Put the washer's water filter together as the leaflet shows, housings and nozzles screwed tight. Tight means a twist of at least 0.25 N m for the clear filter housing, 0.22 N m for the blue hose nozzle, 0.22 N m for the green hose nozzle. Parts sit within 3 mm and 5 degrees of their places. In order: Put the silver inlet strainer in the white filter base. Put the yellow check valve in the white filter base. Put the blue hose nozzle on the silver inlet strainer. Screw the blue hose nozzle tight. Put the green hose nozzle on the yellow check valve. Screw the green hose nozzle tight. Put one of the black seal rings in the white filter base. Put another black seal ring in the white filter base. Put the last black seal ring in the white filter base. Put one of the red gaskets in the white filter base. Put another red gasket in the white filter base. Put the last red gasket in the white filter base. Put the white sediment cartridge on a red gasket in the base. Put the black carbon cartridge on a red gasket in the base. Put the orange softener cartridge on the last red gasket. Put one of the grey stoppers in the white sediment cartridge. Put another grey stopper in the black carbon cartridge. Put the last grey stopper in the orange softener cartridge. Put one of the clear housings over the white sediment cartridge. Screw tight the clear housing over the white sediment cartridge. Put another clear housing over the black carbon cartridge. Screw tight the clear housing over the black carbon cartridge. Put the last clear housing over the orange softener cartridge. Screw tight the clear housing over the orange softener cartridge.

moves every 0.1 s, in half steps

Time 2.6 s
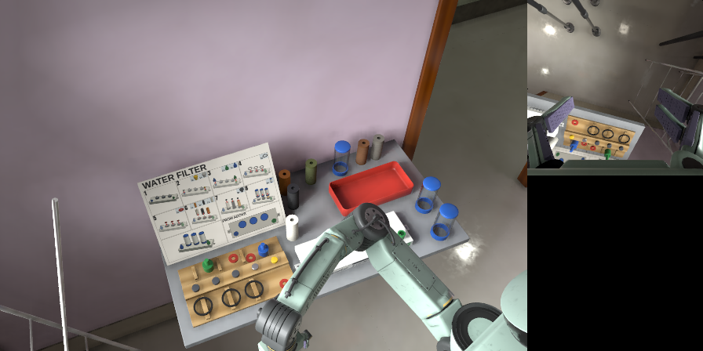C551 R493775330500600500421500439120e545742399

hold
B502501496
B508505485
B516509470
B523513456
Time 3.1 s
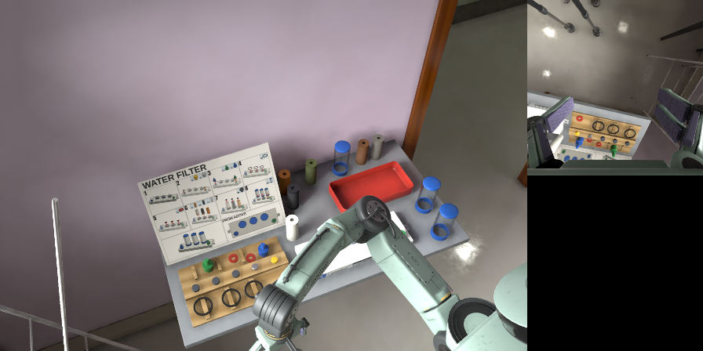C551 R491775341500600500417500444120e546742404

B528515446
B533518437
B536519432
B536519431
B535518434
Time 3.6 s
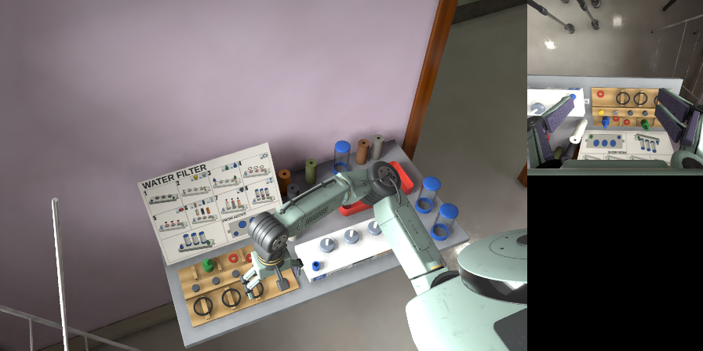C551 R489776385500600500406500466120e558742431

B531516442
B526514451
B520511461
B512507476
hold
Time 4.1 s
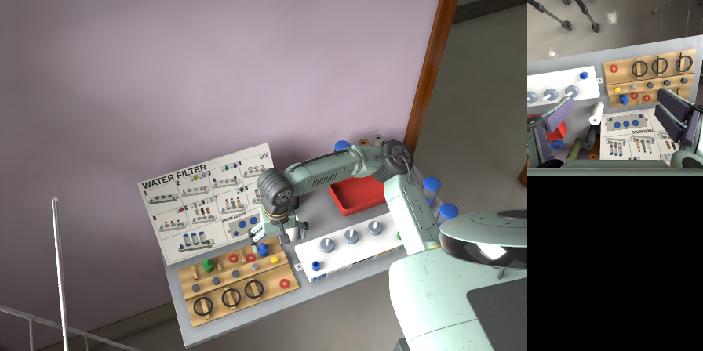C551 R493776411500600500402500481120e570742449

hold
hold
hold
hold
hold
hold
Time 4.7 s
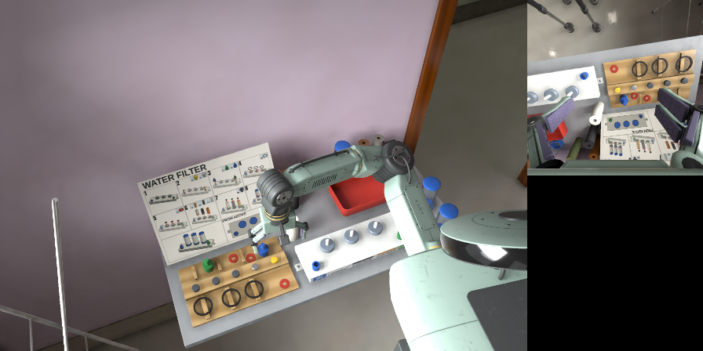C551 R493776410500600500402500480120e570742449

R491510505500498500460
R481526509500498500460
R470548513500496500460
R462564516500496500460
R460574517500496500460
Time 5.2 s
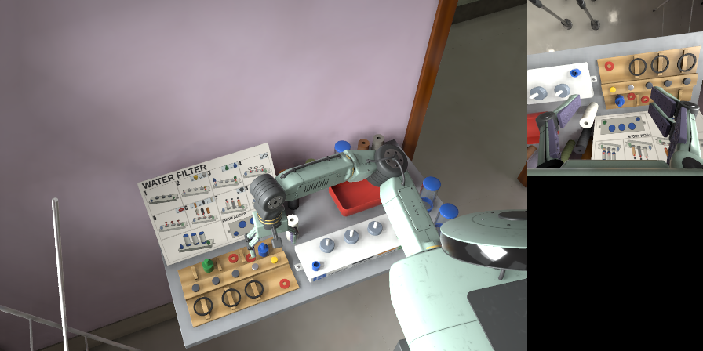C551 R487785413500600500402500478101e566747450

R459580519500496500460e481536505
R459582519499494502460
R462580518501494503460
R464580517501496503460
R465576515502496501500
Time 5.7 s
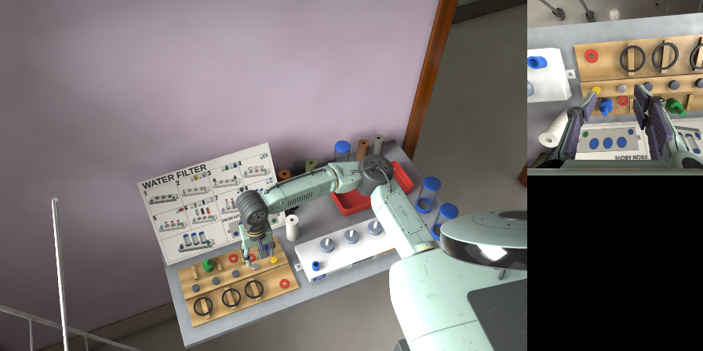C551 R476808418500600500404500473055e559759451

R476558511e487524499
R486540507499498502500
R494520504
hold
hold
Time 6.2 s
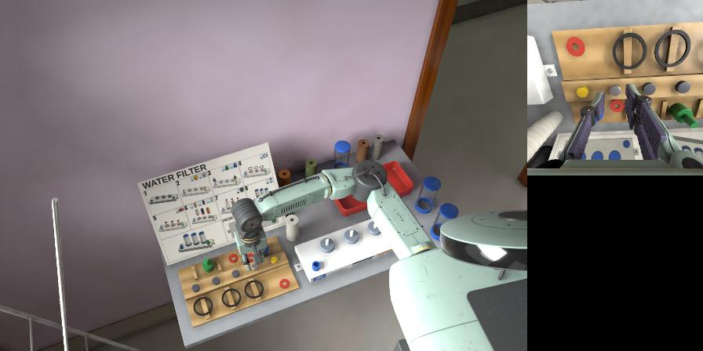C551 R472817420500600500404500472033e557764450

R500500500
R500500500502496501500
R500502500502470501500
R500504500500442500500
R500504500500430500500e499506502
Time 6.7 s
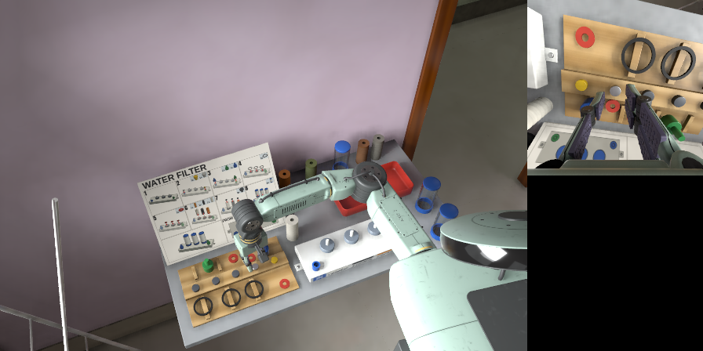C551 R472818420500600500416500445033e557765451

R500502500500430500500
R500502500500428500500
R500504500500430500500e500508500
R500504500500426500500
R500502500500426500500
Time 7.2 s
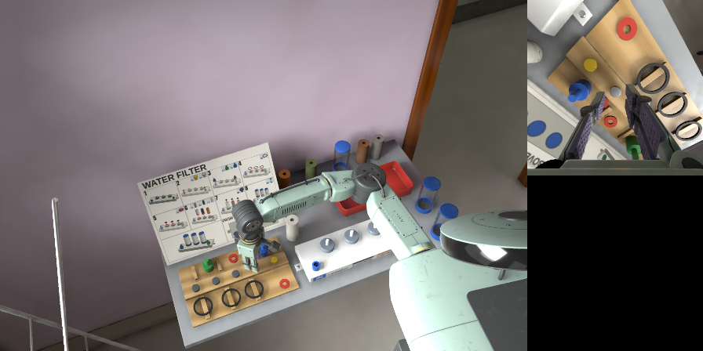C551 R472819420500600500470500404033e557767451

R500502500500428500500e500502500
R500504500500428500500
R500504500500430500500
R501504498500430500500
R501504498500430500500e500500500
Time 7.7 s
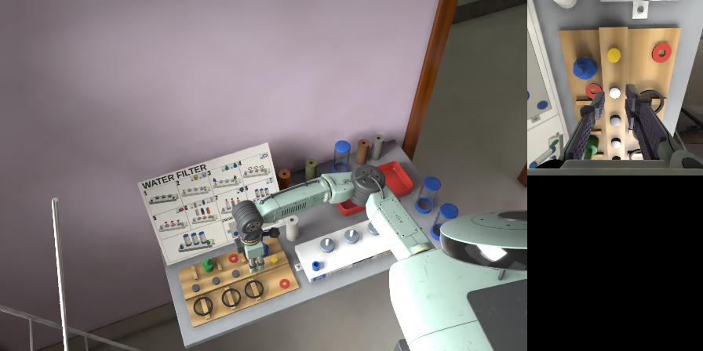C551 R472820420500600499537500407033e557770451

R500504500500430500500
R499504502500428500500
R500504500500434500500
R500502500500458500500
hold
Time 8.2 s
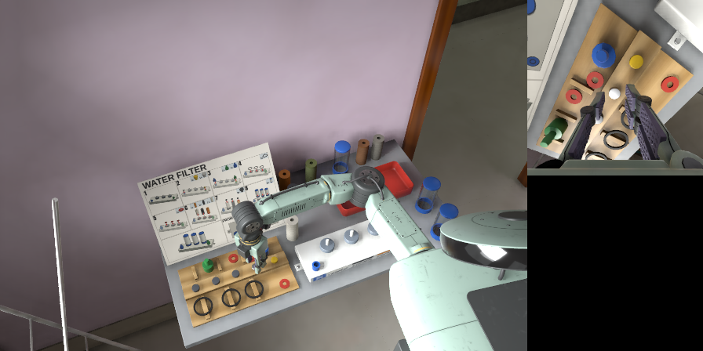C551 R472821420500600499579500439033e556771451

hold
hold
R503510499502500501500
R503518499e506500502
R502520501
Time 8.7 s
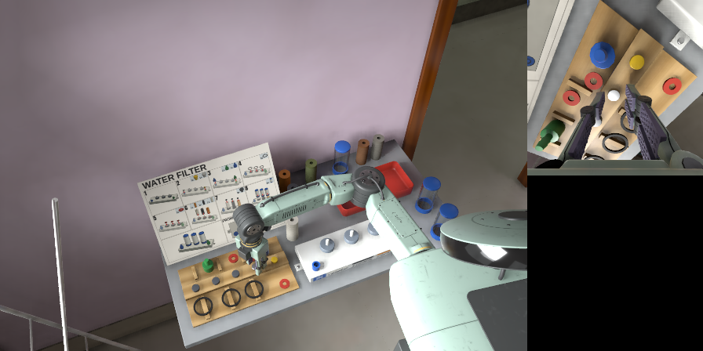C551 R473823420500600500579500439033e557771451

R499518502
R500512500
hold
hold
R500500500500500500481
hold
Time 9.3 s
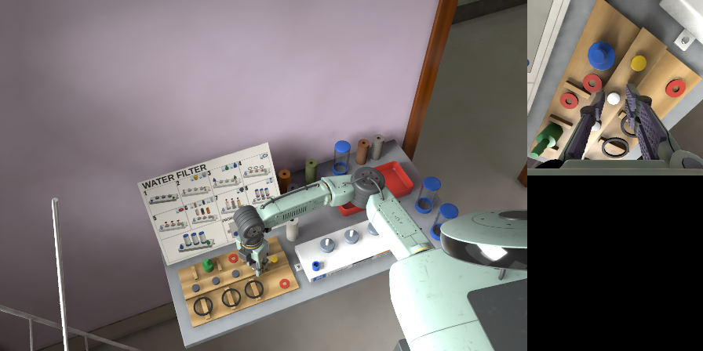C551 R473825420500600500579500439033e557773451

hold
hold
hold
hold
R500496500500500500493
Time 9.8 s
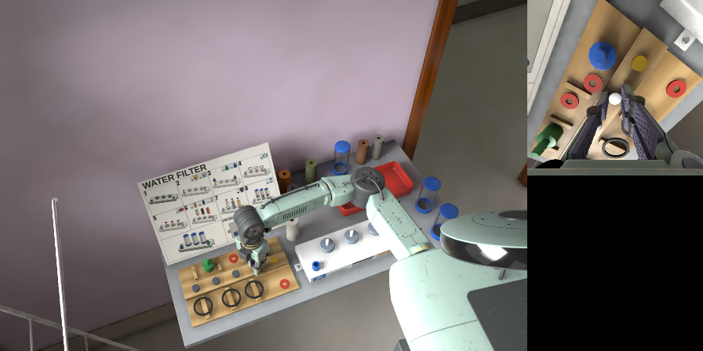C551 R473825420500600500579500439020e557773451

R500476500500500500504
R500454500
R500448500
R500456500
R500474500
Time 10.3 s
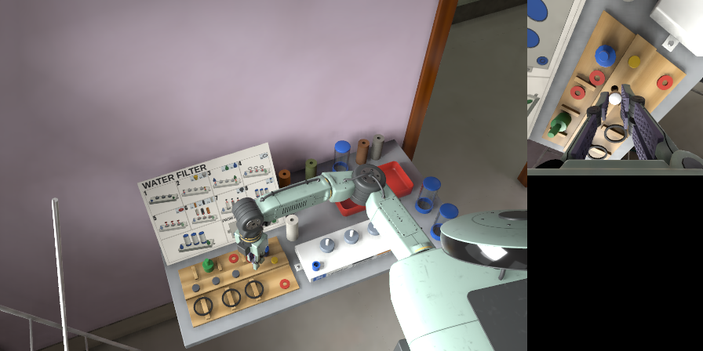C551 R473815420500600500579500439020e556768451

hold
hold
hold
R516490498500498500500e517488505
R538480497500496500500
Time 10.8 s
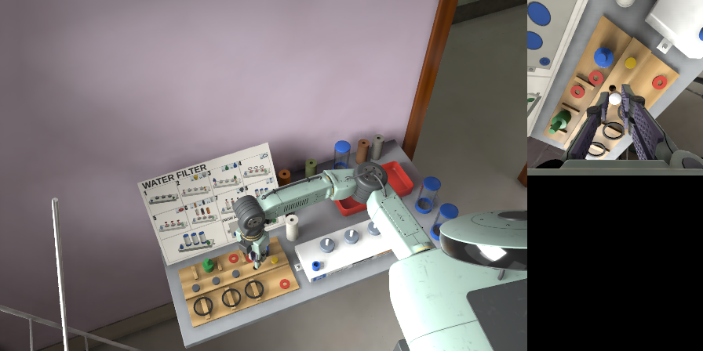C551 R475812420500600501580501440020e558767451

R563478497500494500500
R579482495498492499500e567490521
R589486495498492499500e583468519
R592488494499492497500e583468514
R596492494499492497500e582488512
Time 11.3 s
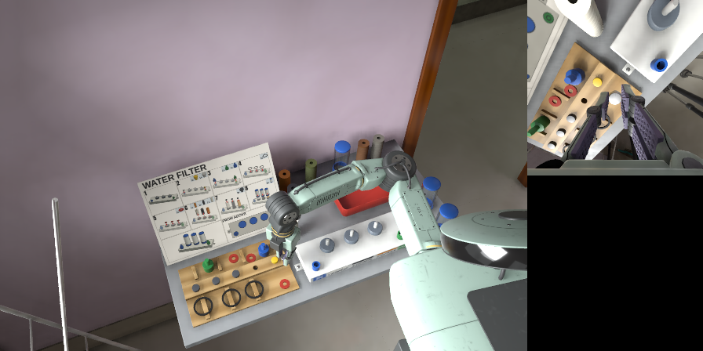C551 R498808418499600501584501446020e577761456

R594496495499490497500e581502509
R587500494499490497500e578506506
R580504496498492499500
R558512497
R536520498499498497500
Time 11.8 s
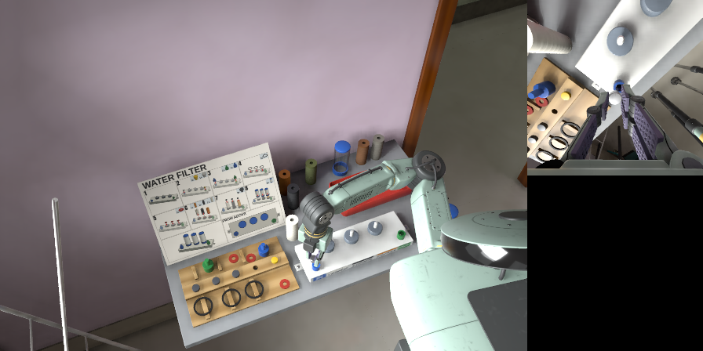C551 R518809417499600500587501451020e598764457

R518514499
R504504500
R500500500500498500500
hold
hold
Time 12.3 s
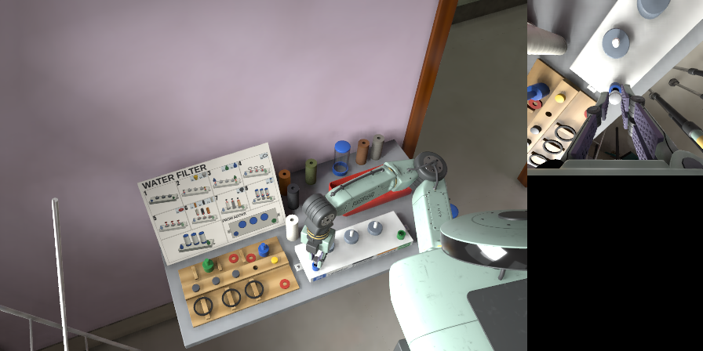C551 R520811417500600500588500452020e599765457

R498514499
R498526499
R498530499
R500526500
R501516498
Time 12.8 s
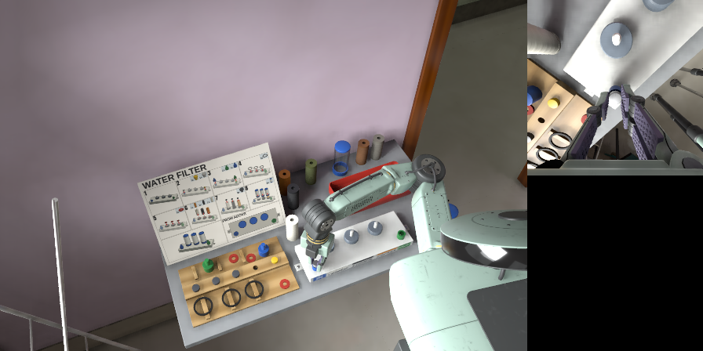C551 R520817417500600500588500452020e599768458

hold
hold
R500500500500500500515
R500500500500500500511
hold
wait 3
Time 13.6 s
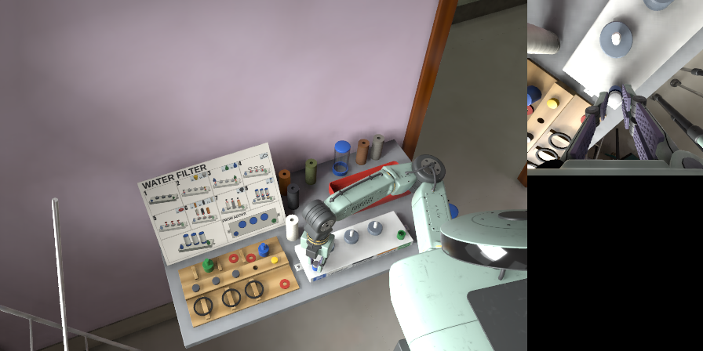C551 R520817417500600500588500452026e599769458

hold
hold
R497488501500500500503
R495468502e496476498
R485452504500498500500
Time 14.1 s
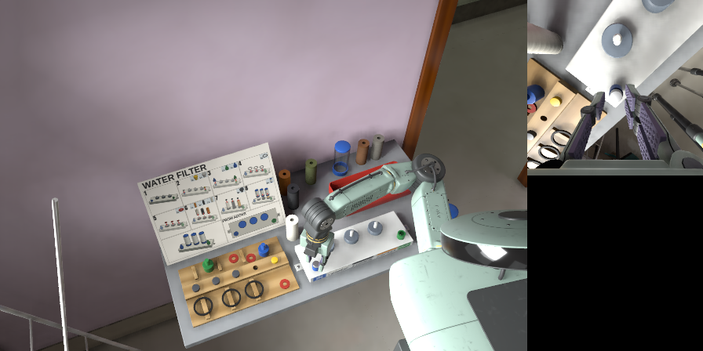C551 R519814417500600500588500452034e599766458

R470448509500494500500
R449462513500490500500
R428482519500488500500
R418502523500486500500e430494496
R413520524502484501500
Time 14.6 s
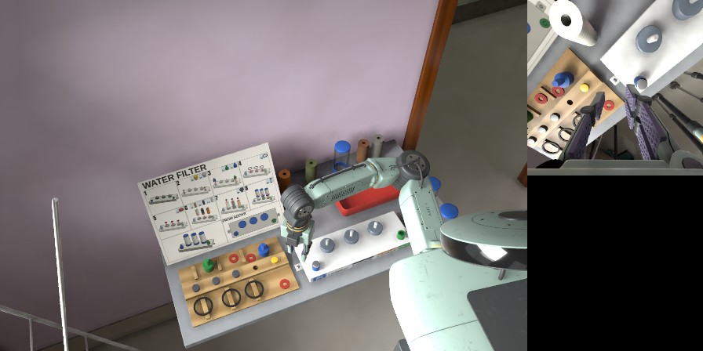C551 R504806421500600499592500461034e585762457

R419536521502484501500
R431552518502486501500
R452556514501490503500
R473552508
R490534502e496514500
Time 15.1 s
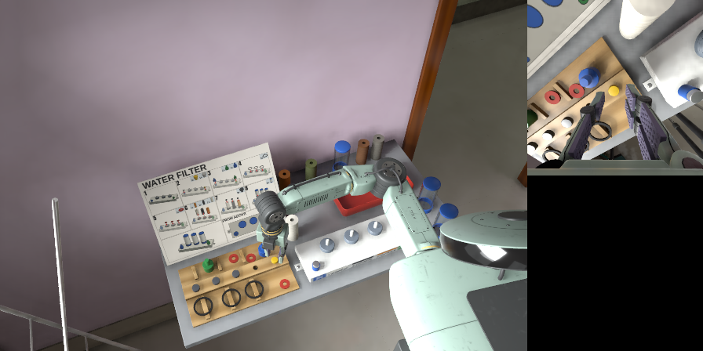C551 R488818425500600500596500471034e572769456

R498518499e502504501
Re502498501
R502500501500500500500
hold
R500510500
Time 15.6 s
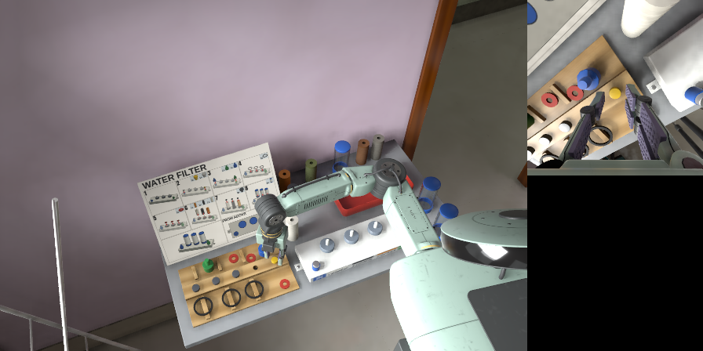C551 R488821425500600500596500471034e572769456

R501526498
R501528498500500500481
R500514500
hold
hold
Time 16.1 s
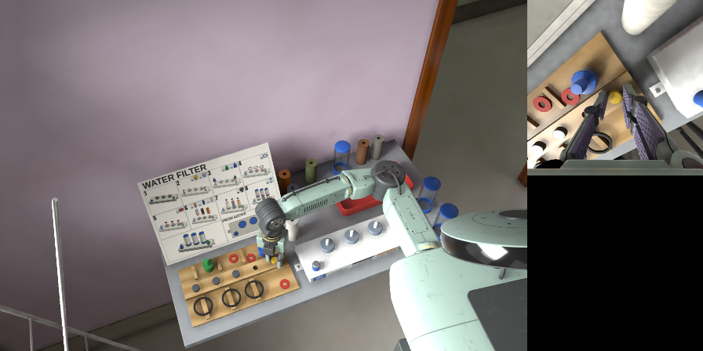C551 R488825425500600500596500471021e572772456

hold
hold
R500486500500500500493
R500464500500500500504
R500450500
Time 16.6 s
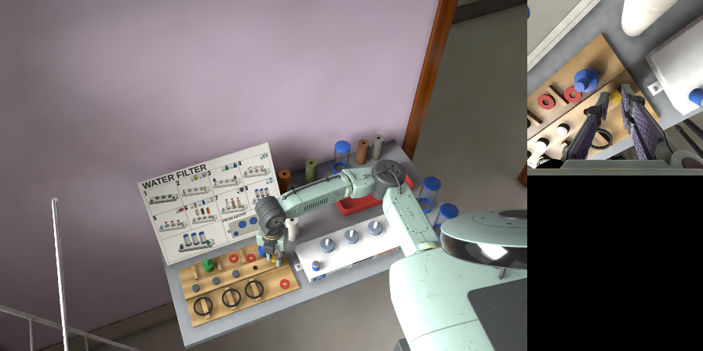C551 R488821425500600500596500471020e572770456

R500450500e497470497
R500464500e499476497
R500484500e498488499
hold
hold
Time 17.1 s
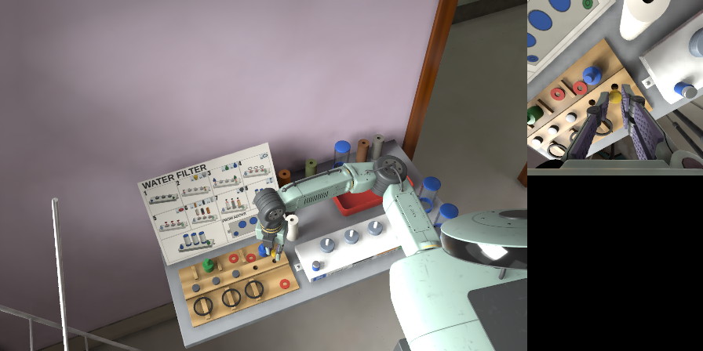C551 R488814425500600500596500471020e572765456

hold
R520486504500504500500
R544472508500510500500
R571468511500516500500
R591472516498522499500e591482507
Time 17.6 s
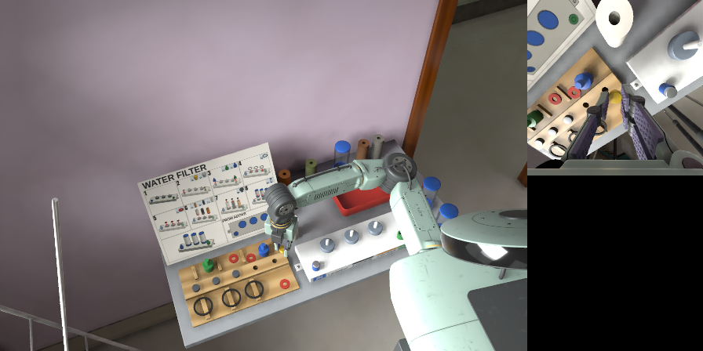C551 R497809427499600500593501464020e581764457

R599478517498524499500e608456497
R604482517499524497500e613458490
R606486518499524497500e609482486
R606488518499526497500e613496481
R606492518499526497500e611502474
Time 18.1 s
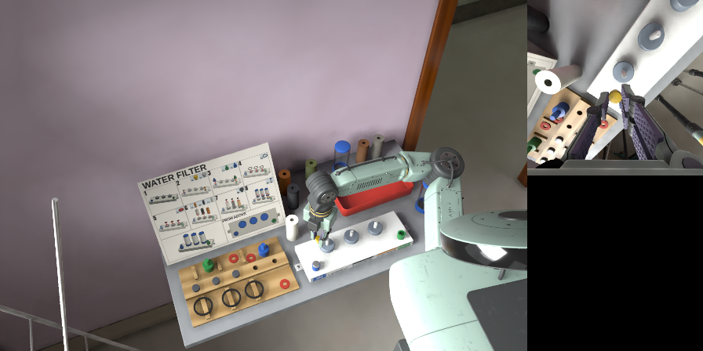C551 R525804431499600500582501443020e612758454

R604494517499524497500e610508467
R606496518501524498500e615506456
R606500518501526498500e617482437
R608502518498526499500e616482424
R606504518498524499500e608504422
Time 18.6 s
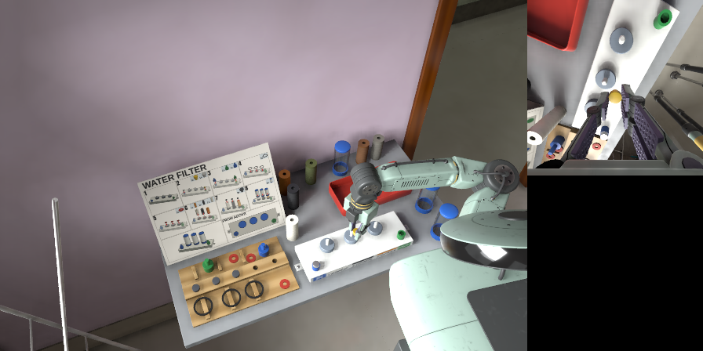C551 R554804436499600500567501425020e644757439

R606508518498524499500
R603512519499524497500e588508412
R601516518501524498500e581490398
R596520515501524498500e568500403
R576524511501518498500
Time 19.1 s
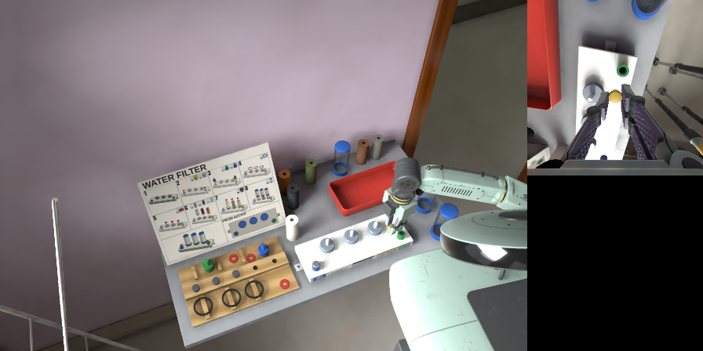C551 R582807441499600500548500412020e668760414

R549524508501512498500
R522516505
R506504502
R500500500
R500500500
R500502500
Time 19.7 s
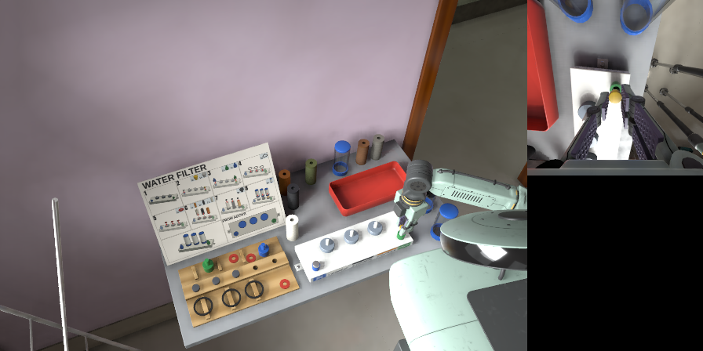C551 R589811442500600500543500410020e672763408

R501512498
R502524496
R502528496
R501526498
R500516500
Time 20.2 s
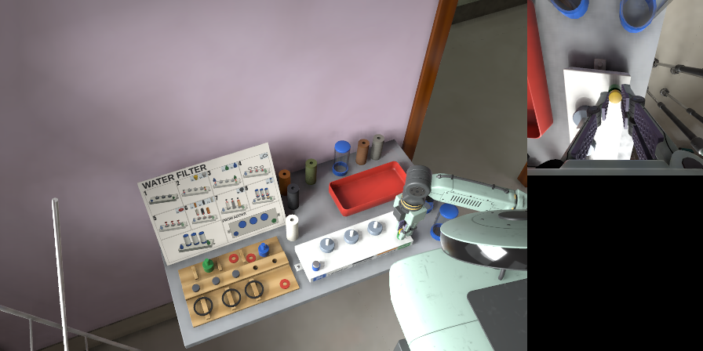C551 R589816441500600500543500410020e672766408

hold
hold
R500500500500500500514
R500500500499500502511
hold
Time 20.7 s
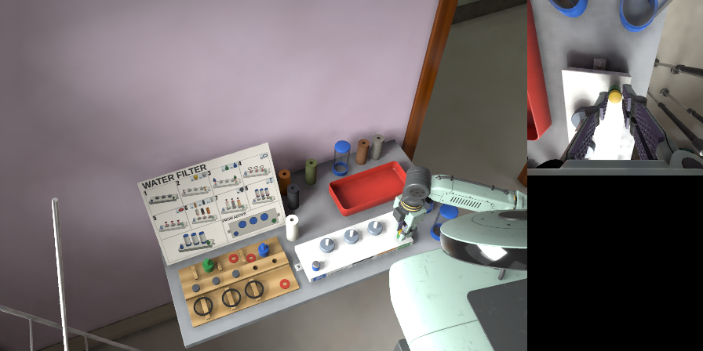C551 R589817441500600500543500410027e672767408

hold
R498496499500500500517
R494478498
R487458494500498500500e489468510
R467446486501494498500
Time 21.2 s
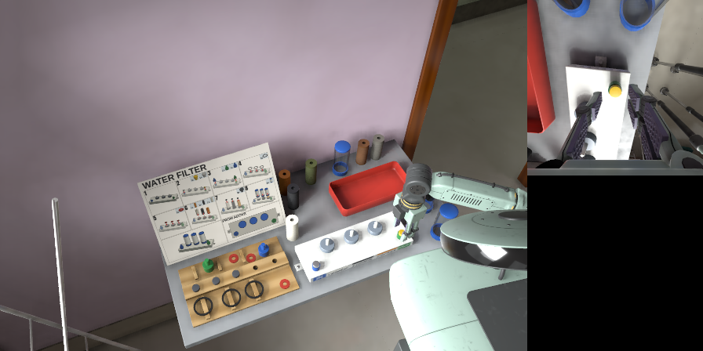C551 R588812441499600500544500410047e672764409

R445446476500492500500
R426458470498490499500
R414472467498486499500e436450572
R405484468500484500500e426452575
R402490470499486502500e417462575
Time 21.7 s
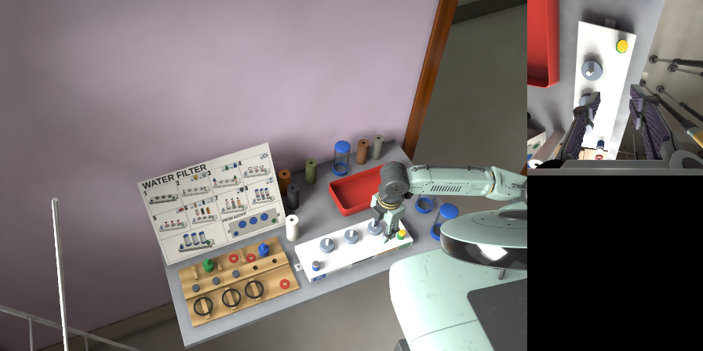C551 R567802433501600501553500415048e656751426

R402498475499486502500e407470573
R398502478499484502500e400474570
R399506482499484502500e397478562
R401508487499484502500e394488554
R401510492499486502500e389524559
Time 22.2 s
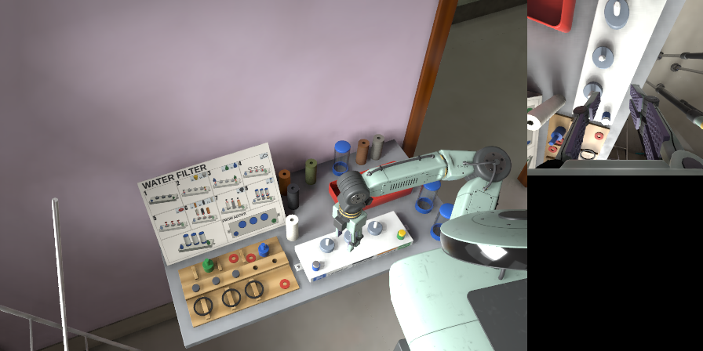C551 R540802427501600500565499424048e628743444

R399512496499486502500
R398514499499484502500
R398514504502484501500
R400514509502486501500e404502515
R401516512501486503500e407506508
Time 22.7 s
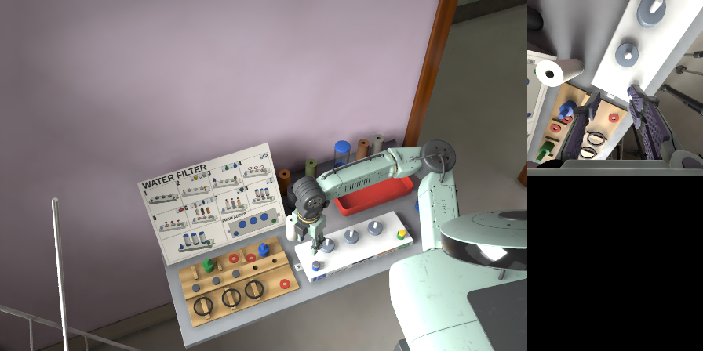C551 R512806427501600499575499434048e598748454

R401516516501484503500e411514505
R400516520501484503500e410516500
R405518524501486503500e417518496
R413520525501488503500e423520493
R429520524501490503500e440516492
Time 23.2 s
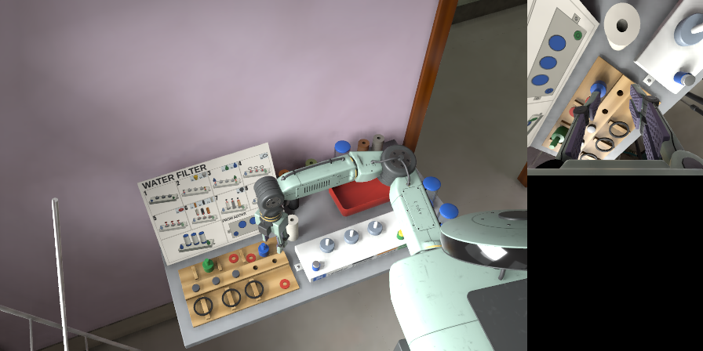C551 R486810432501600499583499445048e573752453

R453518517501492503500
R478512510
R493506506
hold
hold
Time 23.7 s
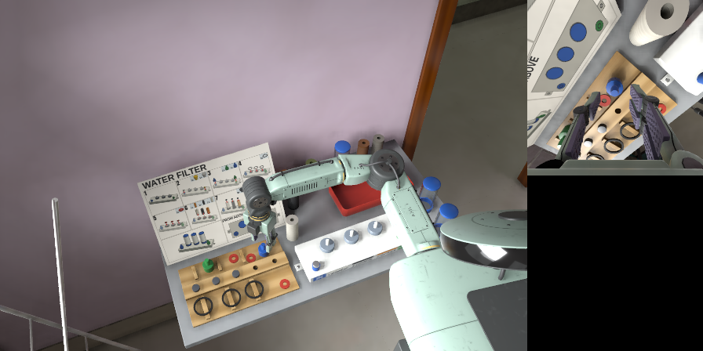C551 R479813435500600499585500448048e568754452

R500500500500532500500
R500500500501566498500
R500500500501576498500e498482495
R502500501500576500500
R502498501502576501500e504480495
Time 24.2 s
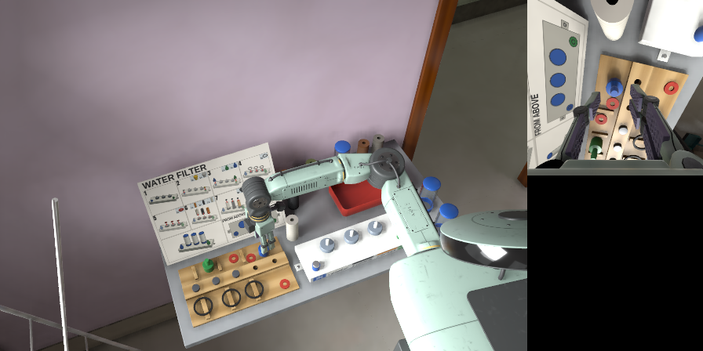C551 R479813435500600500547500412048e568751452

R500500500500578500500
R500500500500578500500e501480494
R499500502500576500500
R500498500500576500500
R500500500500572500500e501508503
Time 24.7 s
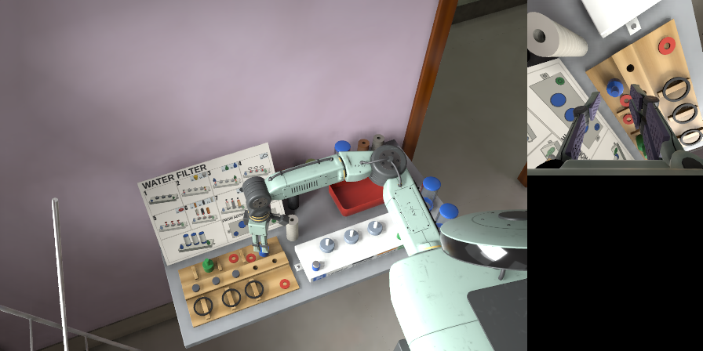C551 R479813435500600500475500403048e568747450

R500500500500544500500
R500502500500514500500
R500500500
hold
R500502500
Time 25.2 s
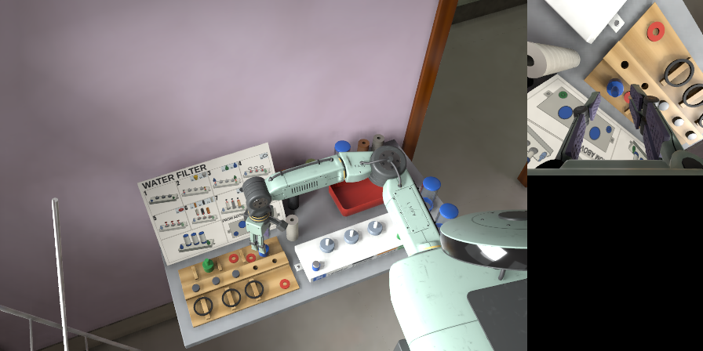C551 R479813435500600500457500410048e568748451

R500516500
R500530500
R500538500
R500540500
R500538500
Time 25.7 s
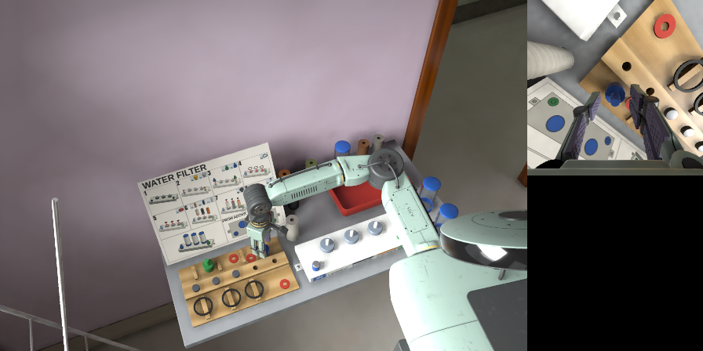C551 R479821435500600500457500410048e567753452

R500532500
R500518500
hold
hold
R500500500500500500477
hold
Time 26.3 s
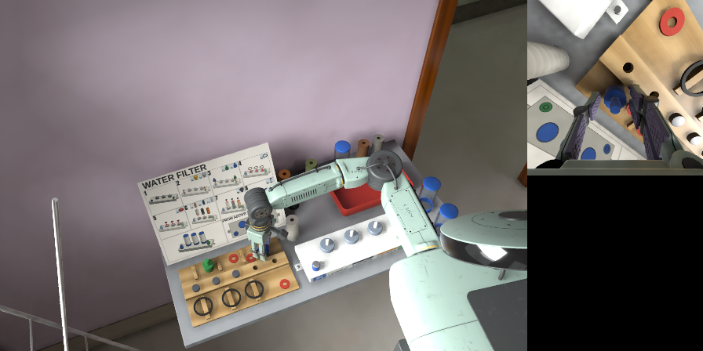C551 R479825435500600500457500410046e567755452

hold
hold
hold
hold
R500496500
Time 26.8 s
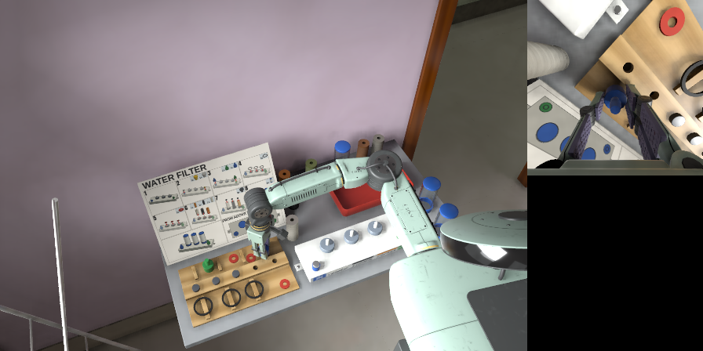C551 R479825435500600500457500410034e567755452

R500480500
R500464500
R500460500e502478494
R500468500e502478494
R500480500
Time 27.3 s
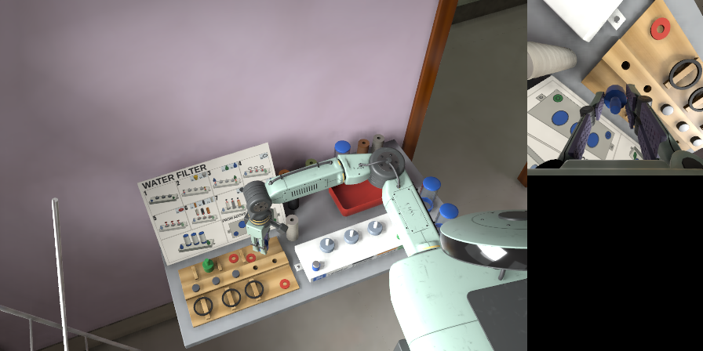C551 R479816435500600500457500410034e568751451

hold
R500500500
hold
R503498499500502500500
R517488492500508500500
R535478485500514500500
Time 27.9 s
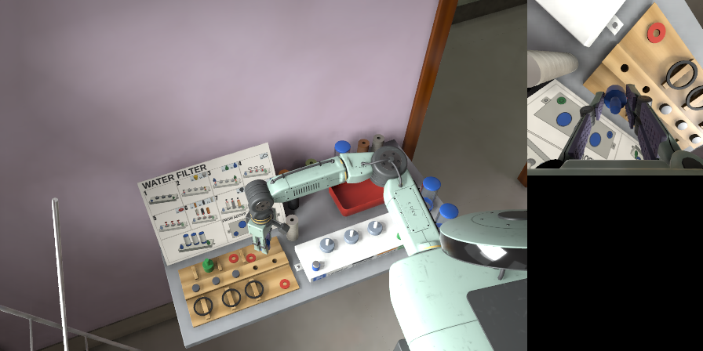C551 R482814434500600500453500412034e569750451

R554474476500524500500
R570476469498530499500e560502513
R576480465498534499500
R578484466498534499500
R579484464499534497500
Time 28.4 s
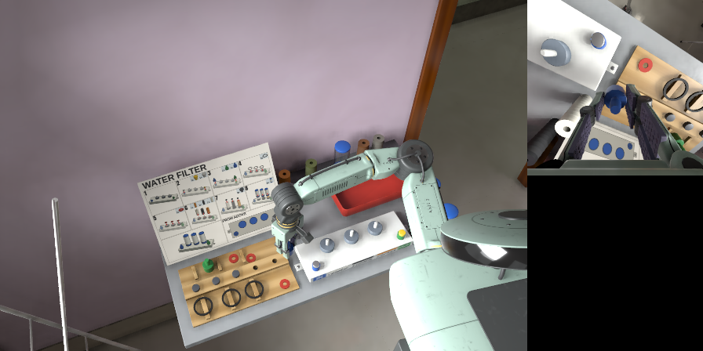C551 R501809425499600500430500429034e585746453

R579488464499534497500e561510505
R573492466498534499500e559518506
R571500467498532499500e560500498
R554508476499524497500e545494496
R533516484498516499500
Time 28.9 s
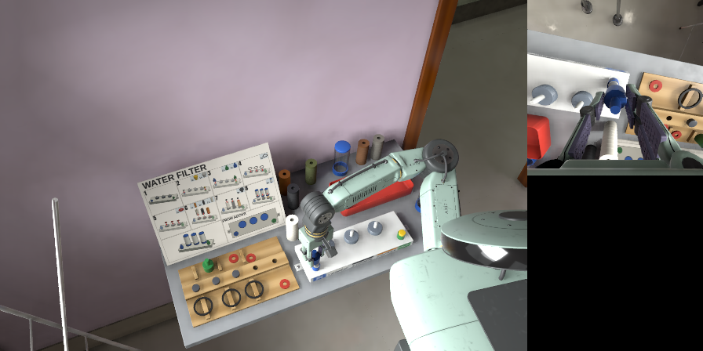C551 R519808417499600500413500451034e601746453

R516514494498508499500
hold
hold
hold
R498512499
R497526501
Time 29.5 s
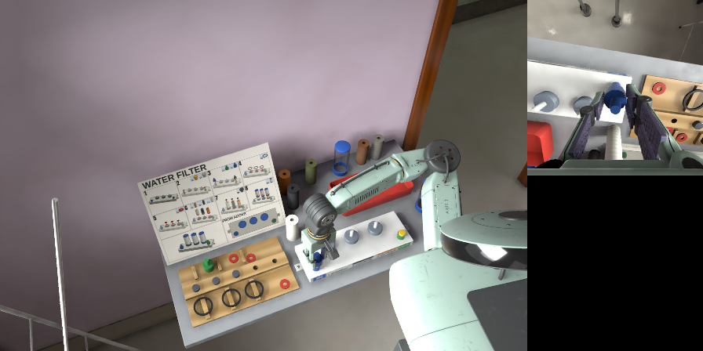C551 R520811416500600500412500452034e603748453

R498532499
R500528500
R500516500
hold
hold
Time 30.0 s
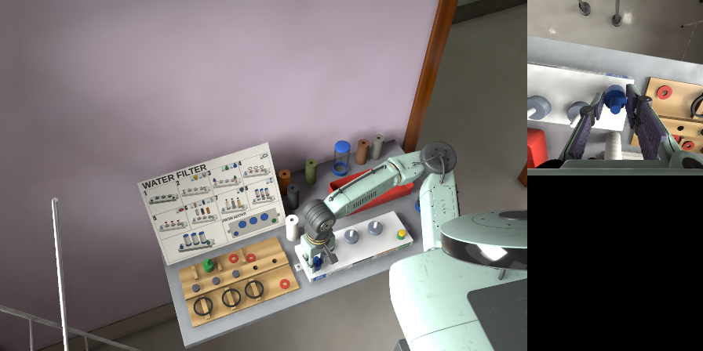C551 R520816416500600500412500452034e602750454

R500500500500536500500
R500500500500572500500e502470490
R500500500500584500500e501478492
R500500500500586500500e499506502
R500500500500586500500
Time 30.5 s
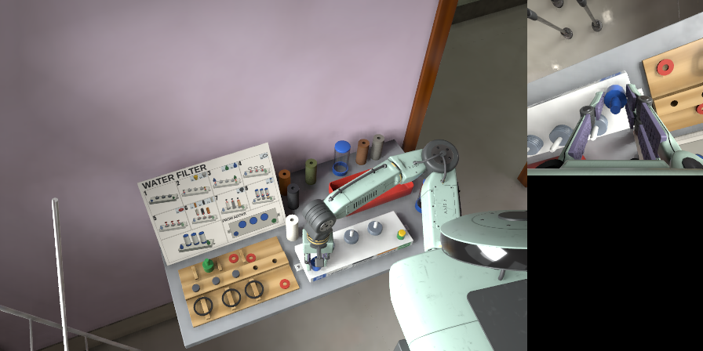C551 R520816416500600500400500510034e602748453

R500500500500584500500
R500500500500586500500
R500500500500580500500e499466487
R500500500500548500500
R500500500500518500500
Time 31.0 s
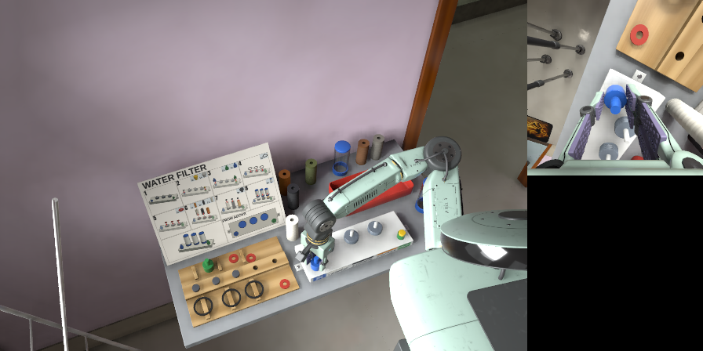C551 R520816416500600500430500571034e602741451

hold
hold
R500500500500500500514
R500500500500500500510
hold
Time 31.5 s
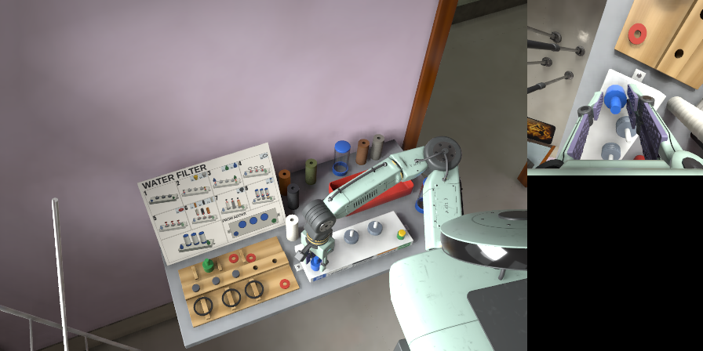C551 R520816416500600500431500572042e602741451

hold
R500500500500492500500
R500500500500456500500
R500500500500416500500
R502500501500398500500e499536513
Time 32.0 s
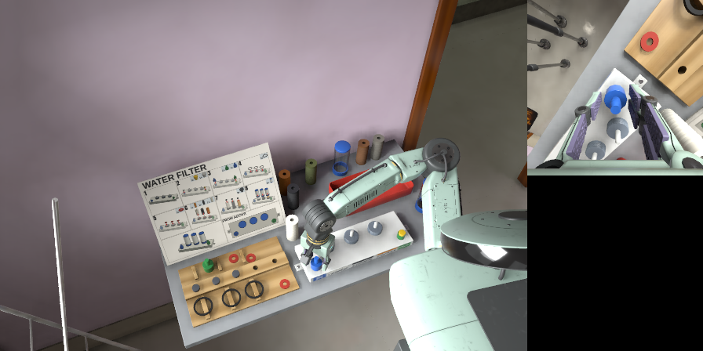C551 R520816416500600500411500545044e602746453

R500500500500396500500
R500500500500396500500
R500500500500396500500e496532509
R500500500500396500500
R500500500502394501500
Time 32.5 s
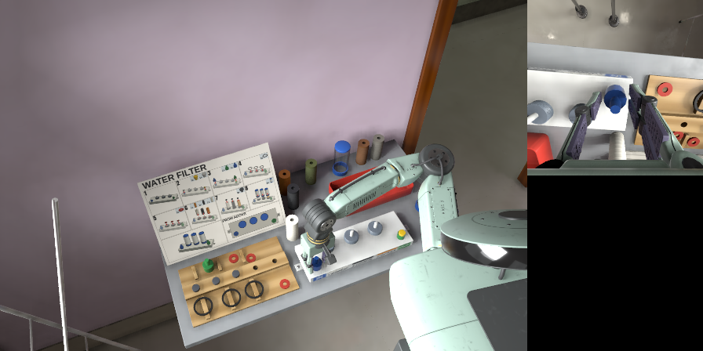C551 R520816416500600499414500449044e602756456

R500502500502396501500e493530506
R500502500500396500500
R500500500500394500500
R500500500500398500500e494524504
R500500500500396500500
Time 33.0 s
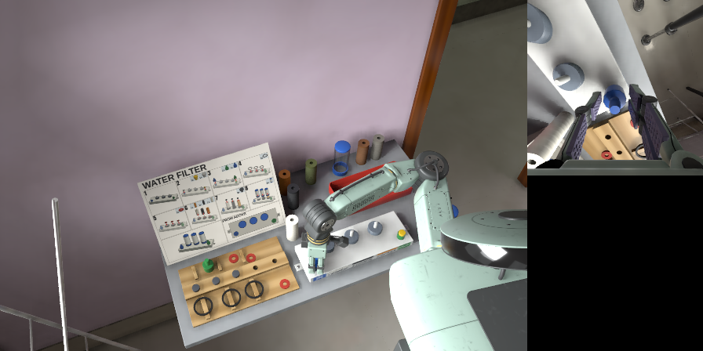C551 R520816416500600499496499400044e600764457

R500500500502394501500
R500500500502396501500e495522502
R500500500501394498500
R498500499501396498500e495498502
R498500499500396500500e503480499
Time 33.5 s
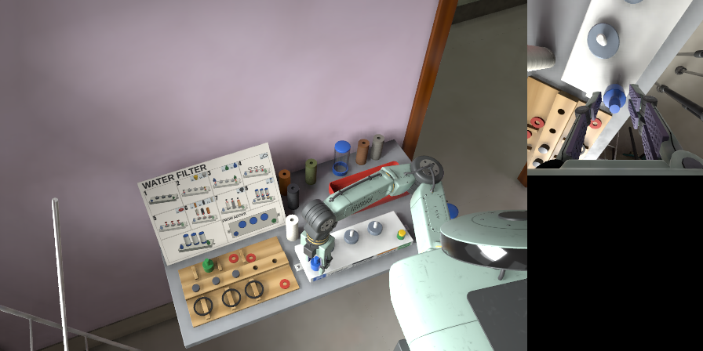C551 R520816416500600500582500443044e598769458

R502500501500396500500
R502500501500396500500e497518501
R498500499499394502500e501490498
R500500500500396500500e507480499
R502500501500394500500
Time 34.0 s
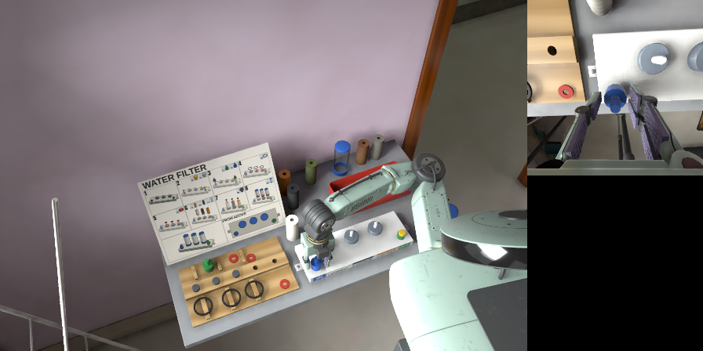C551 R520816416500600500592500539044e599767458

R500500500500396500500e495522502
R498500499500396500500e498490499
R500500500500396500500e501486498
R500500500500394500500e504504502
R500500500500402500500
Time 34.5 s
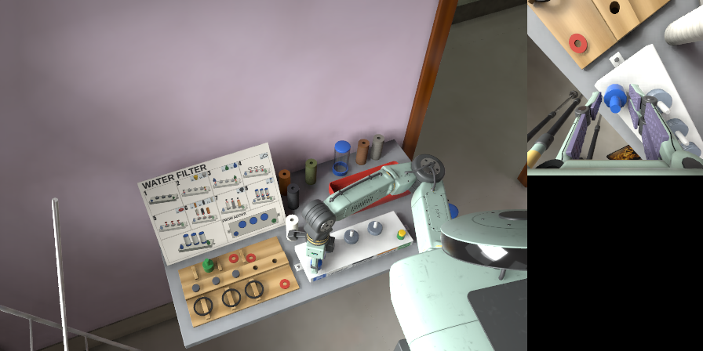C551 R520816416500600500518500598044e599769458

R500500500500438500500
hold
hold
R500500500500500500481
hold
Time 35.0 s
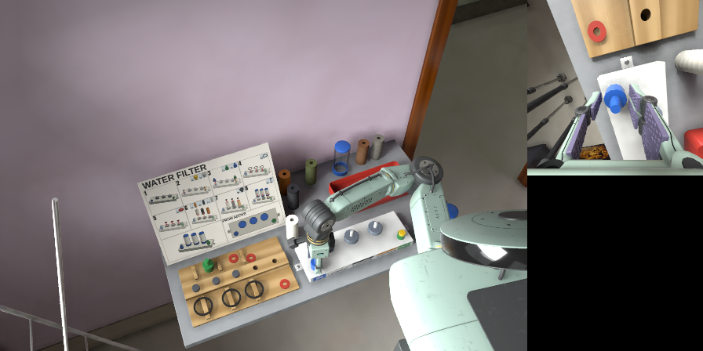C551 R520816416500600500490500600043e598771458

hold
hold
hold
hold
R500500500500508500500
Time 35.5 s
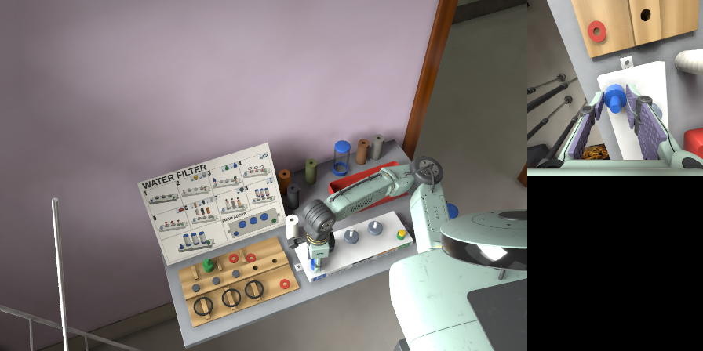C551 R520816416500600500490500600034e598771458

R500500500500544500500e504488500
R500502500500584500500
R500502500500602500500e503476497
R500500500500604500500e508470497
R500500500500606500500
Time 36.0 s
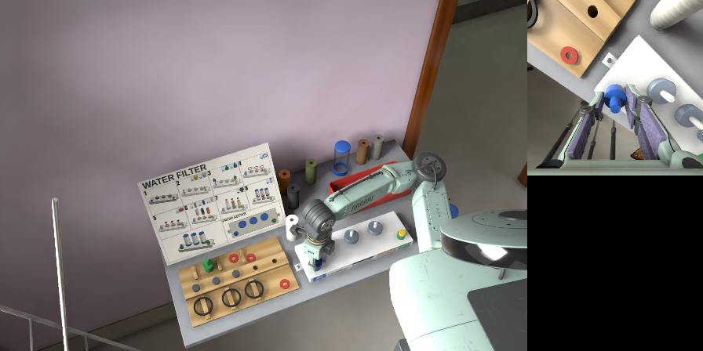C551 R520816416500600500560500580034e599766457

R500500500500604500500e506472496
R500502500500604500500
R500502500500604500500e507466494
R500502500500604500500
R501502498500606500500
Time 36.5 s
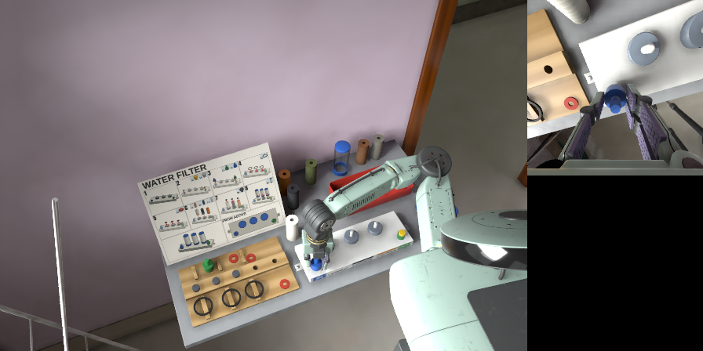C551 R520816417500600500600500493034e601757456

R501502498500604500500e508466492
R501502498500606500500
R501502498500604500500e504466491
R501500498500604500500
R501500498500604500500
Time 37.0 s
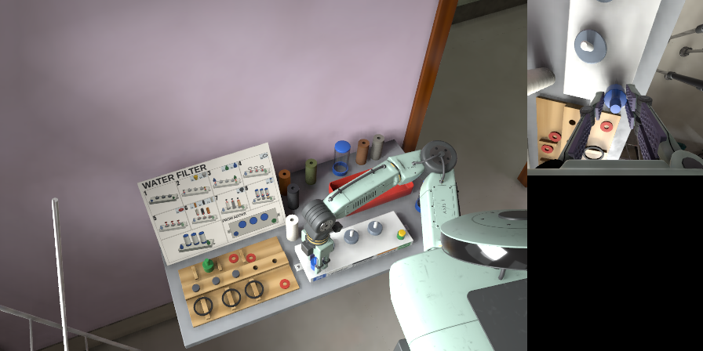C551 R520816417500600500548500412034e602748454

R501500498500606500500e501496498
R501500498500606500500
R501500498500602500500e501506503
R501500498500604500500
R501500498500606500500e503494499
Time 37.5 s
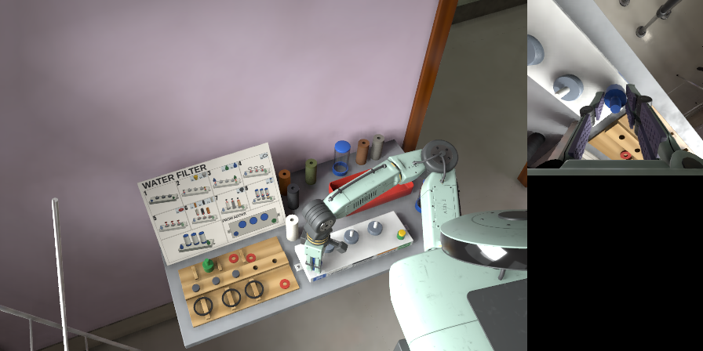C551 R520817417500600500452500412034e602747453

R501500498500606500500e498510504
R501502498500608500500
R501502498500606500500e500500500
R501502498500604500500e500502500
R501500498500604500500
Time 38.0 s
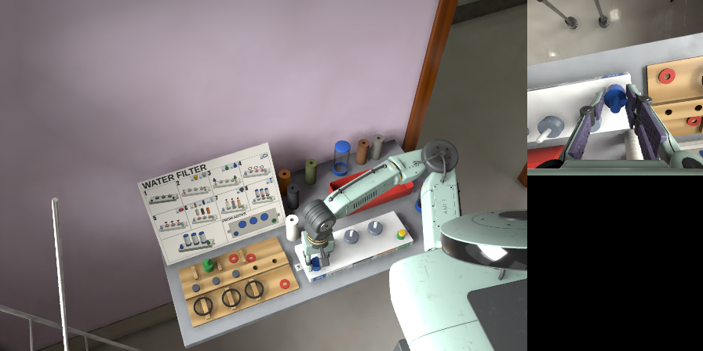C551 R520817417500600500400500493034e602747453

R501502498500606500500e499506502
R500502500500606500500
R500500500500596500500
R500500500500560500500
hold
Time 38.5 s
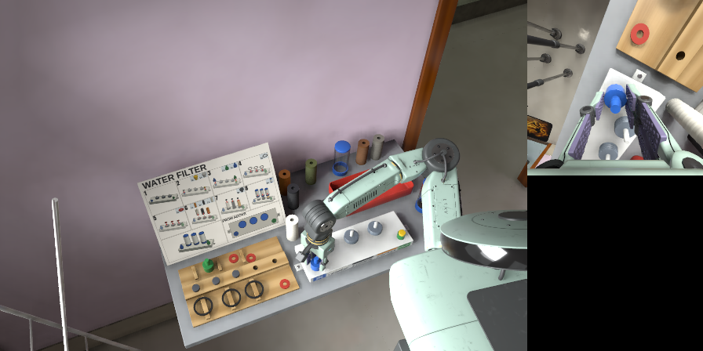C551 R520817416500600500430500571034e602744452

hold
R500500500500500500500
R500500500500500500514
R500500500500500500510
hold
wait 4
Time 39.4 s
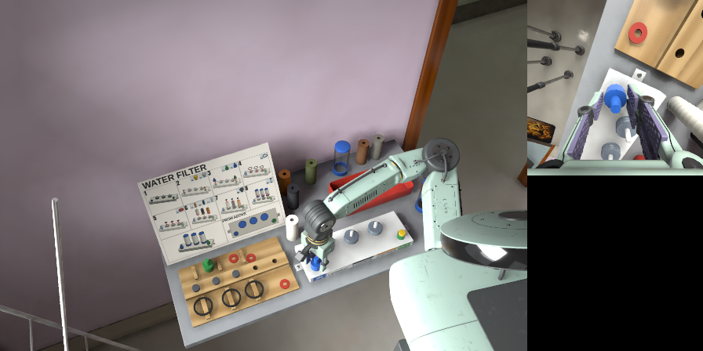C551 R520817416500600500431500572042e602744452

hold
R500500500500492500500
R500500500500456500500
R500500500500416500500
R500502500500398500500
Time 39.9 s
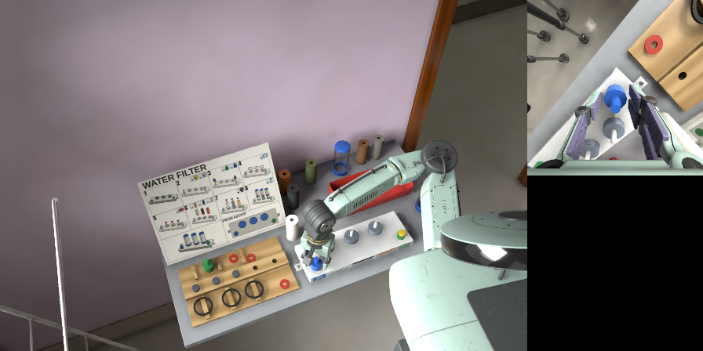C551 R520817417500600500407500537044e602749454

R500502500500394500500e496532509
R500500500500394500500
R500500500500396500500
R500500500500396500500
R498500499500396500500e493526506
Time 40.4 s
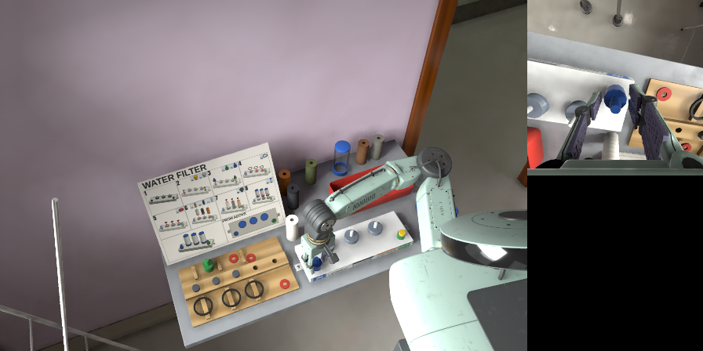C551 R520817416499600499419499441044e601759456

R498500499500396500500
R500500500503394499500
R500500500502396501500e494524504
R501500498500394500500
R502500501500394500500
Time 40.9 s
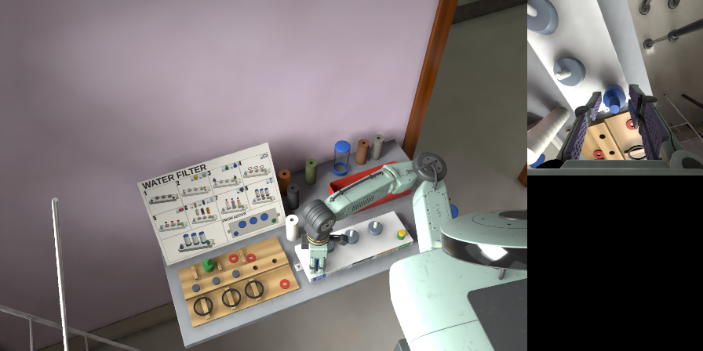C551 R520817416500600500507500400044e600766458

R500502500500396500500e495524502
R500502500500398500500
R500500500500396500500e501486498
R500500500500394500500e499480497
R500498500502396501500
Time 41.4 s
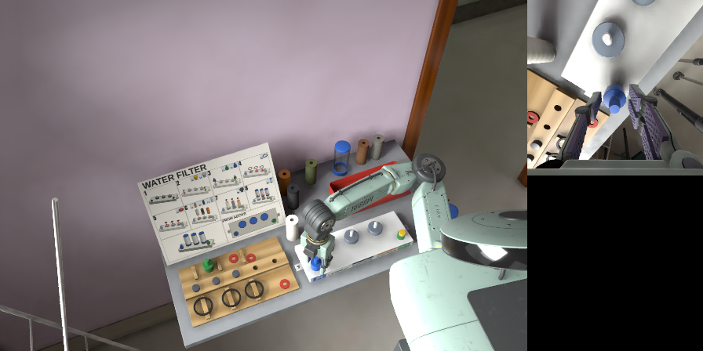C551 R520817416500600500587500451044e599768458

R500500500500394500500e495520502
R500500500500394500500e503488499
R500500500500396500500e503482499
R500500500500394500500
R500502500500396500500e499518502
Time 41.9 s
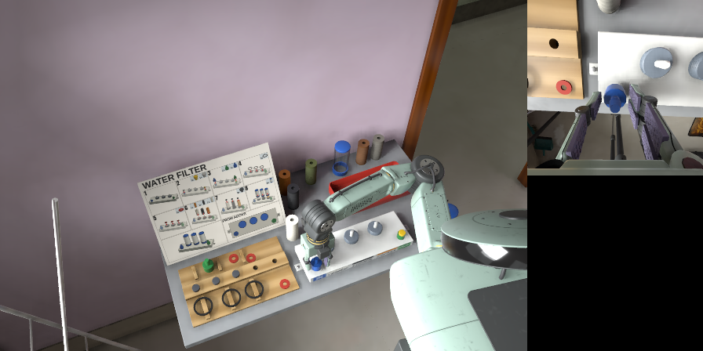C551 R520817416500600500588500547044e599769458

R500500500500396500500e501488498
R500498500500394500500e503486499
R500498500500394500500e499504502
R500502500500394500500
R500500500500402500500e499518502
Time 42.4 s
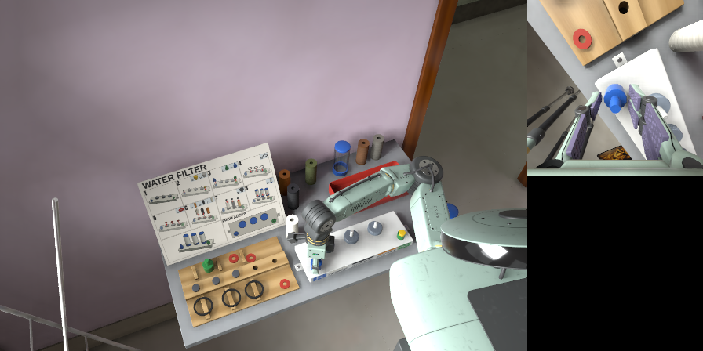C551 R520817416500600500508500600044e598771458

R500500500500440500500
R500500500500480500500
hold
R500500500500500500481
R500500500
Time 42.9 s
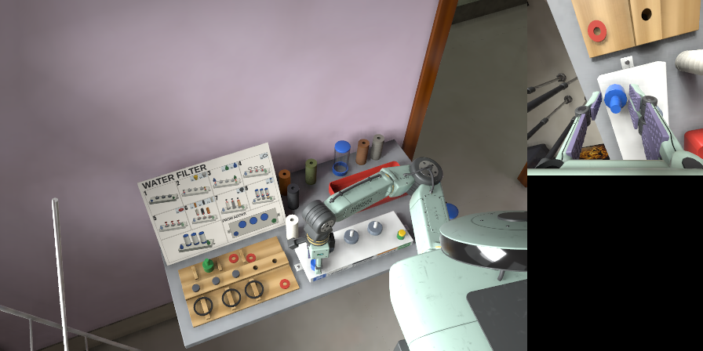C551 R520817416500600500490500599043e598772458

hold
hold
hold
hold
R500500500500508500500
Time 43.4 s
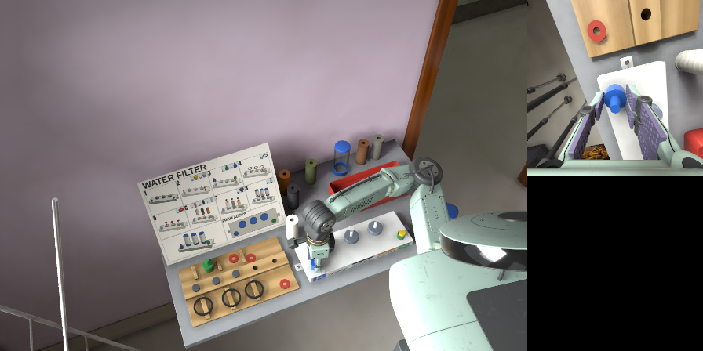C551 R520817416500600501491499600034e598772458

R500500500500546500500
R500500500500584500500
R500500500500602500500e509474500
R500500500500606500500
R500500500500606500500e508470497
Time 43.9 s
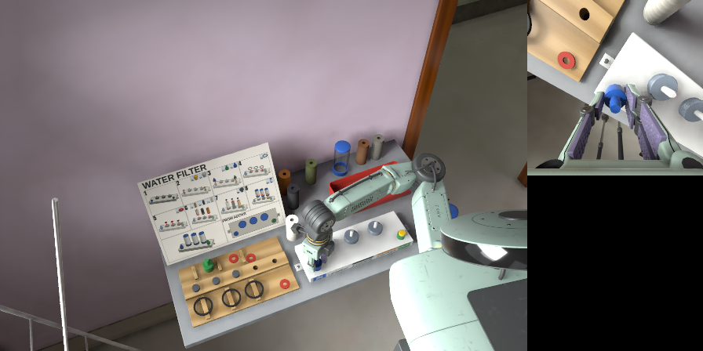C551 R520817416500600500567500574034e599767458

R500500500500604500500
R500500500500604500500
R500500500500604500500e506472496
R500500500500604500500
R500500500500606500500e507468494
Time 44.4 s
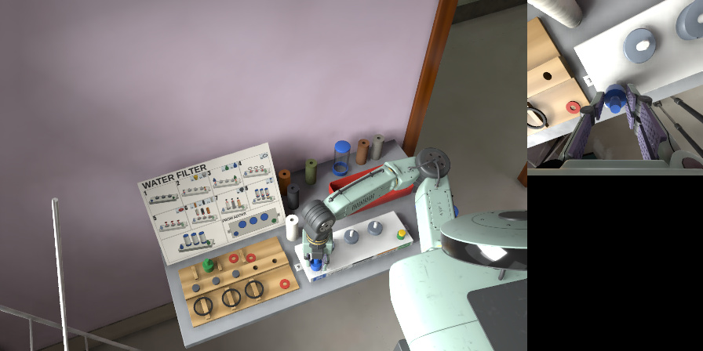C551 R520817416500600500599500484034e600760456

R500500500500604500500
R500500500500606500500e508464492
R501500498500604500500
R501500498500604500500
R501500498500606500500e503464488
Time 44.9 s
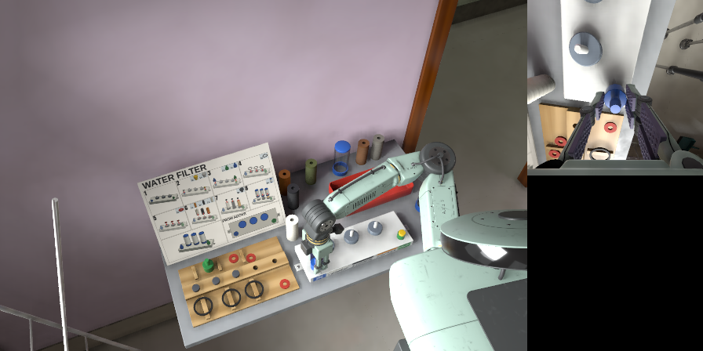C551 R520817417500600500539500408034e602751454

R501500498500606500500
R501500498500604500500e501492498
R501500498500606500500
R501500498500604500500e499504502
R501500498500606500500e499508502
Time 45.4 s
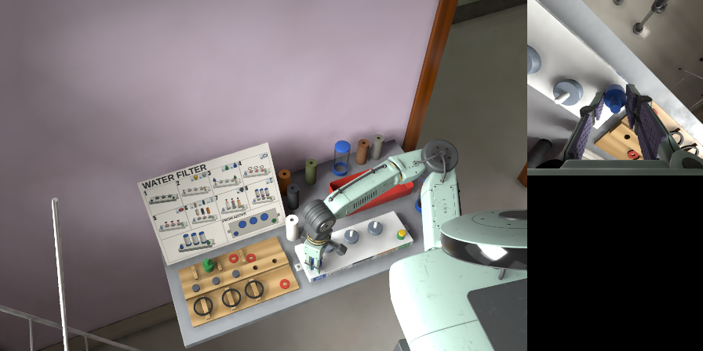C551 R520817417500600500444500417034e602747453

R501500498500606500500
R501500498500606500500e497504501
R501500498500606500500
R501500498500606500500e501494498
R501500498498604499500e499508502
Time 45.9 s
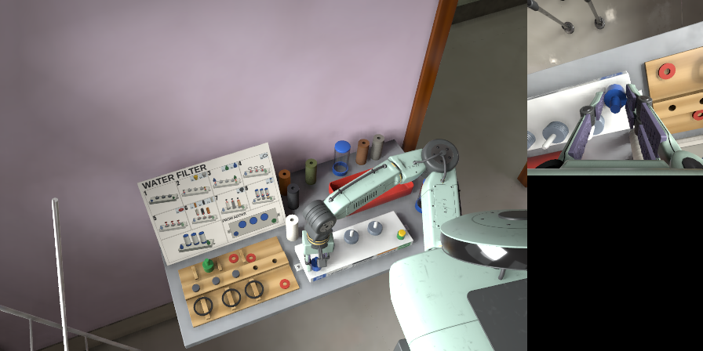C551 R520817417500600500400500503034e602747453

R501500498498606499500
R501500498500604500500
R501500498500598500500
R500500500500562500500
R500500500500522500500
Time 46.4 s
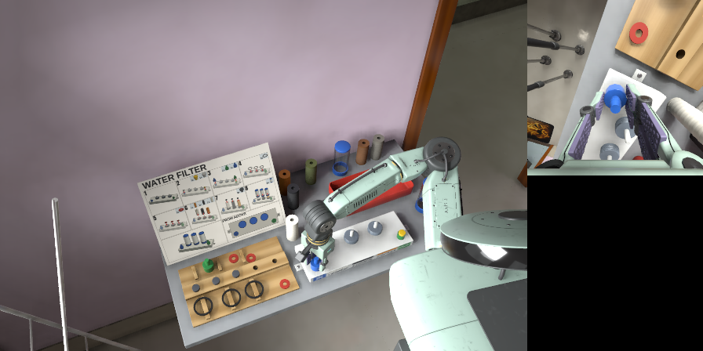C551 R520817417500600500430500572034e602743451

hold
hold
R500500500500500500514
R500500500500500500510
hold
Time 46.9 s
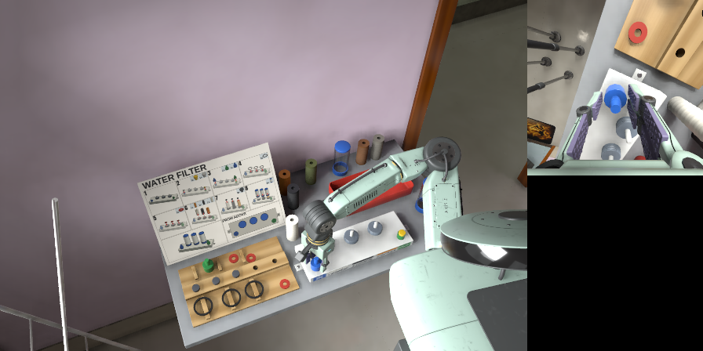C551 R520817416500600500431500572044e602743451

hold
R500500500500492500500
R500500500500454500500
R500500500500414500500e500530511
R500500500500394500500
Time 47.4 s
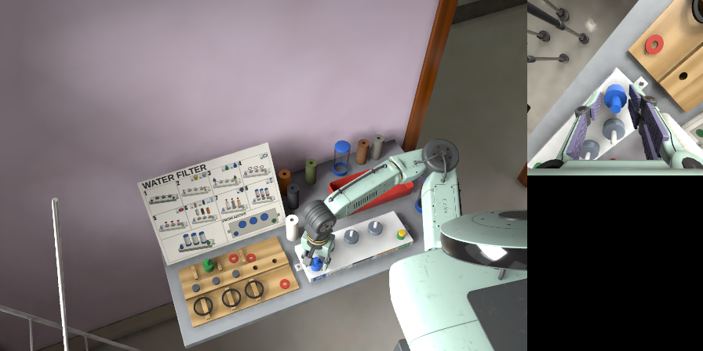C551 R520817417500600500407500536044e602746453

R498500499500390500500
R498500499500392500500e493534510
R500500500500392500500
R500500500500394500500
R500502500501392498500e492530508
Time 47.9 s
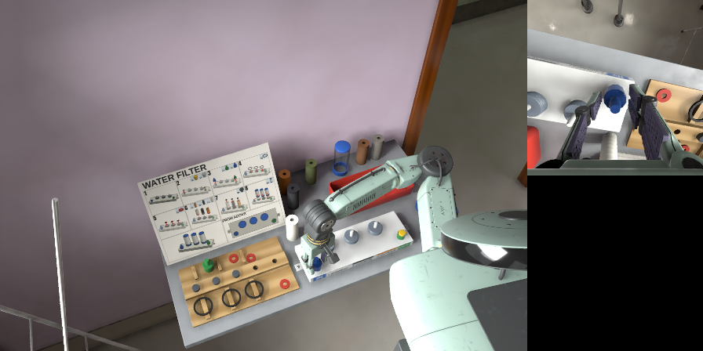C551 R520817416500600499421499438044e601757456

R500502500501392498500
R500500500500392500500e498526506
R500500500499392502500
R500500500502394501500
R501500498502394501500e492526503
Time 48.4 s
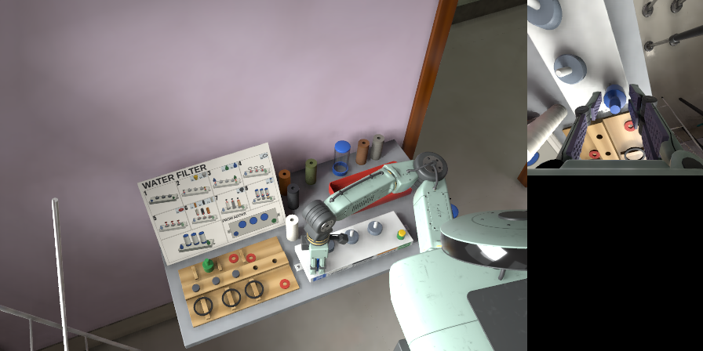C551 R520817416500600500512500401044e600765457

R500500500500394500500
R500500500500392500500e495522502
R500500500500392500500
R500500500500390500500e500498500
R500500500500392500500e499482497
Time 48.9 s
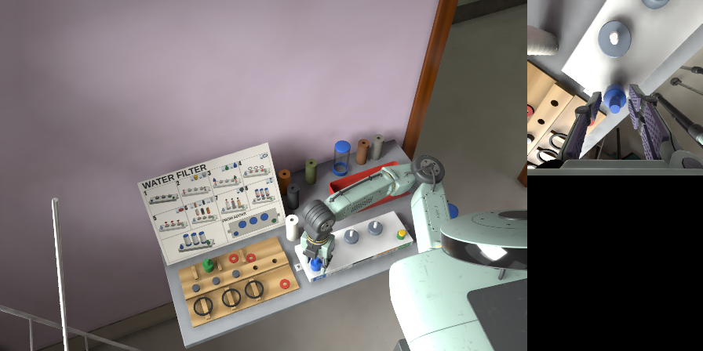C551 R520817417500600500592500460044e599770458

R500500500500394500500
R500500500500392500500e495516502
R500500500500392500500e500496500
R500500500502394501500e507478499
R500500500500390500500
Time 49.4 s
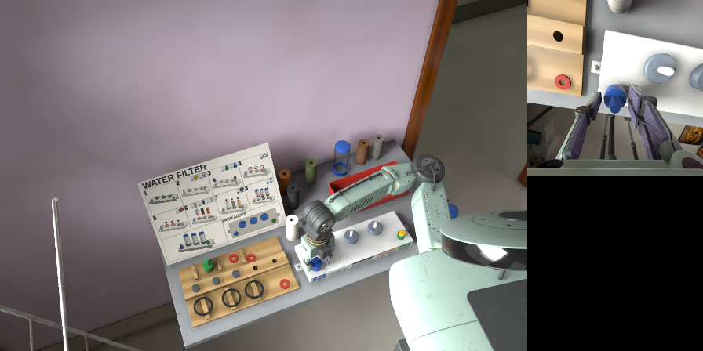C551 R520817417500600501582500558044e599768458

R500500500500394500500e497518503
R500502500500392500500e500500500
R500500500500392500500e507480499
R500500500500392500500
R500500500500398500500e497518503
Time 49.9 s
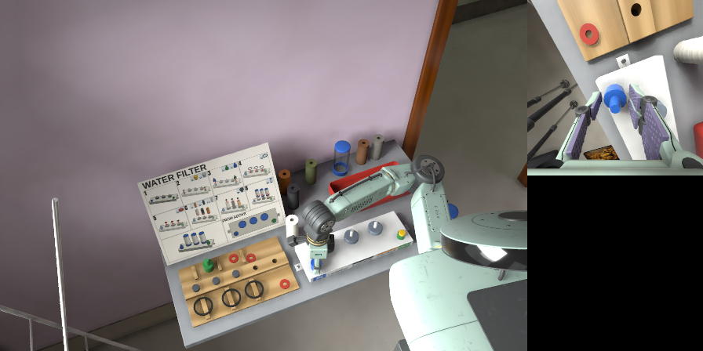C551 R520817416500600500493500600044e599769458

R500500500500430500500
R500500500500462500500
R500500500500478500500
R500500500500482500500
R500500500500480500500
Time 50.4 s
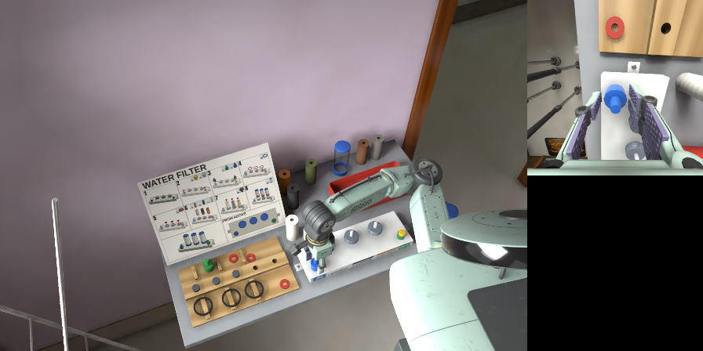C551 R520817416500600500460500592044e598772458

R498498499500482500500e478572499
R500500500500488500500e459632493
Re471598492
hold
hold
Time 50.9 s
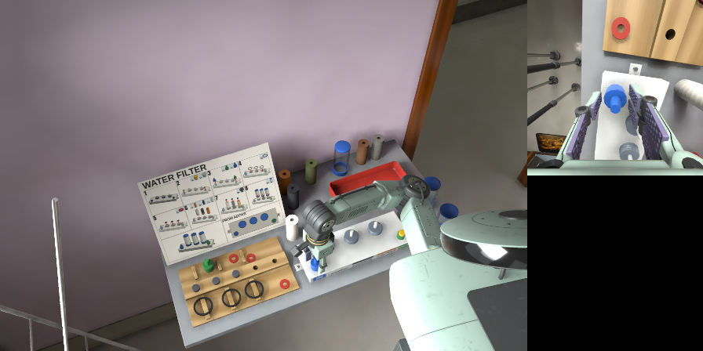C551 R520817416500600500454500589044e593791457

hold
hold
hold
R500500500500500500481
hold
hold
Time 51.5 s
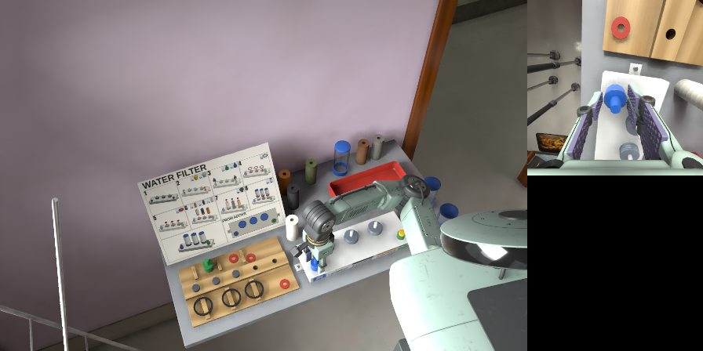C551 R520817417500600500454500589037e593791457

hold
hold
hold
R500500500500514500500e507484503
R500500500498552499500e525424507
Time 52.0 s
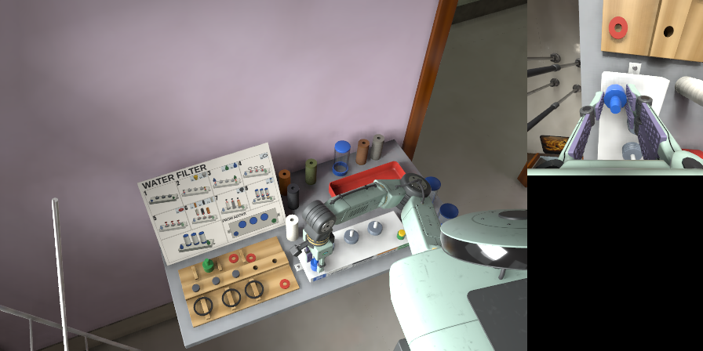C551 R520817417500600500462500593034e593789457

R500500500498588499500e536382507
R500500500498602499500e525410502
R500500500498604499500
R500500500500604500500e505474498
R500500500500604500500
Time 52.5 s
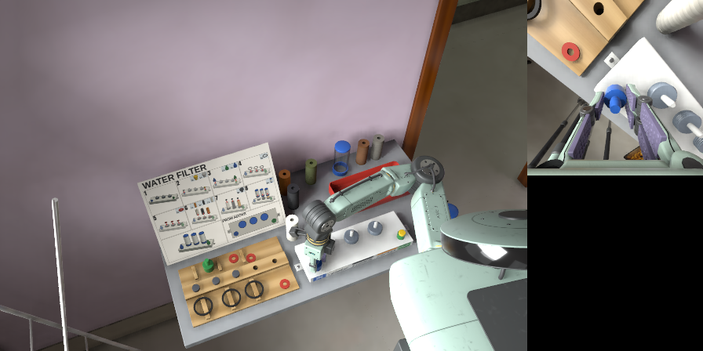C551 R520817416500600500553500585034e599770458

R500500500498606499500e505474498
R500500500498604499500
R500500500500602500500e508472497
R500500500500604500500
R502500501500602500500
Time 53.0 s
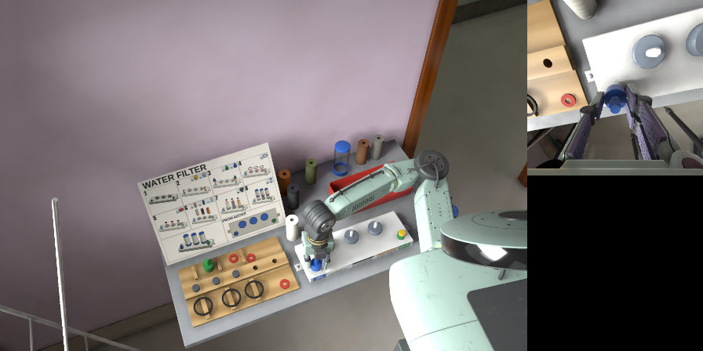C551 R520817417499600500600501502034e600763457

R503500499500606500500e505468493
R501500498500606500500
R501500498500604500500
R501500498500602500500
R503500499500604500500
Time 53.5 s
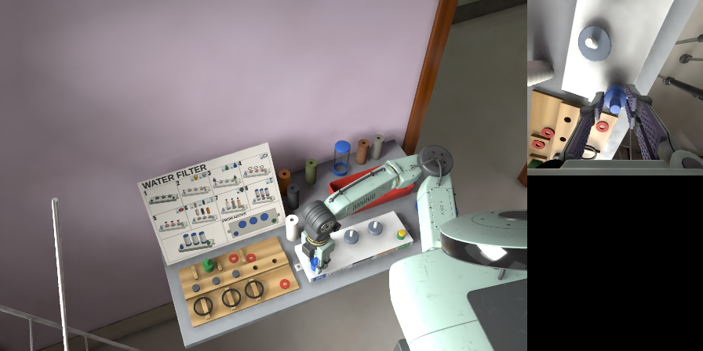C551 R520817417499600500556501417034e601756456

R503500499500604500500
R501500498500604500500
R501500498500602500500
R501500498500604500500e502464490
R501500498500602500500
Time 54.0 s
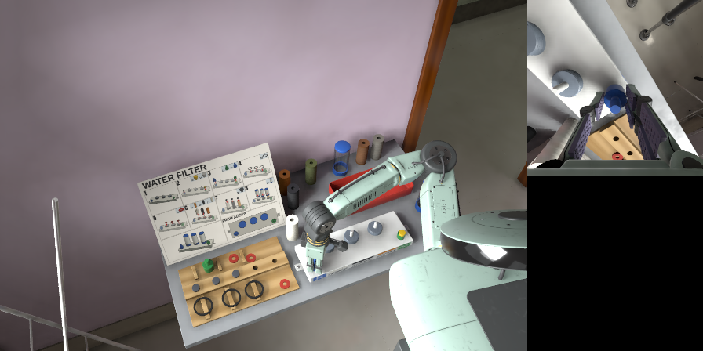C551 R520818417500600501462501407034e602749454

R501500498500604500500e500496500
R501500498500602500500
R501500498500602500500
R501500498500604500500e502502501
R501500498500604500500
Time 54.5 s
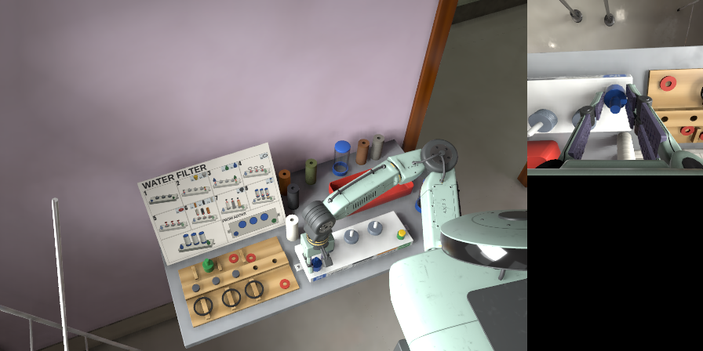C551 R520818417500600501402500480034e602747453

R501500498500604500500e500498500
R501500498500602500500
R500500500500604500500
R500500500500592500500
R500500500500552500500
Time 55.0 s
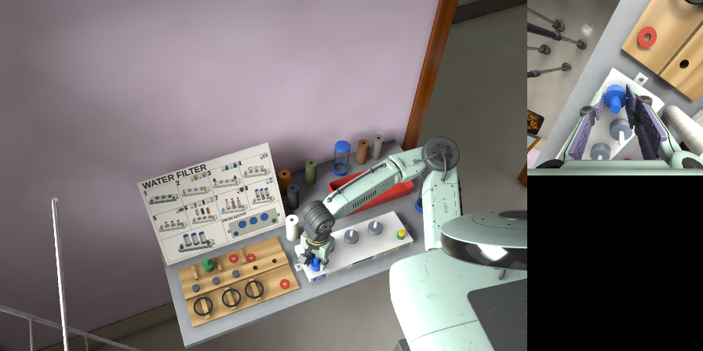C551 R520818417501600500423500564034e602742452

hold
hold
R500500500500500500514
R500500500500500500510
hold
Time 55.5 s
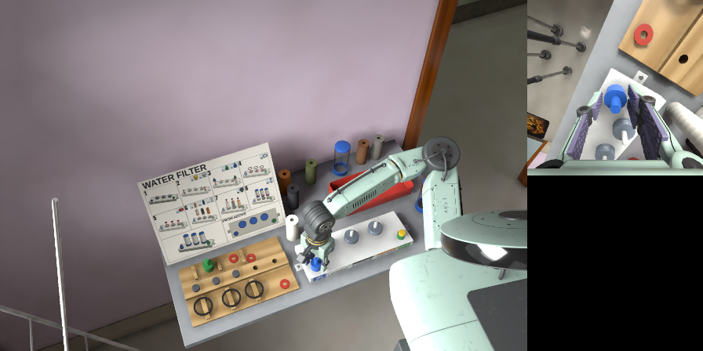C551 R520818417501600500425500566044e602742451

hold
R500500500500498500500
R500500500500468500500
R500500500500426500500e500526509
R500500500500402500500
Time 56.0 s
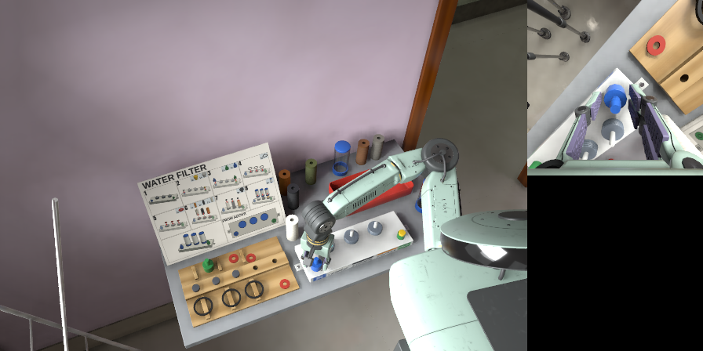C551 R520818417500600500406500535044e602745452

R500500500500396500500e499534513
R500500500500394500500
R500500500500396500500
R500500500500396500500e497532507
R500500500500396500500
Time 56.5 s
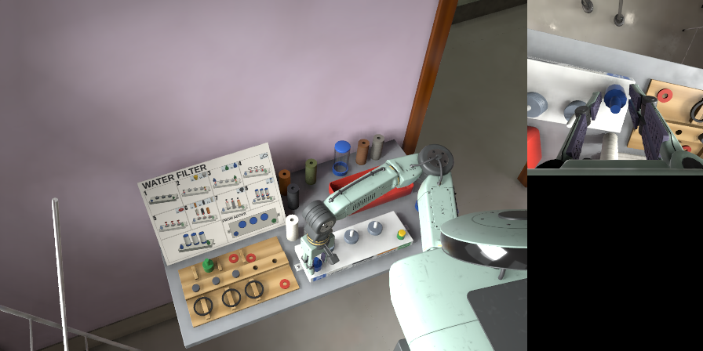C551 R520818417500600500421500439044e601755455

R500500500500396500500e493530506
R500502500500398500500
R500502500502396501500e496526505
R500500500502396501500
R500498500500398500500
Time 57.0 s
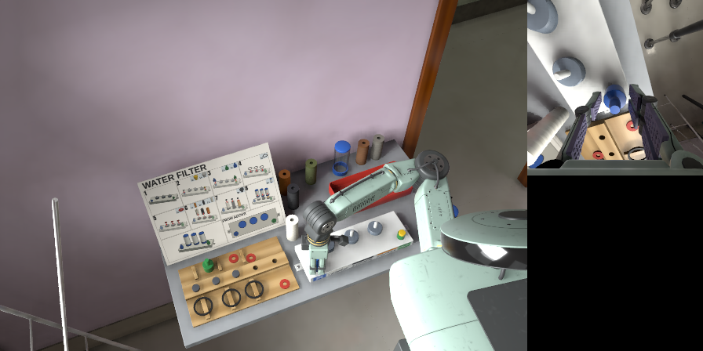C551 R520818416499600500507500400044e601763457

R500500500500396500500e495524502
R500502500500396500500
R500500500500396500500
R498500499500398500500e495518502
R500500500502394501500
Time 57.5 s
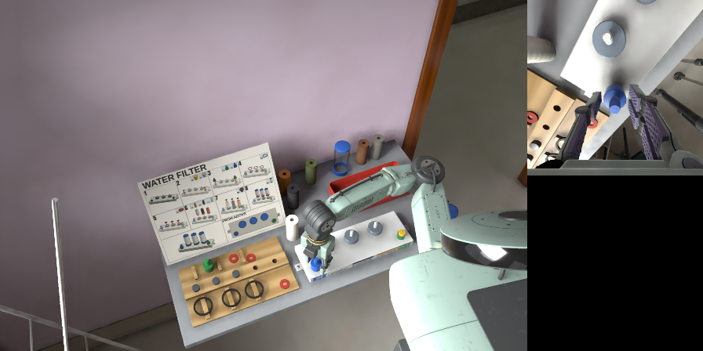C551 R520818417499600500588500452044e599770458

R500500500502394501500e498498499
R500500500500398500500e501482498
R500500500500426500500
R500500500500468500500
hold
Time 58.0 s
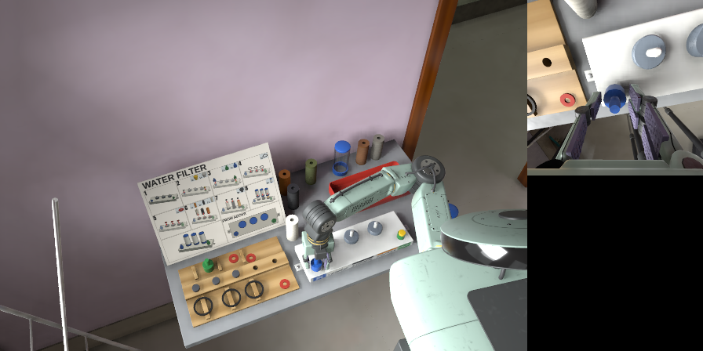C551 R520818417500600500599500513044e599770458

R500500500500500500481
hold
hold
hold
hold
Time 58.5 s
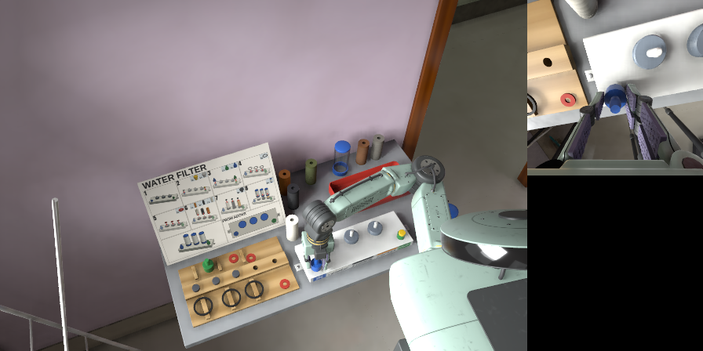C551 R520818416499600500599501513034e599770458

hold
R502500501500502500500
R502500501500524500500e499490497
R502500501501554498500
R502500501500572500500e502480496
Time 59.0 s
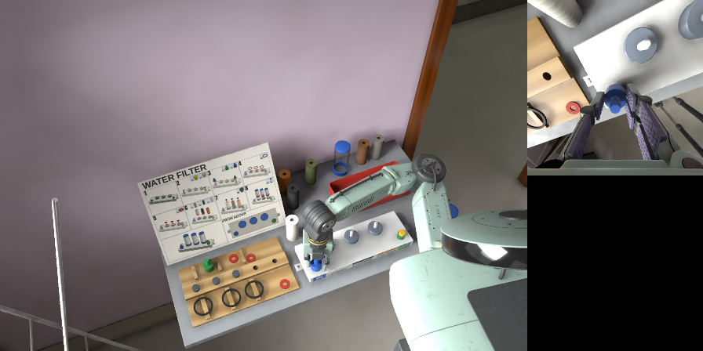C551 R520818416499600500599501486034e600768458

R502500501500576500500
R502500501500570500500
R503500499500560500500e502480496
R503500499500540500500
hold
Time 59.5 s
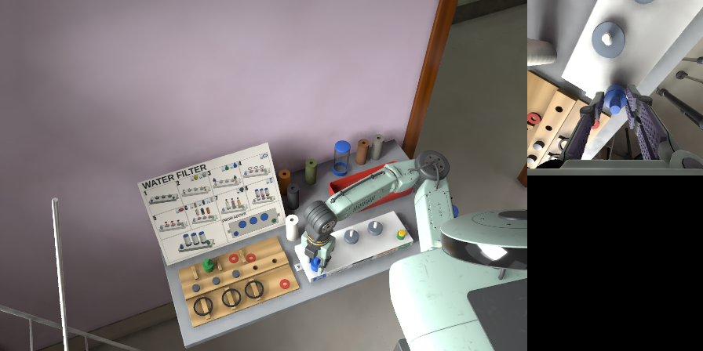C551 R520818417498600501580502440034e601764457

R501500498499506497500
hold
hold
R501500498498514499500
R501500498498530499500
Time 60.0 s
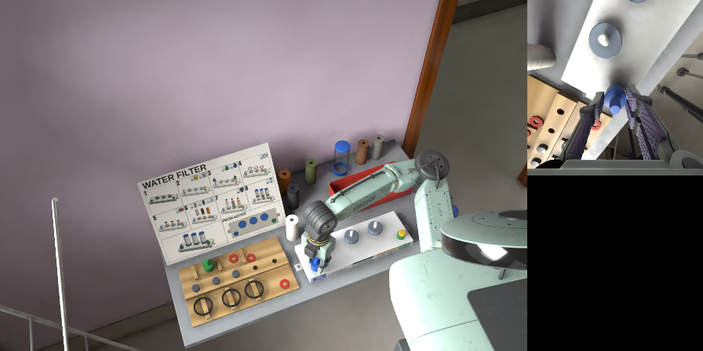C551 R520818417499600501576501435035e601764457

R501500498499528497500
R501500498499514497500
hold
R501500498498504499500
R501500498498504499514
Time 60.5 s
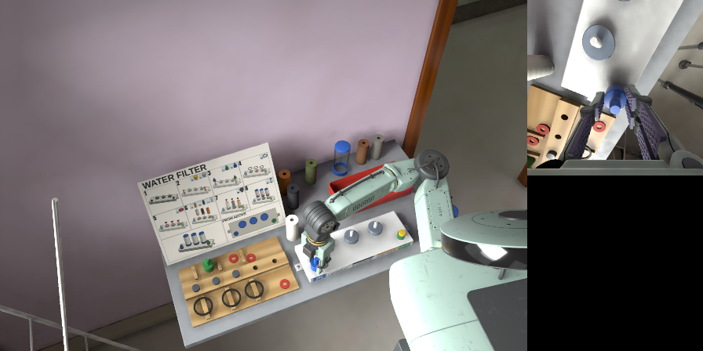C551 R520818417500600501570501428034e600763457

R501500498498504499511
hold
hold
R500500500500500500500
R500482500
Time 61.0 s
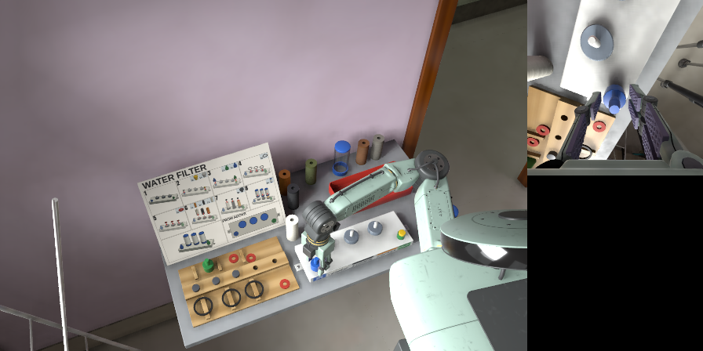C551 R520817416500600500569500428045e600763457

R500456500500500500503
R494434499500502500500e496460494
R485424500500506500500
R462430503500516500500
R437452505500530500500
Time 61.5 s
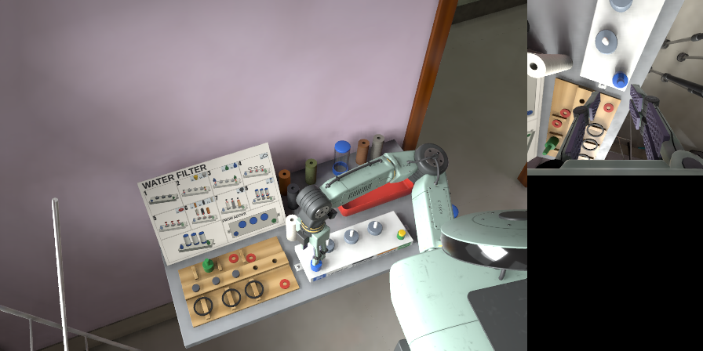C551 R514800417499600500562501422048e596753455

R414474506500540500500e424462489
R399492506500546500500e412468486
R395506507500548500500e409480484
R394514508501548503500e410488481
R394518508501548503500e412494477
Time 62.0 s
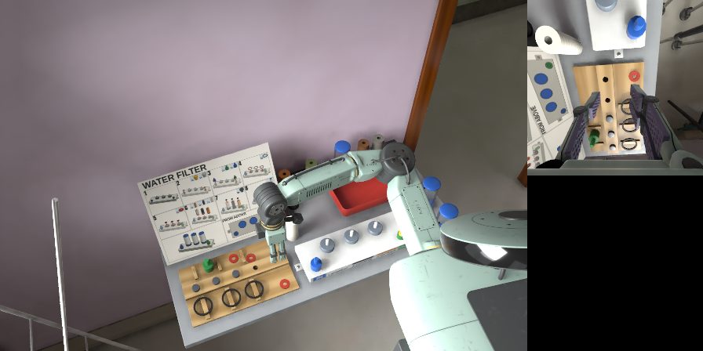C551 R486799419500600500522500403048e573746451

R396520507501548503500
R395522507502550501500
R395524507502548501500
R394526508501548503500e411514459
R396526509501548503500e416512453
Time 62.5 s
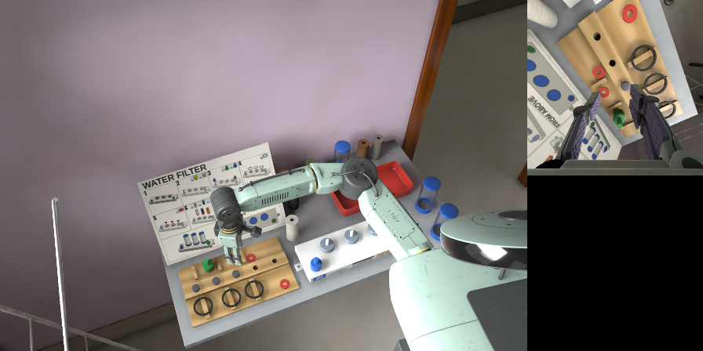C551 R457805421501600500476500403048e547749442

R396526507501548503500e416518446
R399528506503546503500
R416530507504540502500
R441528505502528501500
R465522505501516503500
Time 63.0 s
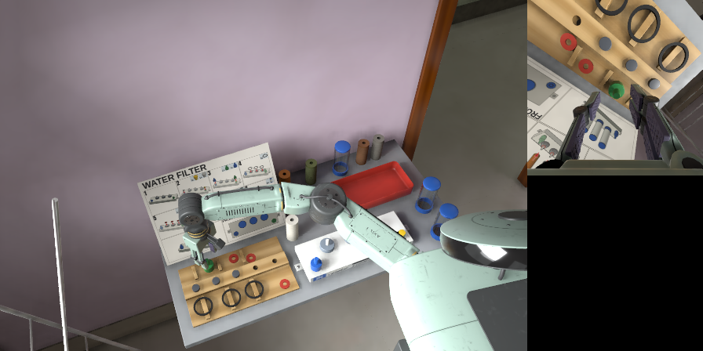C551 R435812422501600500444500417048e526756426

hold
hold
hold
hold
hold
R498500499500466500500
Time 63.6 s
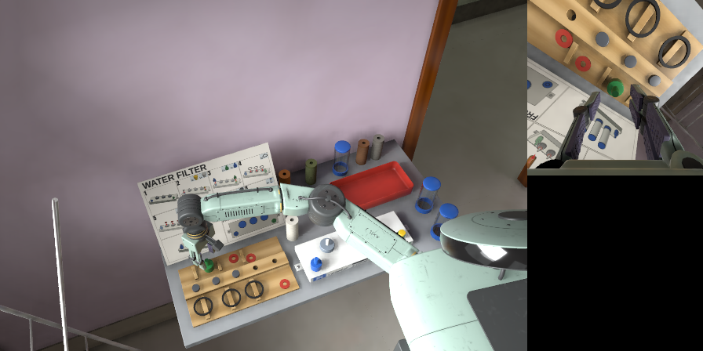C551 R435813422500600500443500418048e525757426

R498500499500434500500e498502499
R500502500500424500500
R502500501500420500500
R500500500500420500500e504502502
R500500500500422500500
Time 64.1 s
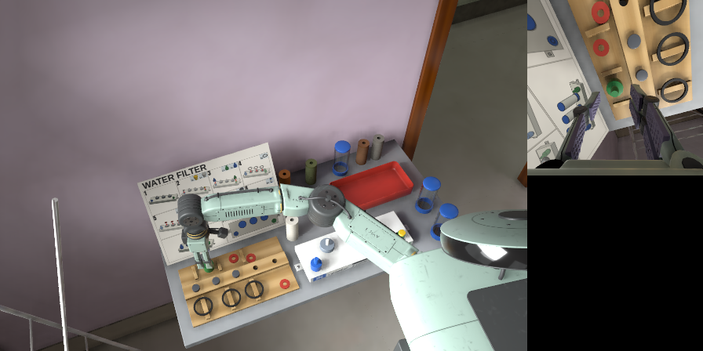C551 R435813422500600500510500400048e525758426

R500500500500420500500
R500500500500428500500e502500501
R500500500500458500500
R500500500500486500500
hold
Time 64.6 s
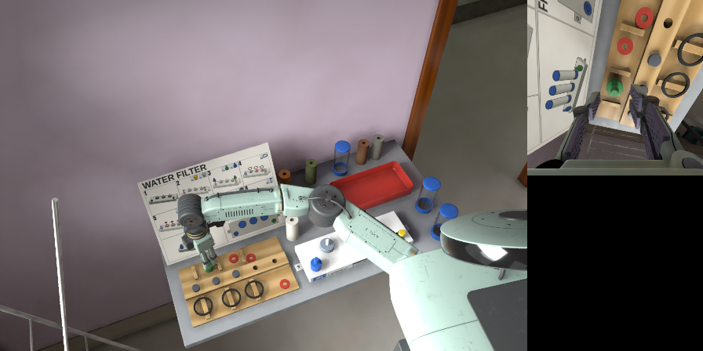C551 R435813422500600500557500418048e525758426

hold
R500514500
R502530501
R501542503
R500540500
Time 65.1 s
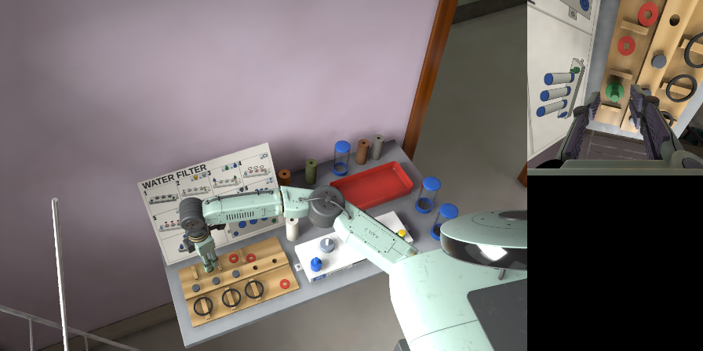C551 R435818423500600500557500417048e525761427

R501536498
R500532500
R499520502
hold
hold
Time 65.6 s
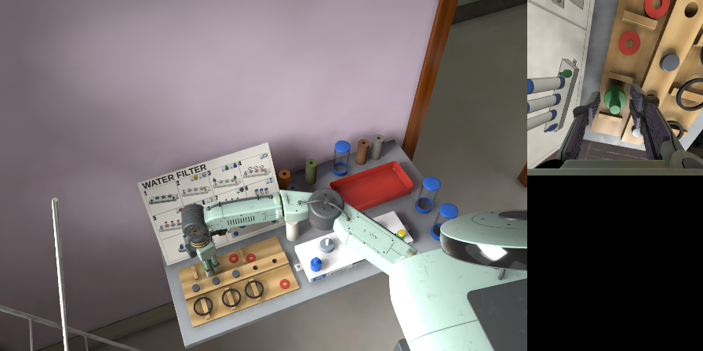C551 R435825423500600500556500417048e525765428

R501500498500500500477
R500500500
hold
hold
hold
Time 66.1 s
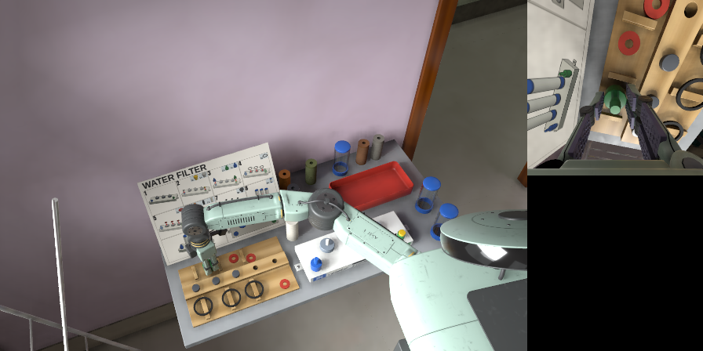C551 R435825423500600500556500417035e525765428

hold
hold
hold
R500490500
R500472500
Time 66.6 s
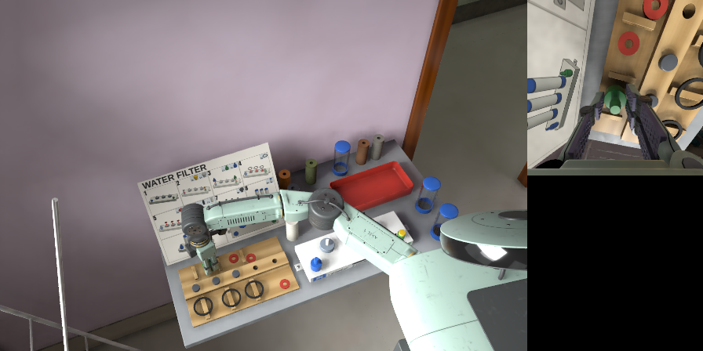C551 R435823423500600500556500417034e525764428

R500460500e498478495
R500462500e501474494
R500472500
hold
hold
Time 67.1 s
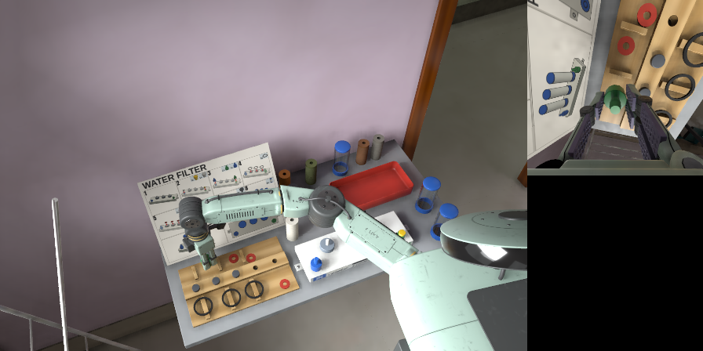C551 R435816422500600500556500417034e525760427

hold
R500500500
R504498500500498500500
R523490503500490500500
R545482507500478500500
R570480509500466500500
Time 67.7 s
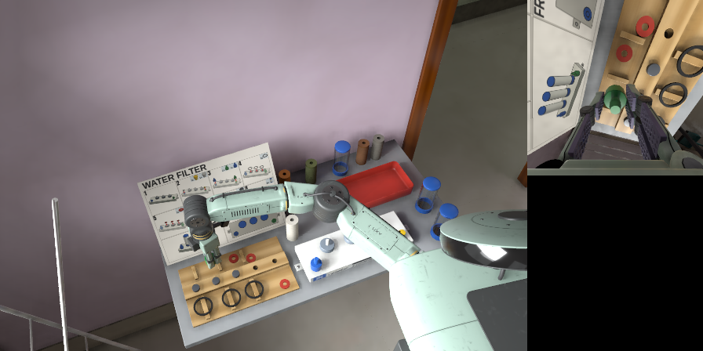C551 R440814423499600500563501423034e530758432

R588480512498458499500e580478561
R597480512498454499500
R602482511499452497500
R602486511499450497500e591490546
R599486513499452497500
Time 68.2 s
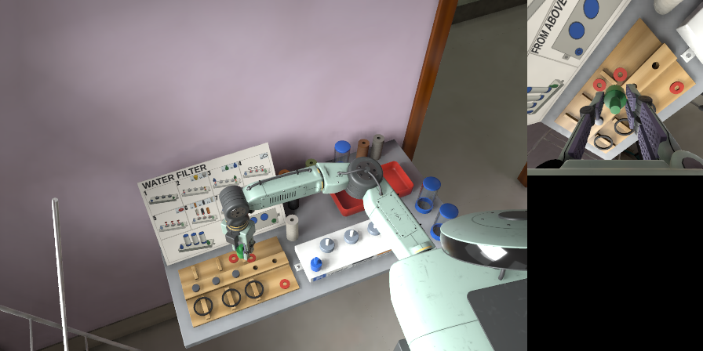C551 R466809426498600500590502456034e555754447

R601486513499452497500
R603490514499450497500e594500530
R603490514499450497500e594500524
R602490511499452497500e592506518
R602492511499452497500e594514515
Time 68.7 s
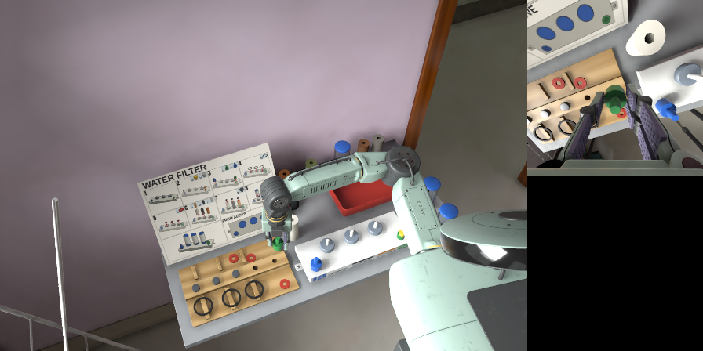C551 R494806430499600500600501501034e581754455

R599494513499452497500e596514509
R603494514499450497500e597518503
R604494512499450497500e599520497
R602496511499450497500e600520491
R601496513499452497500e605496478
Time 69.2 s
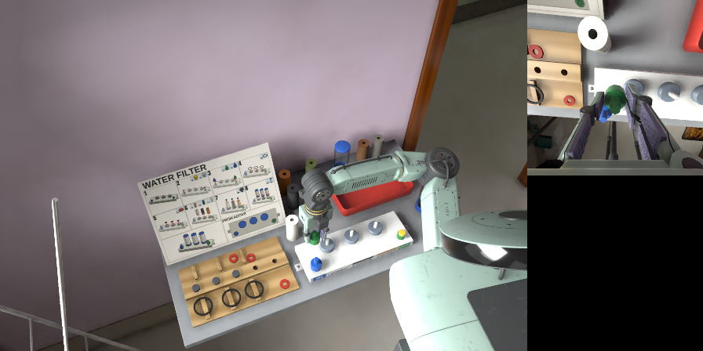C551 R522805433499600500589501546034e608759455

R604496512499450497500e609500471
R604496512500450500500e612498459
R601500513498452499500e608498451
R601500513499452497500e601512448
R602502511499450497500e599508438
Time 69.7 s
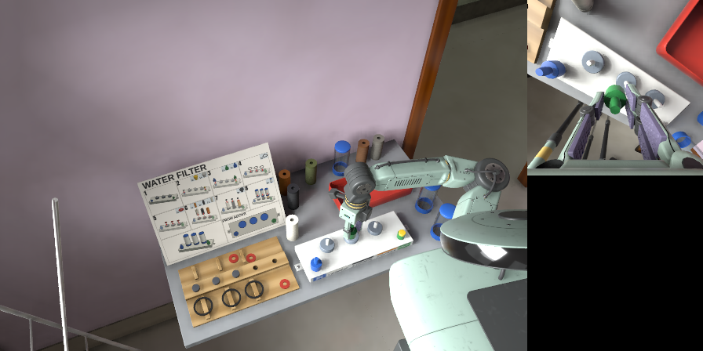C551 R550804437499600500559501581034e639760443

R601504513501452498500e595516432
R601504513501452498500e589538432
R599508513498452499500e572576440
R581508509499460497500e533630473
R543506506501478498500e495616502
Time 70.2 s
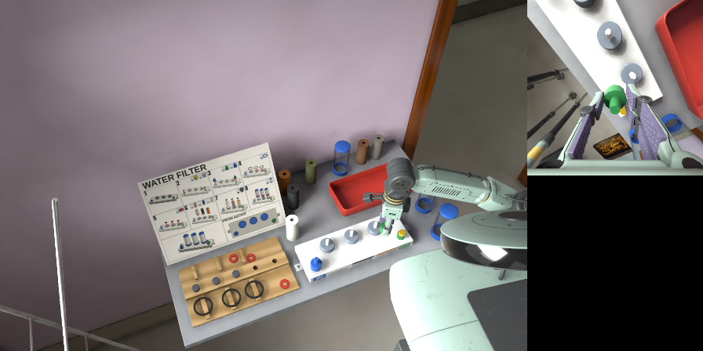C551 R576805439499600500519501598034e660779428

R512504503e484550511
hold
hold
hold
R512494503500520500500e522466479
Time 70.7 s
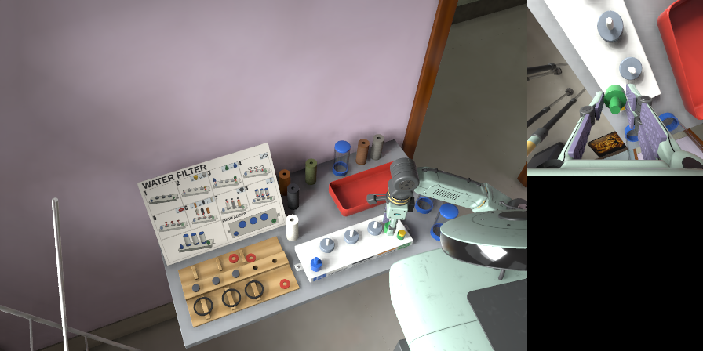C551 R578806440500600500516500599034e658785429

R526490505500542500500e547426451
R539498506499558502500e556412426
R543510506499564502500e552430420
R536520507500556500500e536468442
R526526505500544500500
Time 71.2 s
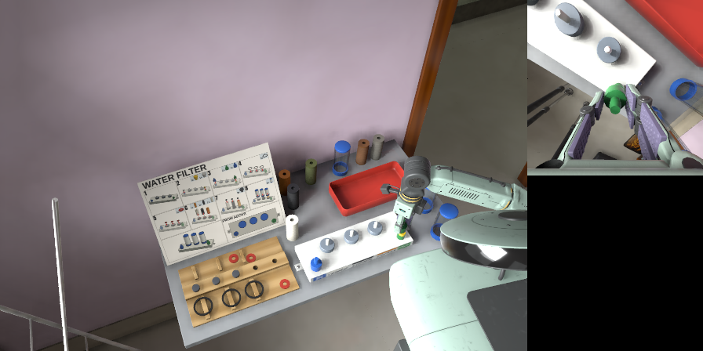C551 R587807441500600499561500579034e670768413

R514518502500522500500
hold
hold
hold
R500514500
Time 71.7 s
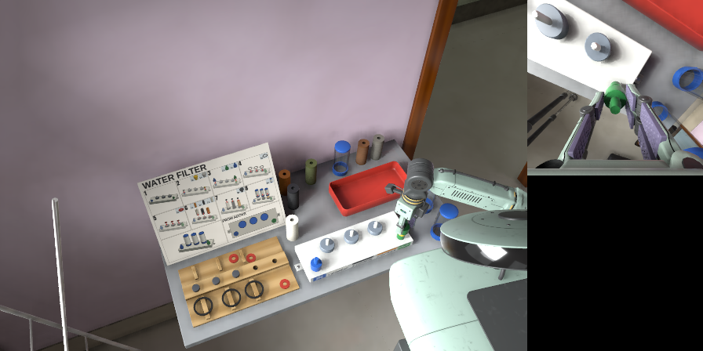C551 R589810442500600499569500573034e671769410

R500528500
R500530500502502501500
R500528500
R500516500
hold
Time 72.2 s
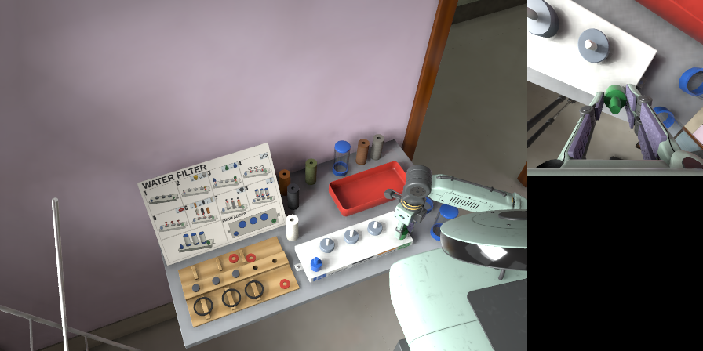C551 R589816442500600500569500572034e672773410

hold
R500502500498542499500e502478496
R500502500498588499500
R500502500500604500500e502466490
R500502500500604500500
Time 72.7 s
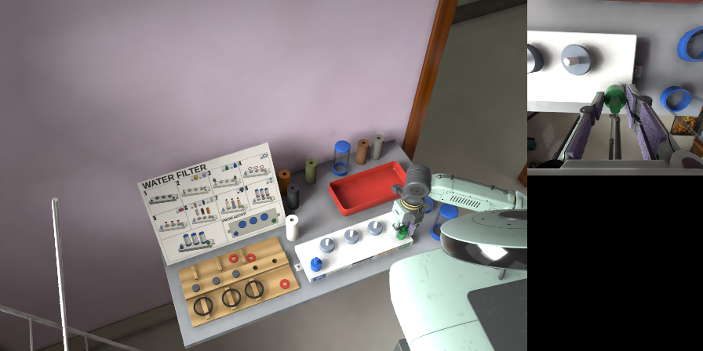C551 R589816442500600500596500528034e672768408

R502502501500604500500e500466489
R502502501500602500500
R502502501500604500500e498464488
R502502501500602500500
R503502499500602500500e497464488
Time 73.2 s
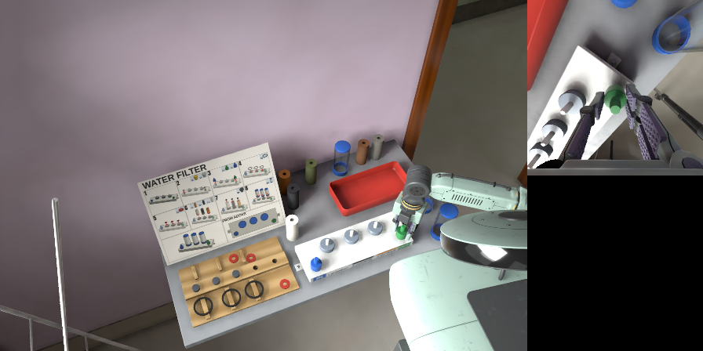C551 R589816442500600500577500436034e672759406

R503502499500606500500
R503502499500604500500e496458485
R503502499500606500500
R503502499500606500500e491456485
R503502499498604499500e493478495
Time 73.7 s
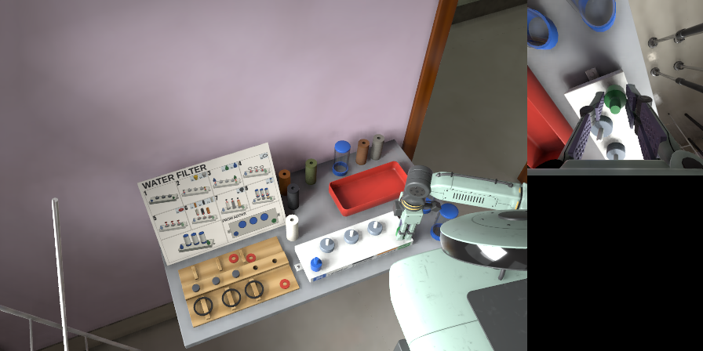C551 R589816442500600500488500401034e671747402

R503502499498604499500e498496499
R503502499500606500500e500494496
R501502498500606500500e503502499
R501502498498604499500
R501502498498602499500e500506504
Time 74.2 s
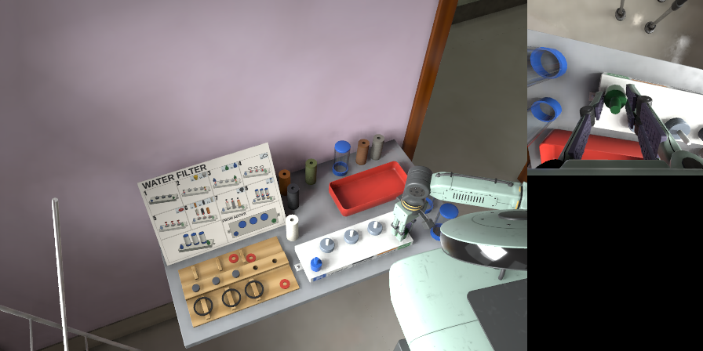C551 R589816441500600500410500456034e670746402

R501502498500604500500
R501502498500606500500e502504501
R501502498498604499500e504506502
R501502498497604501500e501510503
R501502498500604500500e502506501
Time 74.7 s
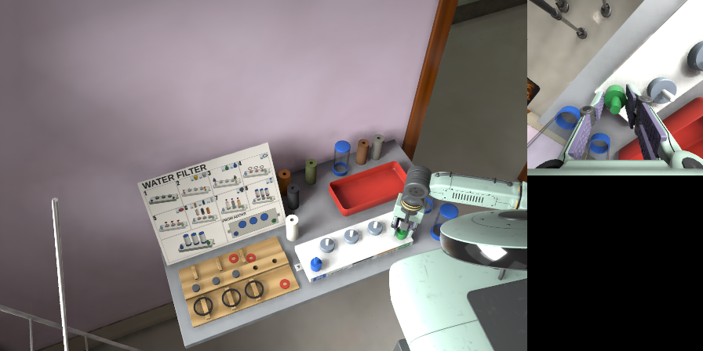C551 R589817441500600500414500551034e670747402

R499502497500604500500e500498500
R499502497500602500500e501506503
R501502498500604500500
R500502500500598500500
R501502498500562500500
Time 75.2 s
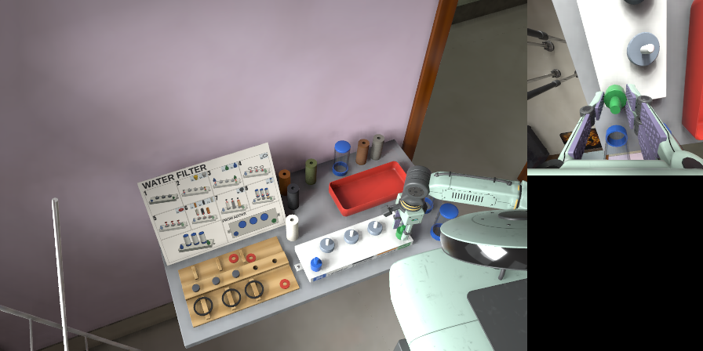C551 R589817442500600500493500600034e669744402

hold
hold
hold
R501502498500500500515
R501502498500500500510
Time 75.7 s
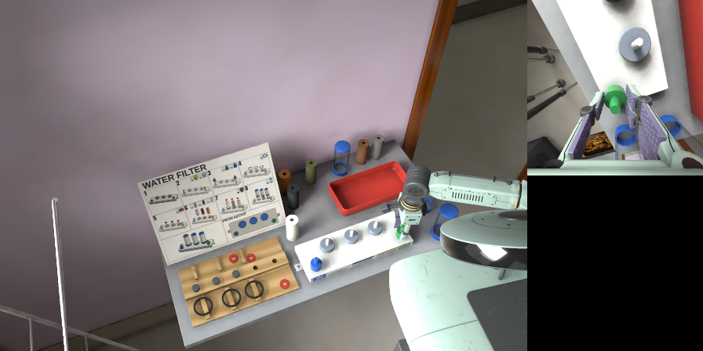C551 R589817441500600500503500600036e669744402

hold
hold
R500498500500476500500
R500498500500434500500
R500500500500406500500e509536510
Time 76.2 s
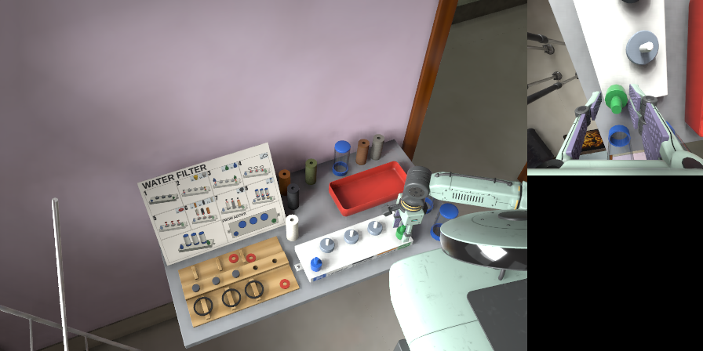C551 R589817441500600500480500598044e670747402

R502502501500398500500
R502500501500398500500
R500500500500398500500e503538512
R499500502500398500500
R500500500500398500500
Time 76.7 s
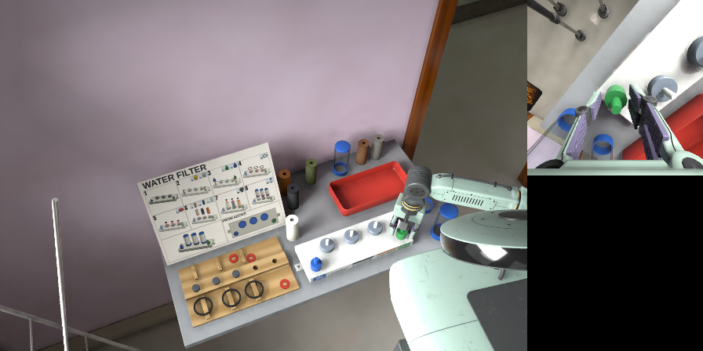C551 R589817441499600500407500537044e672758405

R500502500501400498500e502532512
R500502500501398498500
R500500500500396500500e500532509
R500500500500398500500
R500500500500396500500
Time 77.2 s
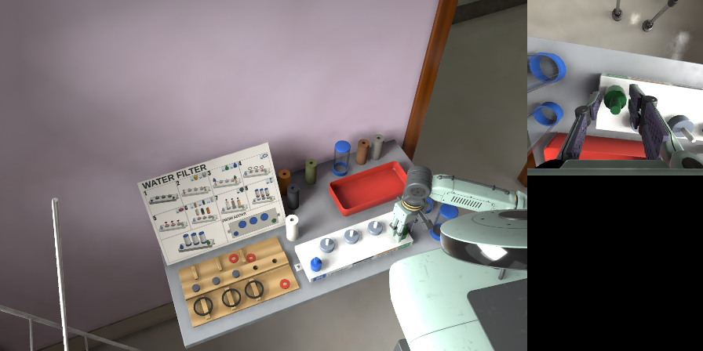C551 R589817441500600500417500444044e673768408

R499500502500398500500e498510506
R499500502501396498500e500484500
R500500500501398498500e502498501
R500500500500398500500e500502500
R500500500500398500500e502486494
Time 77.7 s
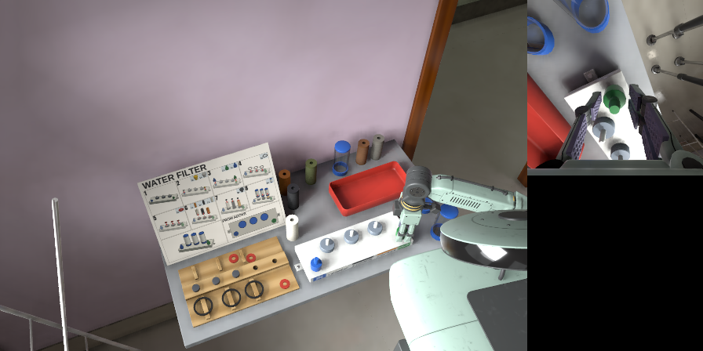C551 R589817442500600500500500400044e672769408

R500500500500398500500
R500500500500396500500e500520504
R500500500500398500500e502490496
R500500500500396500500e502488496
R500500500500396500500
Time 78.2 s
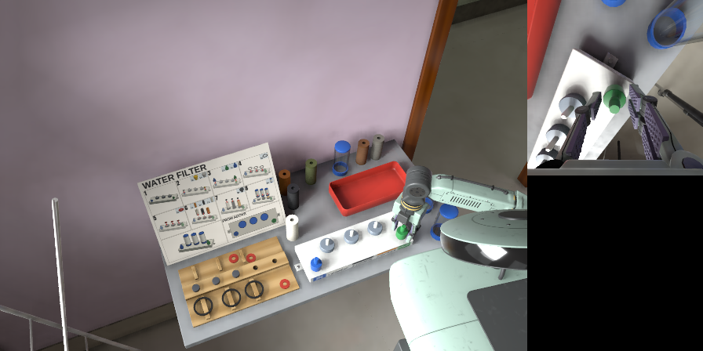C551 R589817441500600500583500444044e672768408

R500500500500396500500e500502500
R500500500500422500500e500480496
R500500500500464500500
R500500500
hold
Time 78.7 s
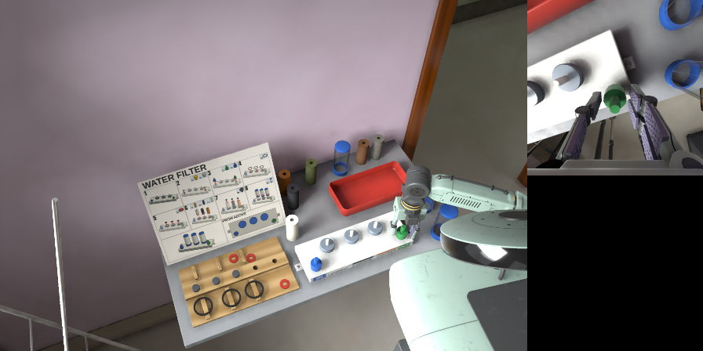C551 R589817442500600500600500497044e672768408

R500500500500500500481
R500500500
hold
hold
hold
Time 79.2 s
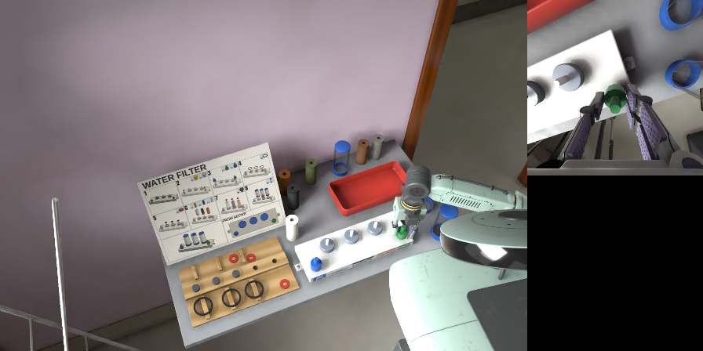C551 R589817442500600500600500497034e672768408

hold
hold
hold
R502500501500524500500e502488494
R502500501500566500500
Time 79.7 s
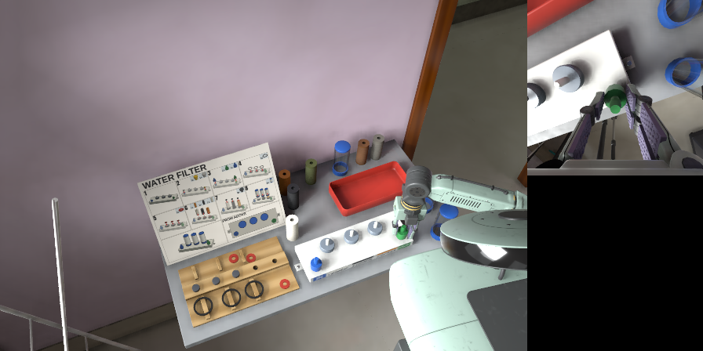C551 R589817442500600500599500490034e672767408

R503500499500592500500e500468489
R503500499500604500500
R503500499500606500500e499462487
R503500499500604500500
R503500499500604500500e494460489
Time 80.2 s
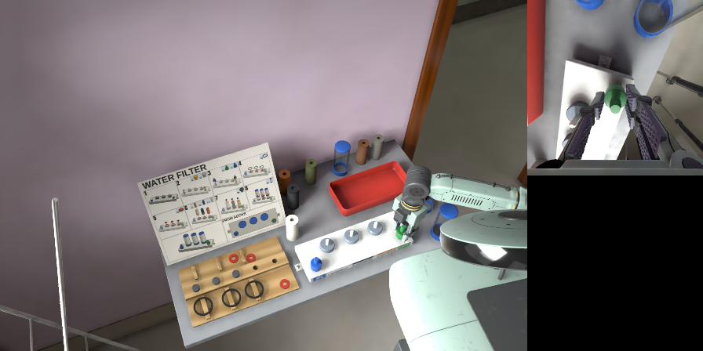C551 R589817442500600500551500414034e672758405

R503500499500604500500
R503500499500606500500e492458488
R503500499498604499500
R501500498498604499500e492456488
R501500498500604500500e496482494
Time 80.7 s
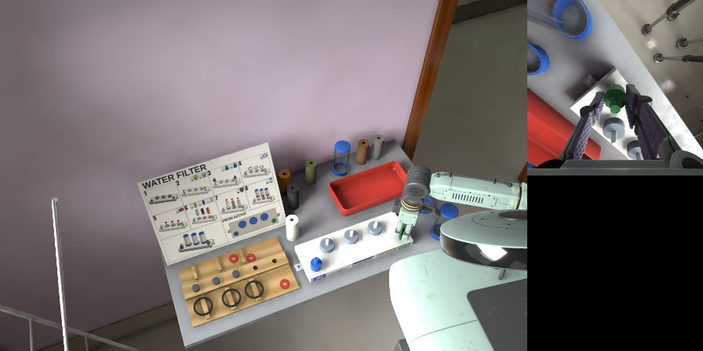C551 R589817442500600500457500410034e670747402

R501500498500604500500
R501500498498604499500e499498502
R501500498498604499500e503508503
R501500498500606500500
R501500498500602500500e502504501
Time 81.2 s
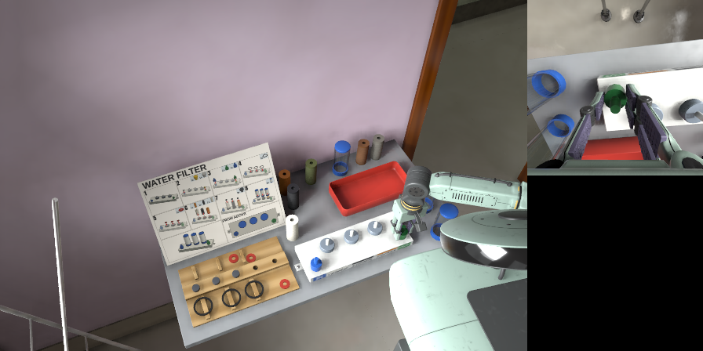C551 R589817442500600501401500486034e670746402

R501500498500602500500
R501500498499604502500e500508500
R501500498499604502500e501506498
R501500498500602500500
R501500498500604500500e500502500
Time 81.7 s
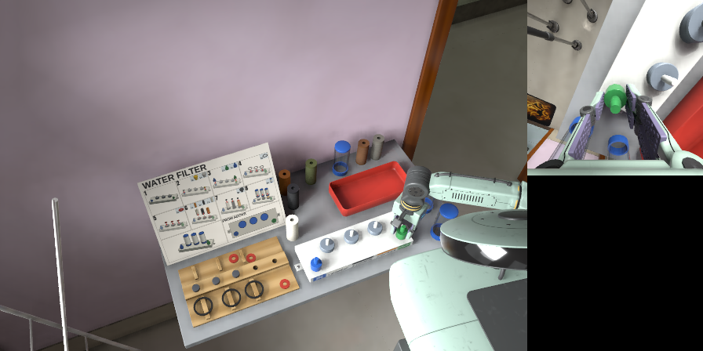C551 R589817442500600500432500574034e670745402

R501500498500606500500
R500500500500604500500
R500500500500580500500
R500500500500538500500
hold
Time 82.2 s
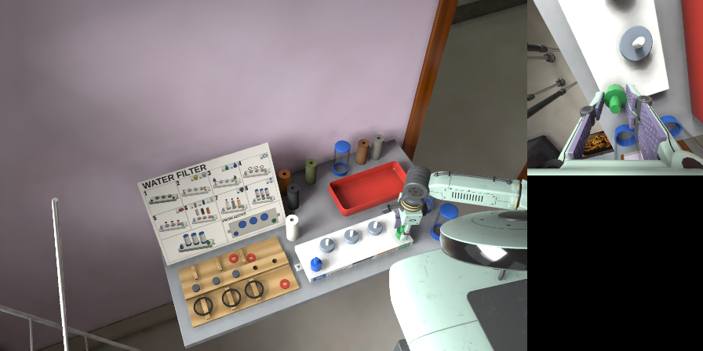C551 R589817442500600500502500600034e669742401

hold
R500500500500500500515
R500500500500500500510
hold
hold
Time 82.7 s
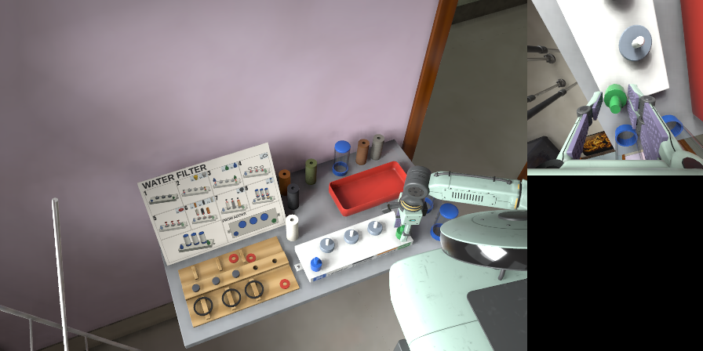C551 R589817442500600500503500600044e669742401

R500500500500492500500
R500500500500456500500
R500500500500418500500
R500500500500402500500e511538509
R500500500500400500500
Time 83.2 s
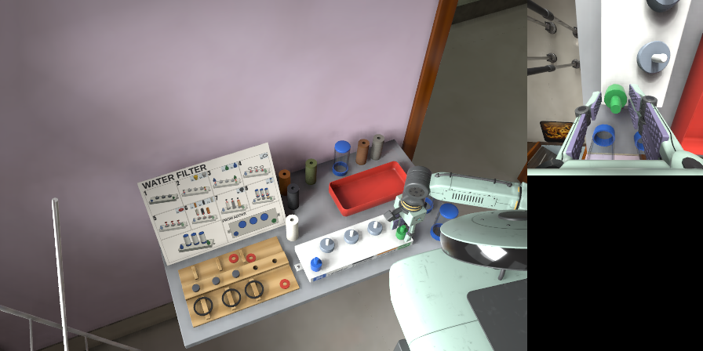C551 R589817442500600500453500588044e671749403

R500500500500398500500
R500500500500398500500e507536509
R500500500500398500500
R500500500500398500500
R500502500500398500500e500534511
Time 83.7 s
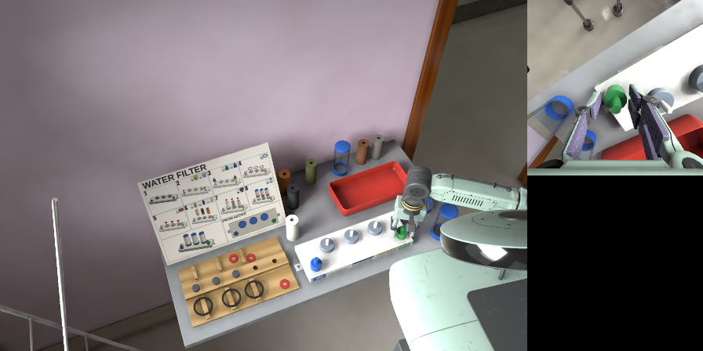C551 R589817441500600500400500509044e673760405

R500500500501398498500
R500500500501398498500
R500500500500396500500e498532510
R500500500500396500500
R500500500500398500500e496526509
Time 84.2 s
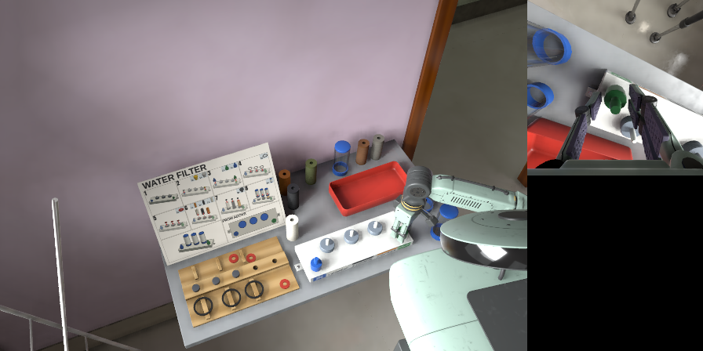C551 R589817442500600500436500423044e673769408

R500502500500396500500e497496501
R500500500500398500500e502486496
R500500500500400500500
R500500500500396500500e497494501
R500500500500398500500e502486496
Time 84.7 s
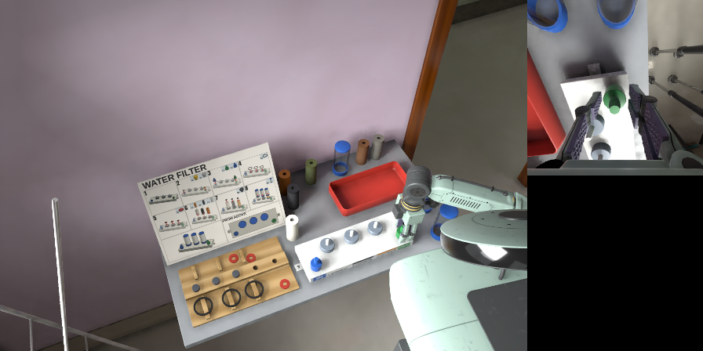C551 R589817442500600500529500404044e672769408

R500498500502398501500
R500500500502396501500e498500499
R500502500500396500500e499486497
R500500500500396500500e497502503
R500500500500404500500
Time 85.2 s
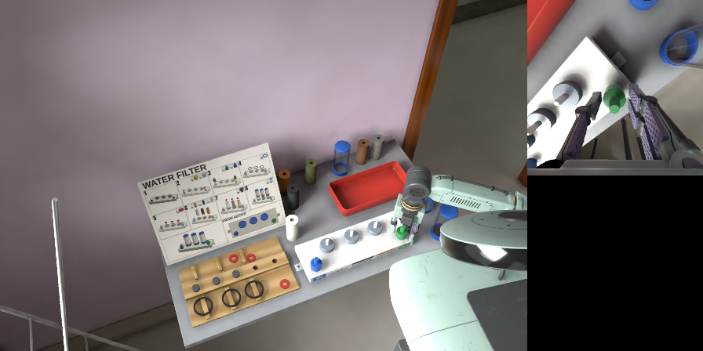C551 R589817441500600500596500470044e672769408

R500500500500440500500
R500500500500482500500
hold
R500500500500500500481
hold
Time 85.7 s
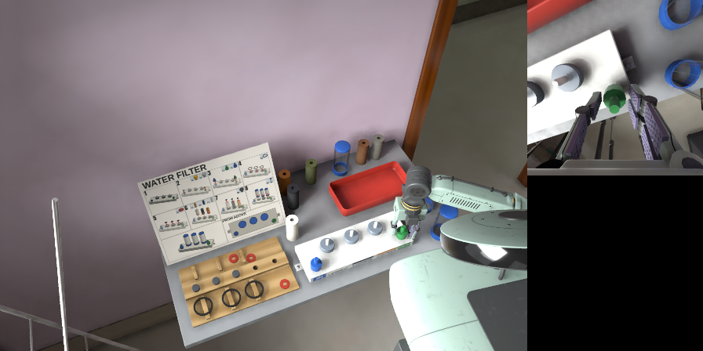C551 R589817442500600500600500497044e672772409

hold
hold
hold
hold
R501500498500508500500
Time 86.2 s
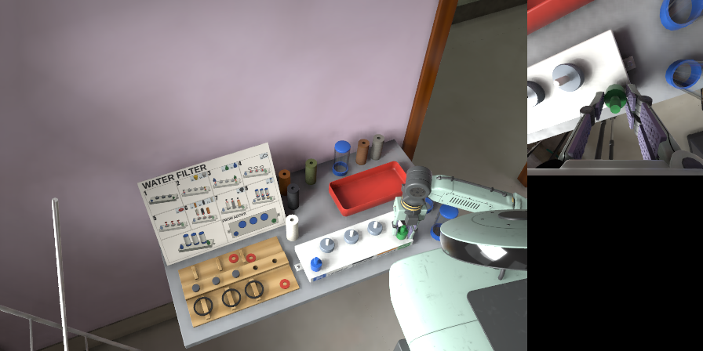C551 R589817442500600500600500497034e672772409

R503500499500544500500e501482494
R503500499500582500500
R503500499500600500500e500468491
R503500499498606499500
R503500499498604499500e500464491
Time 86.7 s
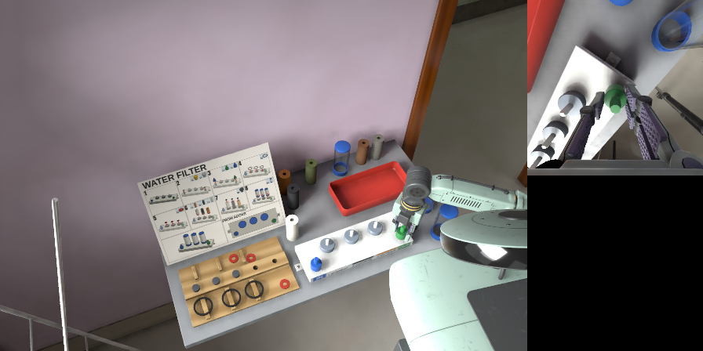C551 R589817442500600500574500433034e673766407

R503500499498606499500
R503500499498604499500e498462490
R503500499498606499500
R501500498498604499500e496460489
R501500498498602499500
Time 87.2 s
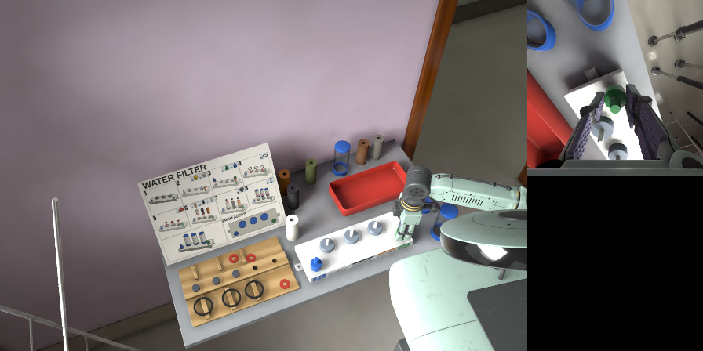C551 R589817442500600501485501401034e672756405

R501500498498604499500e493458491
R501500498498606499500
R501500498498604499500e491460492
R501500498498606499500e499488497
R501500498497606501500
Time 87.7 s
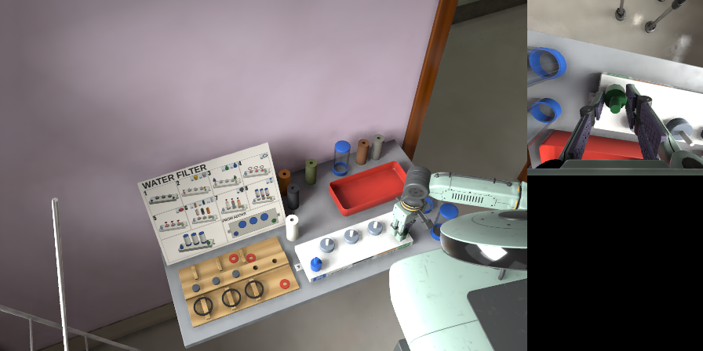C551 R589817442500600501410501457034e670747403

R501500498499604502500e501502498
R501500498499604502500e503506497
R501500498499604502500
R501500498499604502500e501504498
R501500498499604502500
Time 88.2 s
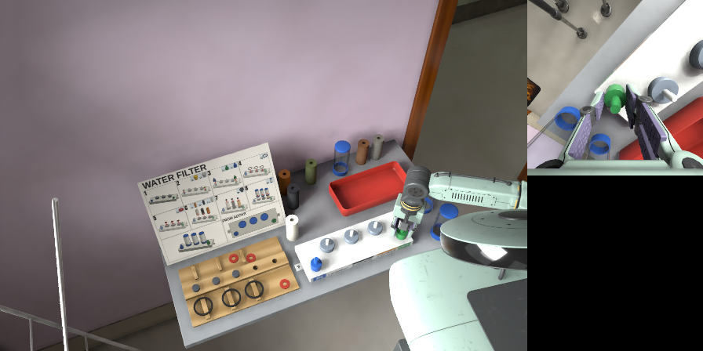C551 R589817442500600500414500551034e670746402

R501500498500604500500e504508500
R501500498500602500500e504512502
R500500500500604500500
R500500500500596500500
R500500500500560500500
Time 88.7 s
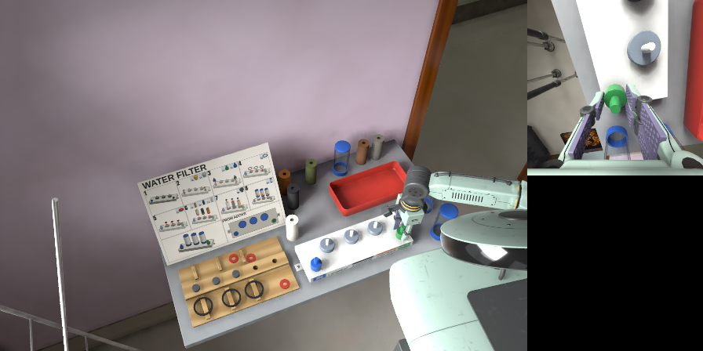C551 R589817442500600500494500600034e669744402

hold
hold
hold
R500500500500500500515
R500500500500500500510
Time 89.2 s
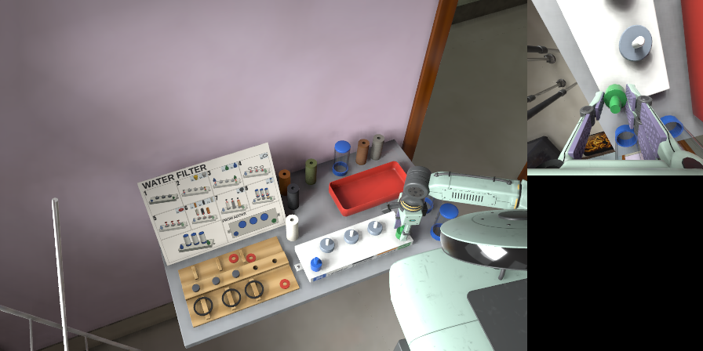C551 R589817442500600500503500600035e669743402

hold
hold
hold
hold
R500500500500476500500
R500500500500432500500e509524504
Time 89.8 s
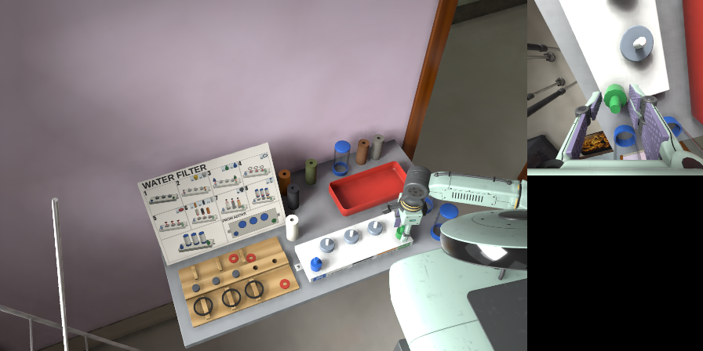C551 R589817442500600500496500600044e669744402

R500500500500402500500
R500500500500392500500
R500500500500392500500e509540510
R500500500500394500500
R500500500500394500500e504536511
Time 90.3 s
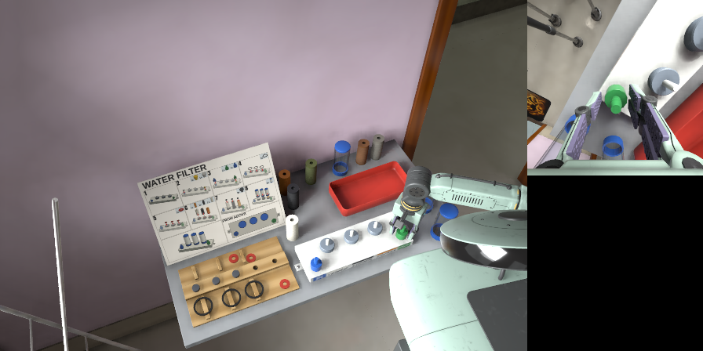C551 R589817441500600500414500552044e672755404

R500502500500392500500
R500502500500396500500
R500500500500394500500e500532511
R500500500500394500500
R500500500500392500500
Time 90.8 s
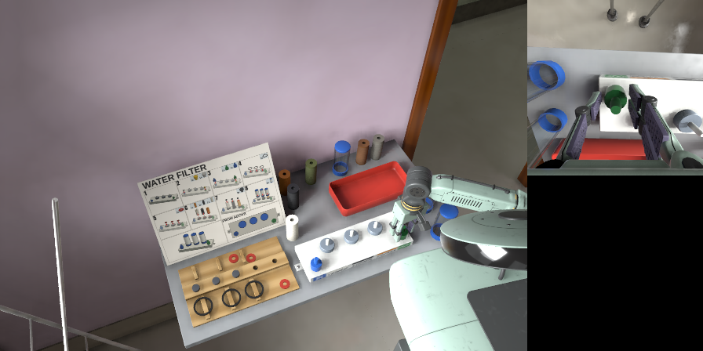C551 R589817441500600500411500453044e673766407

R500500500500394500500e498532510
R500500500500394500500e497518507
R500500500503394499500e498490499
R499500502502394501500e499488497
R500500500500392500500
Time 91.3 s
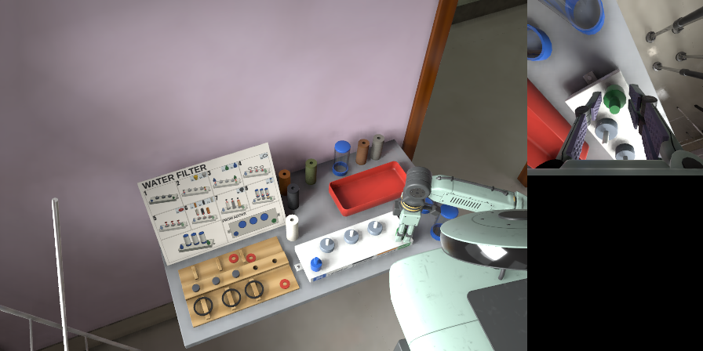C551 R589817442500600500493500400044e672769408

R500500500500392500500e497502503
R500500500500394500500e498488499
R500500500500392500500
R500500500500392500500e501494498
R500500500500394500500e499484497
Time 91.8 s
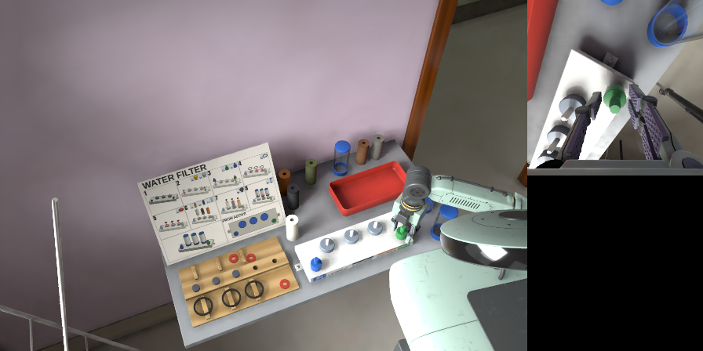C551 R589818442500600500582500442044e672769408

R501500498500416500500
R500500500500462500500
hold
hold
R500500500500500500481
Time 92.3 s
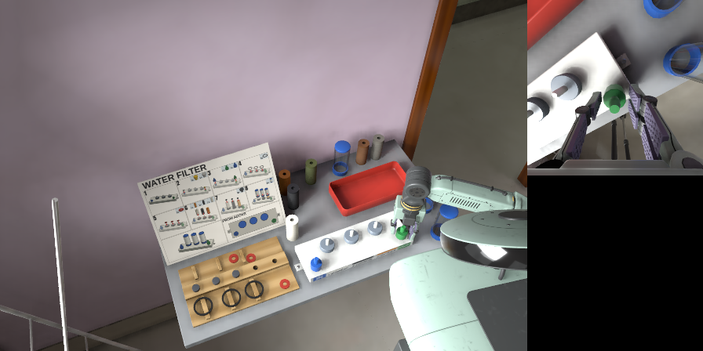C551 R589817442500600500597500477044e672770409

hold
hold
hold
hold
R501500498500500500500
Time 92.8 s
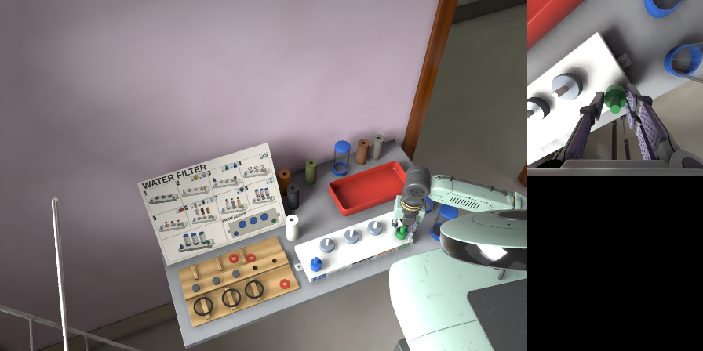C551 R589817442500600500597500477034e672770409

R501500498500524500500e502488494
R503500499500568500500
R503500499500598500500e503468488
R503500499500608500500
R503500499500610500500e498460488
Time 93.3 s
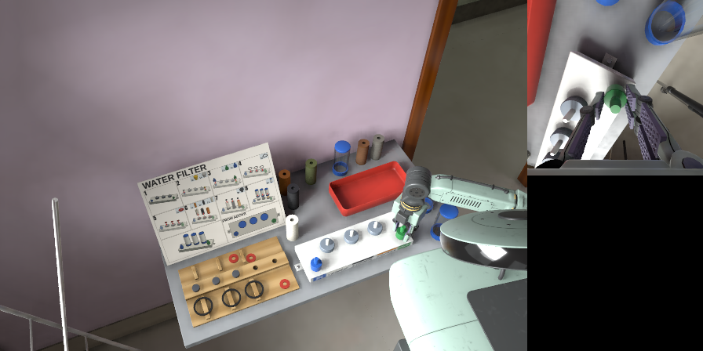C551 R589817442500600500565500424034e672764407

R501500498500610500500
R501500498500608500500e498462488
R501500498500610500500
R501500498500610500500e494460489
R501500498500608500500
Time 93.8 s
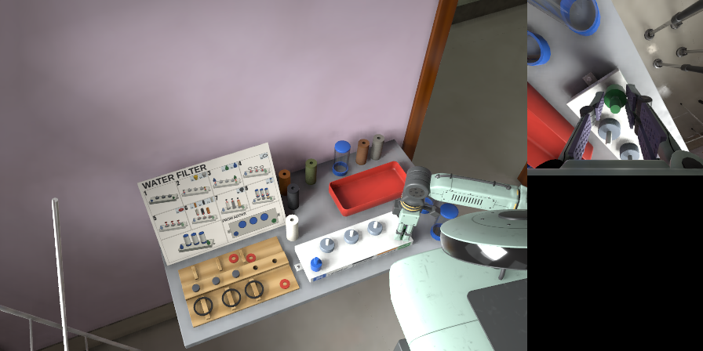C551 R589818442500600500467500405034e672754404

R501500498500608500500e493456486
R501500498500610500500
R501500498500610500500e497490497
R501500498500608500500
R501500498500608500500e503502499
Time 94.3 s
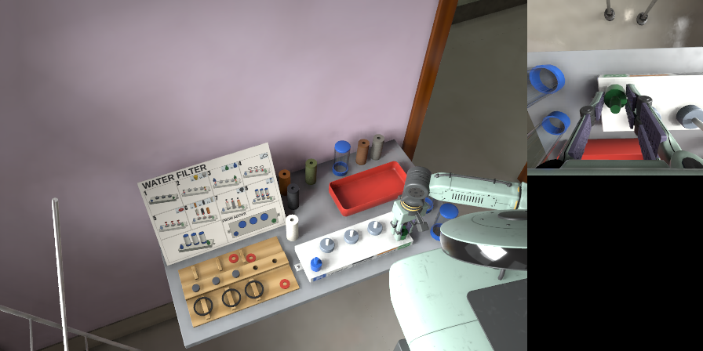C551 R589818442500600500402500479034e670747402

R501500498500606500500e502504501
R501500498500606500500e500500500
R501500498500606500500e499504502
R501500498499610502500
R501500498499608502500e501504498
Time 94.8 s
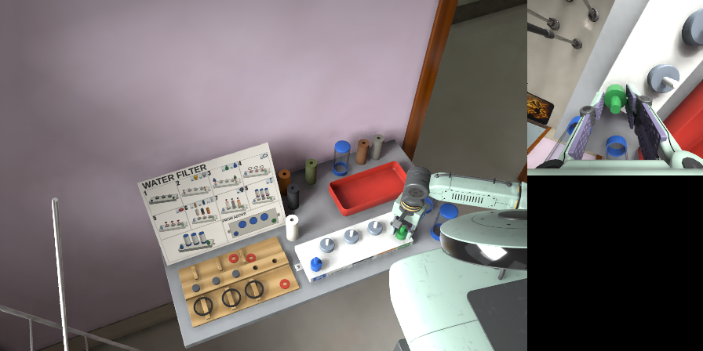C551 R589818442500600500431500572034e670746402

R500500500500596500500
R500500500500572500500
R500500500500548500500
R502500501500522500500
hold
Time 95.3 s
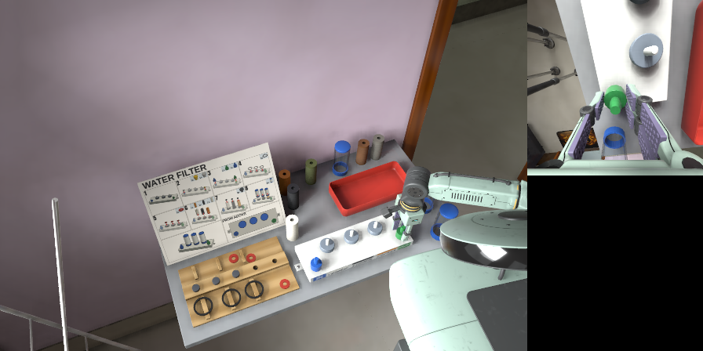C551 R589818442500600500481500598034e669745402

hold
R503500499500520500500
R503500499500532500500
R504500500500524500500
hold
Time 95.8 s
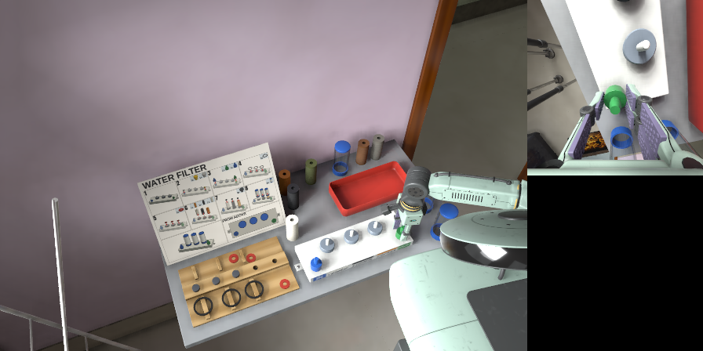C551 R589818442500600500495500600034e669743402

R503500499501506498500
hold
hold
R503500499500502500515
R503500499500502500511
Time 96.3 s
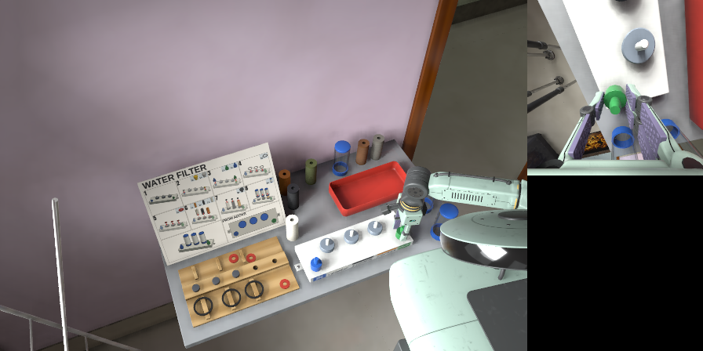C551 R589818442500600500497500600034e669743402

hold
hold
R500496500
R500474500
R500448500500500500525
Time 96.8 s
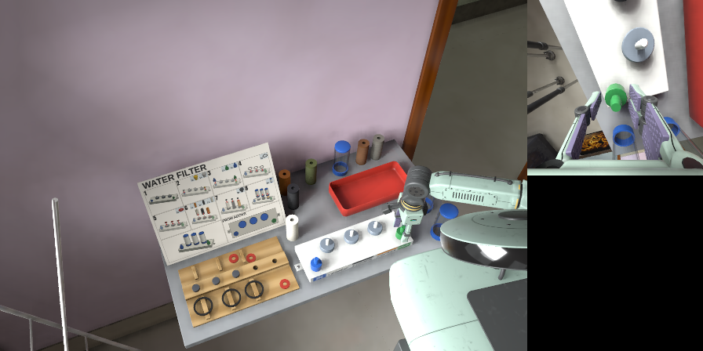C551 R589815441500600500498500600045e669742401

R494430498500498500500
R481422494500494500500
R455432487500486500500e482500540
R431448479498476499500e470504570
R413468473498470499500
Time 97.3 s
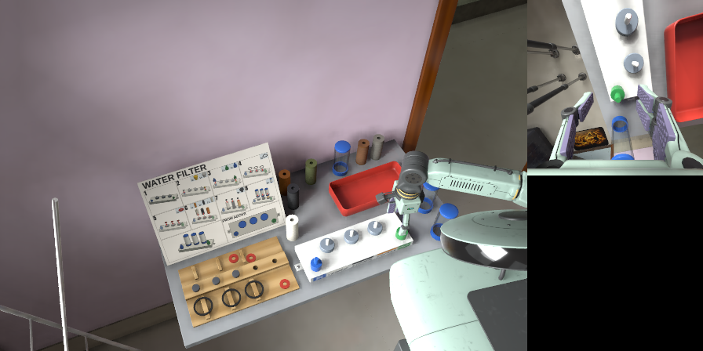C551 R581797439500600500487500599070e665739406

R401484466500466500500
R401496466500466500500e428506600
R401502466499462502500e419514602
R404510469497464501500
R403512467500466500500e400504581
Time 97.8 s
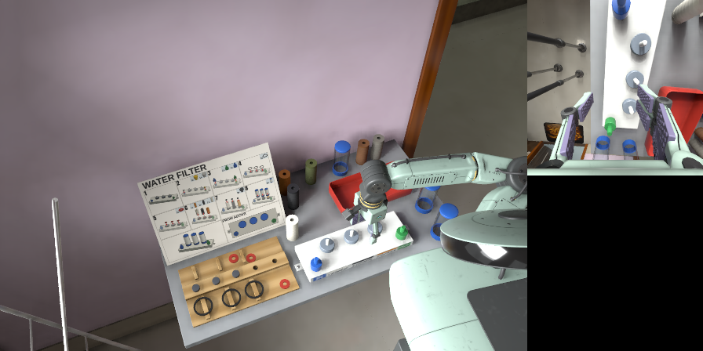C551 R554796430501600500455501589070e644737431

R400512465499466502500e391520581
R399512467499468502500e388512567
R399512467501470503500
R399514467501470503500
R399514467499468502500e377530543
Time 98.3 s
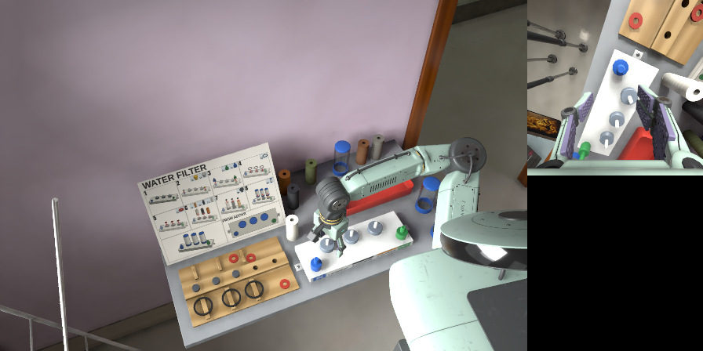C551 R526799420501600500431500572070e612738448

R399516467499466502500e376540535
R399518467499466502500
R399516467501466503500
R399516467501466503500
R401518468501466503500
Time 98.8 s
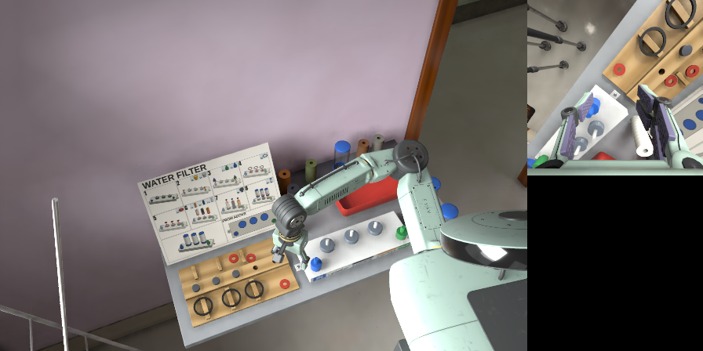C551 R498804411501600500411501546070e578745452

R401518468501466503500e398514480
R401520468499466502500e400516474
R400520470499466502500e402520469
R400520470501468503500e407522464
R398522469501468503500e408522456
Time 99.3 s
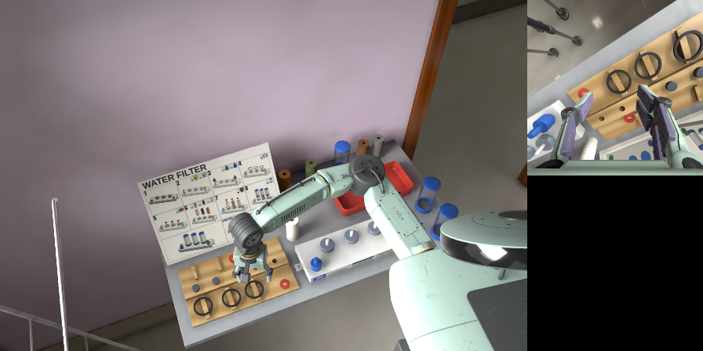C551 R471809401501600500401501516070e550751444

R400524470501466503500
R400524470501466503500
R402528470501466503500
R405532472501468503500e429524437
R411534474500472504500
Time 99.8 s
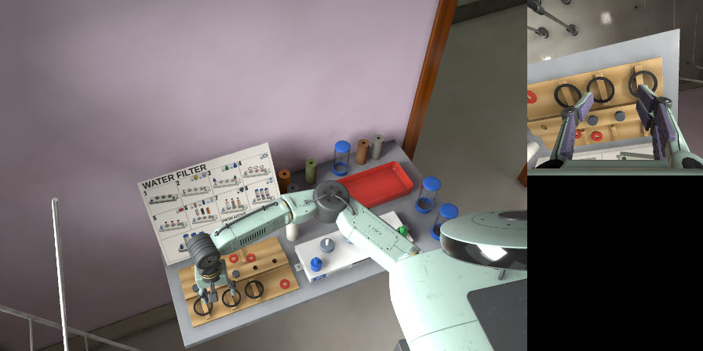C551 R444816392502600500401502484070e526758428

R430534481500478504500
R456534490501486503500
R478520499501492503500
hold
hold
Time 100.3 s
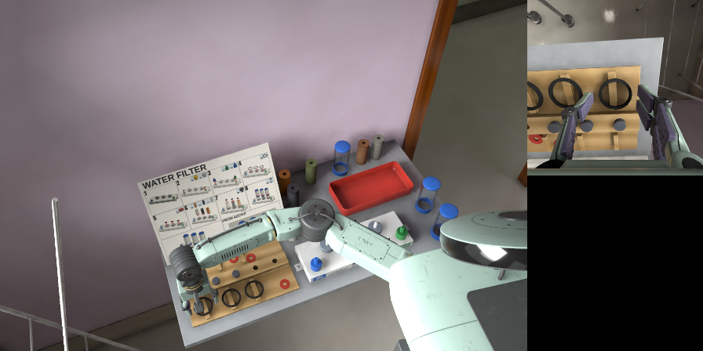C551 R433823389501600500404501472070e518764419

hold
R499514502
R499526502
R499520502
hold
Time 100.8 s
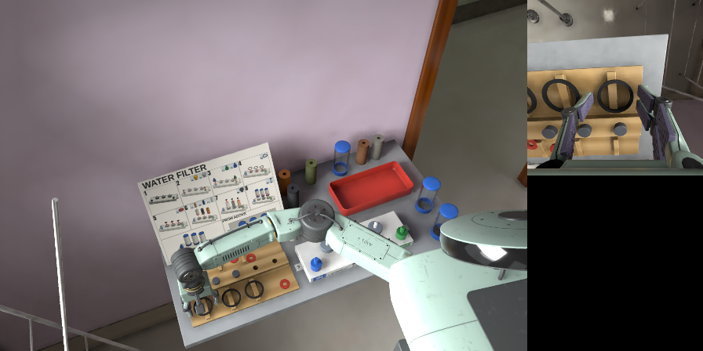C551 R433826389500600500404500472070e518765419

hold
R500500500500500500483
hold
hold
hold
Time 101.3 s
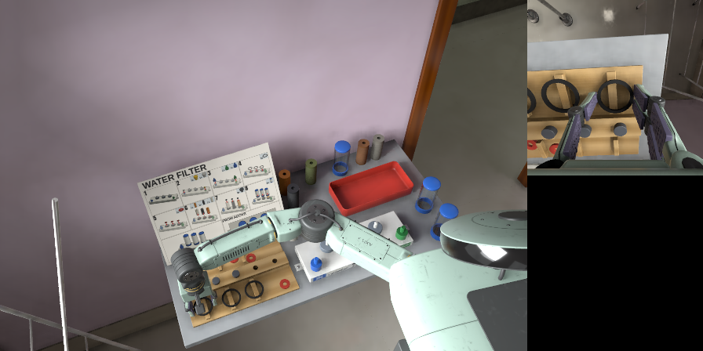C551 R433826389500600500404500472058e518765419

hold
hold
R500498500500500500494
R500482500
R500466500e500476496
R500460500
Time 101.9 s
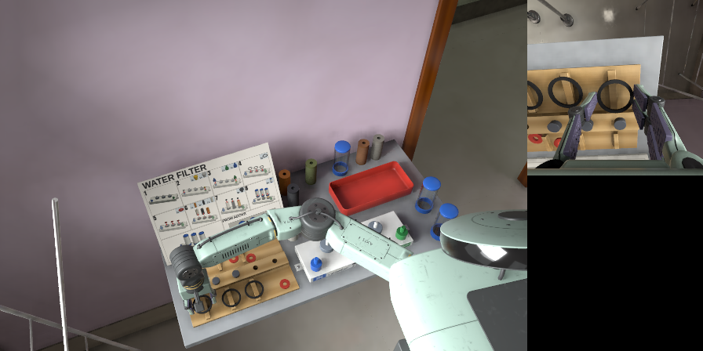C551 R433822389500600500404500472057e518763419

R500462500
R500480500
R500494500
hold
hold
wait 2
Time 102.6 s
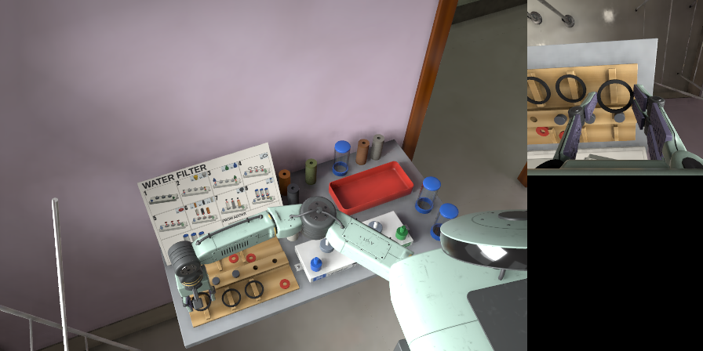C551 R433818389500600500404500472057e518761419

R519492512
R540484528
R562480544
R578484551498498499500e569484571
R587486555e580480572
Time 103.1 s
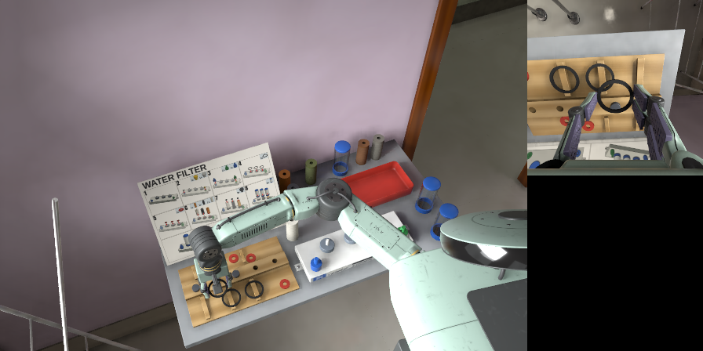C551 R448814399499600500404499471057e530758431

R591486557e583482564
R592488555499498497500e584490558
R591490551e584494552
R592490549e588490545
R595490548499498497500
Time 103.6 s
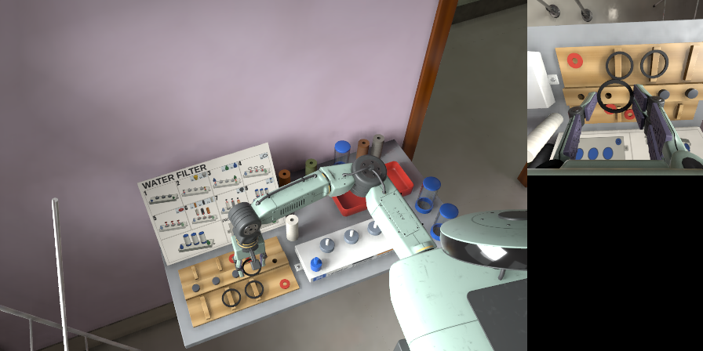C551 R473810414499600500405499470057e555754448

R594492545
R596492546e597496529
R596492544501498498500e602492522
R598492540
R599492539
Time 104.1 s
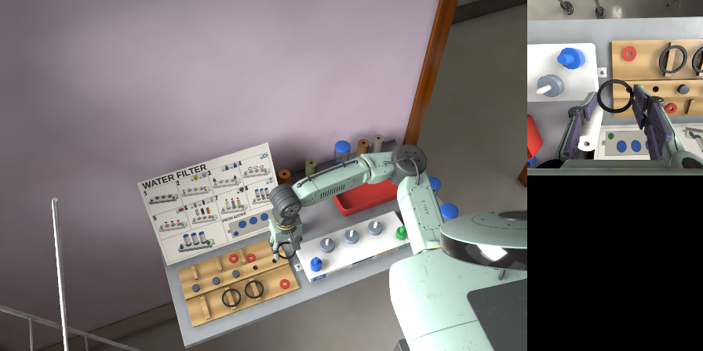C551 R500808425499600501405499469057e583754455

R598494536499498497500
R597494533e604502497
R598496531
R585498526
R567502521499498497500
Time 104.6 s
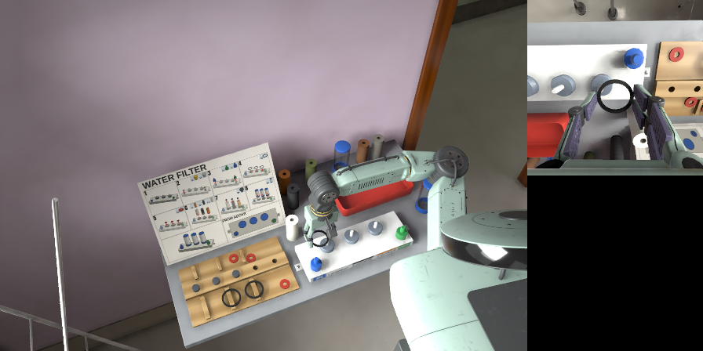C551 R525807434499600500405499468057e611756454

R545508513
R527514507
R514522504
R504528502
R500532500e502508501
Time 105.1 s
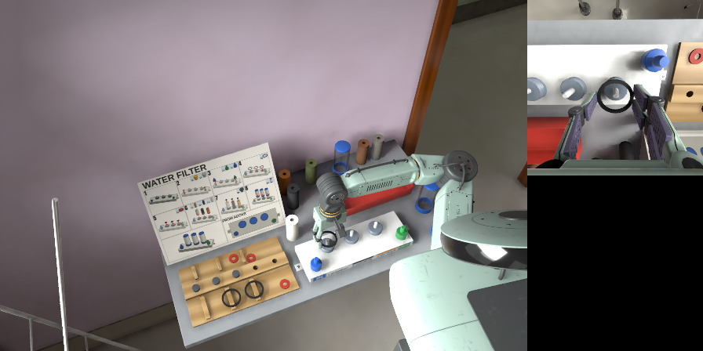C551 R530813435500600500406500467057e618760453

R498530499
R500518500
hold
R500500500
hold
R500502500
R500514500
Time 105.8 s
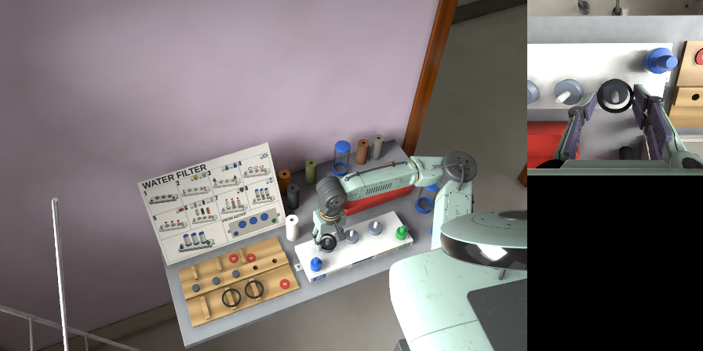C551 R530816435500600500406500467057e618761453

R500526500
R498532499
R500530500
R500516500
R500504500
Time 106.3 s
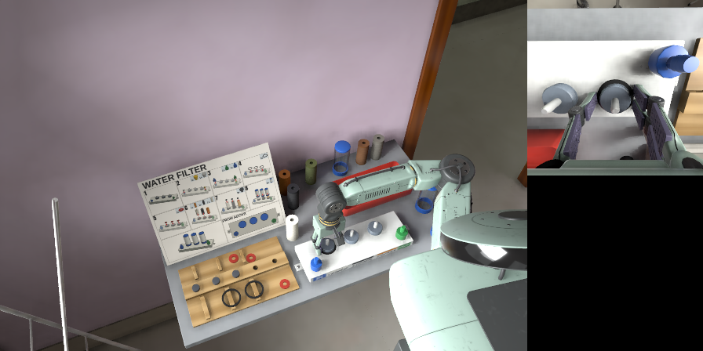C551 R530823435500600500406500467057e618765454

hold
hold
R500502500500500500514
R500502500500500500510
hold
hold
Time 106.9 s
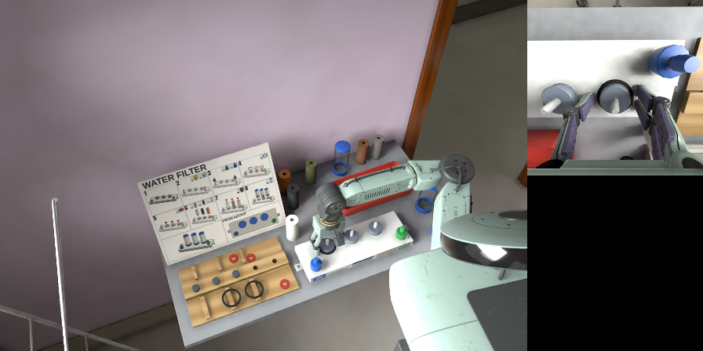C551 R530823435500600500406500467067e618765454

hold
hold
R500486500
R500462500
R498438499
R494422498e493456495
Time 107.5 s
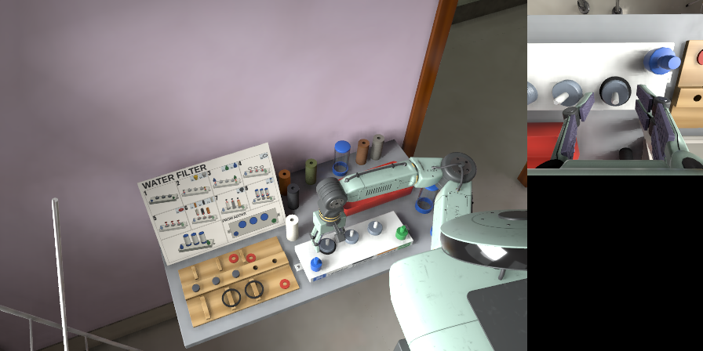C551 R530815435500600500406500467067e618761453

R482424490500504500500
R461438479500508500500
R439458469498512499500
R420476459498516499500
R410490452500518500500e397466501
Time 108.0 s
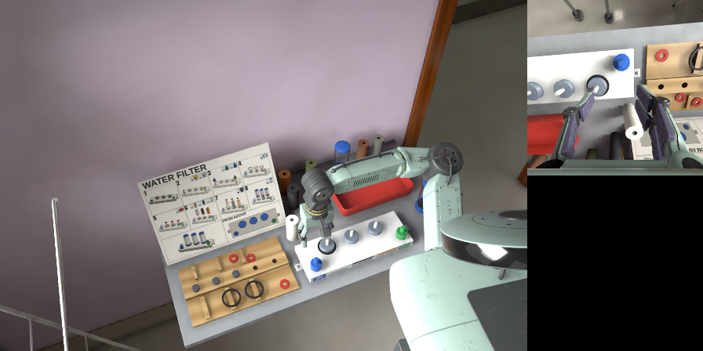C551 R517800428500600500403500476067e603751454

R408502451502518501500e397472497
R408510451500518500500e398482493
R408514451499518502500
R410516452499518502500
R410518452501518503500
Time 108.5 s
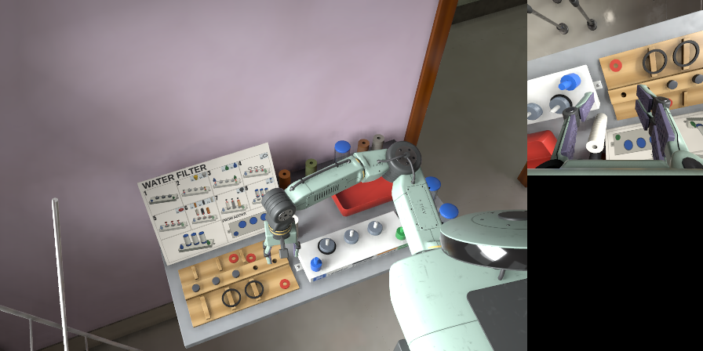C551 R492803415501600500400501493067e574746451

R407520453501518503500e403498471
R411520455499518502500e408500466
R413524454499518502500e410512465
R412530455501516503500e415514461
R418540458501516503500
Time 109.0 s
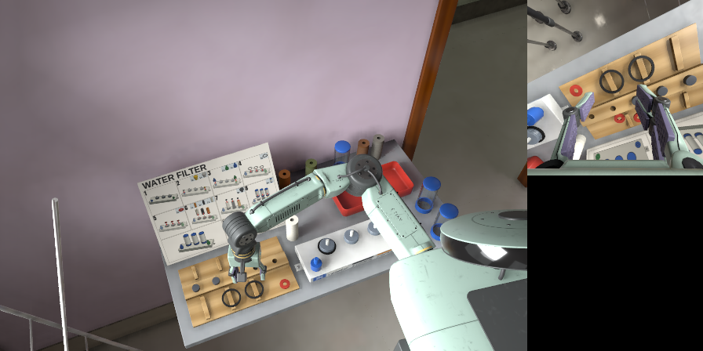C551 R467809402501600500400501510067e548748442

R425554461501516503500
R445558472499510502500
R467554486499506502500
R486538496
R498520499
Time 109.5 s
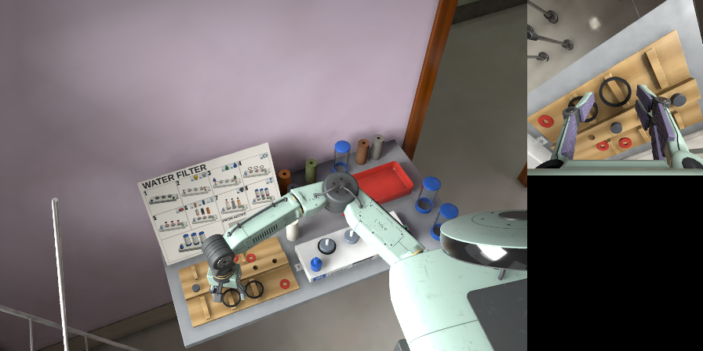C551 R454822395500600500402501519067e535756435

hold
hold
hold
R500514500e498500499
R500528500500500500486e496504498
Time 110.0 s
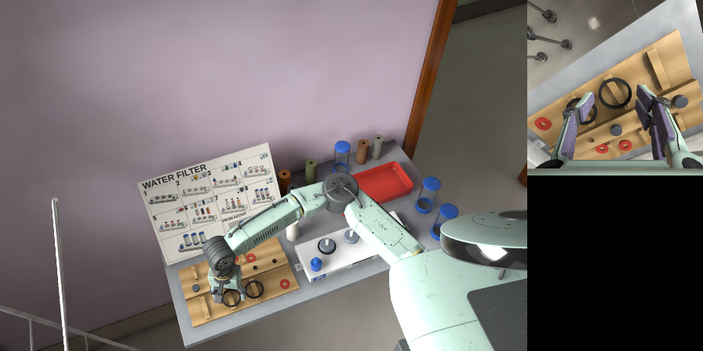C551 R454824395500600500402500519067e535756435

R500522500e496504498
Re498502499
hold
hold
hold
R500496500500500500494
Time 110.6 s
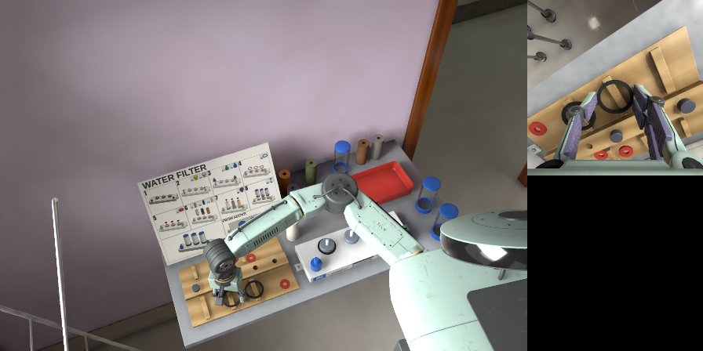C551 R454826395500600500402500519057e535757435

R500482500
R500466500
R500460500
R500464500
R500480500
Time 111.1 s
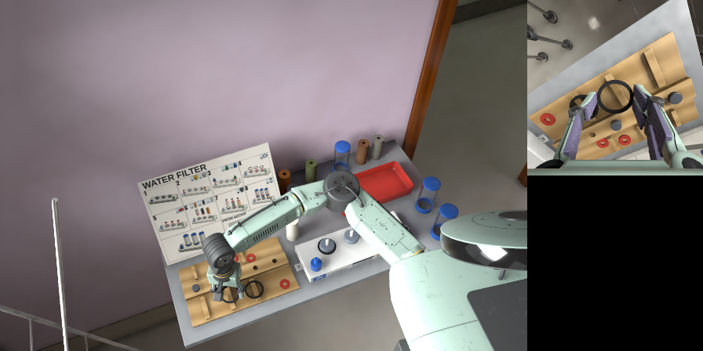C551 R454819395500600500402500519057e535753435

hold
hold
R517488512500496500500
R538476527500494500500
R560476543500490500500e562478538
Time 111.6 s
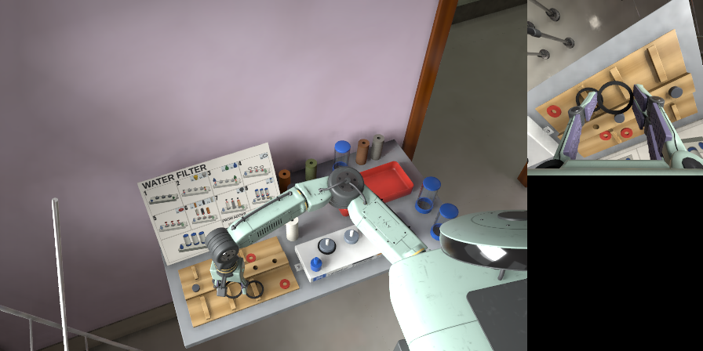C551 R458815398500600500401500516057e540752438

R575480552500488500500
R585484556501486498500
R589486556499486497500
R590488554499486497500e593494536
R591490552499484497500e598490530
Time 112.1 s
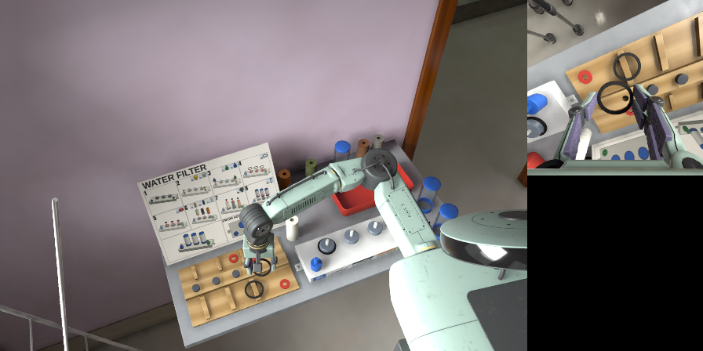C551 R481811413499600500400499503057e564749450

R593490551501484498500e601494524
R594492550501486498500e602502520
R595494548499486497500e603506514
R596494546499484497500e606506507
R595494543499486497500e607508500
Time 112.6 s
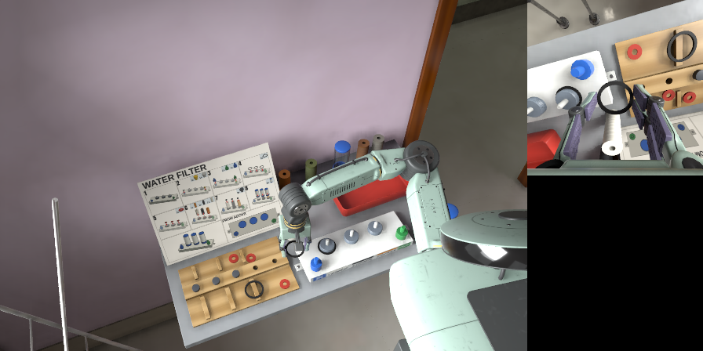C551 R506808426499600500401499489057e593749454

R597494542501486498500
R598494540501484498500
R599496539499484497500
R600498537499486497500e605522474
R595498532501486498500e602516466
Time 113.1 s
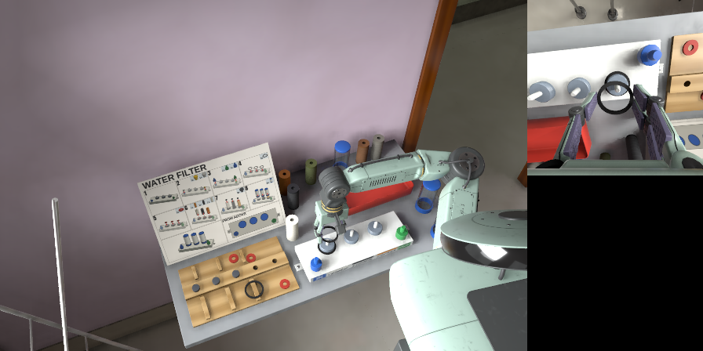C551 R534807437499600500403499475057e623754450

R580500526501488498500e586518468
R566504520498490499500e563518471
R545510513499494497500
R526514509501496498500
R513522506
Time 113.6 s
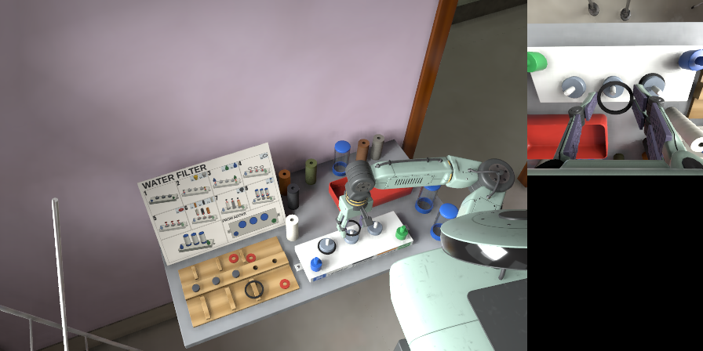C551 R549809442500600500406500467057e639759443

R504528502
R500530500
R498530499
R500518500
R500506500
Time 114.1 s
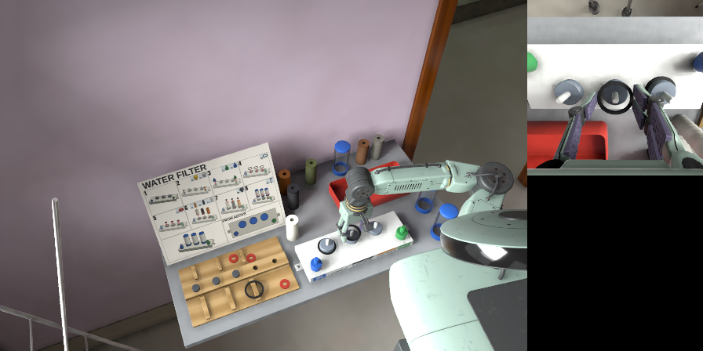C551 R550816442500600500406500467057e640762443

hold
hold
R501514498
R502526496
R501530498
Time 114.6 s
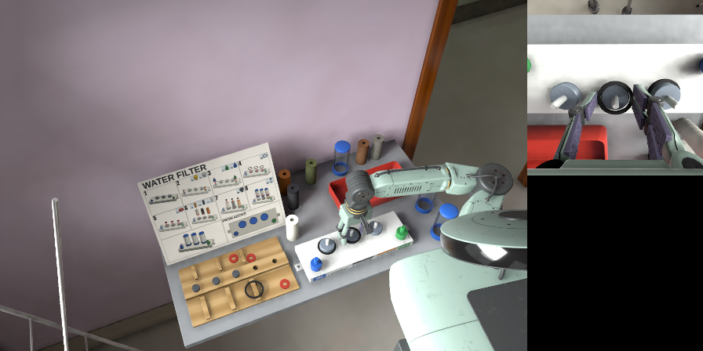C551 R550820442500600500406500467057e640764443

R500528500
R500518500
hold
hold
R500502500500500500515
R500502500500500500511
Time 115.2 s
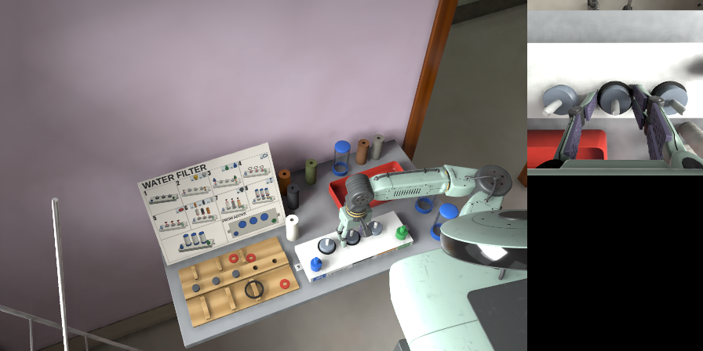C551 R550823442500600500406500467057e640766444

hold
hold
hold
hold
R500486500
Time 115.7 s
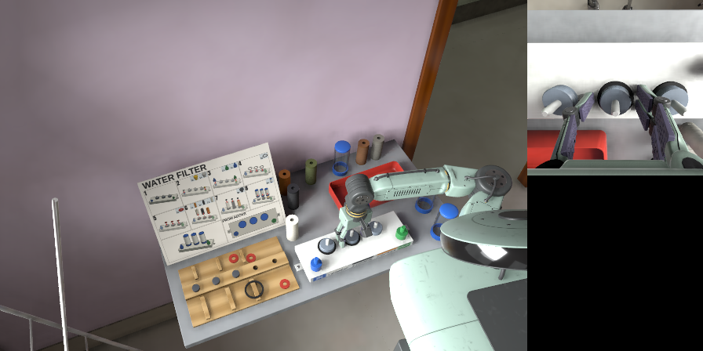C551 R550823442500600500406500467068e640766444

R500462500
R498438499500500500503e497464497
R494422499e490454498
R480426496e476454505
R461440490e458462517
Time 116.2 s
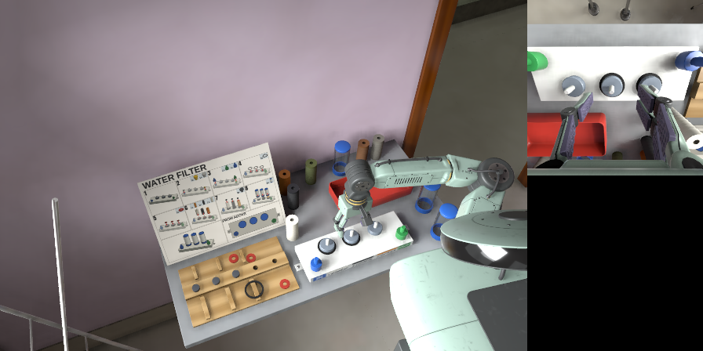C551 R547805441500600500406500467071e638757443

R436462481e433466528
R415484474
R405500468
R404510465
R404518460e396488523
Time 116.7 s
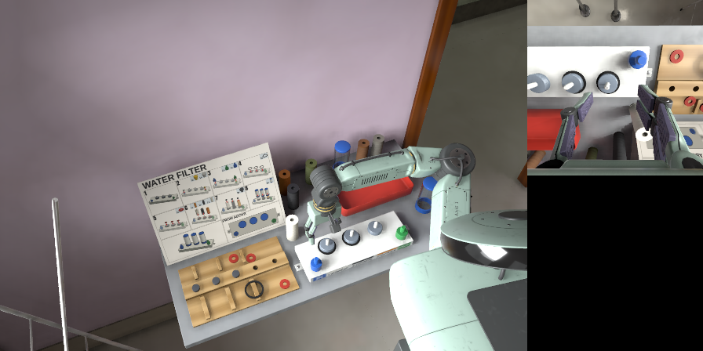C551 R523803433501600500406501467071e613750452

R408522460e400490515
R407524458e398494510
R409526454
R410528452
R412526451
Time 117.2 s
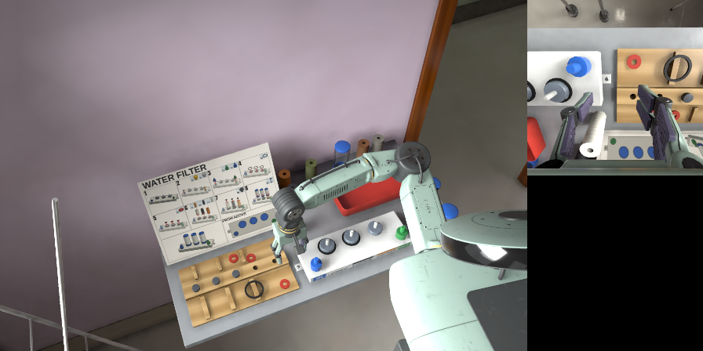C551 R498810420501600500406501467071e584749454

R413526445e401508487
R415528444e404506480
R419532445e406510475
R424536445
R436538452
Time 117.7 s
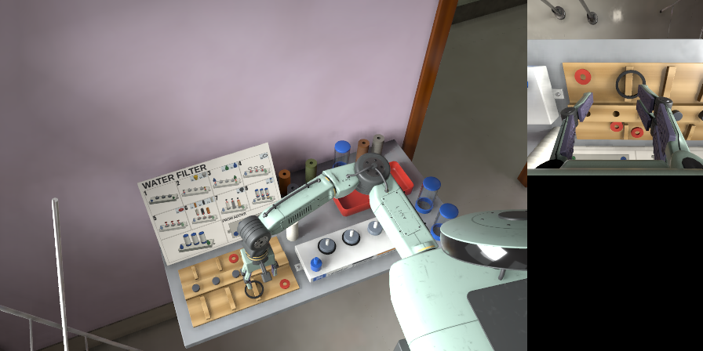C551 R476818405501600500406501466071e557752448

R458536466
R477526482
R492512494
hold
hold
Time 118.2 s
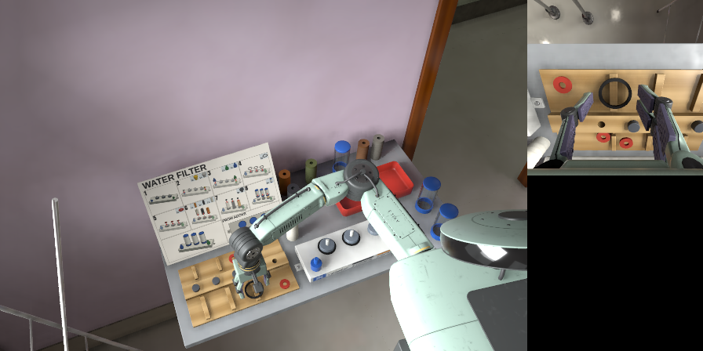C551 R471823401500600500406500467071e550756446

hold
R500514500
R500526500500500500482
R500522500
hold
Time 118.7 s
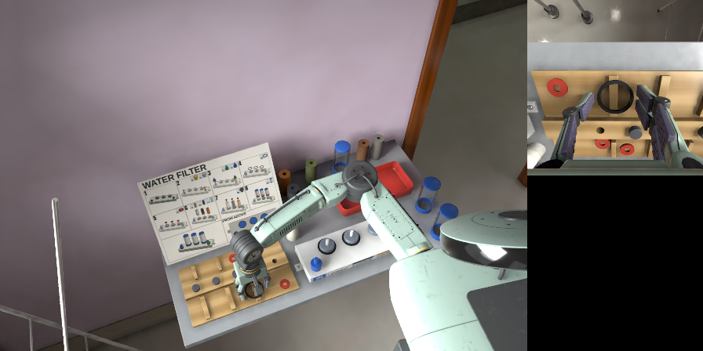C551 R471827401500600500406500467064e550758446

hold
hold
hold
R500496500
R500482500500500500495e502482496
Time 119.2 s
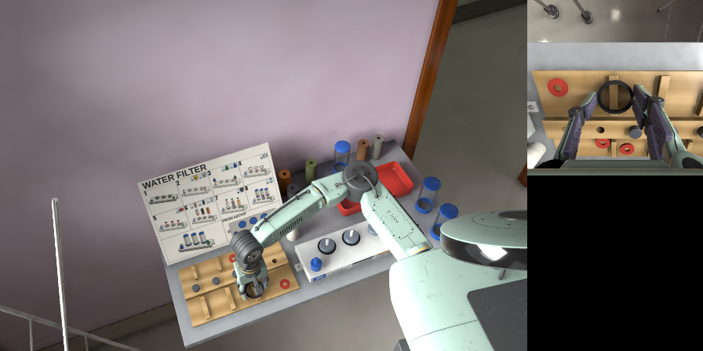C551 R472826401500600500406500467057e550758446

R500466500
R500460500
R500464500
R500478500
hold
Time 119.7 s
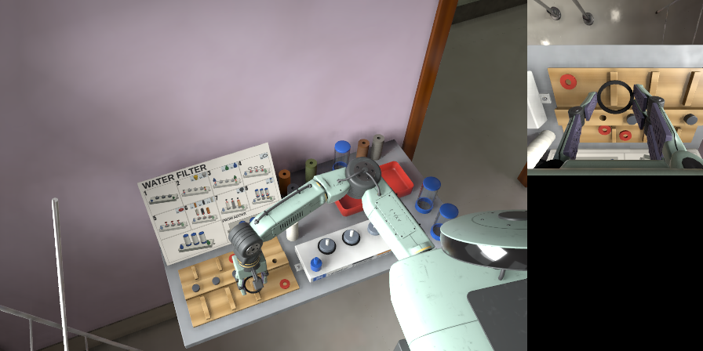C551 R472817401500600500406500467057e551753445

hold
hold
hold
R519486511
R541470520
R565462530e568476523
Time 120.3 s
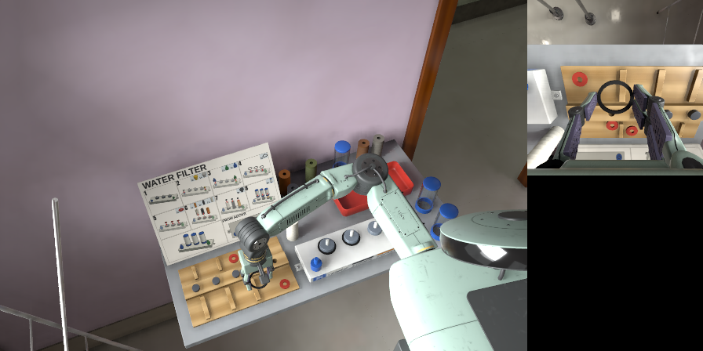C551 R478813404499600500406499467057e555752447

R583462540e589474526
R589464545e598482525
R595466548e604488521
R596470546e605492515
R597474547e609498510
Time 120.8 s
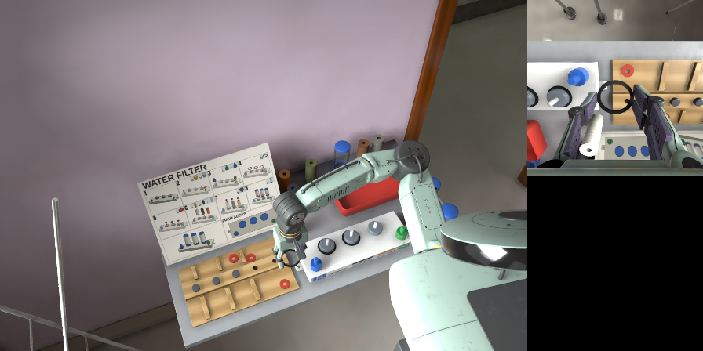C551 R503804417499600500406499466057e583747453

R597480547e614500504
R599486549
R599488549
R599492547
R597498547e609520475
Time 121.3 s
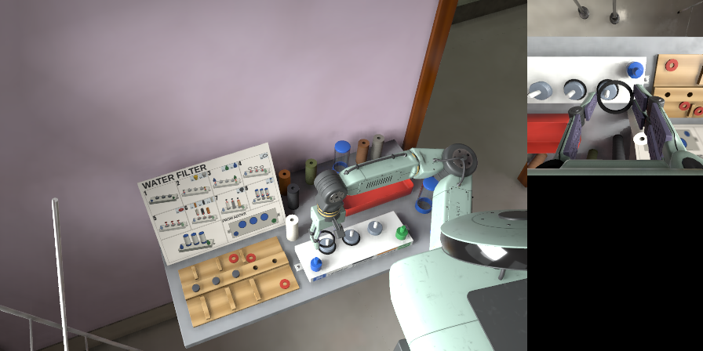C551 R530801430499600500406499467057e614750452

R599502549e612524468
R600504550e606530461
R599510549e600534456
R599516549e599516443
R594518545e590498434
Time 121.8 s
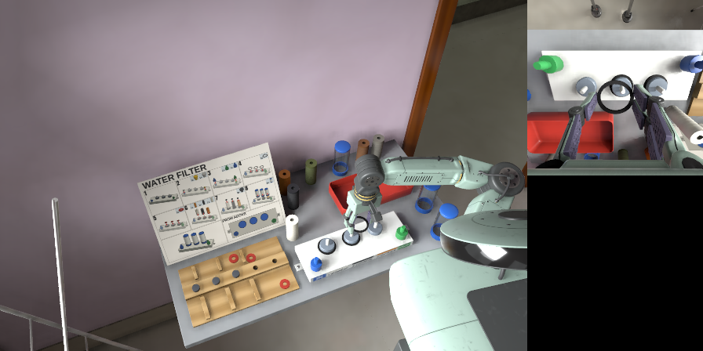C551 R557803443499600500406499467057e644757440

R578518536e570508445
R561520531e550520461
R542522523e531518474
R525522513
R511526505
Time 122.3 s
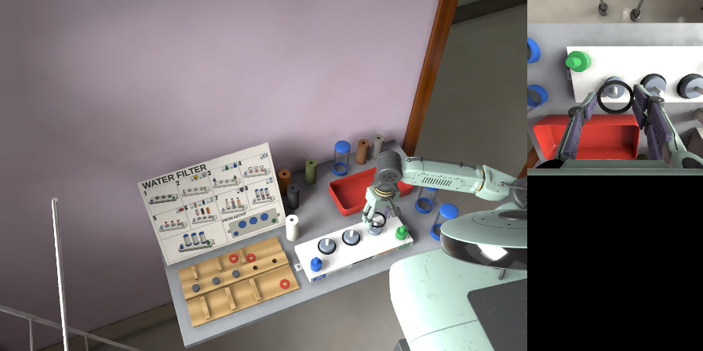C551 R570809449500600500406500467057e657761429

R504528502
R500530500
R500530500
R500520500
hold
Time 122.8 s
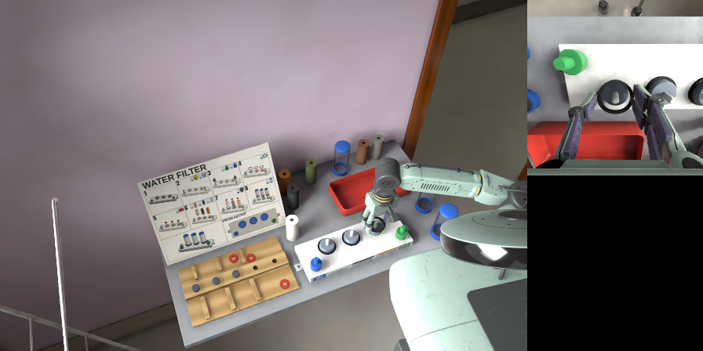C551 R570816449500600500406500467057e657766429

hold
hold
R500514500
R498528499
R500532500
R500526500
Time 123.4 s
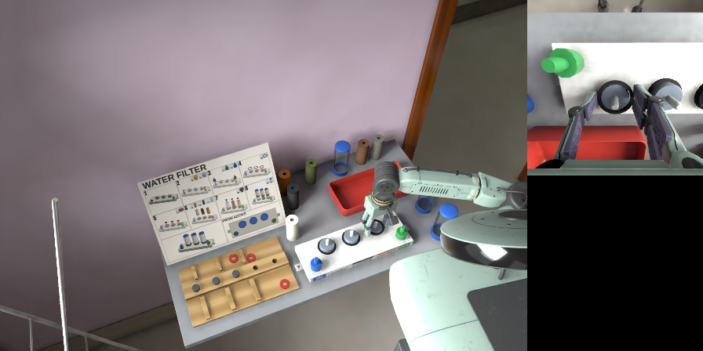C551 R570821449500600500406500467057e658768429

R500516500
hold
hold
R500502500500500500515
R500502500500500500510
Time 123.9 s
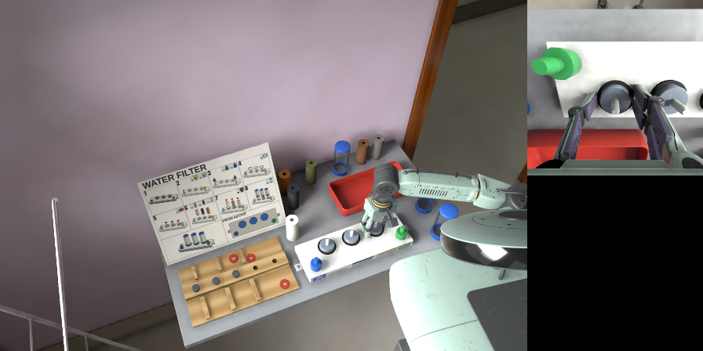C551 R570823449500600500406500467059e658769429

hold
hold
hold
hold
R500486500
R500462500e501478498
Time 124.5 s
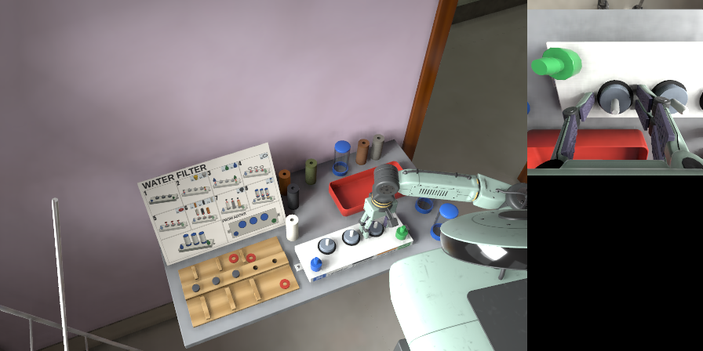C551 R570822449500600500406500467067e658769429

R498438499500500500477e496460498
R496422498
R482422490
R462432477
R441450466
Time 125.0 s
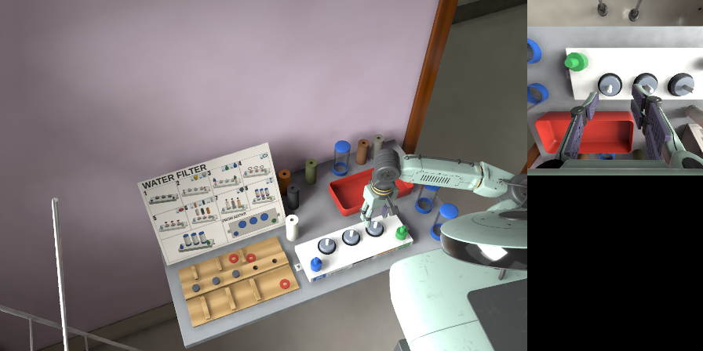C551 R566803447500600500406500467049e653758432

R423466456e436454542
R414482452e424452544
R409492448
R411500448
R409504448
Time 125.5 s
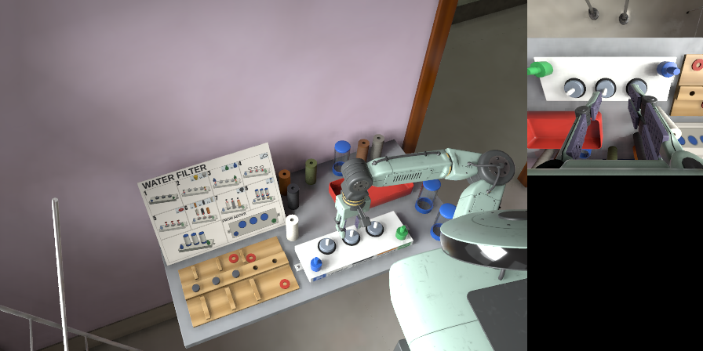C551 R543798433501600500406501467044e632746444

R409506449
R409506449e393494534
R409508448e390508533
R411510448e392506523
R411514448e393496510
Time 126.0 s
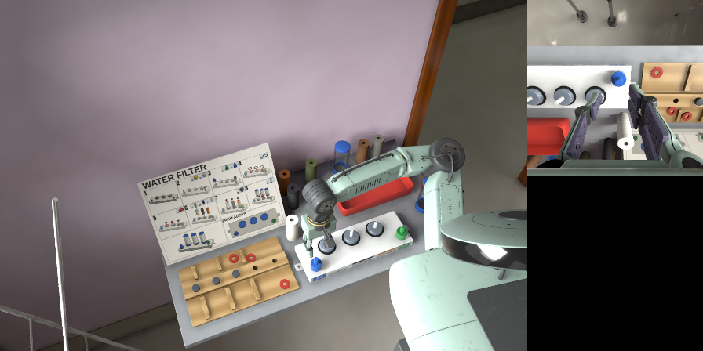C551 R518800419501600500406501467044e601744452

R412520451e393514510
R418532453e395538511
R426548459
R442564468
R465574480
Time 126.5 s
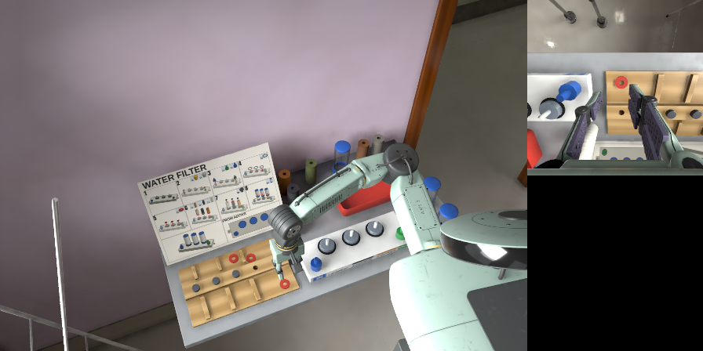C551 R497810407501600500406501467044e574750453

R484574491
R496562498
R500540500
R502518501e504504502
hold
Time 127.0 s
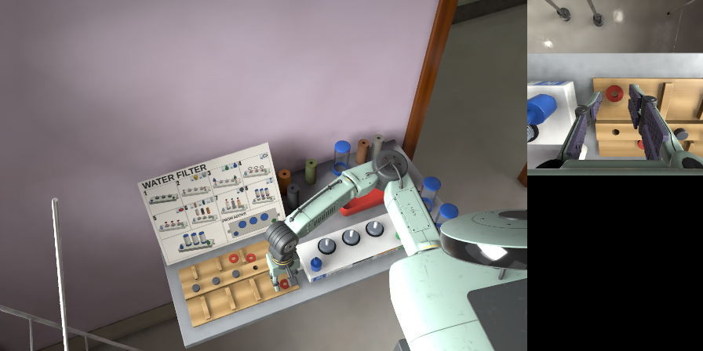C551 R495824406500600500406500467044e571757454

hold
hold
R500516500
R500528500500500500482
R500522500
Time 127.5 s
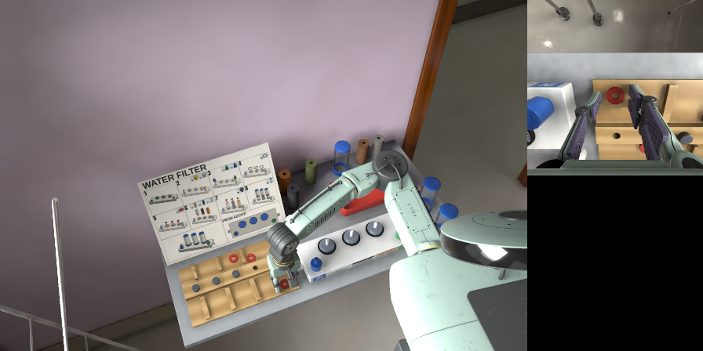C551 R495827406500600500406500467043e571758454

hold
hold
hold
hold
R500498500500500500496
R500482500
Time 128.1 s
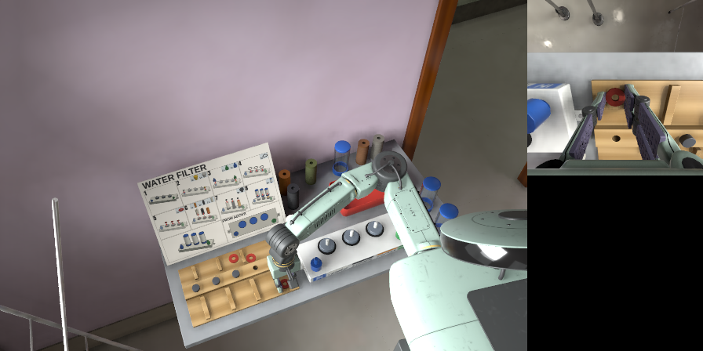C551 R495828406500600500406500467030e571759454

R500466500
R500460500
R500464500e502476494
R499480502
hold
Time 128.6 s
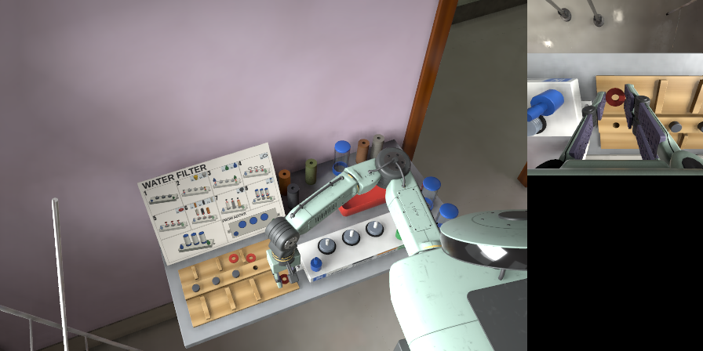C551 R495819406500600500406500467030e572754453

hold
hold
R506484511
R515470526
R531464548
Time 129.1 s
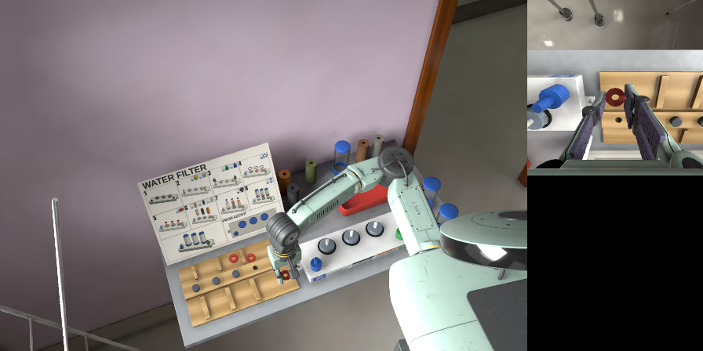C551 R497816409500600500406500467030e575753454

R545468563
R556472568
R564476565e586498502
R572480560e593496497
R575484552e588502493
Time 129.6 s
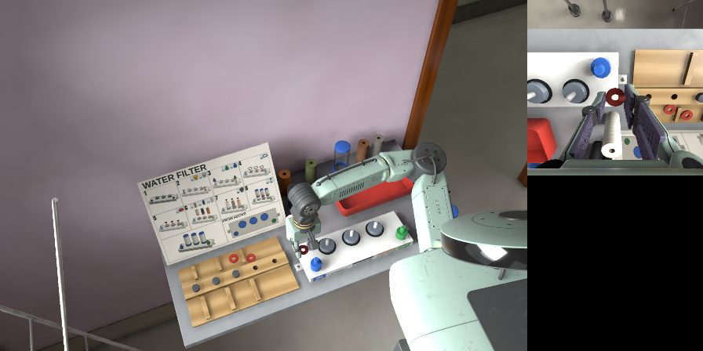C551 R512808426499600500406499467030e598752455

R579488545e592506490
R573496534e584508486
R554508521e562508488
R536516513e538512493
R515512505
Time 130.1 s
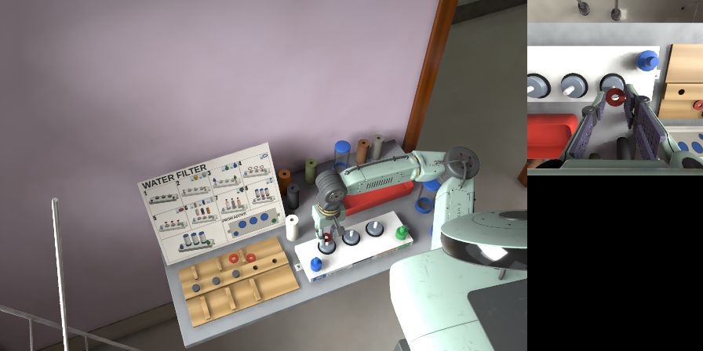C551 R529809435499600500406500467030e618755452

hold
hold
hold
R500512500
R500524500
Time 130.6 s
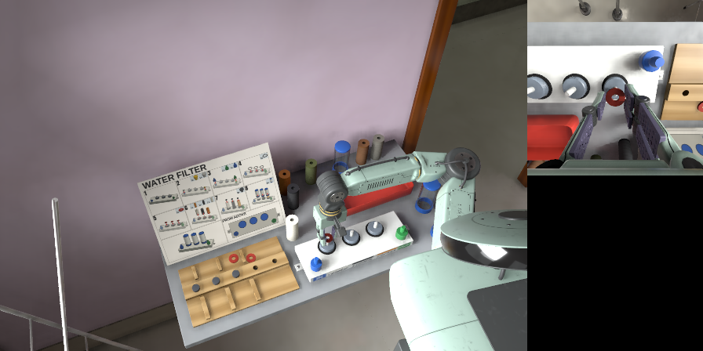C551 R530810435500600500406500467030e618756452

R500530500
R500530500
R500528500
R500524500
R500514500
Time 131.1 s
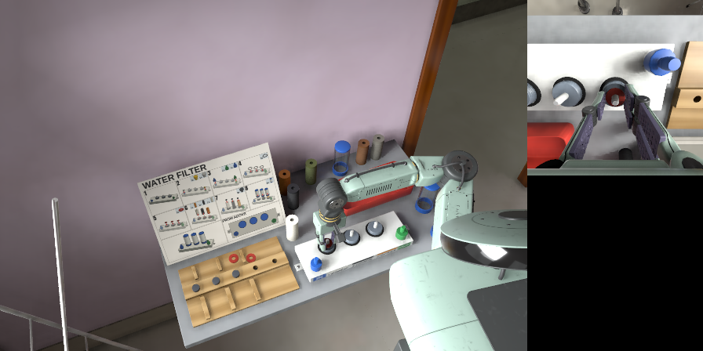C551 R530818435500600500406500467030e618760453

hold
hold
R500502500500500500515
R500502500500500500511
hold
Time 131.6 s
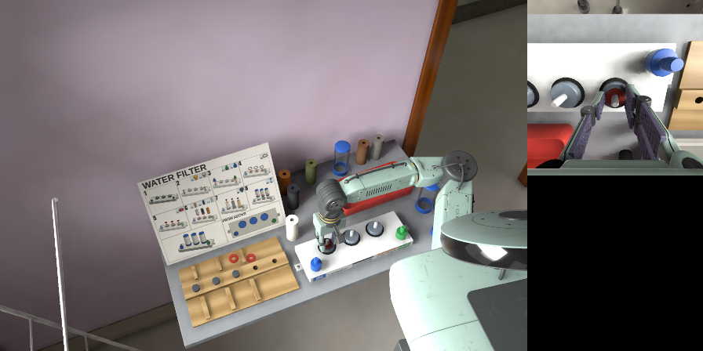C551 R530818435500600500406500467036e618760453

hold
hold
hold
R500496500
R500476500
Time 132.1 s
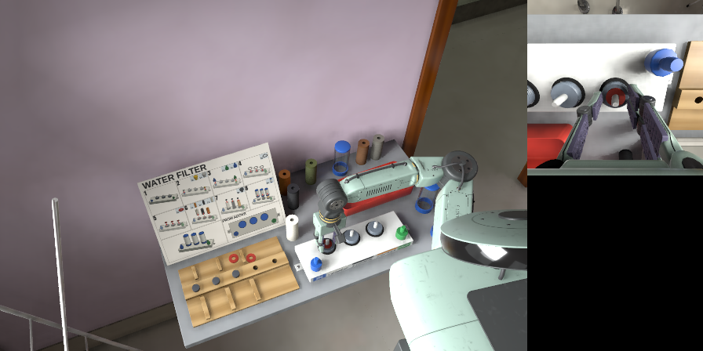C551 R530818435500600500406500467041e618760453

R497452501500502500503e500474496
R487444499500506500500e486466496
R472446499498512499500e471464501
R449460497498524499500
R430478496500532500500
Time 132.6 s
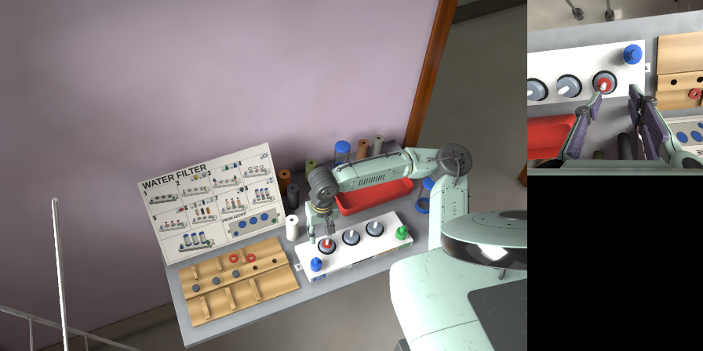C551 R522805434500600500402500480044e612752453

R422492494500536500500
R420500494500536500500
R420506494502536501500e424480500
R422508494501536503500
R421510496501536503500
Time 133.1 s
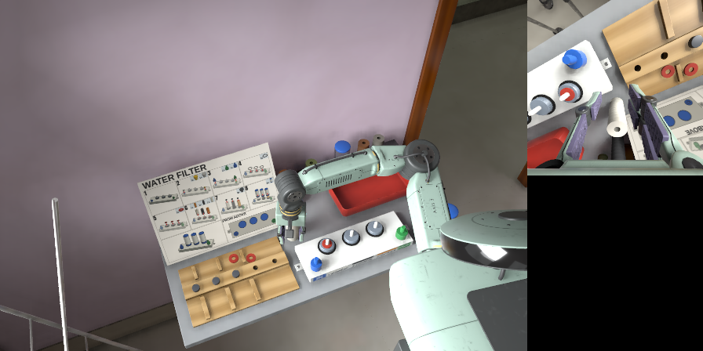C551 R500805433500600500401500514044e590747454

R419512495499538502500
R419516495500538500500e424498489
R421518496502536501500e424496484
R422518494502534501500
R422520494501536503500
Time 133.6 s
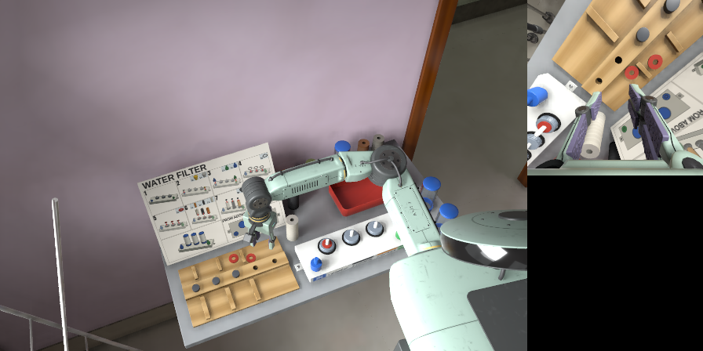C551 R477810431501600500412501548044e568747450

R419524495501538503500
R421528496501536503500e430514476
R424536495502536501500e427520473
R430544496502532501500e435526474
R449548497501522503500e455528483
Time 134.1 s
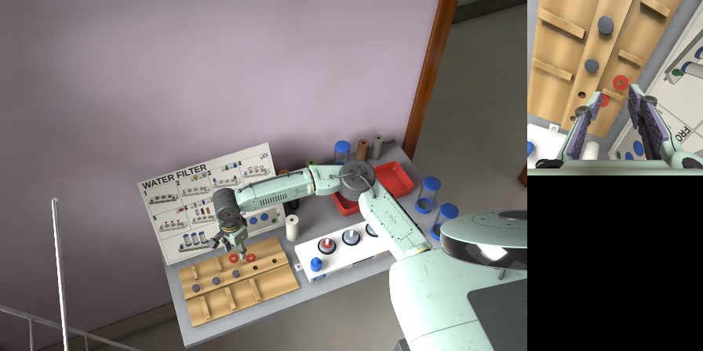C551 R457819430501600500432501573044e547753443

R471544501501512503500e475524491
R488528502501506503500e492514499
hold
hold
hold
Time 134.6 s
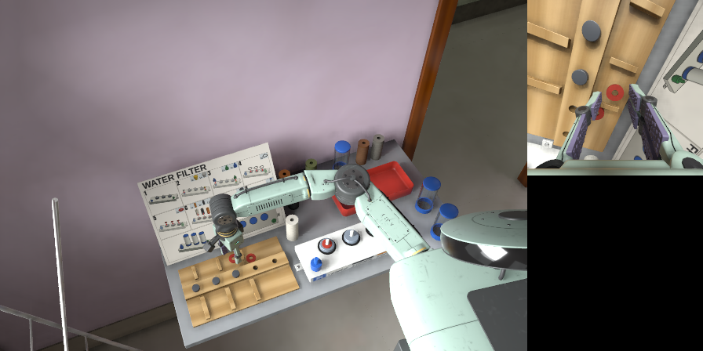C551 R454824430500600500435500576044e544756442

R500516500
R501530498500500500483
R501524498
hold
hold
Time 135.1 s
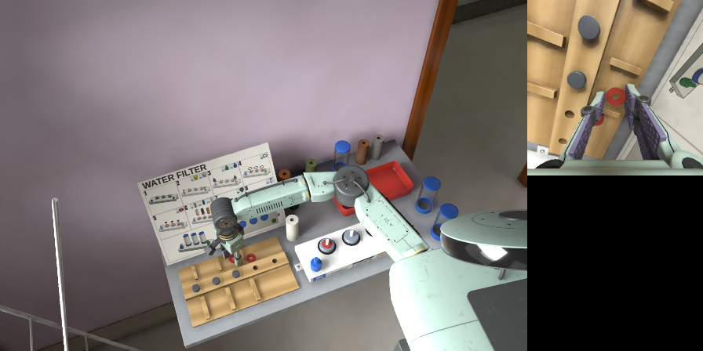C551 R454828430500600500435500576029e544758442

hold
hold
R499498502
R499482502500500500496
R500466500
R501460498
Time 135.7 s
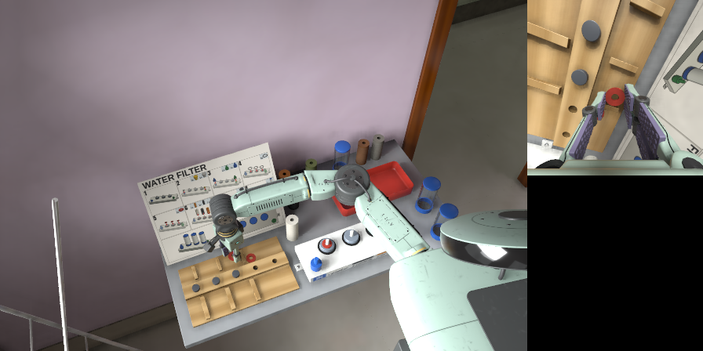C551 R454823430500600500435499576029e544757442

R500466500e501478494
R500480500
hold
hold
R500500500
R504498500500498500500
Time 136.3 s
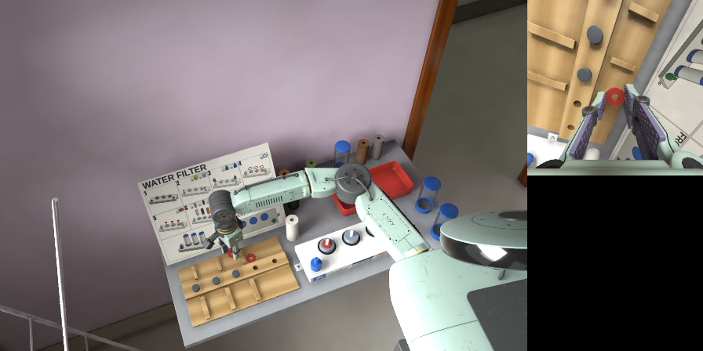C551 R455819430500600500435500576029e544754441

R522490499500492500500
R543482497500484500500
R568480499498476499500
R590480498498468499500e580478532
R598482499499466497500e589478530
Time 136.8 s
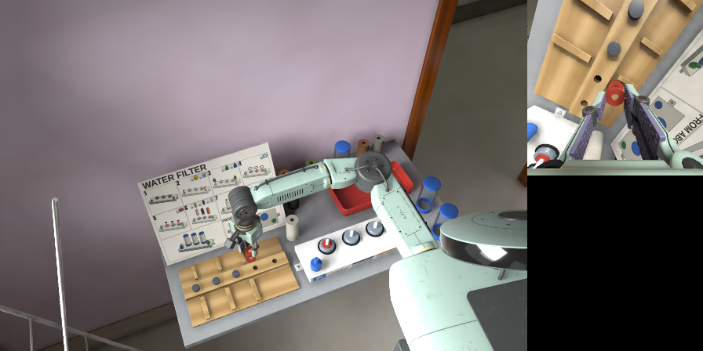C551 R472815429499600500420499561029e558750448

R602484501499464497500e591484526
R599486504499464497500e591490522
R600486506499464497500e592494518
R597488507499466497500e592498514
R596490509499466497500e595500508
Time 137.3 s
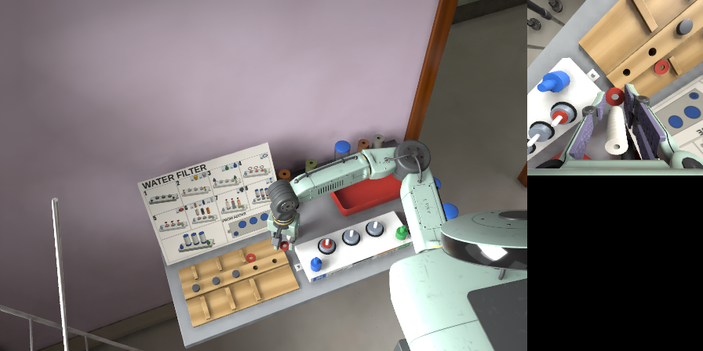C551 R499811430499600501405499531029e584747453

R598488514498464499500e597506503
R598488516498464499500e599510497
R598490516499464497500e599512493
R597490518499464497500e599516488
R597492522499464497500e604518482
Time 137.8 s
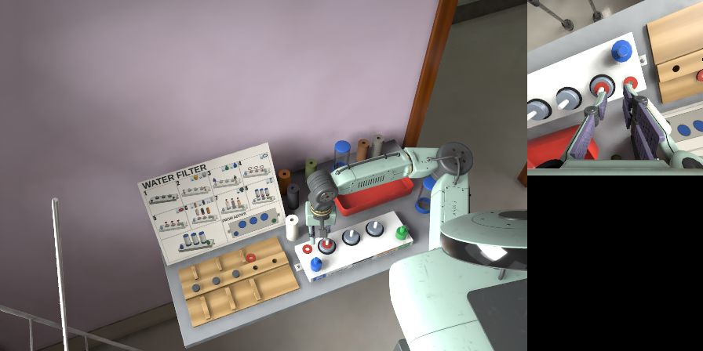C551 R525808435499600500400499498025e612749452

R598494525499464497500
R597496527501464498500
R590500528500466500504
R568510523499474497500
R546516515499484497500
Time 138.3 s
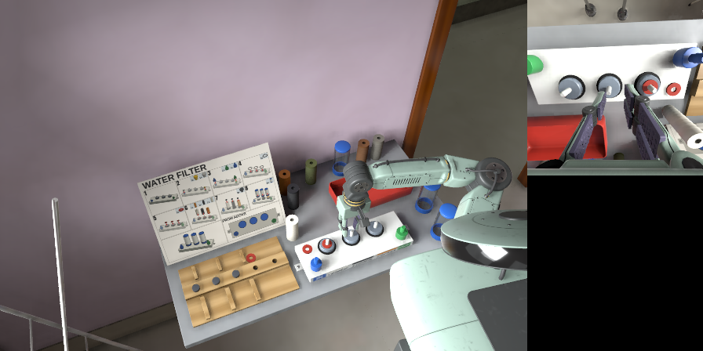C551 R548808441500600500405500469029e637758444

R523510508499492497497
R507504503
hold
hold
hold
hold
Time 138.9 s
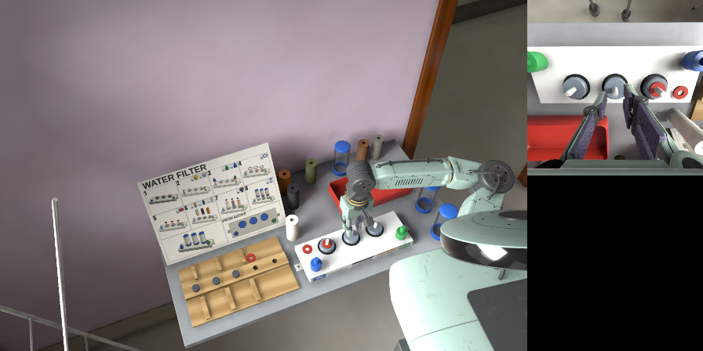C551 R550809442500600500406500467027e639760443

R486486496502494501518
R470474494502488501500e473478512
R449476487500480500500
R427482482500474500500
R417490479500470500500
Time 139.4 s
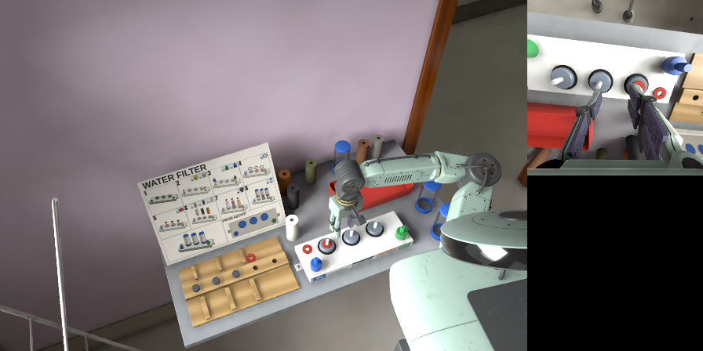C551 R539804439500600500411500454045e628756448

R414498478500466500500
R417510479500468500500e410498526
R421524481499470502500e417506521
R437540486499476502500e436518516
R456554490501484503500e456526511
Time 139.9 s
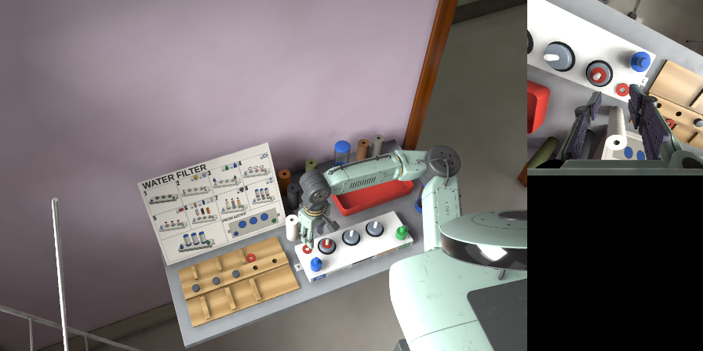C551 R517809434501600500428500431045e604757455

R476554494501492503500e477526508
R491542496499496502500
R498524499
R500508500
hold
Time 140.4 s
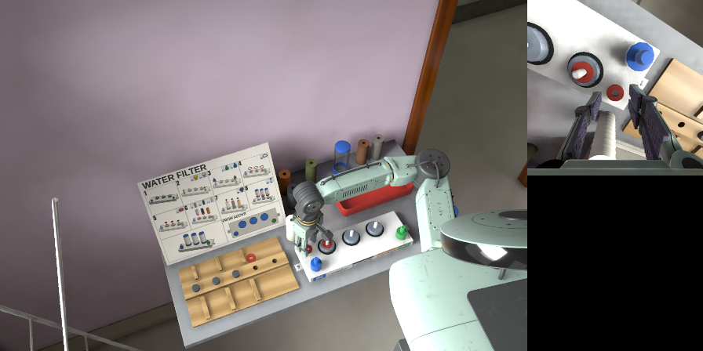C551 R514818433500600500431500428045e601762457

hold
R500516500
R500532500500500500482
R500524500
hold
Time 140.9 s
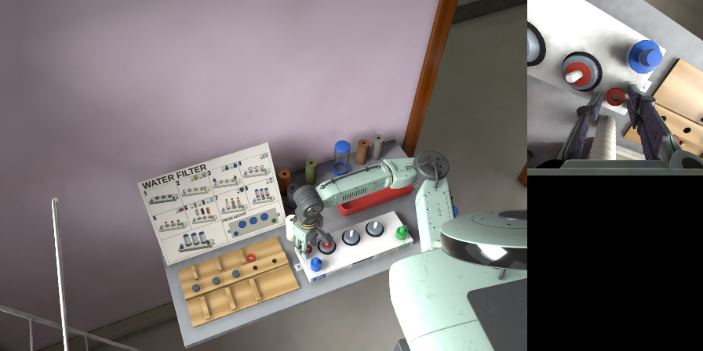C551 R514822433500600500431500428037e601764457

hold
hold
hold
R500498500
R500480500500500500496
R500462500
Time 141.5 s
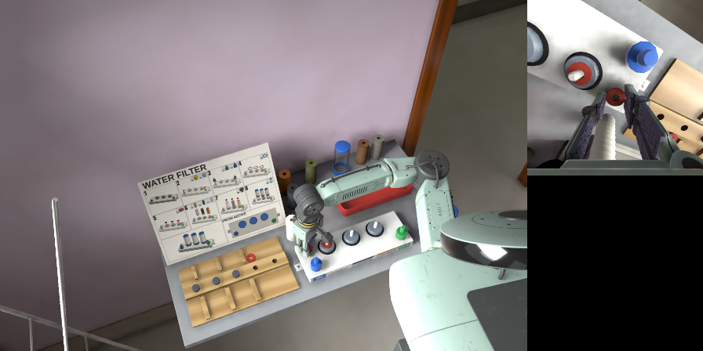C551 R514819433500600500431500428030e601763457

R500456500
R500462500e500474496
R500478500
R500492500
hold
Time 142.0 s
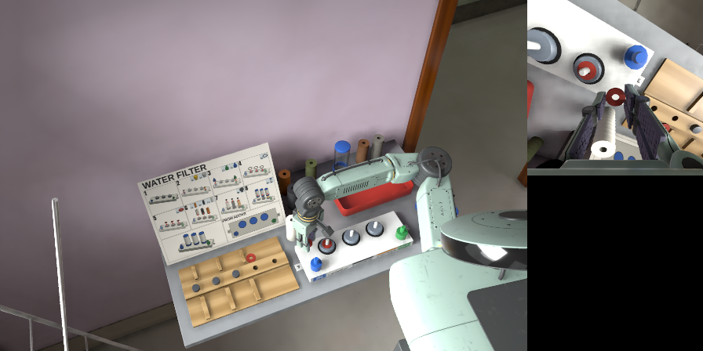C551 R514813433500600500431500428030e601759456

hold
R514486504500506500500
R532472507500512500500
R557470514500520500500
R578476521500528500500
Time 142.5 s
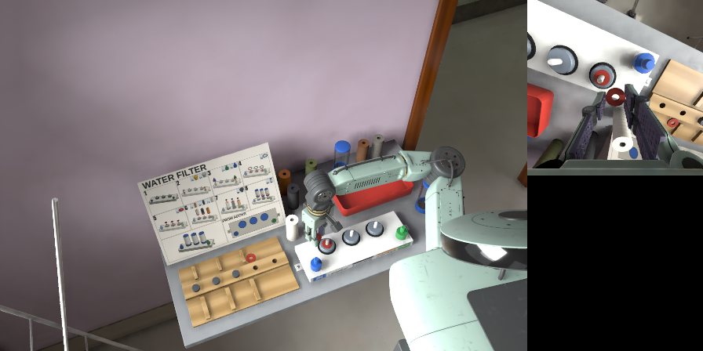C551 R523807435499600500423500436030e609757455

R588484523498532499500e593494473
R590492524499534497500e595494467
R590498524501534498500e593502462
R581506520501532498500e582506462
R561514516499524497500e561508470
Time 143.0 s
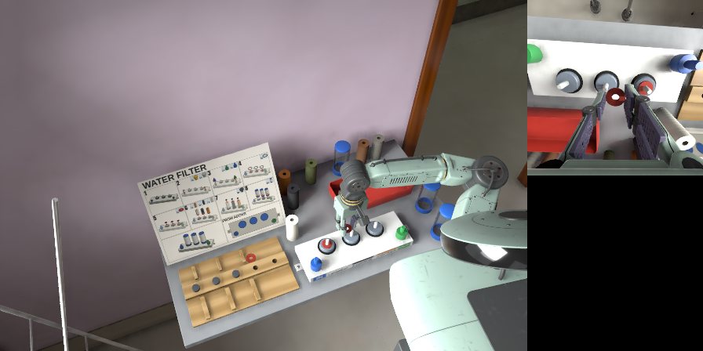C551 R547807441500600500407500463030e635757445

R537520510498514499500
R515516505
hold
R500500500501500498500
hold
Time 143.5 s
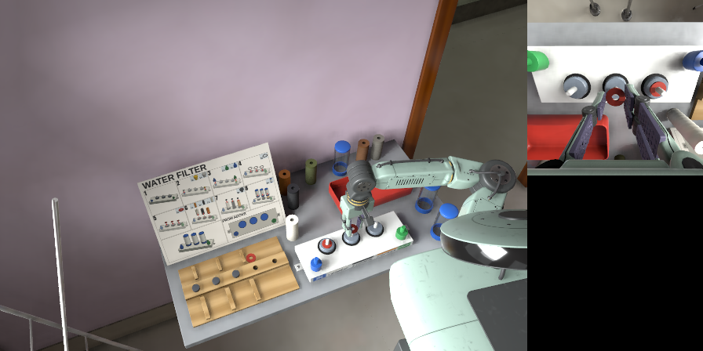C551 R550809442500600500406500467030e640759443

R500502500
R500512500
R500524500
R498530499
R500530500
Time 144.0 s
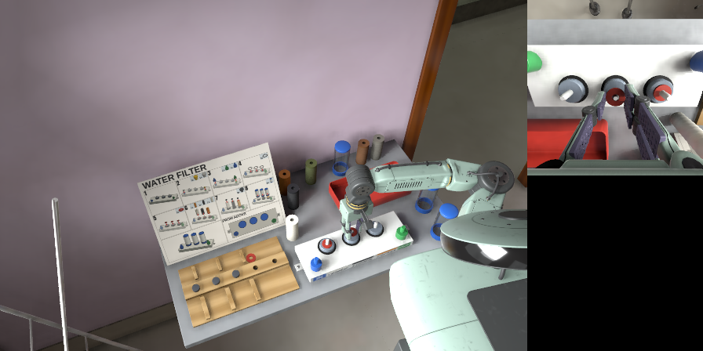C551 R550815442501600500406500467030e640761443

R500526500
R500524500
R500514500
R500504500
hold
hold
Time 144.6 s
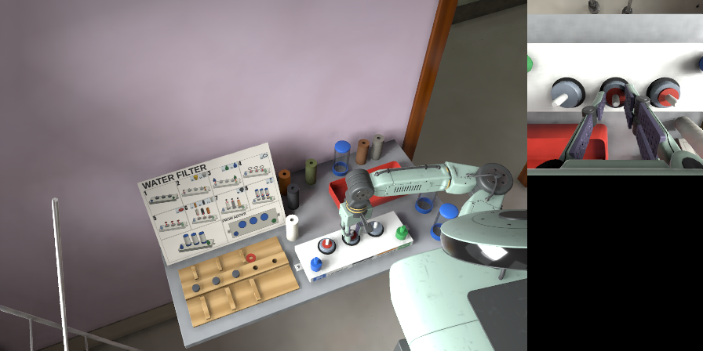C551 R550818442500600500406500467030e640764444

R500502500500500500515
R500502500500500500511
hold
hold
hold
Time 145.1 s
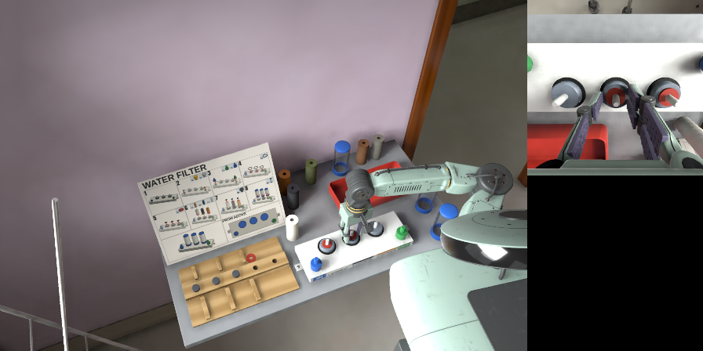C551 R550818442500600500406500467040e640764443

hold
R500488500
R500464500
R492446499500500500503e492464499
R482442497
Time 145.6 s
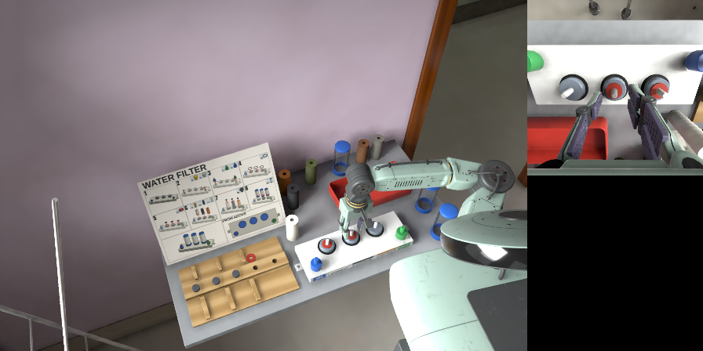C551 R549810442500600500406500467044e639760443

R459452493
R430470489
R407484488
R400498485
R398508484e396484529
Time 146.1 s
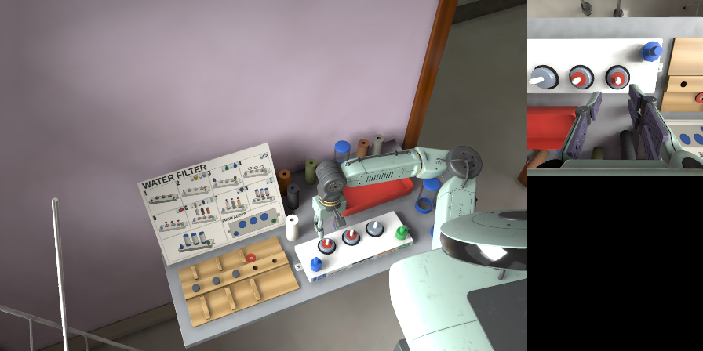C551 R527804438501600500406501466044e618753451

R398512484e397486521
R398514484e395496516
R398516484e398502510
R400518485e400504505
R399522487e400508498
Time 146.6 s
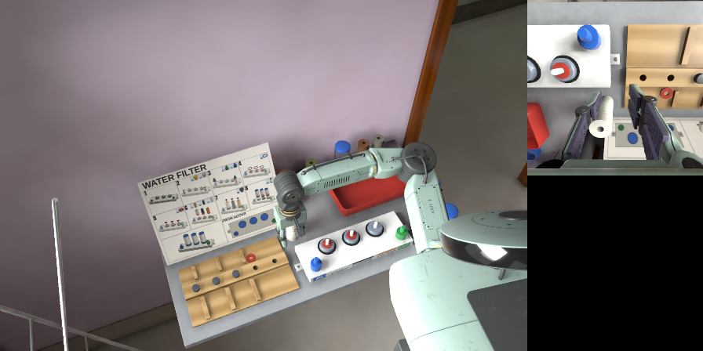C551 R499808434501600499406501467044e589751455

R399526487e403510493
R400528485
R404534485
R408546486
R430550491
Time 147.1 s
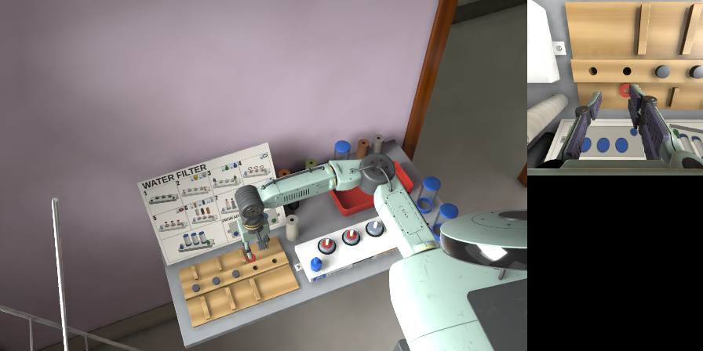C551 R472818430501600499406501467044e562757451

R459548495e463522490
R480536500
hold
R500504500
hold
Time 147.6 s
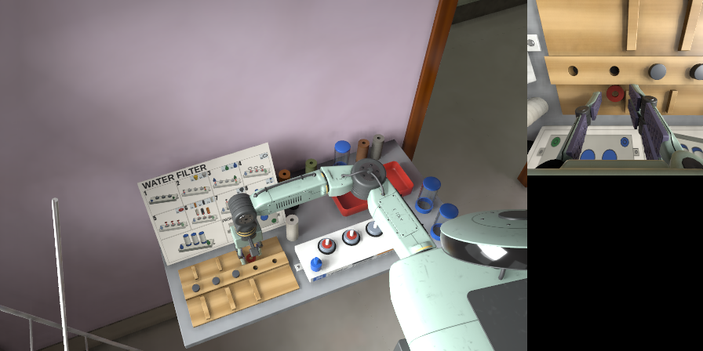C551 R468824429500600500406500467044e556760450

hold
R497498501491500505500
R492496499483500510500
R490496498474500515500
R487494494471500518500
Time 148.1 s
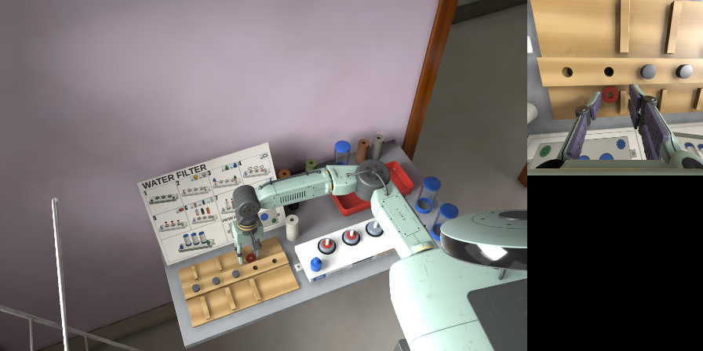C551 R467823429492599485406488468044e560765452

R488494497469502517500
R486494496469500517500
R487496499471500518500e524544510
R490496498473500517500e521540507
R492498499479500513500e514532504
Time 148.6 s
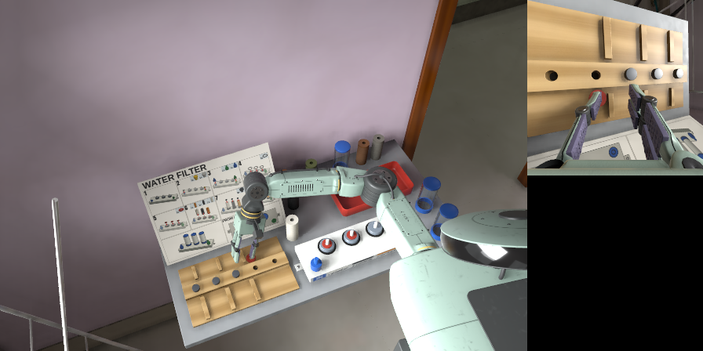C551 R463821428477589460410465474044e567777455

R494500499485500509500
R498506499
R500510500
R500512500
R500510500
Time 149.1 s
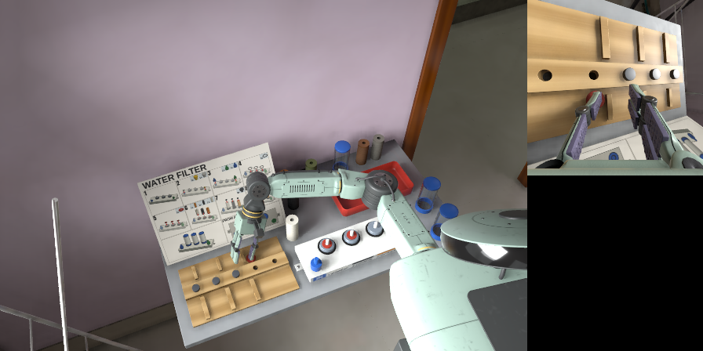C551 R463824428475586456411461476044e568781455

R500506500
hold
R500502500
hold
hold
hold
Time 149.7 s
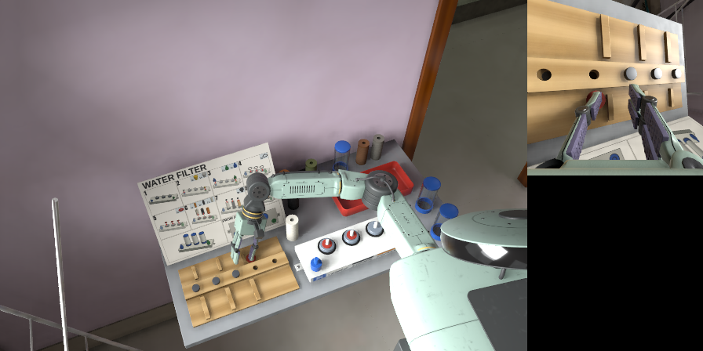C551 R463824428475586456411461476044e568781455

R503500503
R505500504
R508500508
R510500511
R511500514
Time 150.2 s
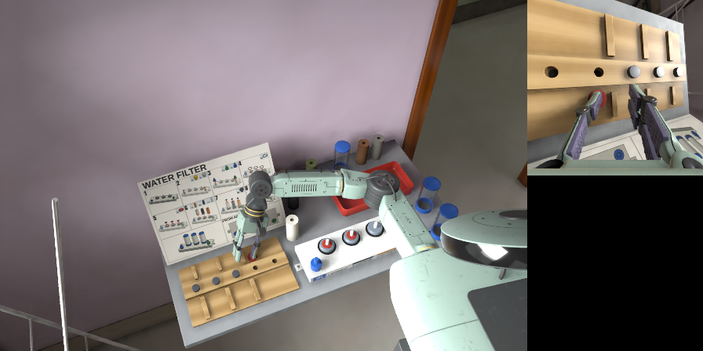C551 R465824430475586456411461476044e570782455

R511502514
R511502514
R510502513
R507502509
R504500506
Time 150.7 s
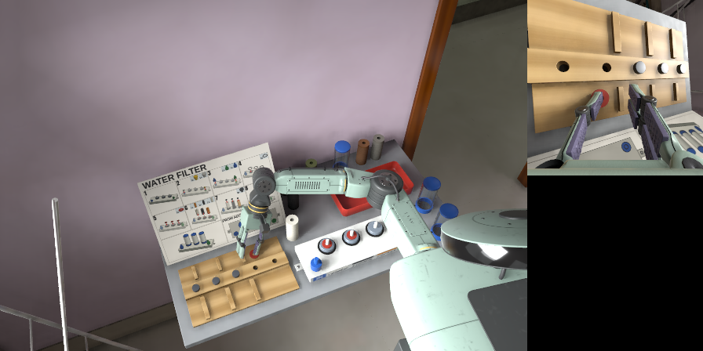C551 R467824433475586456411461476043e572782456

R503494503
R502488501501500498500
R503488499511500494500
R506494501523500488500e487452501
R511496500529500484500
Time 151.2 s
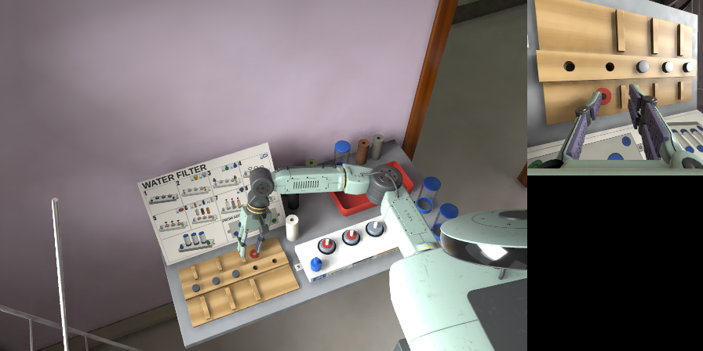C551 R469822434480592466409470472044e571776456

R512500503531500483500
R512502503532500481500
R512506503532500481500
R513508501532500481500
R512508503529500482500
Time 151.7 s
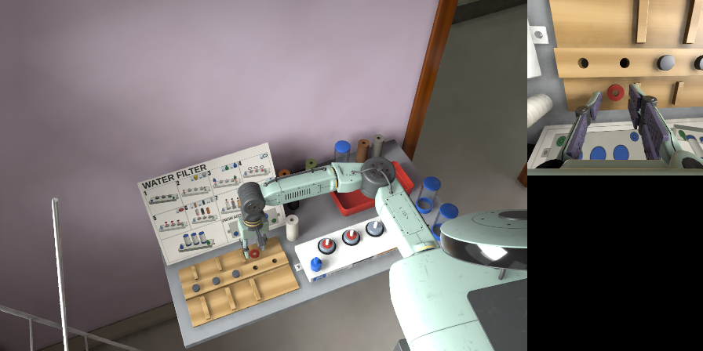C551 R472823434497600495406496467044e564764453

R507506503517500490500e481474489
hold
hold
hold
R495508496500500500493
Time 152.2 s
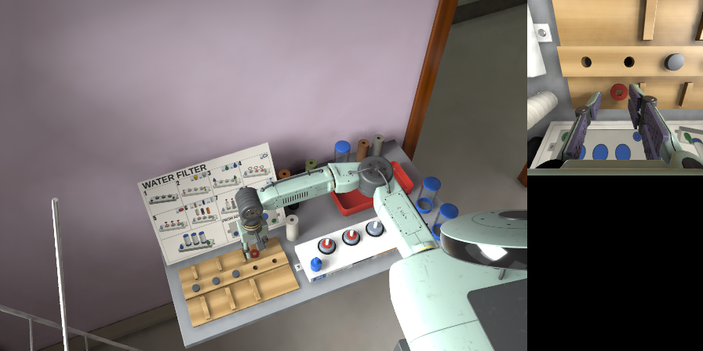C551 R473824434500600500406500467044e561760452

R491514492
R492518494
R496518498
R500512500
hold
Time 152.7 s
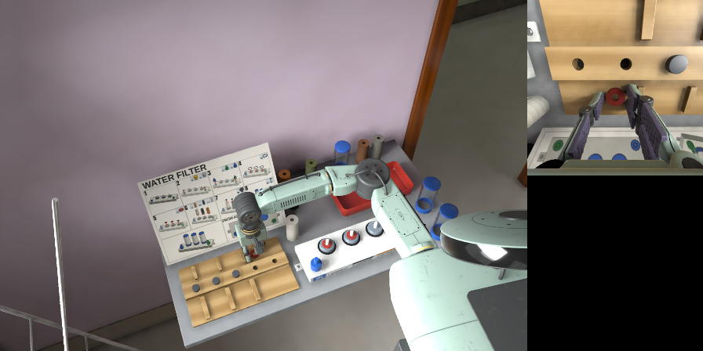C551 R471828434500600500406500467037e560763451

hold
R500502500500500500490
hold
hold
hold
R500498500
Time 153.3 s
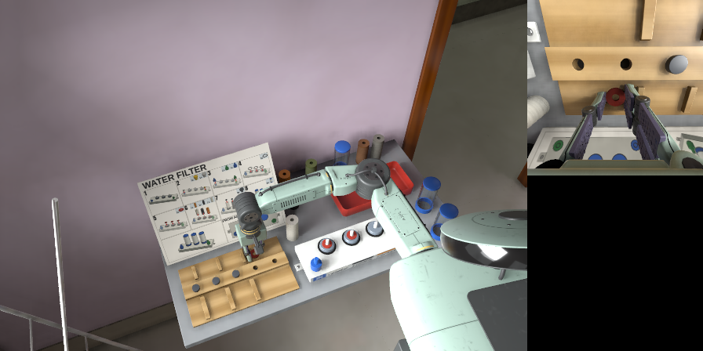C551 R471828433500600500406500467030e560763452

R500482500
R500466500500500500496
R500460500
R500466500e500478496
R500478500
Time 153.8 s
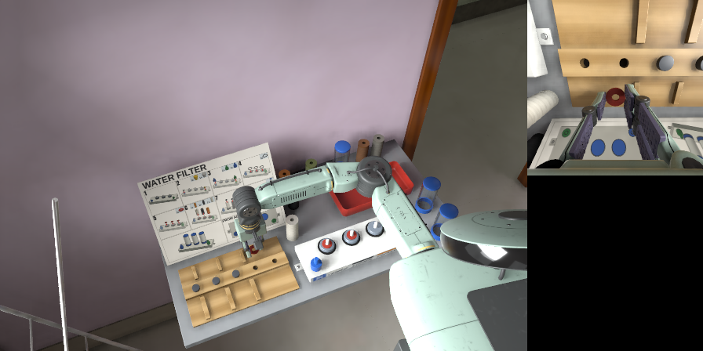C551 R471820434500600500406500467030e560759451

hold
hold
hold
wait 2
R520488500
R546476500
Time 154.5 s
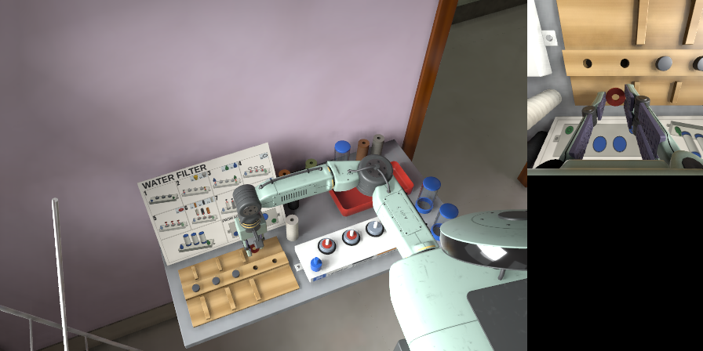C551 R473818433500600500406500467030e562758451

R572470501
R590470500e582478516
R600472502e593476512
R603474503e599482508
R604478506e599490504
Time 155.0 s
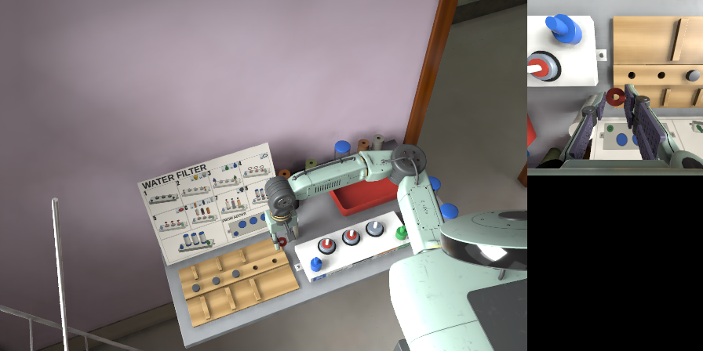C551 R497811434499600501406499467030e585752455

R603482510e599492497
R604484512e604496493
R601484513e601502487
R602488516e605504480
R603490519e606508472
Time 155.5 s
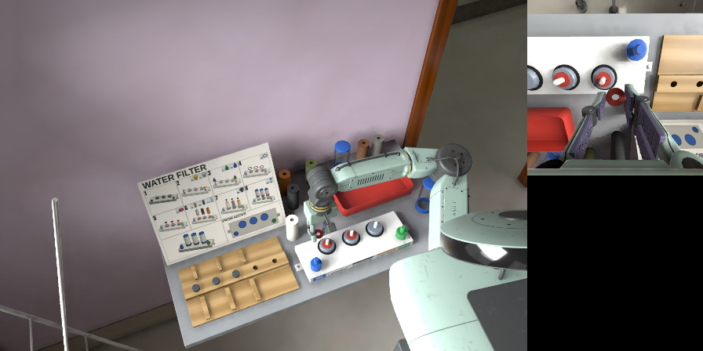C551 R526806437499600501406499467030e615752452

R602492520e602512466
R601496524e600516461
R600498526e599520453
R601502529e595526447
R598508530e587528444
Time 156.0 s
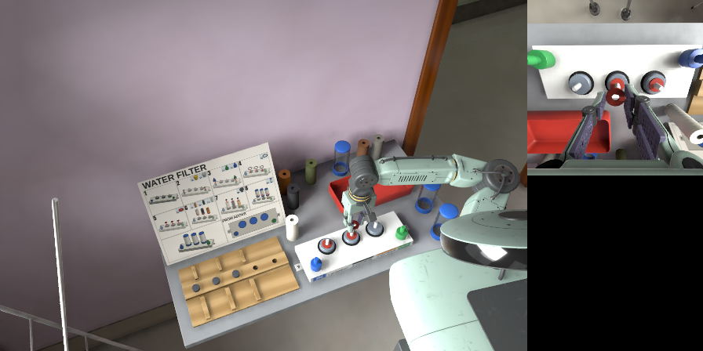C551 R554805444499600500406499467030e643758440

R590512528
R568518523
R547520518
R524514510
hold
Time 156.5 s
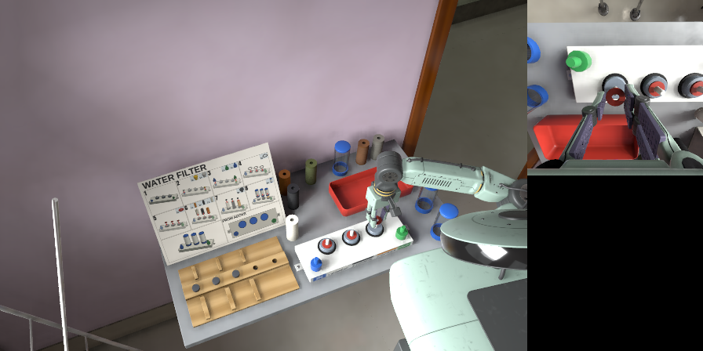C551 R570809449500600500406500467030e657764430

hold
hold
R500512500
R498524499
R497530501
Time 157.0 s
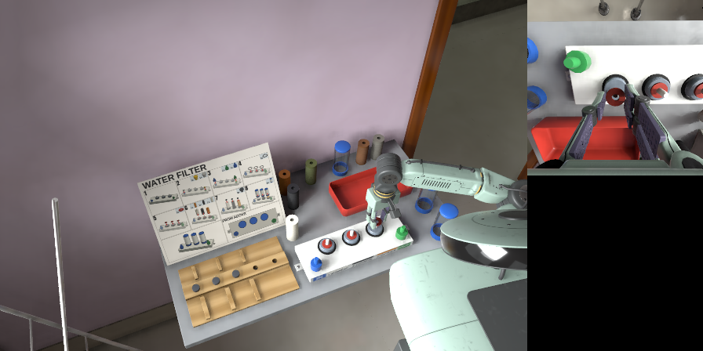C551 R570812449500600500406500467030e657766430

R500530500500498500500
R500528500
R500524500
R500514500
hold
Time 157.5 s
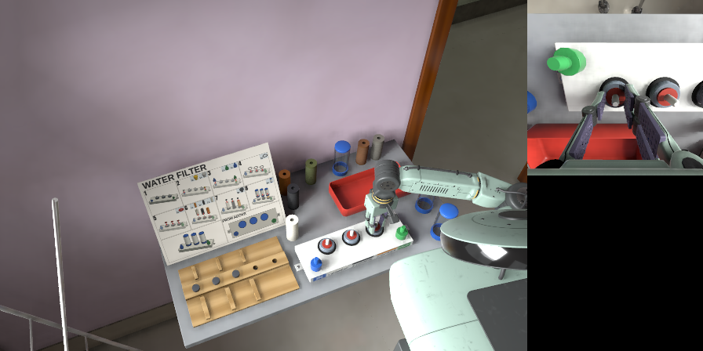C551 R570818449500600500406500466030e657770430

hold
R500502500500500500514
R500502500500500500511
hold
hold
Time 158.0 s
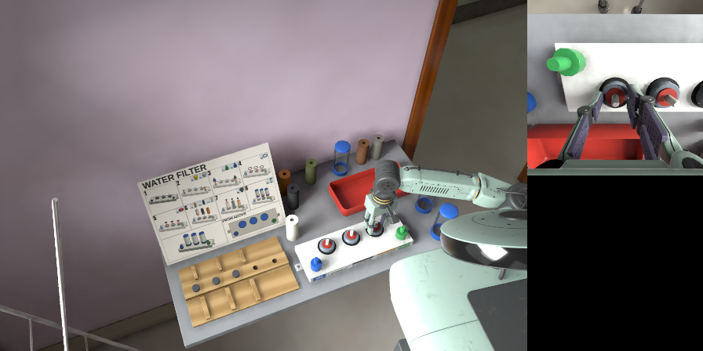C551 R570818449500600500406500466041e657770430

hold
hold
R500486500e501486498
R500460500e499470497
R491442500500500500511
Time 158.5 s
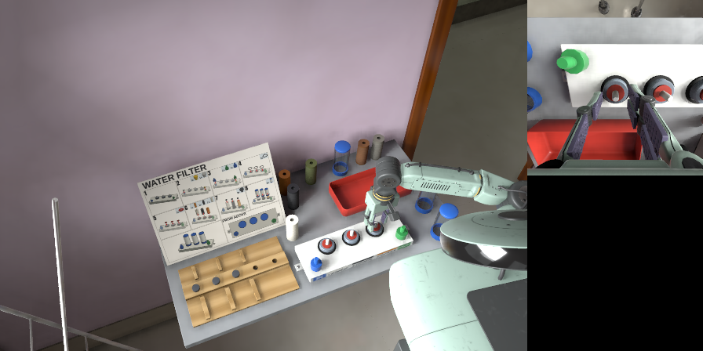C551 R570813449500600500406500466041e657766430

R476440500
R452450501
R421462501
R399474502
R390484502e400466559
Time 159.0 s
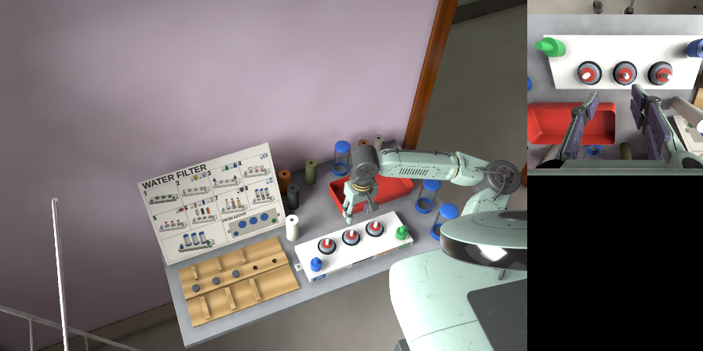C551 R550802450500600500406500466052e641757441

R391490501e398468549
R391490501e397474542
R391490501
R393492501
R393494501
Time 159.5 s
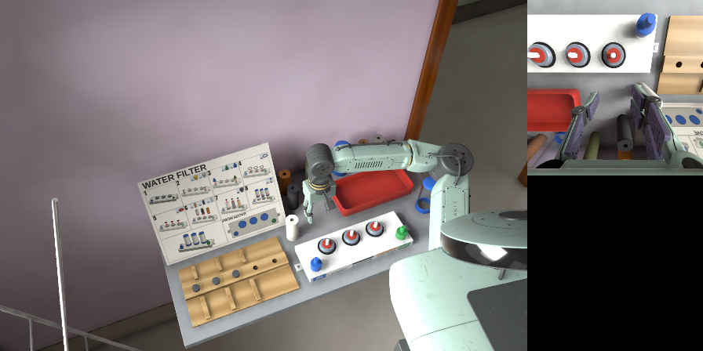C551 R520799450501600500406501466052e612751452

R393498501e398490515
R411508503e416494507
R442522503
R469524502
R488512502
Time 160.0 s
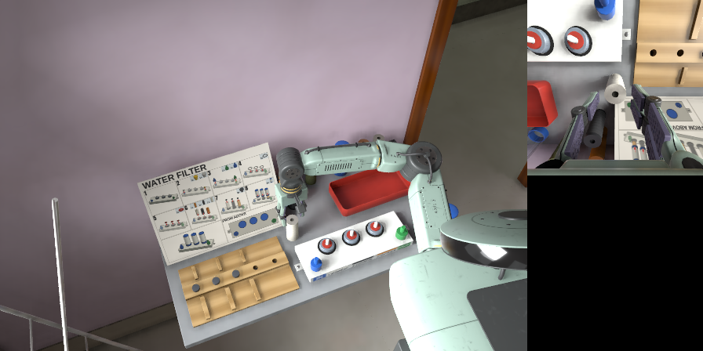C551 R503802450501600500406500466052e592751455

hold
hold
hold
R502514501
R502528501
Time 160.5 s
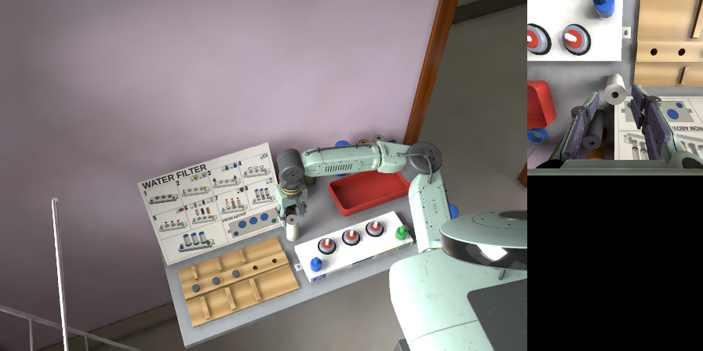C551 R503804450500600500406500466052e592751455

R502534501
R500532500
R500530500
R500526500
R500516500e500500500
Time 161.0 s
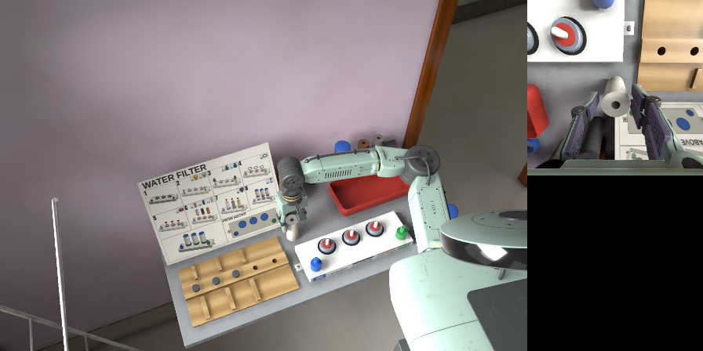C551 R503812450500600500406500466052e593756456

hold
hold
R500500500500500500479
hold
hold
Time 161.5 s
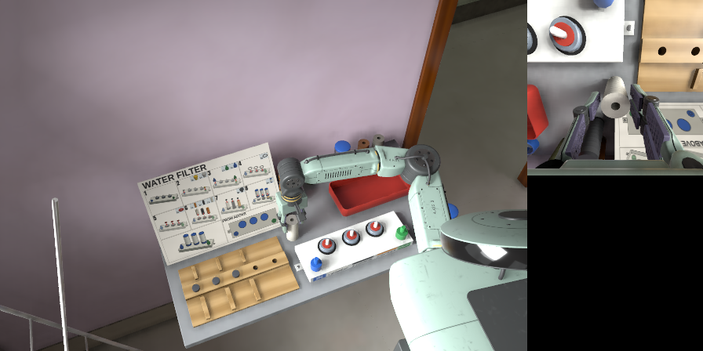C551 R503812450500600500406500466045e593755456

hold
hold
hold
hold
hold
R500496500500500500490
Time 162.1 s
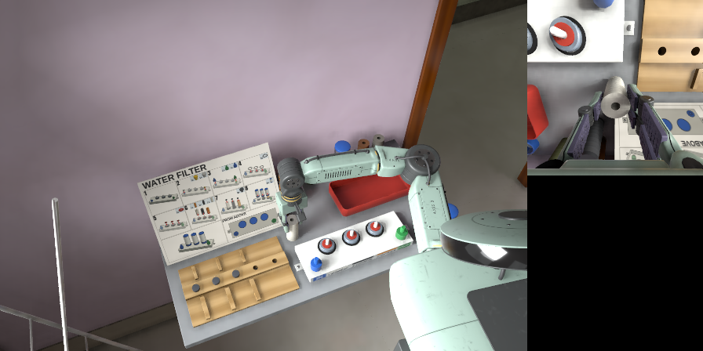C551 R503812450500600500406500466038e593755456

R500478500
R500456500
R500434500
R500418500e494460489
R500412500e493456486
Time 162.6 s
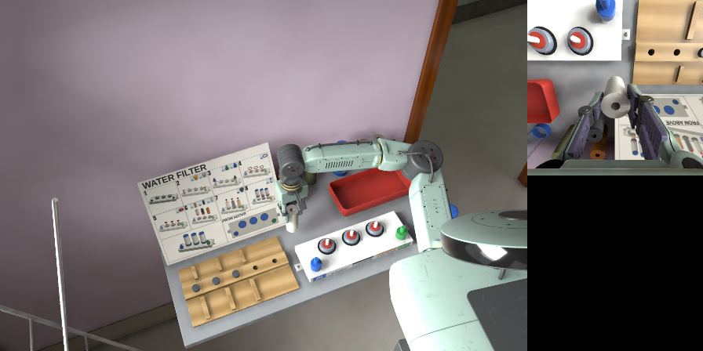C551 R503796450500600500406500466038e592749454

R500416500e493460486
R500432500e492468488
R500456500
R498478499
R500494500
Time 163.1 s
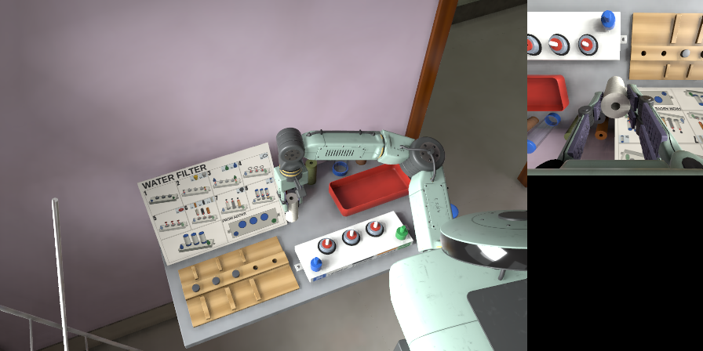C551 R503783450500600500406500466038e591742452

hold
hold
R517496490
R540492478
R565498465
R581512454e579502493
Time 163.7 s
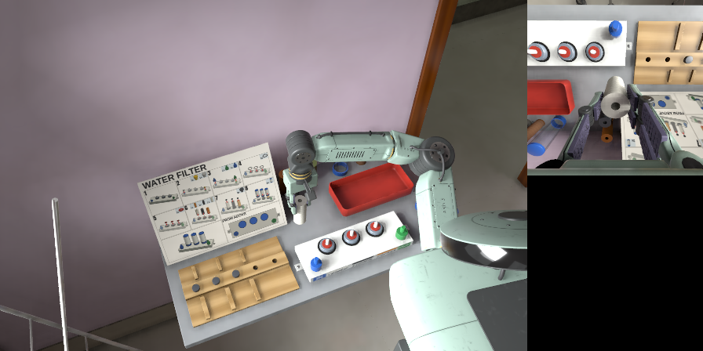C551 R511782445500600501406500466038e599742451

R586524452e585508491
R582532453e578516490
R561536465
R537536479
R517524490
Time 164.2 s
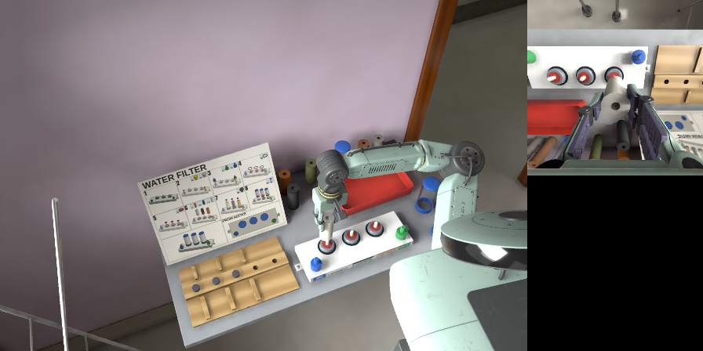C551 R529790435500600501406500466038e617746449

hold
hold
hold
R500510500
R500522500
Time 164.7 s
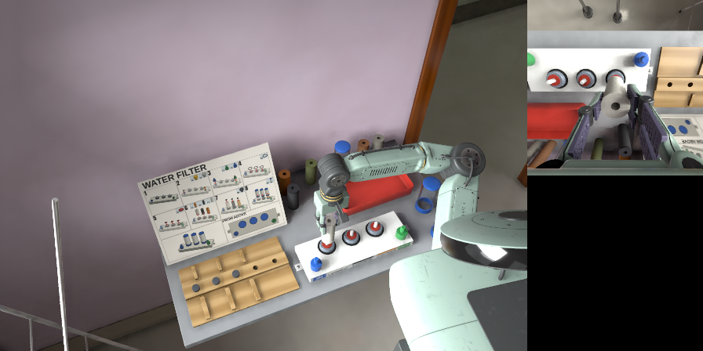C551 R530793435500600500406500466038e618747450

R500526500
R500526500
R500526500
R500522500
R500512500
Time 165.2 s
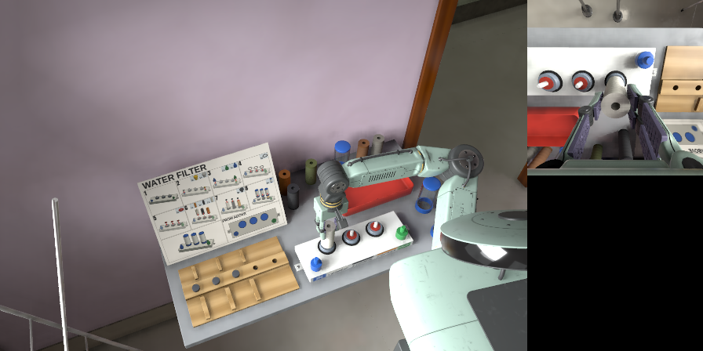C551 R530800435500600500406500466038e618750451

R500504500
hold
hold
R500500500500502500515
R500500500500502500511
hold
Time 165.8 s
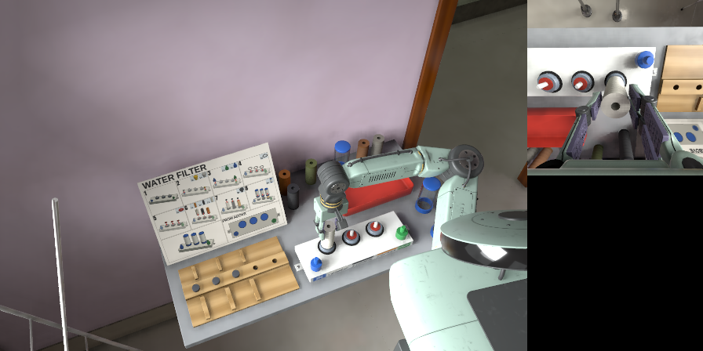C551 R530800435500600500406500467047e618750451

hold
hold
hold
R500488500
R500466500
R499448502500498500503e497472492
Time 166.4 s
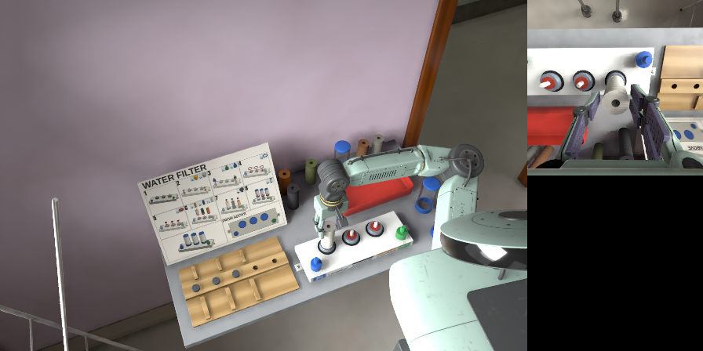C551 R530796435500600500406500467049e618749450

R497440507500496500500e492470492
R489448521500488500500e486482498
R480470537500478500500
R471488551500470500500
R468500558500466500500
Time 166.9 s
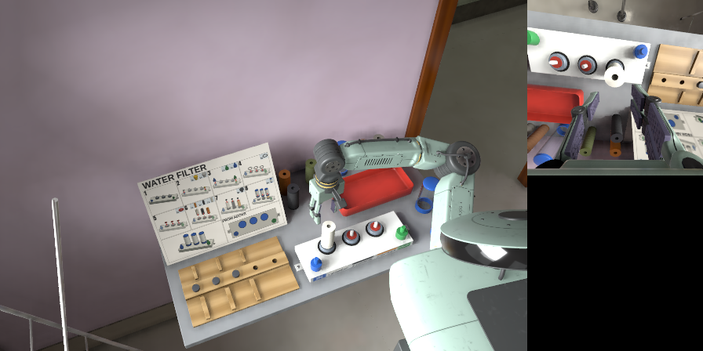C551 R526785442500600500412500453052e613746451

R467506560500466500500
R469512561500466500500e467510510
R469514561503466499500e473488501
R467514562502464501500e471488501
R467514560502464501500
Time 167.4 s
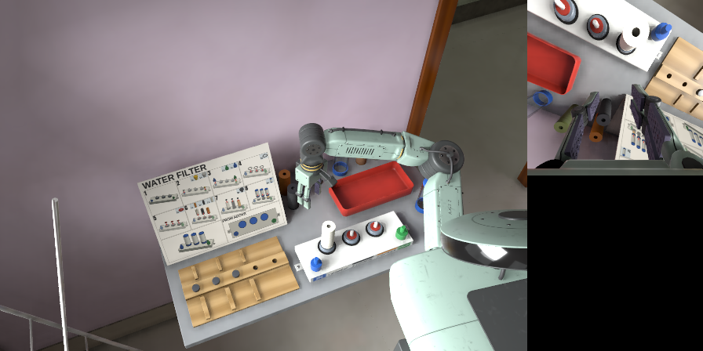C551 R517788459500600499432500426052e604748453

R469514561502466501500
R467516560502466501500
R468518558502466501500
R468526558502466501500e463514506
R469536556502468501500
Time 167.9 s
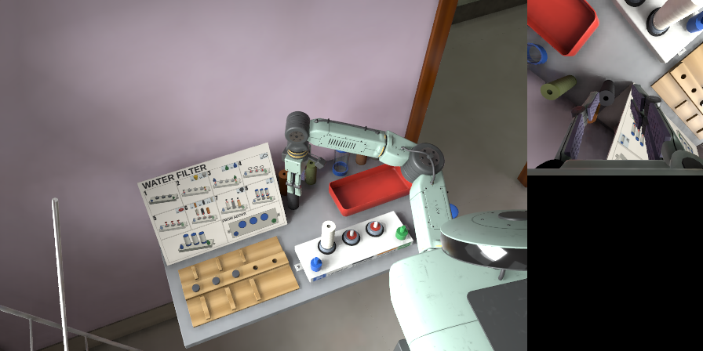C551 R508793476501600499460499408052e593753455

R477542542502476501500
R488544523502488501500
R496534509504494502500
hold
R500504500
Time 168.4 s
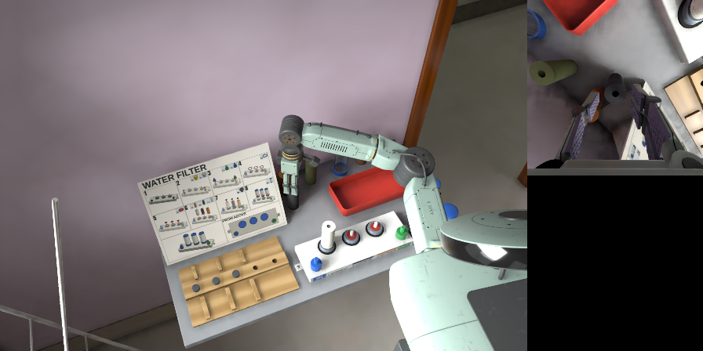C551 R505802482500600500472500404052e590758457

R500500500
hold
R500506500
R501518498
R501530498
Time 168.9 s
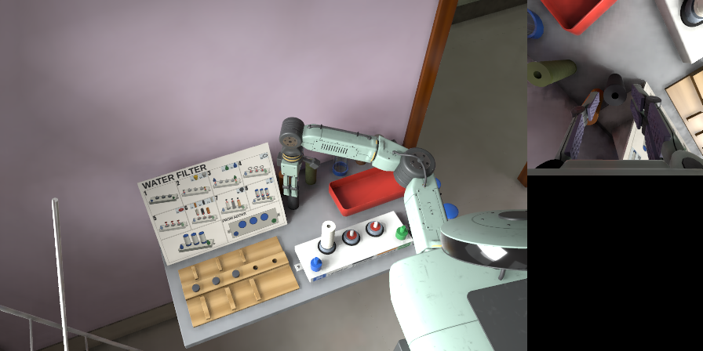C551 R505805482500600501472501404052e590760457

R500534500e501512503
R500532500e504510502
R500526500e501512503
R500520500e504510502
R498510499
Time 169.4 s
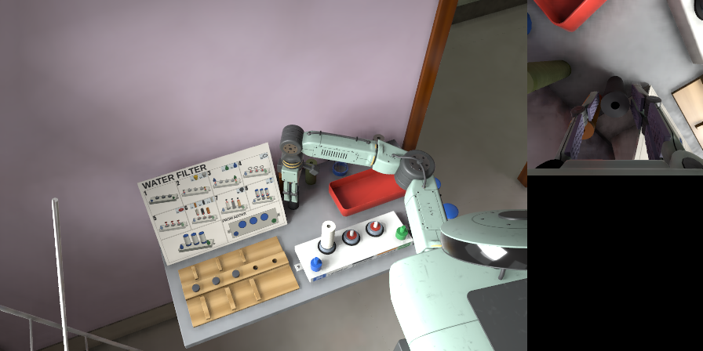C551 R505812482500600500472500404052e591763457

hold
hold
R500500500498500499479
hold
hold
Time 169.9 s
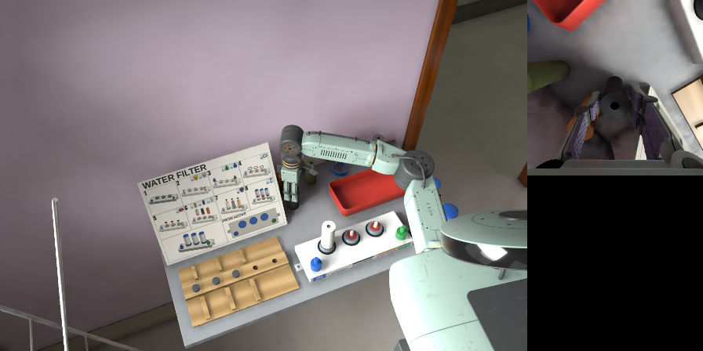C551 R505812482500600500472500404041e591763457

hold
hold
hold
hold
R500500500500500500490
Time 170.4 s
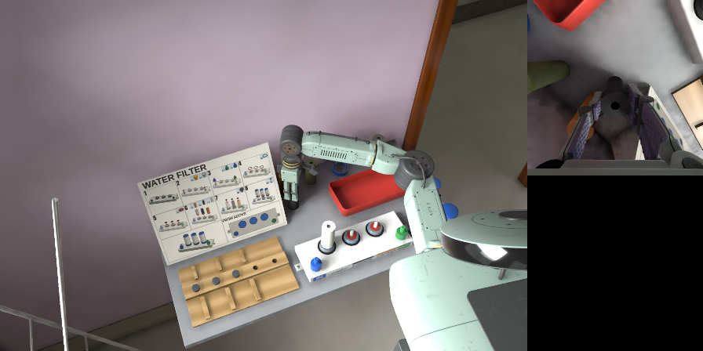C551 R505812482500600500472500404038e591763457

R500488500
R500468500
R500444500
R500422500e495460491
R500410500e490452489
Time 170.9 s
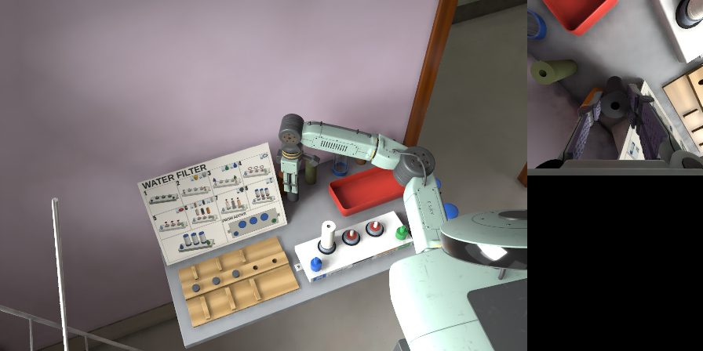C551 R505799482500600500472500404038e590758457

R500408500e486452487
R500422500e488460488
R500444500
R500464500
hold
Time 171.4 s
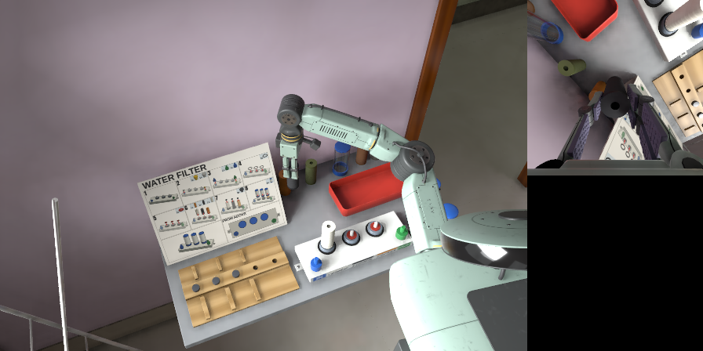C551 R505782482500600500472500404038e586748454

hold
hold
R500500500
R503498497501502503500
R518492484501510503500
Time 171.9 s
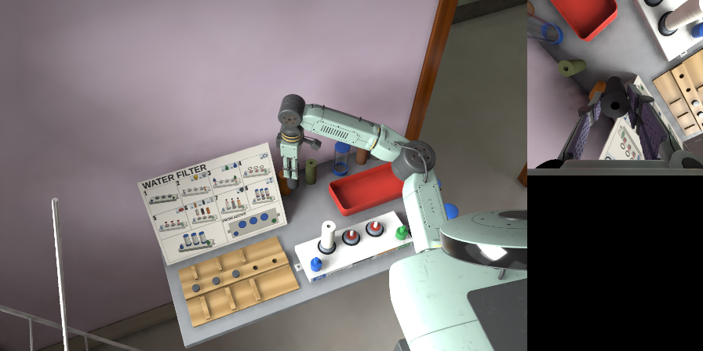C551 R506782481499600500470500405038e587748454

R536488468500520500500
R553490453498528499500e561490496
R564494443498534499500e576488491
R571498437498538499500e582490488
R574502436498538499500e581490483
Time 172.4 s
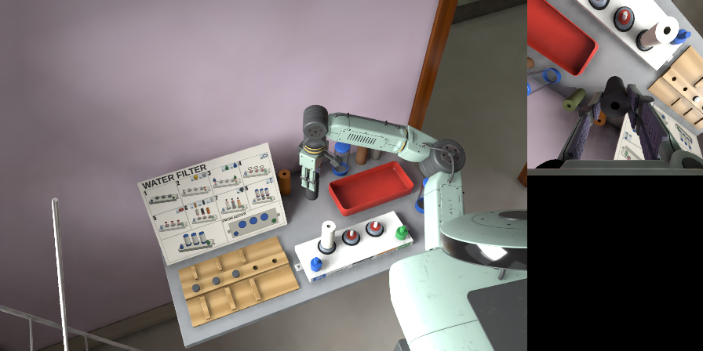C551 R522781466499600501443500418038e605746452

R570504439498538499500
R570504439496538498500
R571508437496538498500
R568514438498536499500e575492467
R568522440498536499500
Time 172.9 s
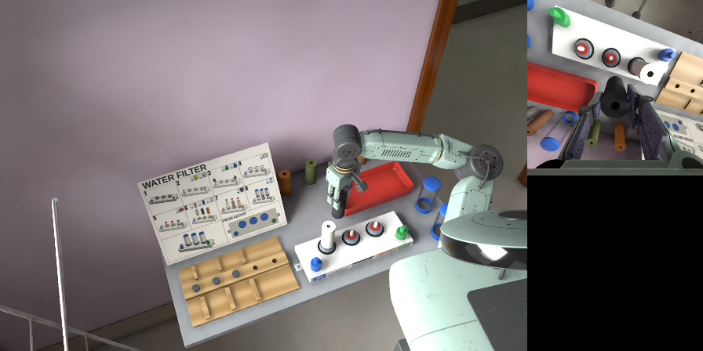C551 R541783450499600501418500443038e627744445

R567530442498536499500
R547536457498526499500
R526538476498514499500
R510524491
R503508497498502499500
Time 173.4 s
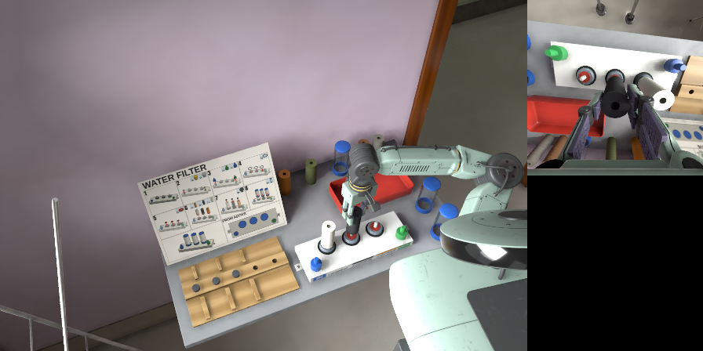C551 R550791442500600501410500457038e639747440

hold
hold
R500510500
R501522503
R499526502
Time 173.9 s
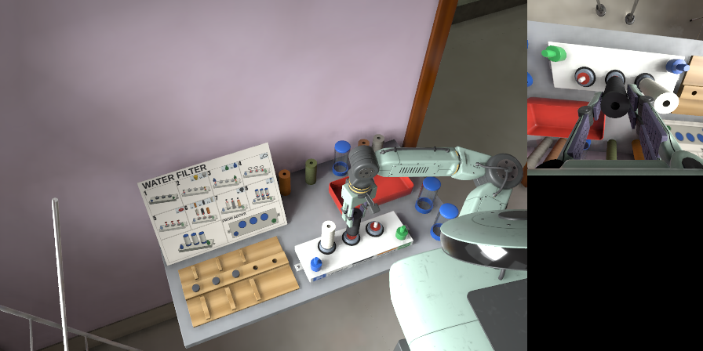C551 R550795442500600500410500457038e639748440

R500526500e504506500
R501524498
R501520498
R500512500
hold
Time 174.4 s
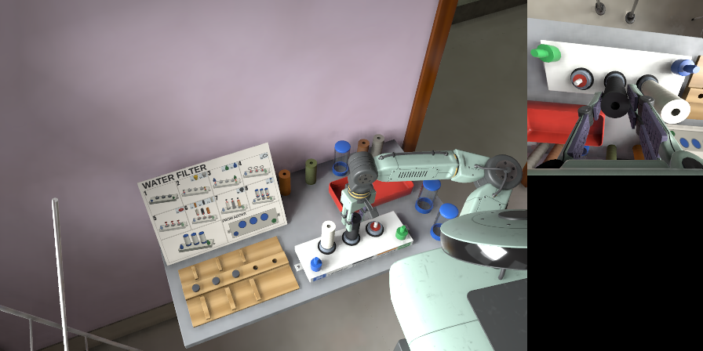C551 R550800442500600500410500457038e640750440

R500500500
hold
R500500500500500500514
R500500500500500500510
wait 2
R500496500
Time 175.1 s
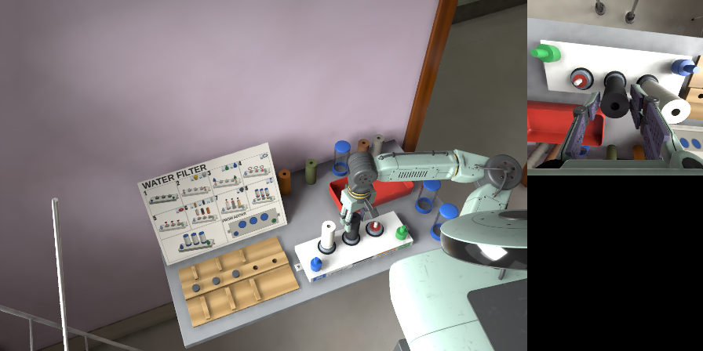C551 R550800442500600500410500457048e640750440

R500476500
R499452502500500500503
R495438507500496500500
R487436514502488501500
R468450534504474502500e465484515
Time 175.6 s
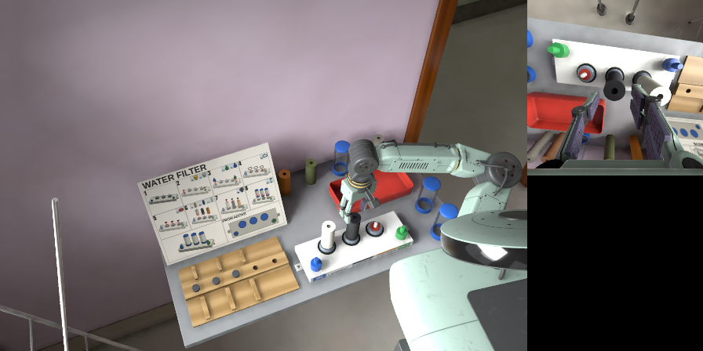C551 R549787443499600501411500454051e637746440

R449466556506460502500e449496528
R437484571505450504500e441512535
R432494575507446505500
R432498577507444505500
R430498576506444507500
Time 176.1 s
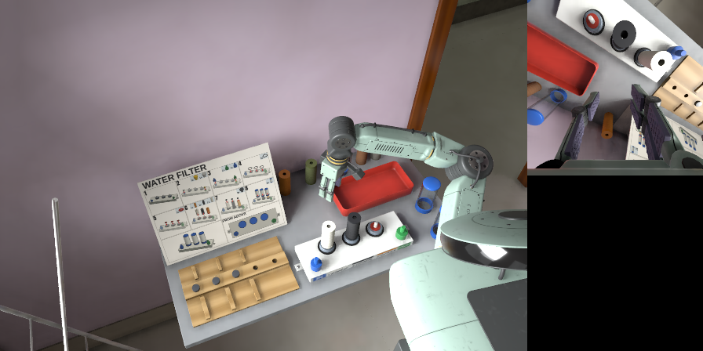C551 R532782462495600503442499419051e621749449

R429500578505444509500e437520525
R429500578505444509500e437516520
R429500578505444509500e431518518
R429500578504444511500e426516516
R429504578504442511500e418514512
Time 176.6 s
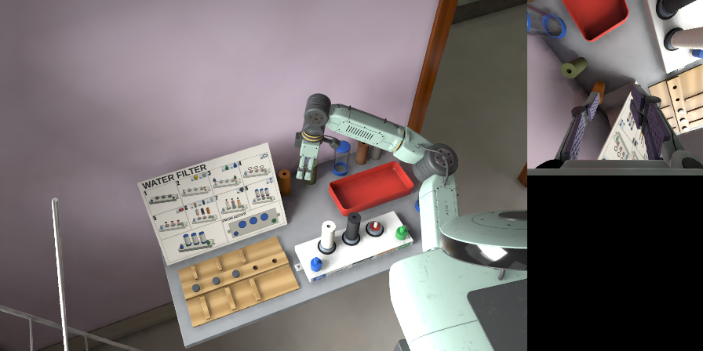C551 R513781483486599500491498400051e601754455

R432510575502444510500e416514507
R443524560503456508500
R459540543502470505500
R477562527503482503500
R493578510
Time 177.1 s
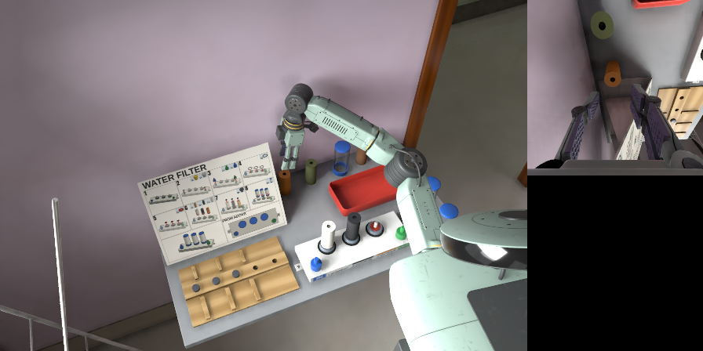C551 R500790497482598494528499404051e584759457

R499574502e521538507
R500554500e515524505
R500530500
R500510500499500502500
hold
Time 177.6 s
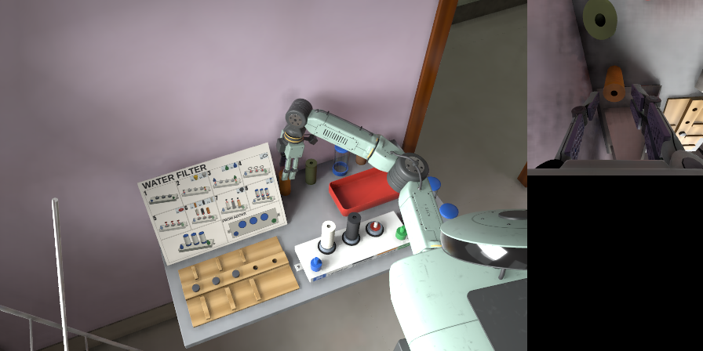C551 R499802497481598494528500404051e587766458

hold
R499512502
R497526501
R497534501
R500532500
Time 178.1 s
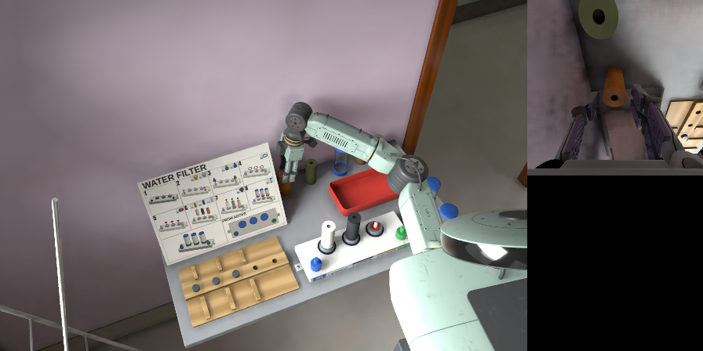C551 R499807497481598494528500404051e587769458

R500530500
R500526500
R500516500
hold
hold
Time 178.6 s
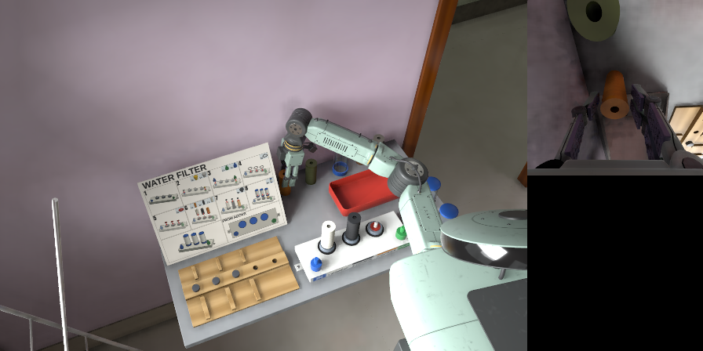C551 R499812497481598494528500404051e588772458

R500500500500498500479
hold
hold
hold
hold
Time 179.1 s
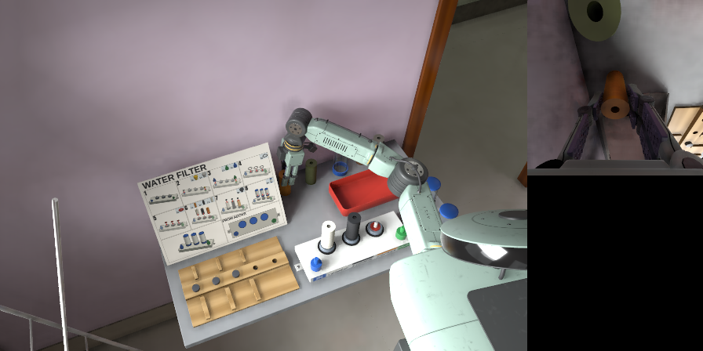C551 R499812497481598494529500404039e588772458

hold
hold
hold
R500488500
R500468500e496478498
R500444500e493462497
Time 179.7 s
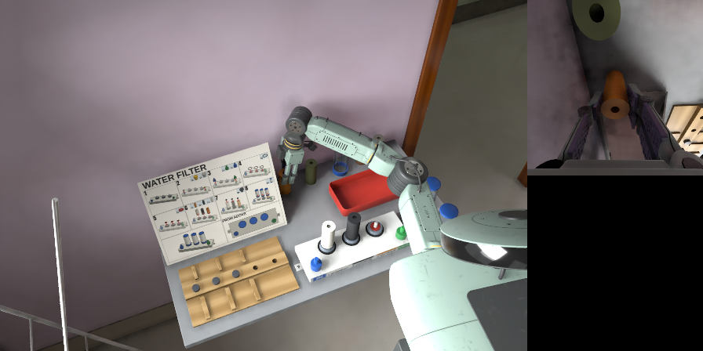C551 R499809498481598494529500404039e588770458

R500422500
R500410500
R500412500
R500424500
R500440500e487460490
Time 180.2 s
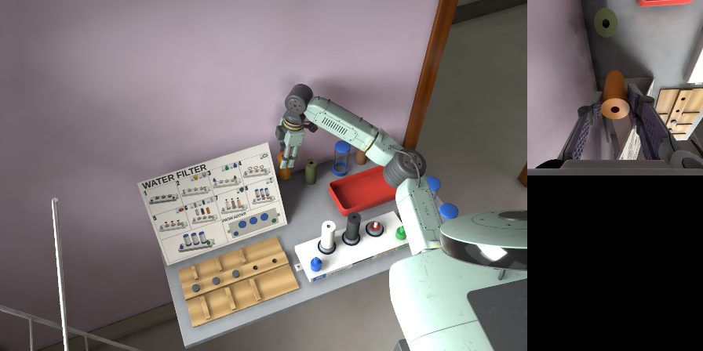C551 R499787498481598494529500404039e583758456

R500466500e492474494
R500486500
hold
R500500500
hold
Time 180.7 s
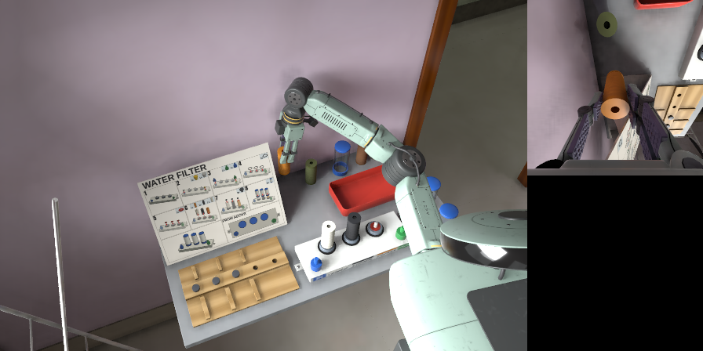C551 R499782497481598494529500404039e582755455

R509496493501506498500
R528490481499516497500
R549488467499528497500
R570492454498538499500
R581496444498544499500e610502493
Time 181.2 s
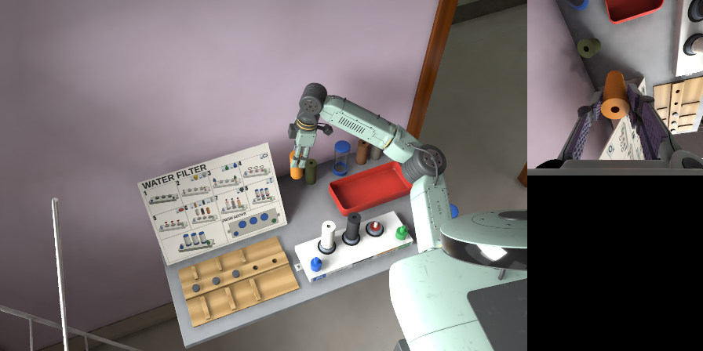C551 R512781489481598499504500400039e596755456

R587498440498546499500e609498486
R585500441498546499500e600498480
R585502441496546500500e599498473
R585502441496546500500
R587504440496548498500
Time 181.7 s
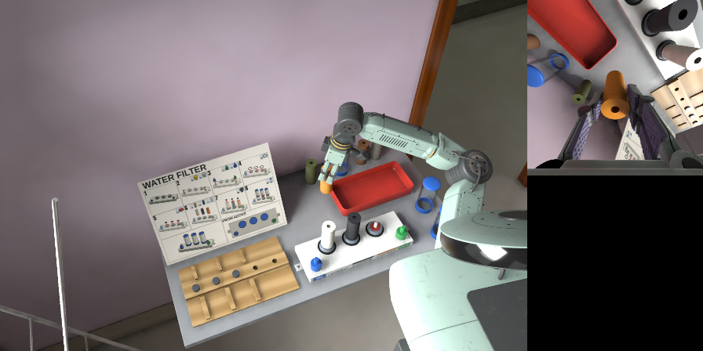C551 R535781473482598507461500408039e625755450

R585504441498546499500
R586506442498546499500
R586508442496546498500e582496446
R585512441496546498500e578492440
R582518442498546499500e576496435
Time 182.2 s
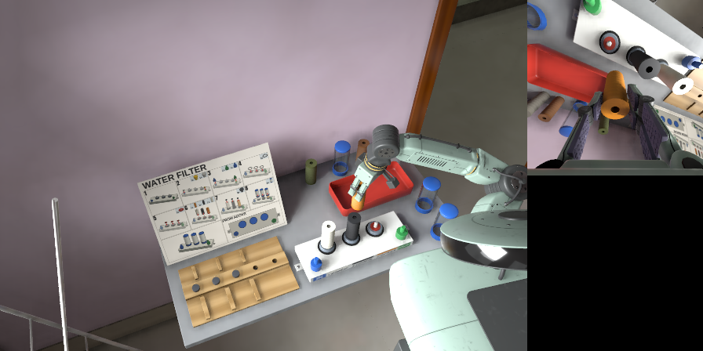C551 R558784457487598514426500433039e648754436

R580524445498544499500
R566532454498536499500
R543536471498524499500
R522528485498512499500
hold
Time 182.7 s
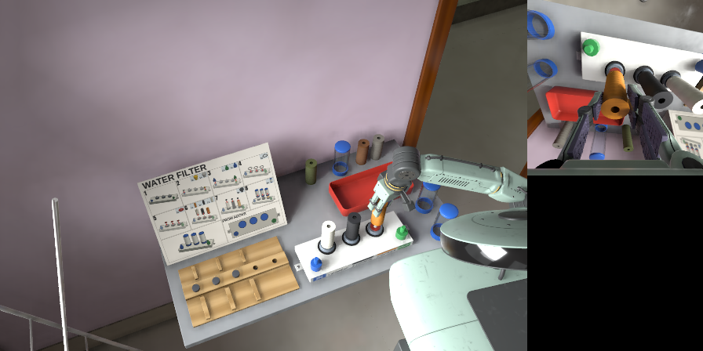C551 R570792448490598516412499452039e661758423

hold
hold
R499512502502500501500
R499522502
R499526502502500501500
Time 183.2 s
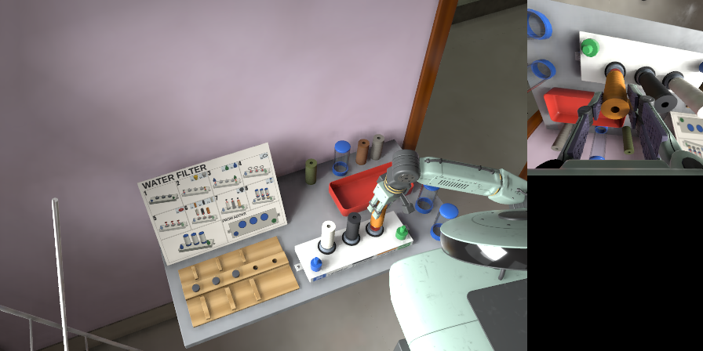C551 R570795448490598517412500452039e662759423

R500526500
R500526500
R500522500
R500512500
hold
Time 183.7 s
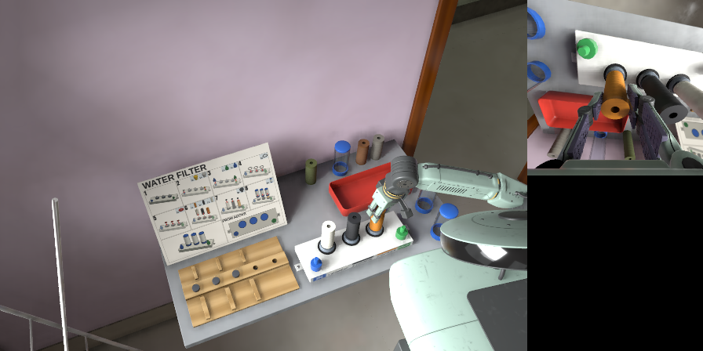C551 R570800449490598518412500452039e662763423

hold
R500502500500500500514
R500502500500500500510
hold
hold
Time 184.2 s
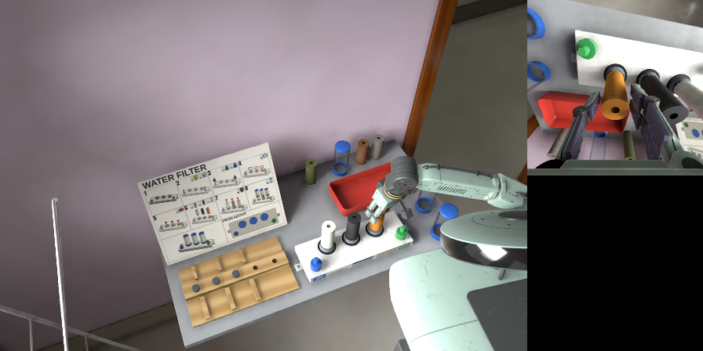C551 R570800449490598518412500452049e663763423

hold
hold
R500486500e499486497
R500462500e496474498
R494442498500500500487e487464505
R485430495e477454512
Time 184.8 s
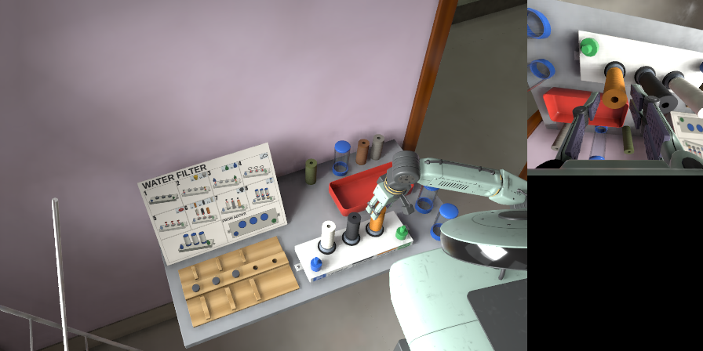C551 R570793448490598518412500452049e661758423

R465436489498502499500
R438452482496502498500
R419472476496502498500
R405490472496502498500e418442547
R402504469496502498500e411446544
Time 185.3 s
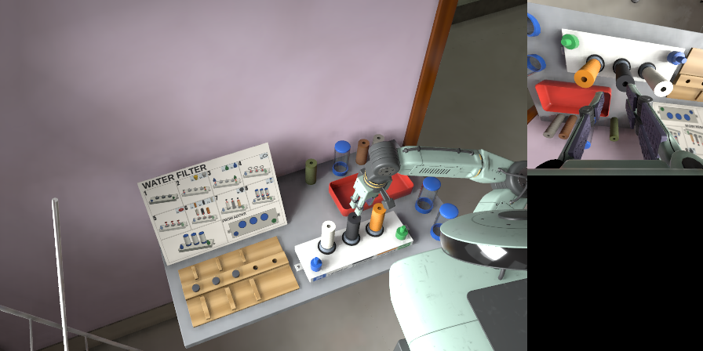C551 R552781443492598515411500454036e645743433

R399512467496502498500e399474557
R400518470e393500560
R400520470497502501500e391502551
R402520470496502500500e388514547
R400522470496502498500e387514540
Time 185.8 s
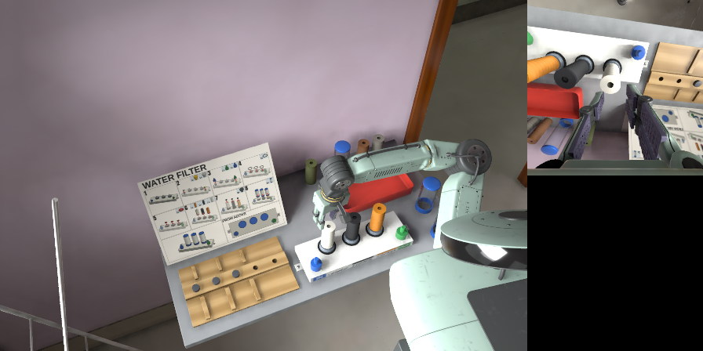C551 R524786434494599512410500456036e615740448

R402526470496502498500
R402526469
R402526469497502501500
R403526471496502500500e391532509
R403526471e392536503
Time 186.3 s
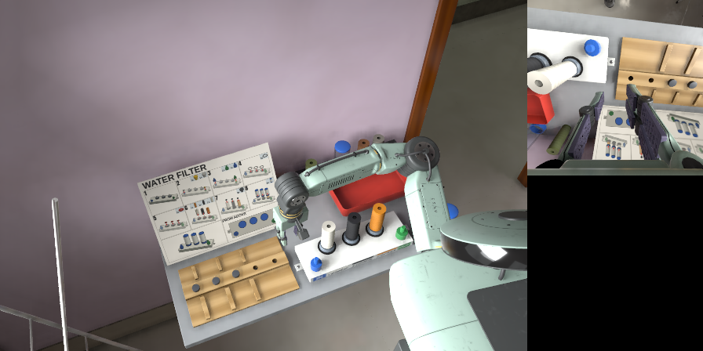C551 R497792426496600509409500458036e584742452

R402530470497502501500
R402528470497502501500
R403528471496502500500
R403530471e406518470
R403532471498502499500e409516463
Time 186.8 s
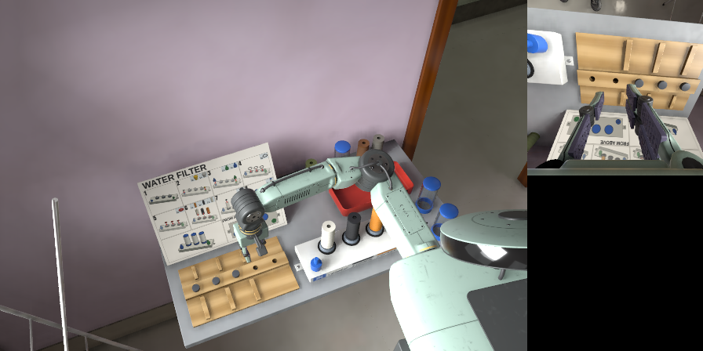C551 R471800417498600505409500459036e556748446

R402532470498502499500e410520457
R402534470496502500500e413528454
R403536471e418530449
R405538472497500501500e419530441
R409540474497502501500e423534436
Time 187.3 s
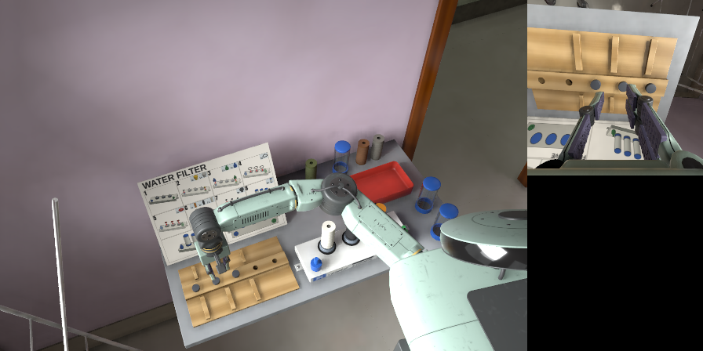C551 R444809409500600502408501461036e531755431

R408544475497502501500e425534426
R424546478
R449542487499500502500
R472530494
R488514502
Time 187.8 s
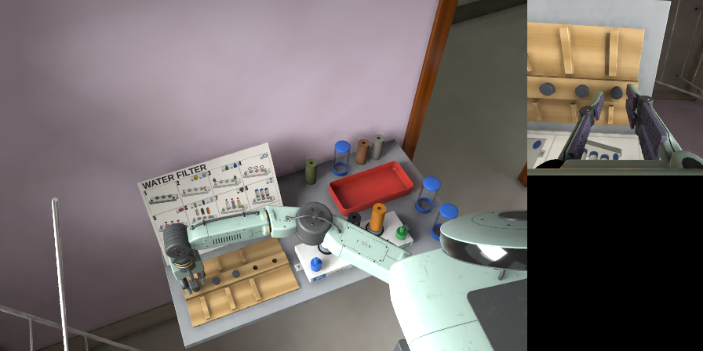C551 R427820403501600500408501462036e516763415

hold
hold
hold
R500510500
R500520500
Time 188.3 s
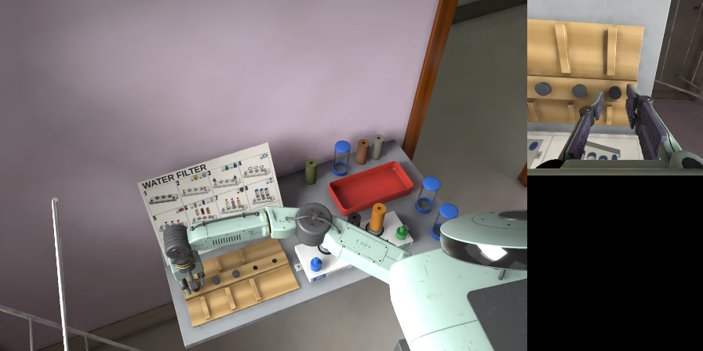C551 R426821403500600500408500462036e516764416

R500524500
R502520501
R502512501
hold
hold
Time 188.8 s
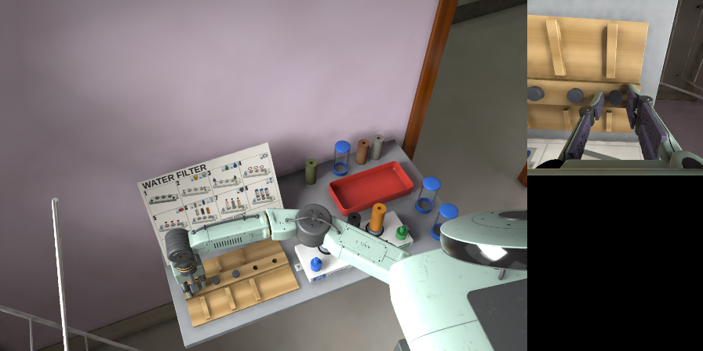C551 R427825403500600500408500462036e516766416

R500498500500500500481
hold
hold
hold
hold
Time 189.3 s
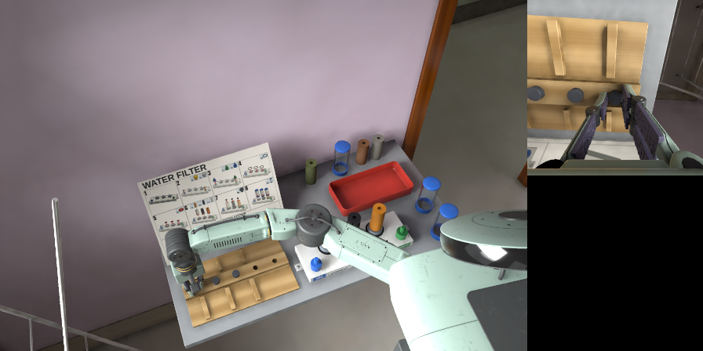C551 R427825403500600500408500462022e516766416

hold
R500488500500500500494
R500466500
R500450500
R500450500
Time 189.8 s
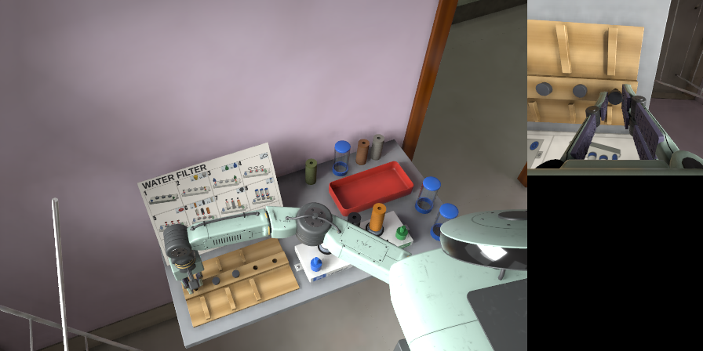C551 R427819403500600500408500462022e516763416

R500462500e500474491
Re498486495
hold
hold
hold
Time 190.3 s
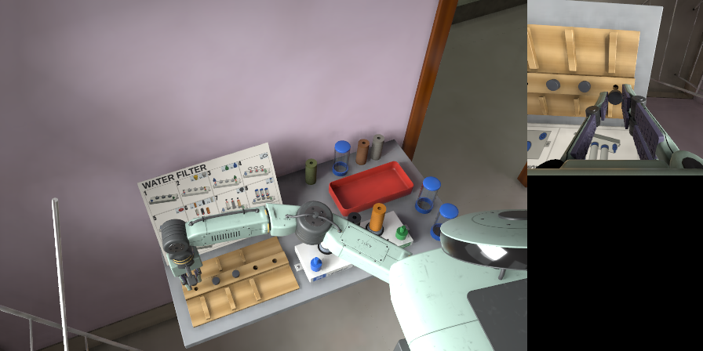C551 R427814403500600500408500462022e516760415

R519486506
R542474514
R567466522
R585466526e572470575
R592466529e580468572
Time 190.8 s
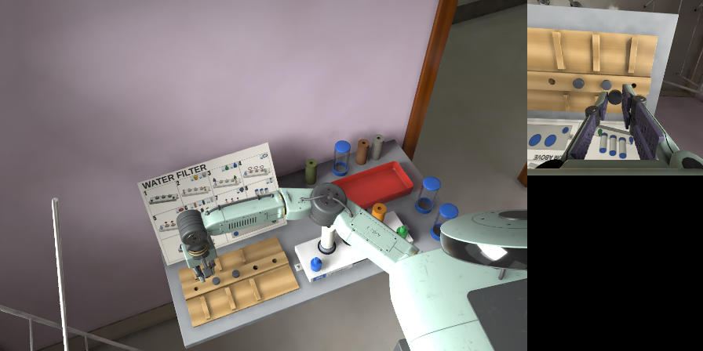C551 R440807408499600501408499462023e528755429

R597466529e583472564
R597468529e582478557
R598468530e584480552
R598468530e588478545
R594470530
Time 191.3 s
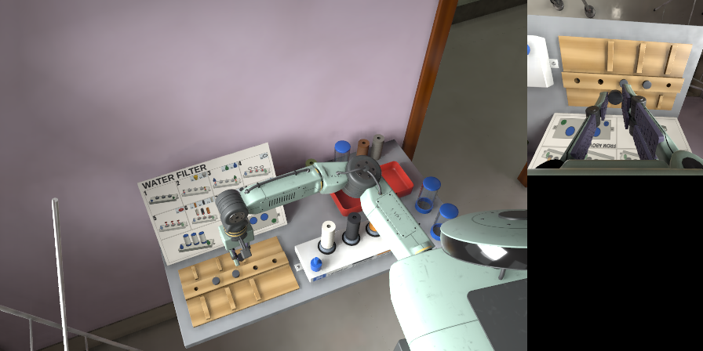C551 R466798416499600501408499462022e552749444

R594470530
R596470531
R598472530e594486524
R598472530e595486517
R598472530e595492513
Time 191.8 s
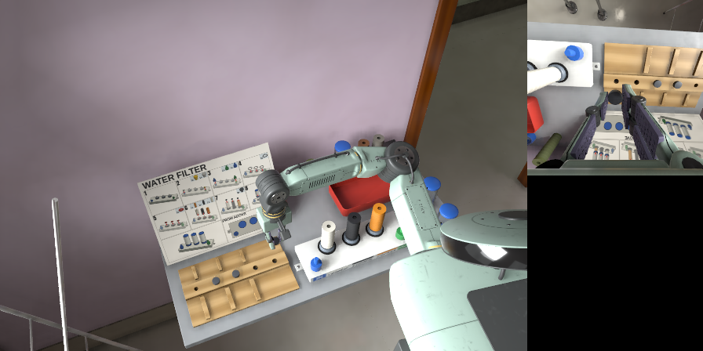C551 R493790424499600501408499462022e577745452

R597474529e595498508
R598476530e599500504
R596480531
R594484530
R590490528e589512491
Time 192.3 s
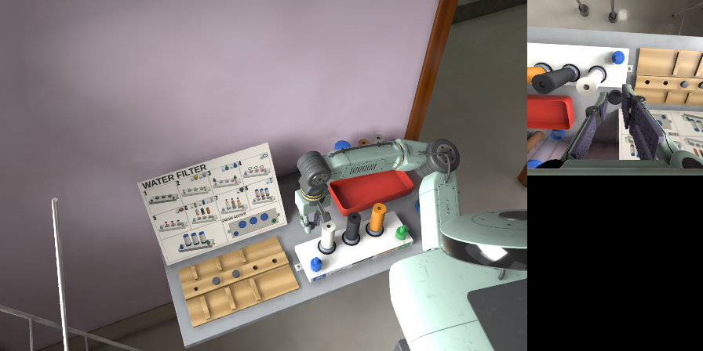C551 R519784432499600500408499462022e604747453

R571502522e577496483
R545512513e556484481
R521510507e530486487
hold
hold
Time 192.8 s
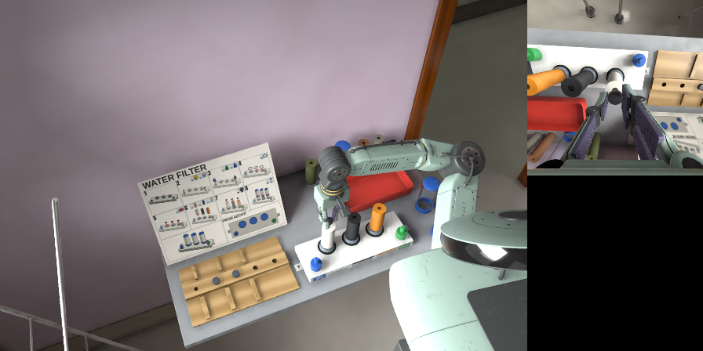C551 R530786435500600500408500462022e617745449

R500500500
R500502500
R500514500
R500526500
R500530500
R500526500
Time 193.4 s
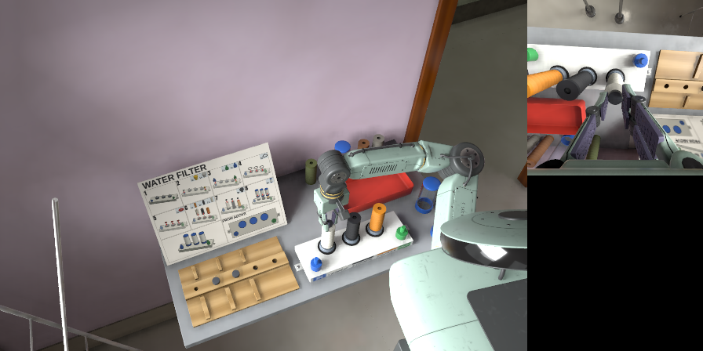C551 R530790435500600500408500462022e617747450

R500514500
hold
hold
R500502500500500500515
R500502500500500500511
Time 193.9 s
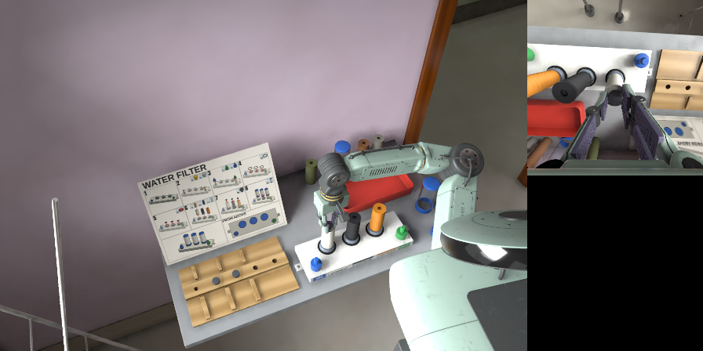C551 R530792435500600500408500462023e617748450

hold
hold
hold
hold
R500488500500500500503
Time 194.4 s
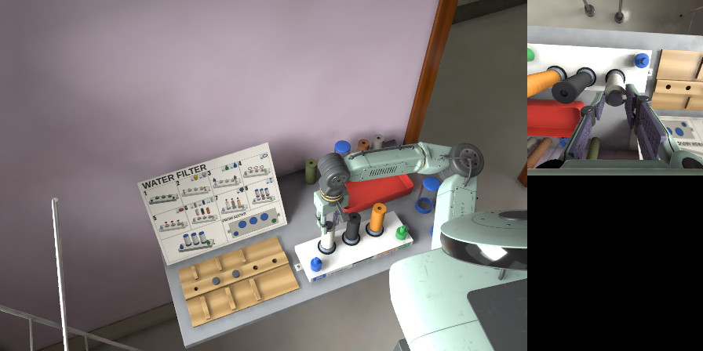C551 R530792435500600500408500462033e617748450

R496466498
R483456495
R465460491
R444476484e442470503
R423496477e421474505
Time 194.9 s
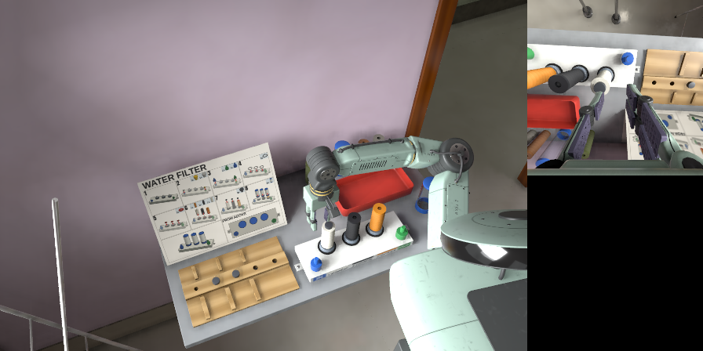C551 R520783432500600500408500462036e609742450

R412516473e410486507
R407528473e408498506
R407534473e407506503
R409540474e409508498
R413542475e415512496
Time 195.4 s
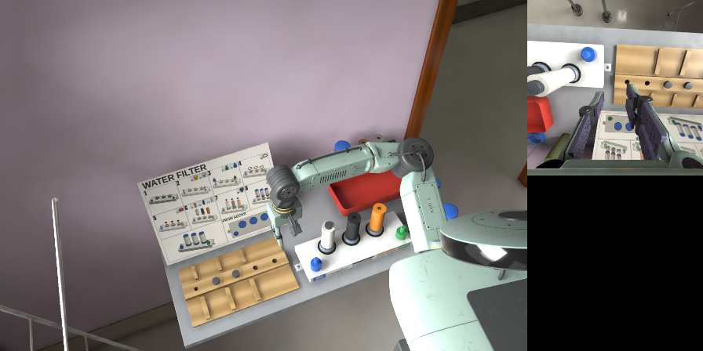C551 R495792425501600500408501462036e583741451

R409544474e412516492
R409544474e412518488
R409544474e414522482
R412544473e414524478
R410546472e415528474
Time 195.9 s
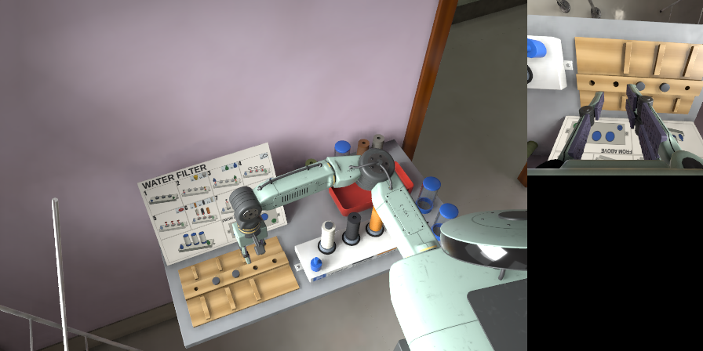C551 R471803417501600500408501462036e558746447

R409546474e418528469
R411548474e417534464
R414546476e423532460
R417548475e428530456
R428544480
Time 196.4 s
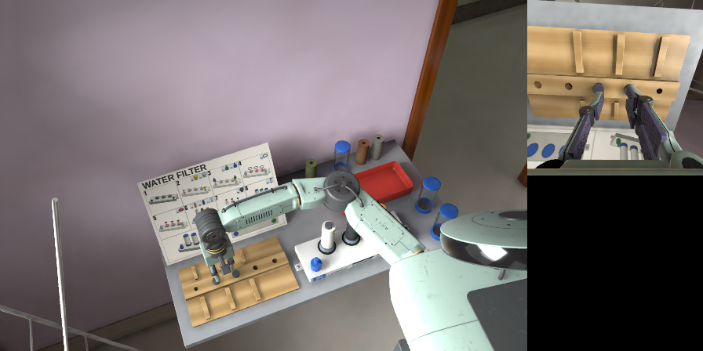C551 R447816410501600500408501462036e535755435

R451538487
R473528493
R488514497
hold
hold
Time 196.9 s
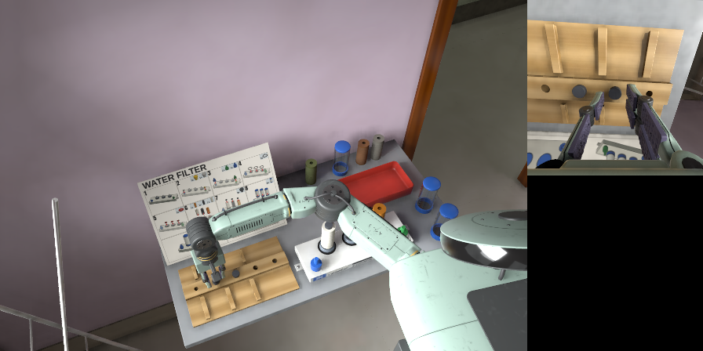C551 R442820409500600500408500462036e529759431

R501510503
R499520502
R500522500
R500520500
hold
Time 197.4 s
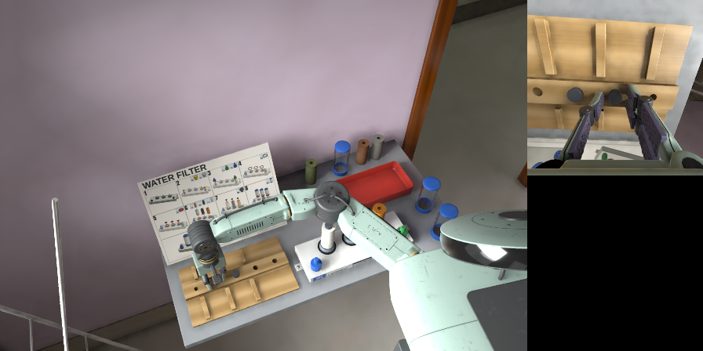C551 R442825409500600500408500462036e529761432

hold
R500500500500500500481
hold
hold
hold
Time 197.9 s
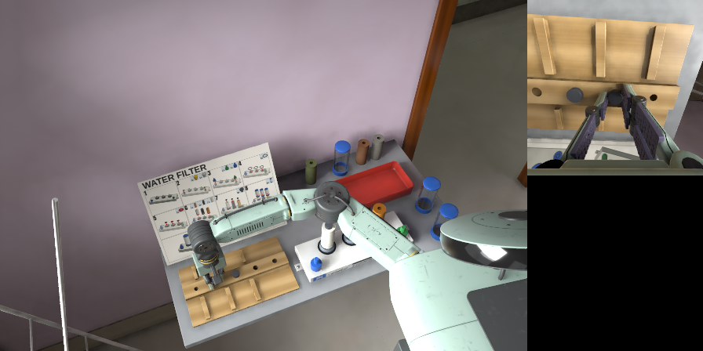C551 R442825409500600500408500462022e529761432

hold
hold
R500496500500500500493
R500476500500500500504
R500456500e502472494
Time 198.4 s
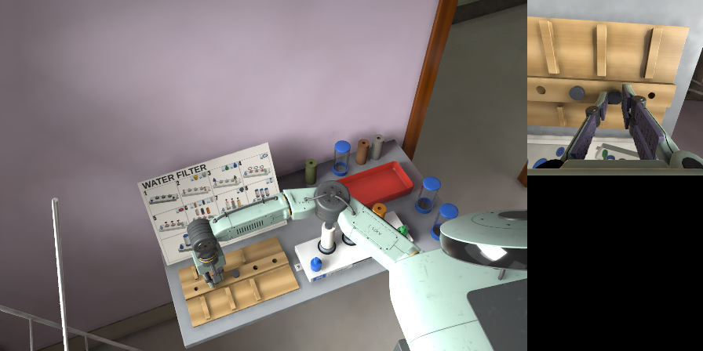C551 R442821409500600500408500462022e529761432

R500450500
R501454498
R500474500
hold
R500500500
hold
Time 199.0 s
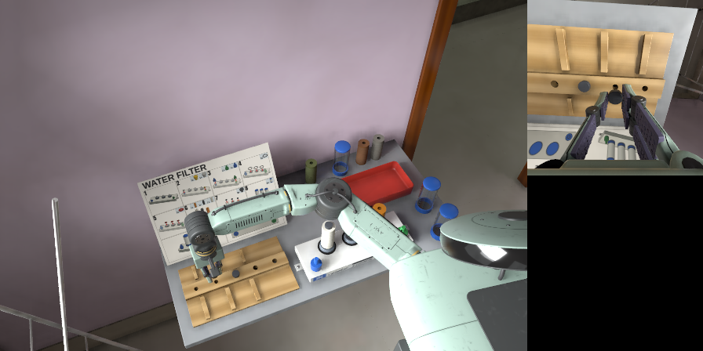C551 R442814409500600500408500462022e530756430

R504498502
R519482506
R538466512
R564452519
R583448525e574462545
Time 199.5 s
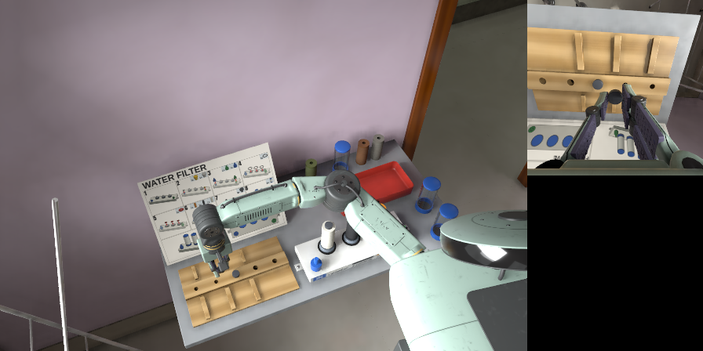C551 R450807411499600500408500462022e537752436

R590448528e584460543
R594450530e585466539
R596454531e590470535
R598456530e591474531
R600460530e594480525
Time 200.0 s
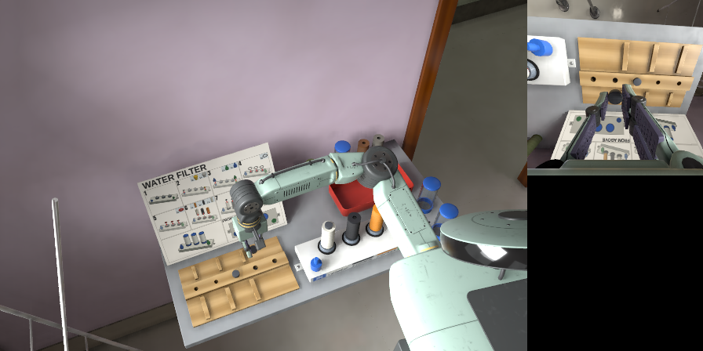C551 R476794419499600500408499462022e562742447

R598464531e592484520
R600466530e598488516
R600470530e597492512
R602474531e600496506
R604478532e601502503
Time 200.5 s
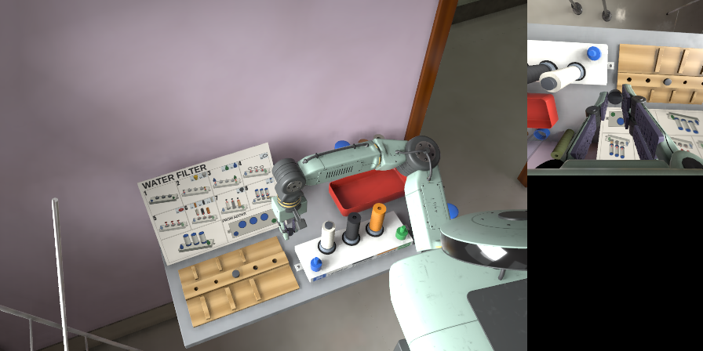C551 R503785428499600500408499462022e590739451

R604482532e604506497
R604486532
R606492533
R603496534
R603502534
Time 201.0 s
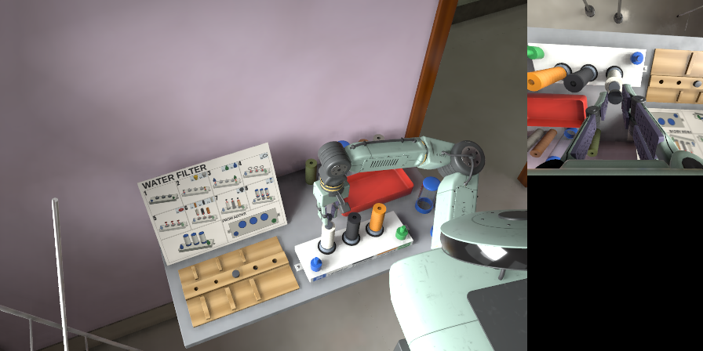C551 R532782437499600500408499462022e619744448

R598510530e598516464
R579518523e584494456
R550518515e553496468
R523512508
R507506503
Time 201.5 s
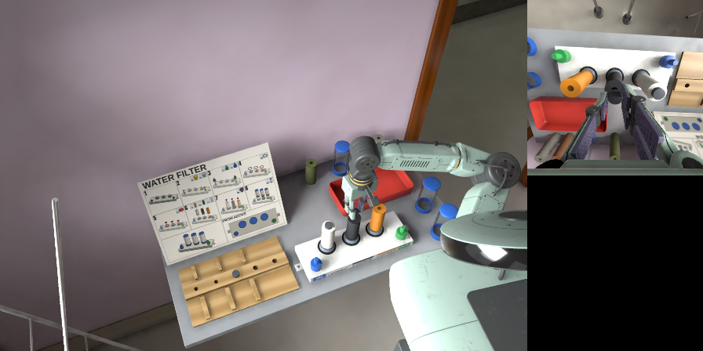C551 R550786442500600500408500462022e637747440

hold
hold
R500512500
R500526500
R500530500
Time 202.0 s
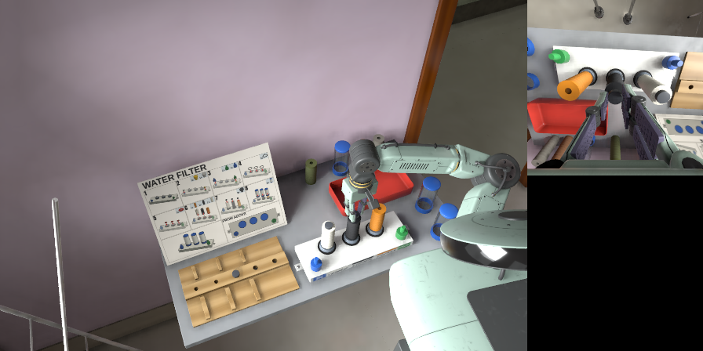C551 R550789442500600500408500462022e638748441

R500524500
R500514500
R500506500
hold
hold
R500500500500500500515
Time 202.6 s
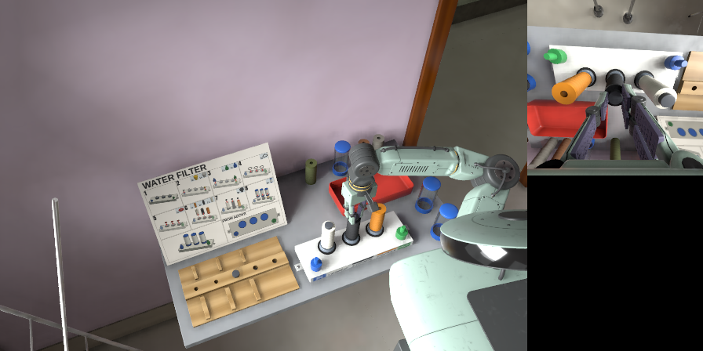C551 R550792442500600500408500462022e638750441

R500500500500500500511
hold
hold
hold
hold
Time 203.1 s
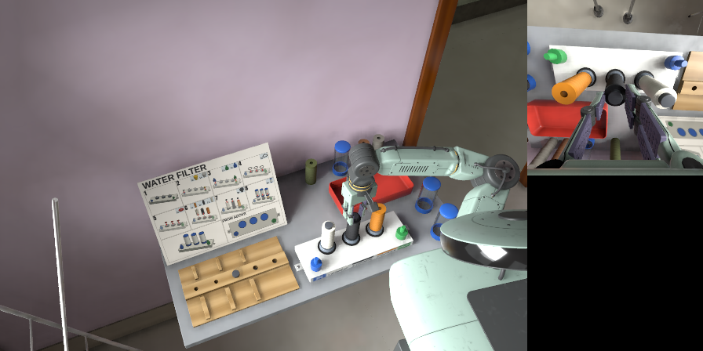C551 R550792442500600500408500462033e638750441

R497488501500502500503
R491464500
R477450497
R457452494
R433470493e436462518
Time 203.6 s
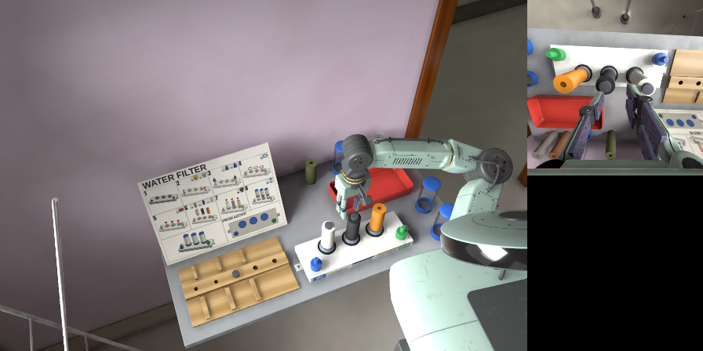C551 R543782441500600500407500463036e632745443

R411490490e416462522
R400508485
R399522482
R402532479
R405538478e408500517
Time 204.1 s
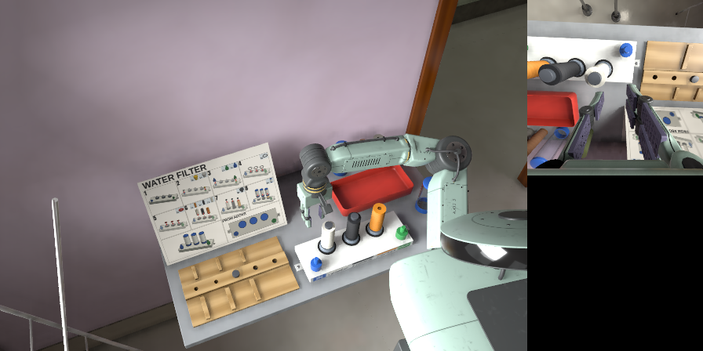C551 R516787437501600500407501463036e607739449

R404542476e404522520
R406546475e402542521
R407548473
R408548471
R410548467
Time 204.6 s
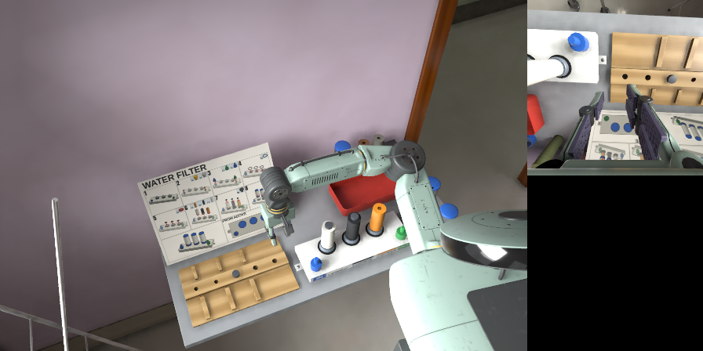C551 R490799429501600500407501463036e579746452

R411550468
R412552466e418520484
R416552463
R416552462
R418552462
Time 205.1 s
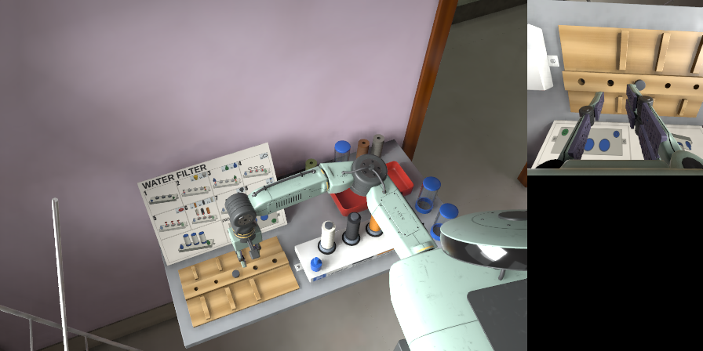C551 R467813419501600500407501463036e555753447

R430548465e432524471
R450540474
R471528485
R489514495
hold
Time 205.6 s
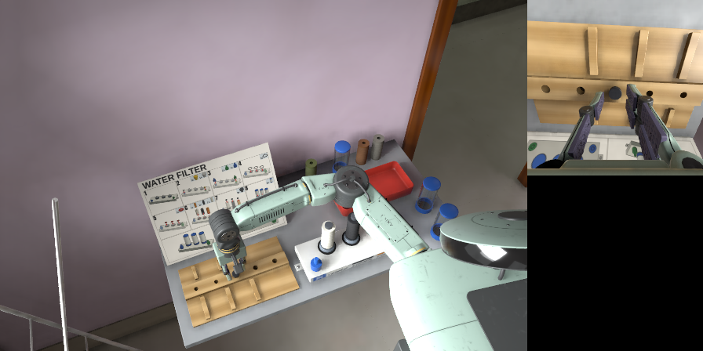C551 R457820414500600500407500463036e543758442

hold
R502510501
R500520500
R499522502500498500500
R500518500
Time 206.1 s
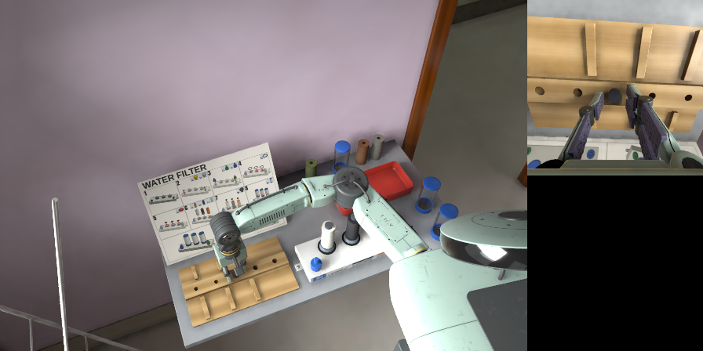C551 R457824414500600500408500462036e543760442

R500512500
R500504500
hold
R500500500500500500481
hold
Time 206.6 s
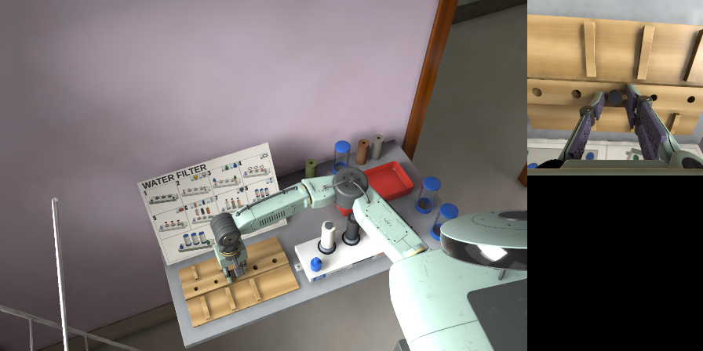C551 R457825414500600500408500462032e543760442

hold
hold
hold
hold
R500496500500500500493
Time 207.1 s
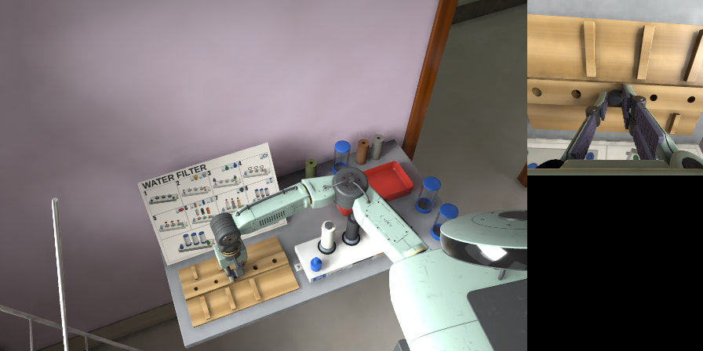C551 R457825414500600500408500462022e543761442

R500476500500500500504
R500454500e503476497
R500448500e502470494
R500456500e502476494
R500476500
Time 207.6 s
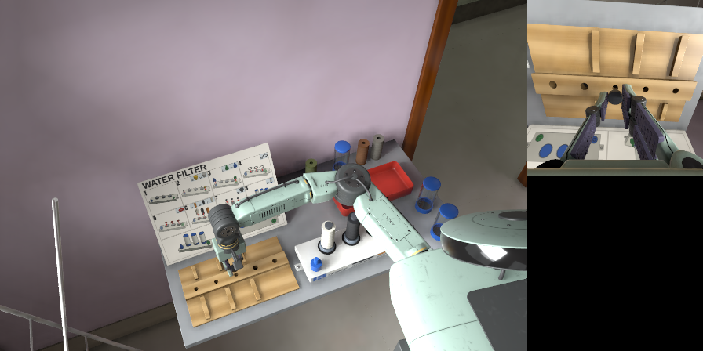C551 R457814414500600500408500462022e543755441

R500490500
hold
hold
R515482506
R530462515
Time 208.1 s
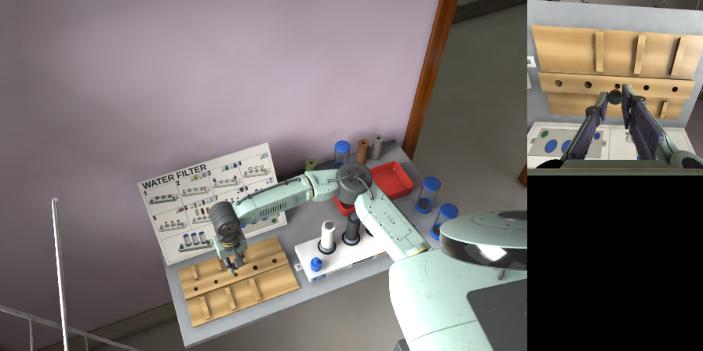C551 R459811415500600500408500462022e544754442

R552446527
R569446532e569468526
R580446537e580466526
R586450537e581474524
R588456538e586480522
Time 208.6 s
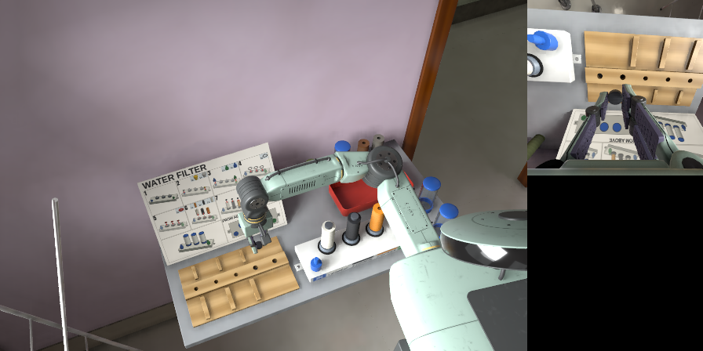C551 R479796425499600500408499462022e564746449

R590458539e591480517
R591462535e590484513
R592466534e592490509
R594470534e593496506
R599472534e598498501
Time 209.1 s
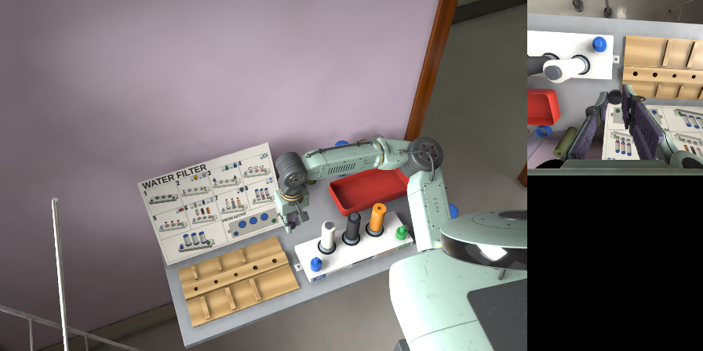C551 R505787434499600500408499462022e590743452

R598476531e596502496
R600480530e595506491
R601484529e598510486
R604486528e598514481
R603488525e595520478
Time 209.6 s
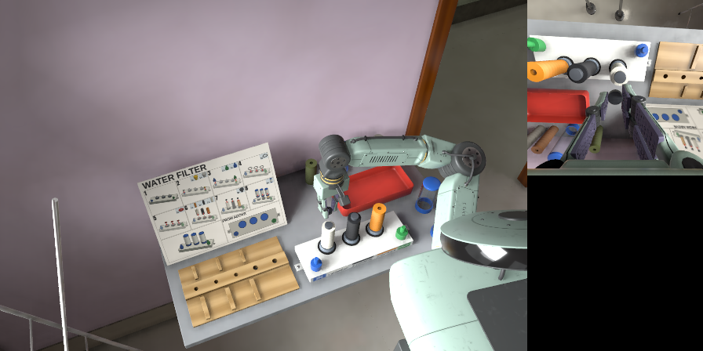C551 R533782442499600500408499462022e617745449

R603492525e599504462
R603498523e601492448
R604502521e597504446
R601508518e593500436
R595516517e584506436
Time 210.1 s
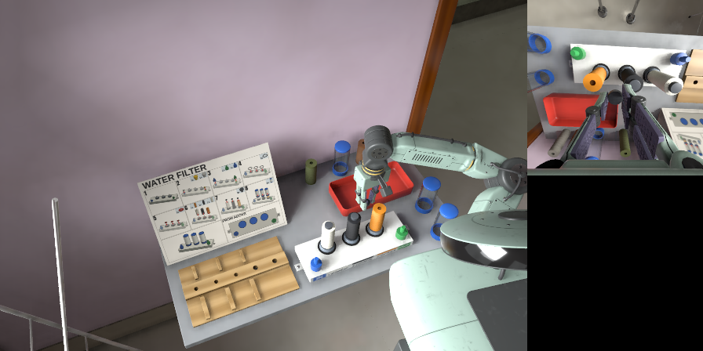C551 R561782448500600500408500462022e644746435

R573520512e561516455
R549520508e541508466
R524514504e521496476
hold
R500500500
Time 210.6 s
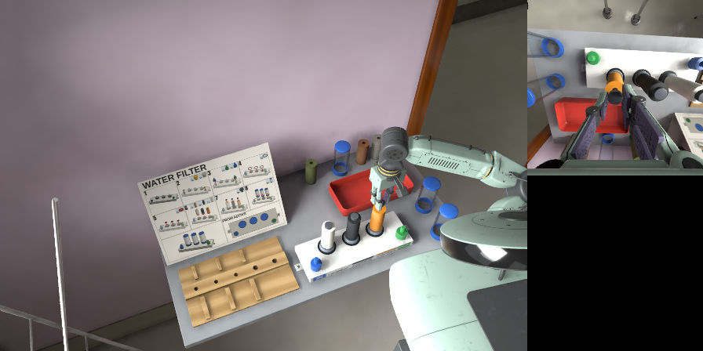C551 R570786449500600500408500462022e654747427

hold
R500502500
R500512500
R499524502
R499530502
R500526500
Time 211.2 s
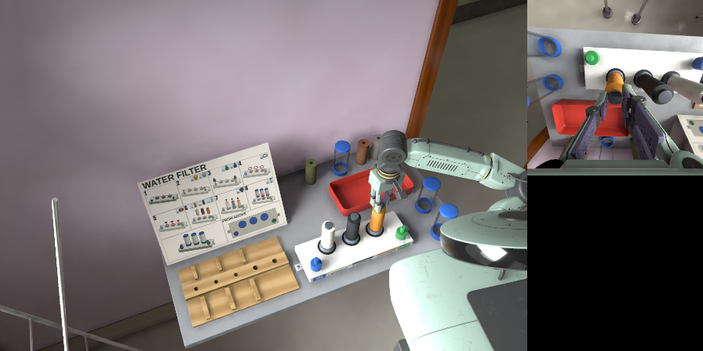C551 R570790450500600500408500462022e655750427

R501514498
hold
hold
hold
R499500502500500500515
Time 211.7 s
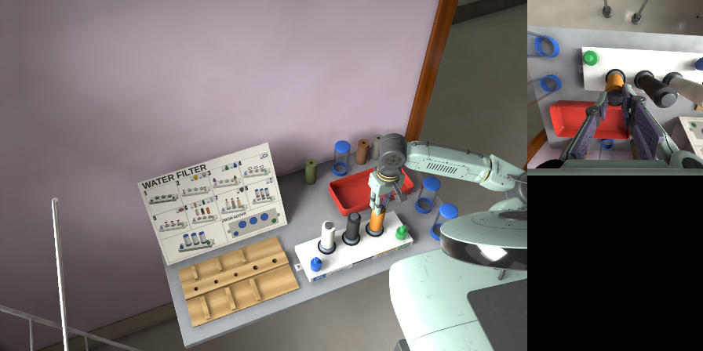C551 R570792449500600500408500462022e655751427

R499500502500500500511
R500500500
hold
R499488502500500500534
R499464506
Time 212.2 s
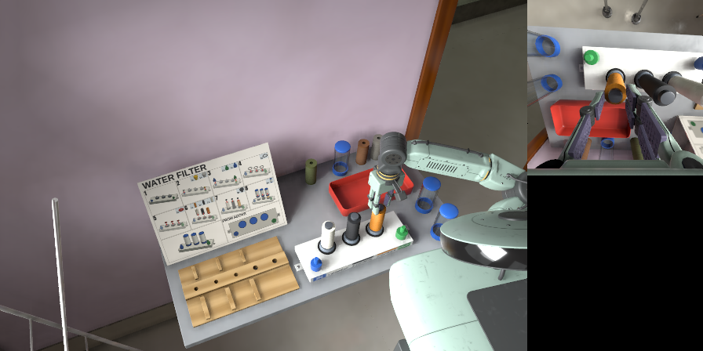C551 R570790450500600500408500462037e655750427

R494448519
R486446542e472468514
R481462568
R474478589
R471494603
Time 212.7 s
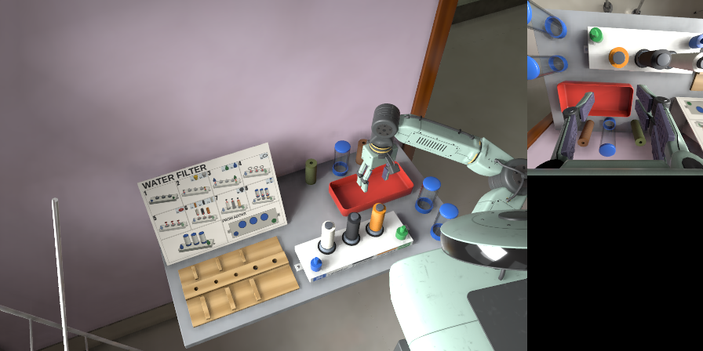C551 R565779467500600499408500462067e646745433

R470506605e445500542
R470514605e444502539
R470518605e441508540
R470520605e437512540
R471522603e434514537
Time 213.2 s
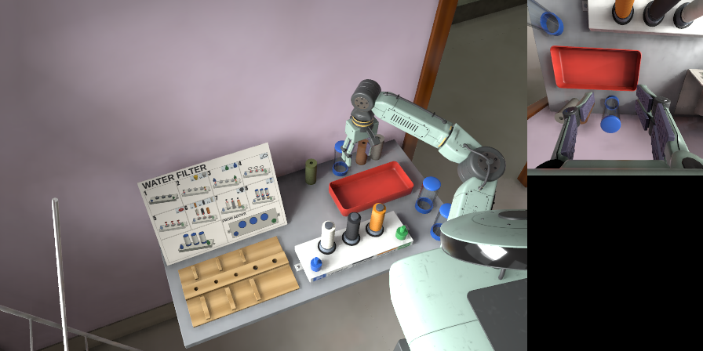C551 R557783495500600499408500462067e629746445

R470524605e428516534
R471526603e423514532
R475528587e430514526
R481528564
R490520539
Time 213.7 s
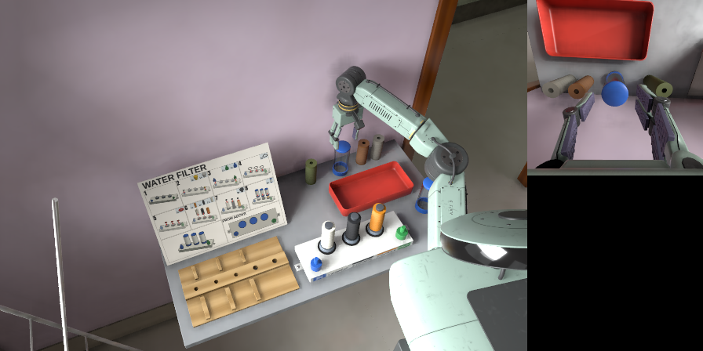C551 R550790518500600499408499462067e609751453

hold
R501502503
R500502500
hold
hold
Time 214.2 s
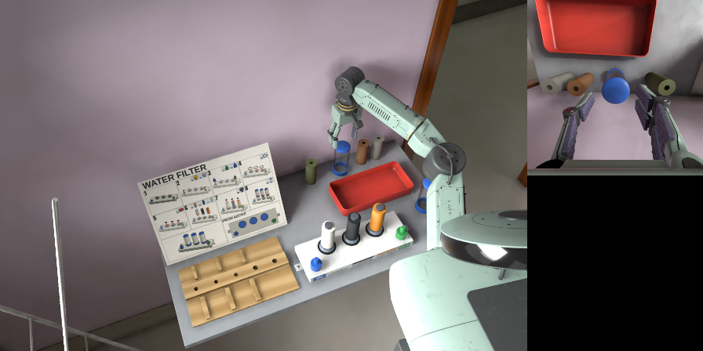C551 R550790519500600500408500462067e608751453

R500516500
R497534501
R497542501
R500540500
R500536500
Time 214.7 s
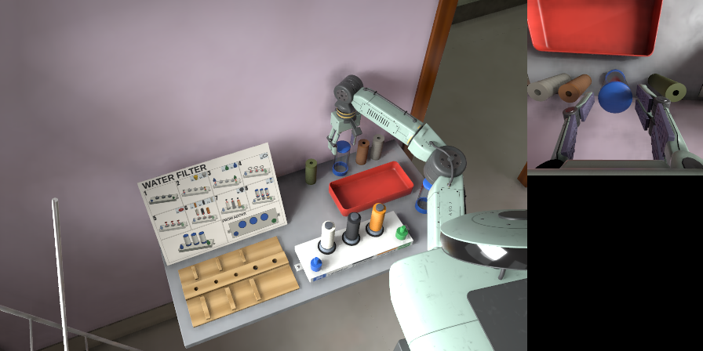C551 R550799519500600500408500462067e610756454

R500530500e506510501
R500518500
R500504500
hold
R500500500500500500477
hold
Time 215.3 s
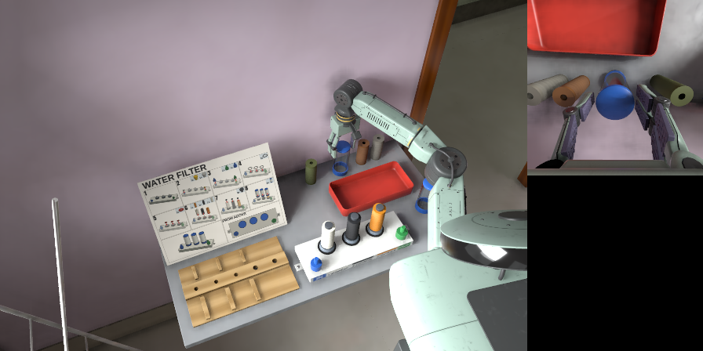C551 R550803519500600500408500462066e611757454

hold
hold
hold
hold
hold
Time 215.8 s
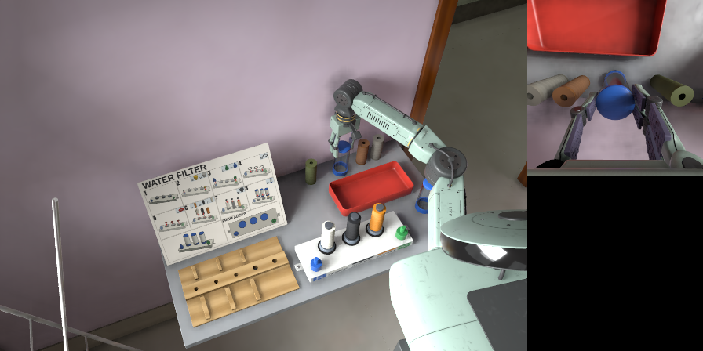C551 R550803519500600500408500462053e611757454

hold
R500488500
R500468500
R500444500
R498420499
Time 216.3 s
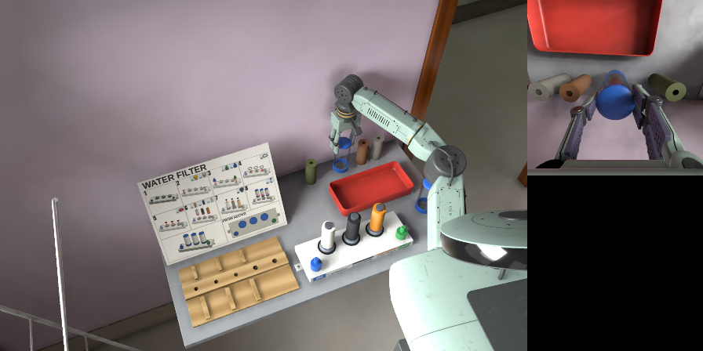C551 R550796519500600500408500462053e609754454

R498412499e476452490
R500408500
R500422500
R500444500
R500466500
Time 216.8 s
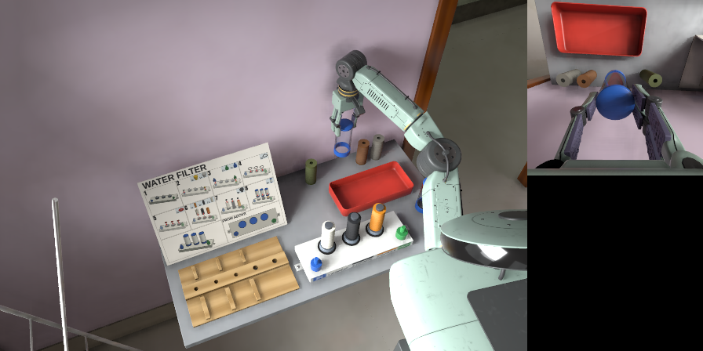C551 R550775519500600500408500462053e602744452

R500484500
hold
hold
R496490479
R489478454500496500500
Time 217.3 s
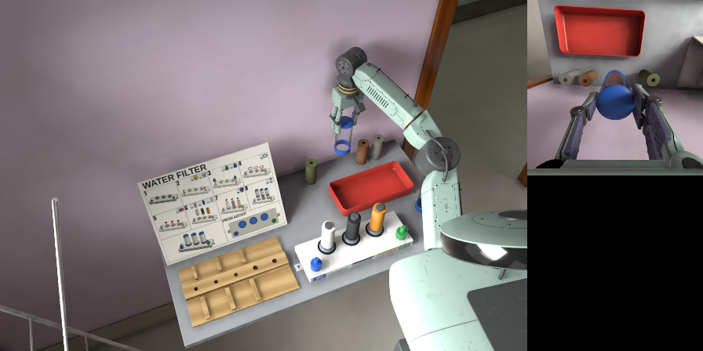C551 R549772517500600500408500462053e602743451

R485474430500494500500e541480485
R479476412499492502500e544480484
R477478403497492501500e542484483
R478480401497492501500e535486485
R476480400497490501500e528486486
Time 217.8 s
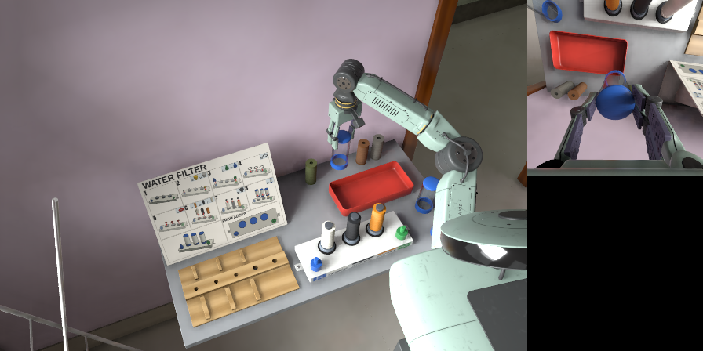C551 R544766494500600501411500455053e614738447

R477480398498490499500e522486485
R477482398498492499500e515484487
R478484401497492501500e509486489
R476482400497490501500e505484489
R476484400498490499500e500482491
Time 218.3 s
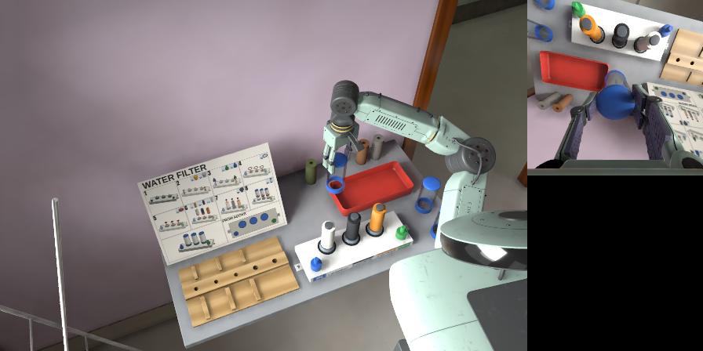C551 R537761466499600501415500448053e618734443

R477486398498490499500e495480491
R476486400497492501500e492480492
R476488409497492501500e488482493
R480492420498492499500e485484494
R485498439498494499500e488490497
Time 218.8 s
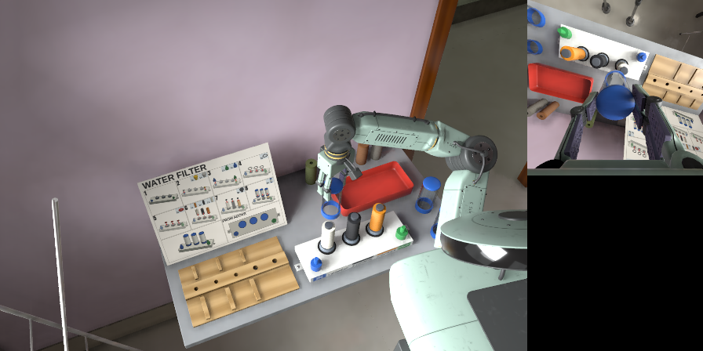C551 R531758441500600501419501441053e616728441

R489504456497496501500e494494499
R493514475
R497524492
R500530500
R499534502
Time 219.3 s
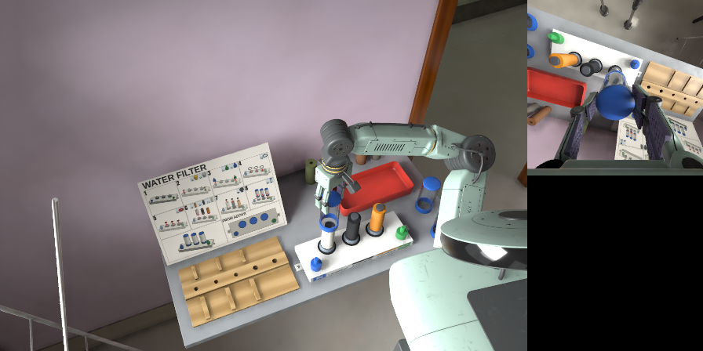C551 R530763435500600500420500440053e616729442

R500550500
R500568500
R502580501e512530512
R500578500e511526509
R500566500
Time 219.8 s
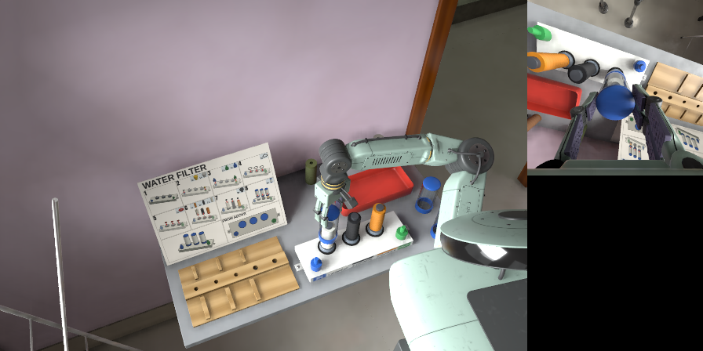C551 R530782435500600500420500440053e618736445

R500548500
R500528500
hold
hold
hold
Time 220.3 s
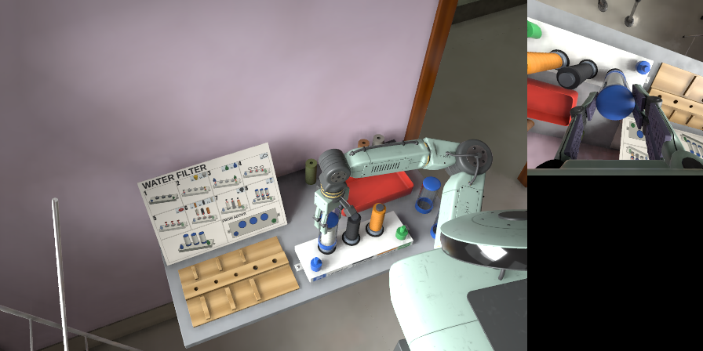C551 R530788435500600500420500440053e619740446

R500506500
R501514498
R501516498
R500514500
hold
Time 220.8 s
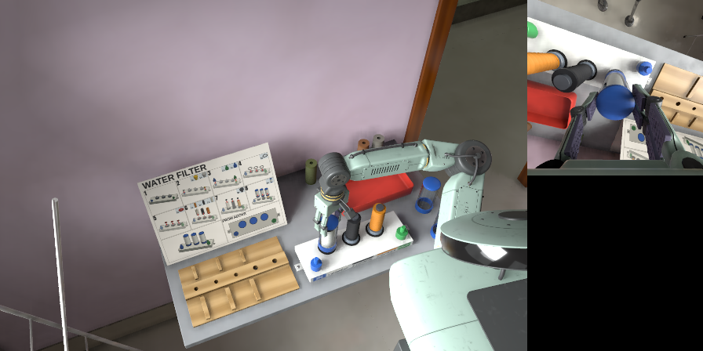C551 R530792435500600500420500440053e619741447

R500502500
hold
hold
R500500500500538500500e497506503
R498500499500578500500
R497500501500592500500e497500501
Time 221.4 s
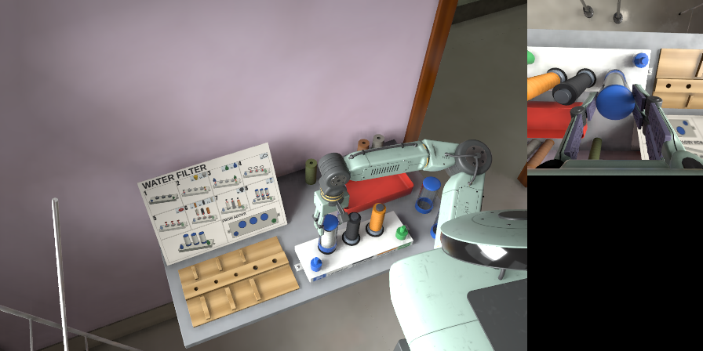C551 R530792435500600500404500474053e619740447

R499500502500592500500e498506504
R499500502500590500500e498508504
R499500502500594500500e498500499
R499500502500592500500e497502501
R499500502500592500500
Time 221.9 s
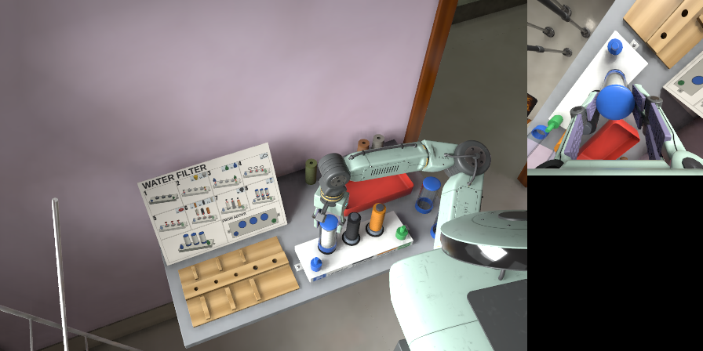C551 R530792435500600500417500556053e619742447

R499500502500594500500
R501500503500588500500e504474486
R501500503500552500500
hold
R501500503500502500500
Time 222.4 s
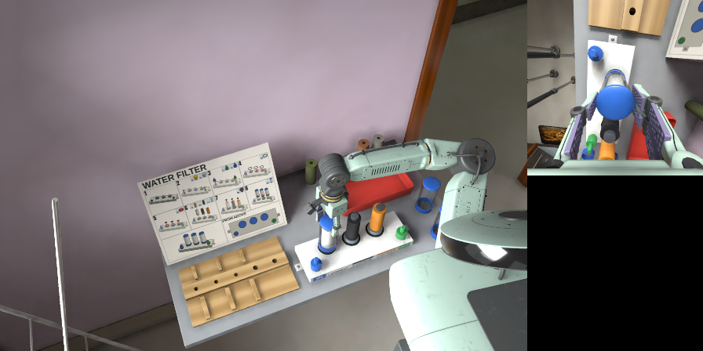C551 R530792435500600500455500589053e620737445

hold
R501500503501500498515
R501500503501500498510
hold
hold
R501500498500492500500
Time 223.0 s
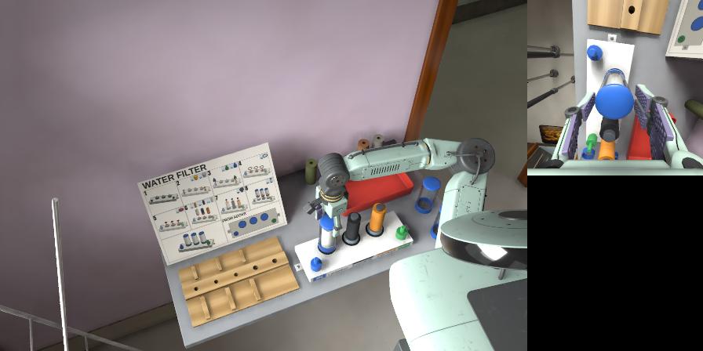C551 R530792435500600500456500590063e619737445

R501500498500454500500
R500502500500412500500
R498502499500392500500
R498500499500392500500
R500500500500394500500e489536515
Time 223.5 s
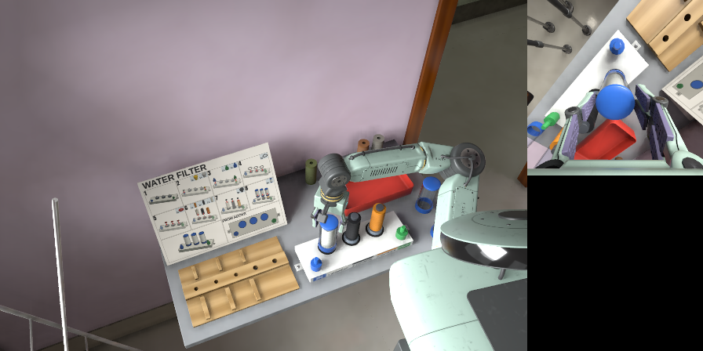C551 R530792435499600500406499535063e617749450

R500500500501392498500e496510505
R500500500501390498500e501492498
R500500500500392500500e500500500
R500500500500392500500e499504502
R500500500500394500500e497508503
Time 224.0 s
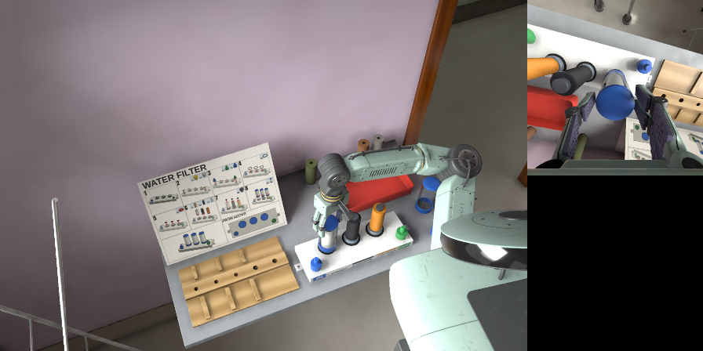C551 R530792435500600500423500436063e617750451

R500500500500392500500e499494497
R500500500500390500500e501496498
R500500500500392500500e501496498
R500500500500392500500e499504502
R500500500500392500500e499502502
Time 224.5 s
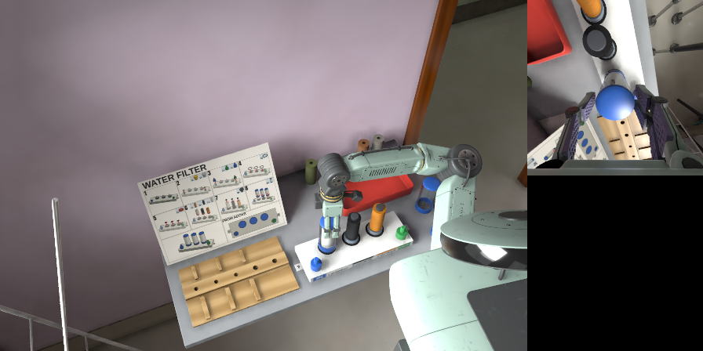C551 R530792435500600500516500401063e617750451

R500500500500394500500e501494498
R500500500500392500500e500500500
R500500500500392500500e501496498
R500500500500392500500e499504502
R500500500500390500500e502500501
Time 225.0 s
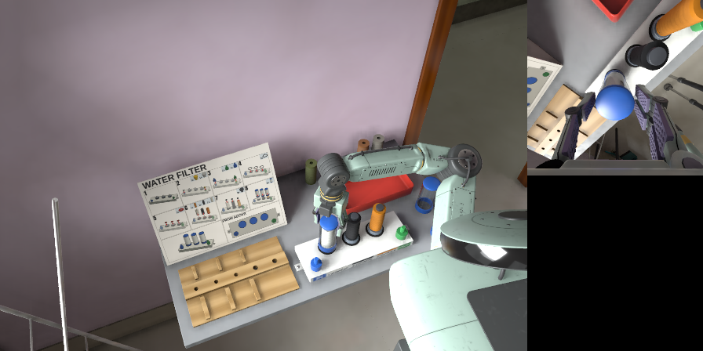C551 R530792435500600500592500462063e616750451

R500500500500390500500e499504502
R500500500500390500500e503498499
R500500500500392500500e502502501
R500500500500392500500e502500501
R500500500500392500500e503496499
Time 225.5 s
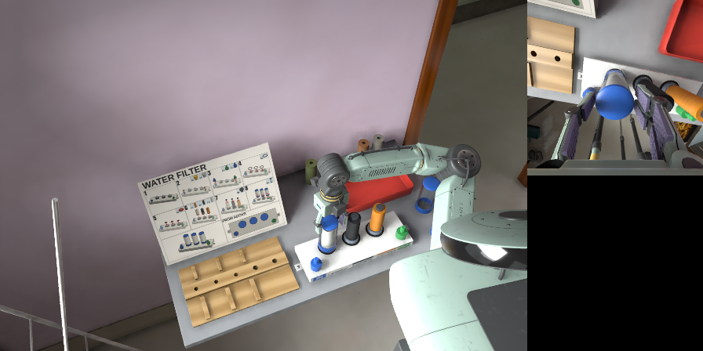C551 R530792435500600500580500560063e616750451

R500500500500390500500e502502501
R500500500500392500500e494524508
R500500500500398500500
R500500500500440500500e492526509
R500500500500478500500
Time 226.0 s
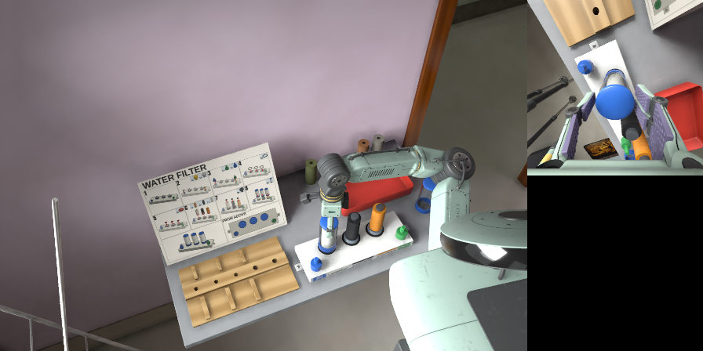C551 R530792435500600500503500600063e615756453

hold
R500500500500500500481
hold
R500500500
hold
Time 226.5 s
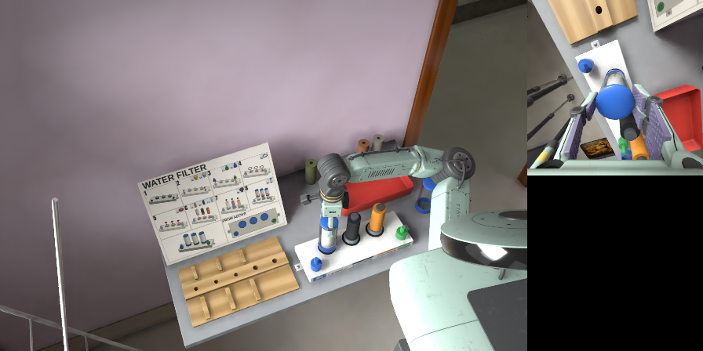C551 R530792435500600500502500600054e615756453

hold
hold
R500500500500508500500
R500500500500546500500e508480492
R500502500500588500500e513462486
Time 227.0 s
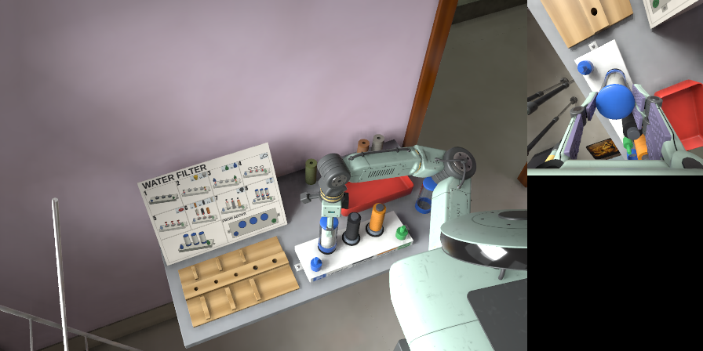C551 R530792435500600500516500599053e615754453

R500502500500606500500e512452481
R500502500500606500500e513450480
R500502500500608500500e512448477
R500502500500608500500e508470486
R502502501500608500500e503486493
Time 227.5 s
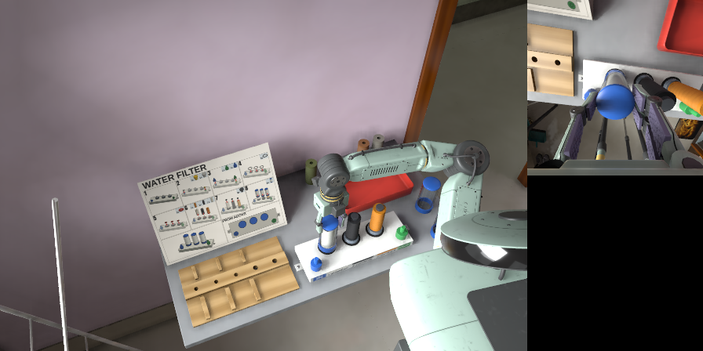C551 R530792435500600500593500537053e618742448

R502502501500608500500e503500499
R502502501500608500500e500500500
R502502501500606500500e500502500
R502502501500608500500e501506503
R502502501500610500500e503500499
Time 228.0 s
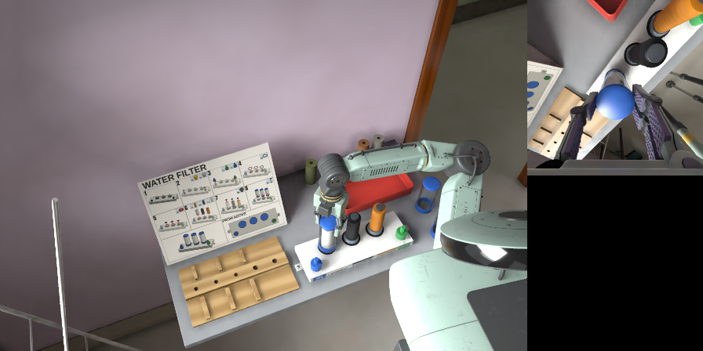C551 R530792435500600500579500439053e619742447

R502502501500608500500e502504501
R502502501500610500500e503502499
R502502501500606500500e502502501
R503502499500610500500e499504502
R503502499500608500500e503498499
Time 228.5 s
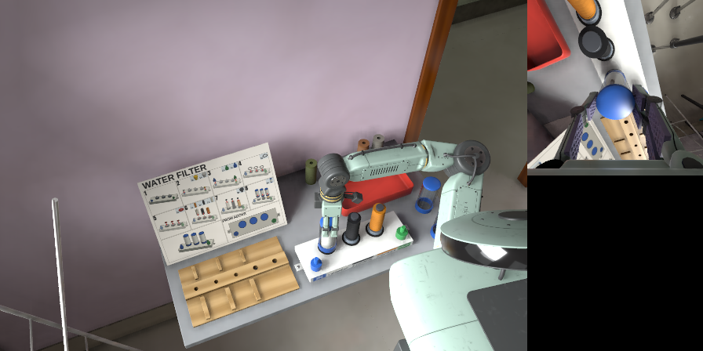C551 R530793435500600500487500401053e619742447

R503502499500606500500e500502500
R501502498500608500500e500500500
R501502498500610500500e500502500
R501502498500610500500e499506502
R501502498500608500500e500500500
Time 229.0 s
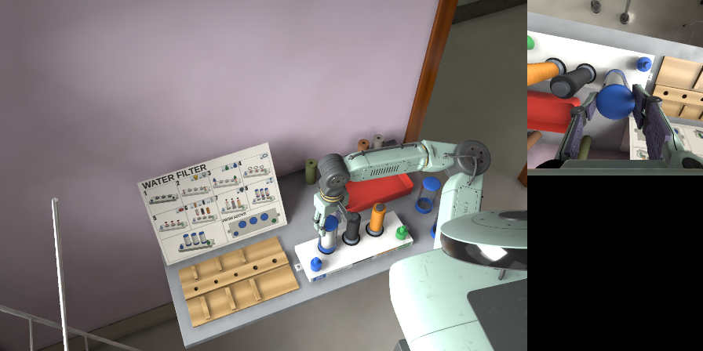C551 R530793435500600500409500460053e619742447

R501502498500608500500e499502502
R500502500500608500500e500500500
R500502500500610500500e500502500
R500502500500610500500
R500502500500608500500e502488494
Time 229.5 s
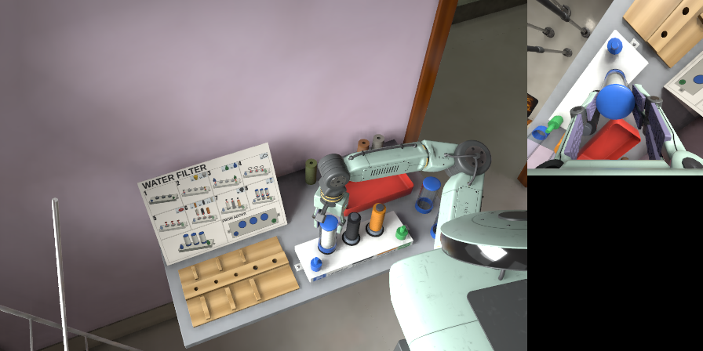C551 R530793435500600500419500559053e619740446

R500502500500600500500e502490496
R500502500500562500500
hold
hold
R500500500500500500500
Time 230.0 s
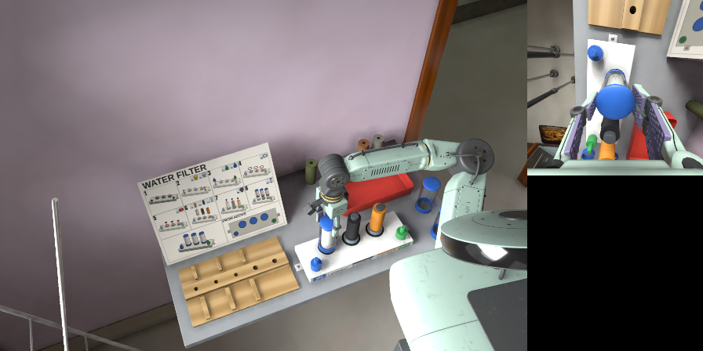C551 R530793435500600500455500589053e619738445

R500500500500500500514
R500500500500500500509
hold
hold
R500500500500492500500
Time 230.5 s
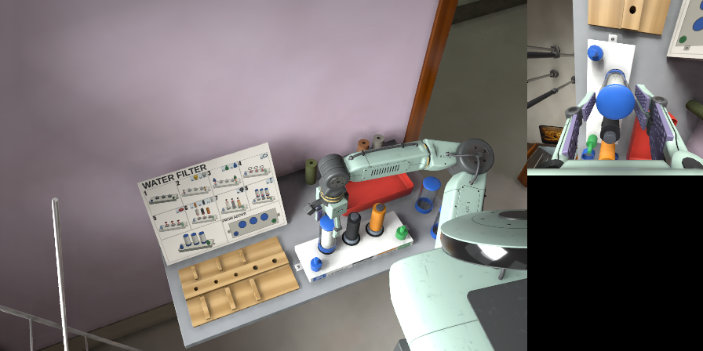C551 R530793435500600500455500589063e619738445

R500500500500454500500
R500500500500414500500
R499502502500396500500
R500502500500390500500e487548520
R500500500500392500500e492524509
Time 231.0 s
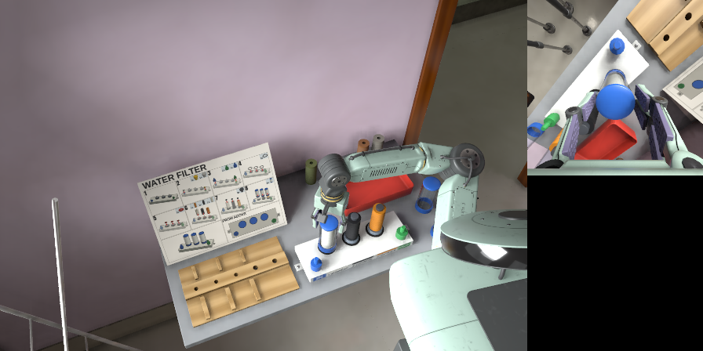C551 R530793435500600500406500535063e618749450

R500500500500390500500e494510504
R500500500500390500500e497502501
R500500500502394501500e495506502
R500500500502392501500e501496498
R500500500500390500500e497502501
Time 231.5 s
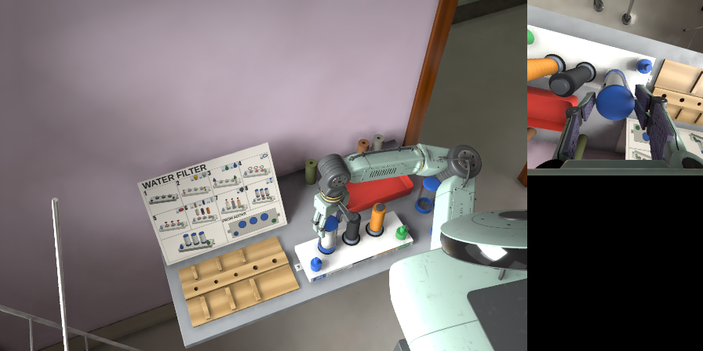C551 R530793435499600500422500437063e617751451

R500500500500390500500e498498499
R500500500500390500500e500500500
R500500500500392500500e501496498
R500500500500394500500e499504502
R500500500500394500500e497502501
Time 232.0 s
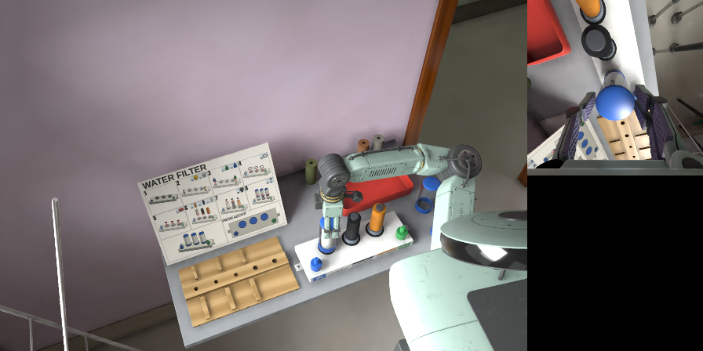C551 R530793435500600500515500401063e617751451

R500500500500392500500e501494498
R500500500502392501500e500498500
R500500500502390501500e499492497
R500500500500390500500e497504501
R500500500500392500500e500500500
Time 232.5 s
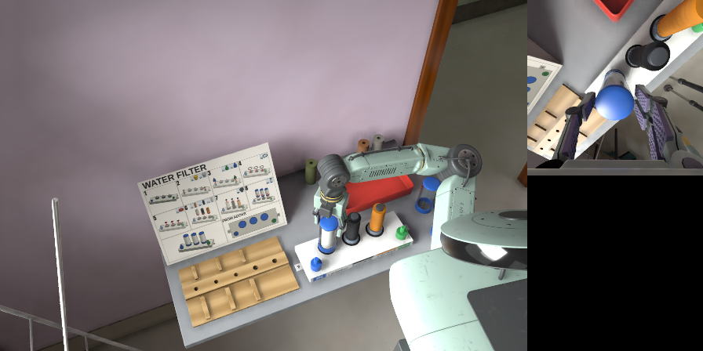C551 R530793435500600500593500463063e617751451

R500500500500392500500e500500500
R500500500500390500500e501496498
R500500500500394500500e499504502
R500500500500394500500e499504502
R500500500500390500500e501494498
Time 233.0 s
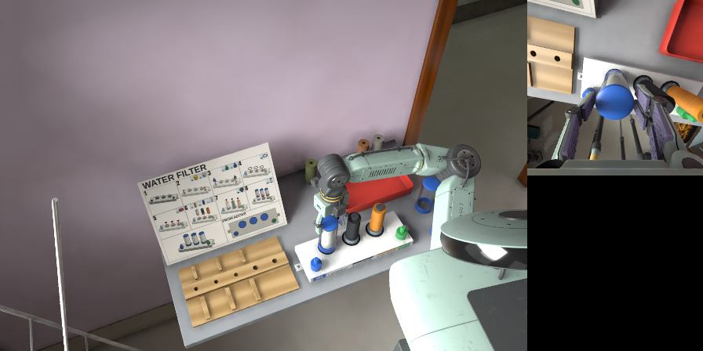C551 R530793435500600500579500561063e616751451

R500500500500392500500e503498499
R500500500500390500500e494522508
R500500500500400500500
R500500500500438500500e492528509
hold
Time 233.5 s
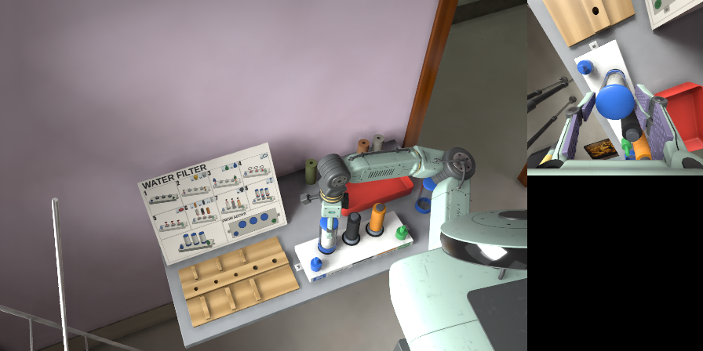C551 R530793435500600500503500600063e615756453

hold
R500500500500500500482
hold
hold
hold
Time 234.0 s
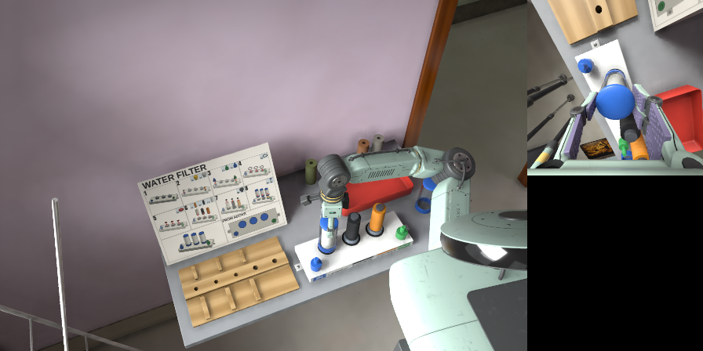C551 R530793435500600500502500600054e615756453

hold
hold
R500500500500508500500
R500500500500546500500e508478492
R500500500500588500500
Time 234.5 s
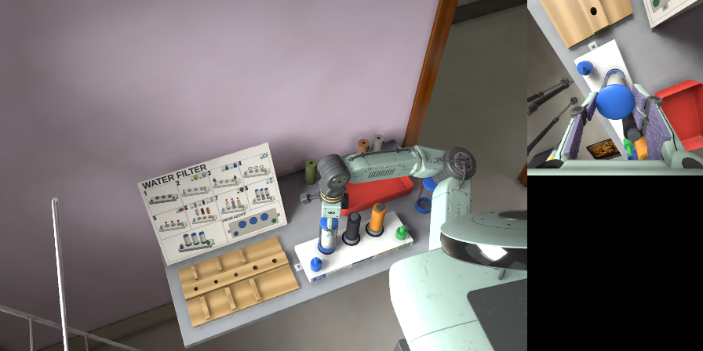C551 R530793435500600500517500599053e616754452

R500500500500604500500e514452482
R499500502500608500500
R499500502500608500500e512448477
R500500500500608500500e507466483
R502500501500608500500e503486493
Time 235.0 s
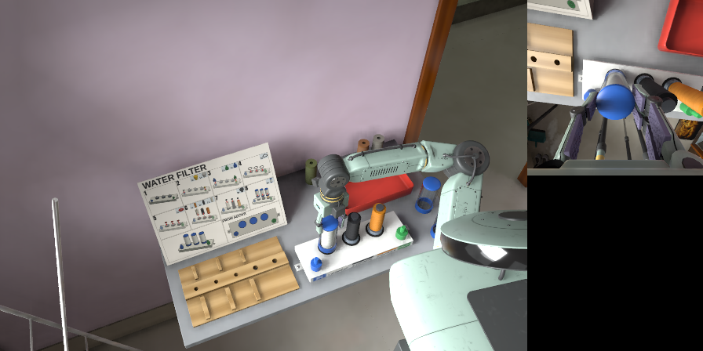C551 R530793435500600500593500537053e619743448

R502500501500608500500e500500500
R502500501500610500500e500498500
R502500501500610500500e500500500
R502500501500606500500e499506502
R502500501500610500500e501500498
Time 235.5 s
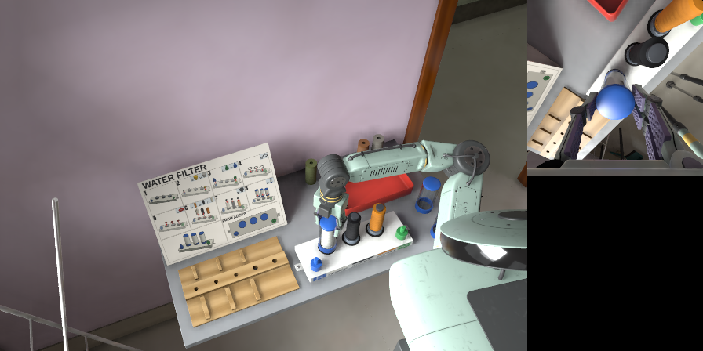C551 R530793435500600500579500439053e619742448

R502500501500608500500e502504501
R502500501500606500500e502502501
R503500499500608500500e502500501
R503500499500610500500e502504501
R503500499500608500500e503500499
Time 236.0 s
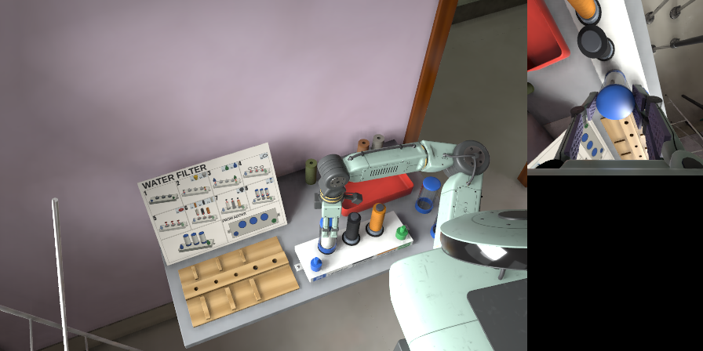C551 R530793435500600500487500401053e619742448

R503500499500606500500e501506503
R501500498500610500500
R501500498500610500500e501496498
R501500498500610500500e503498499
R501500498500606500500e500500500
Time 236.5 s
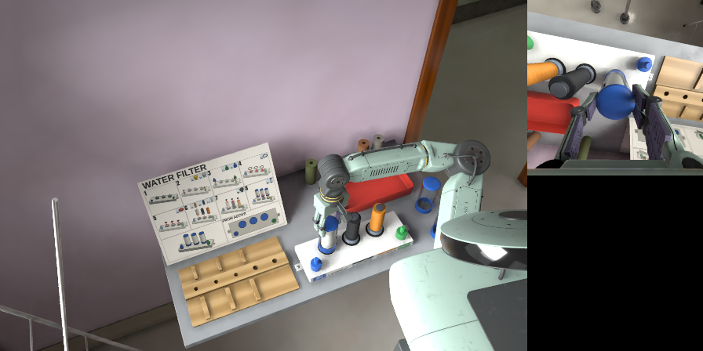C551 R530793435500600500408500460053e619741447

R501500498500608500500e499504502
R500500500500608500500e501498498
R500500500500610500500e499504502
R500500500500610500500
R500500500500610500500e501486494
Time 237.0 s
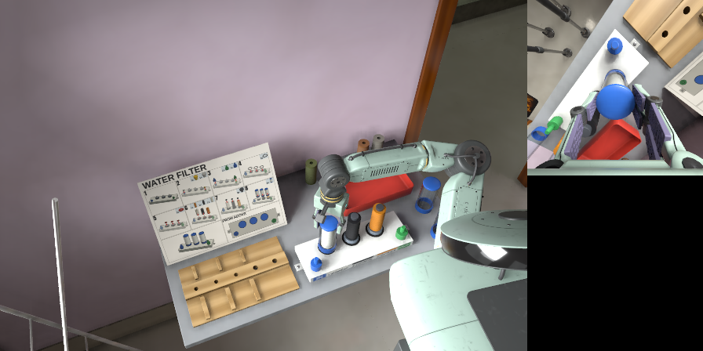C551 R530794435500600500419500559053e619740447

R500500500500600500500e500494496
R500500500500564500500
R500500500500522500500
hold
hold
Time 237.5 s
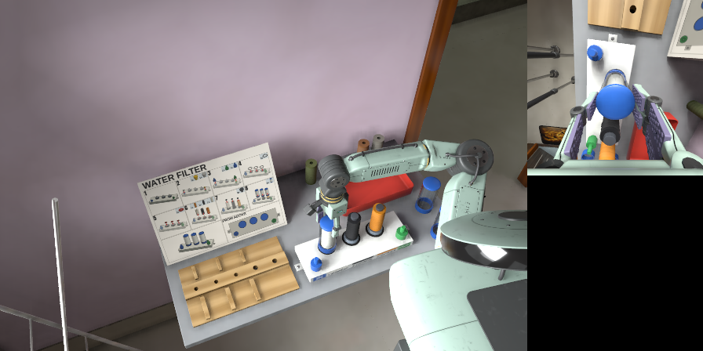C551 R530794435500600500455500590053e620739446

R500500500500500500514
R500500500500500500510
hold
hold
R500500500500492500500
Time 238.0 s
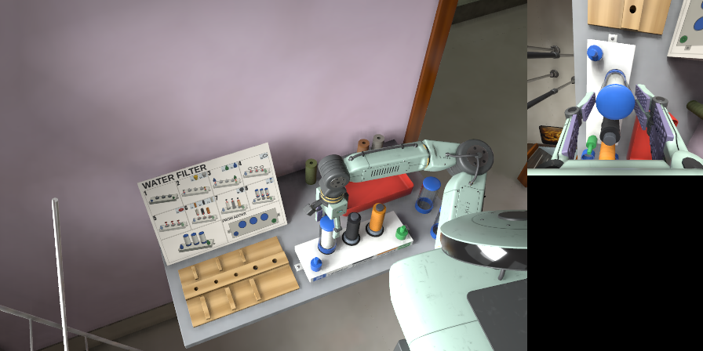C551 R530794435500600500455500590063e620739446

R500500500500454500500
R500500500500412500500
R500500500500394500500
R500502500500392500500e487546520
R498500499500390500500e489522510
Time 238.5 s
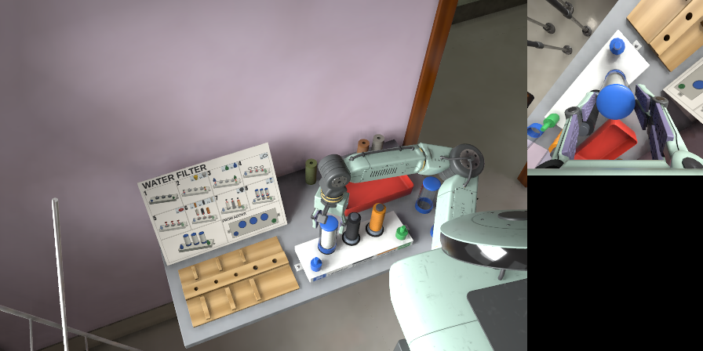C551 R530794435500600500406500535063e618750451

R500500500501390498500e493510506
R500500500500392500500e497502501
R500500500500394500500e502502501
R500500500502390501500e503492497
R500500500500392500500e499504502
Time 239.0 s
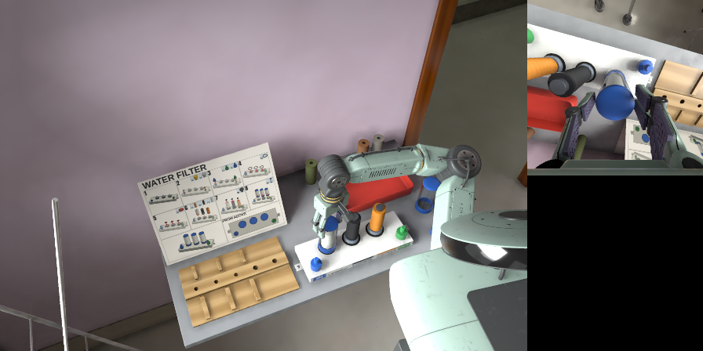C551 R530794435500600500423500436063e617751451

R500500500500394500500e500500500
R500500500500390500500e500500500
R500500500500392500500e501496498
R500500500500394500500e499504502
R500500500500392500500e500500500
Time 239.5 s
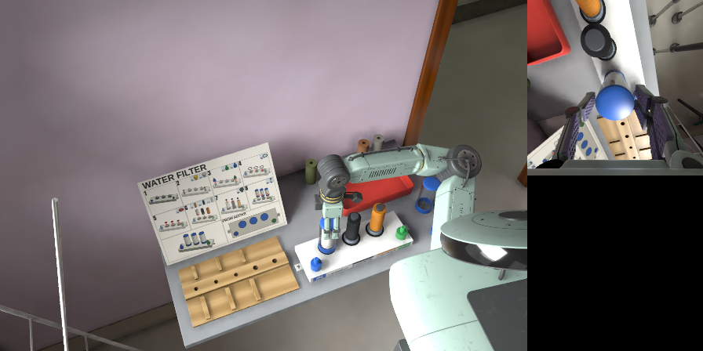C551 R530794435500600500515500401063e617752451

R500500500500392500500e503492497
R500500500500392500500e500500500
R500500500500392500500e502500501
R500500500500392500500e499504502
R500500500500394500500e501494498
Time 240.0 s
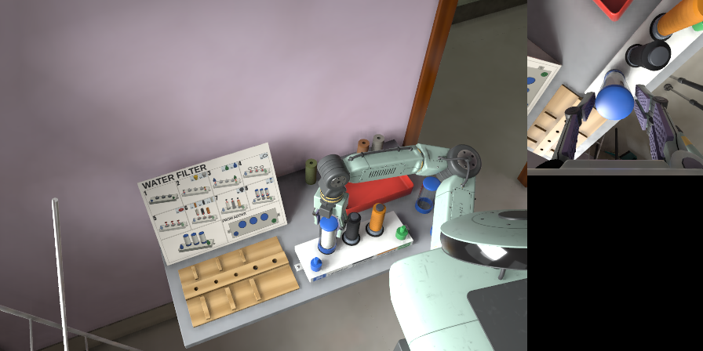C551 R530794435500600500592500462063e617751451

R500500500500390500500e499504502
R500500500500390500500e502502501
R500500500500390500500e504500500
R500500500500392500500e505494498
R500500500500390500500e499504502
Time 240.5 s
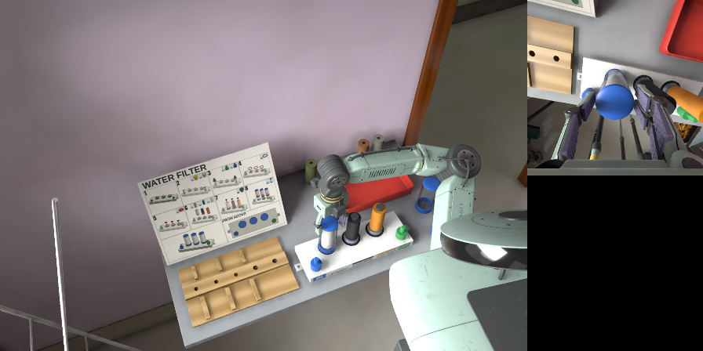C551 R530794435500600500579500561063e617751451

R500500500500392500500e502502501
R500500500500392500500e498516506
R500500500500400500500e491532511
R500500500500436500500
R500500500500480500500
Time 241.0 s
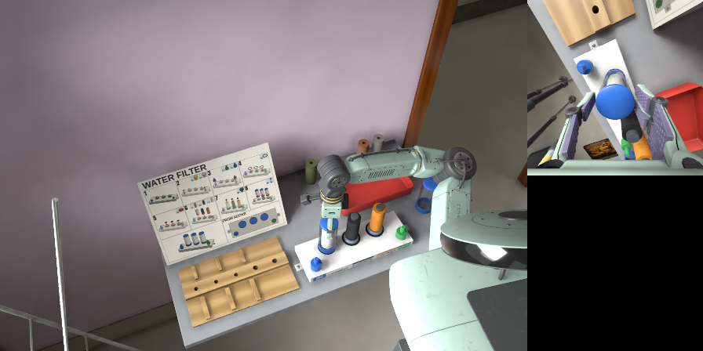C551 R530794435500600500503500600063e615756453

hold
R500500500500500500481
hold
hold
hold
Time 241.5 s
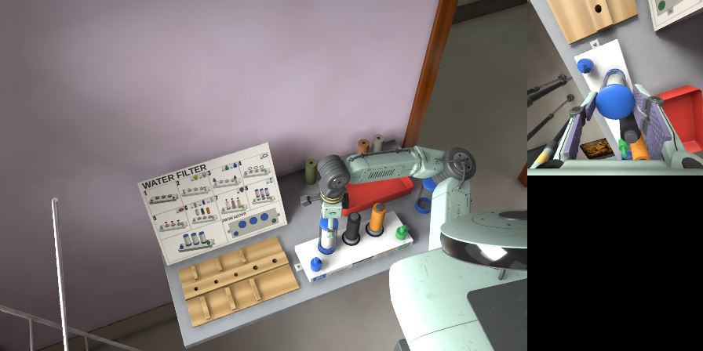C551 R530794435500600500502500600054e615756453

hold
hold
R500500500500508500500
R499500502500546500500e505480493
R499500502500586500500e513460486
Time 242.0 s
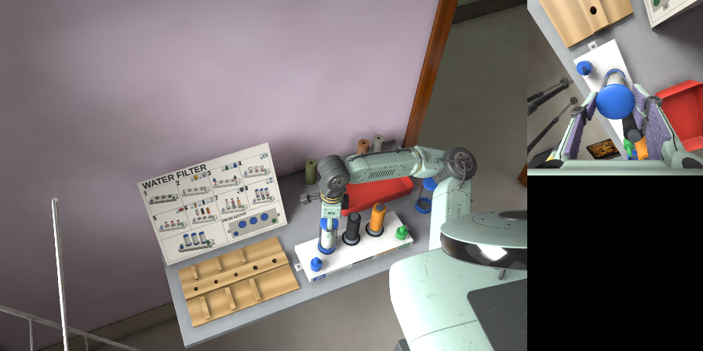C551 R530794435500600500517500599053e616754452

R499502502500602500500
R499502502500606500500e512452481
R499500502500608500500e512446477
R499502502500606500500e508470486
R501502503500608500500e503486493
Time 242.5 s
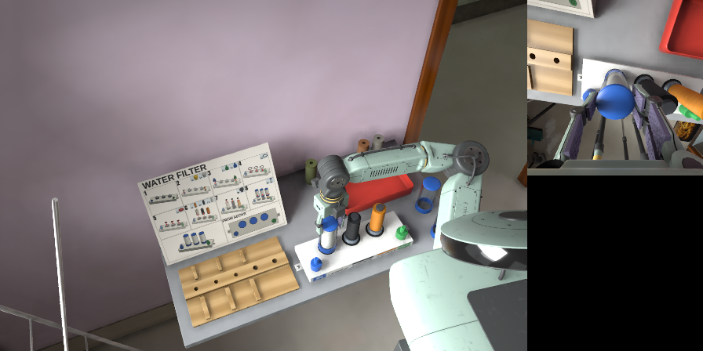C551 R530794435500600500592500540053e619743448

R501502503500608500500e502502501
R502502501500608500500
R502500501500606500500e501498498
R502502501500606500500e502504501
R502500501500604500500e502504501
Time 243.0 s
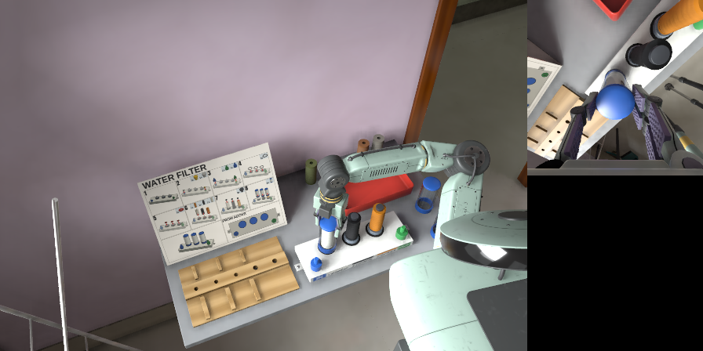C551 R530794435500600500582500443053e619742447

R502502501500608500500e501506503
R502502501500608500500e503500499
R502500501500606500500e502504501
R503500499500606500500e502504501
R503500499500606500500e502502501
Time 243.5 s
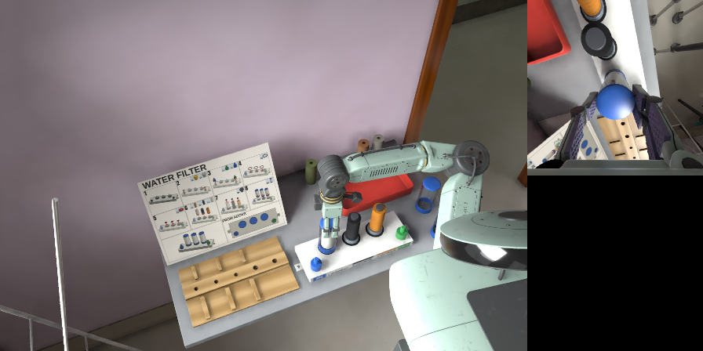C551 R530794435500600500495500400053e619742447

R503500499500606500500e501506503
R503500499500606500500e502502501
R501500498500606500500e501496498
R501500498500604500500e502492496
R501500498500608500500e499504502
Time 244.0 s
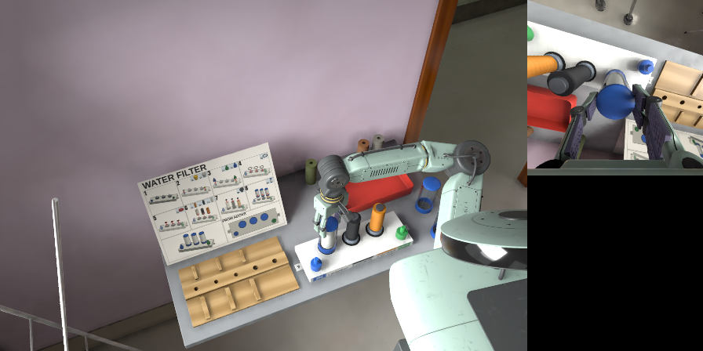C551 R530794435500600500412500452053e619742447

R501500498500606500500e500502500
R501500498500606500500e500502500
R501500498500606500500e498506504
R501500498500608500500e500498500
R500500500500608500500
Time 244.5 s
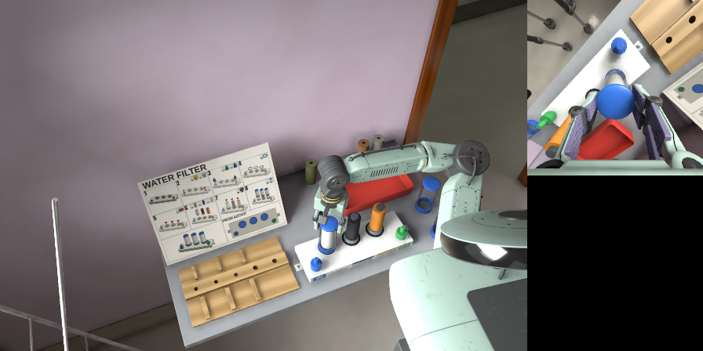C551 R530794435500600500413500549053e619742447

R500500500500598500500e504472486
R500500500500562500500
hold
hold
hold
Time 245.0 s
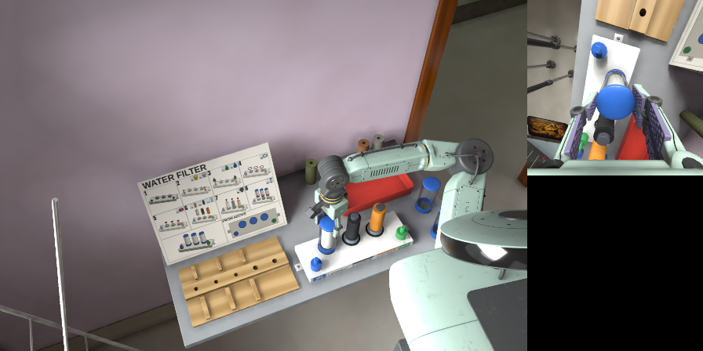C551 R530794435500600500443500582053e619738446

R500500500500504500514
R500500500500504500511
hold
hold
R500486500
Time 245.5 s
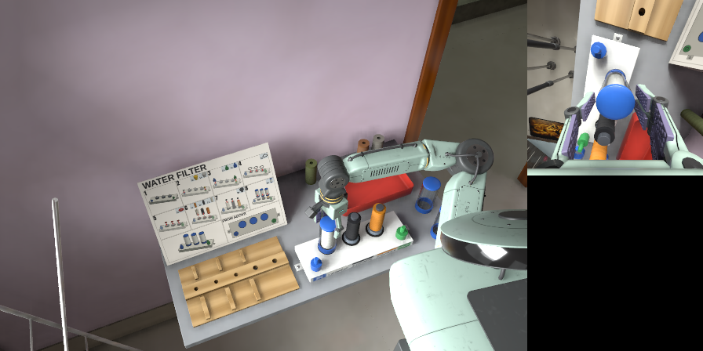C551 R530794435500600500445500583064e619738446

R500460500
R506440501500498500500
R518428503500494500500
R541436507500484500506
R570452511500472500500
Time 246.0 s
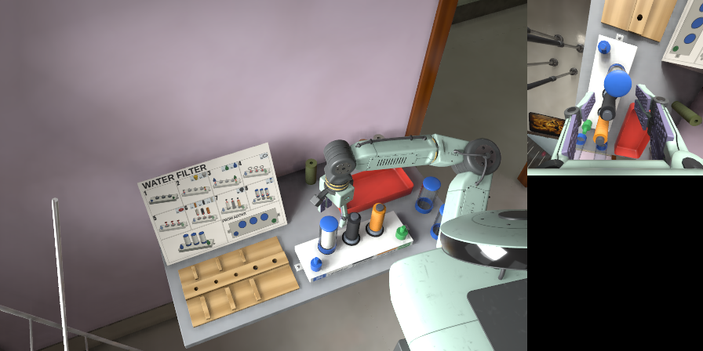C551 R534779435500600500440500580064e623735443

R589474515500466500500
R598492516498462499500
R600504515499460497496e587532459
R598512516501462498500e590512439
R602514516501462498500e593504422
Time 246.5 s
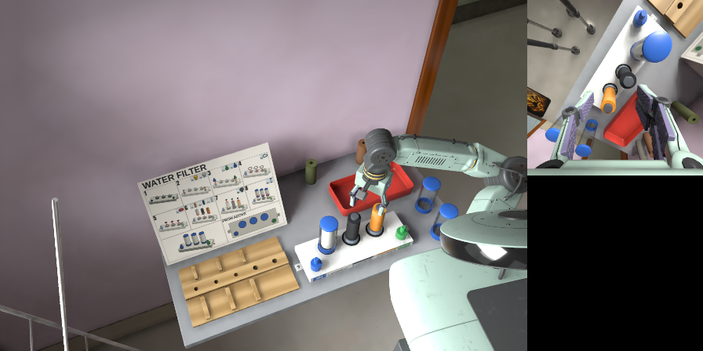C551 R560777440499600501416499555067e646744433

R602516516499462497500e586498413
R598518514499462497500e577506413
R599518517501460498500e569510412
R601516518500460500500e561504404
R600516515498462499500e550498404
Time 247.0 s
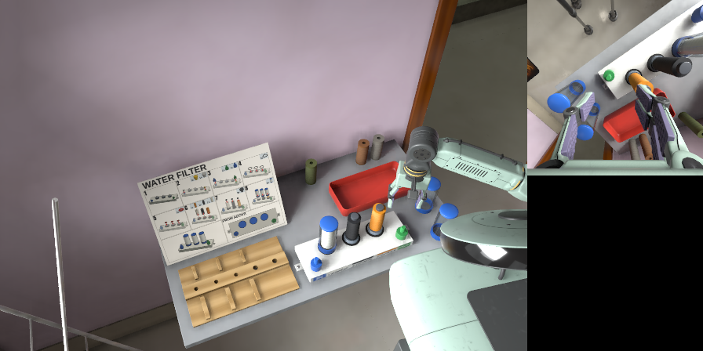C551 R588781444499600500402499521067e667746408

R598518514501462498500e538502412
R598518516501462498500e533508418
R596518515501462498500e525504423
R599522517501462498500e519496421
R583524514501466498500e516510444
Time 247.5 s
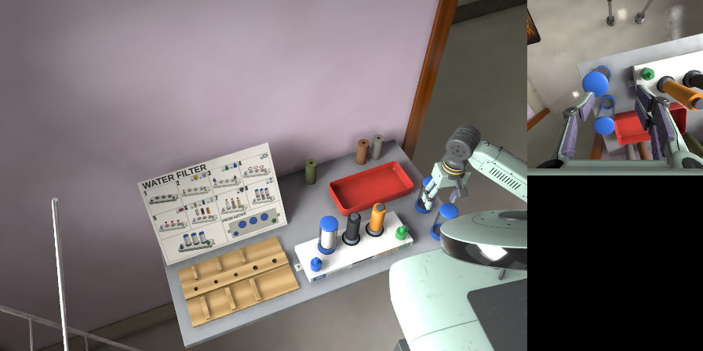C551 R615787448499600500401499485067e676748385

R563524510501474498500e511514464
R538518508501484498500e506504476
R514508504e500496489
R502502501
R500500500
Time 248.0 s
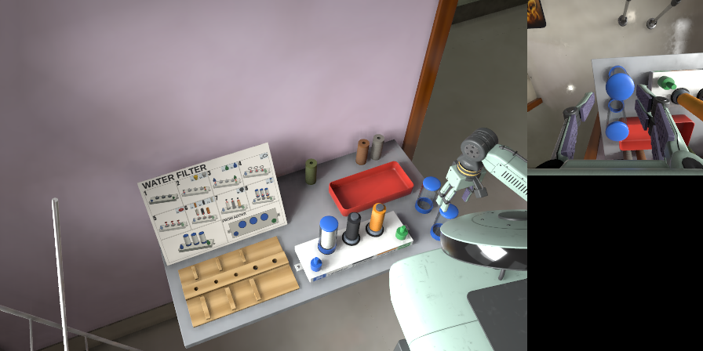C551 R625790450500600500404500472067e677749379

hold
R495508496
R490522487
R490534487
R494538493
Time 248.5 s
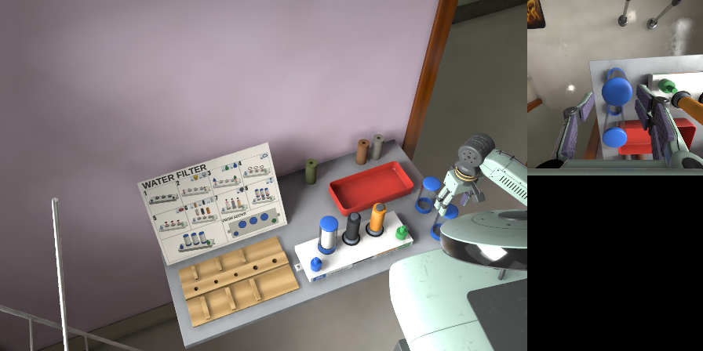C551 R623795448500600500404500472067e678751379

R497540497
R498536499
R500526500e503510497
R500512500e502502496
Re501500498
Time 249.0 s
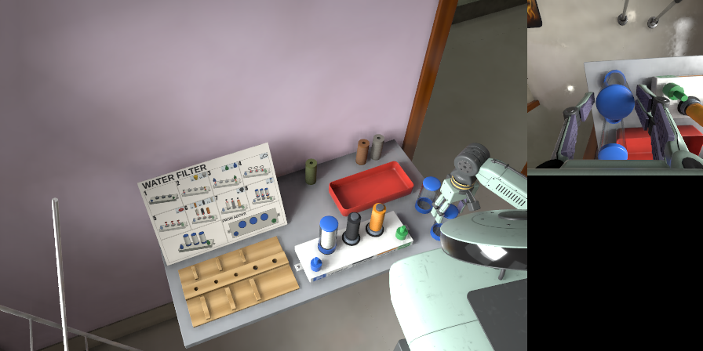C551 R623803448500600500404500472067e679755378

hold
R500500500500500500478
hold
hold
hold
hold
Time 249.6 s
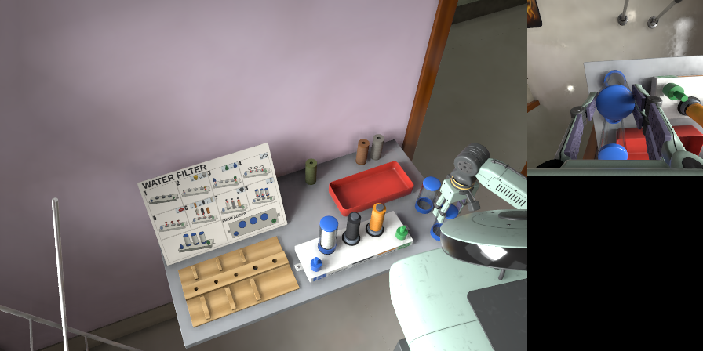C551 R623803448500600500404500472053e679755378

hold
hold
hold
R500488500
R500468500
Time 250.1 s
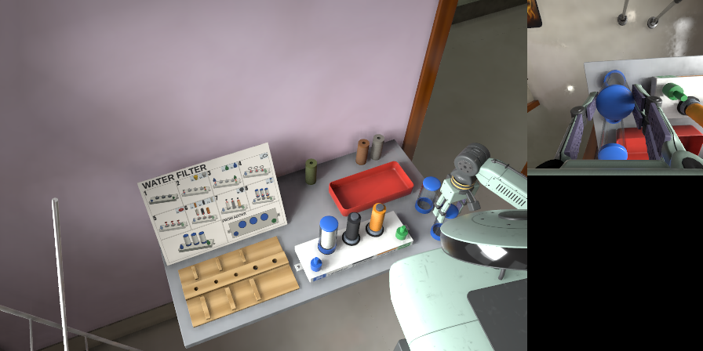C551 R623802448500600500404500472053e679755378

R500444500e491468500
R500422500e488460502
R500412500e486456503
R500410500
R500424500
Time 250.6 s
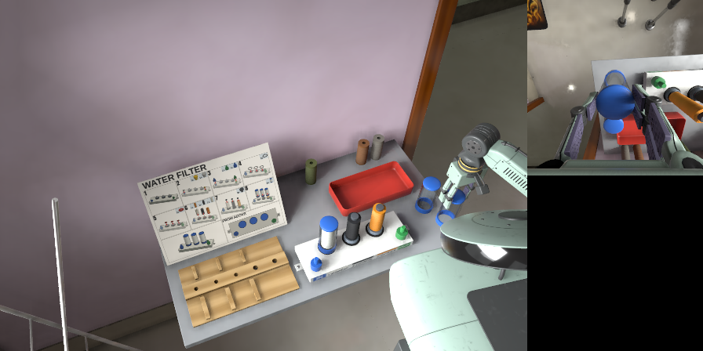C551 R623781448500600500404500472053e676745379

R500442500
R499464502
hold
R500498500
hold
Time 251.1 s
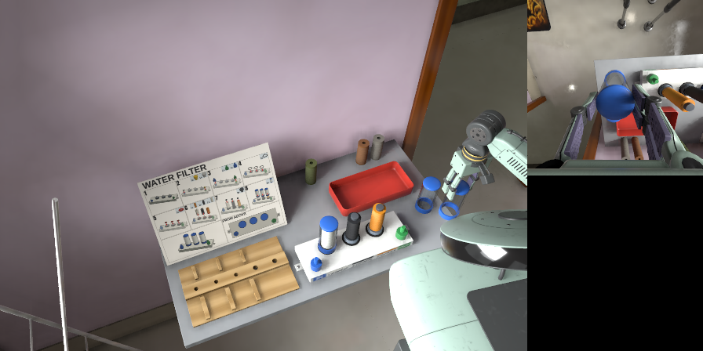C551 R623772448500600500404500472053e674741380

hold
R481486498500498500500e491482505
R458472497500496500500e485474520
R433464495500496500500e482480547
R414462493500494500500e481494574
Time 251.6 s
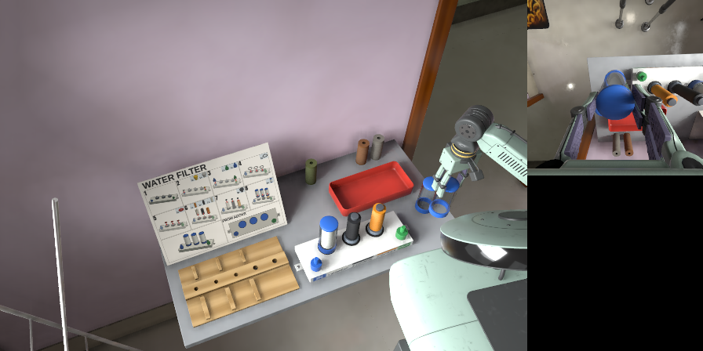C551 R612766447500600500405500469053e672737385

R407466494500492500500e474496585
R403470493499492502500e465492585
R403474493499492502500e458482578
R399476491500490500500e448474574
R397480492500490500500e442464562
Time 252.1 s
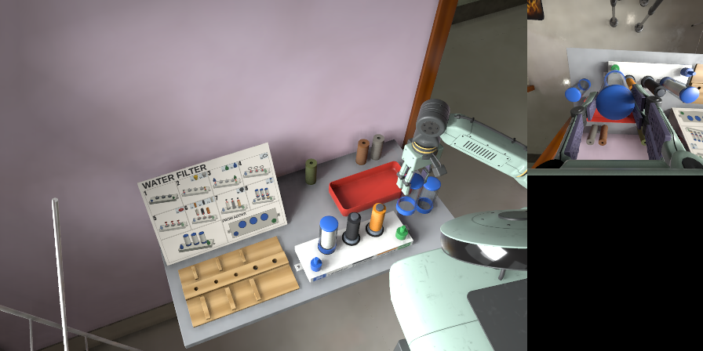C551 R585759445501600500408501461053e661733407

R395484491499492502500e438458552
R398490493499492502500e436474562
R400494494501492503500e431492575
R408500495501492503500e432508577
R422504494500494500500e439508561
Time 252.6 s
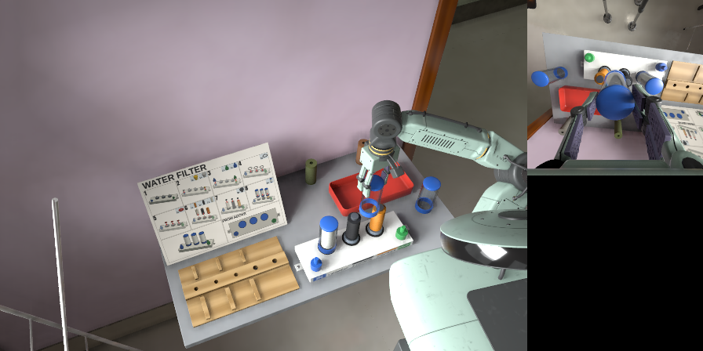C551 R558757443500600500411500454053e642727425

R441508496500496500500
R458512497501496503500
R479518498501498503500
R494524499
R500530500
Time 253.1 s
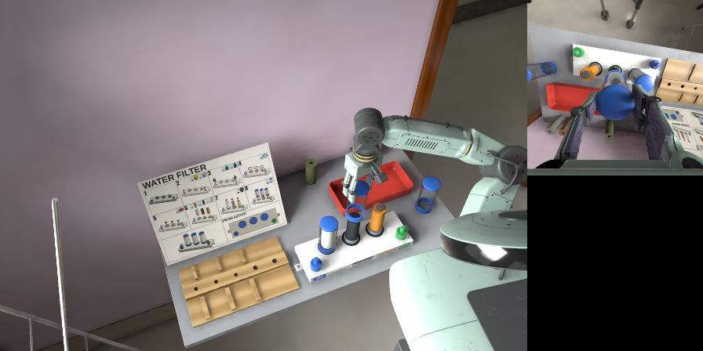C551 R550762442500600500412500453053e635728431

R500534500
R500550500
R500566500e513522506
R500578500e515526506
R502578501e513530510
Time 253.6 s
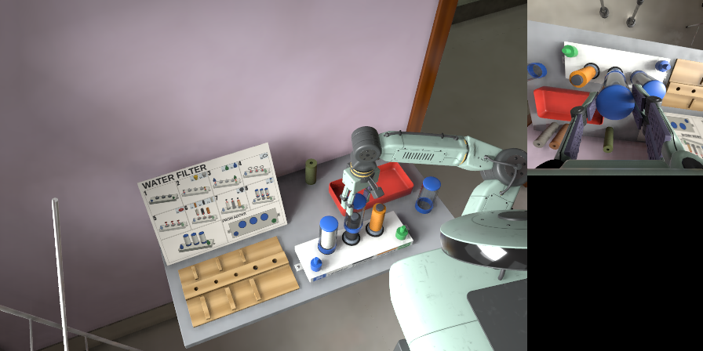C551 R550779442500600500412500453053e638734433

R500570500e510528511
R500552500e508520508
R501526498
hold
hold
hold
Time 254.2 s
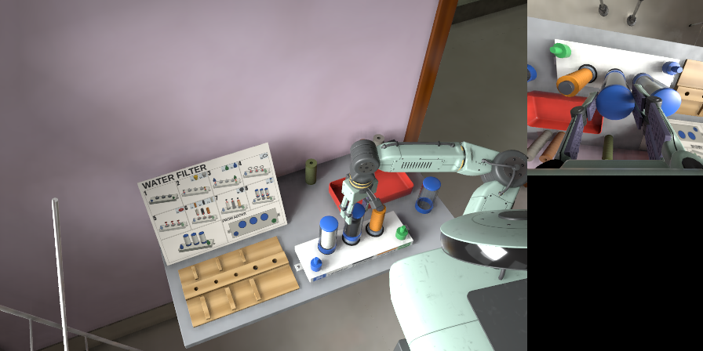C551 R550788442500600500412500453053e639738435

R499506502
R499514502
R498516499
R498514499
R500508500
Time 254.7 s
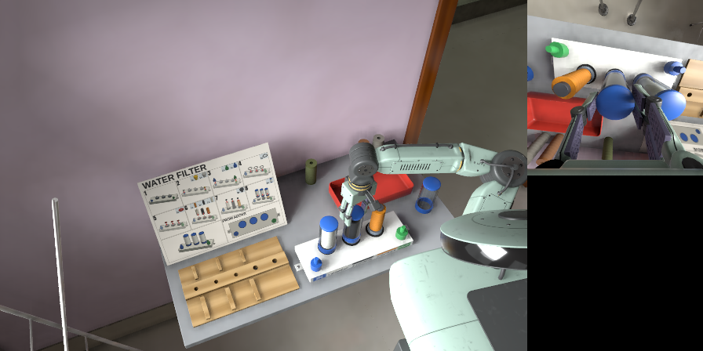C551 R550792442500600500412500453053e639740436

hold
hold
R499500502500540500500e499512506
R499500502500580500500e499516508
R501500503500594500500e500502500
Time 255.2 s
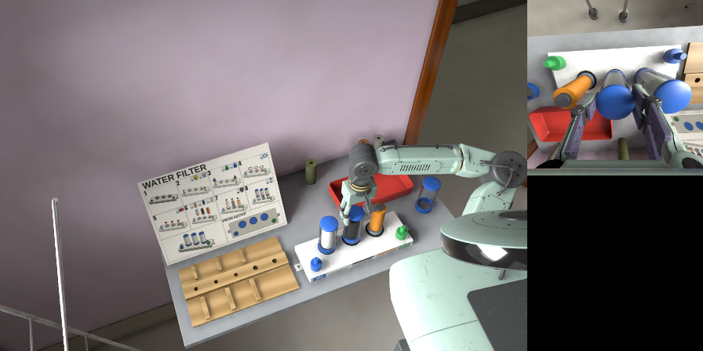C551 R550792442500600500402500480053e639742437

R501500503500594500500e501496498
R501500503500596500500e502494496
R501500503500594500500e499504502
R502500501500596500500e500494496
R502500501500596500500e501498498
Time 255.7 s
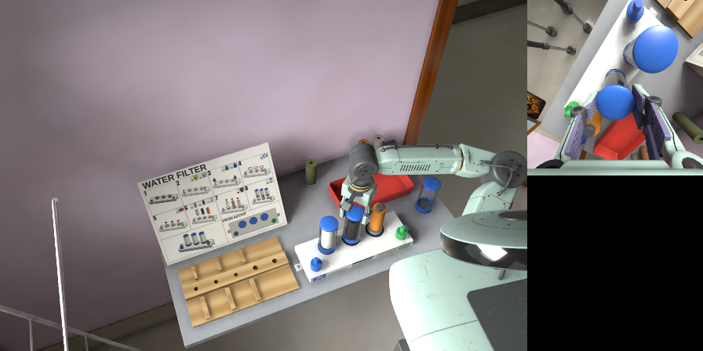C551 R550792442500600500423500564053e640741436

R502500501500596500500
R502500501500588500500
R502500501500556500500
R502500501500520500500
hold
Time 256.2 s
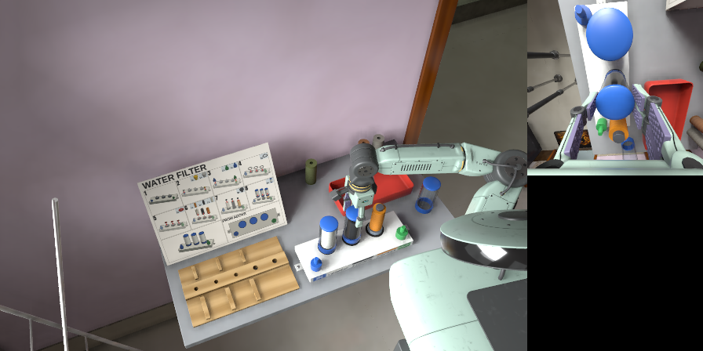C551 R550792442500600500474500597053e640736433

hold
R502500501500500500514
R502500501500500500510
hold
hold
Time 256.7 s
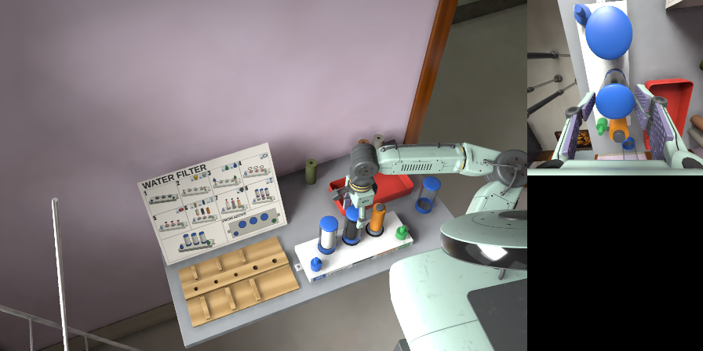C551 R550792442500600500474500597063e640736433

R500500500
hold
R500500500500476500500
R500500500500432500500
R500500500500400500500
R499502502500392500500
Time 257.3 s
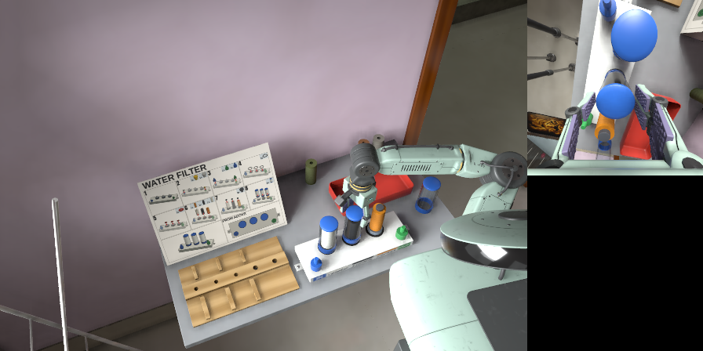C551 R550792442499600500435500576063e640744438

R498500499501392498500e490550528
R498500499501392498500e493514510
R500500500500394500500e497500501
R500500500500392500500e499504502
R500500500500392500500e498498499
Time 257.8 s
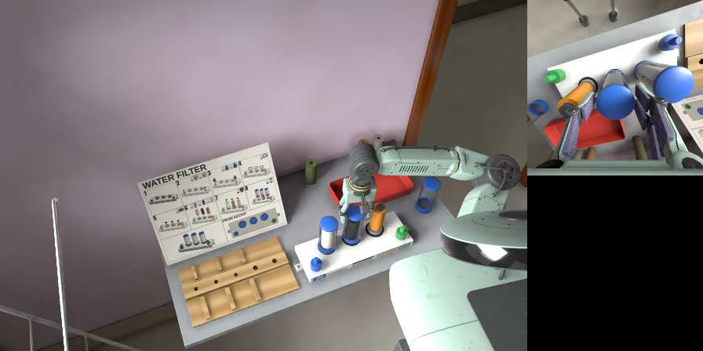C551 R550792442500600500401500483063e638750441

R500500500500392500500e497502501
R500500500500390500500e500498500
R500500500500392500500e500498500
R500500500500392500500e499502502
R498500499500392500500e500498500
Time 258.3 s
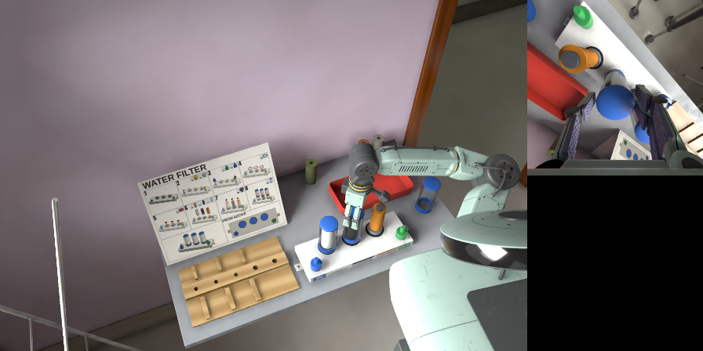C551 R550792442500600500465500406063e638750441

R500500500500392500500e499502502
R500500500500392500500e500500500
R500500500500394500500e501496498
R500500500502390501500e500502500
R500500500500390500500e503498499
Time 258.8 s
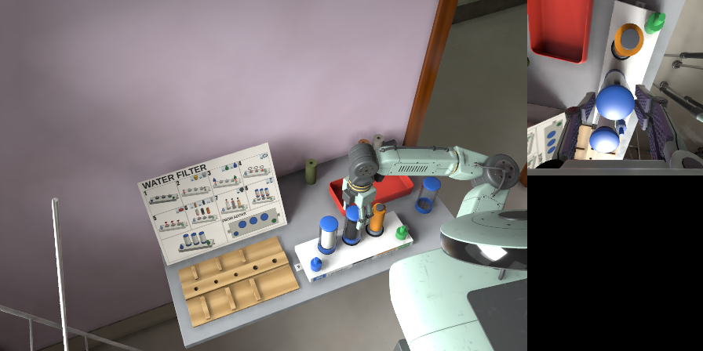C551 R550792442500600500563500422063e638750441

R500500500500394500500e499502502
R500500500500392500500e503500499
R500500500500390500500e503500499
R500500500500392500500e499504502
R500500500500392500500e503498499
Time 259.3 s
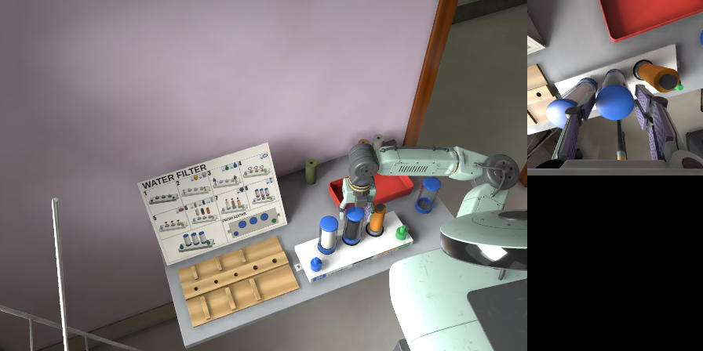C551 R550792442500600500599500514063e638751441

R500500500500392500500e500500500
R500500500500390500500e500500500
R500500500500392500500e497516507
R500500500500392500500e493538517
R500500500500418500500
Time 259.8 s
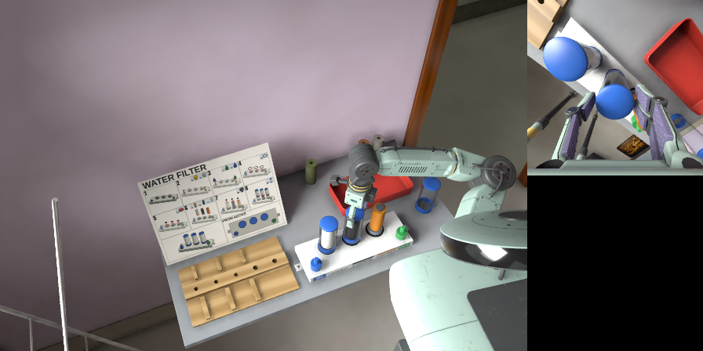C551 R550792442500600500538500593063e637755443

R500500500500462500500
hold
hold
R500502500500502500481
hold
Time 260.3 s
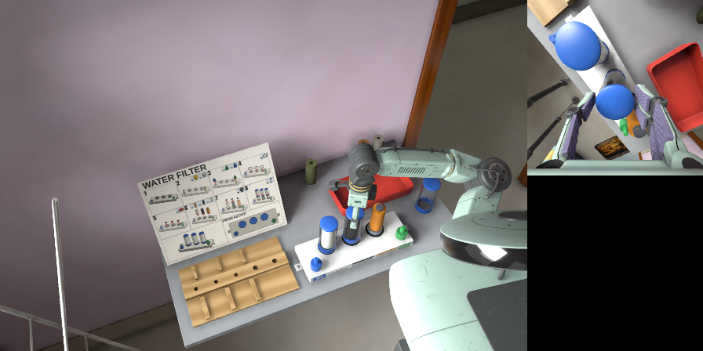C551 R550792442500600500522500598062e636757444

hold
hold
hold
hold
R500500500500524500500e505484493
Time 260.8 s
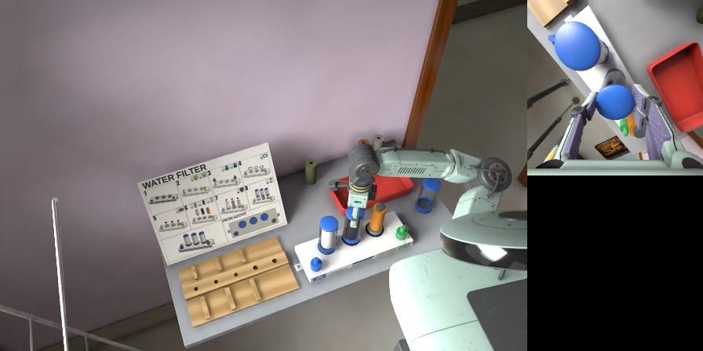C551 R550792442500600500522500598053e636757444

R500500500500568500500
R500500500500600500500e512450477
R500500500500608500500e512442472
R500500500500608500500e510442472
R500500500500610500500
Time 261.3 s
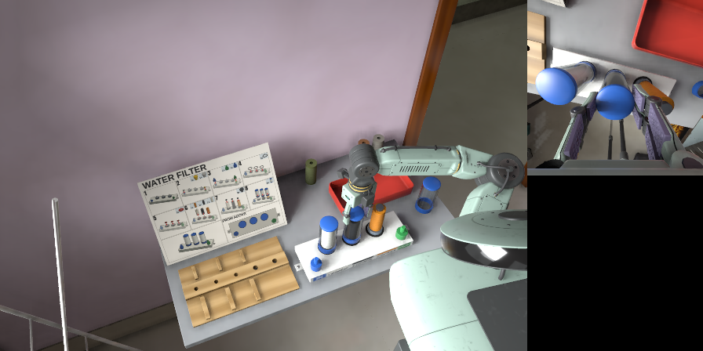C551 R550792442500600500588500547053e639744438

R500500500500608500500e504476486
R500500500500610500500e499504502
R500500500500608500500e500500500
R500500500500608500500e501496498
R500500500500610500500e501498498
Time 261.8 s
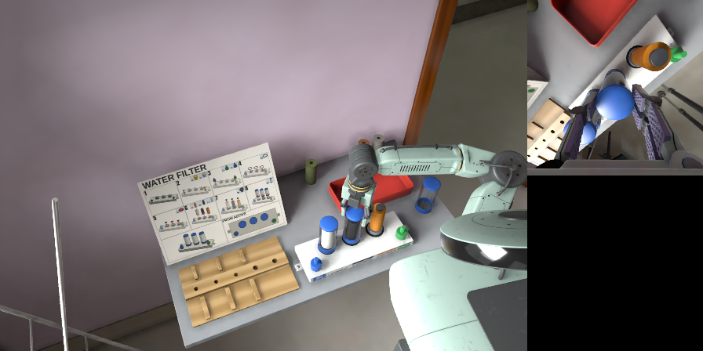C551 R550793442500600500585500447053e639741437

R500500500500606500500e503500499
R500500500500606500500e501506503
R500500500500610500500e501504503
R500500500500608500500e503496497
R500500500500606500500e503500499
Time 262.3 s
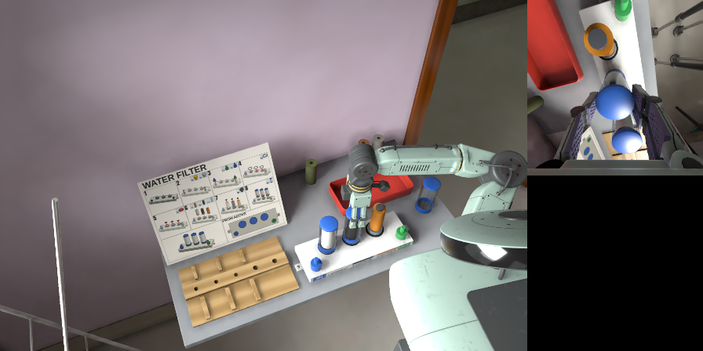C551 R550793442500600500499500400053e639741437

R500500500500608500500e504504502
R502500501500610500500e503500499
R500500500500610500500e502502501
R500500500500608500500e502496496
R500500500500608500500e501498498
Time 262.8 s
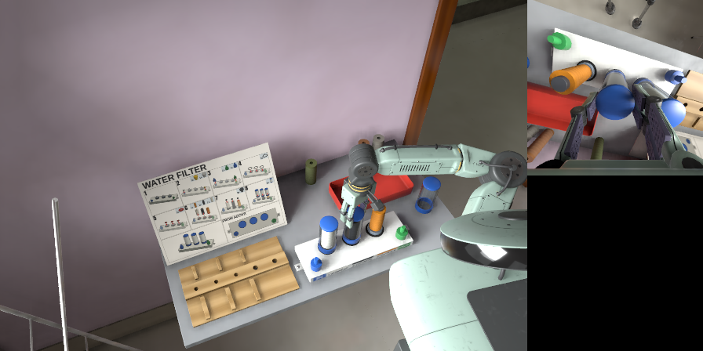C551 R550793442500600500414500450053e639741436

R500500500500608500500e500510504
R500500500500610500500e502502501
R500500500500610500500e500498500
R500500500500610500500e501498498
R500500500500608500500e502494496
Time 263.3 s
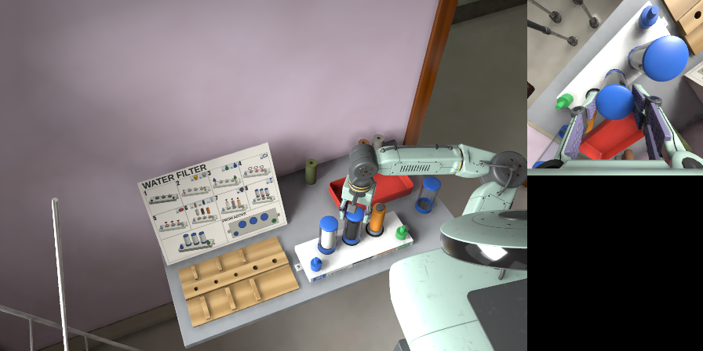C551 R550793442500600500413500549053e640741437

R500500500500610500500
R500500500500608500500e501484492
R500500500500584500500
R500500500500538500500
hold
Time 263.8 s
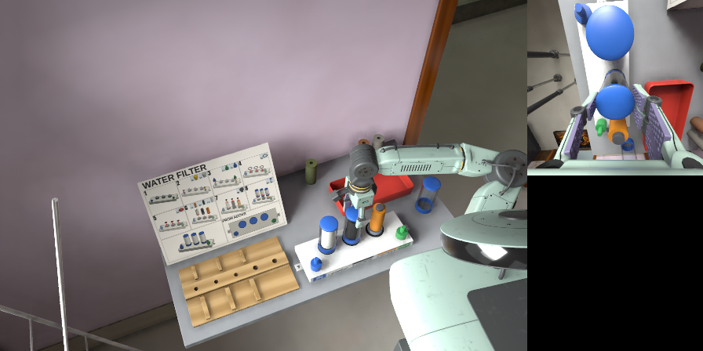C551 R550793442500600500474500597053e640737434

hold
R500500500500500500515
R500500500500500500510
hold
hold
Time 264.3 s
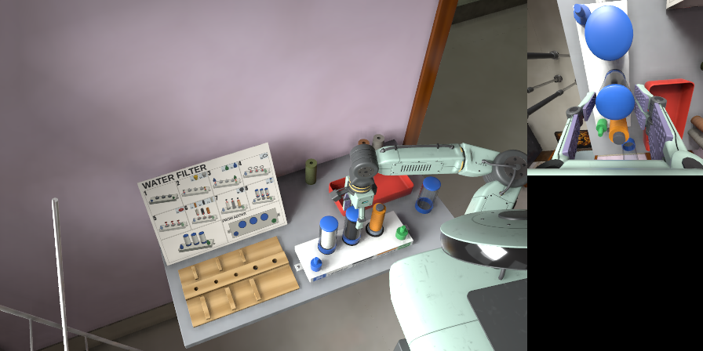C551 R550793442500600500474500597063e640737434

R500500500500492500500
R500500500500454500500
R500500500500414500500
R500500500500396500500
R500500500501392498500
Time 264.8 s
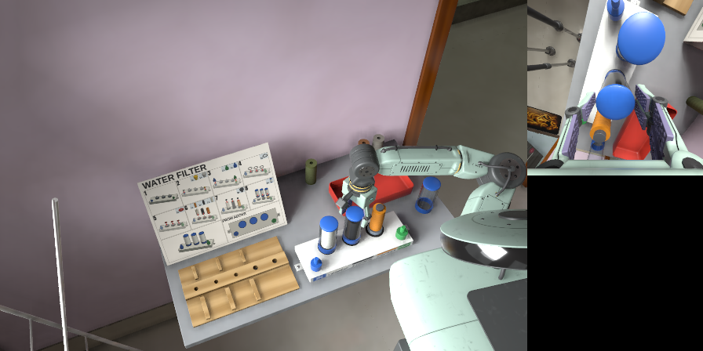C551 R550793442499600500428500569063e639747439

R500500500501390498500e492524514
R500502500500390500500e499504502
R500500500500394500500e500500500
R500500500500394500500e501496498
R500500500500394500500e497502501
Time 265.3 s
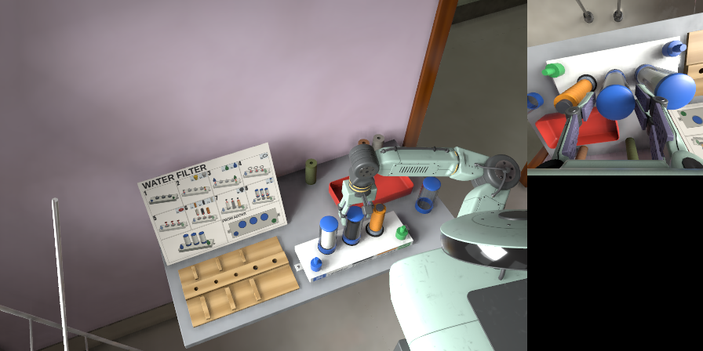C551 R550793442500600500404500473063e639750441

R500500500500392500500e501496498
R500500500500390500500e500500500
R500500500500392500500e497500501
R500500500500390500500e500498500
R500500500500392500500e499502502
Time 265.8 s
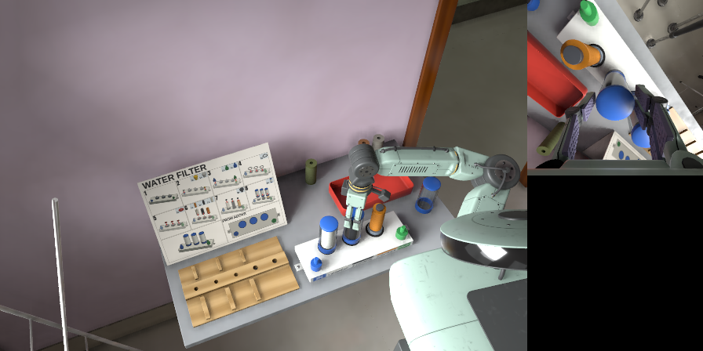C551 R550793442500600500474500403063e638750441

R500500500500392500500e501496498
R500500500500390500500e500500500
R500500500500390500500e502502501
R498500499500392500500e500498500
R500500500500392500500e502502501
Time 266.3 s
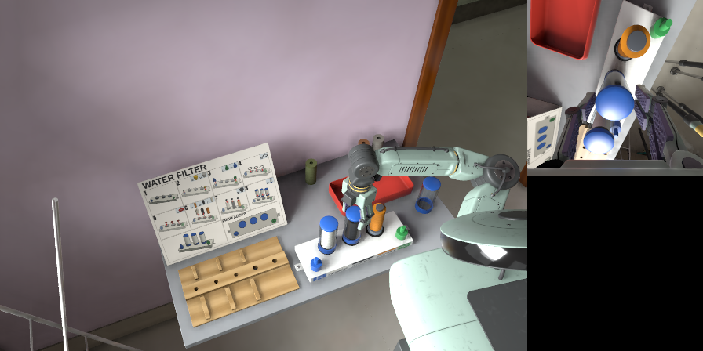C551 R550793442500600500570500429063e638750441

R500500500500392500500e503498499
R500500500500392500500e500500500
R500500500500392500500e500500500
R500500500499394502500e501500498
R500500500500390500500e499504502
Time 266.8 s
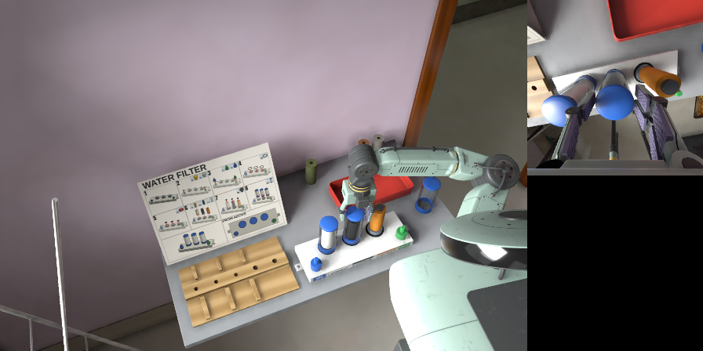C551 R550793442500600500597500523063e638750441

R500500500500390500500e501496498
R500500500500390500500e498508504
R500500500500392500500e494532515
R500500500500400500500
R500500500500438500500
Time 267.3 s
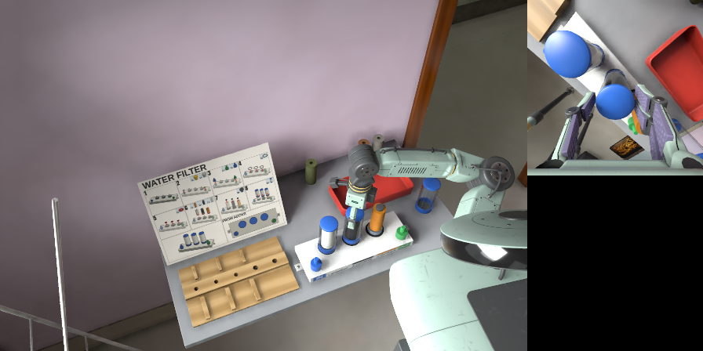C551 R550793442500600500531500595063e637757444

R500500500500480500500
hold
R500500500500500500481
hold
hold
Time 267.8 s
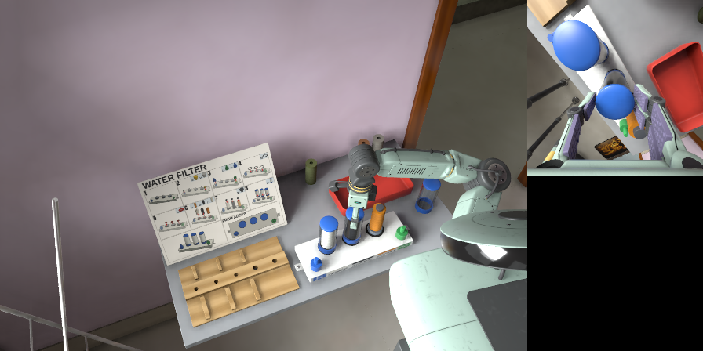C551 R550793442500600500522500598056e636758445

hold
hold
hold
R500500500500508500500
R500500500500546500500e507472488
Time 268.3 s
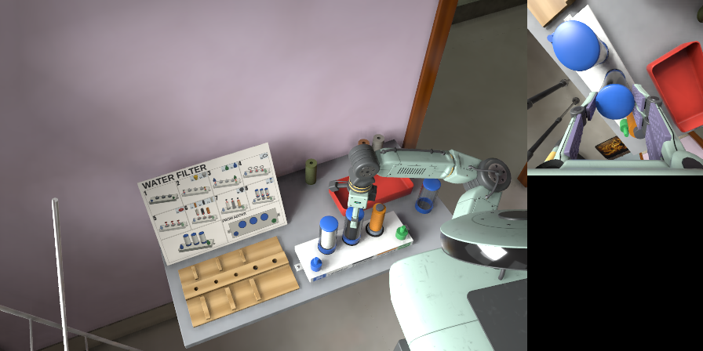C551 R550793442500600500524500597053e636758445

R500500500500588500500
R500500500500604500500e512448477
R500500500500606500500e512442472
R500500500500608500500e508444471
R500500500500610500500e503466482
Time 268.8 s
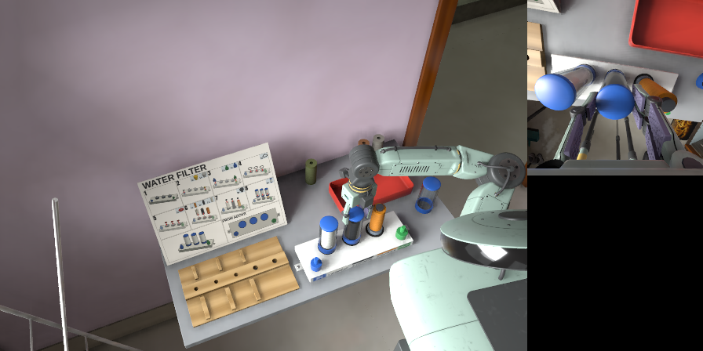C551 R550793442500600500592500538053e639744438

R500500500500610500500e502482490
R500500500500610500500e501496498
R502500501500606500500e501496498
R502500501500608500500e501498498
R502500501500610500500e500510504
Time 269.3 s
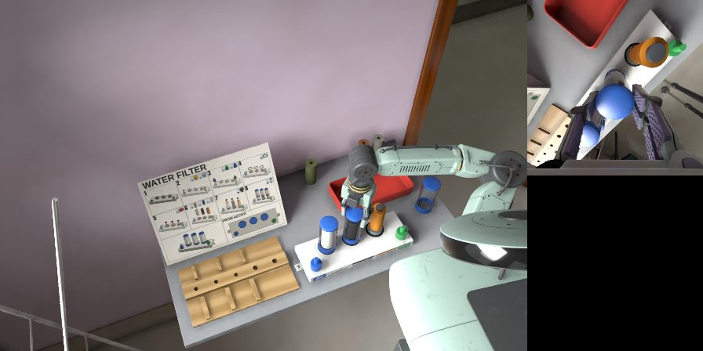C551 R550793442500600500580500440053e639741437

R502500501500608500500e502504501
R502500501500608500500e501496498
R502500501500612500500e503500499
R502500501500610500500e502496496
R502500501500608500500e503500499
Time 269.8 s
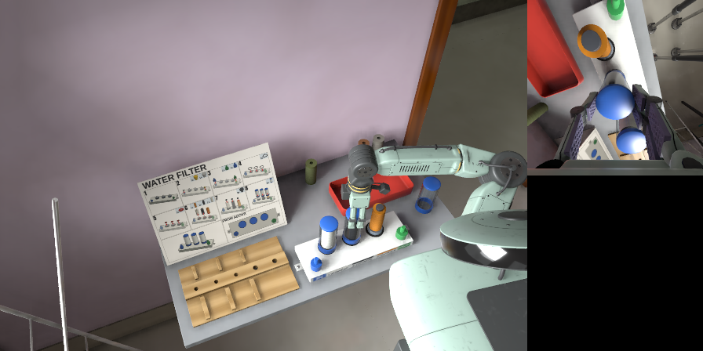C551 R550793442500600500489500401053e639741437

R503500499500610500500e503510503
R503500499500608500500e503502499
R503500499500608500500e502502501
R503500499500608500500e503500499
R501500498500608500500e501498498
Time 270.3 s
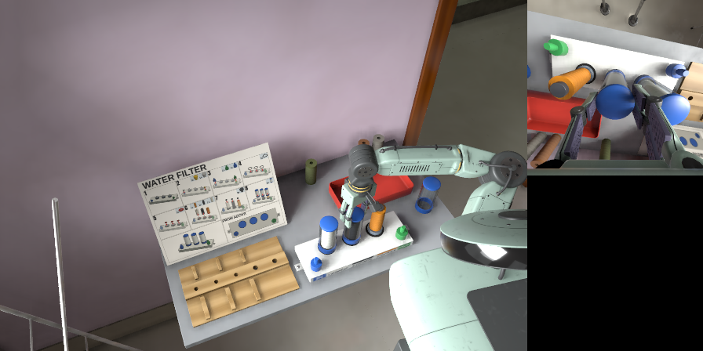C551 R550793442500600500409500459053e639742437

R501500498500608500500e501508503
R501500498500608500500e502502501
R501500498500610500500e501498498
R501500498500610500500e500500500
R501500498500608500500e502494496
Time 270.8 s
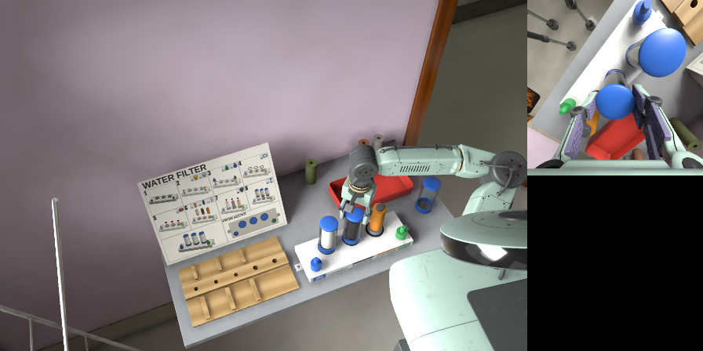C551 R550794442500600500418500558053e640742437

R500500500500608500500
R500500500500600500500e500466480
R500500500500562500500
R500500500500522500500
hold
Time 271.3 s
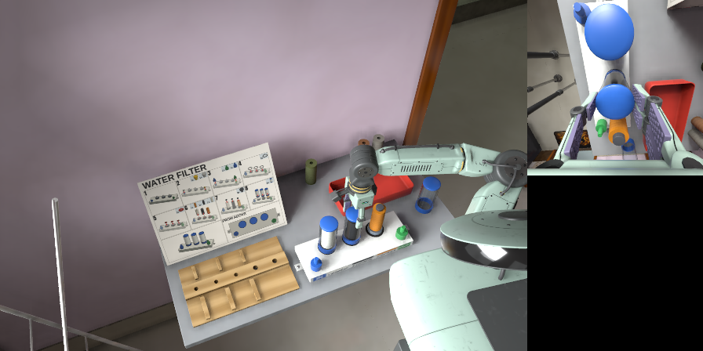C551 R550794442500600500474500597053e640736434

hold
R500500500500500500515
R500500500500500500510
hold
hold
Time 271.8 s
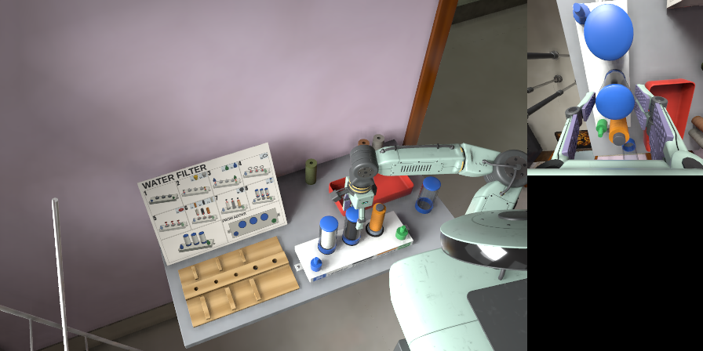C551 R550794442500600500474500597063e640736434

R500500500500492500500
R500500500500454500500
R500500500500412500500
R500500500500394500500
R500502500500390500500
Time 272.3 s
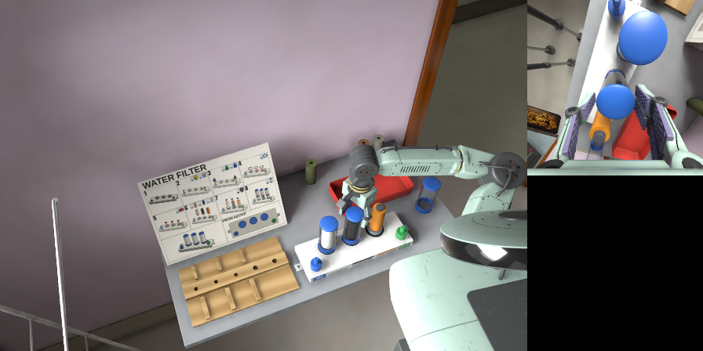C551 R550794442500600500427500568063e640746439

R500502500501394498500e490540522
R498500499501392498500e493514510
R498500499500390500500e498496499
R500500500500392500500e500500500
R500500500500394500500e501496498
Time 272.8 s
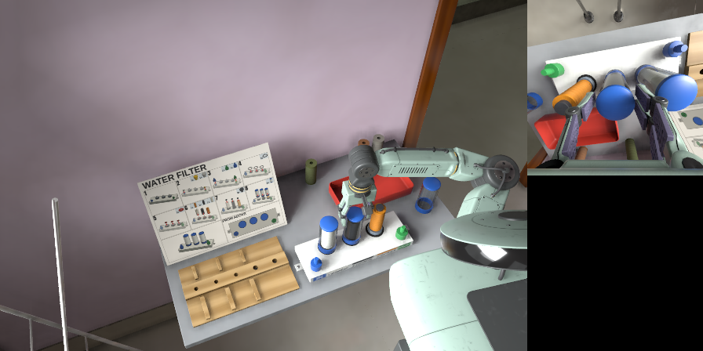C551 R550794442500600500404500473063e638751441

R500500500500392500500e500500500
R500500500500392500500e500500500
R500500500500392500500e501494498
R500500500500390500500e499502502
R500500500500392500500e503498499
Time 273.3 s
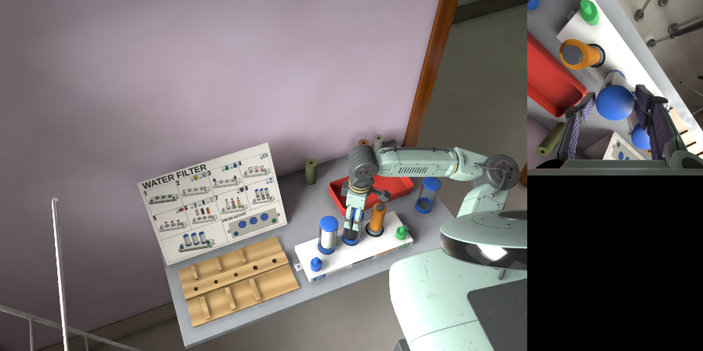C551 R550794442500600500475500403063e638751441

R500500500500392500500e500500500
R500500500500392500500e500500500
R500500500500392500500e501496498
R500500500500392500500e502502501
R500500500500390500500e503498499
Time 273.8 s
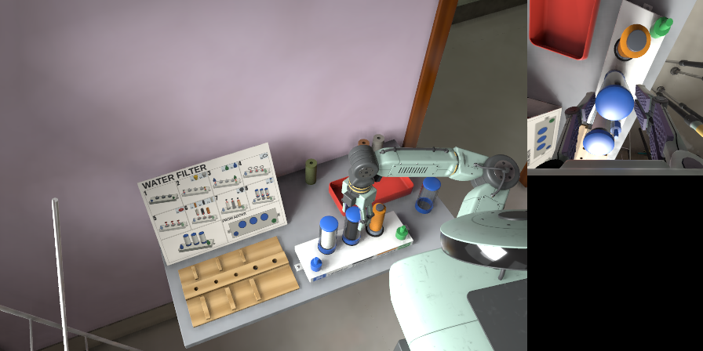C551 R550794442500600500570500429063e638751441

R500500500500392500500e500500500
R500500500500394500500e500500500
R500500500499392502500e499496497
R500500500500390500500e502502501
R500500500500390500500e501496498
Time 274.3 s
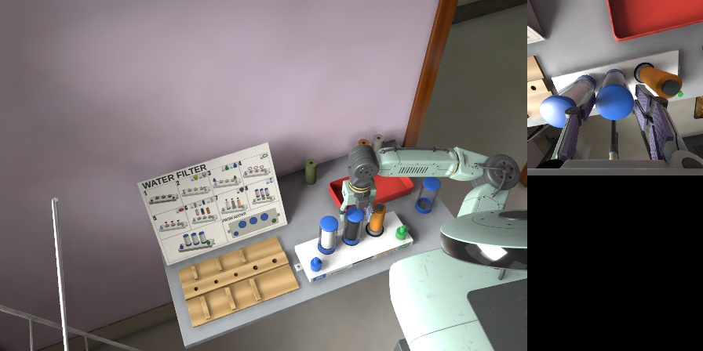C551 R550794442500600500597500524063e638751441

R500500500500392500500e498508504
R500500500500392500500e499504502
R500500500500390500500e498512506
R500500500500398500500e494530513
R500500500500436500500
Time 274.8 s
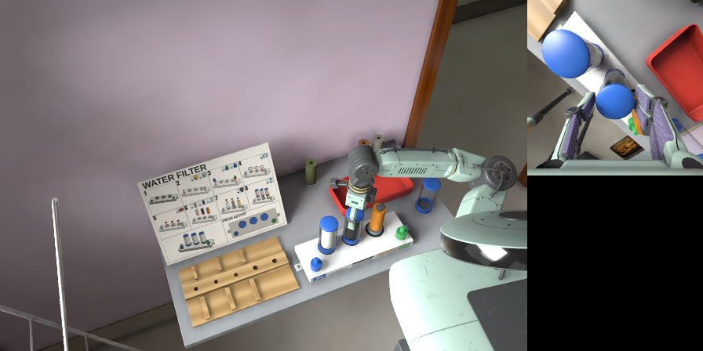C551 R550794442500600500531500595063e638754443

R500500500500478500500
R500500500
R500500500500502500481
hold
hold
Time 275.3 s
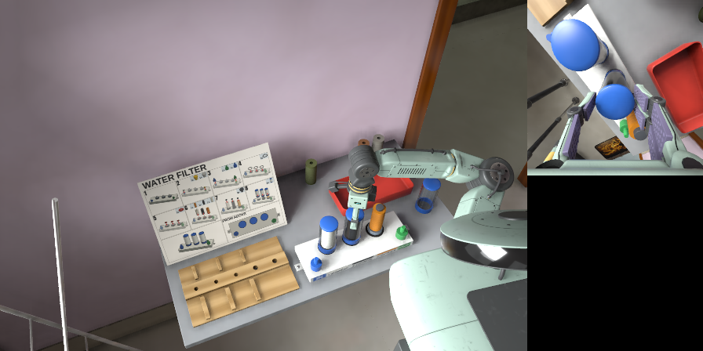C551 R550794442500600500522500598056e637756444

R500500500500500500500
hold
hold
R500500500500508500500
R500500500500544500500e504478491
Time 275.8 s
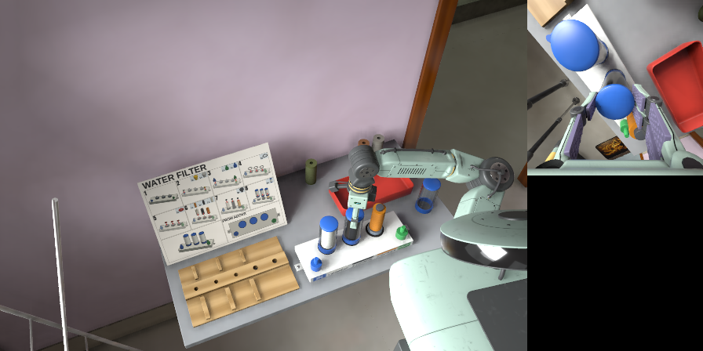C551 R550794442500600500524500597054e637756443

R500500500500584500500e511458481
R500500500500602500500e510448476
R500500500500606500500e509446474
R500500500500606500500
R500500500500606500500e501476487
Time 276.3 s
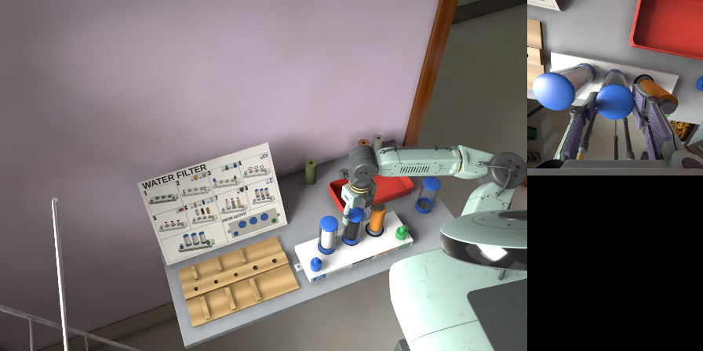C551 R550794442500600500591500541054e640743437

R500500500500608500500e501488494
R500500500500604500500e501496498
R502500501500606500500e500502500
R502500501500606500500e499504502
R502500501500608500500e501506503
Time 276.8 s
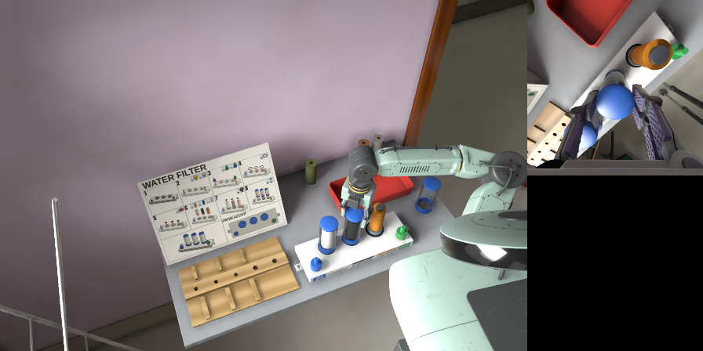C551 R550794442500600500583500444054e639742437

R502500501500606500500e501506503
R502500501500604500500e501498498
R502500501500606500500e502502501
R502500501500606500500e503498499
R502500501500604500500e501498498
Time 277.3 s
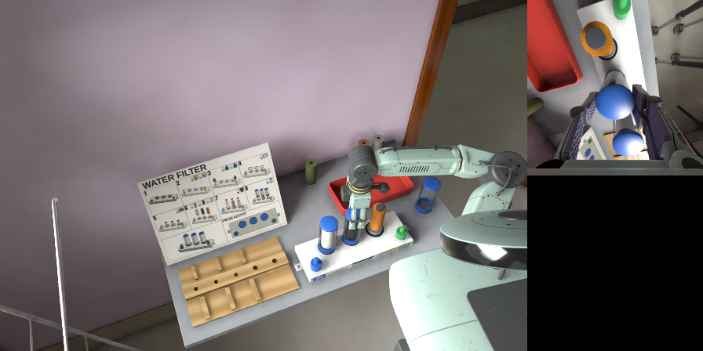C551 R550794442500600500498500400054e639742437

R502500501500606500500e502504501
R503500499500604500500e502498496
R503500499500604500500e503502499
R503500499500606500500e503500499
R503500499500606500500e503500499
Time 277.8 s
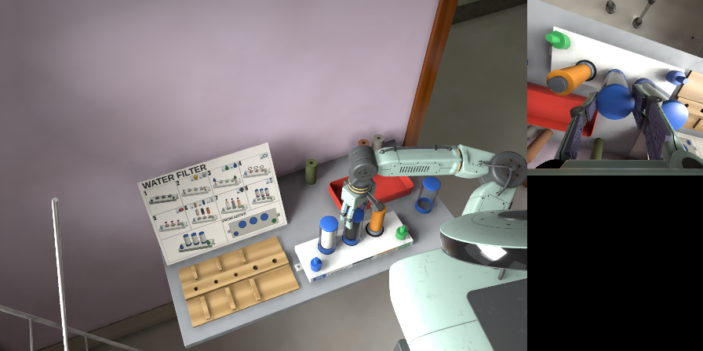C551 R550794442500600500414500449054e640742437

R501500498500604500500e502502501
R501500498500606500500e502496496
R501500498500606500500e500502500
R501500498500604500500e499512506
R501500498500604500500e502502501
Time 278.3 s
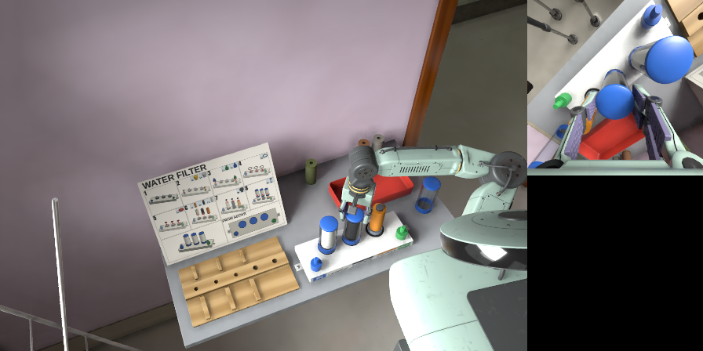C551 R550794442500600500411500546054e640743437

R501500498500604500500
R500500500500600500500e501486492
R500500500500560500500
Re500506504
hold
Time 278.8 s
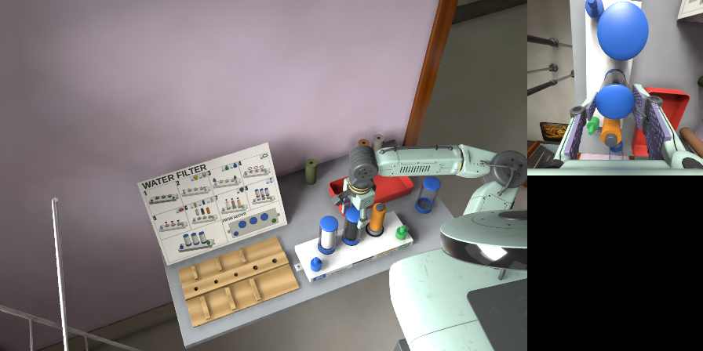C551 R550794442500600500458500591054e640741436

hold
R498500499500510500500
R500500500500518500500
R498500499
hold
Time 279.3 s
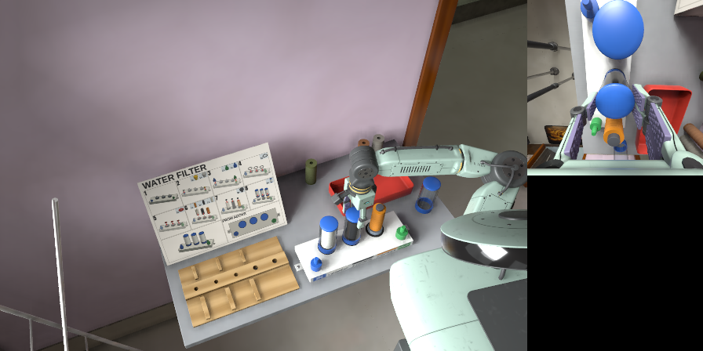C551 R550794442500600501463500593053e640740436

hold
R498500499499504502514
R498500499499504502511
hold
hold
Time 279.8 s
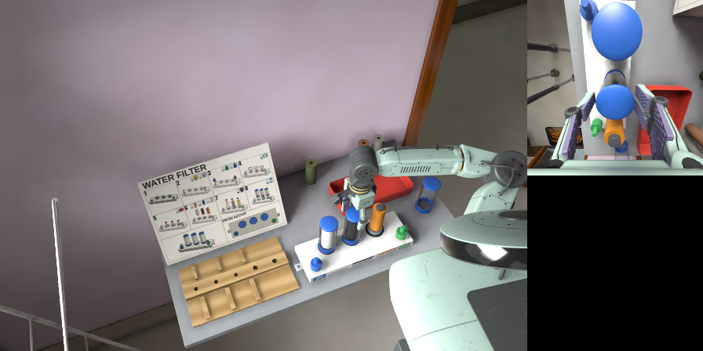C551 R550794442500600500464500593067e640740436

hold
hold
R500488500
R500464500
R504444502500498500503
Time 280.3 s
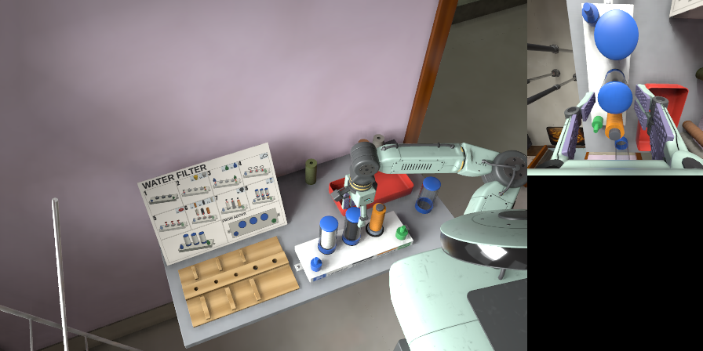C551 R550789442499600500465500594064e640739435

R513432506501496498500
R529438515501488498500
R550456526498478499500
R568476534498470499500
R577494538500466500500e550538476
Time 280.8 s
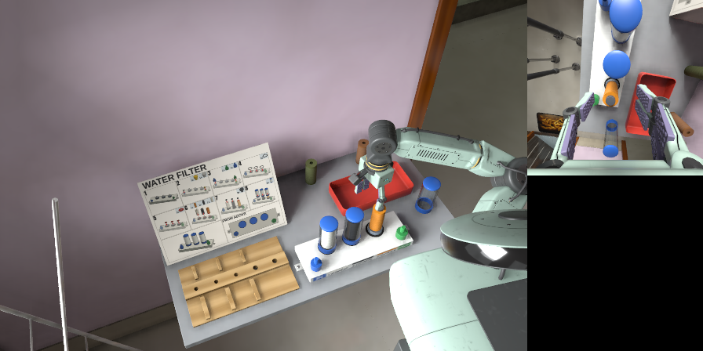C551 R562777448499600500448500585067e646740431

R581506539500464500500e554522460
R581514539501464498500e551518457
R579518539501464498500e546512455
R580520541501464498500e542502448
R582520542501464498500e539504451
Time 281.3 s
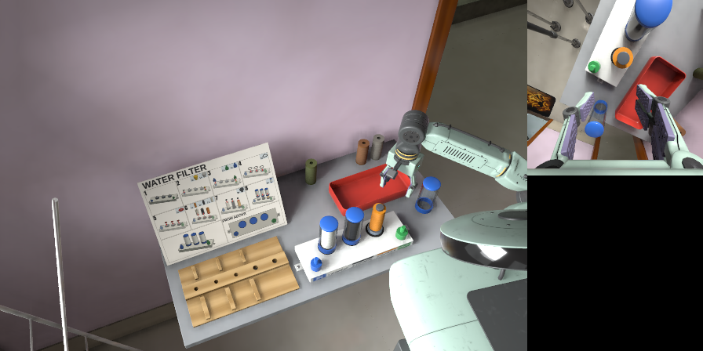C551 R585781459500600500422500562067e660745419

R579522539500464500500e533504455
R579524539500466500500e531510459
R581524539501464498500e526504461
R581526539501464498500e522504464
R579528539501464498500e520518474
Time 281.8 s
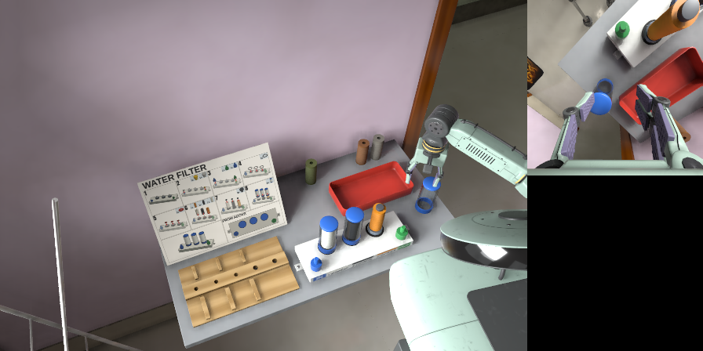C551 R607788470500600499406500533067e668747408

R568530534503470499500e517522481
R550528526503478499500e511502481
R529518515501486498500e505488485
R511508505e501492494
Re501500498
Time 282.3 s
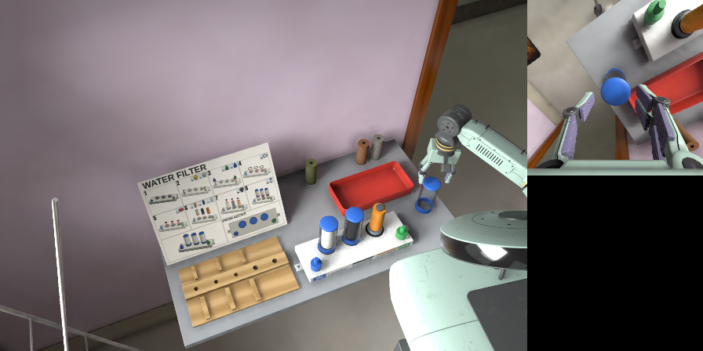C551 R616793475500600500402500518067e670749404

R500500500
hold
R500510500
R498530499
R498542499e505514498
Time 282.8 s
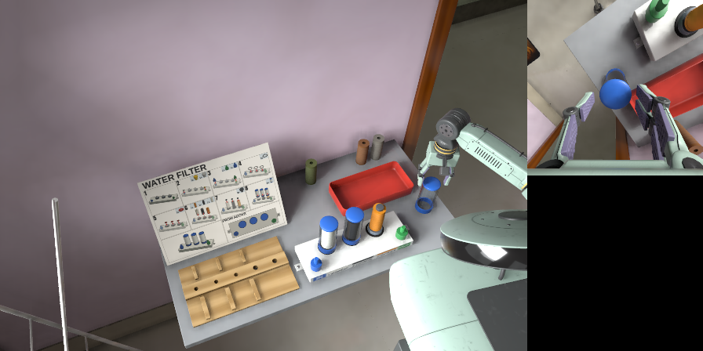C551 R616797475500600500402500519067e671751405

R500544500
R500532500
hold
hold
R500500500500500500477
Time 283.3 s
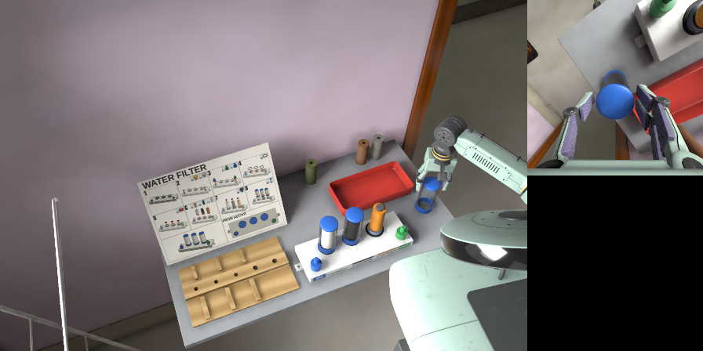C551 R616803475500600500402500519067e671753405

hold
hold
hold
hold
hold
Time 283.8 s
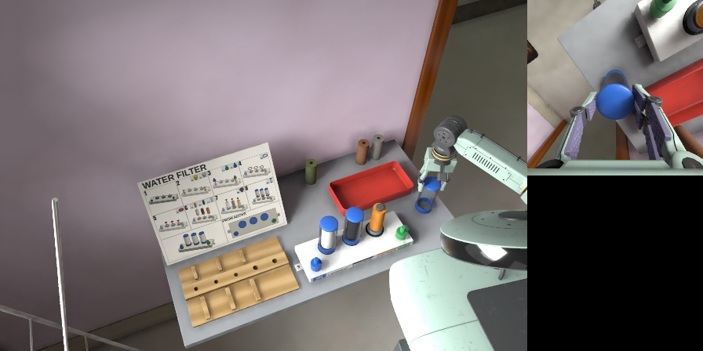C551 R616803475500600500402500519054e671753405

hold
hold
R500496500
R500478500
R500456500
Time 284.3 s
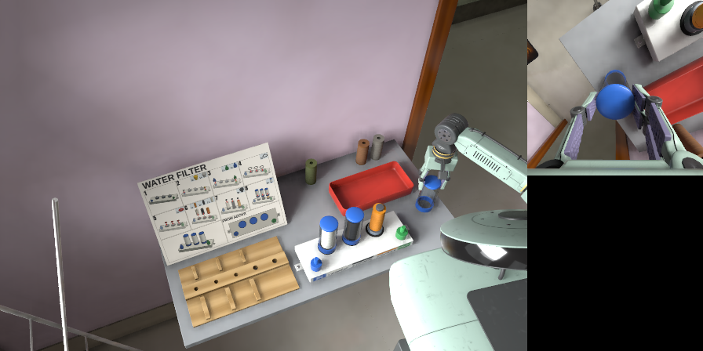C551 R616800475500600500402500519053e671753405

R500432500e490466498
R500414500e486456498
R500410500e485458500
R500414500e484460502
R498432499e486468503
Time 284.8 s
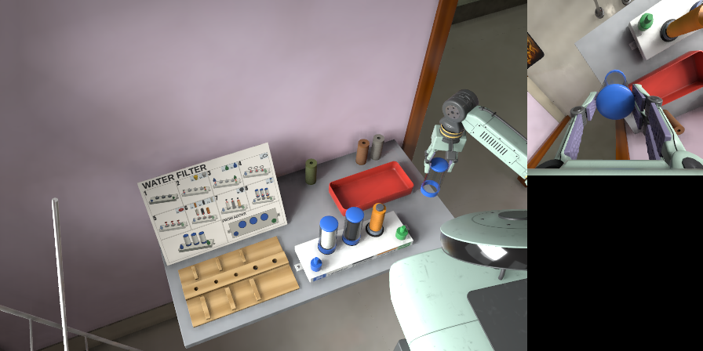C551 R616777475500600500402500519053e667742404

R498454499e488478502
R500478500500500500500e494488499
hold
hold
hold
hold
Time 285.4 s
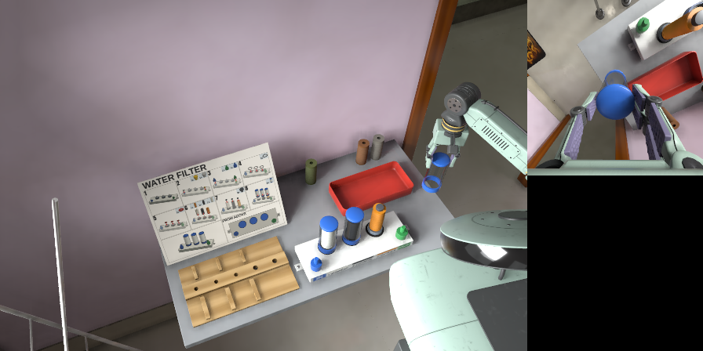C551 R616773475500600500402500519053e666739405

R486482492500496500500
R467466481500490500500
R442460468500482500500
R422464459500478500500e479476513
R411470453500474500500e475474517
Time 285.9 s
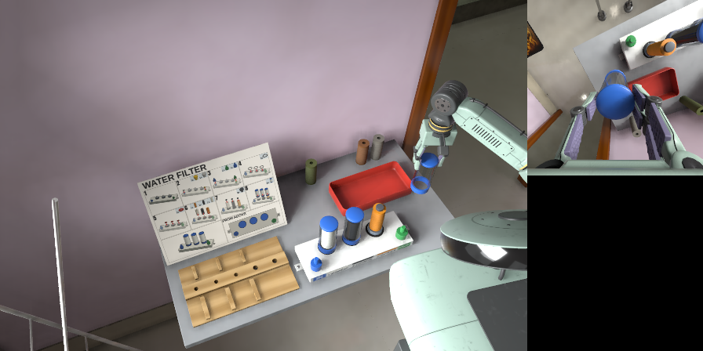C551 R602764467501600501400501504053e663735407

R412474451499474502500e473476521
R410476450497474501500e471478527
R410478452497474501500e466476529
R415482454499476502500e465478526
R424486458499478502500
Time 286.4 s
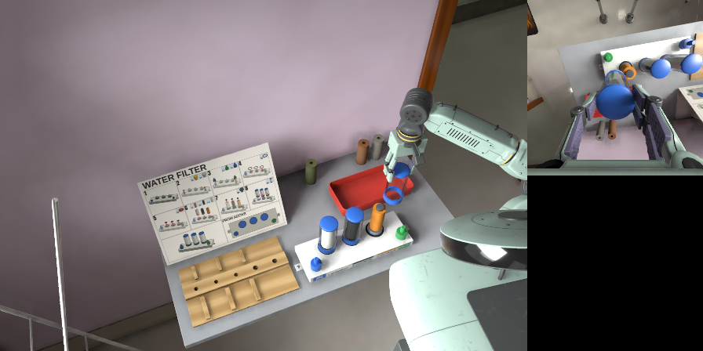C551 R578758454500600500402500480053e654728413

R442494468500482500500e473502536
R456502476500486500500e482518542
R475514487e494522530
R491524496499498502500e502516512
R498528499
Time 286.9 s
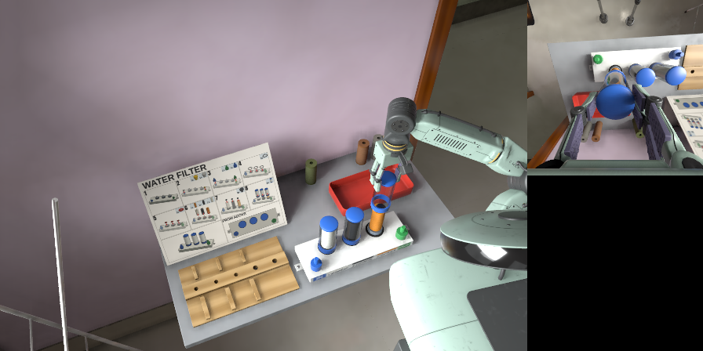C551 R570762449500600500404500472053e650731421

R500534500
R500550500
R502568501
R500580500e515530505
R500582500
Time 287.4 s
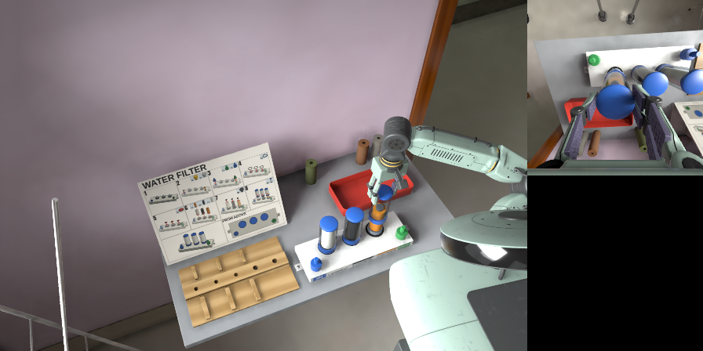C551 R570779449500600500404500472053e653738422

R500566500
R500552500
R500528500
hold
hold
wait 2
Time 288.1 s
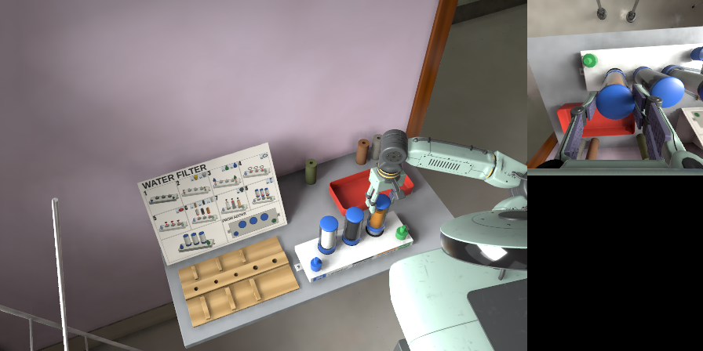C551 R570788449500600500404500472053e655743423

R500508500
R500514500
R500516500
R500514500
R500508500
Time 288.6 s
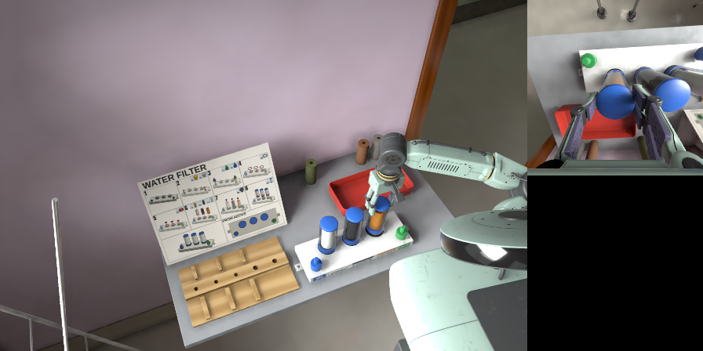C551 R570792450500600500404500472053e655744424

hold
hold
R500500500500540500500e499476487
R502500501500580500500e500482489
R502500501500594500500
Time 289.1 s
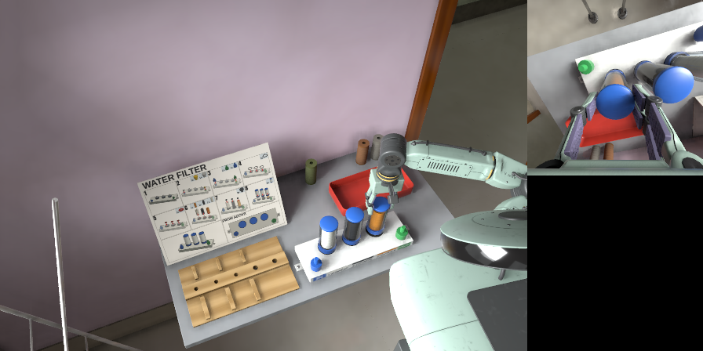C551 R570792449500600500400500501053e655742423

R502500501500596500500e502496496
R502500501500596500500e500502500
R502500501500596500500e501506503
R502500501500596500500e501506503
R502500501500596500500e501498498
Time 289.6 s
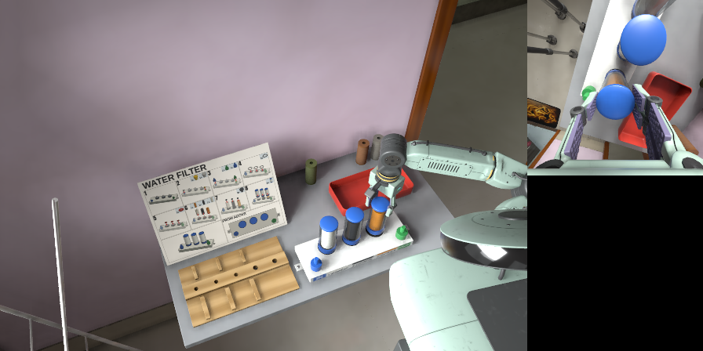C551 R570792449500600500440500580053e656741422

R502500501500594500500
R502500501500588500500
R502500501500556500500
hold
hold
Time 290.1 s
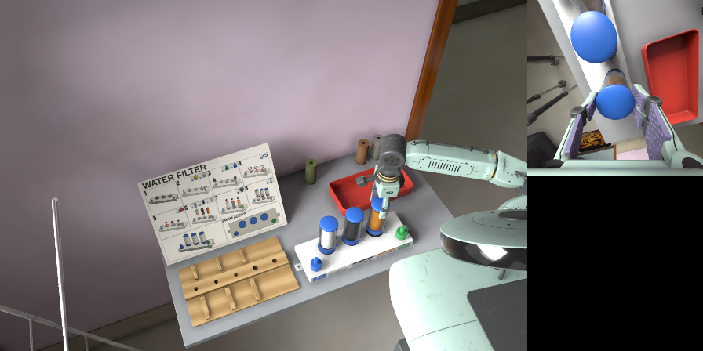C551 R570792449500600500496500600053e655736419

R502500501500500500500
hold
R502500501500500500515
R502500501500498500510
hold
hold
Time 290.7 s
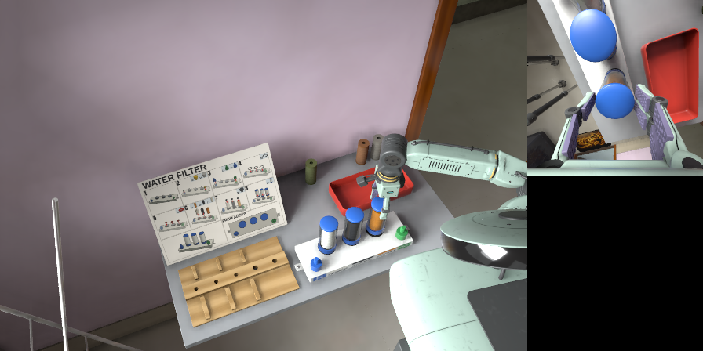C551 R570792449500600500496500600063e655736419

R500500500500492500500
R500500500500454500500
R498500499500414500500
R498502499500394500500e502554531
R499502502500390500500
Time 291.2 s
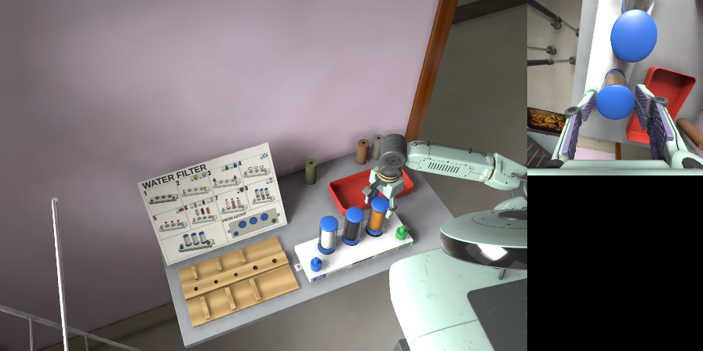C551 R570792449499600500436500577063e656744424

R500500500500394500500e496542524
R500500500500390500500e497520512
R500500500501392498500e497496501
R500500500501390498500e496502505
R500500500500390500500e498496499
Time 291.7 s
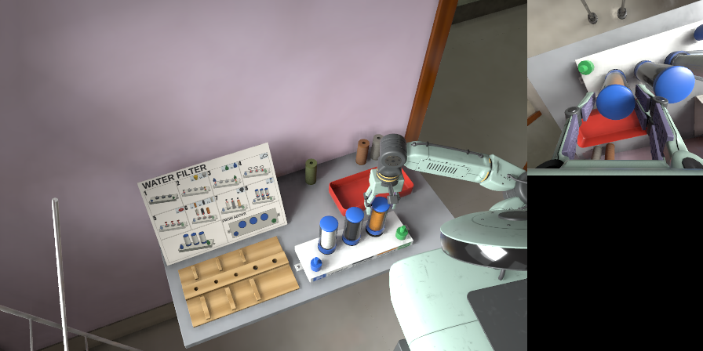C551 R570792449500600500401500484063e655750427

R500500500500394500500e500500500
R500500500500392500500e499502502
R498500499500390500500e500500500
R500500500500390500500e499504502
R500500500500392500500e500498500
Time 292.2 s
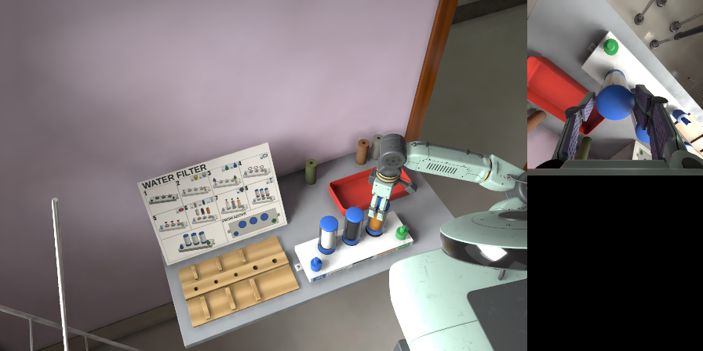C551 R570792449500600500463500407063e655751427

R500500500500390500500e499502502
R500500500500390500500e500500500
R500500500500392500500e501498498
R500500500500394500500e501496498
R500500500500392500500e501496498
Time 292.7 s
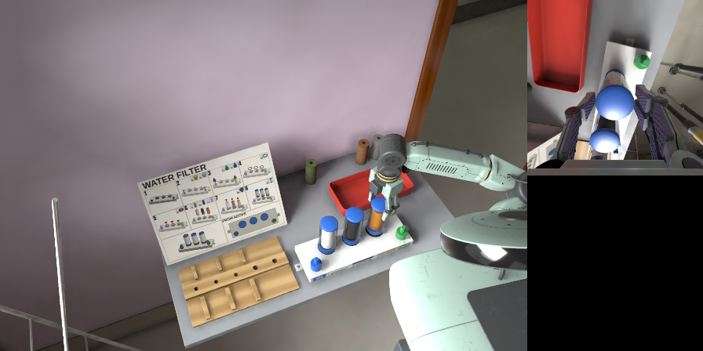C551 R570792449500600500562500421063e655750427

R500500500500394500500e502494496
R500500500500392500500e502504501
R500500500500390500500e500500500
R500500500500392500500e499502502
R500500500500390500500e500500500
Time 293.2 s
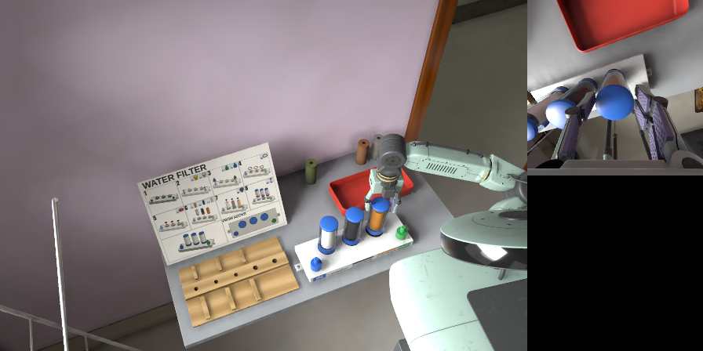C551 R570792449500600500599500512063e655750427

R500500500499394502500e502498496
R500500500500390500500e502504501
R500500500500390500500e498528514
R500500500500400500500
R500500500500440500500
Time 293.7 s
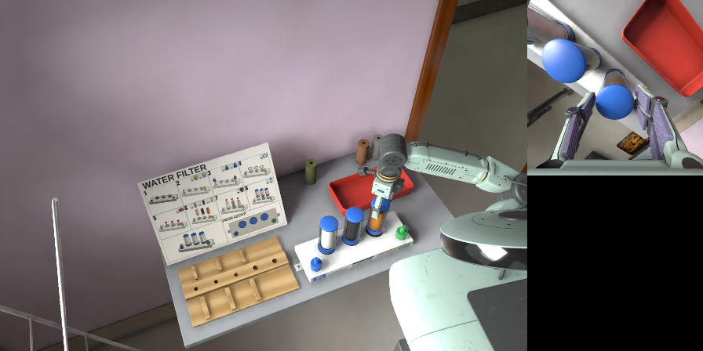C551 R570792449500600500546500589063e655756430

R500500500500480500500
hold
R500500500500500500481
hold
hold
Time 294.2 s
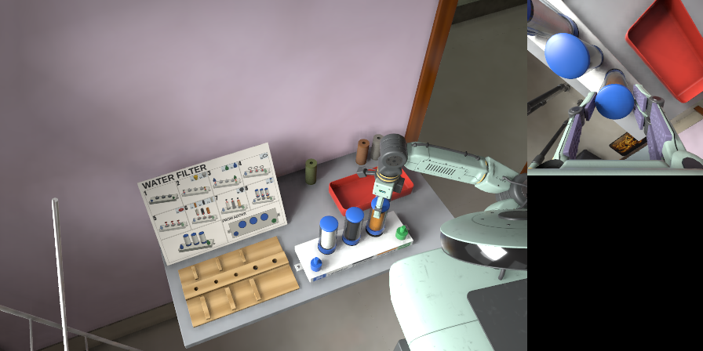C551 R570792449500600500542500591054e654758431

hold
hold
hold
R499502502500508500500e502492496
R499502502500546500500e504470486
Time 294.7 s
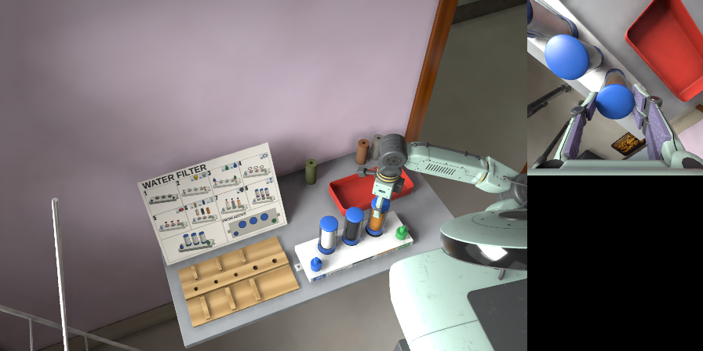C551 R570792449500600500548500587053e654757430

R500502500500588500500
R500502500500606500500e506448472
R501502503500610500500e503440468
R501502503500610500500
R501502503500610500500e500474485
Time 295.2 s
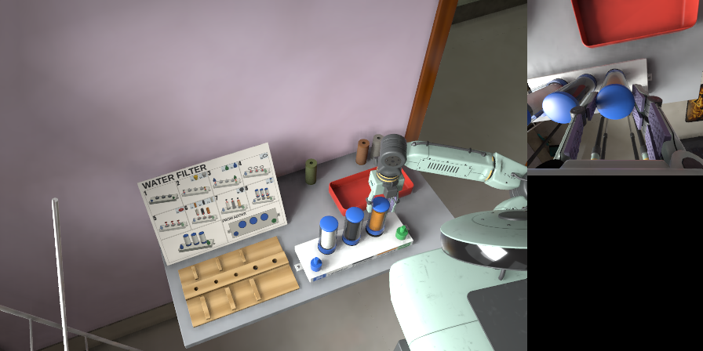C551 R570792449500600500600500506053e656743423

R502502501500610500500e498484490
R502502501500608500500e501492494
R502502501500610500500e498498499
R502502501500608500500e499502502
R502502501500608500500e499504502
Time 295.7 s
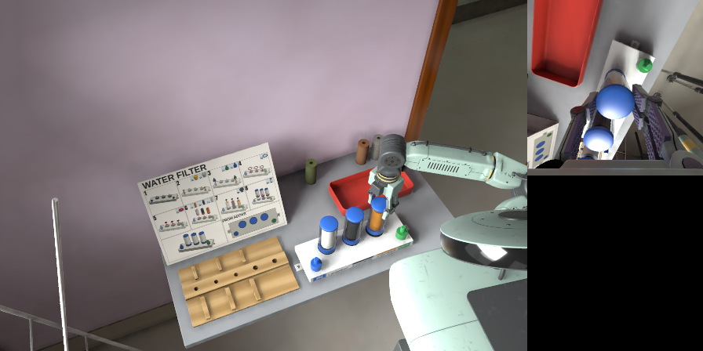C551 R570792449500600500556500417053e655741422

R502502501500608500500e499504502
R502502501500610500500e500494496
R502502501500610500500e501498498
R502502501500610500500e500508504
R503502499500608500500e500500500
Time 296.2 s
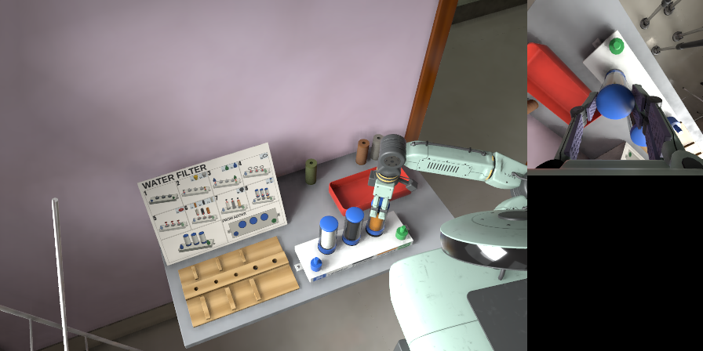C551 R570792449500600500458500409053e655741422

R503502499500608500500e500500500
R503502499500610500500e501508503
R503502499500608500500e501502498
R501502498500606500500e500502500
R500502500500610500500e501496498
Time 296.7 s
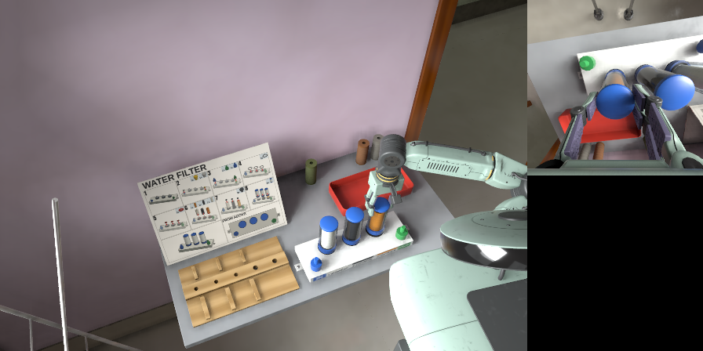C551 R570793449500600500400500490053e655741422

R500502500500610500500e501496498
R500502500500608500500e503510503
R500502500500608500500e502504501
R500502500500610500500e503498497
R500502500500610500500e503500499
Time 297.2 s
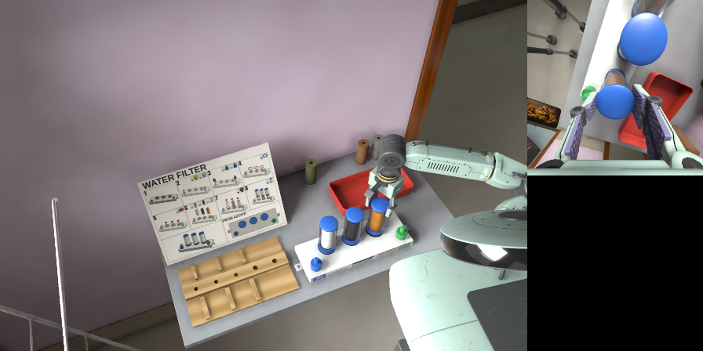C551 R570793449500600500441500580053e655741422

R500502500500608500500e501492494
R500502500500602500500
R500502500500562500500
R500502500500524500500
hold
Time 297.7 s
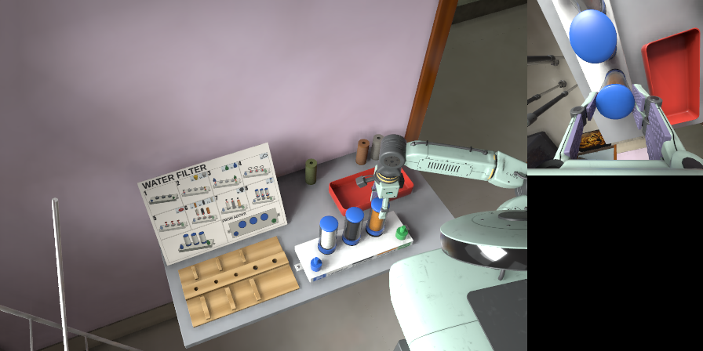C551 R570793449500600500496500600053e655737419

hold
R500502500500498500515
R500502500500498500510
hold
hold
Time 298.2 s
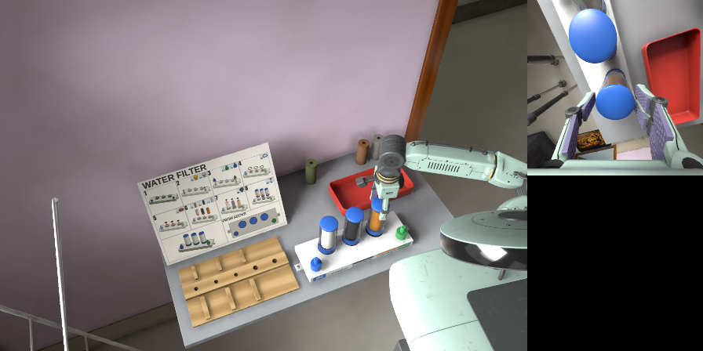C551 R570793449500600500496500600063e655737419

R500498500500492500500
R500498500500454500500
R500500500500414500500
R499502502500396500500
R499500502500392500500e497554532
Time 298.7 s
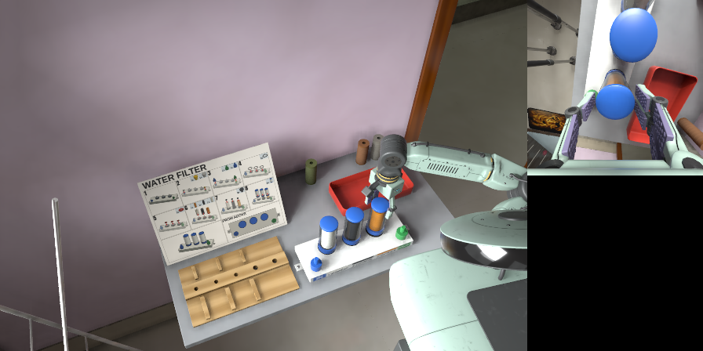C551 R570793449500600500436500577063e656746425

R500500500500392500500e500528515
R501500498500392500500e499512506
R500500500500392500500e500498500
R499500502500392500500e499500502
R500500500500390500500e499502502
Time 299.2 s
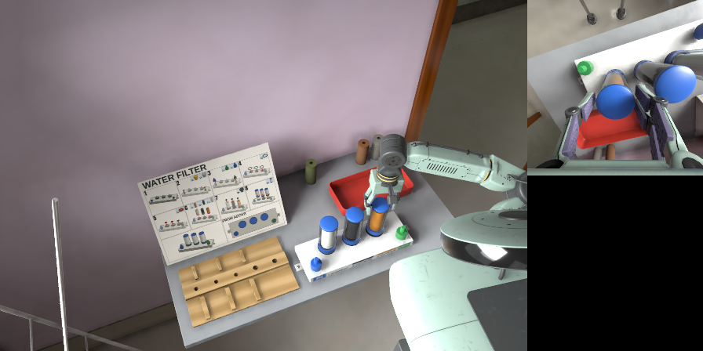C551 R570793449500600499401500485063e655750427

R500500500500390500500e501496498
R500500500502392501500e500502500
R500500500502392501500e501498498
R500500500500390500500e500500500
R500500500500392500500e497500501
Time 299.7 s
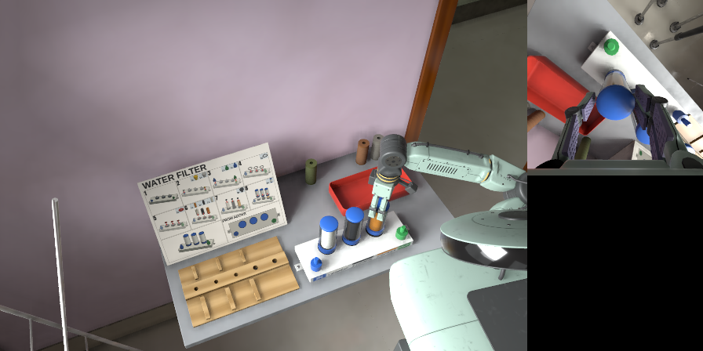C551 R570793449500600500463500407063e656751427

R500500500500392500500e500500500
R500500500500392500500e499502502
R500500500500394500500e500498500
R500500500502392501500e500500500
R500500500502392501500e500502500
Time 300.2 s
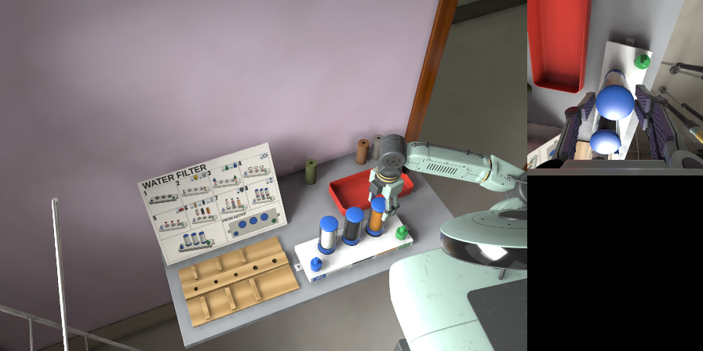C551 R570793449500600500561500421063e655751427

R500502500500390500500e499494497
R500500500500390500500e499504502
R500500500500394500500e500500500
R500500500500392500500e500500500
R500500500500392500500e500500500
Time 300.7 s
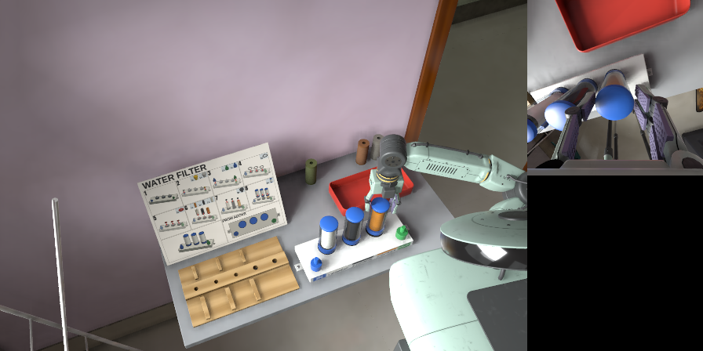C551 R570793449500600500599500512063e655751427

R500500500500392500500e501496498
R500500500500390500500e498504504
R500500500500390500500e498528514
R500500500500400500500
R500500500500438500500e496530514
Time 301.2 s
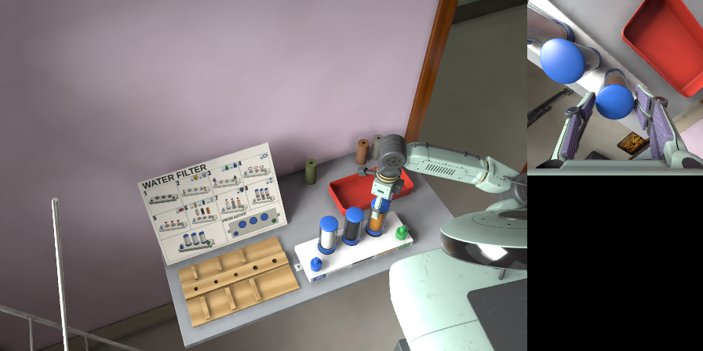C551 R570793449500600500546500589063e655757430

R500500500500480500500
hold
R500500500500500500481
hold
hold
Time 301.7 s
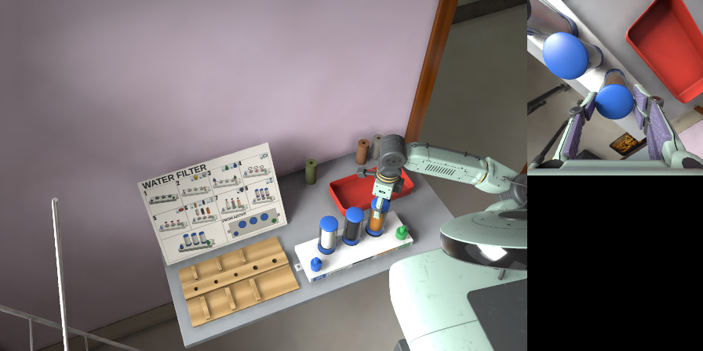C551 R570793449500600500543500591054e654757430

hold
hold
hold
R500500500500508500500
R500502500500546500500e505478489
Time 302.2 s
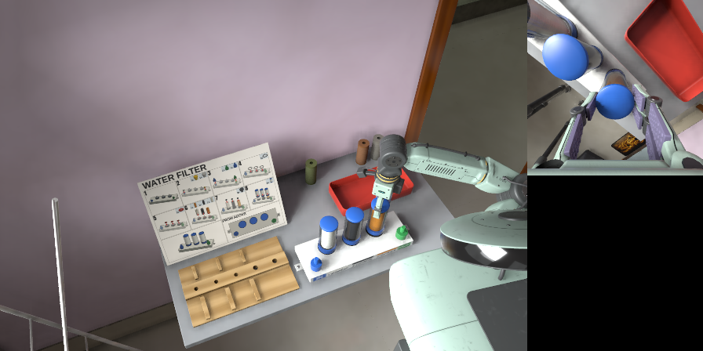C551 R570793449500600500549500587053e654757430

R500502500500588500500
R499502502500604500500e505448474
R499502502500610500500
R499502502500608500500e500444470
R501502503500608500500e501462478
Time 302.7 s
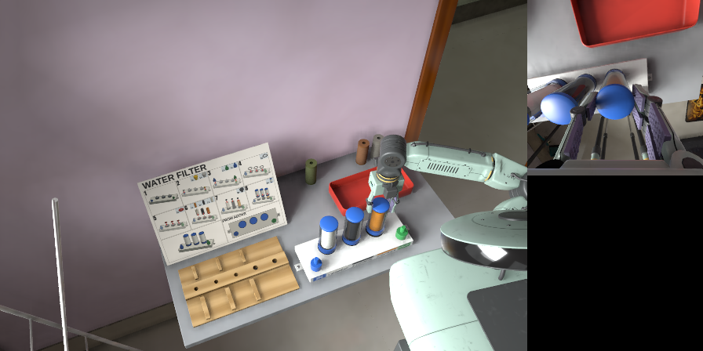C551 R570793449500600500600500506053e656744423

R501502503500610500500e499478487
R501502503500608500500e499494497
R502502501500610500500e501506503
R502502501500608500500e497500501
R502502501500608500500e499504502
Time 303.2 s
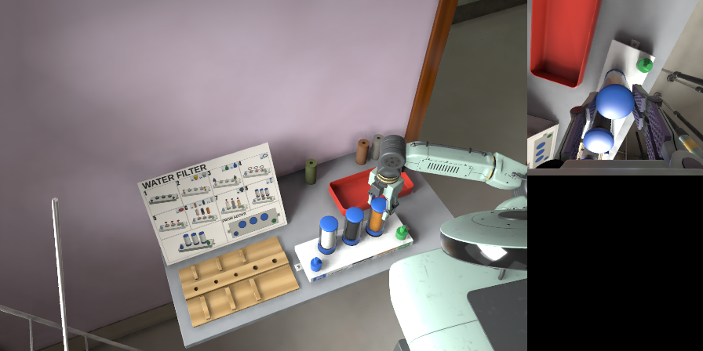C551 R570793449500600500557500417053e656741422

R502502501500606500500e498498499
R502502501500610500500e498498499
R502502501498608499500e499510506
R502502501498608499500e499502502
R502502501498606499500e501498498
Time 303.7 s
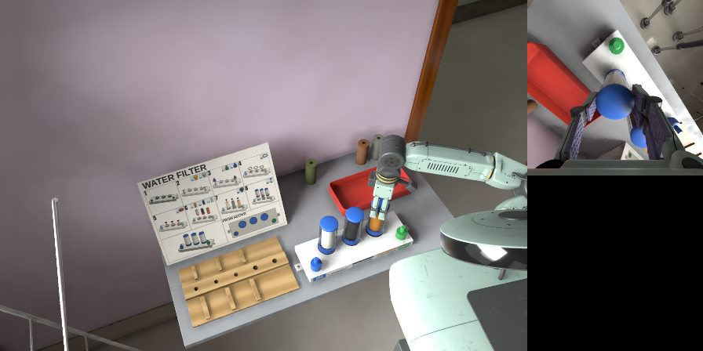C551 R570793449500600500457500410053e655741422

R502502501498608499500e502502501
R503502499500608500500e502504501
R503502499500608500500e501506503
R503502499498610499500e501506503
R503502499500610500500e502496496
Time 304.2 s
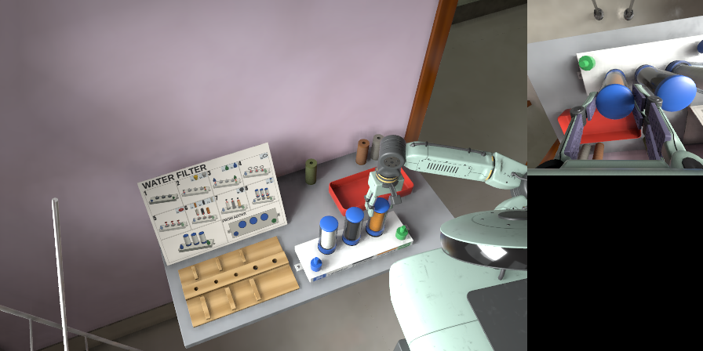C551 R570793449500600500401500490053e655742422

R501502498500610500500e501500498
R501502498500610500500e503510503
R500502500499610502500e503502499
R500502500499608502500e503502499
R500502500500606500500e501490492
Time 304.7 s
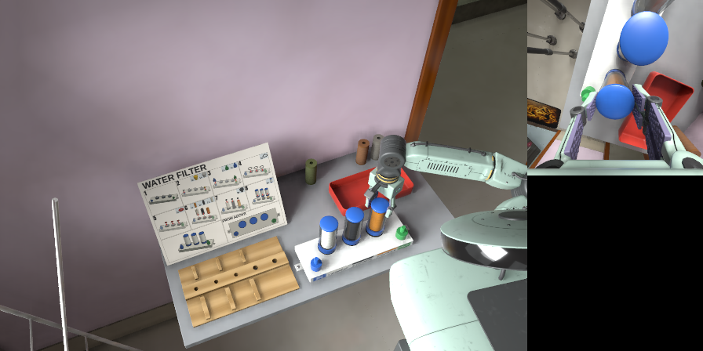C551 R570793449500600500441500581053e655741422

R500502500500608500500e500484489
R500502500500600500500e501488492
R500502500500562500500
hold
R500500500500502500500
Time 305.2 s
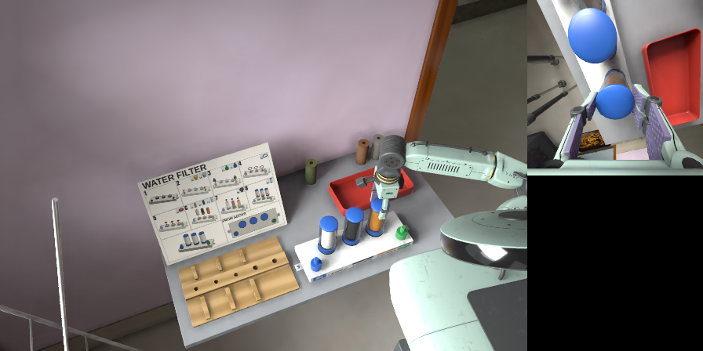C551 R570794449500600500496500600053e655738420

hold
R500500500500500500514
R500500500500500500509
hold
hold
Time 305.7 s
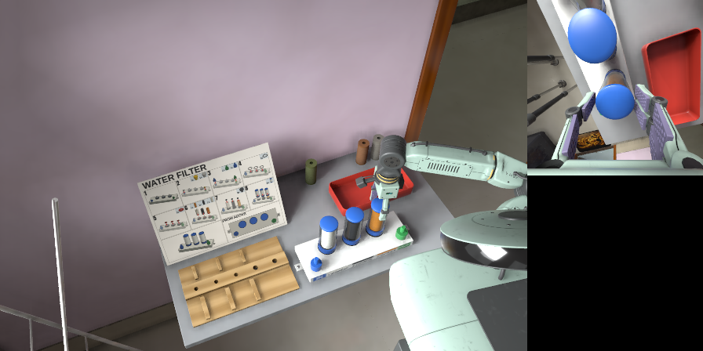C551 R570794449500600500496500600063e655738420

R500500500500492500500
R500500500500454500500
R500500500500414500500
R499502502500394500500
R500502500500392500500e498556530
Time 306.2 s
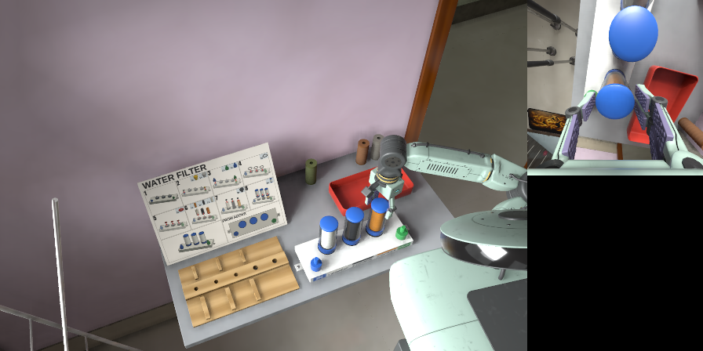C551 R570794449500600500436500577063e656747425

R500500500500390500500e499524513
R500500500500390500500e498504504
R500500500500392500500e497498501
R500500500500394500500e499494497
R500500500500390500500e499502502
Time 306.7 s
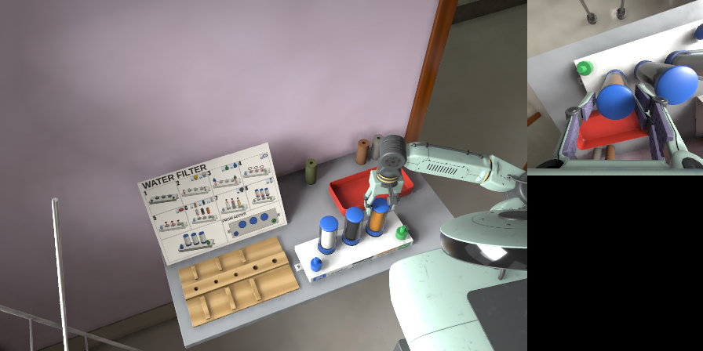C551 R570794449500600500401500484063e656750427

R500500500500392500500e500498500
R500500500502392501500e500502500
R500500500502392501500e500502500
R500500500500392500500e498494499
R500500500500392500500e500500500
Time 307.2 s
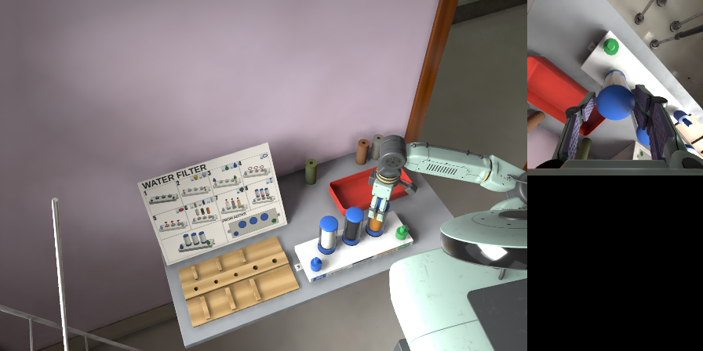C551 R570794449500600500463500407063e656750427

R500500500500390500500e498496499
R500500500500390500500e500500500
R500500500500392500500e500500500
R500500500500394500500e501498498
R500500500500392500500e499502502
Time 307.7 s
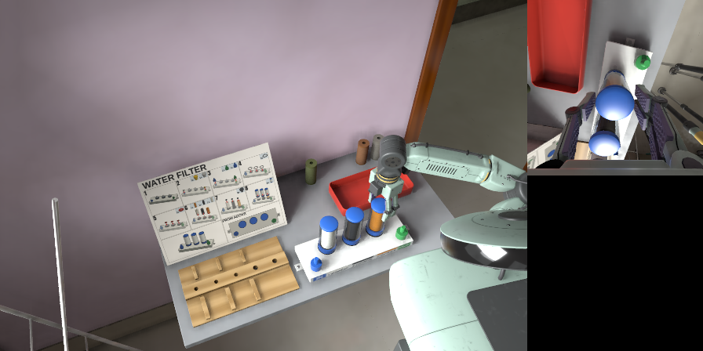C551 R570794449500600500561500421063e655750427

R500500500500392500500e500498500
R500500500502390501500e500502500
R500500500502392501500e501500498
R500500500500392500500e501496498
R500500500500390500500e499502502
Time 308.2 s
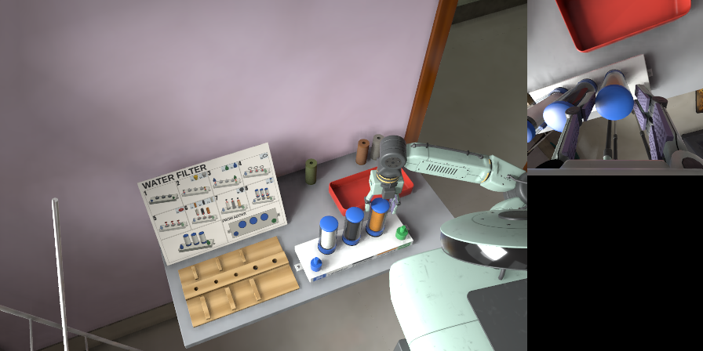C551 R570794449500600500599500513063e656750427

R500500500500394500500e501498498
R500500500500392500500e498510506
R500500500500390500500e495534517
R500502500500398500500
R500502500500436500500
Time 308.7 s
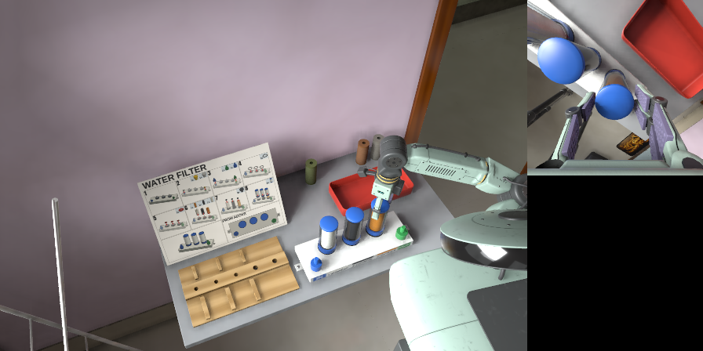C551 R570794449500600500546500589063e655757430

Re499504502
hold
R500500500500500500481
hold
hold
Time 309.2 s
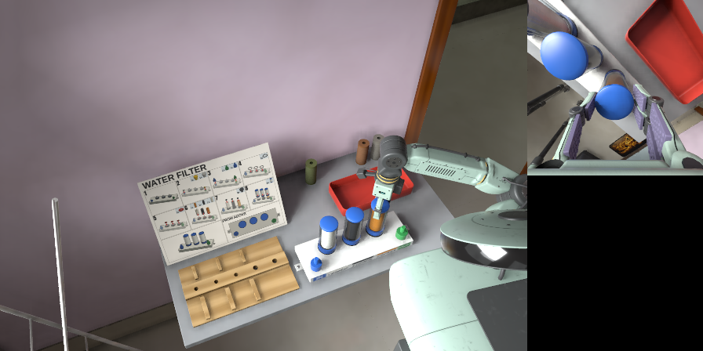C551 R570794449500600500542500591054e655758430

hold
hold
hold
R500500500500508500500
R500500500500546500500
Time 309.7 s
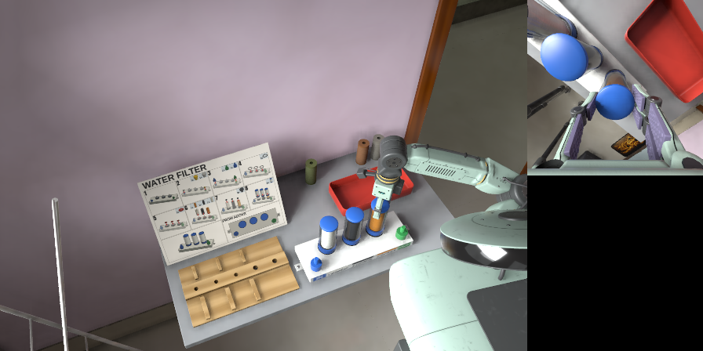C551 R570794449500600500549500587053e655758430

R500500500500584500500e504456480
R500500500500600500500
R500500500498604499500e502446475
R502500501498606499500
R502500501500606500500
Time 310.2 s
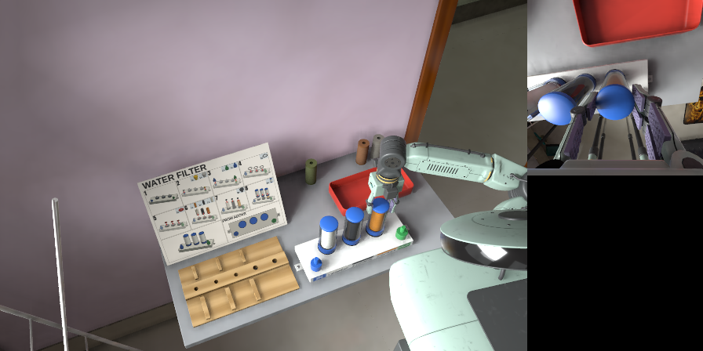C551 R570794449500600500599500510053e656745424

R502500501500608500500e497474486
R502500501500606500500e497492497
R502500501500606500500e499494497
R502500501500604500500e499502502
R502500501500606500500e500500500
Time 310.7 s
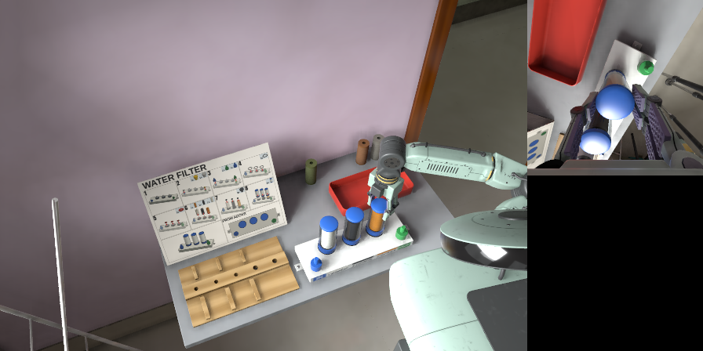C551 R570794449500600500561500421053e656742422

R502500501500604500500e500502500
R502500501500604500500e500510504
R502500501500606500500e499504502
R502500501500604500500e500500500
R502500501500604500500e501506503
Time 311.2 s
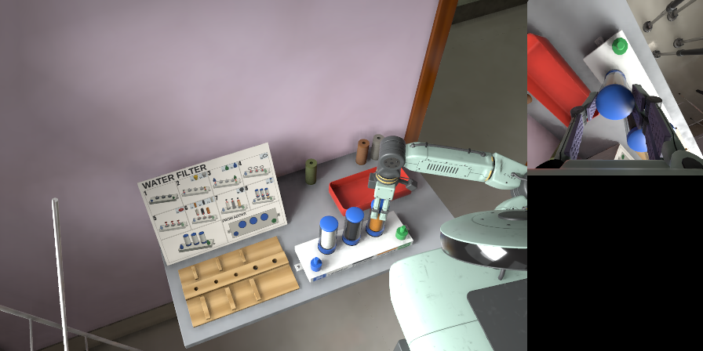C551 R570794449500600500466500406053e656742422

R502500501500604500500e501498498
R502500501500604500500e500502500
R502500501500606500500e501500498
R502500501500604500500e501498498
R502500501500604500500e502502501
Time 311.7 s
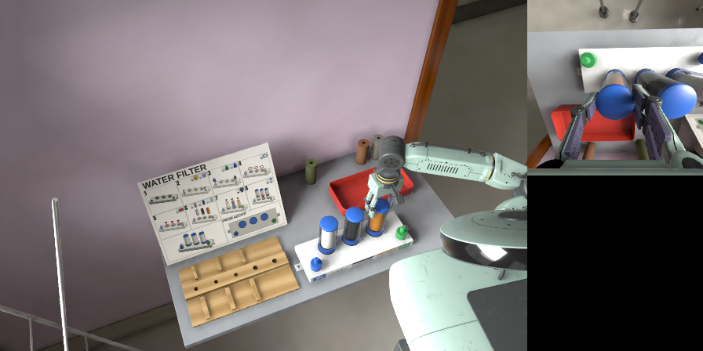C551 R570794449500600500403500478053e655742422

R500500500500604500500e501498498
R500500500500606500500e502502501
R500500500500608500500e502512505
R500500500500606500500e502504501
R500500500500604500500e502504501
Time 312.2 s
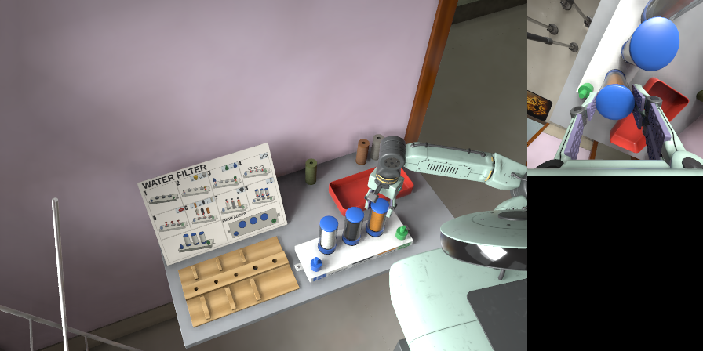C551 R570794449500600500429500570053e656742423

R500500500500604500500
R500500500500598500500
R500500500500560500500
hold
hold
hold
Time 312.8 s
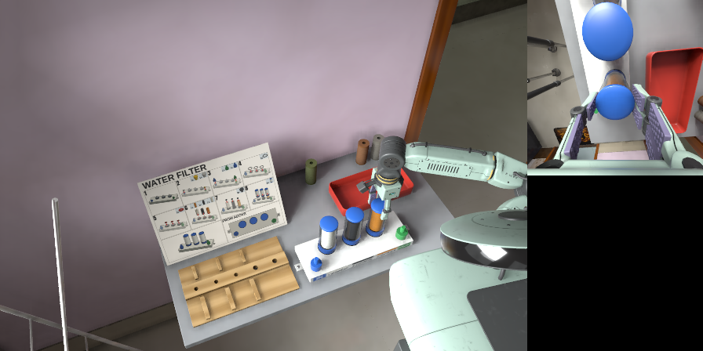C551 R570794449500600500475500597053e655738420

R500500500500508500514
R500500500500506500511
hold
hold
hold
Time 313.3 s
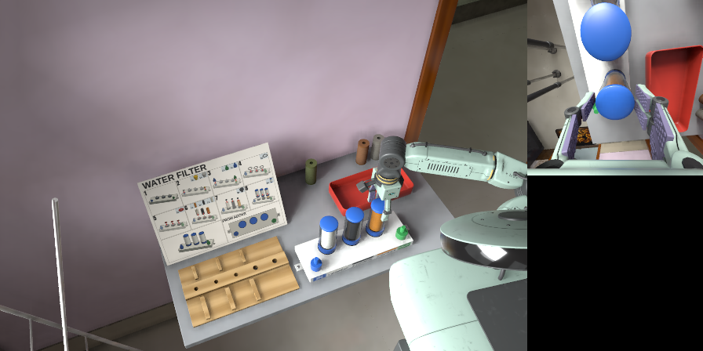C551 R570794449500600500478500597064e655738420

R500500500500502500500
R500488500
R500468500
R501444498500500500526
R502424496
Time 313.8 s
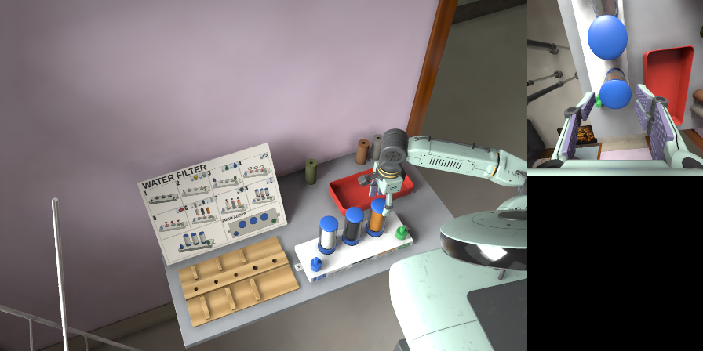C551 R570785449500600500479500598066e655735419

R501420492
R503426488
R507440479
R510458463
R511474455
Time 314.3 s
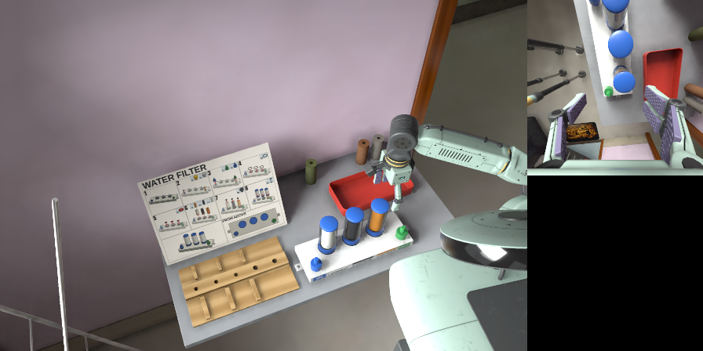C551 R572769442500600501479499598090e654730414

R512482457
R508490471
R503496488
R501500498
hold
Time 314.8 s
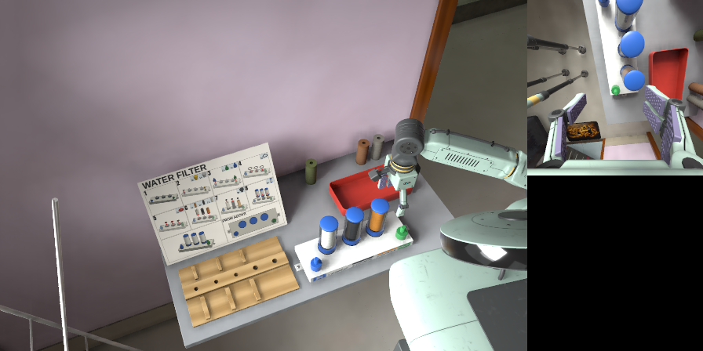C551 R573767437500600500479500598090e656729411

hold
hold
hold
hold
hold
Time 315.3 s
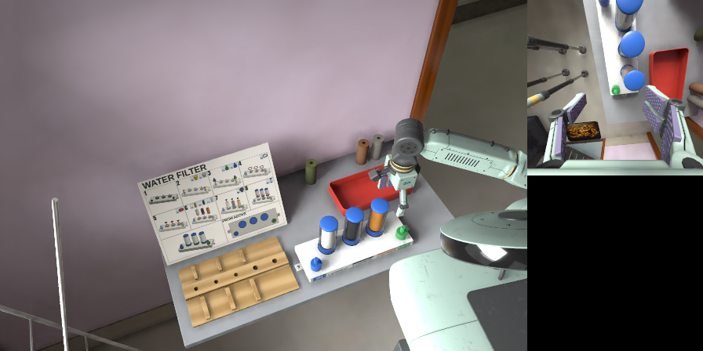C551 R573767437500600500479500598090e656729411

hold
hold
hold
hold
hold
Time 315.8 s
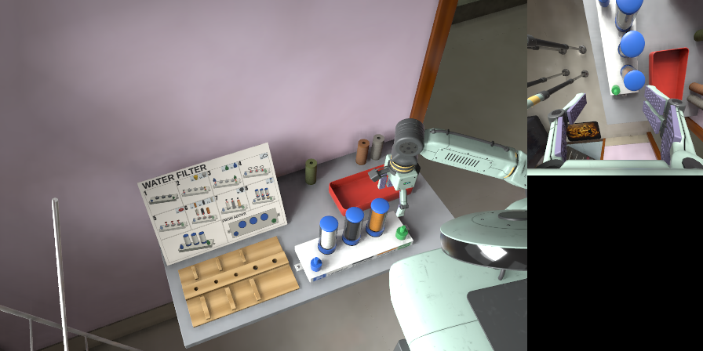C551 R573767437500600500479500598090e656729411

done
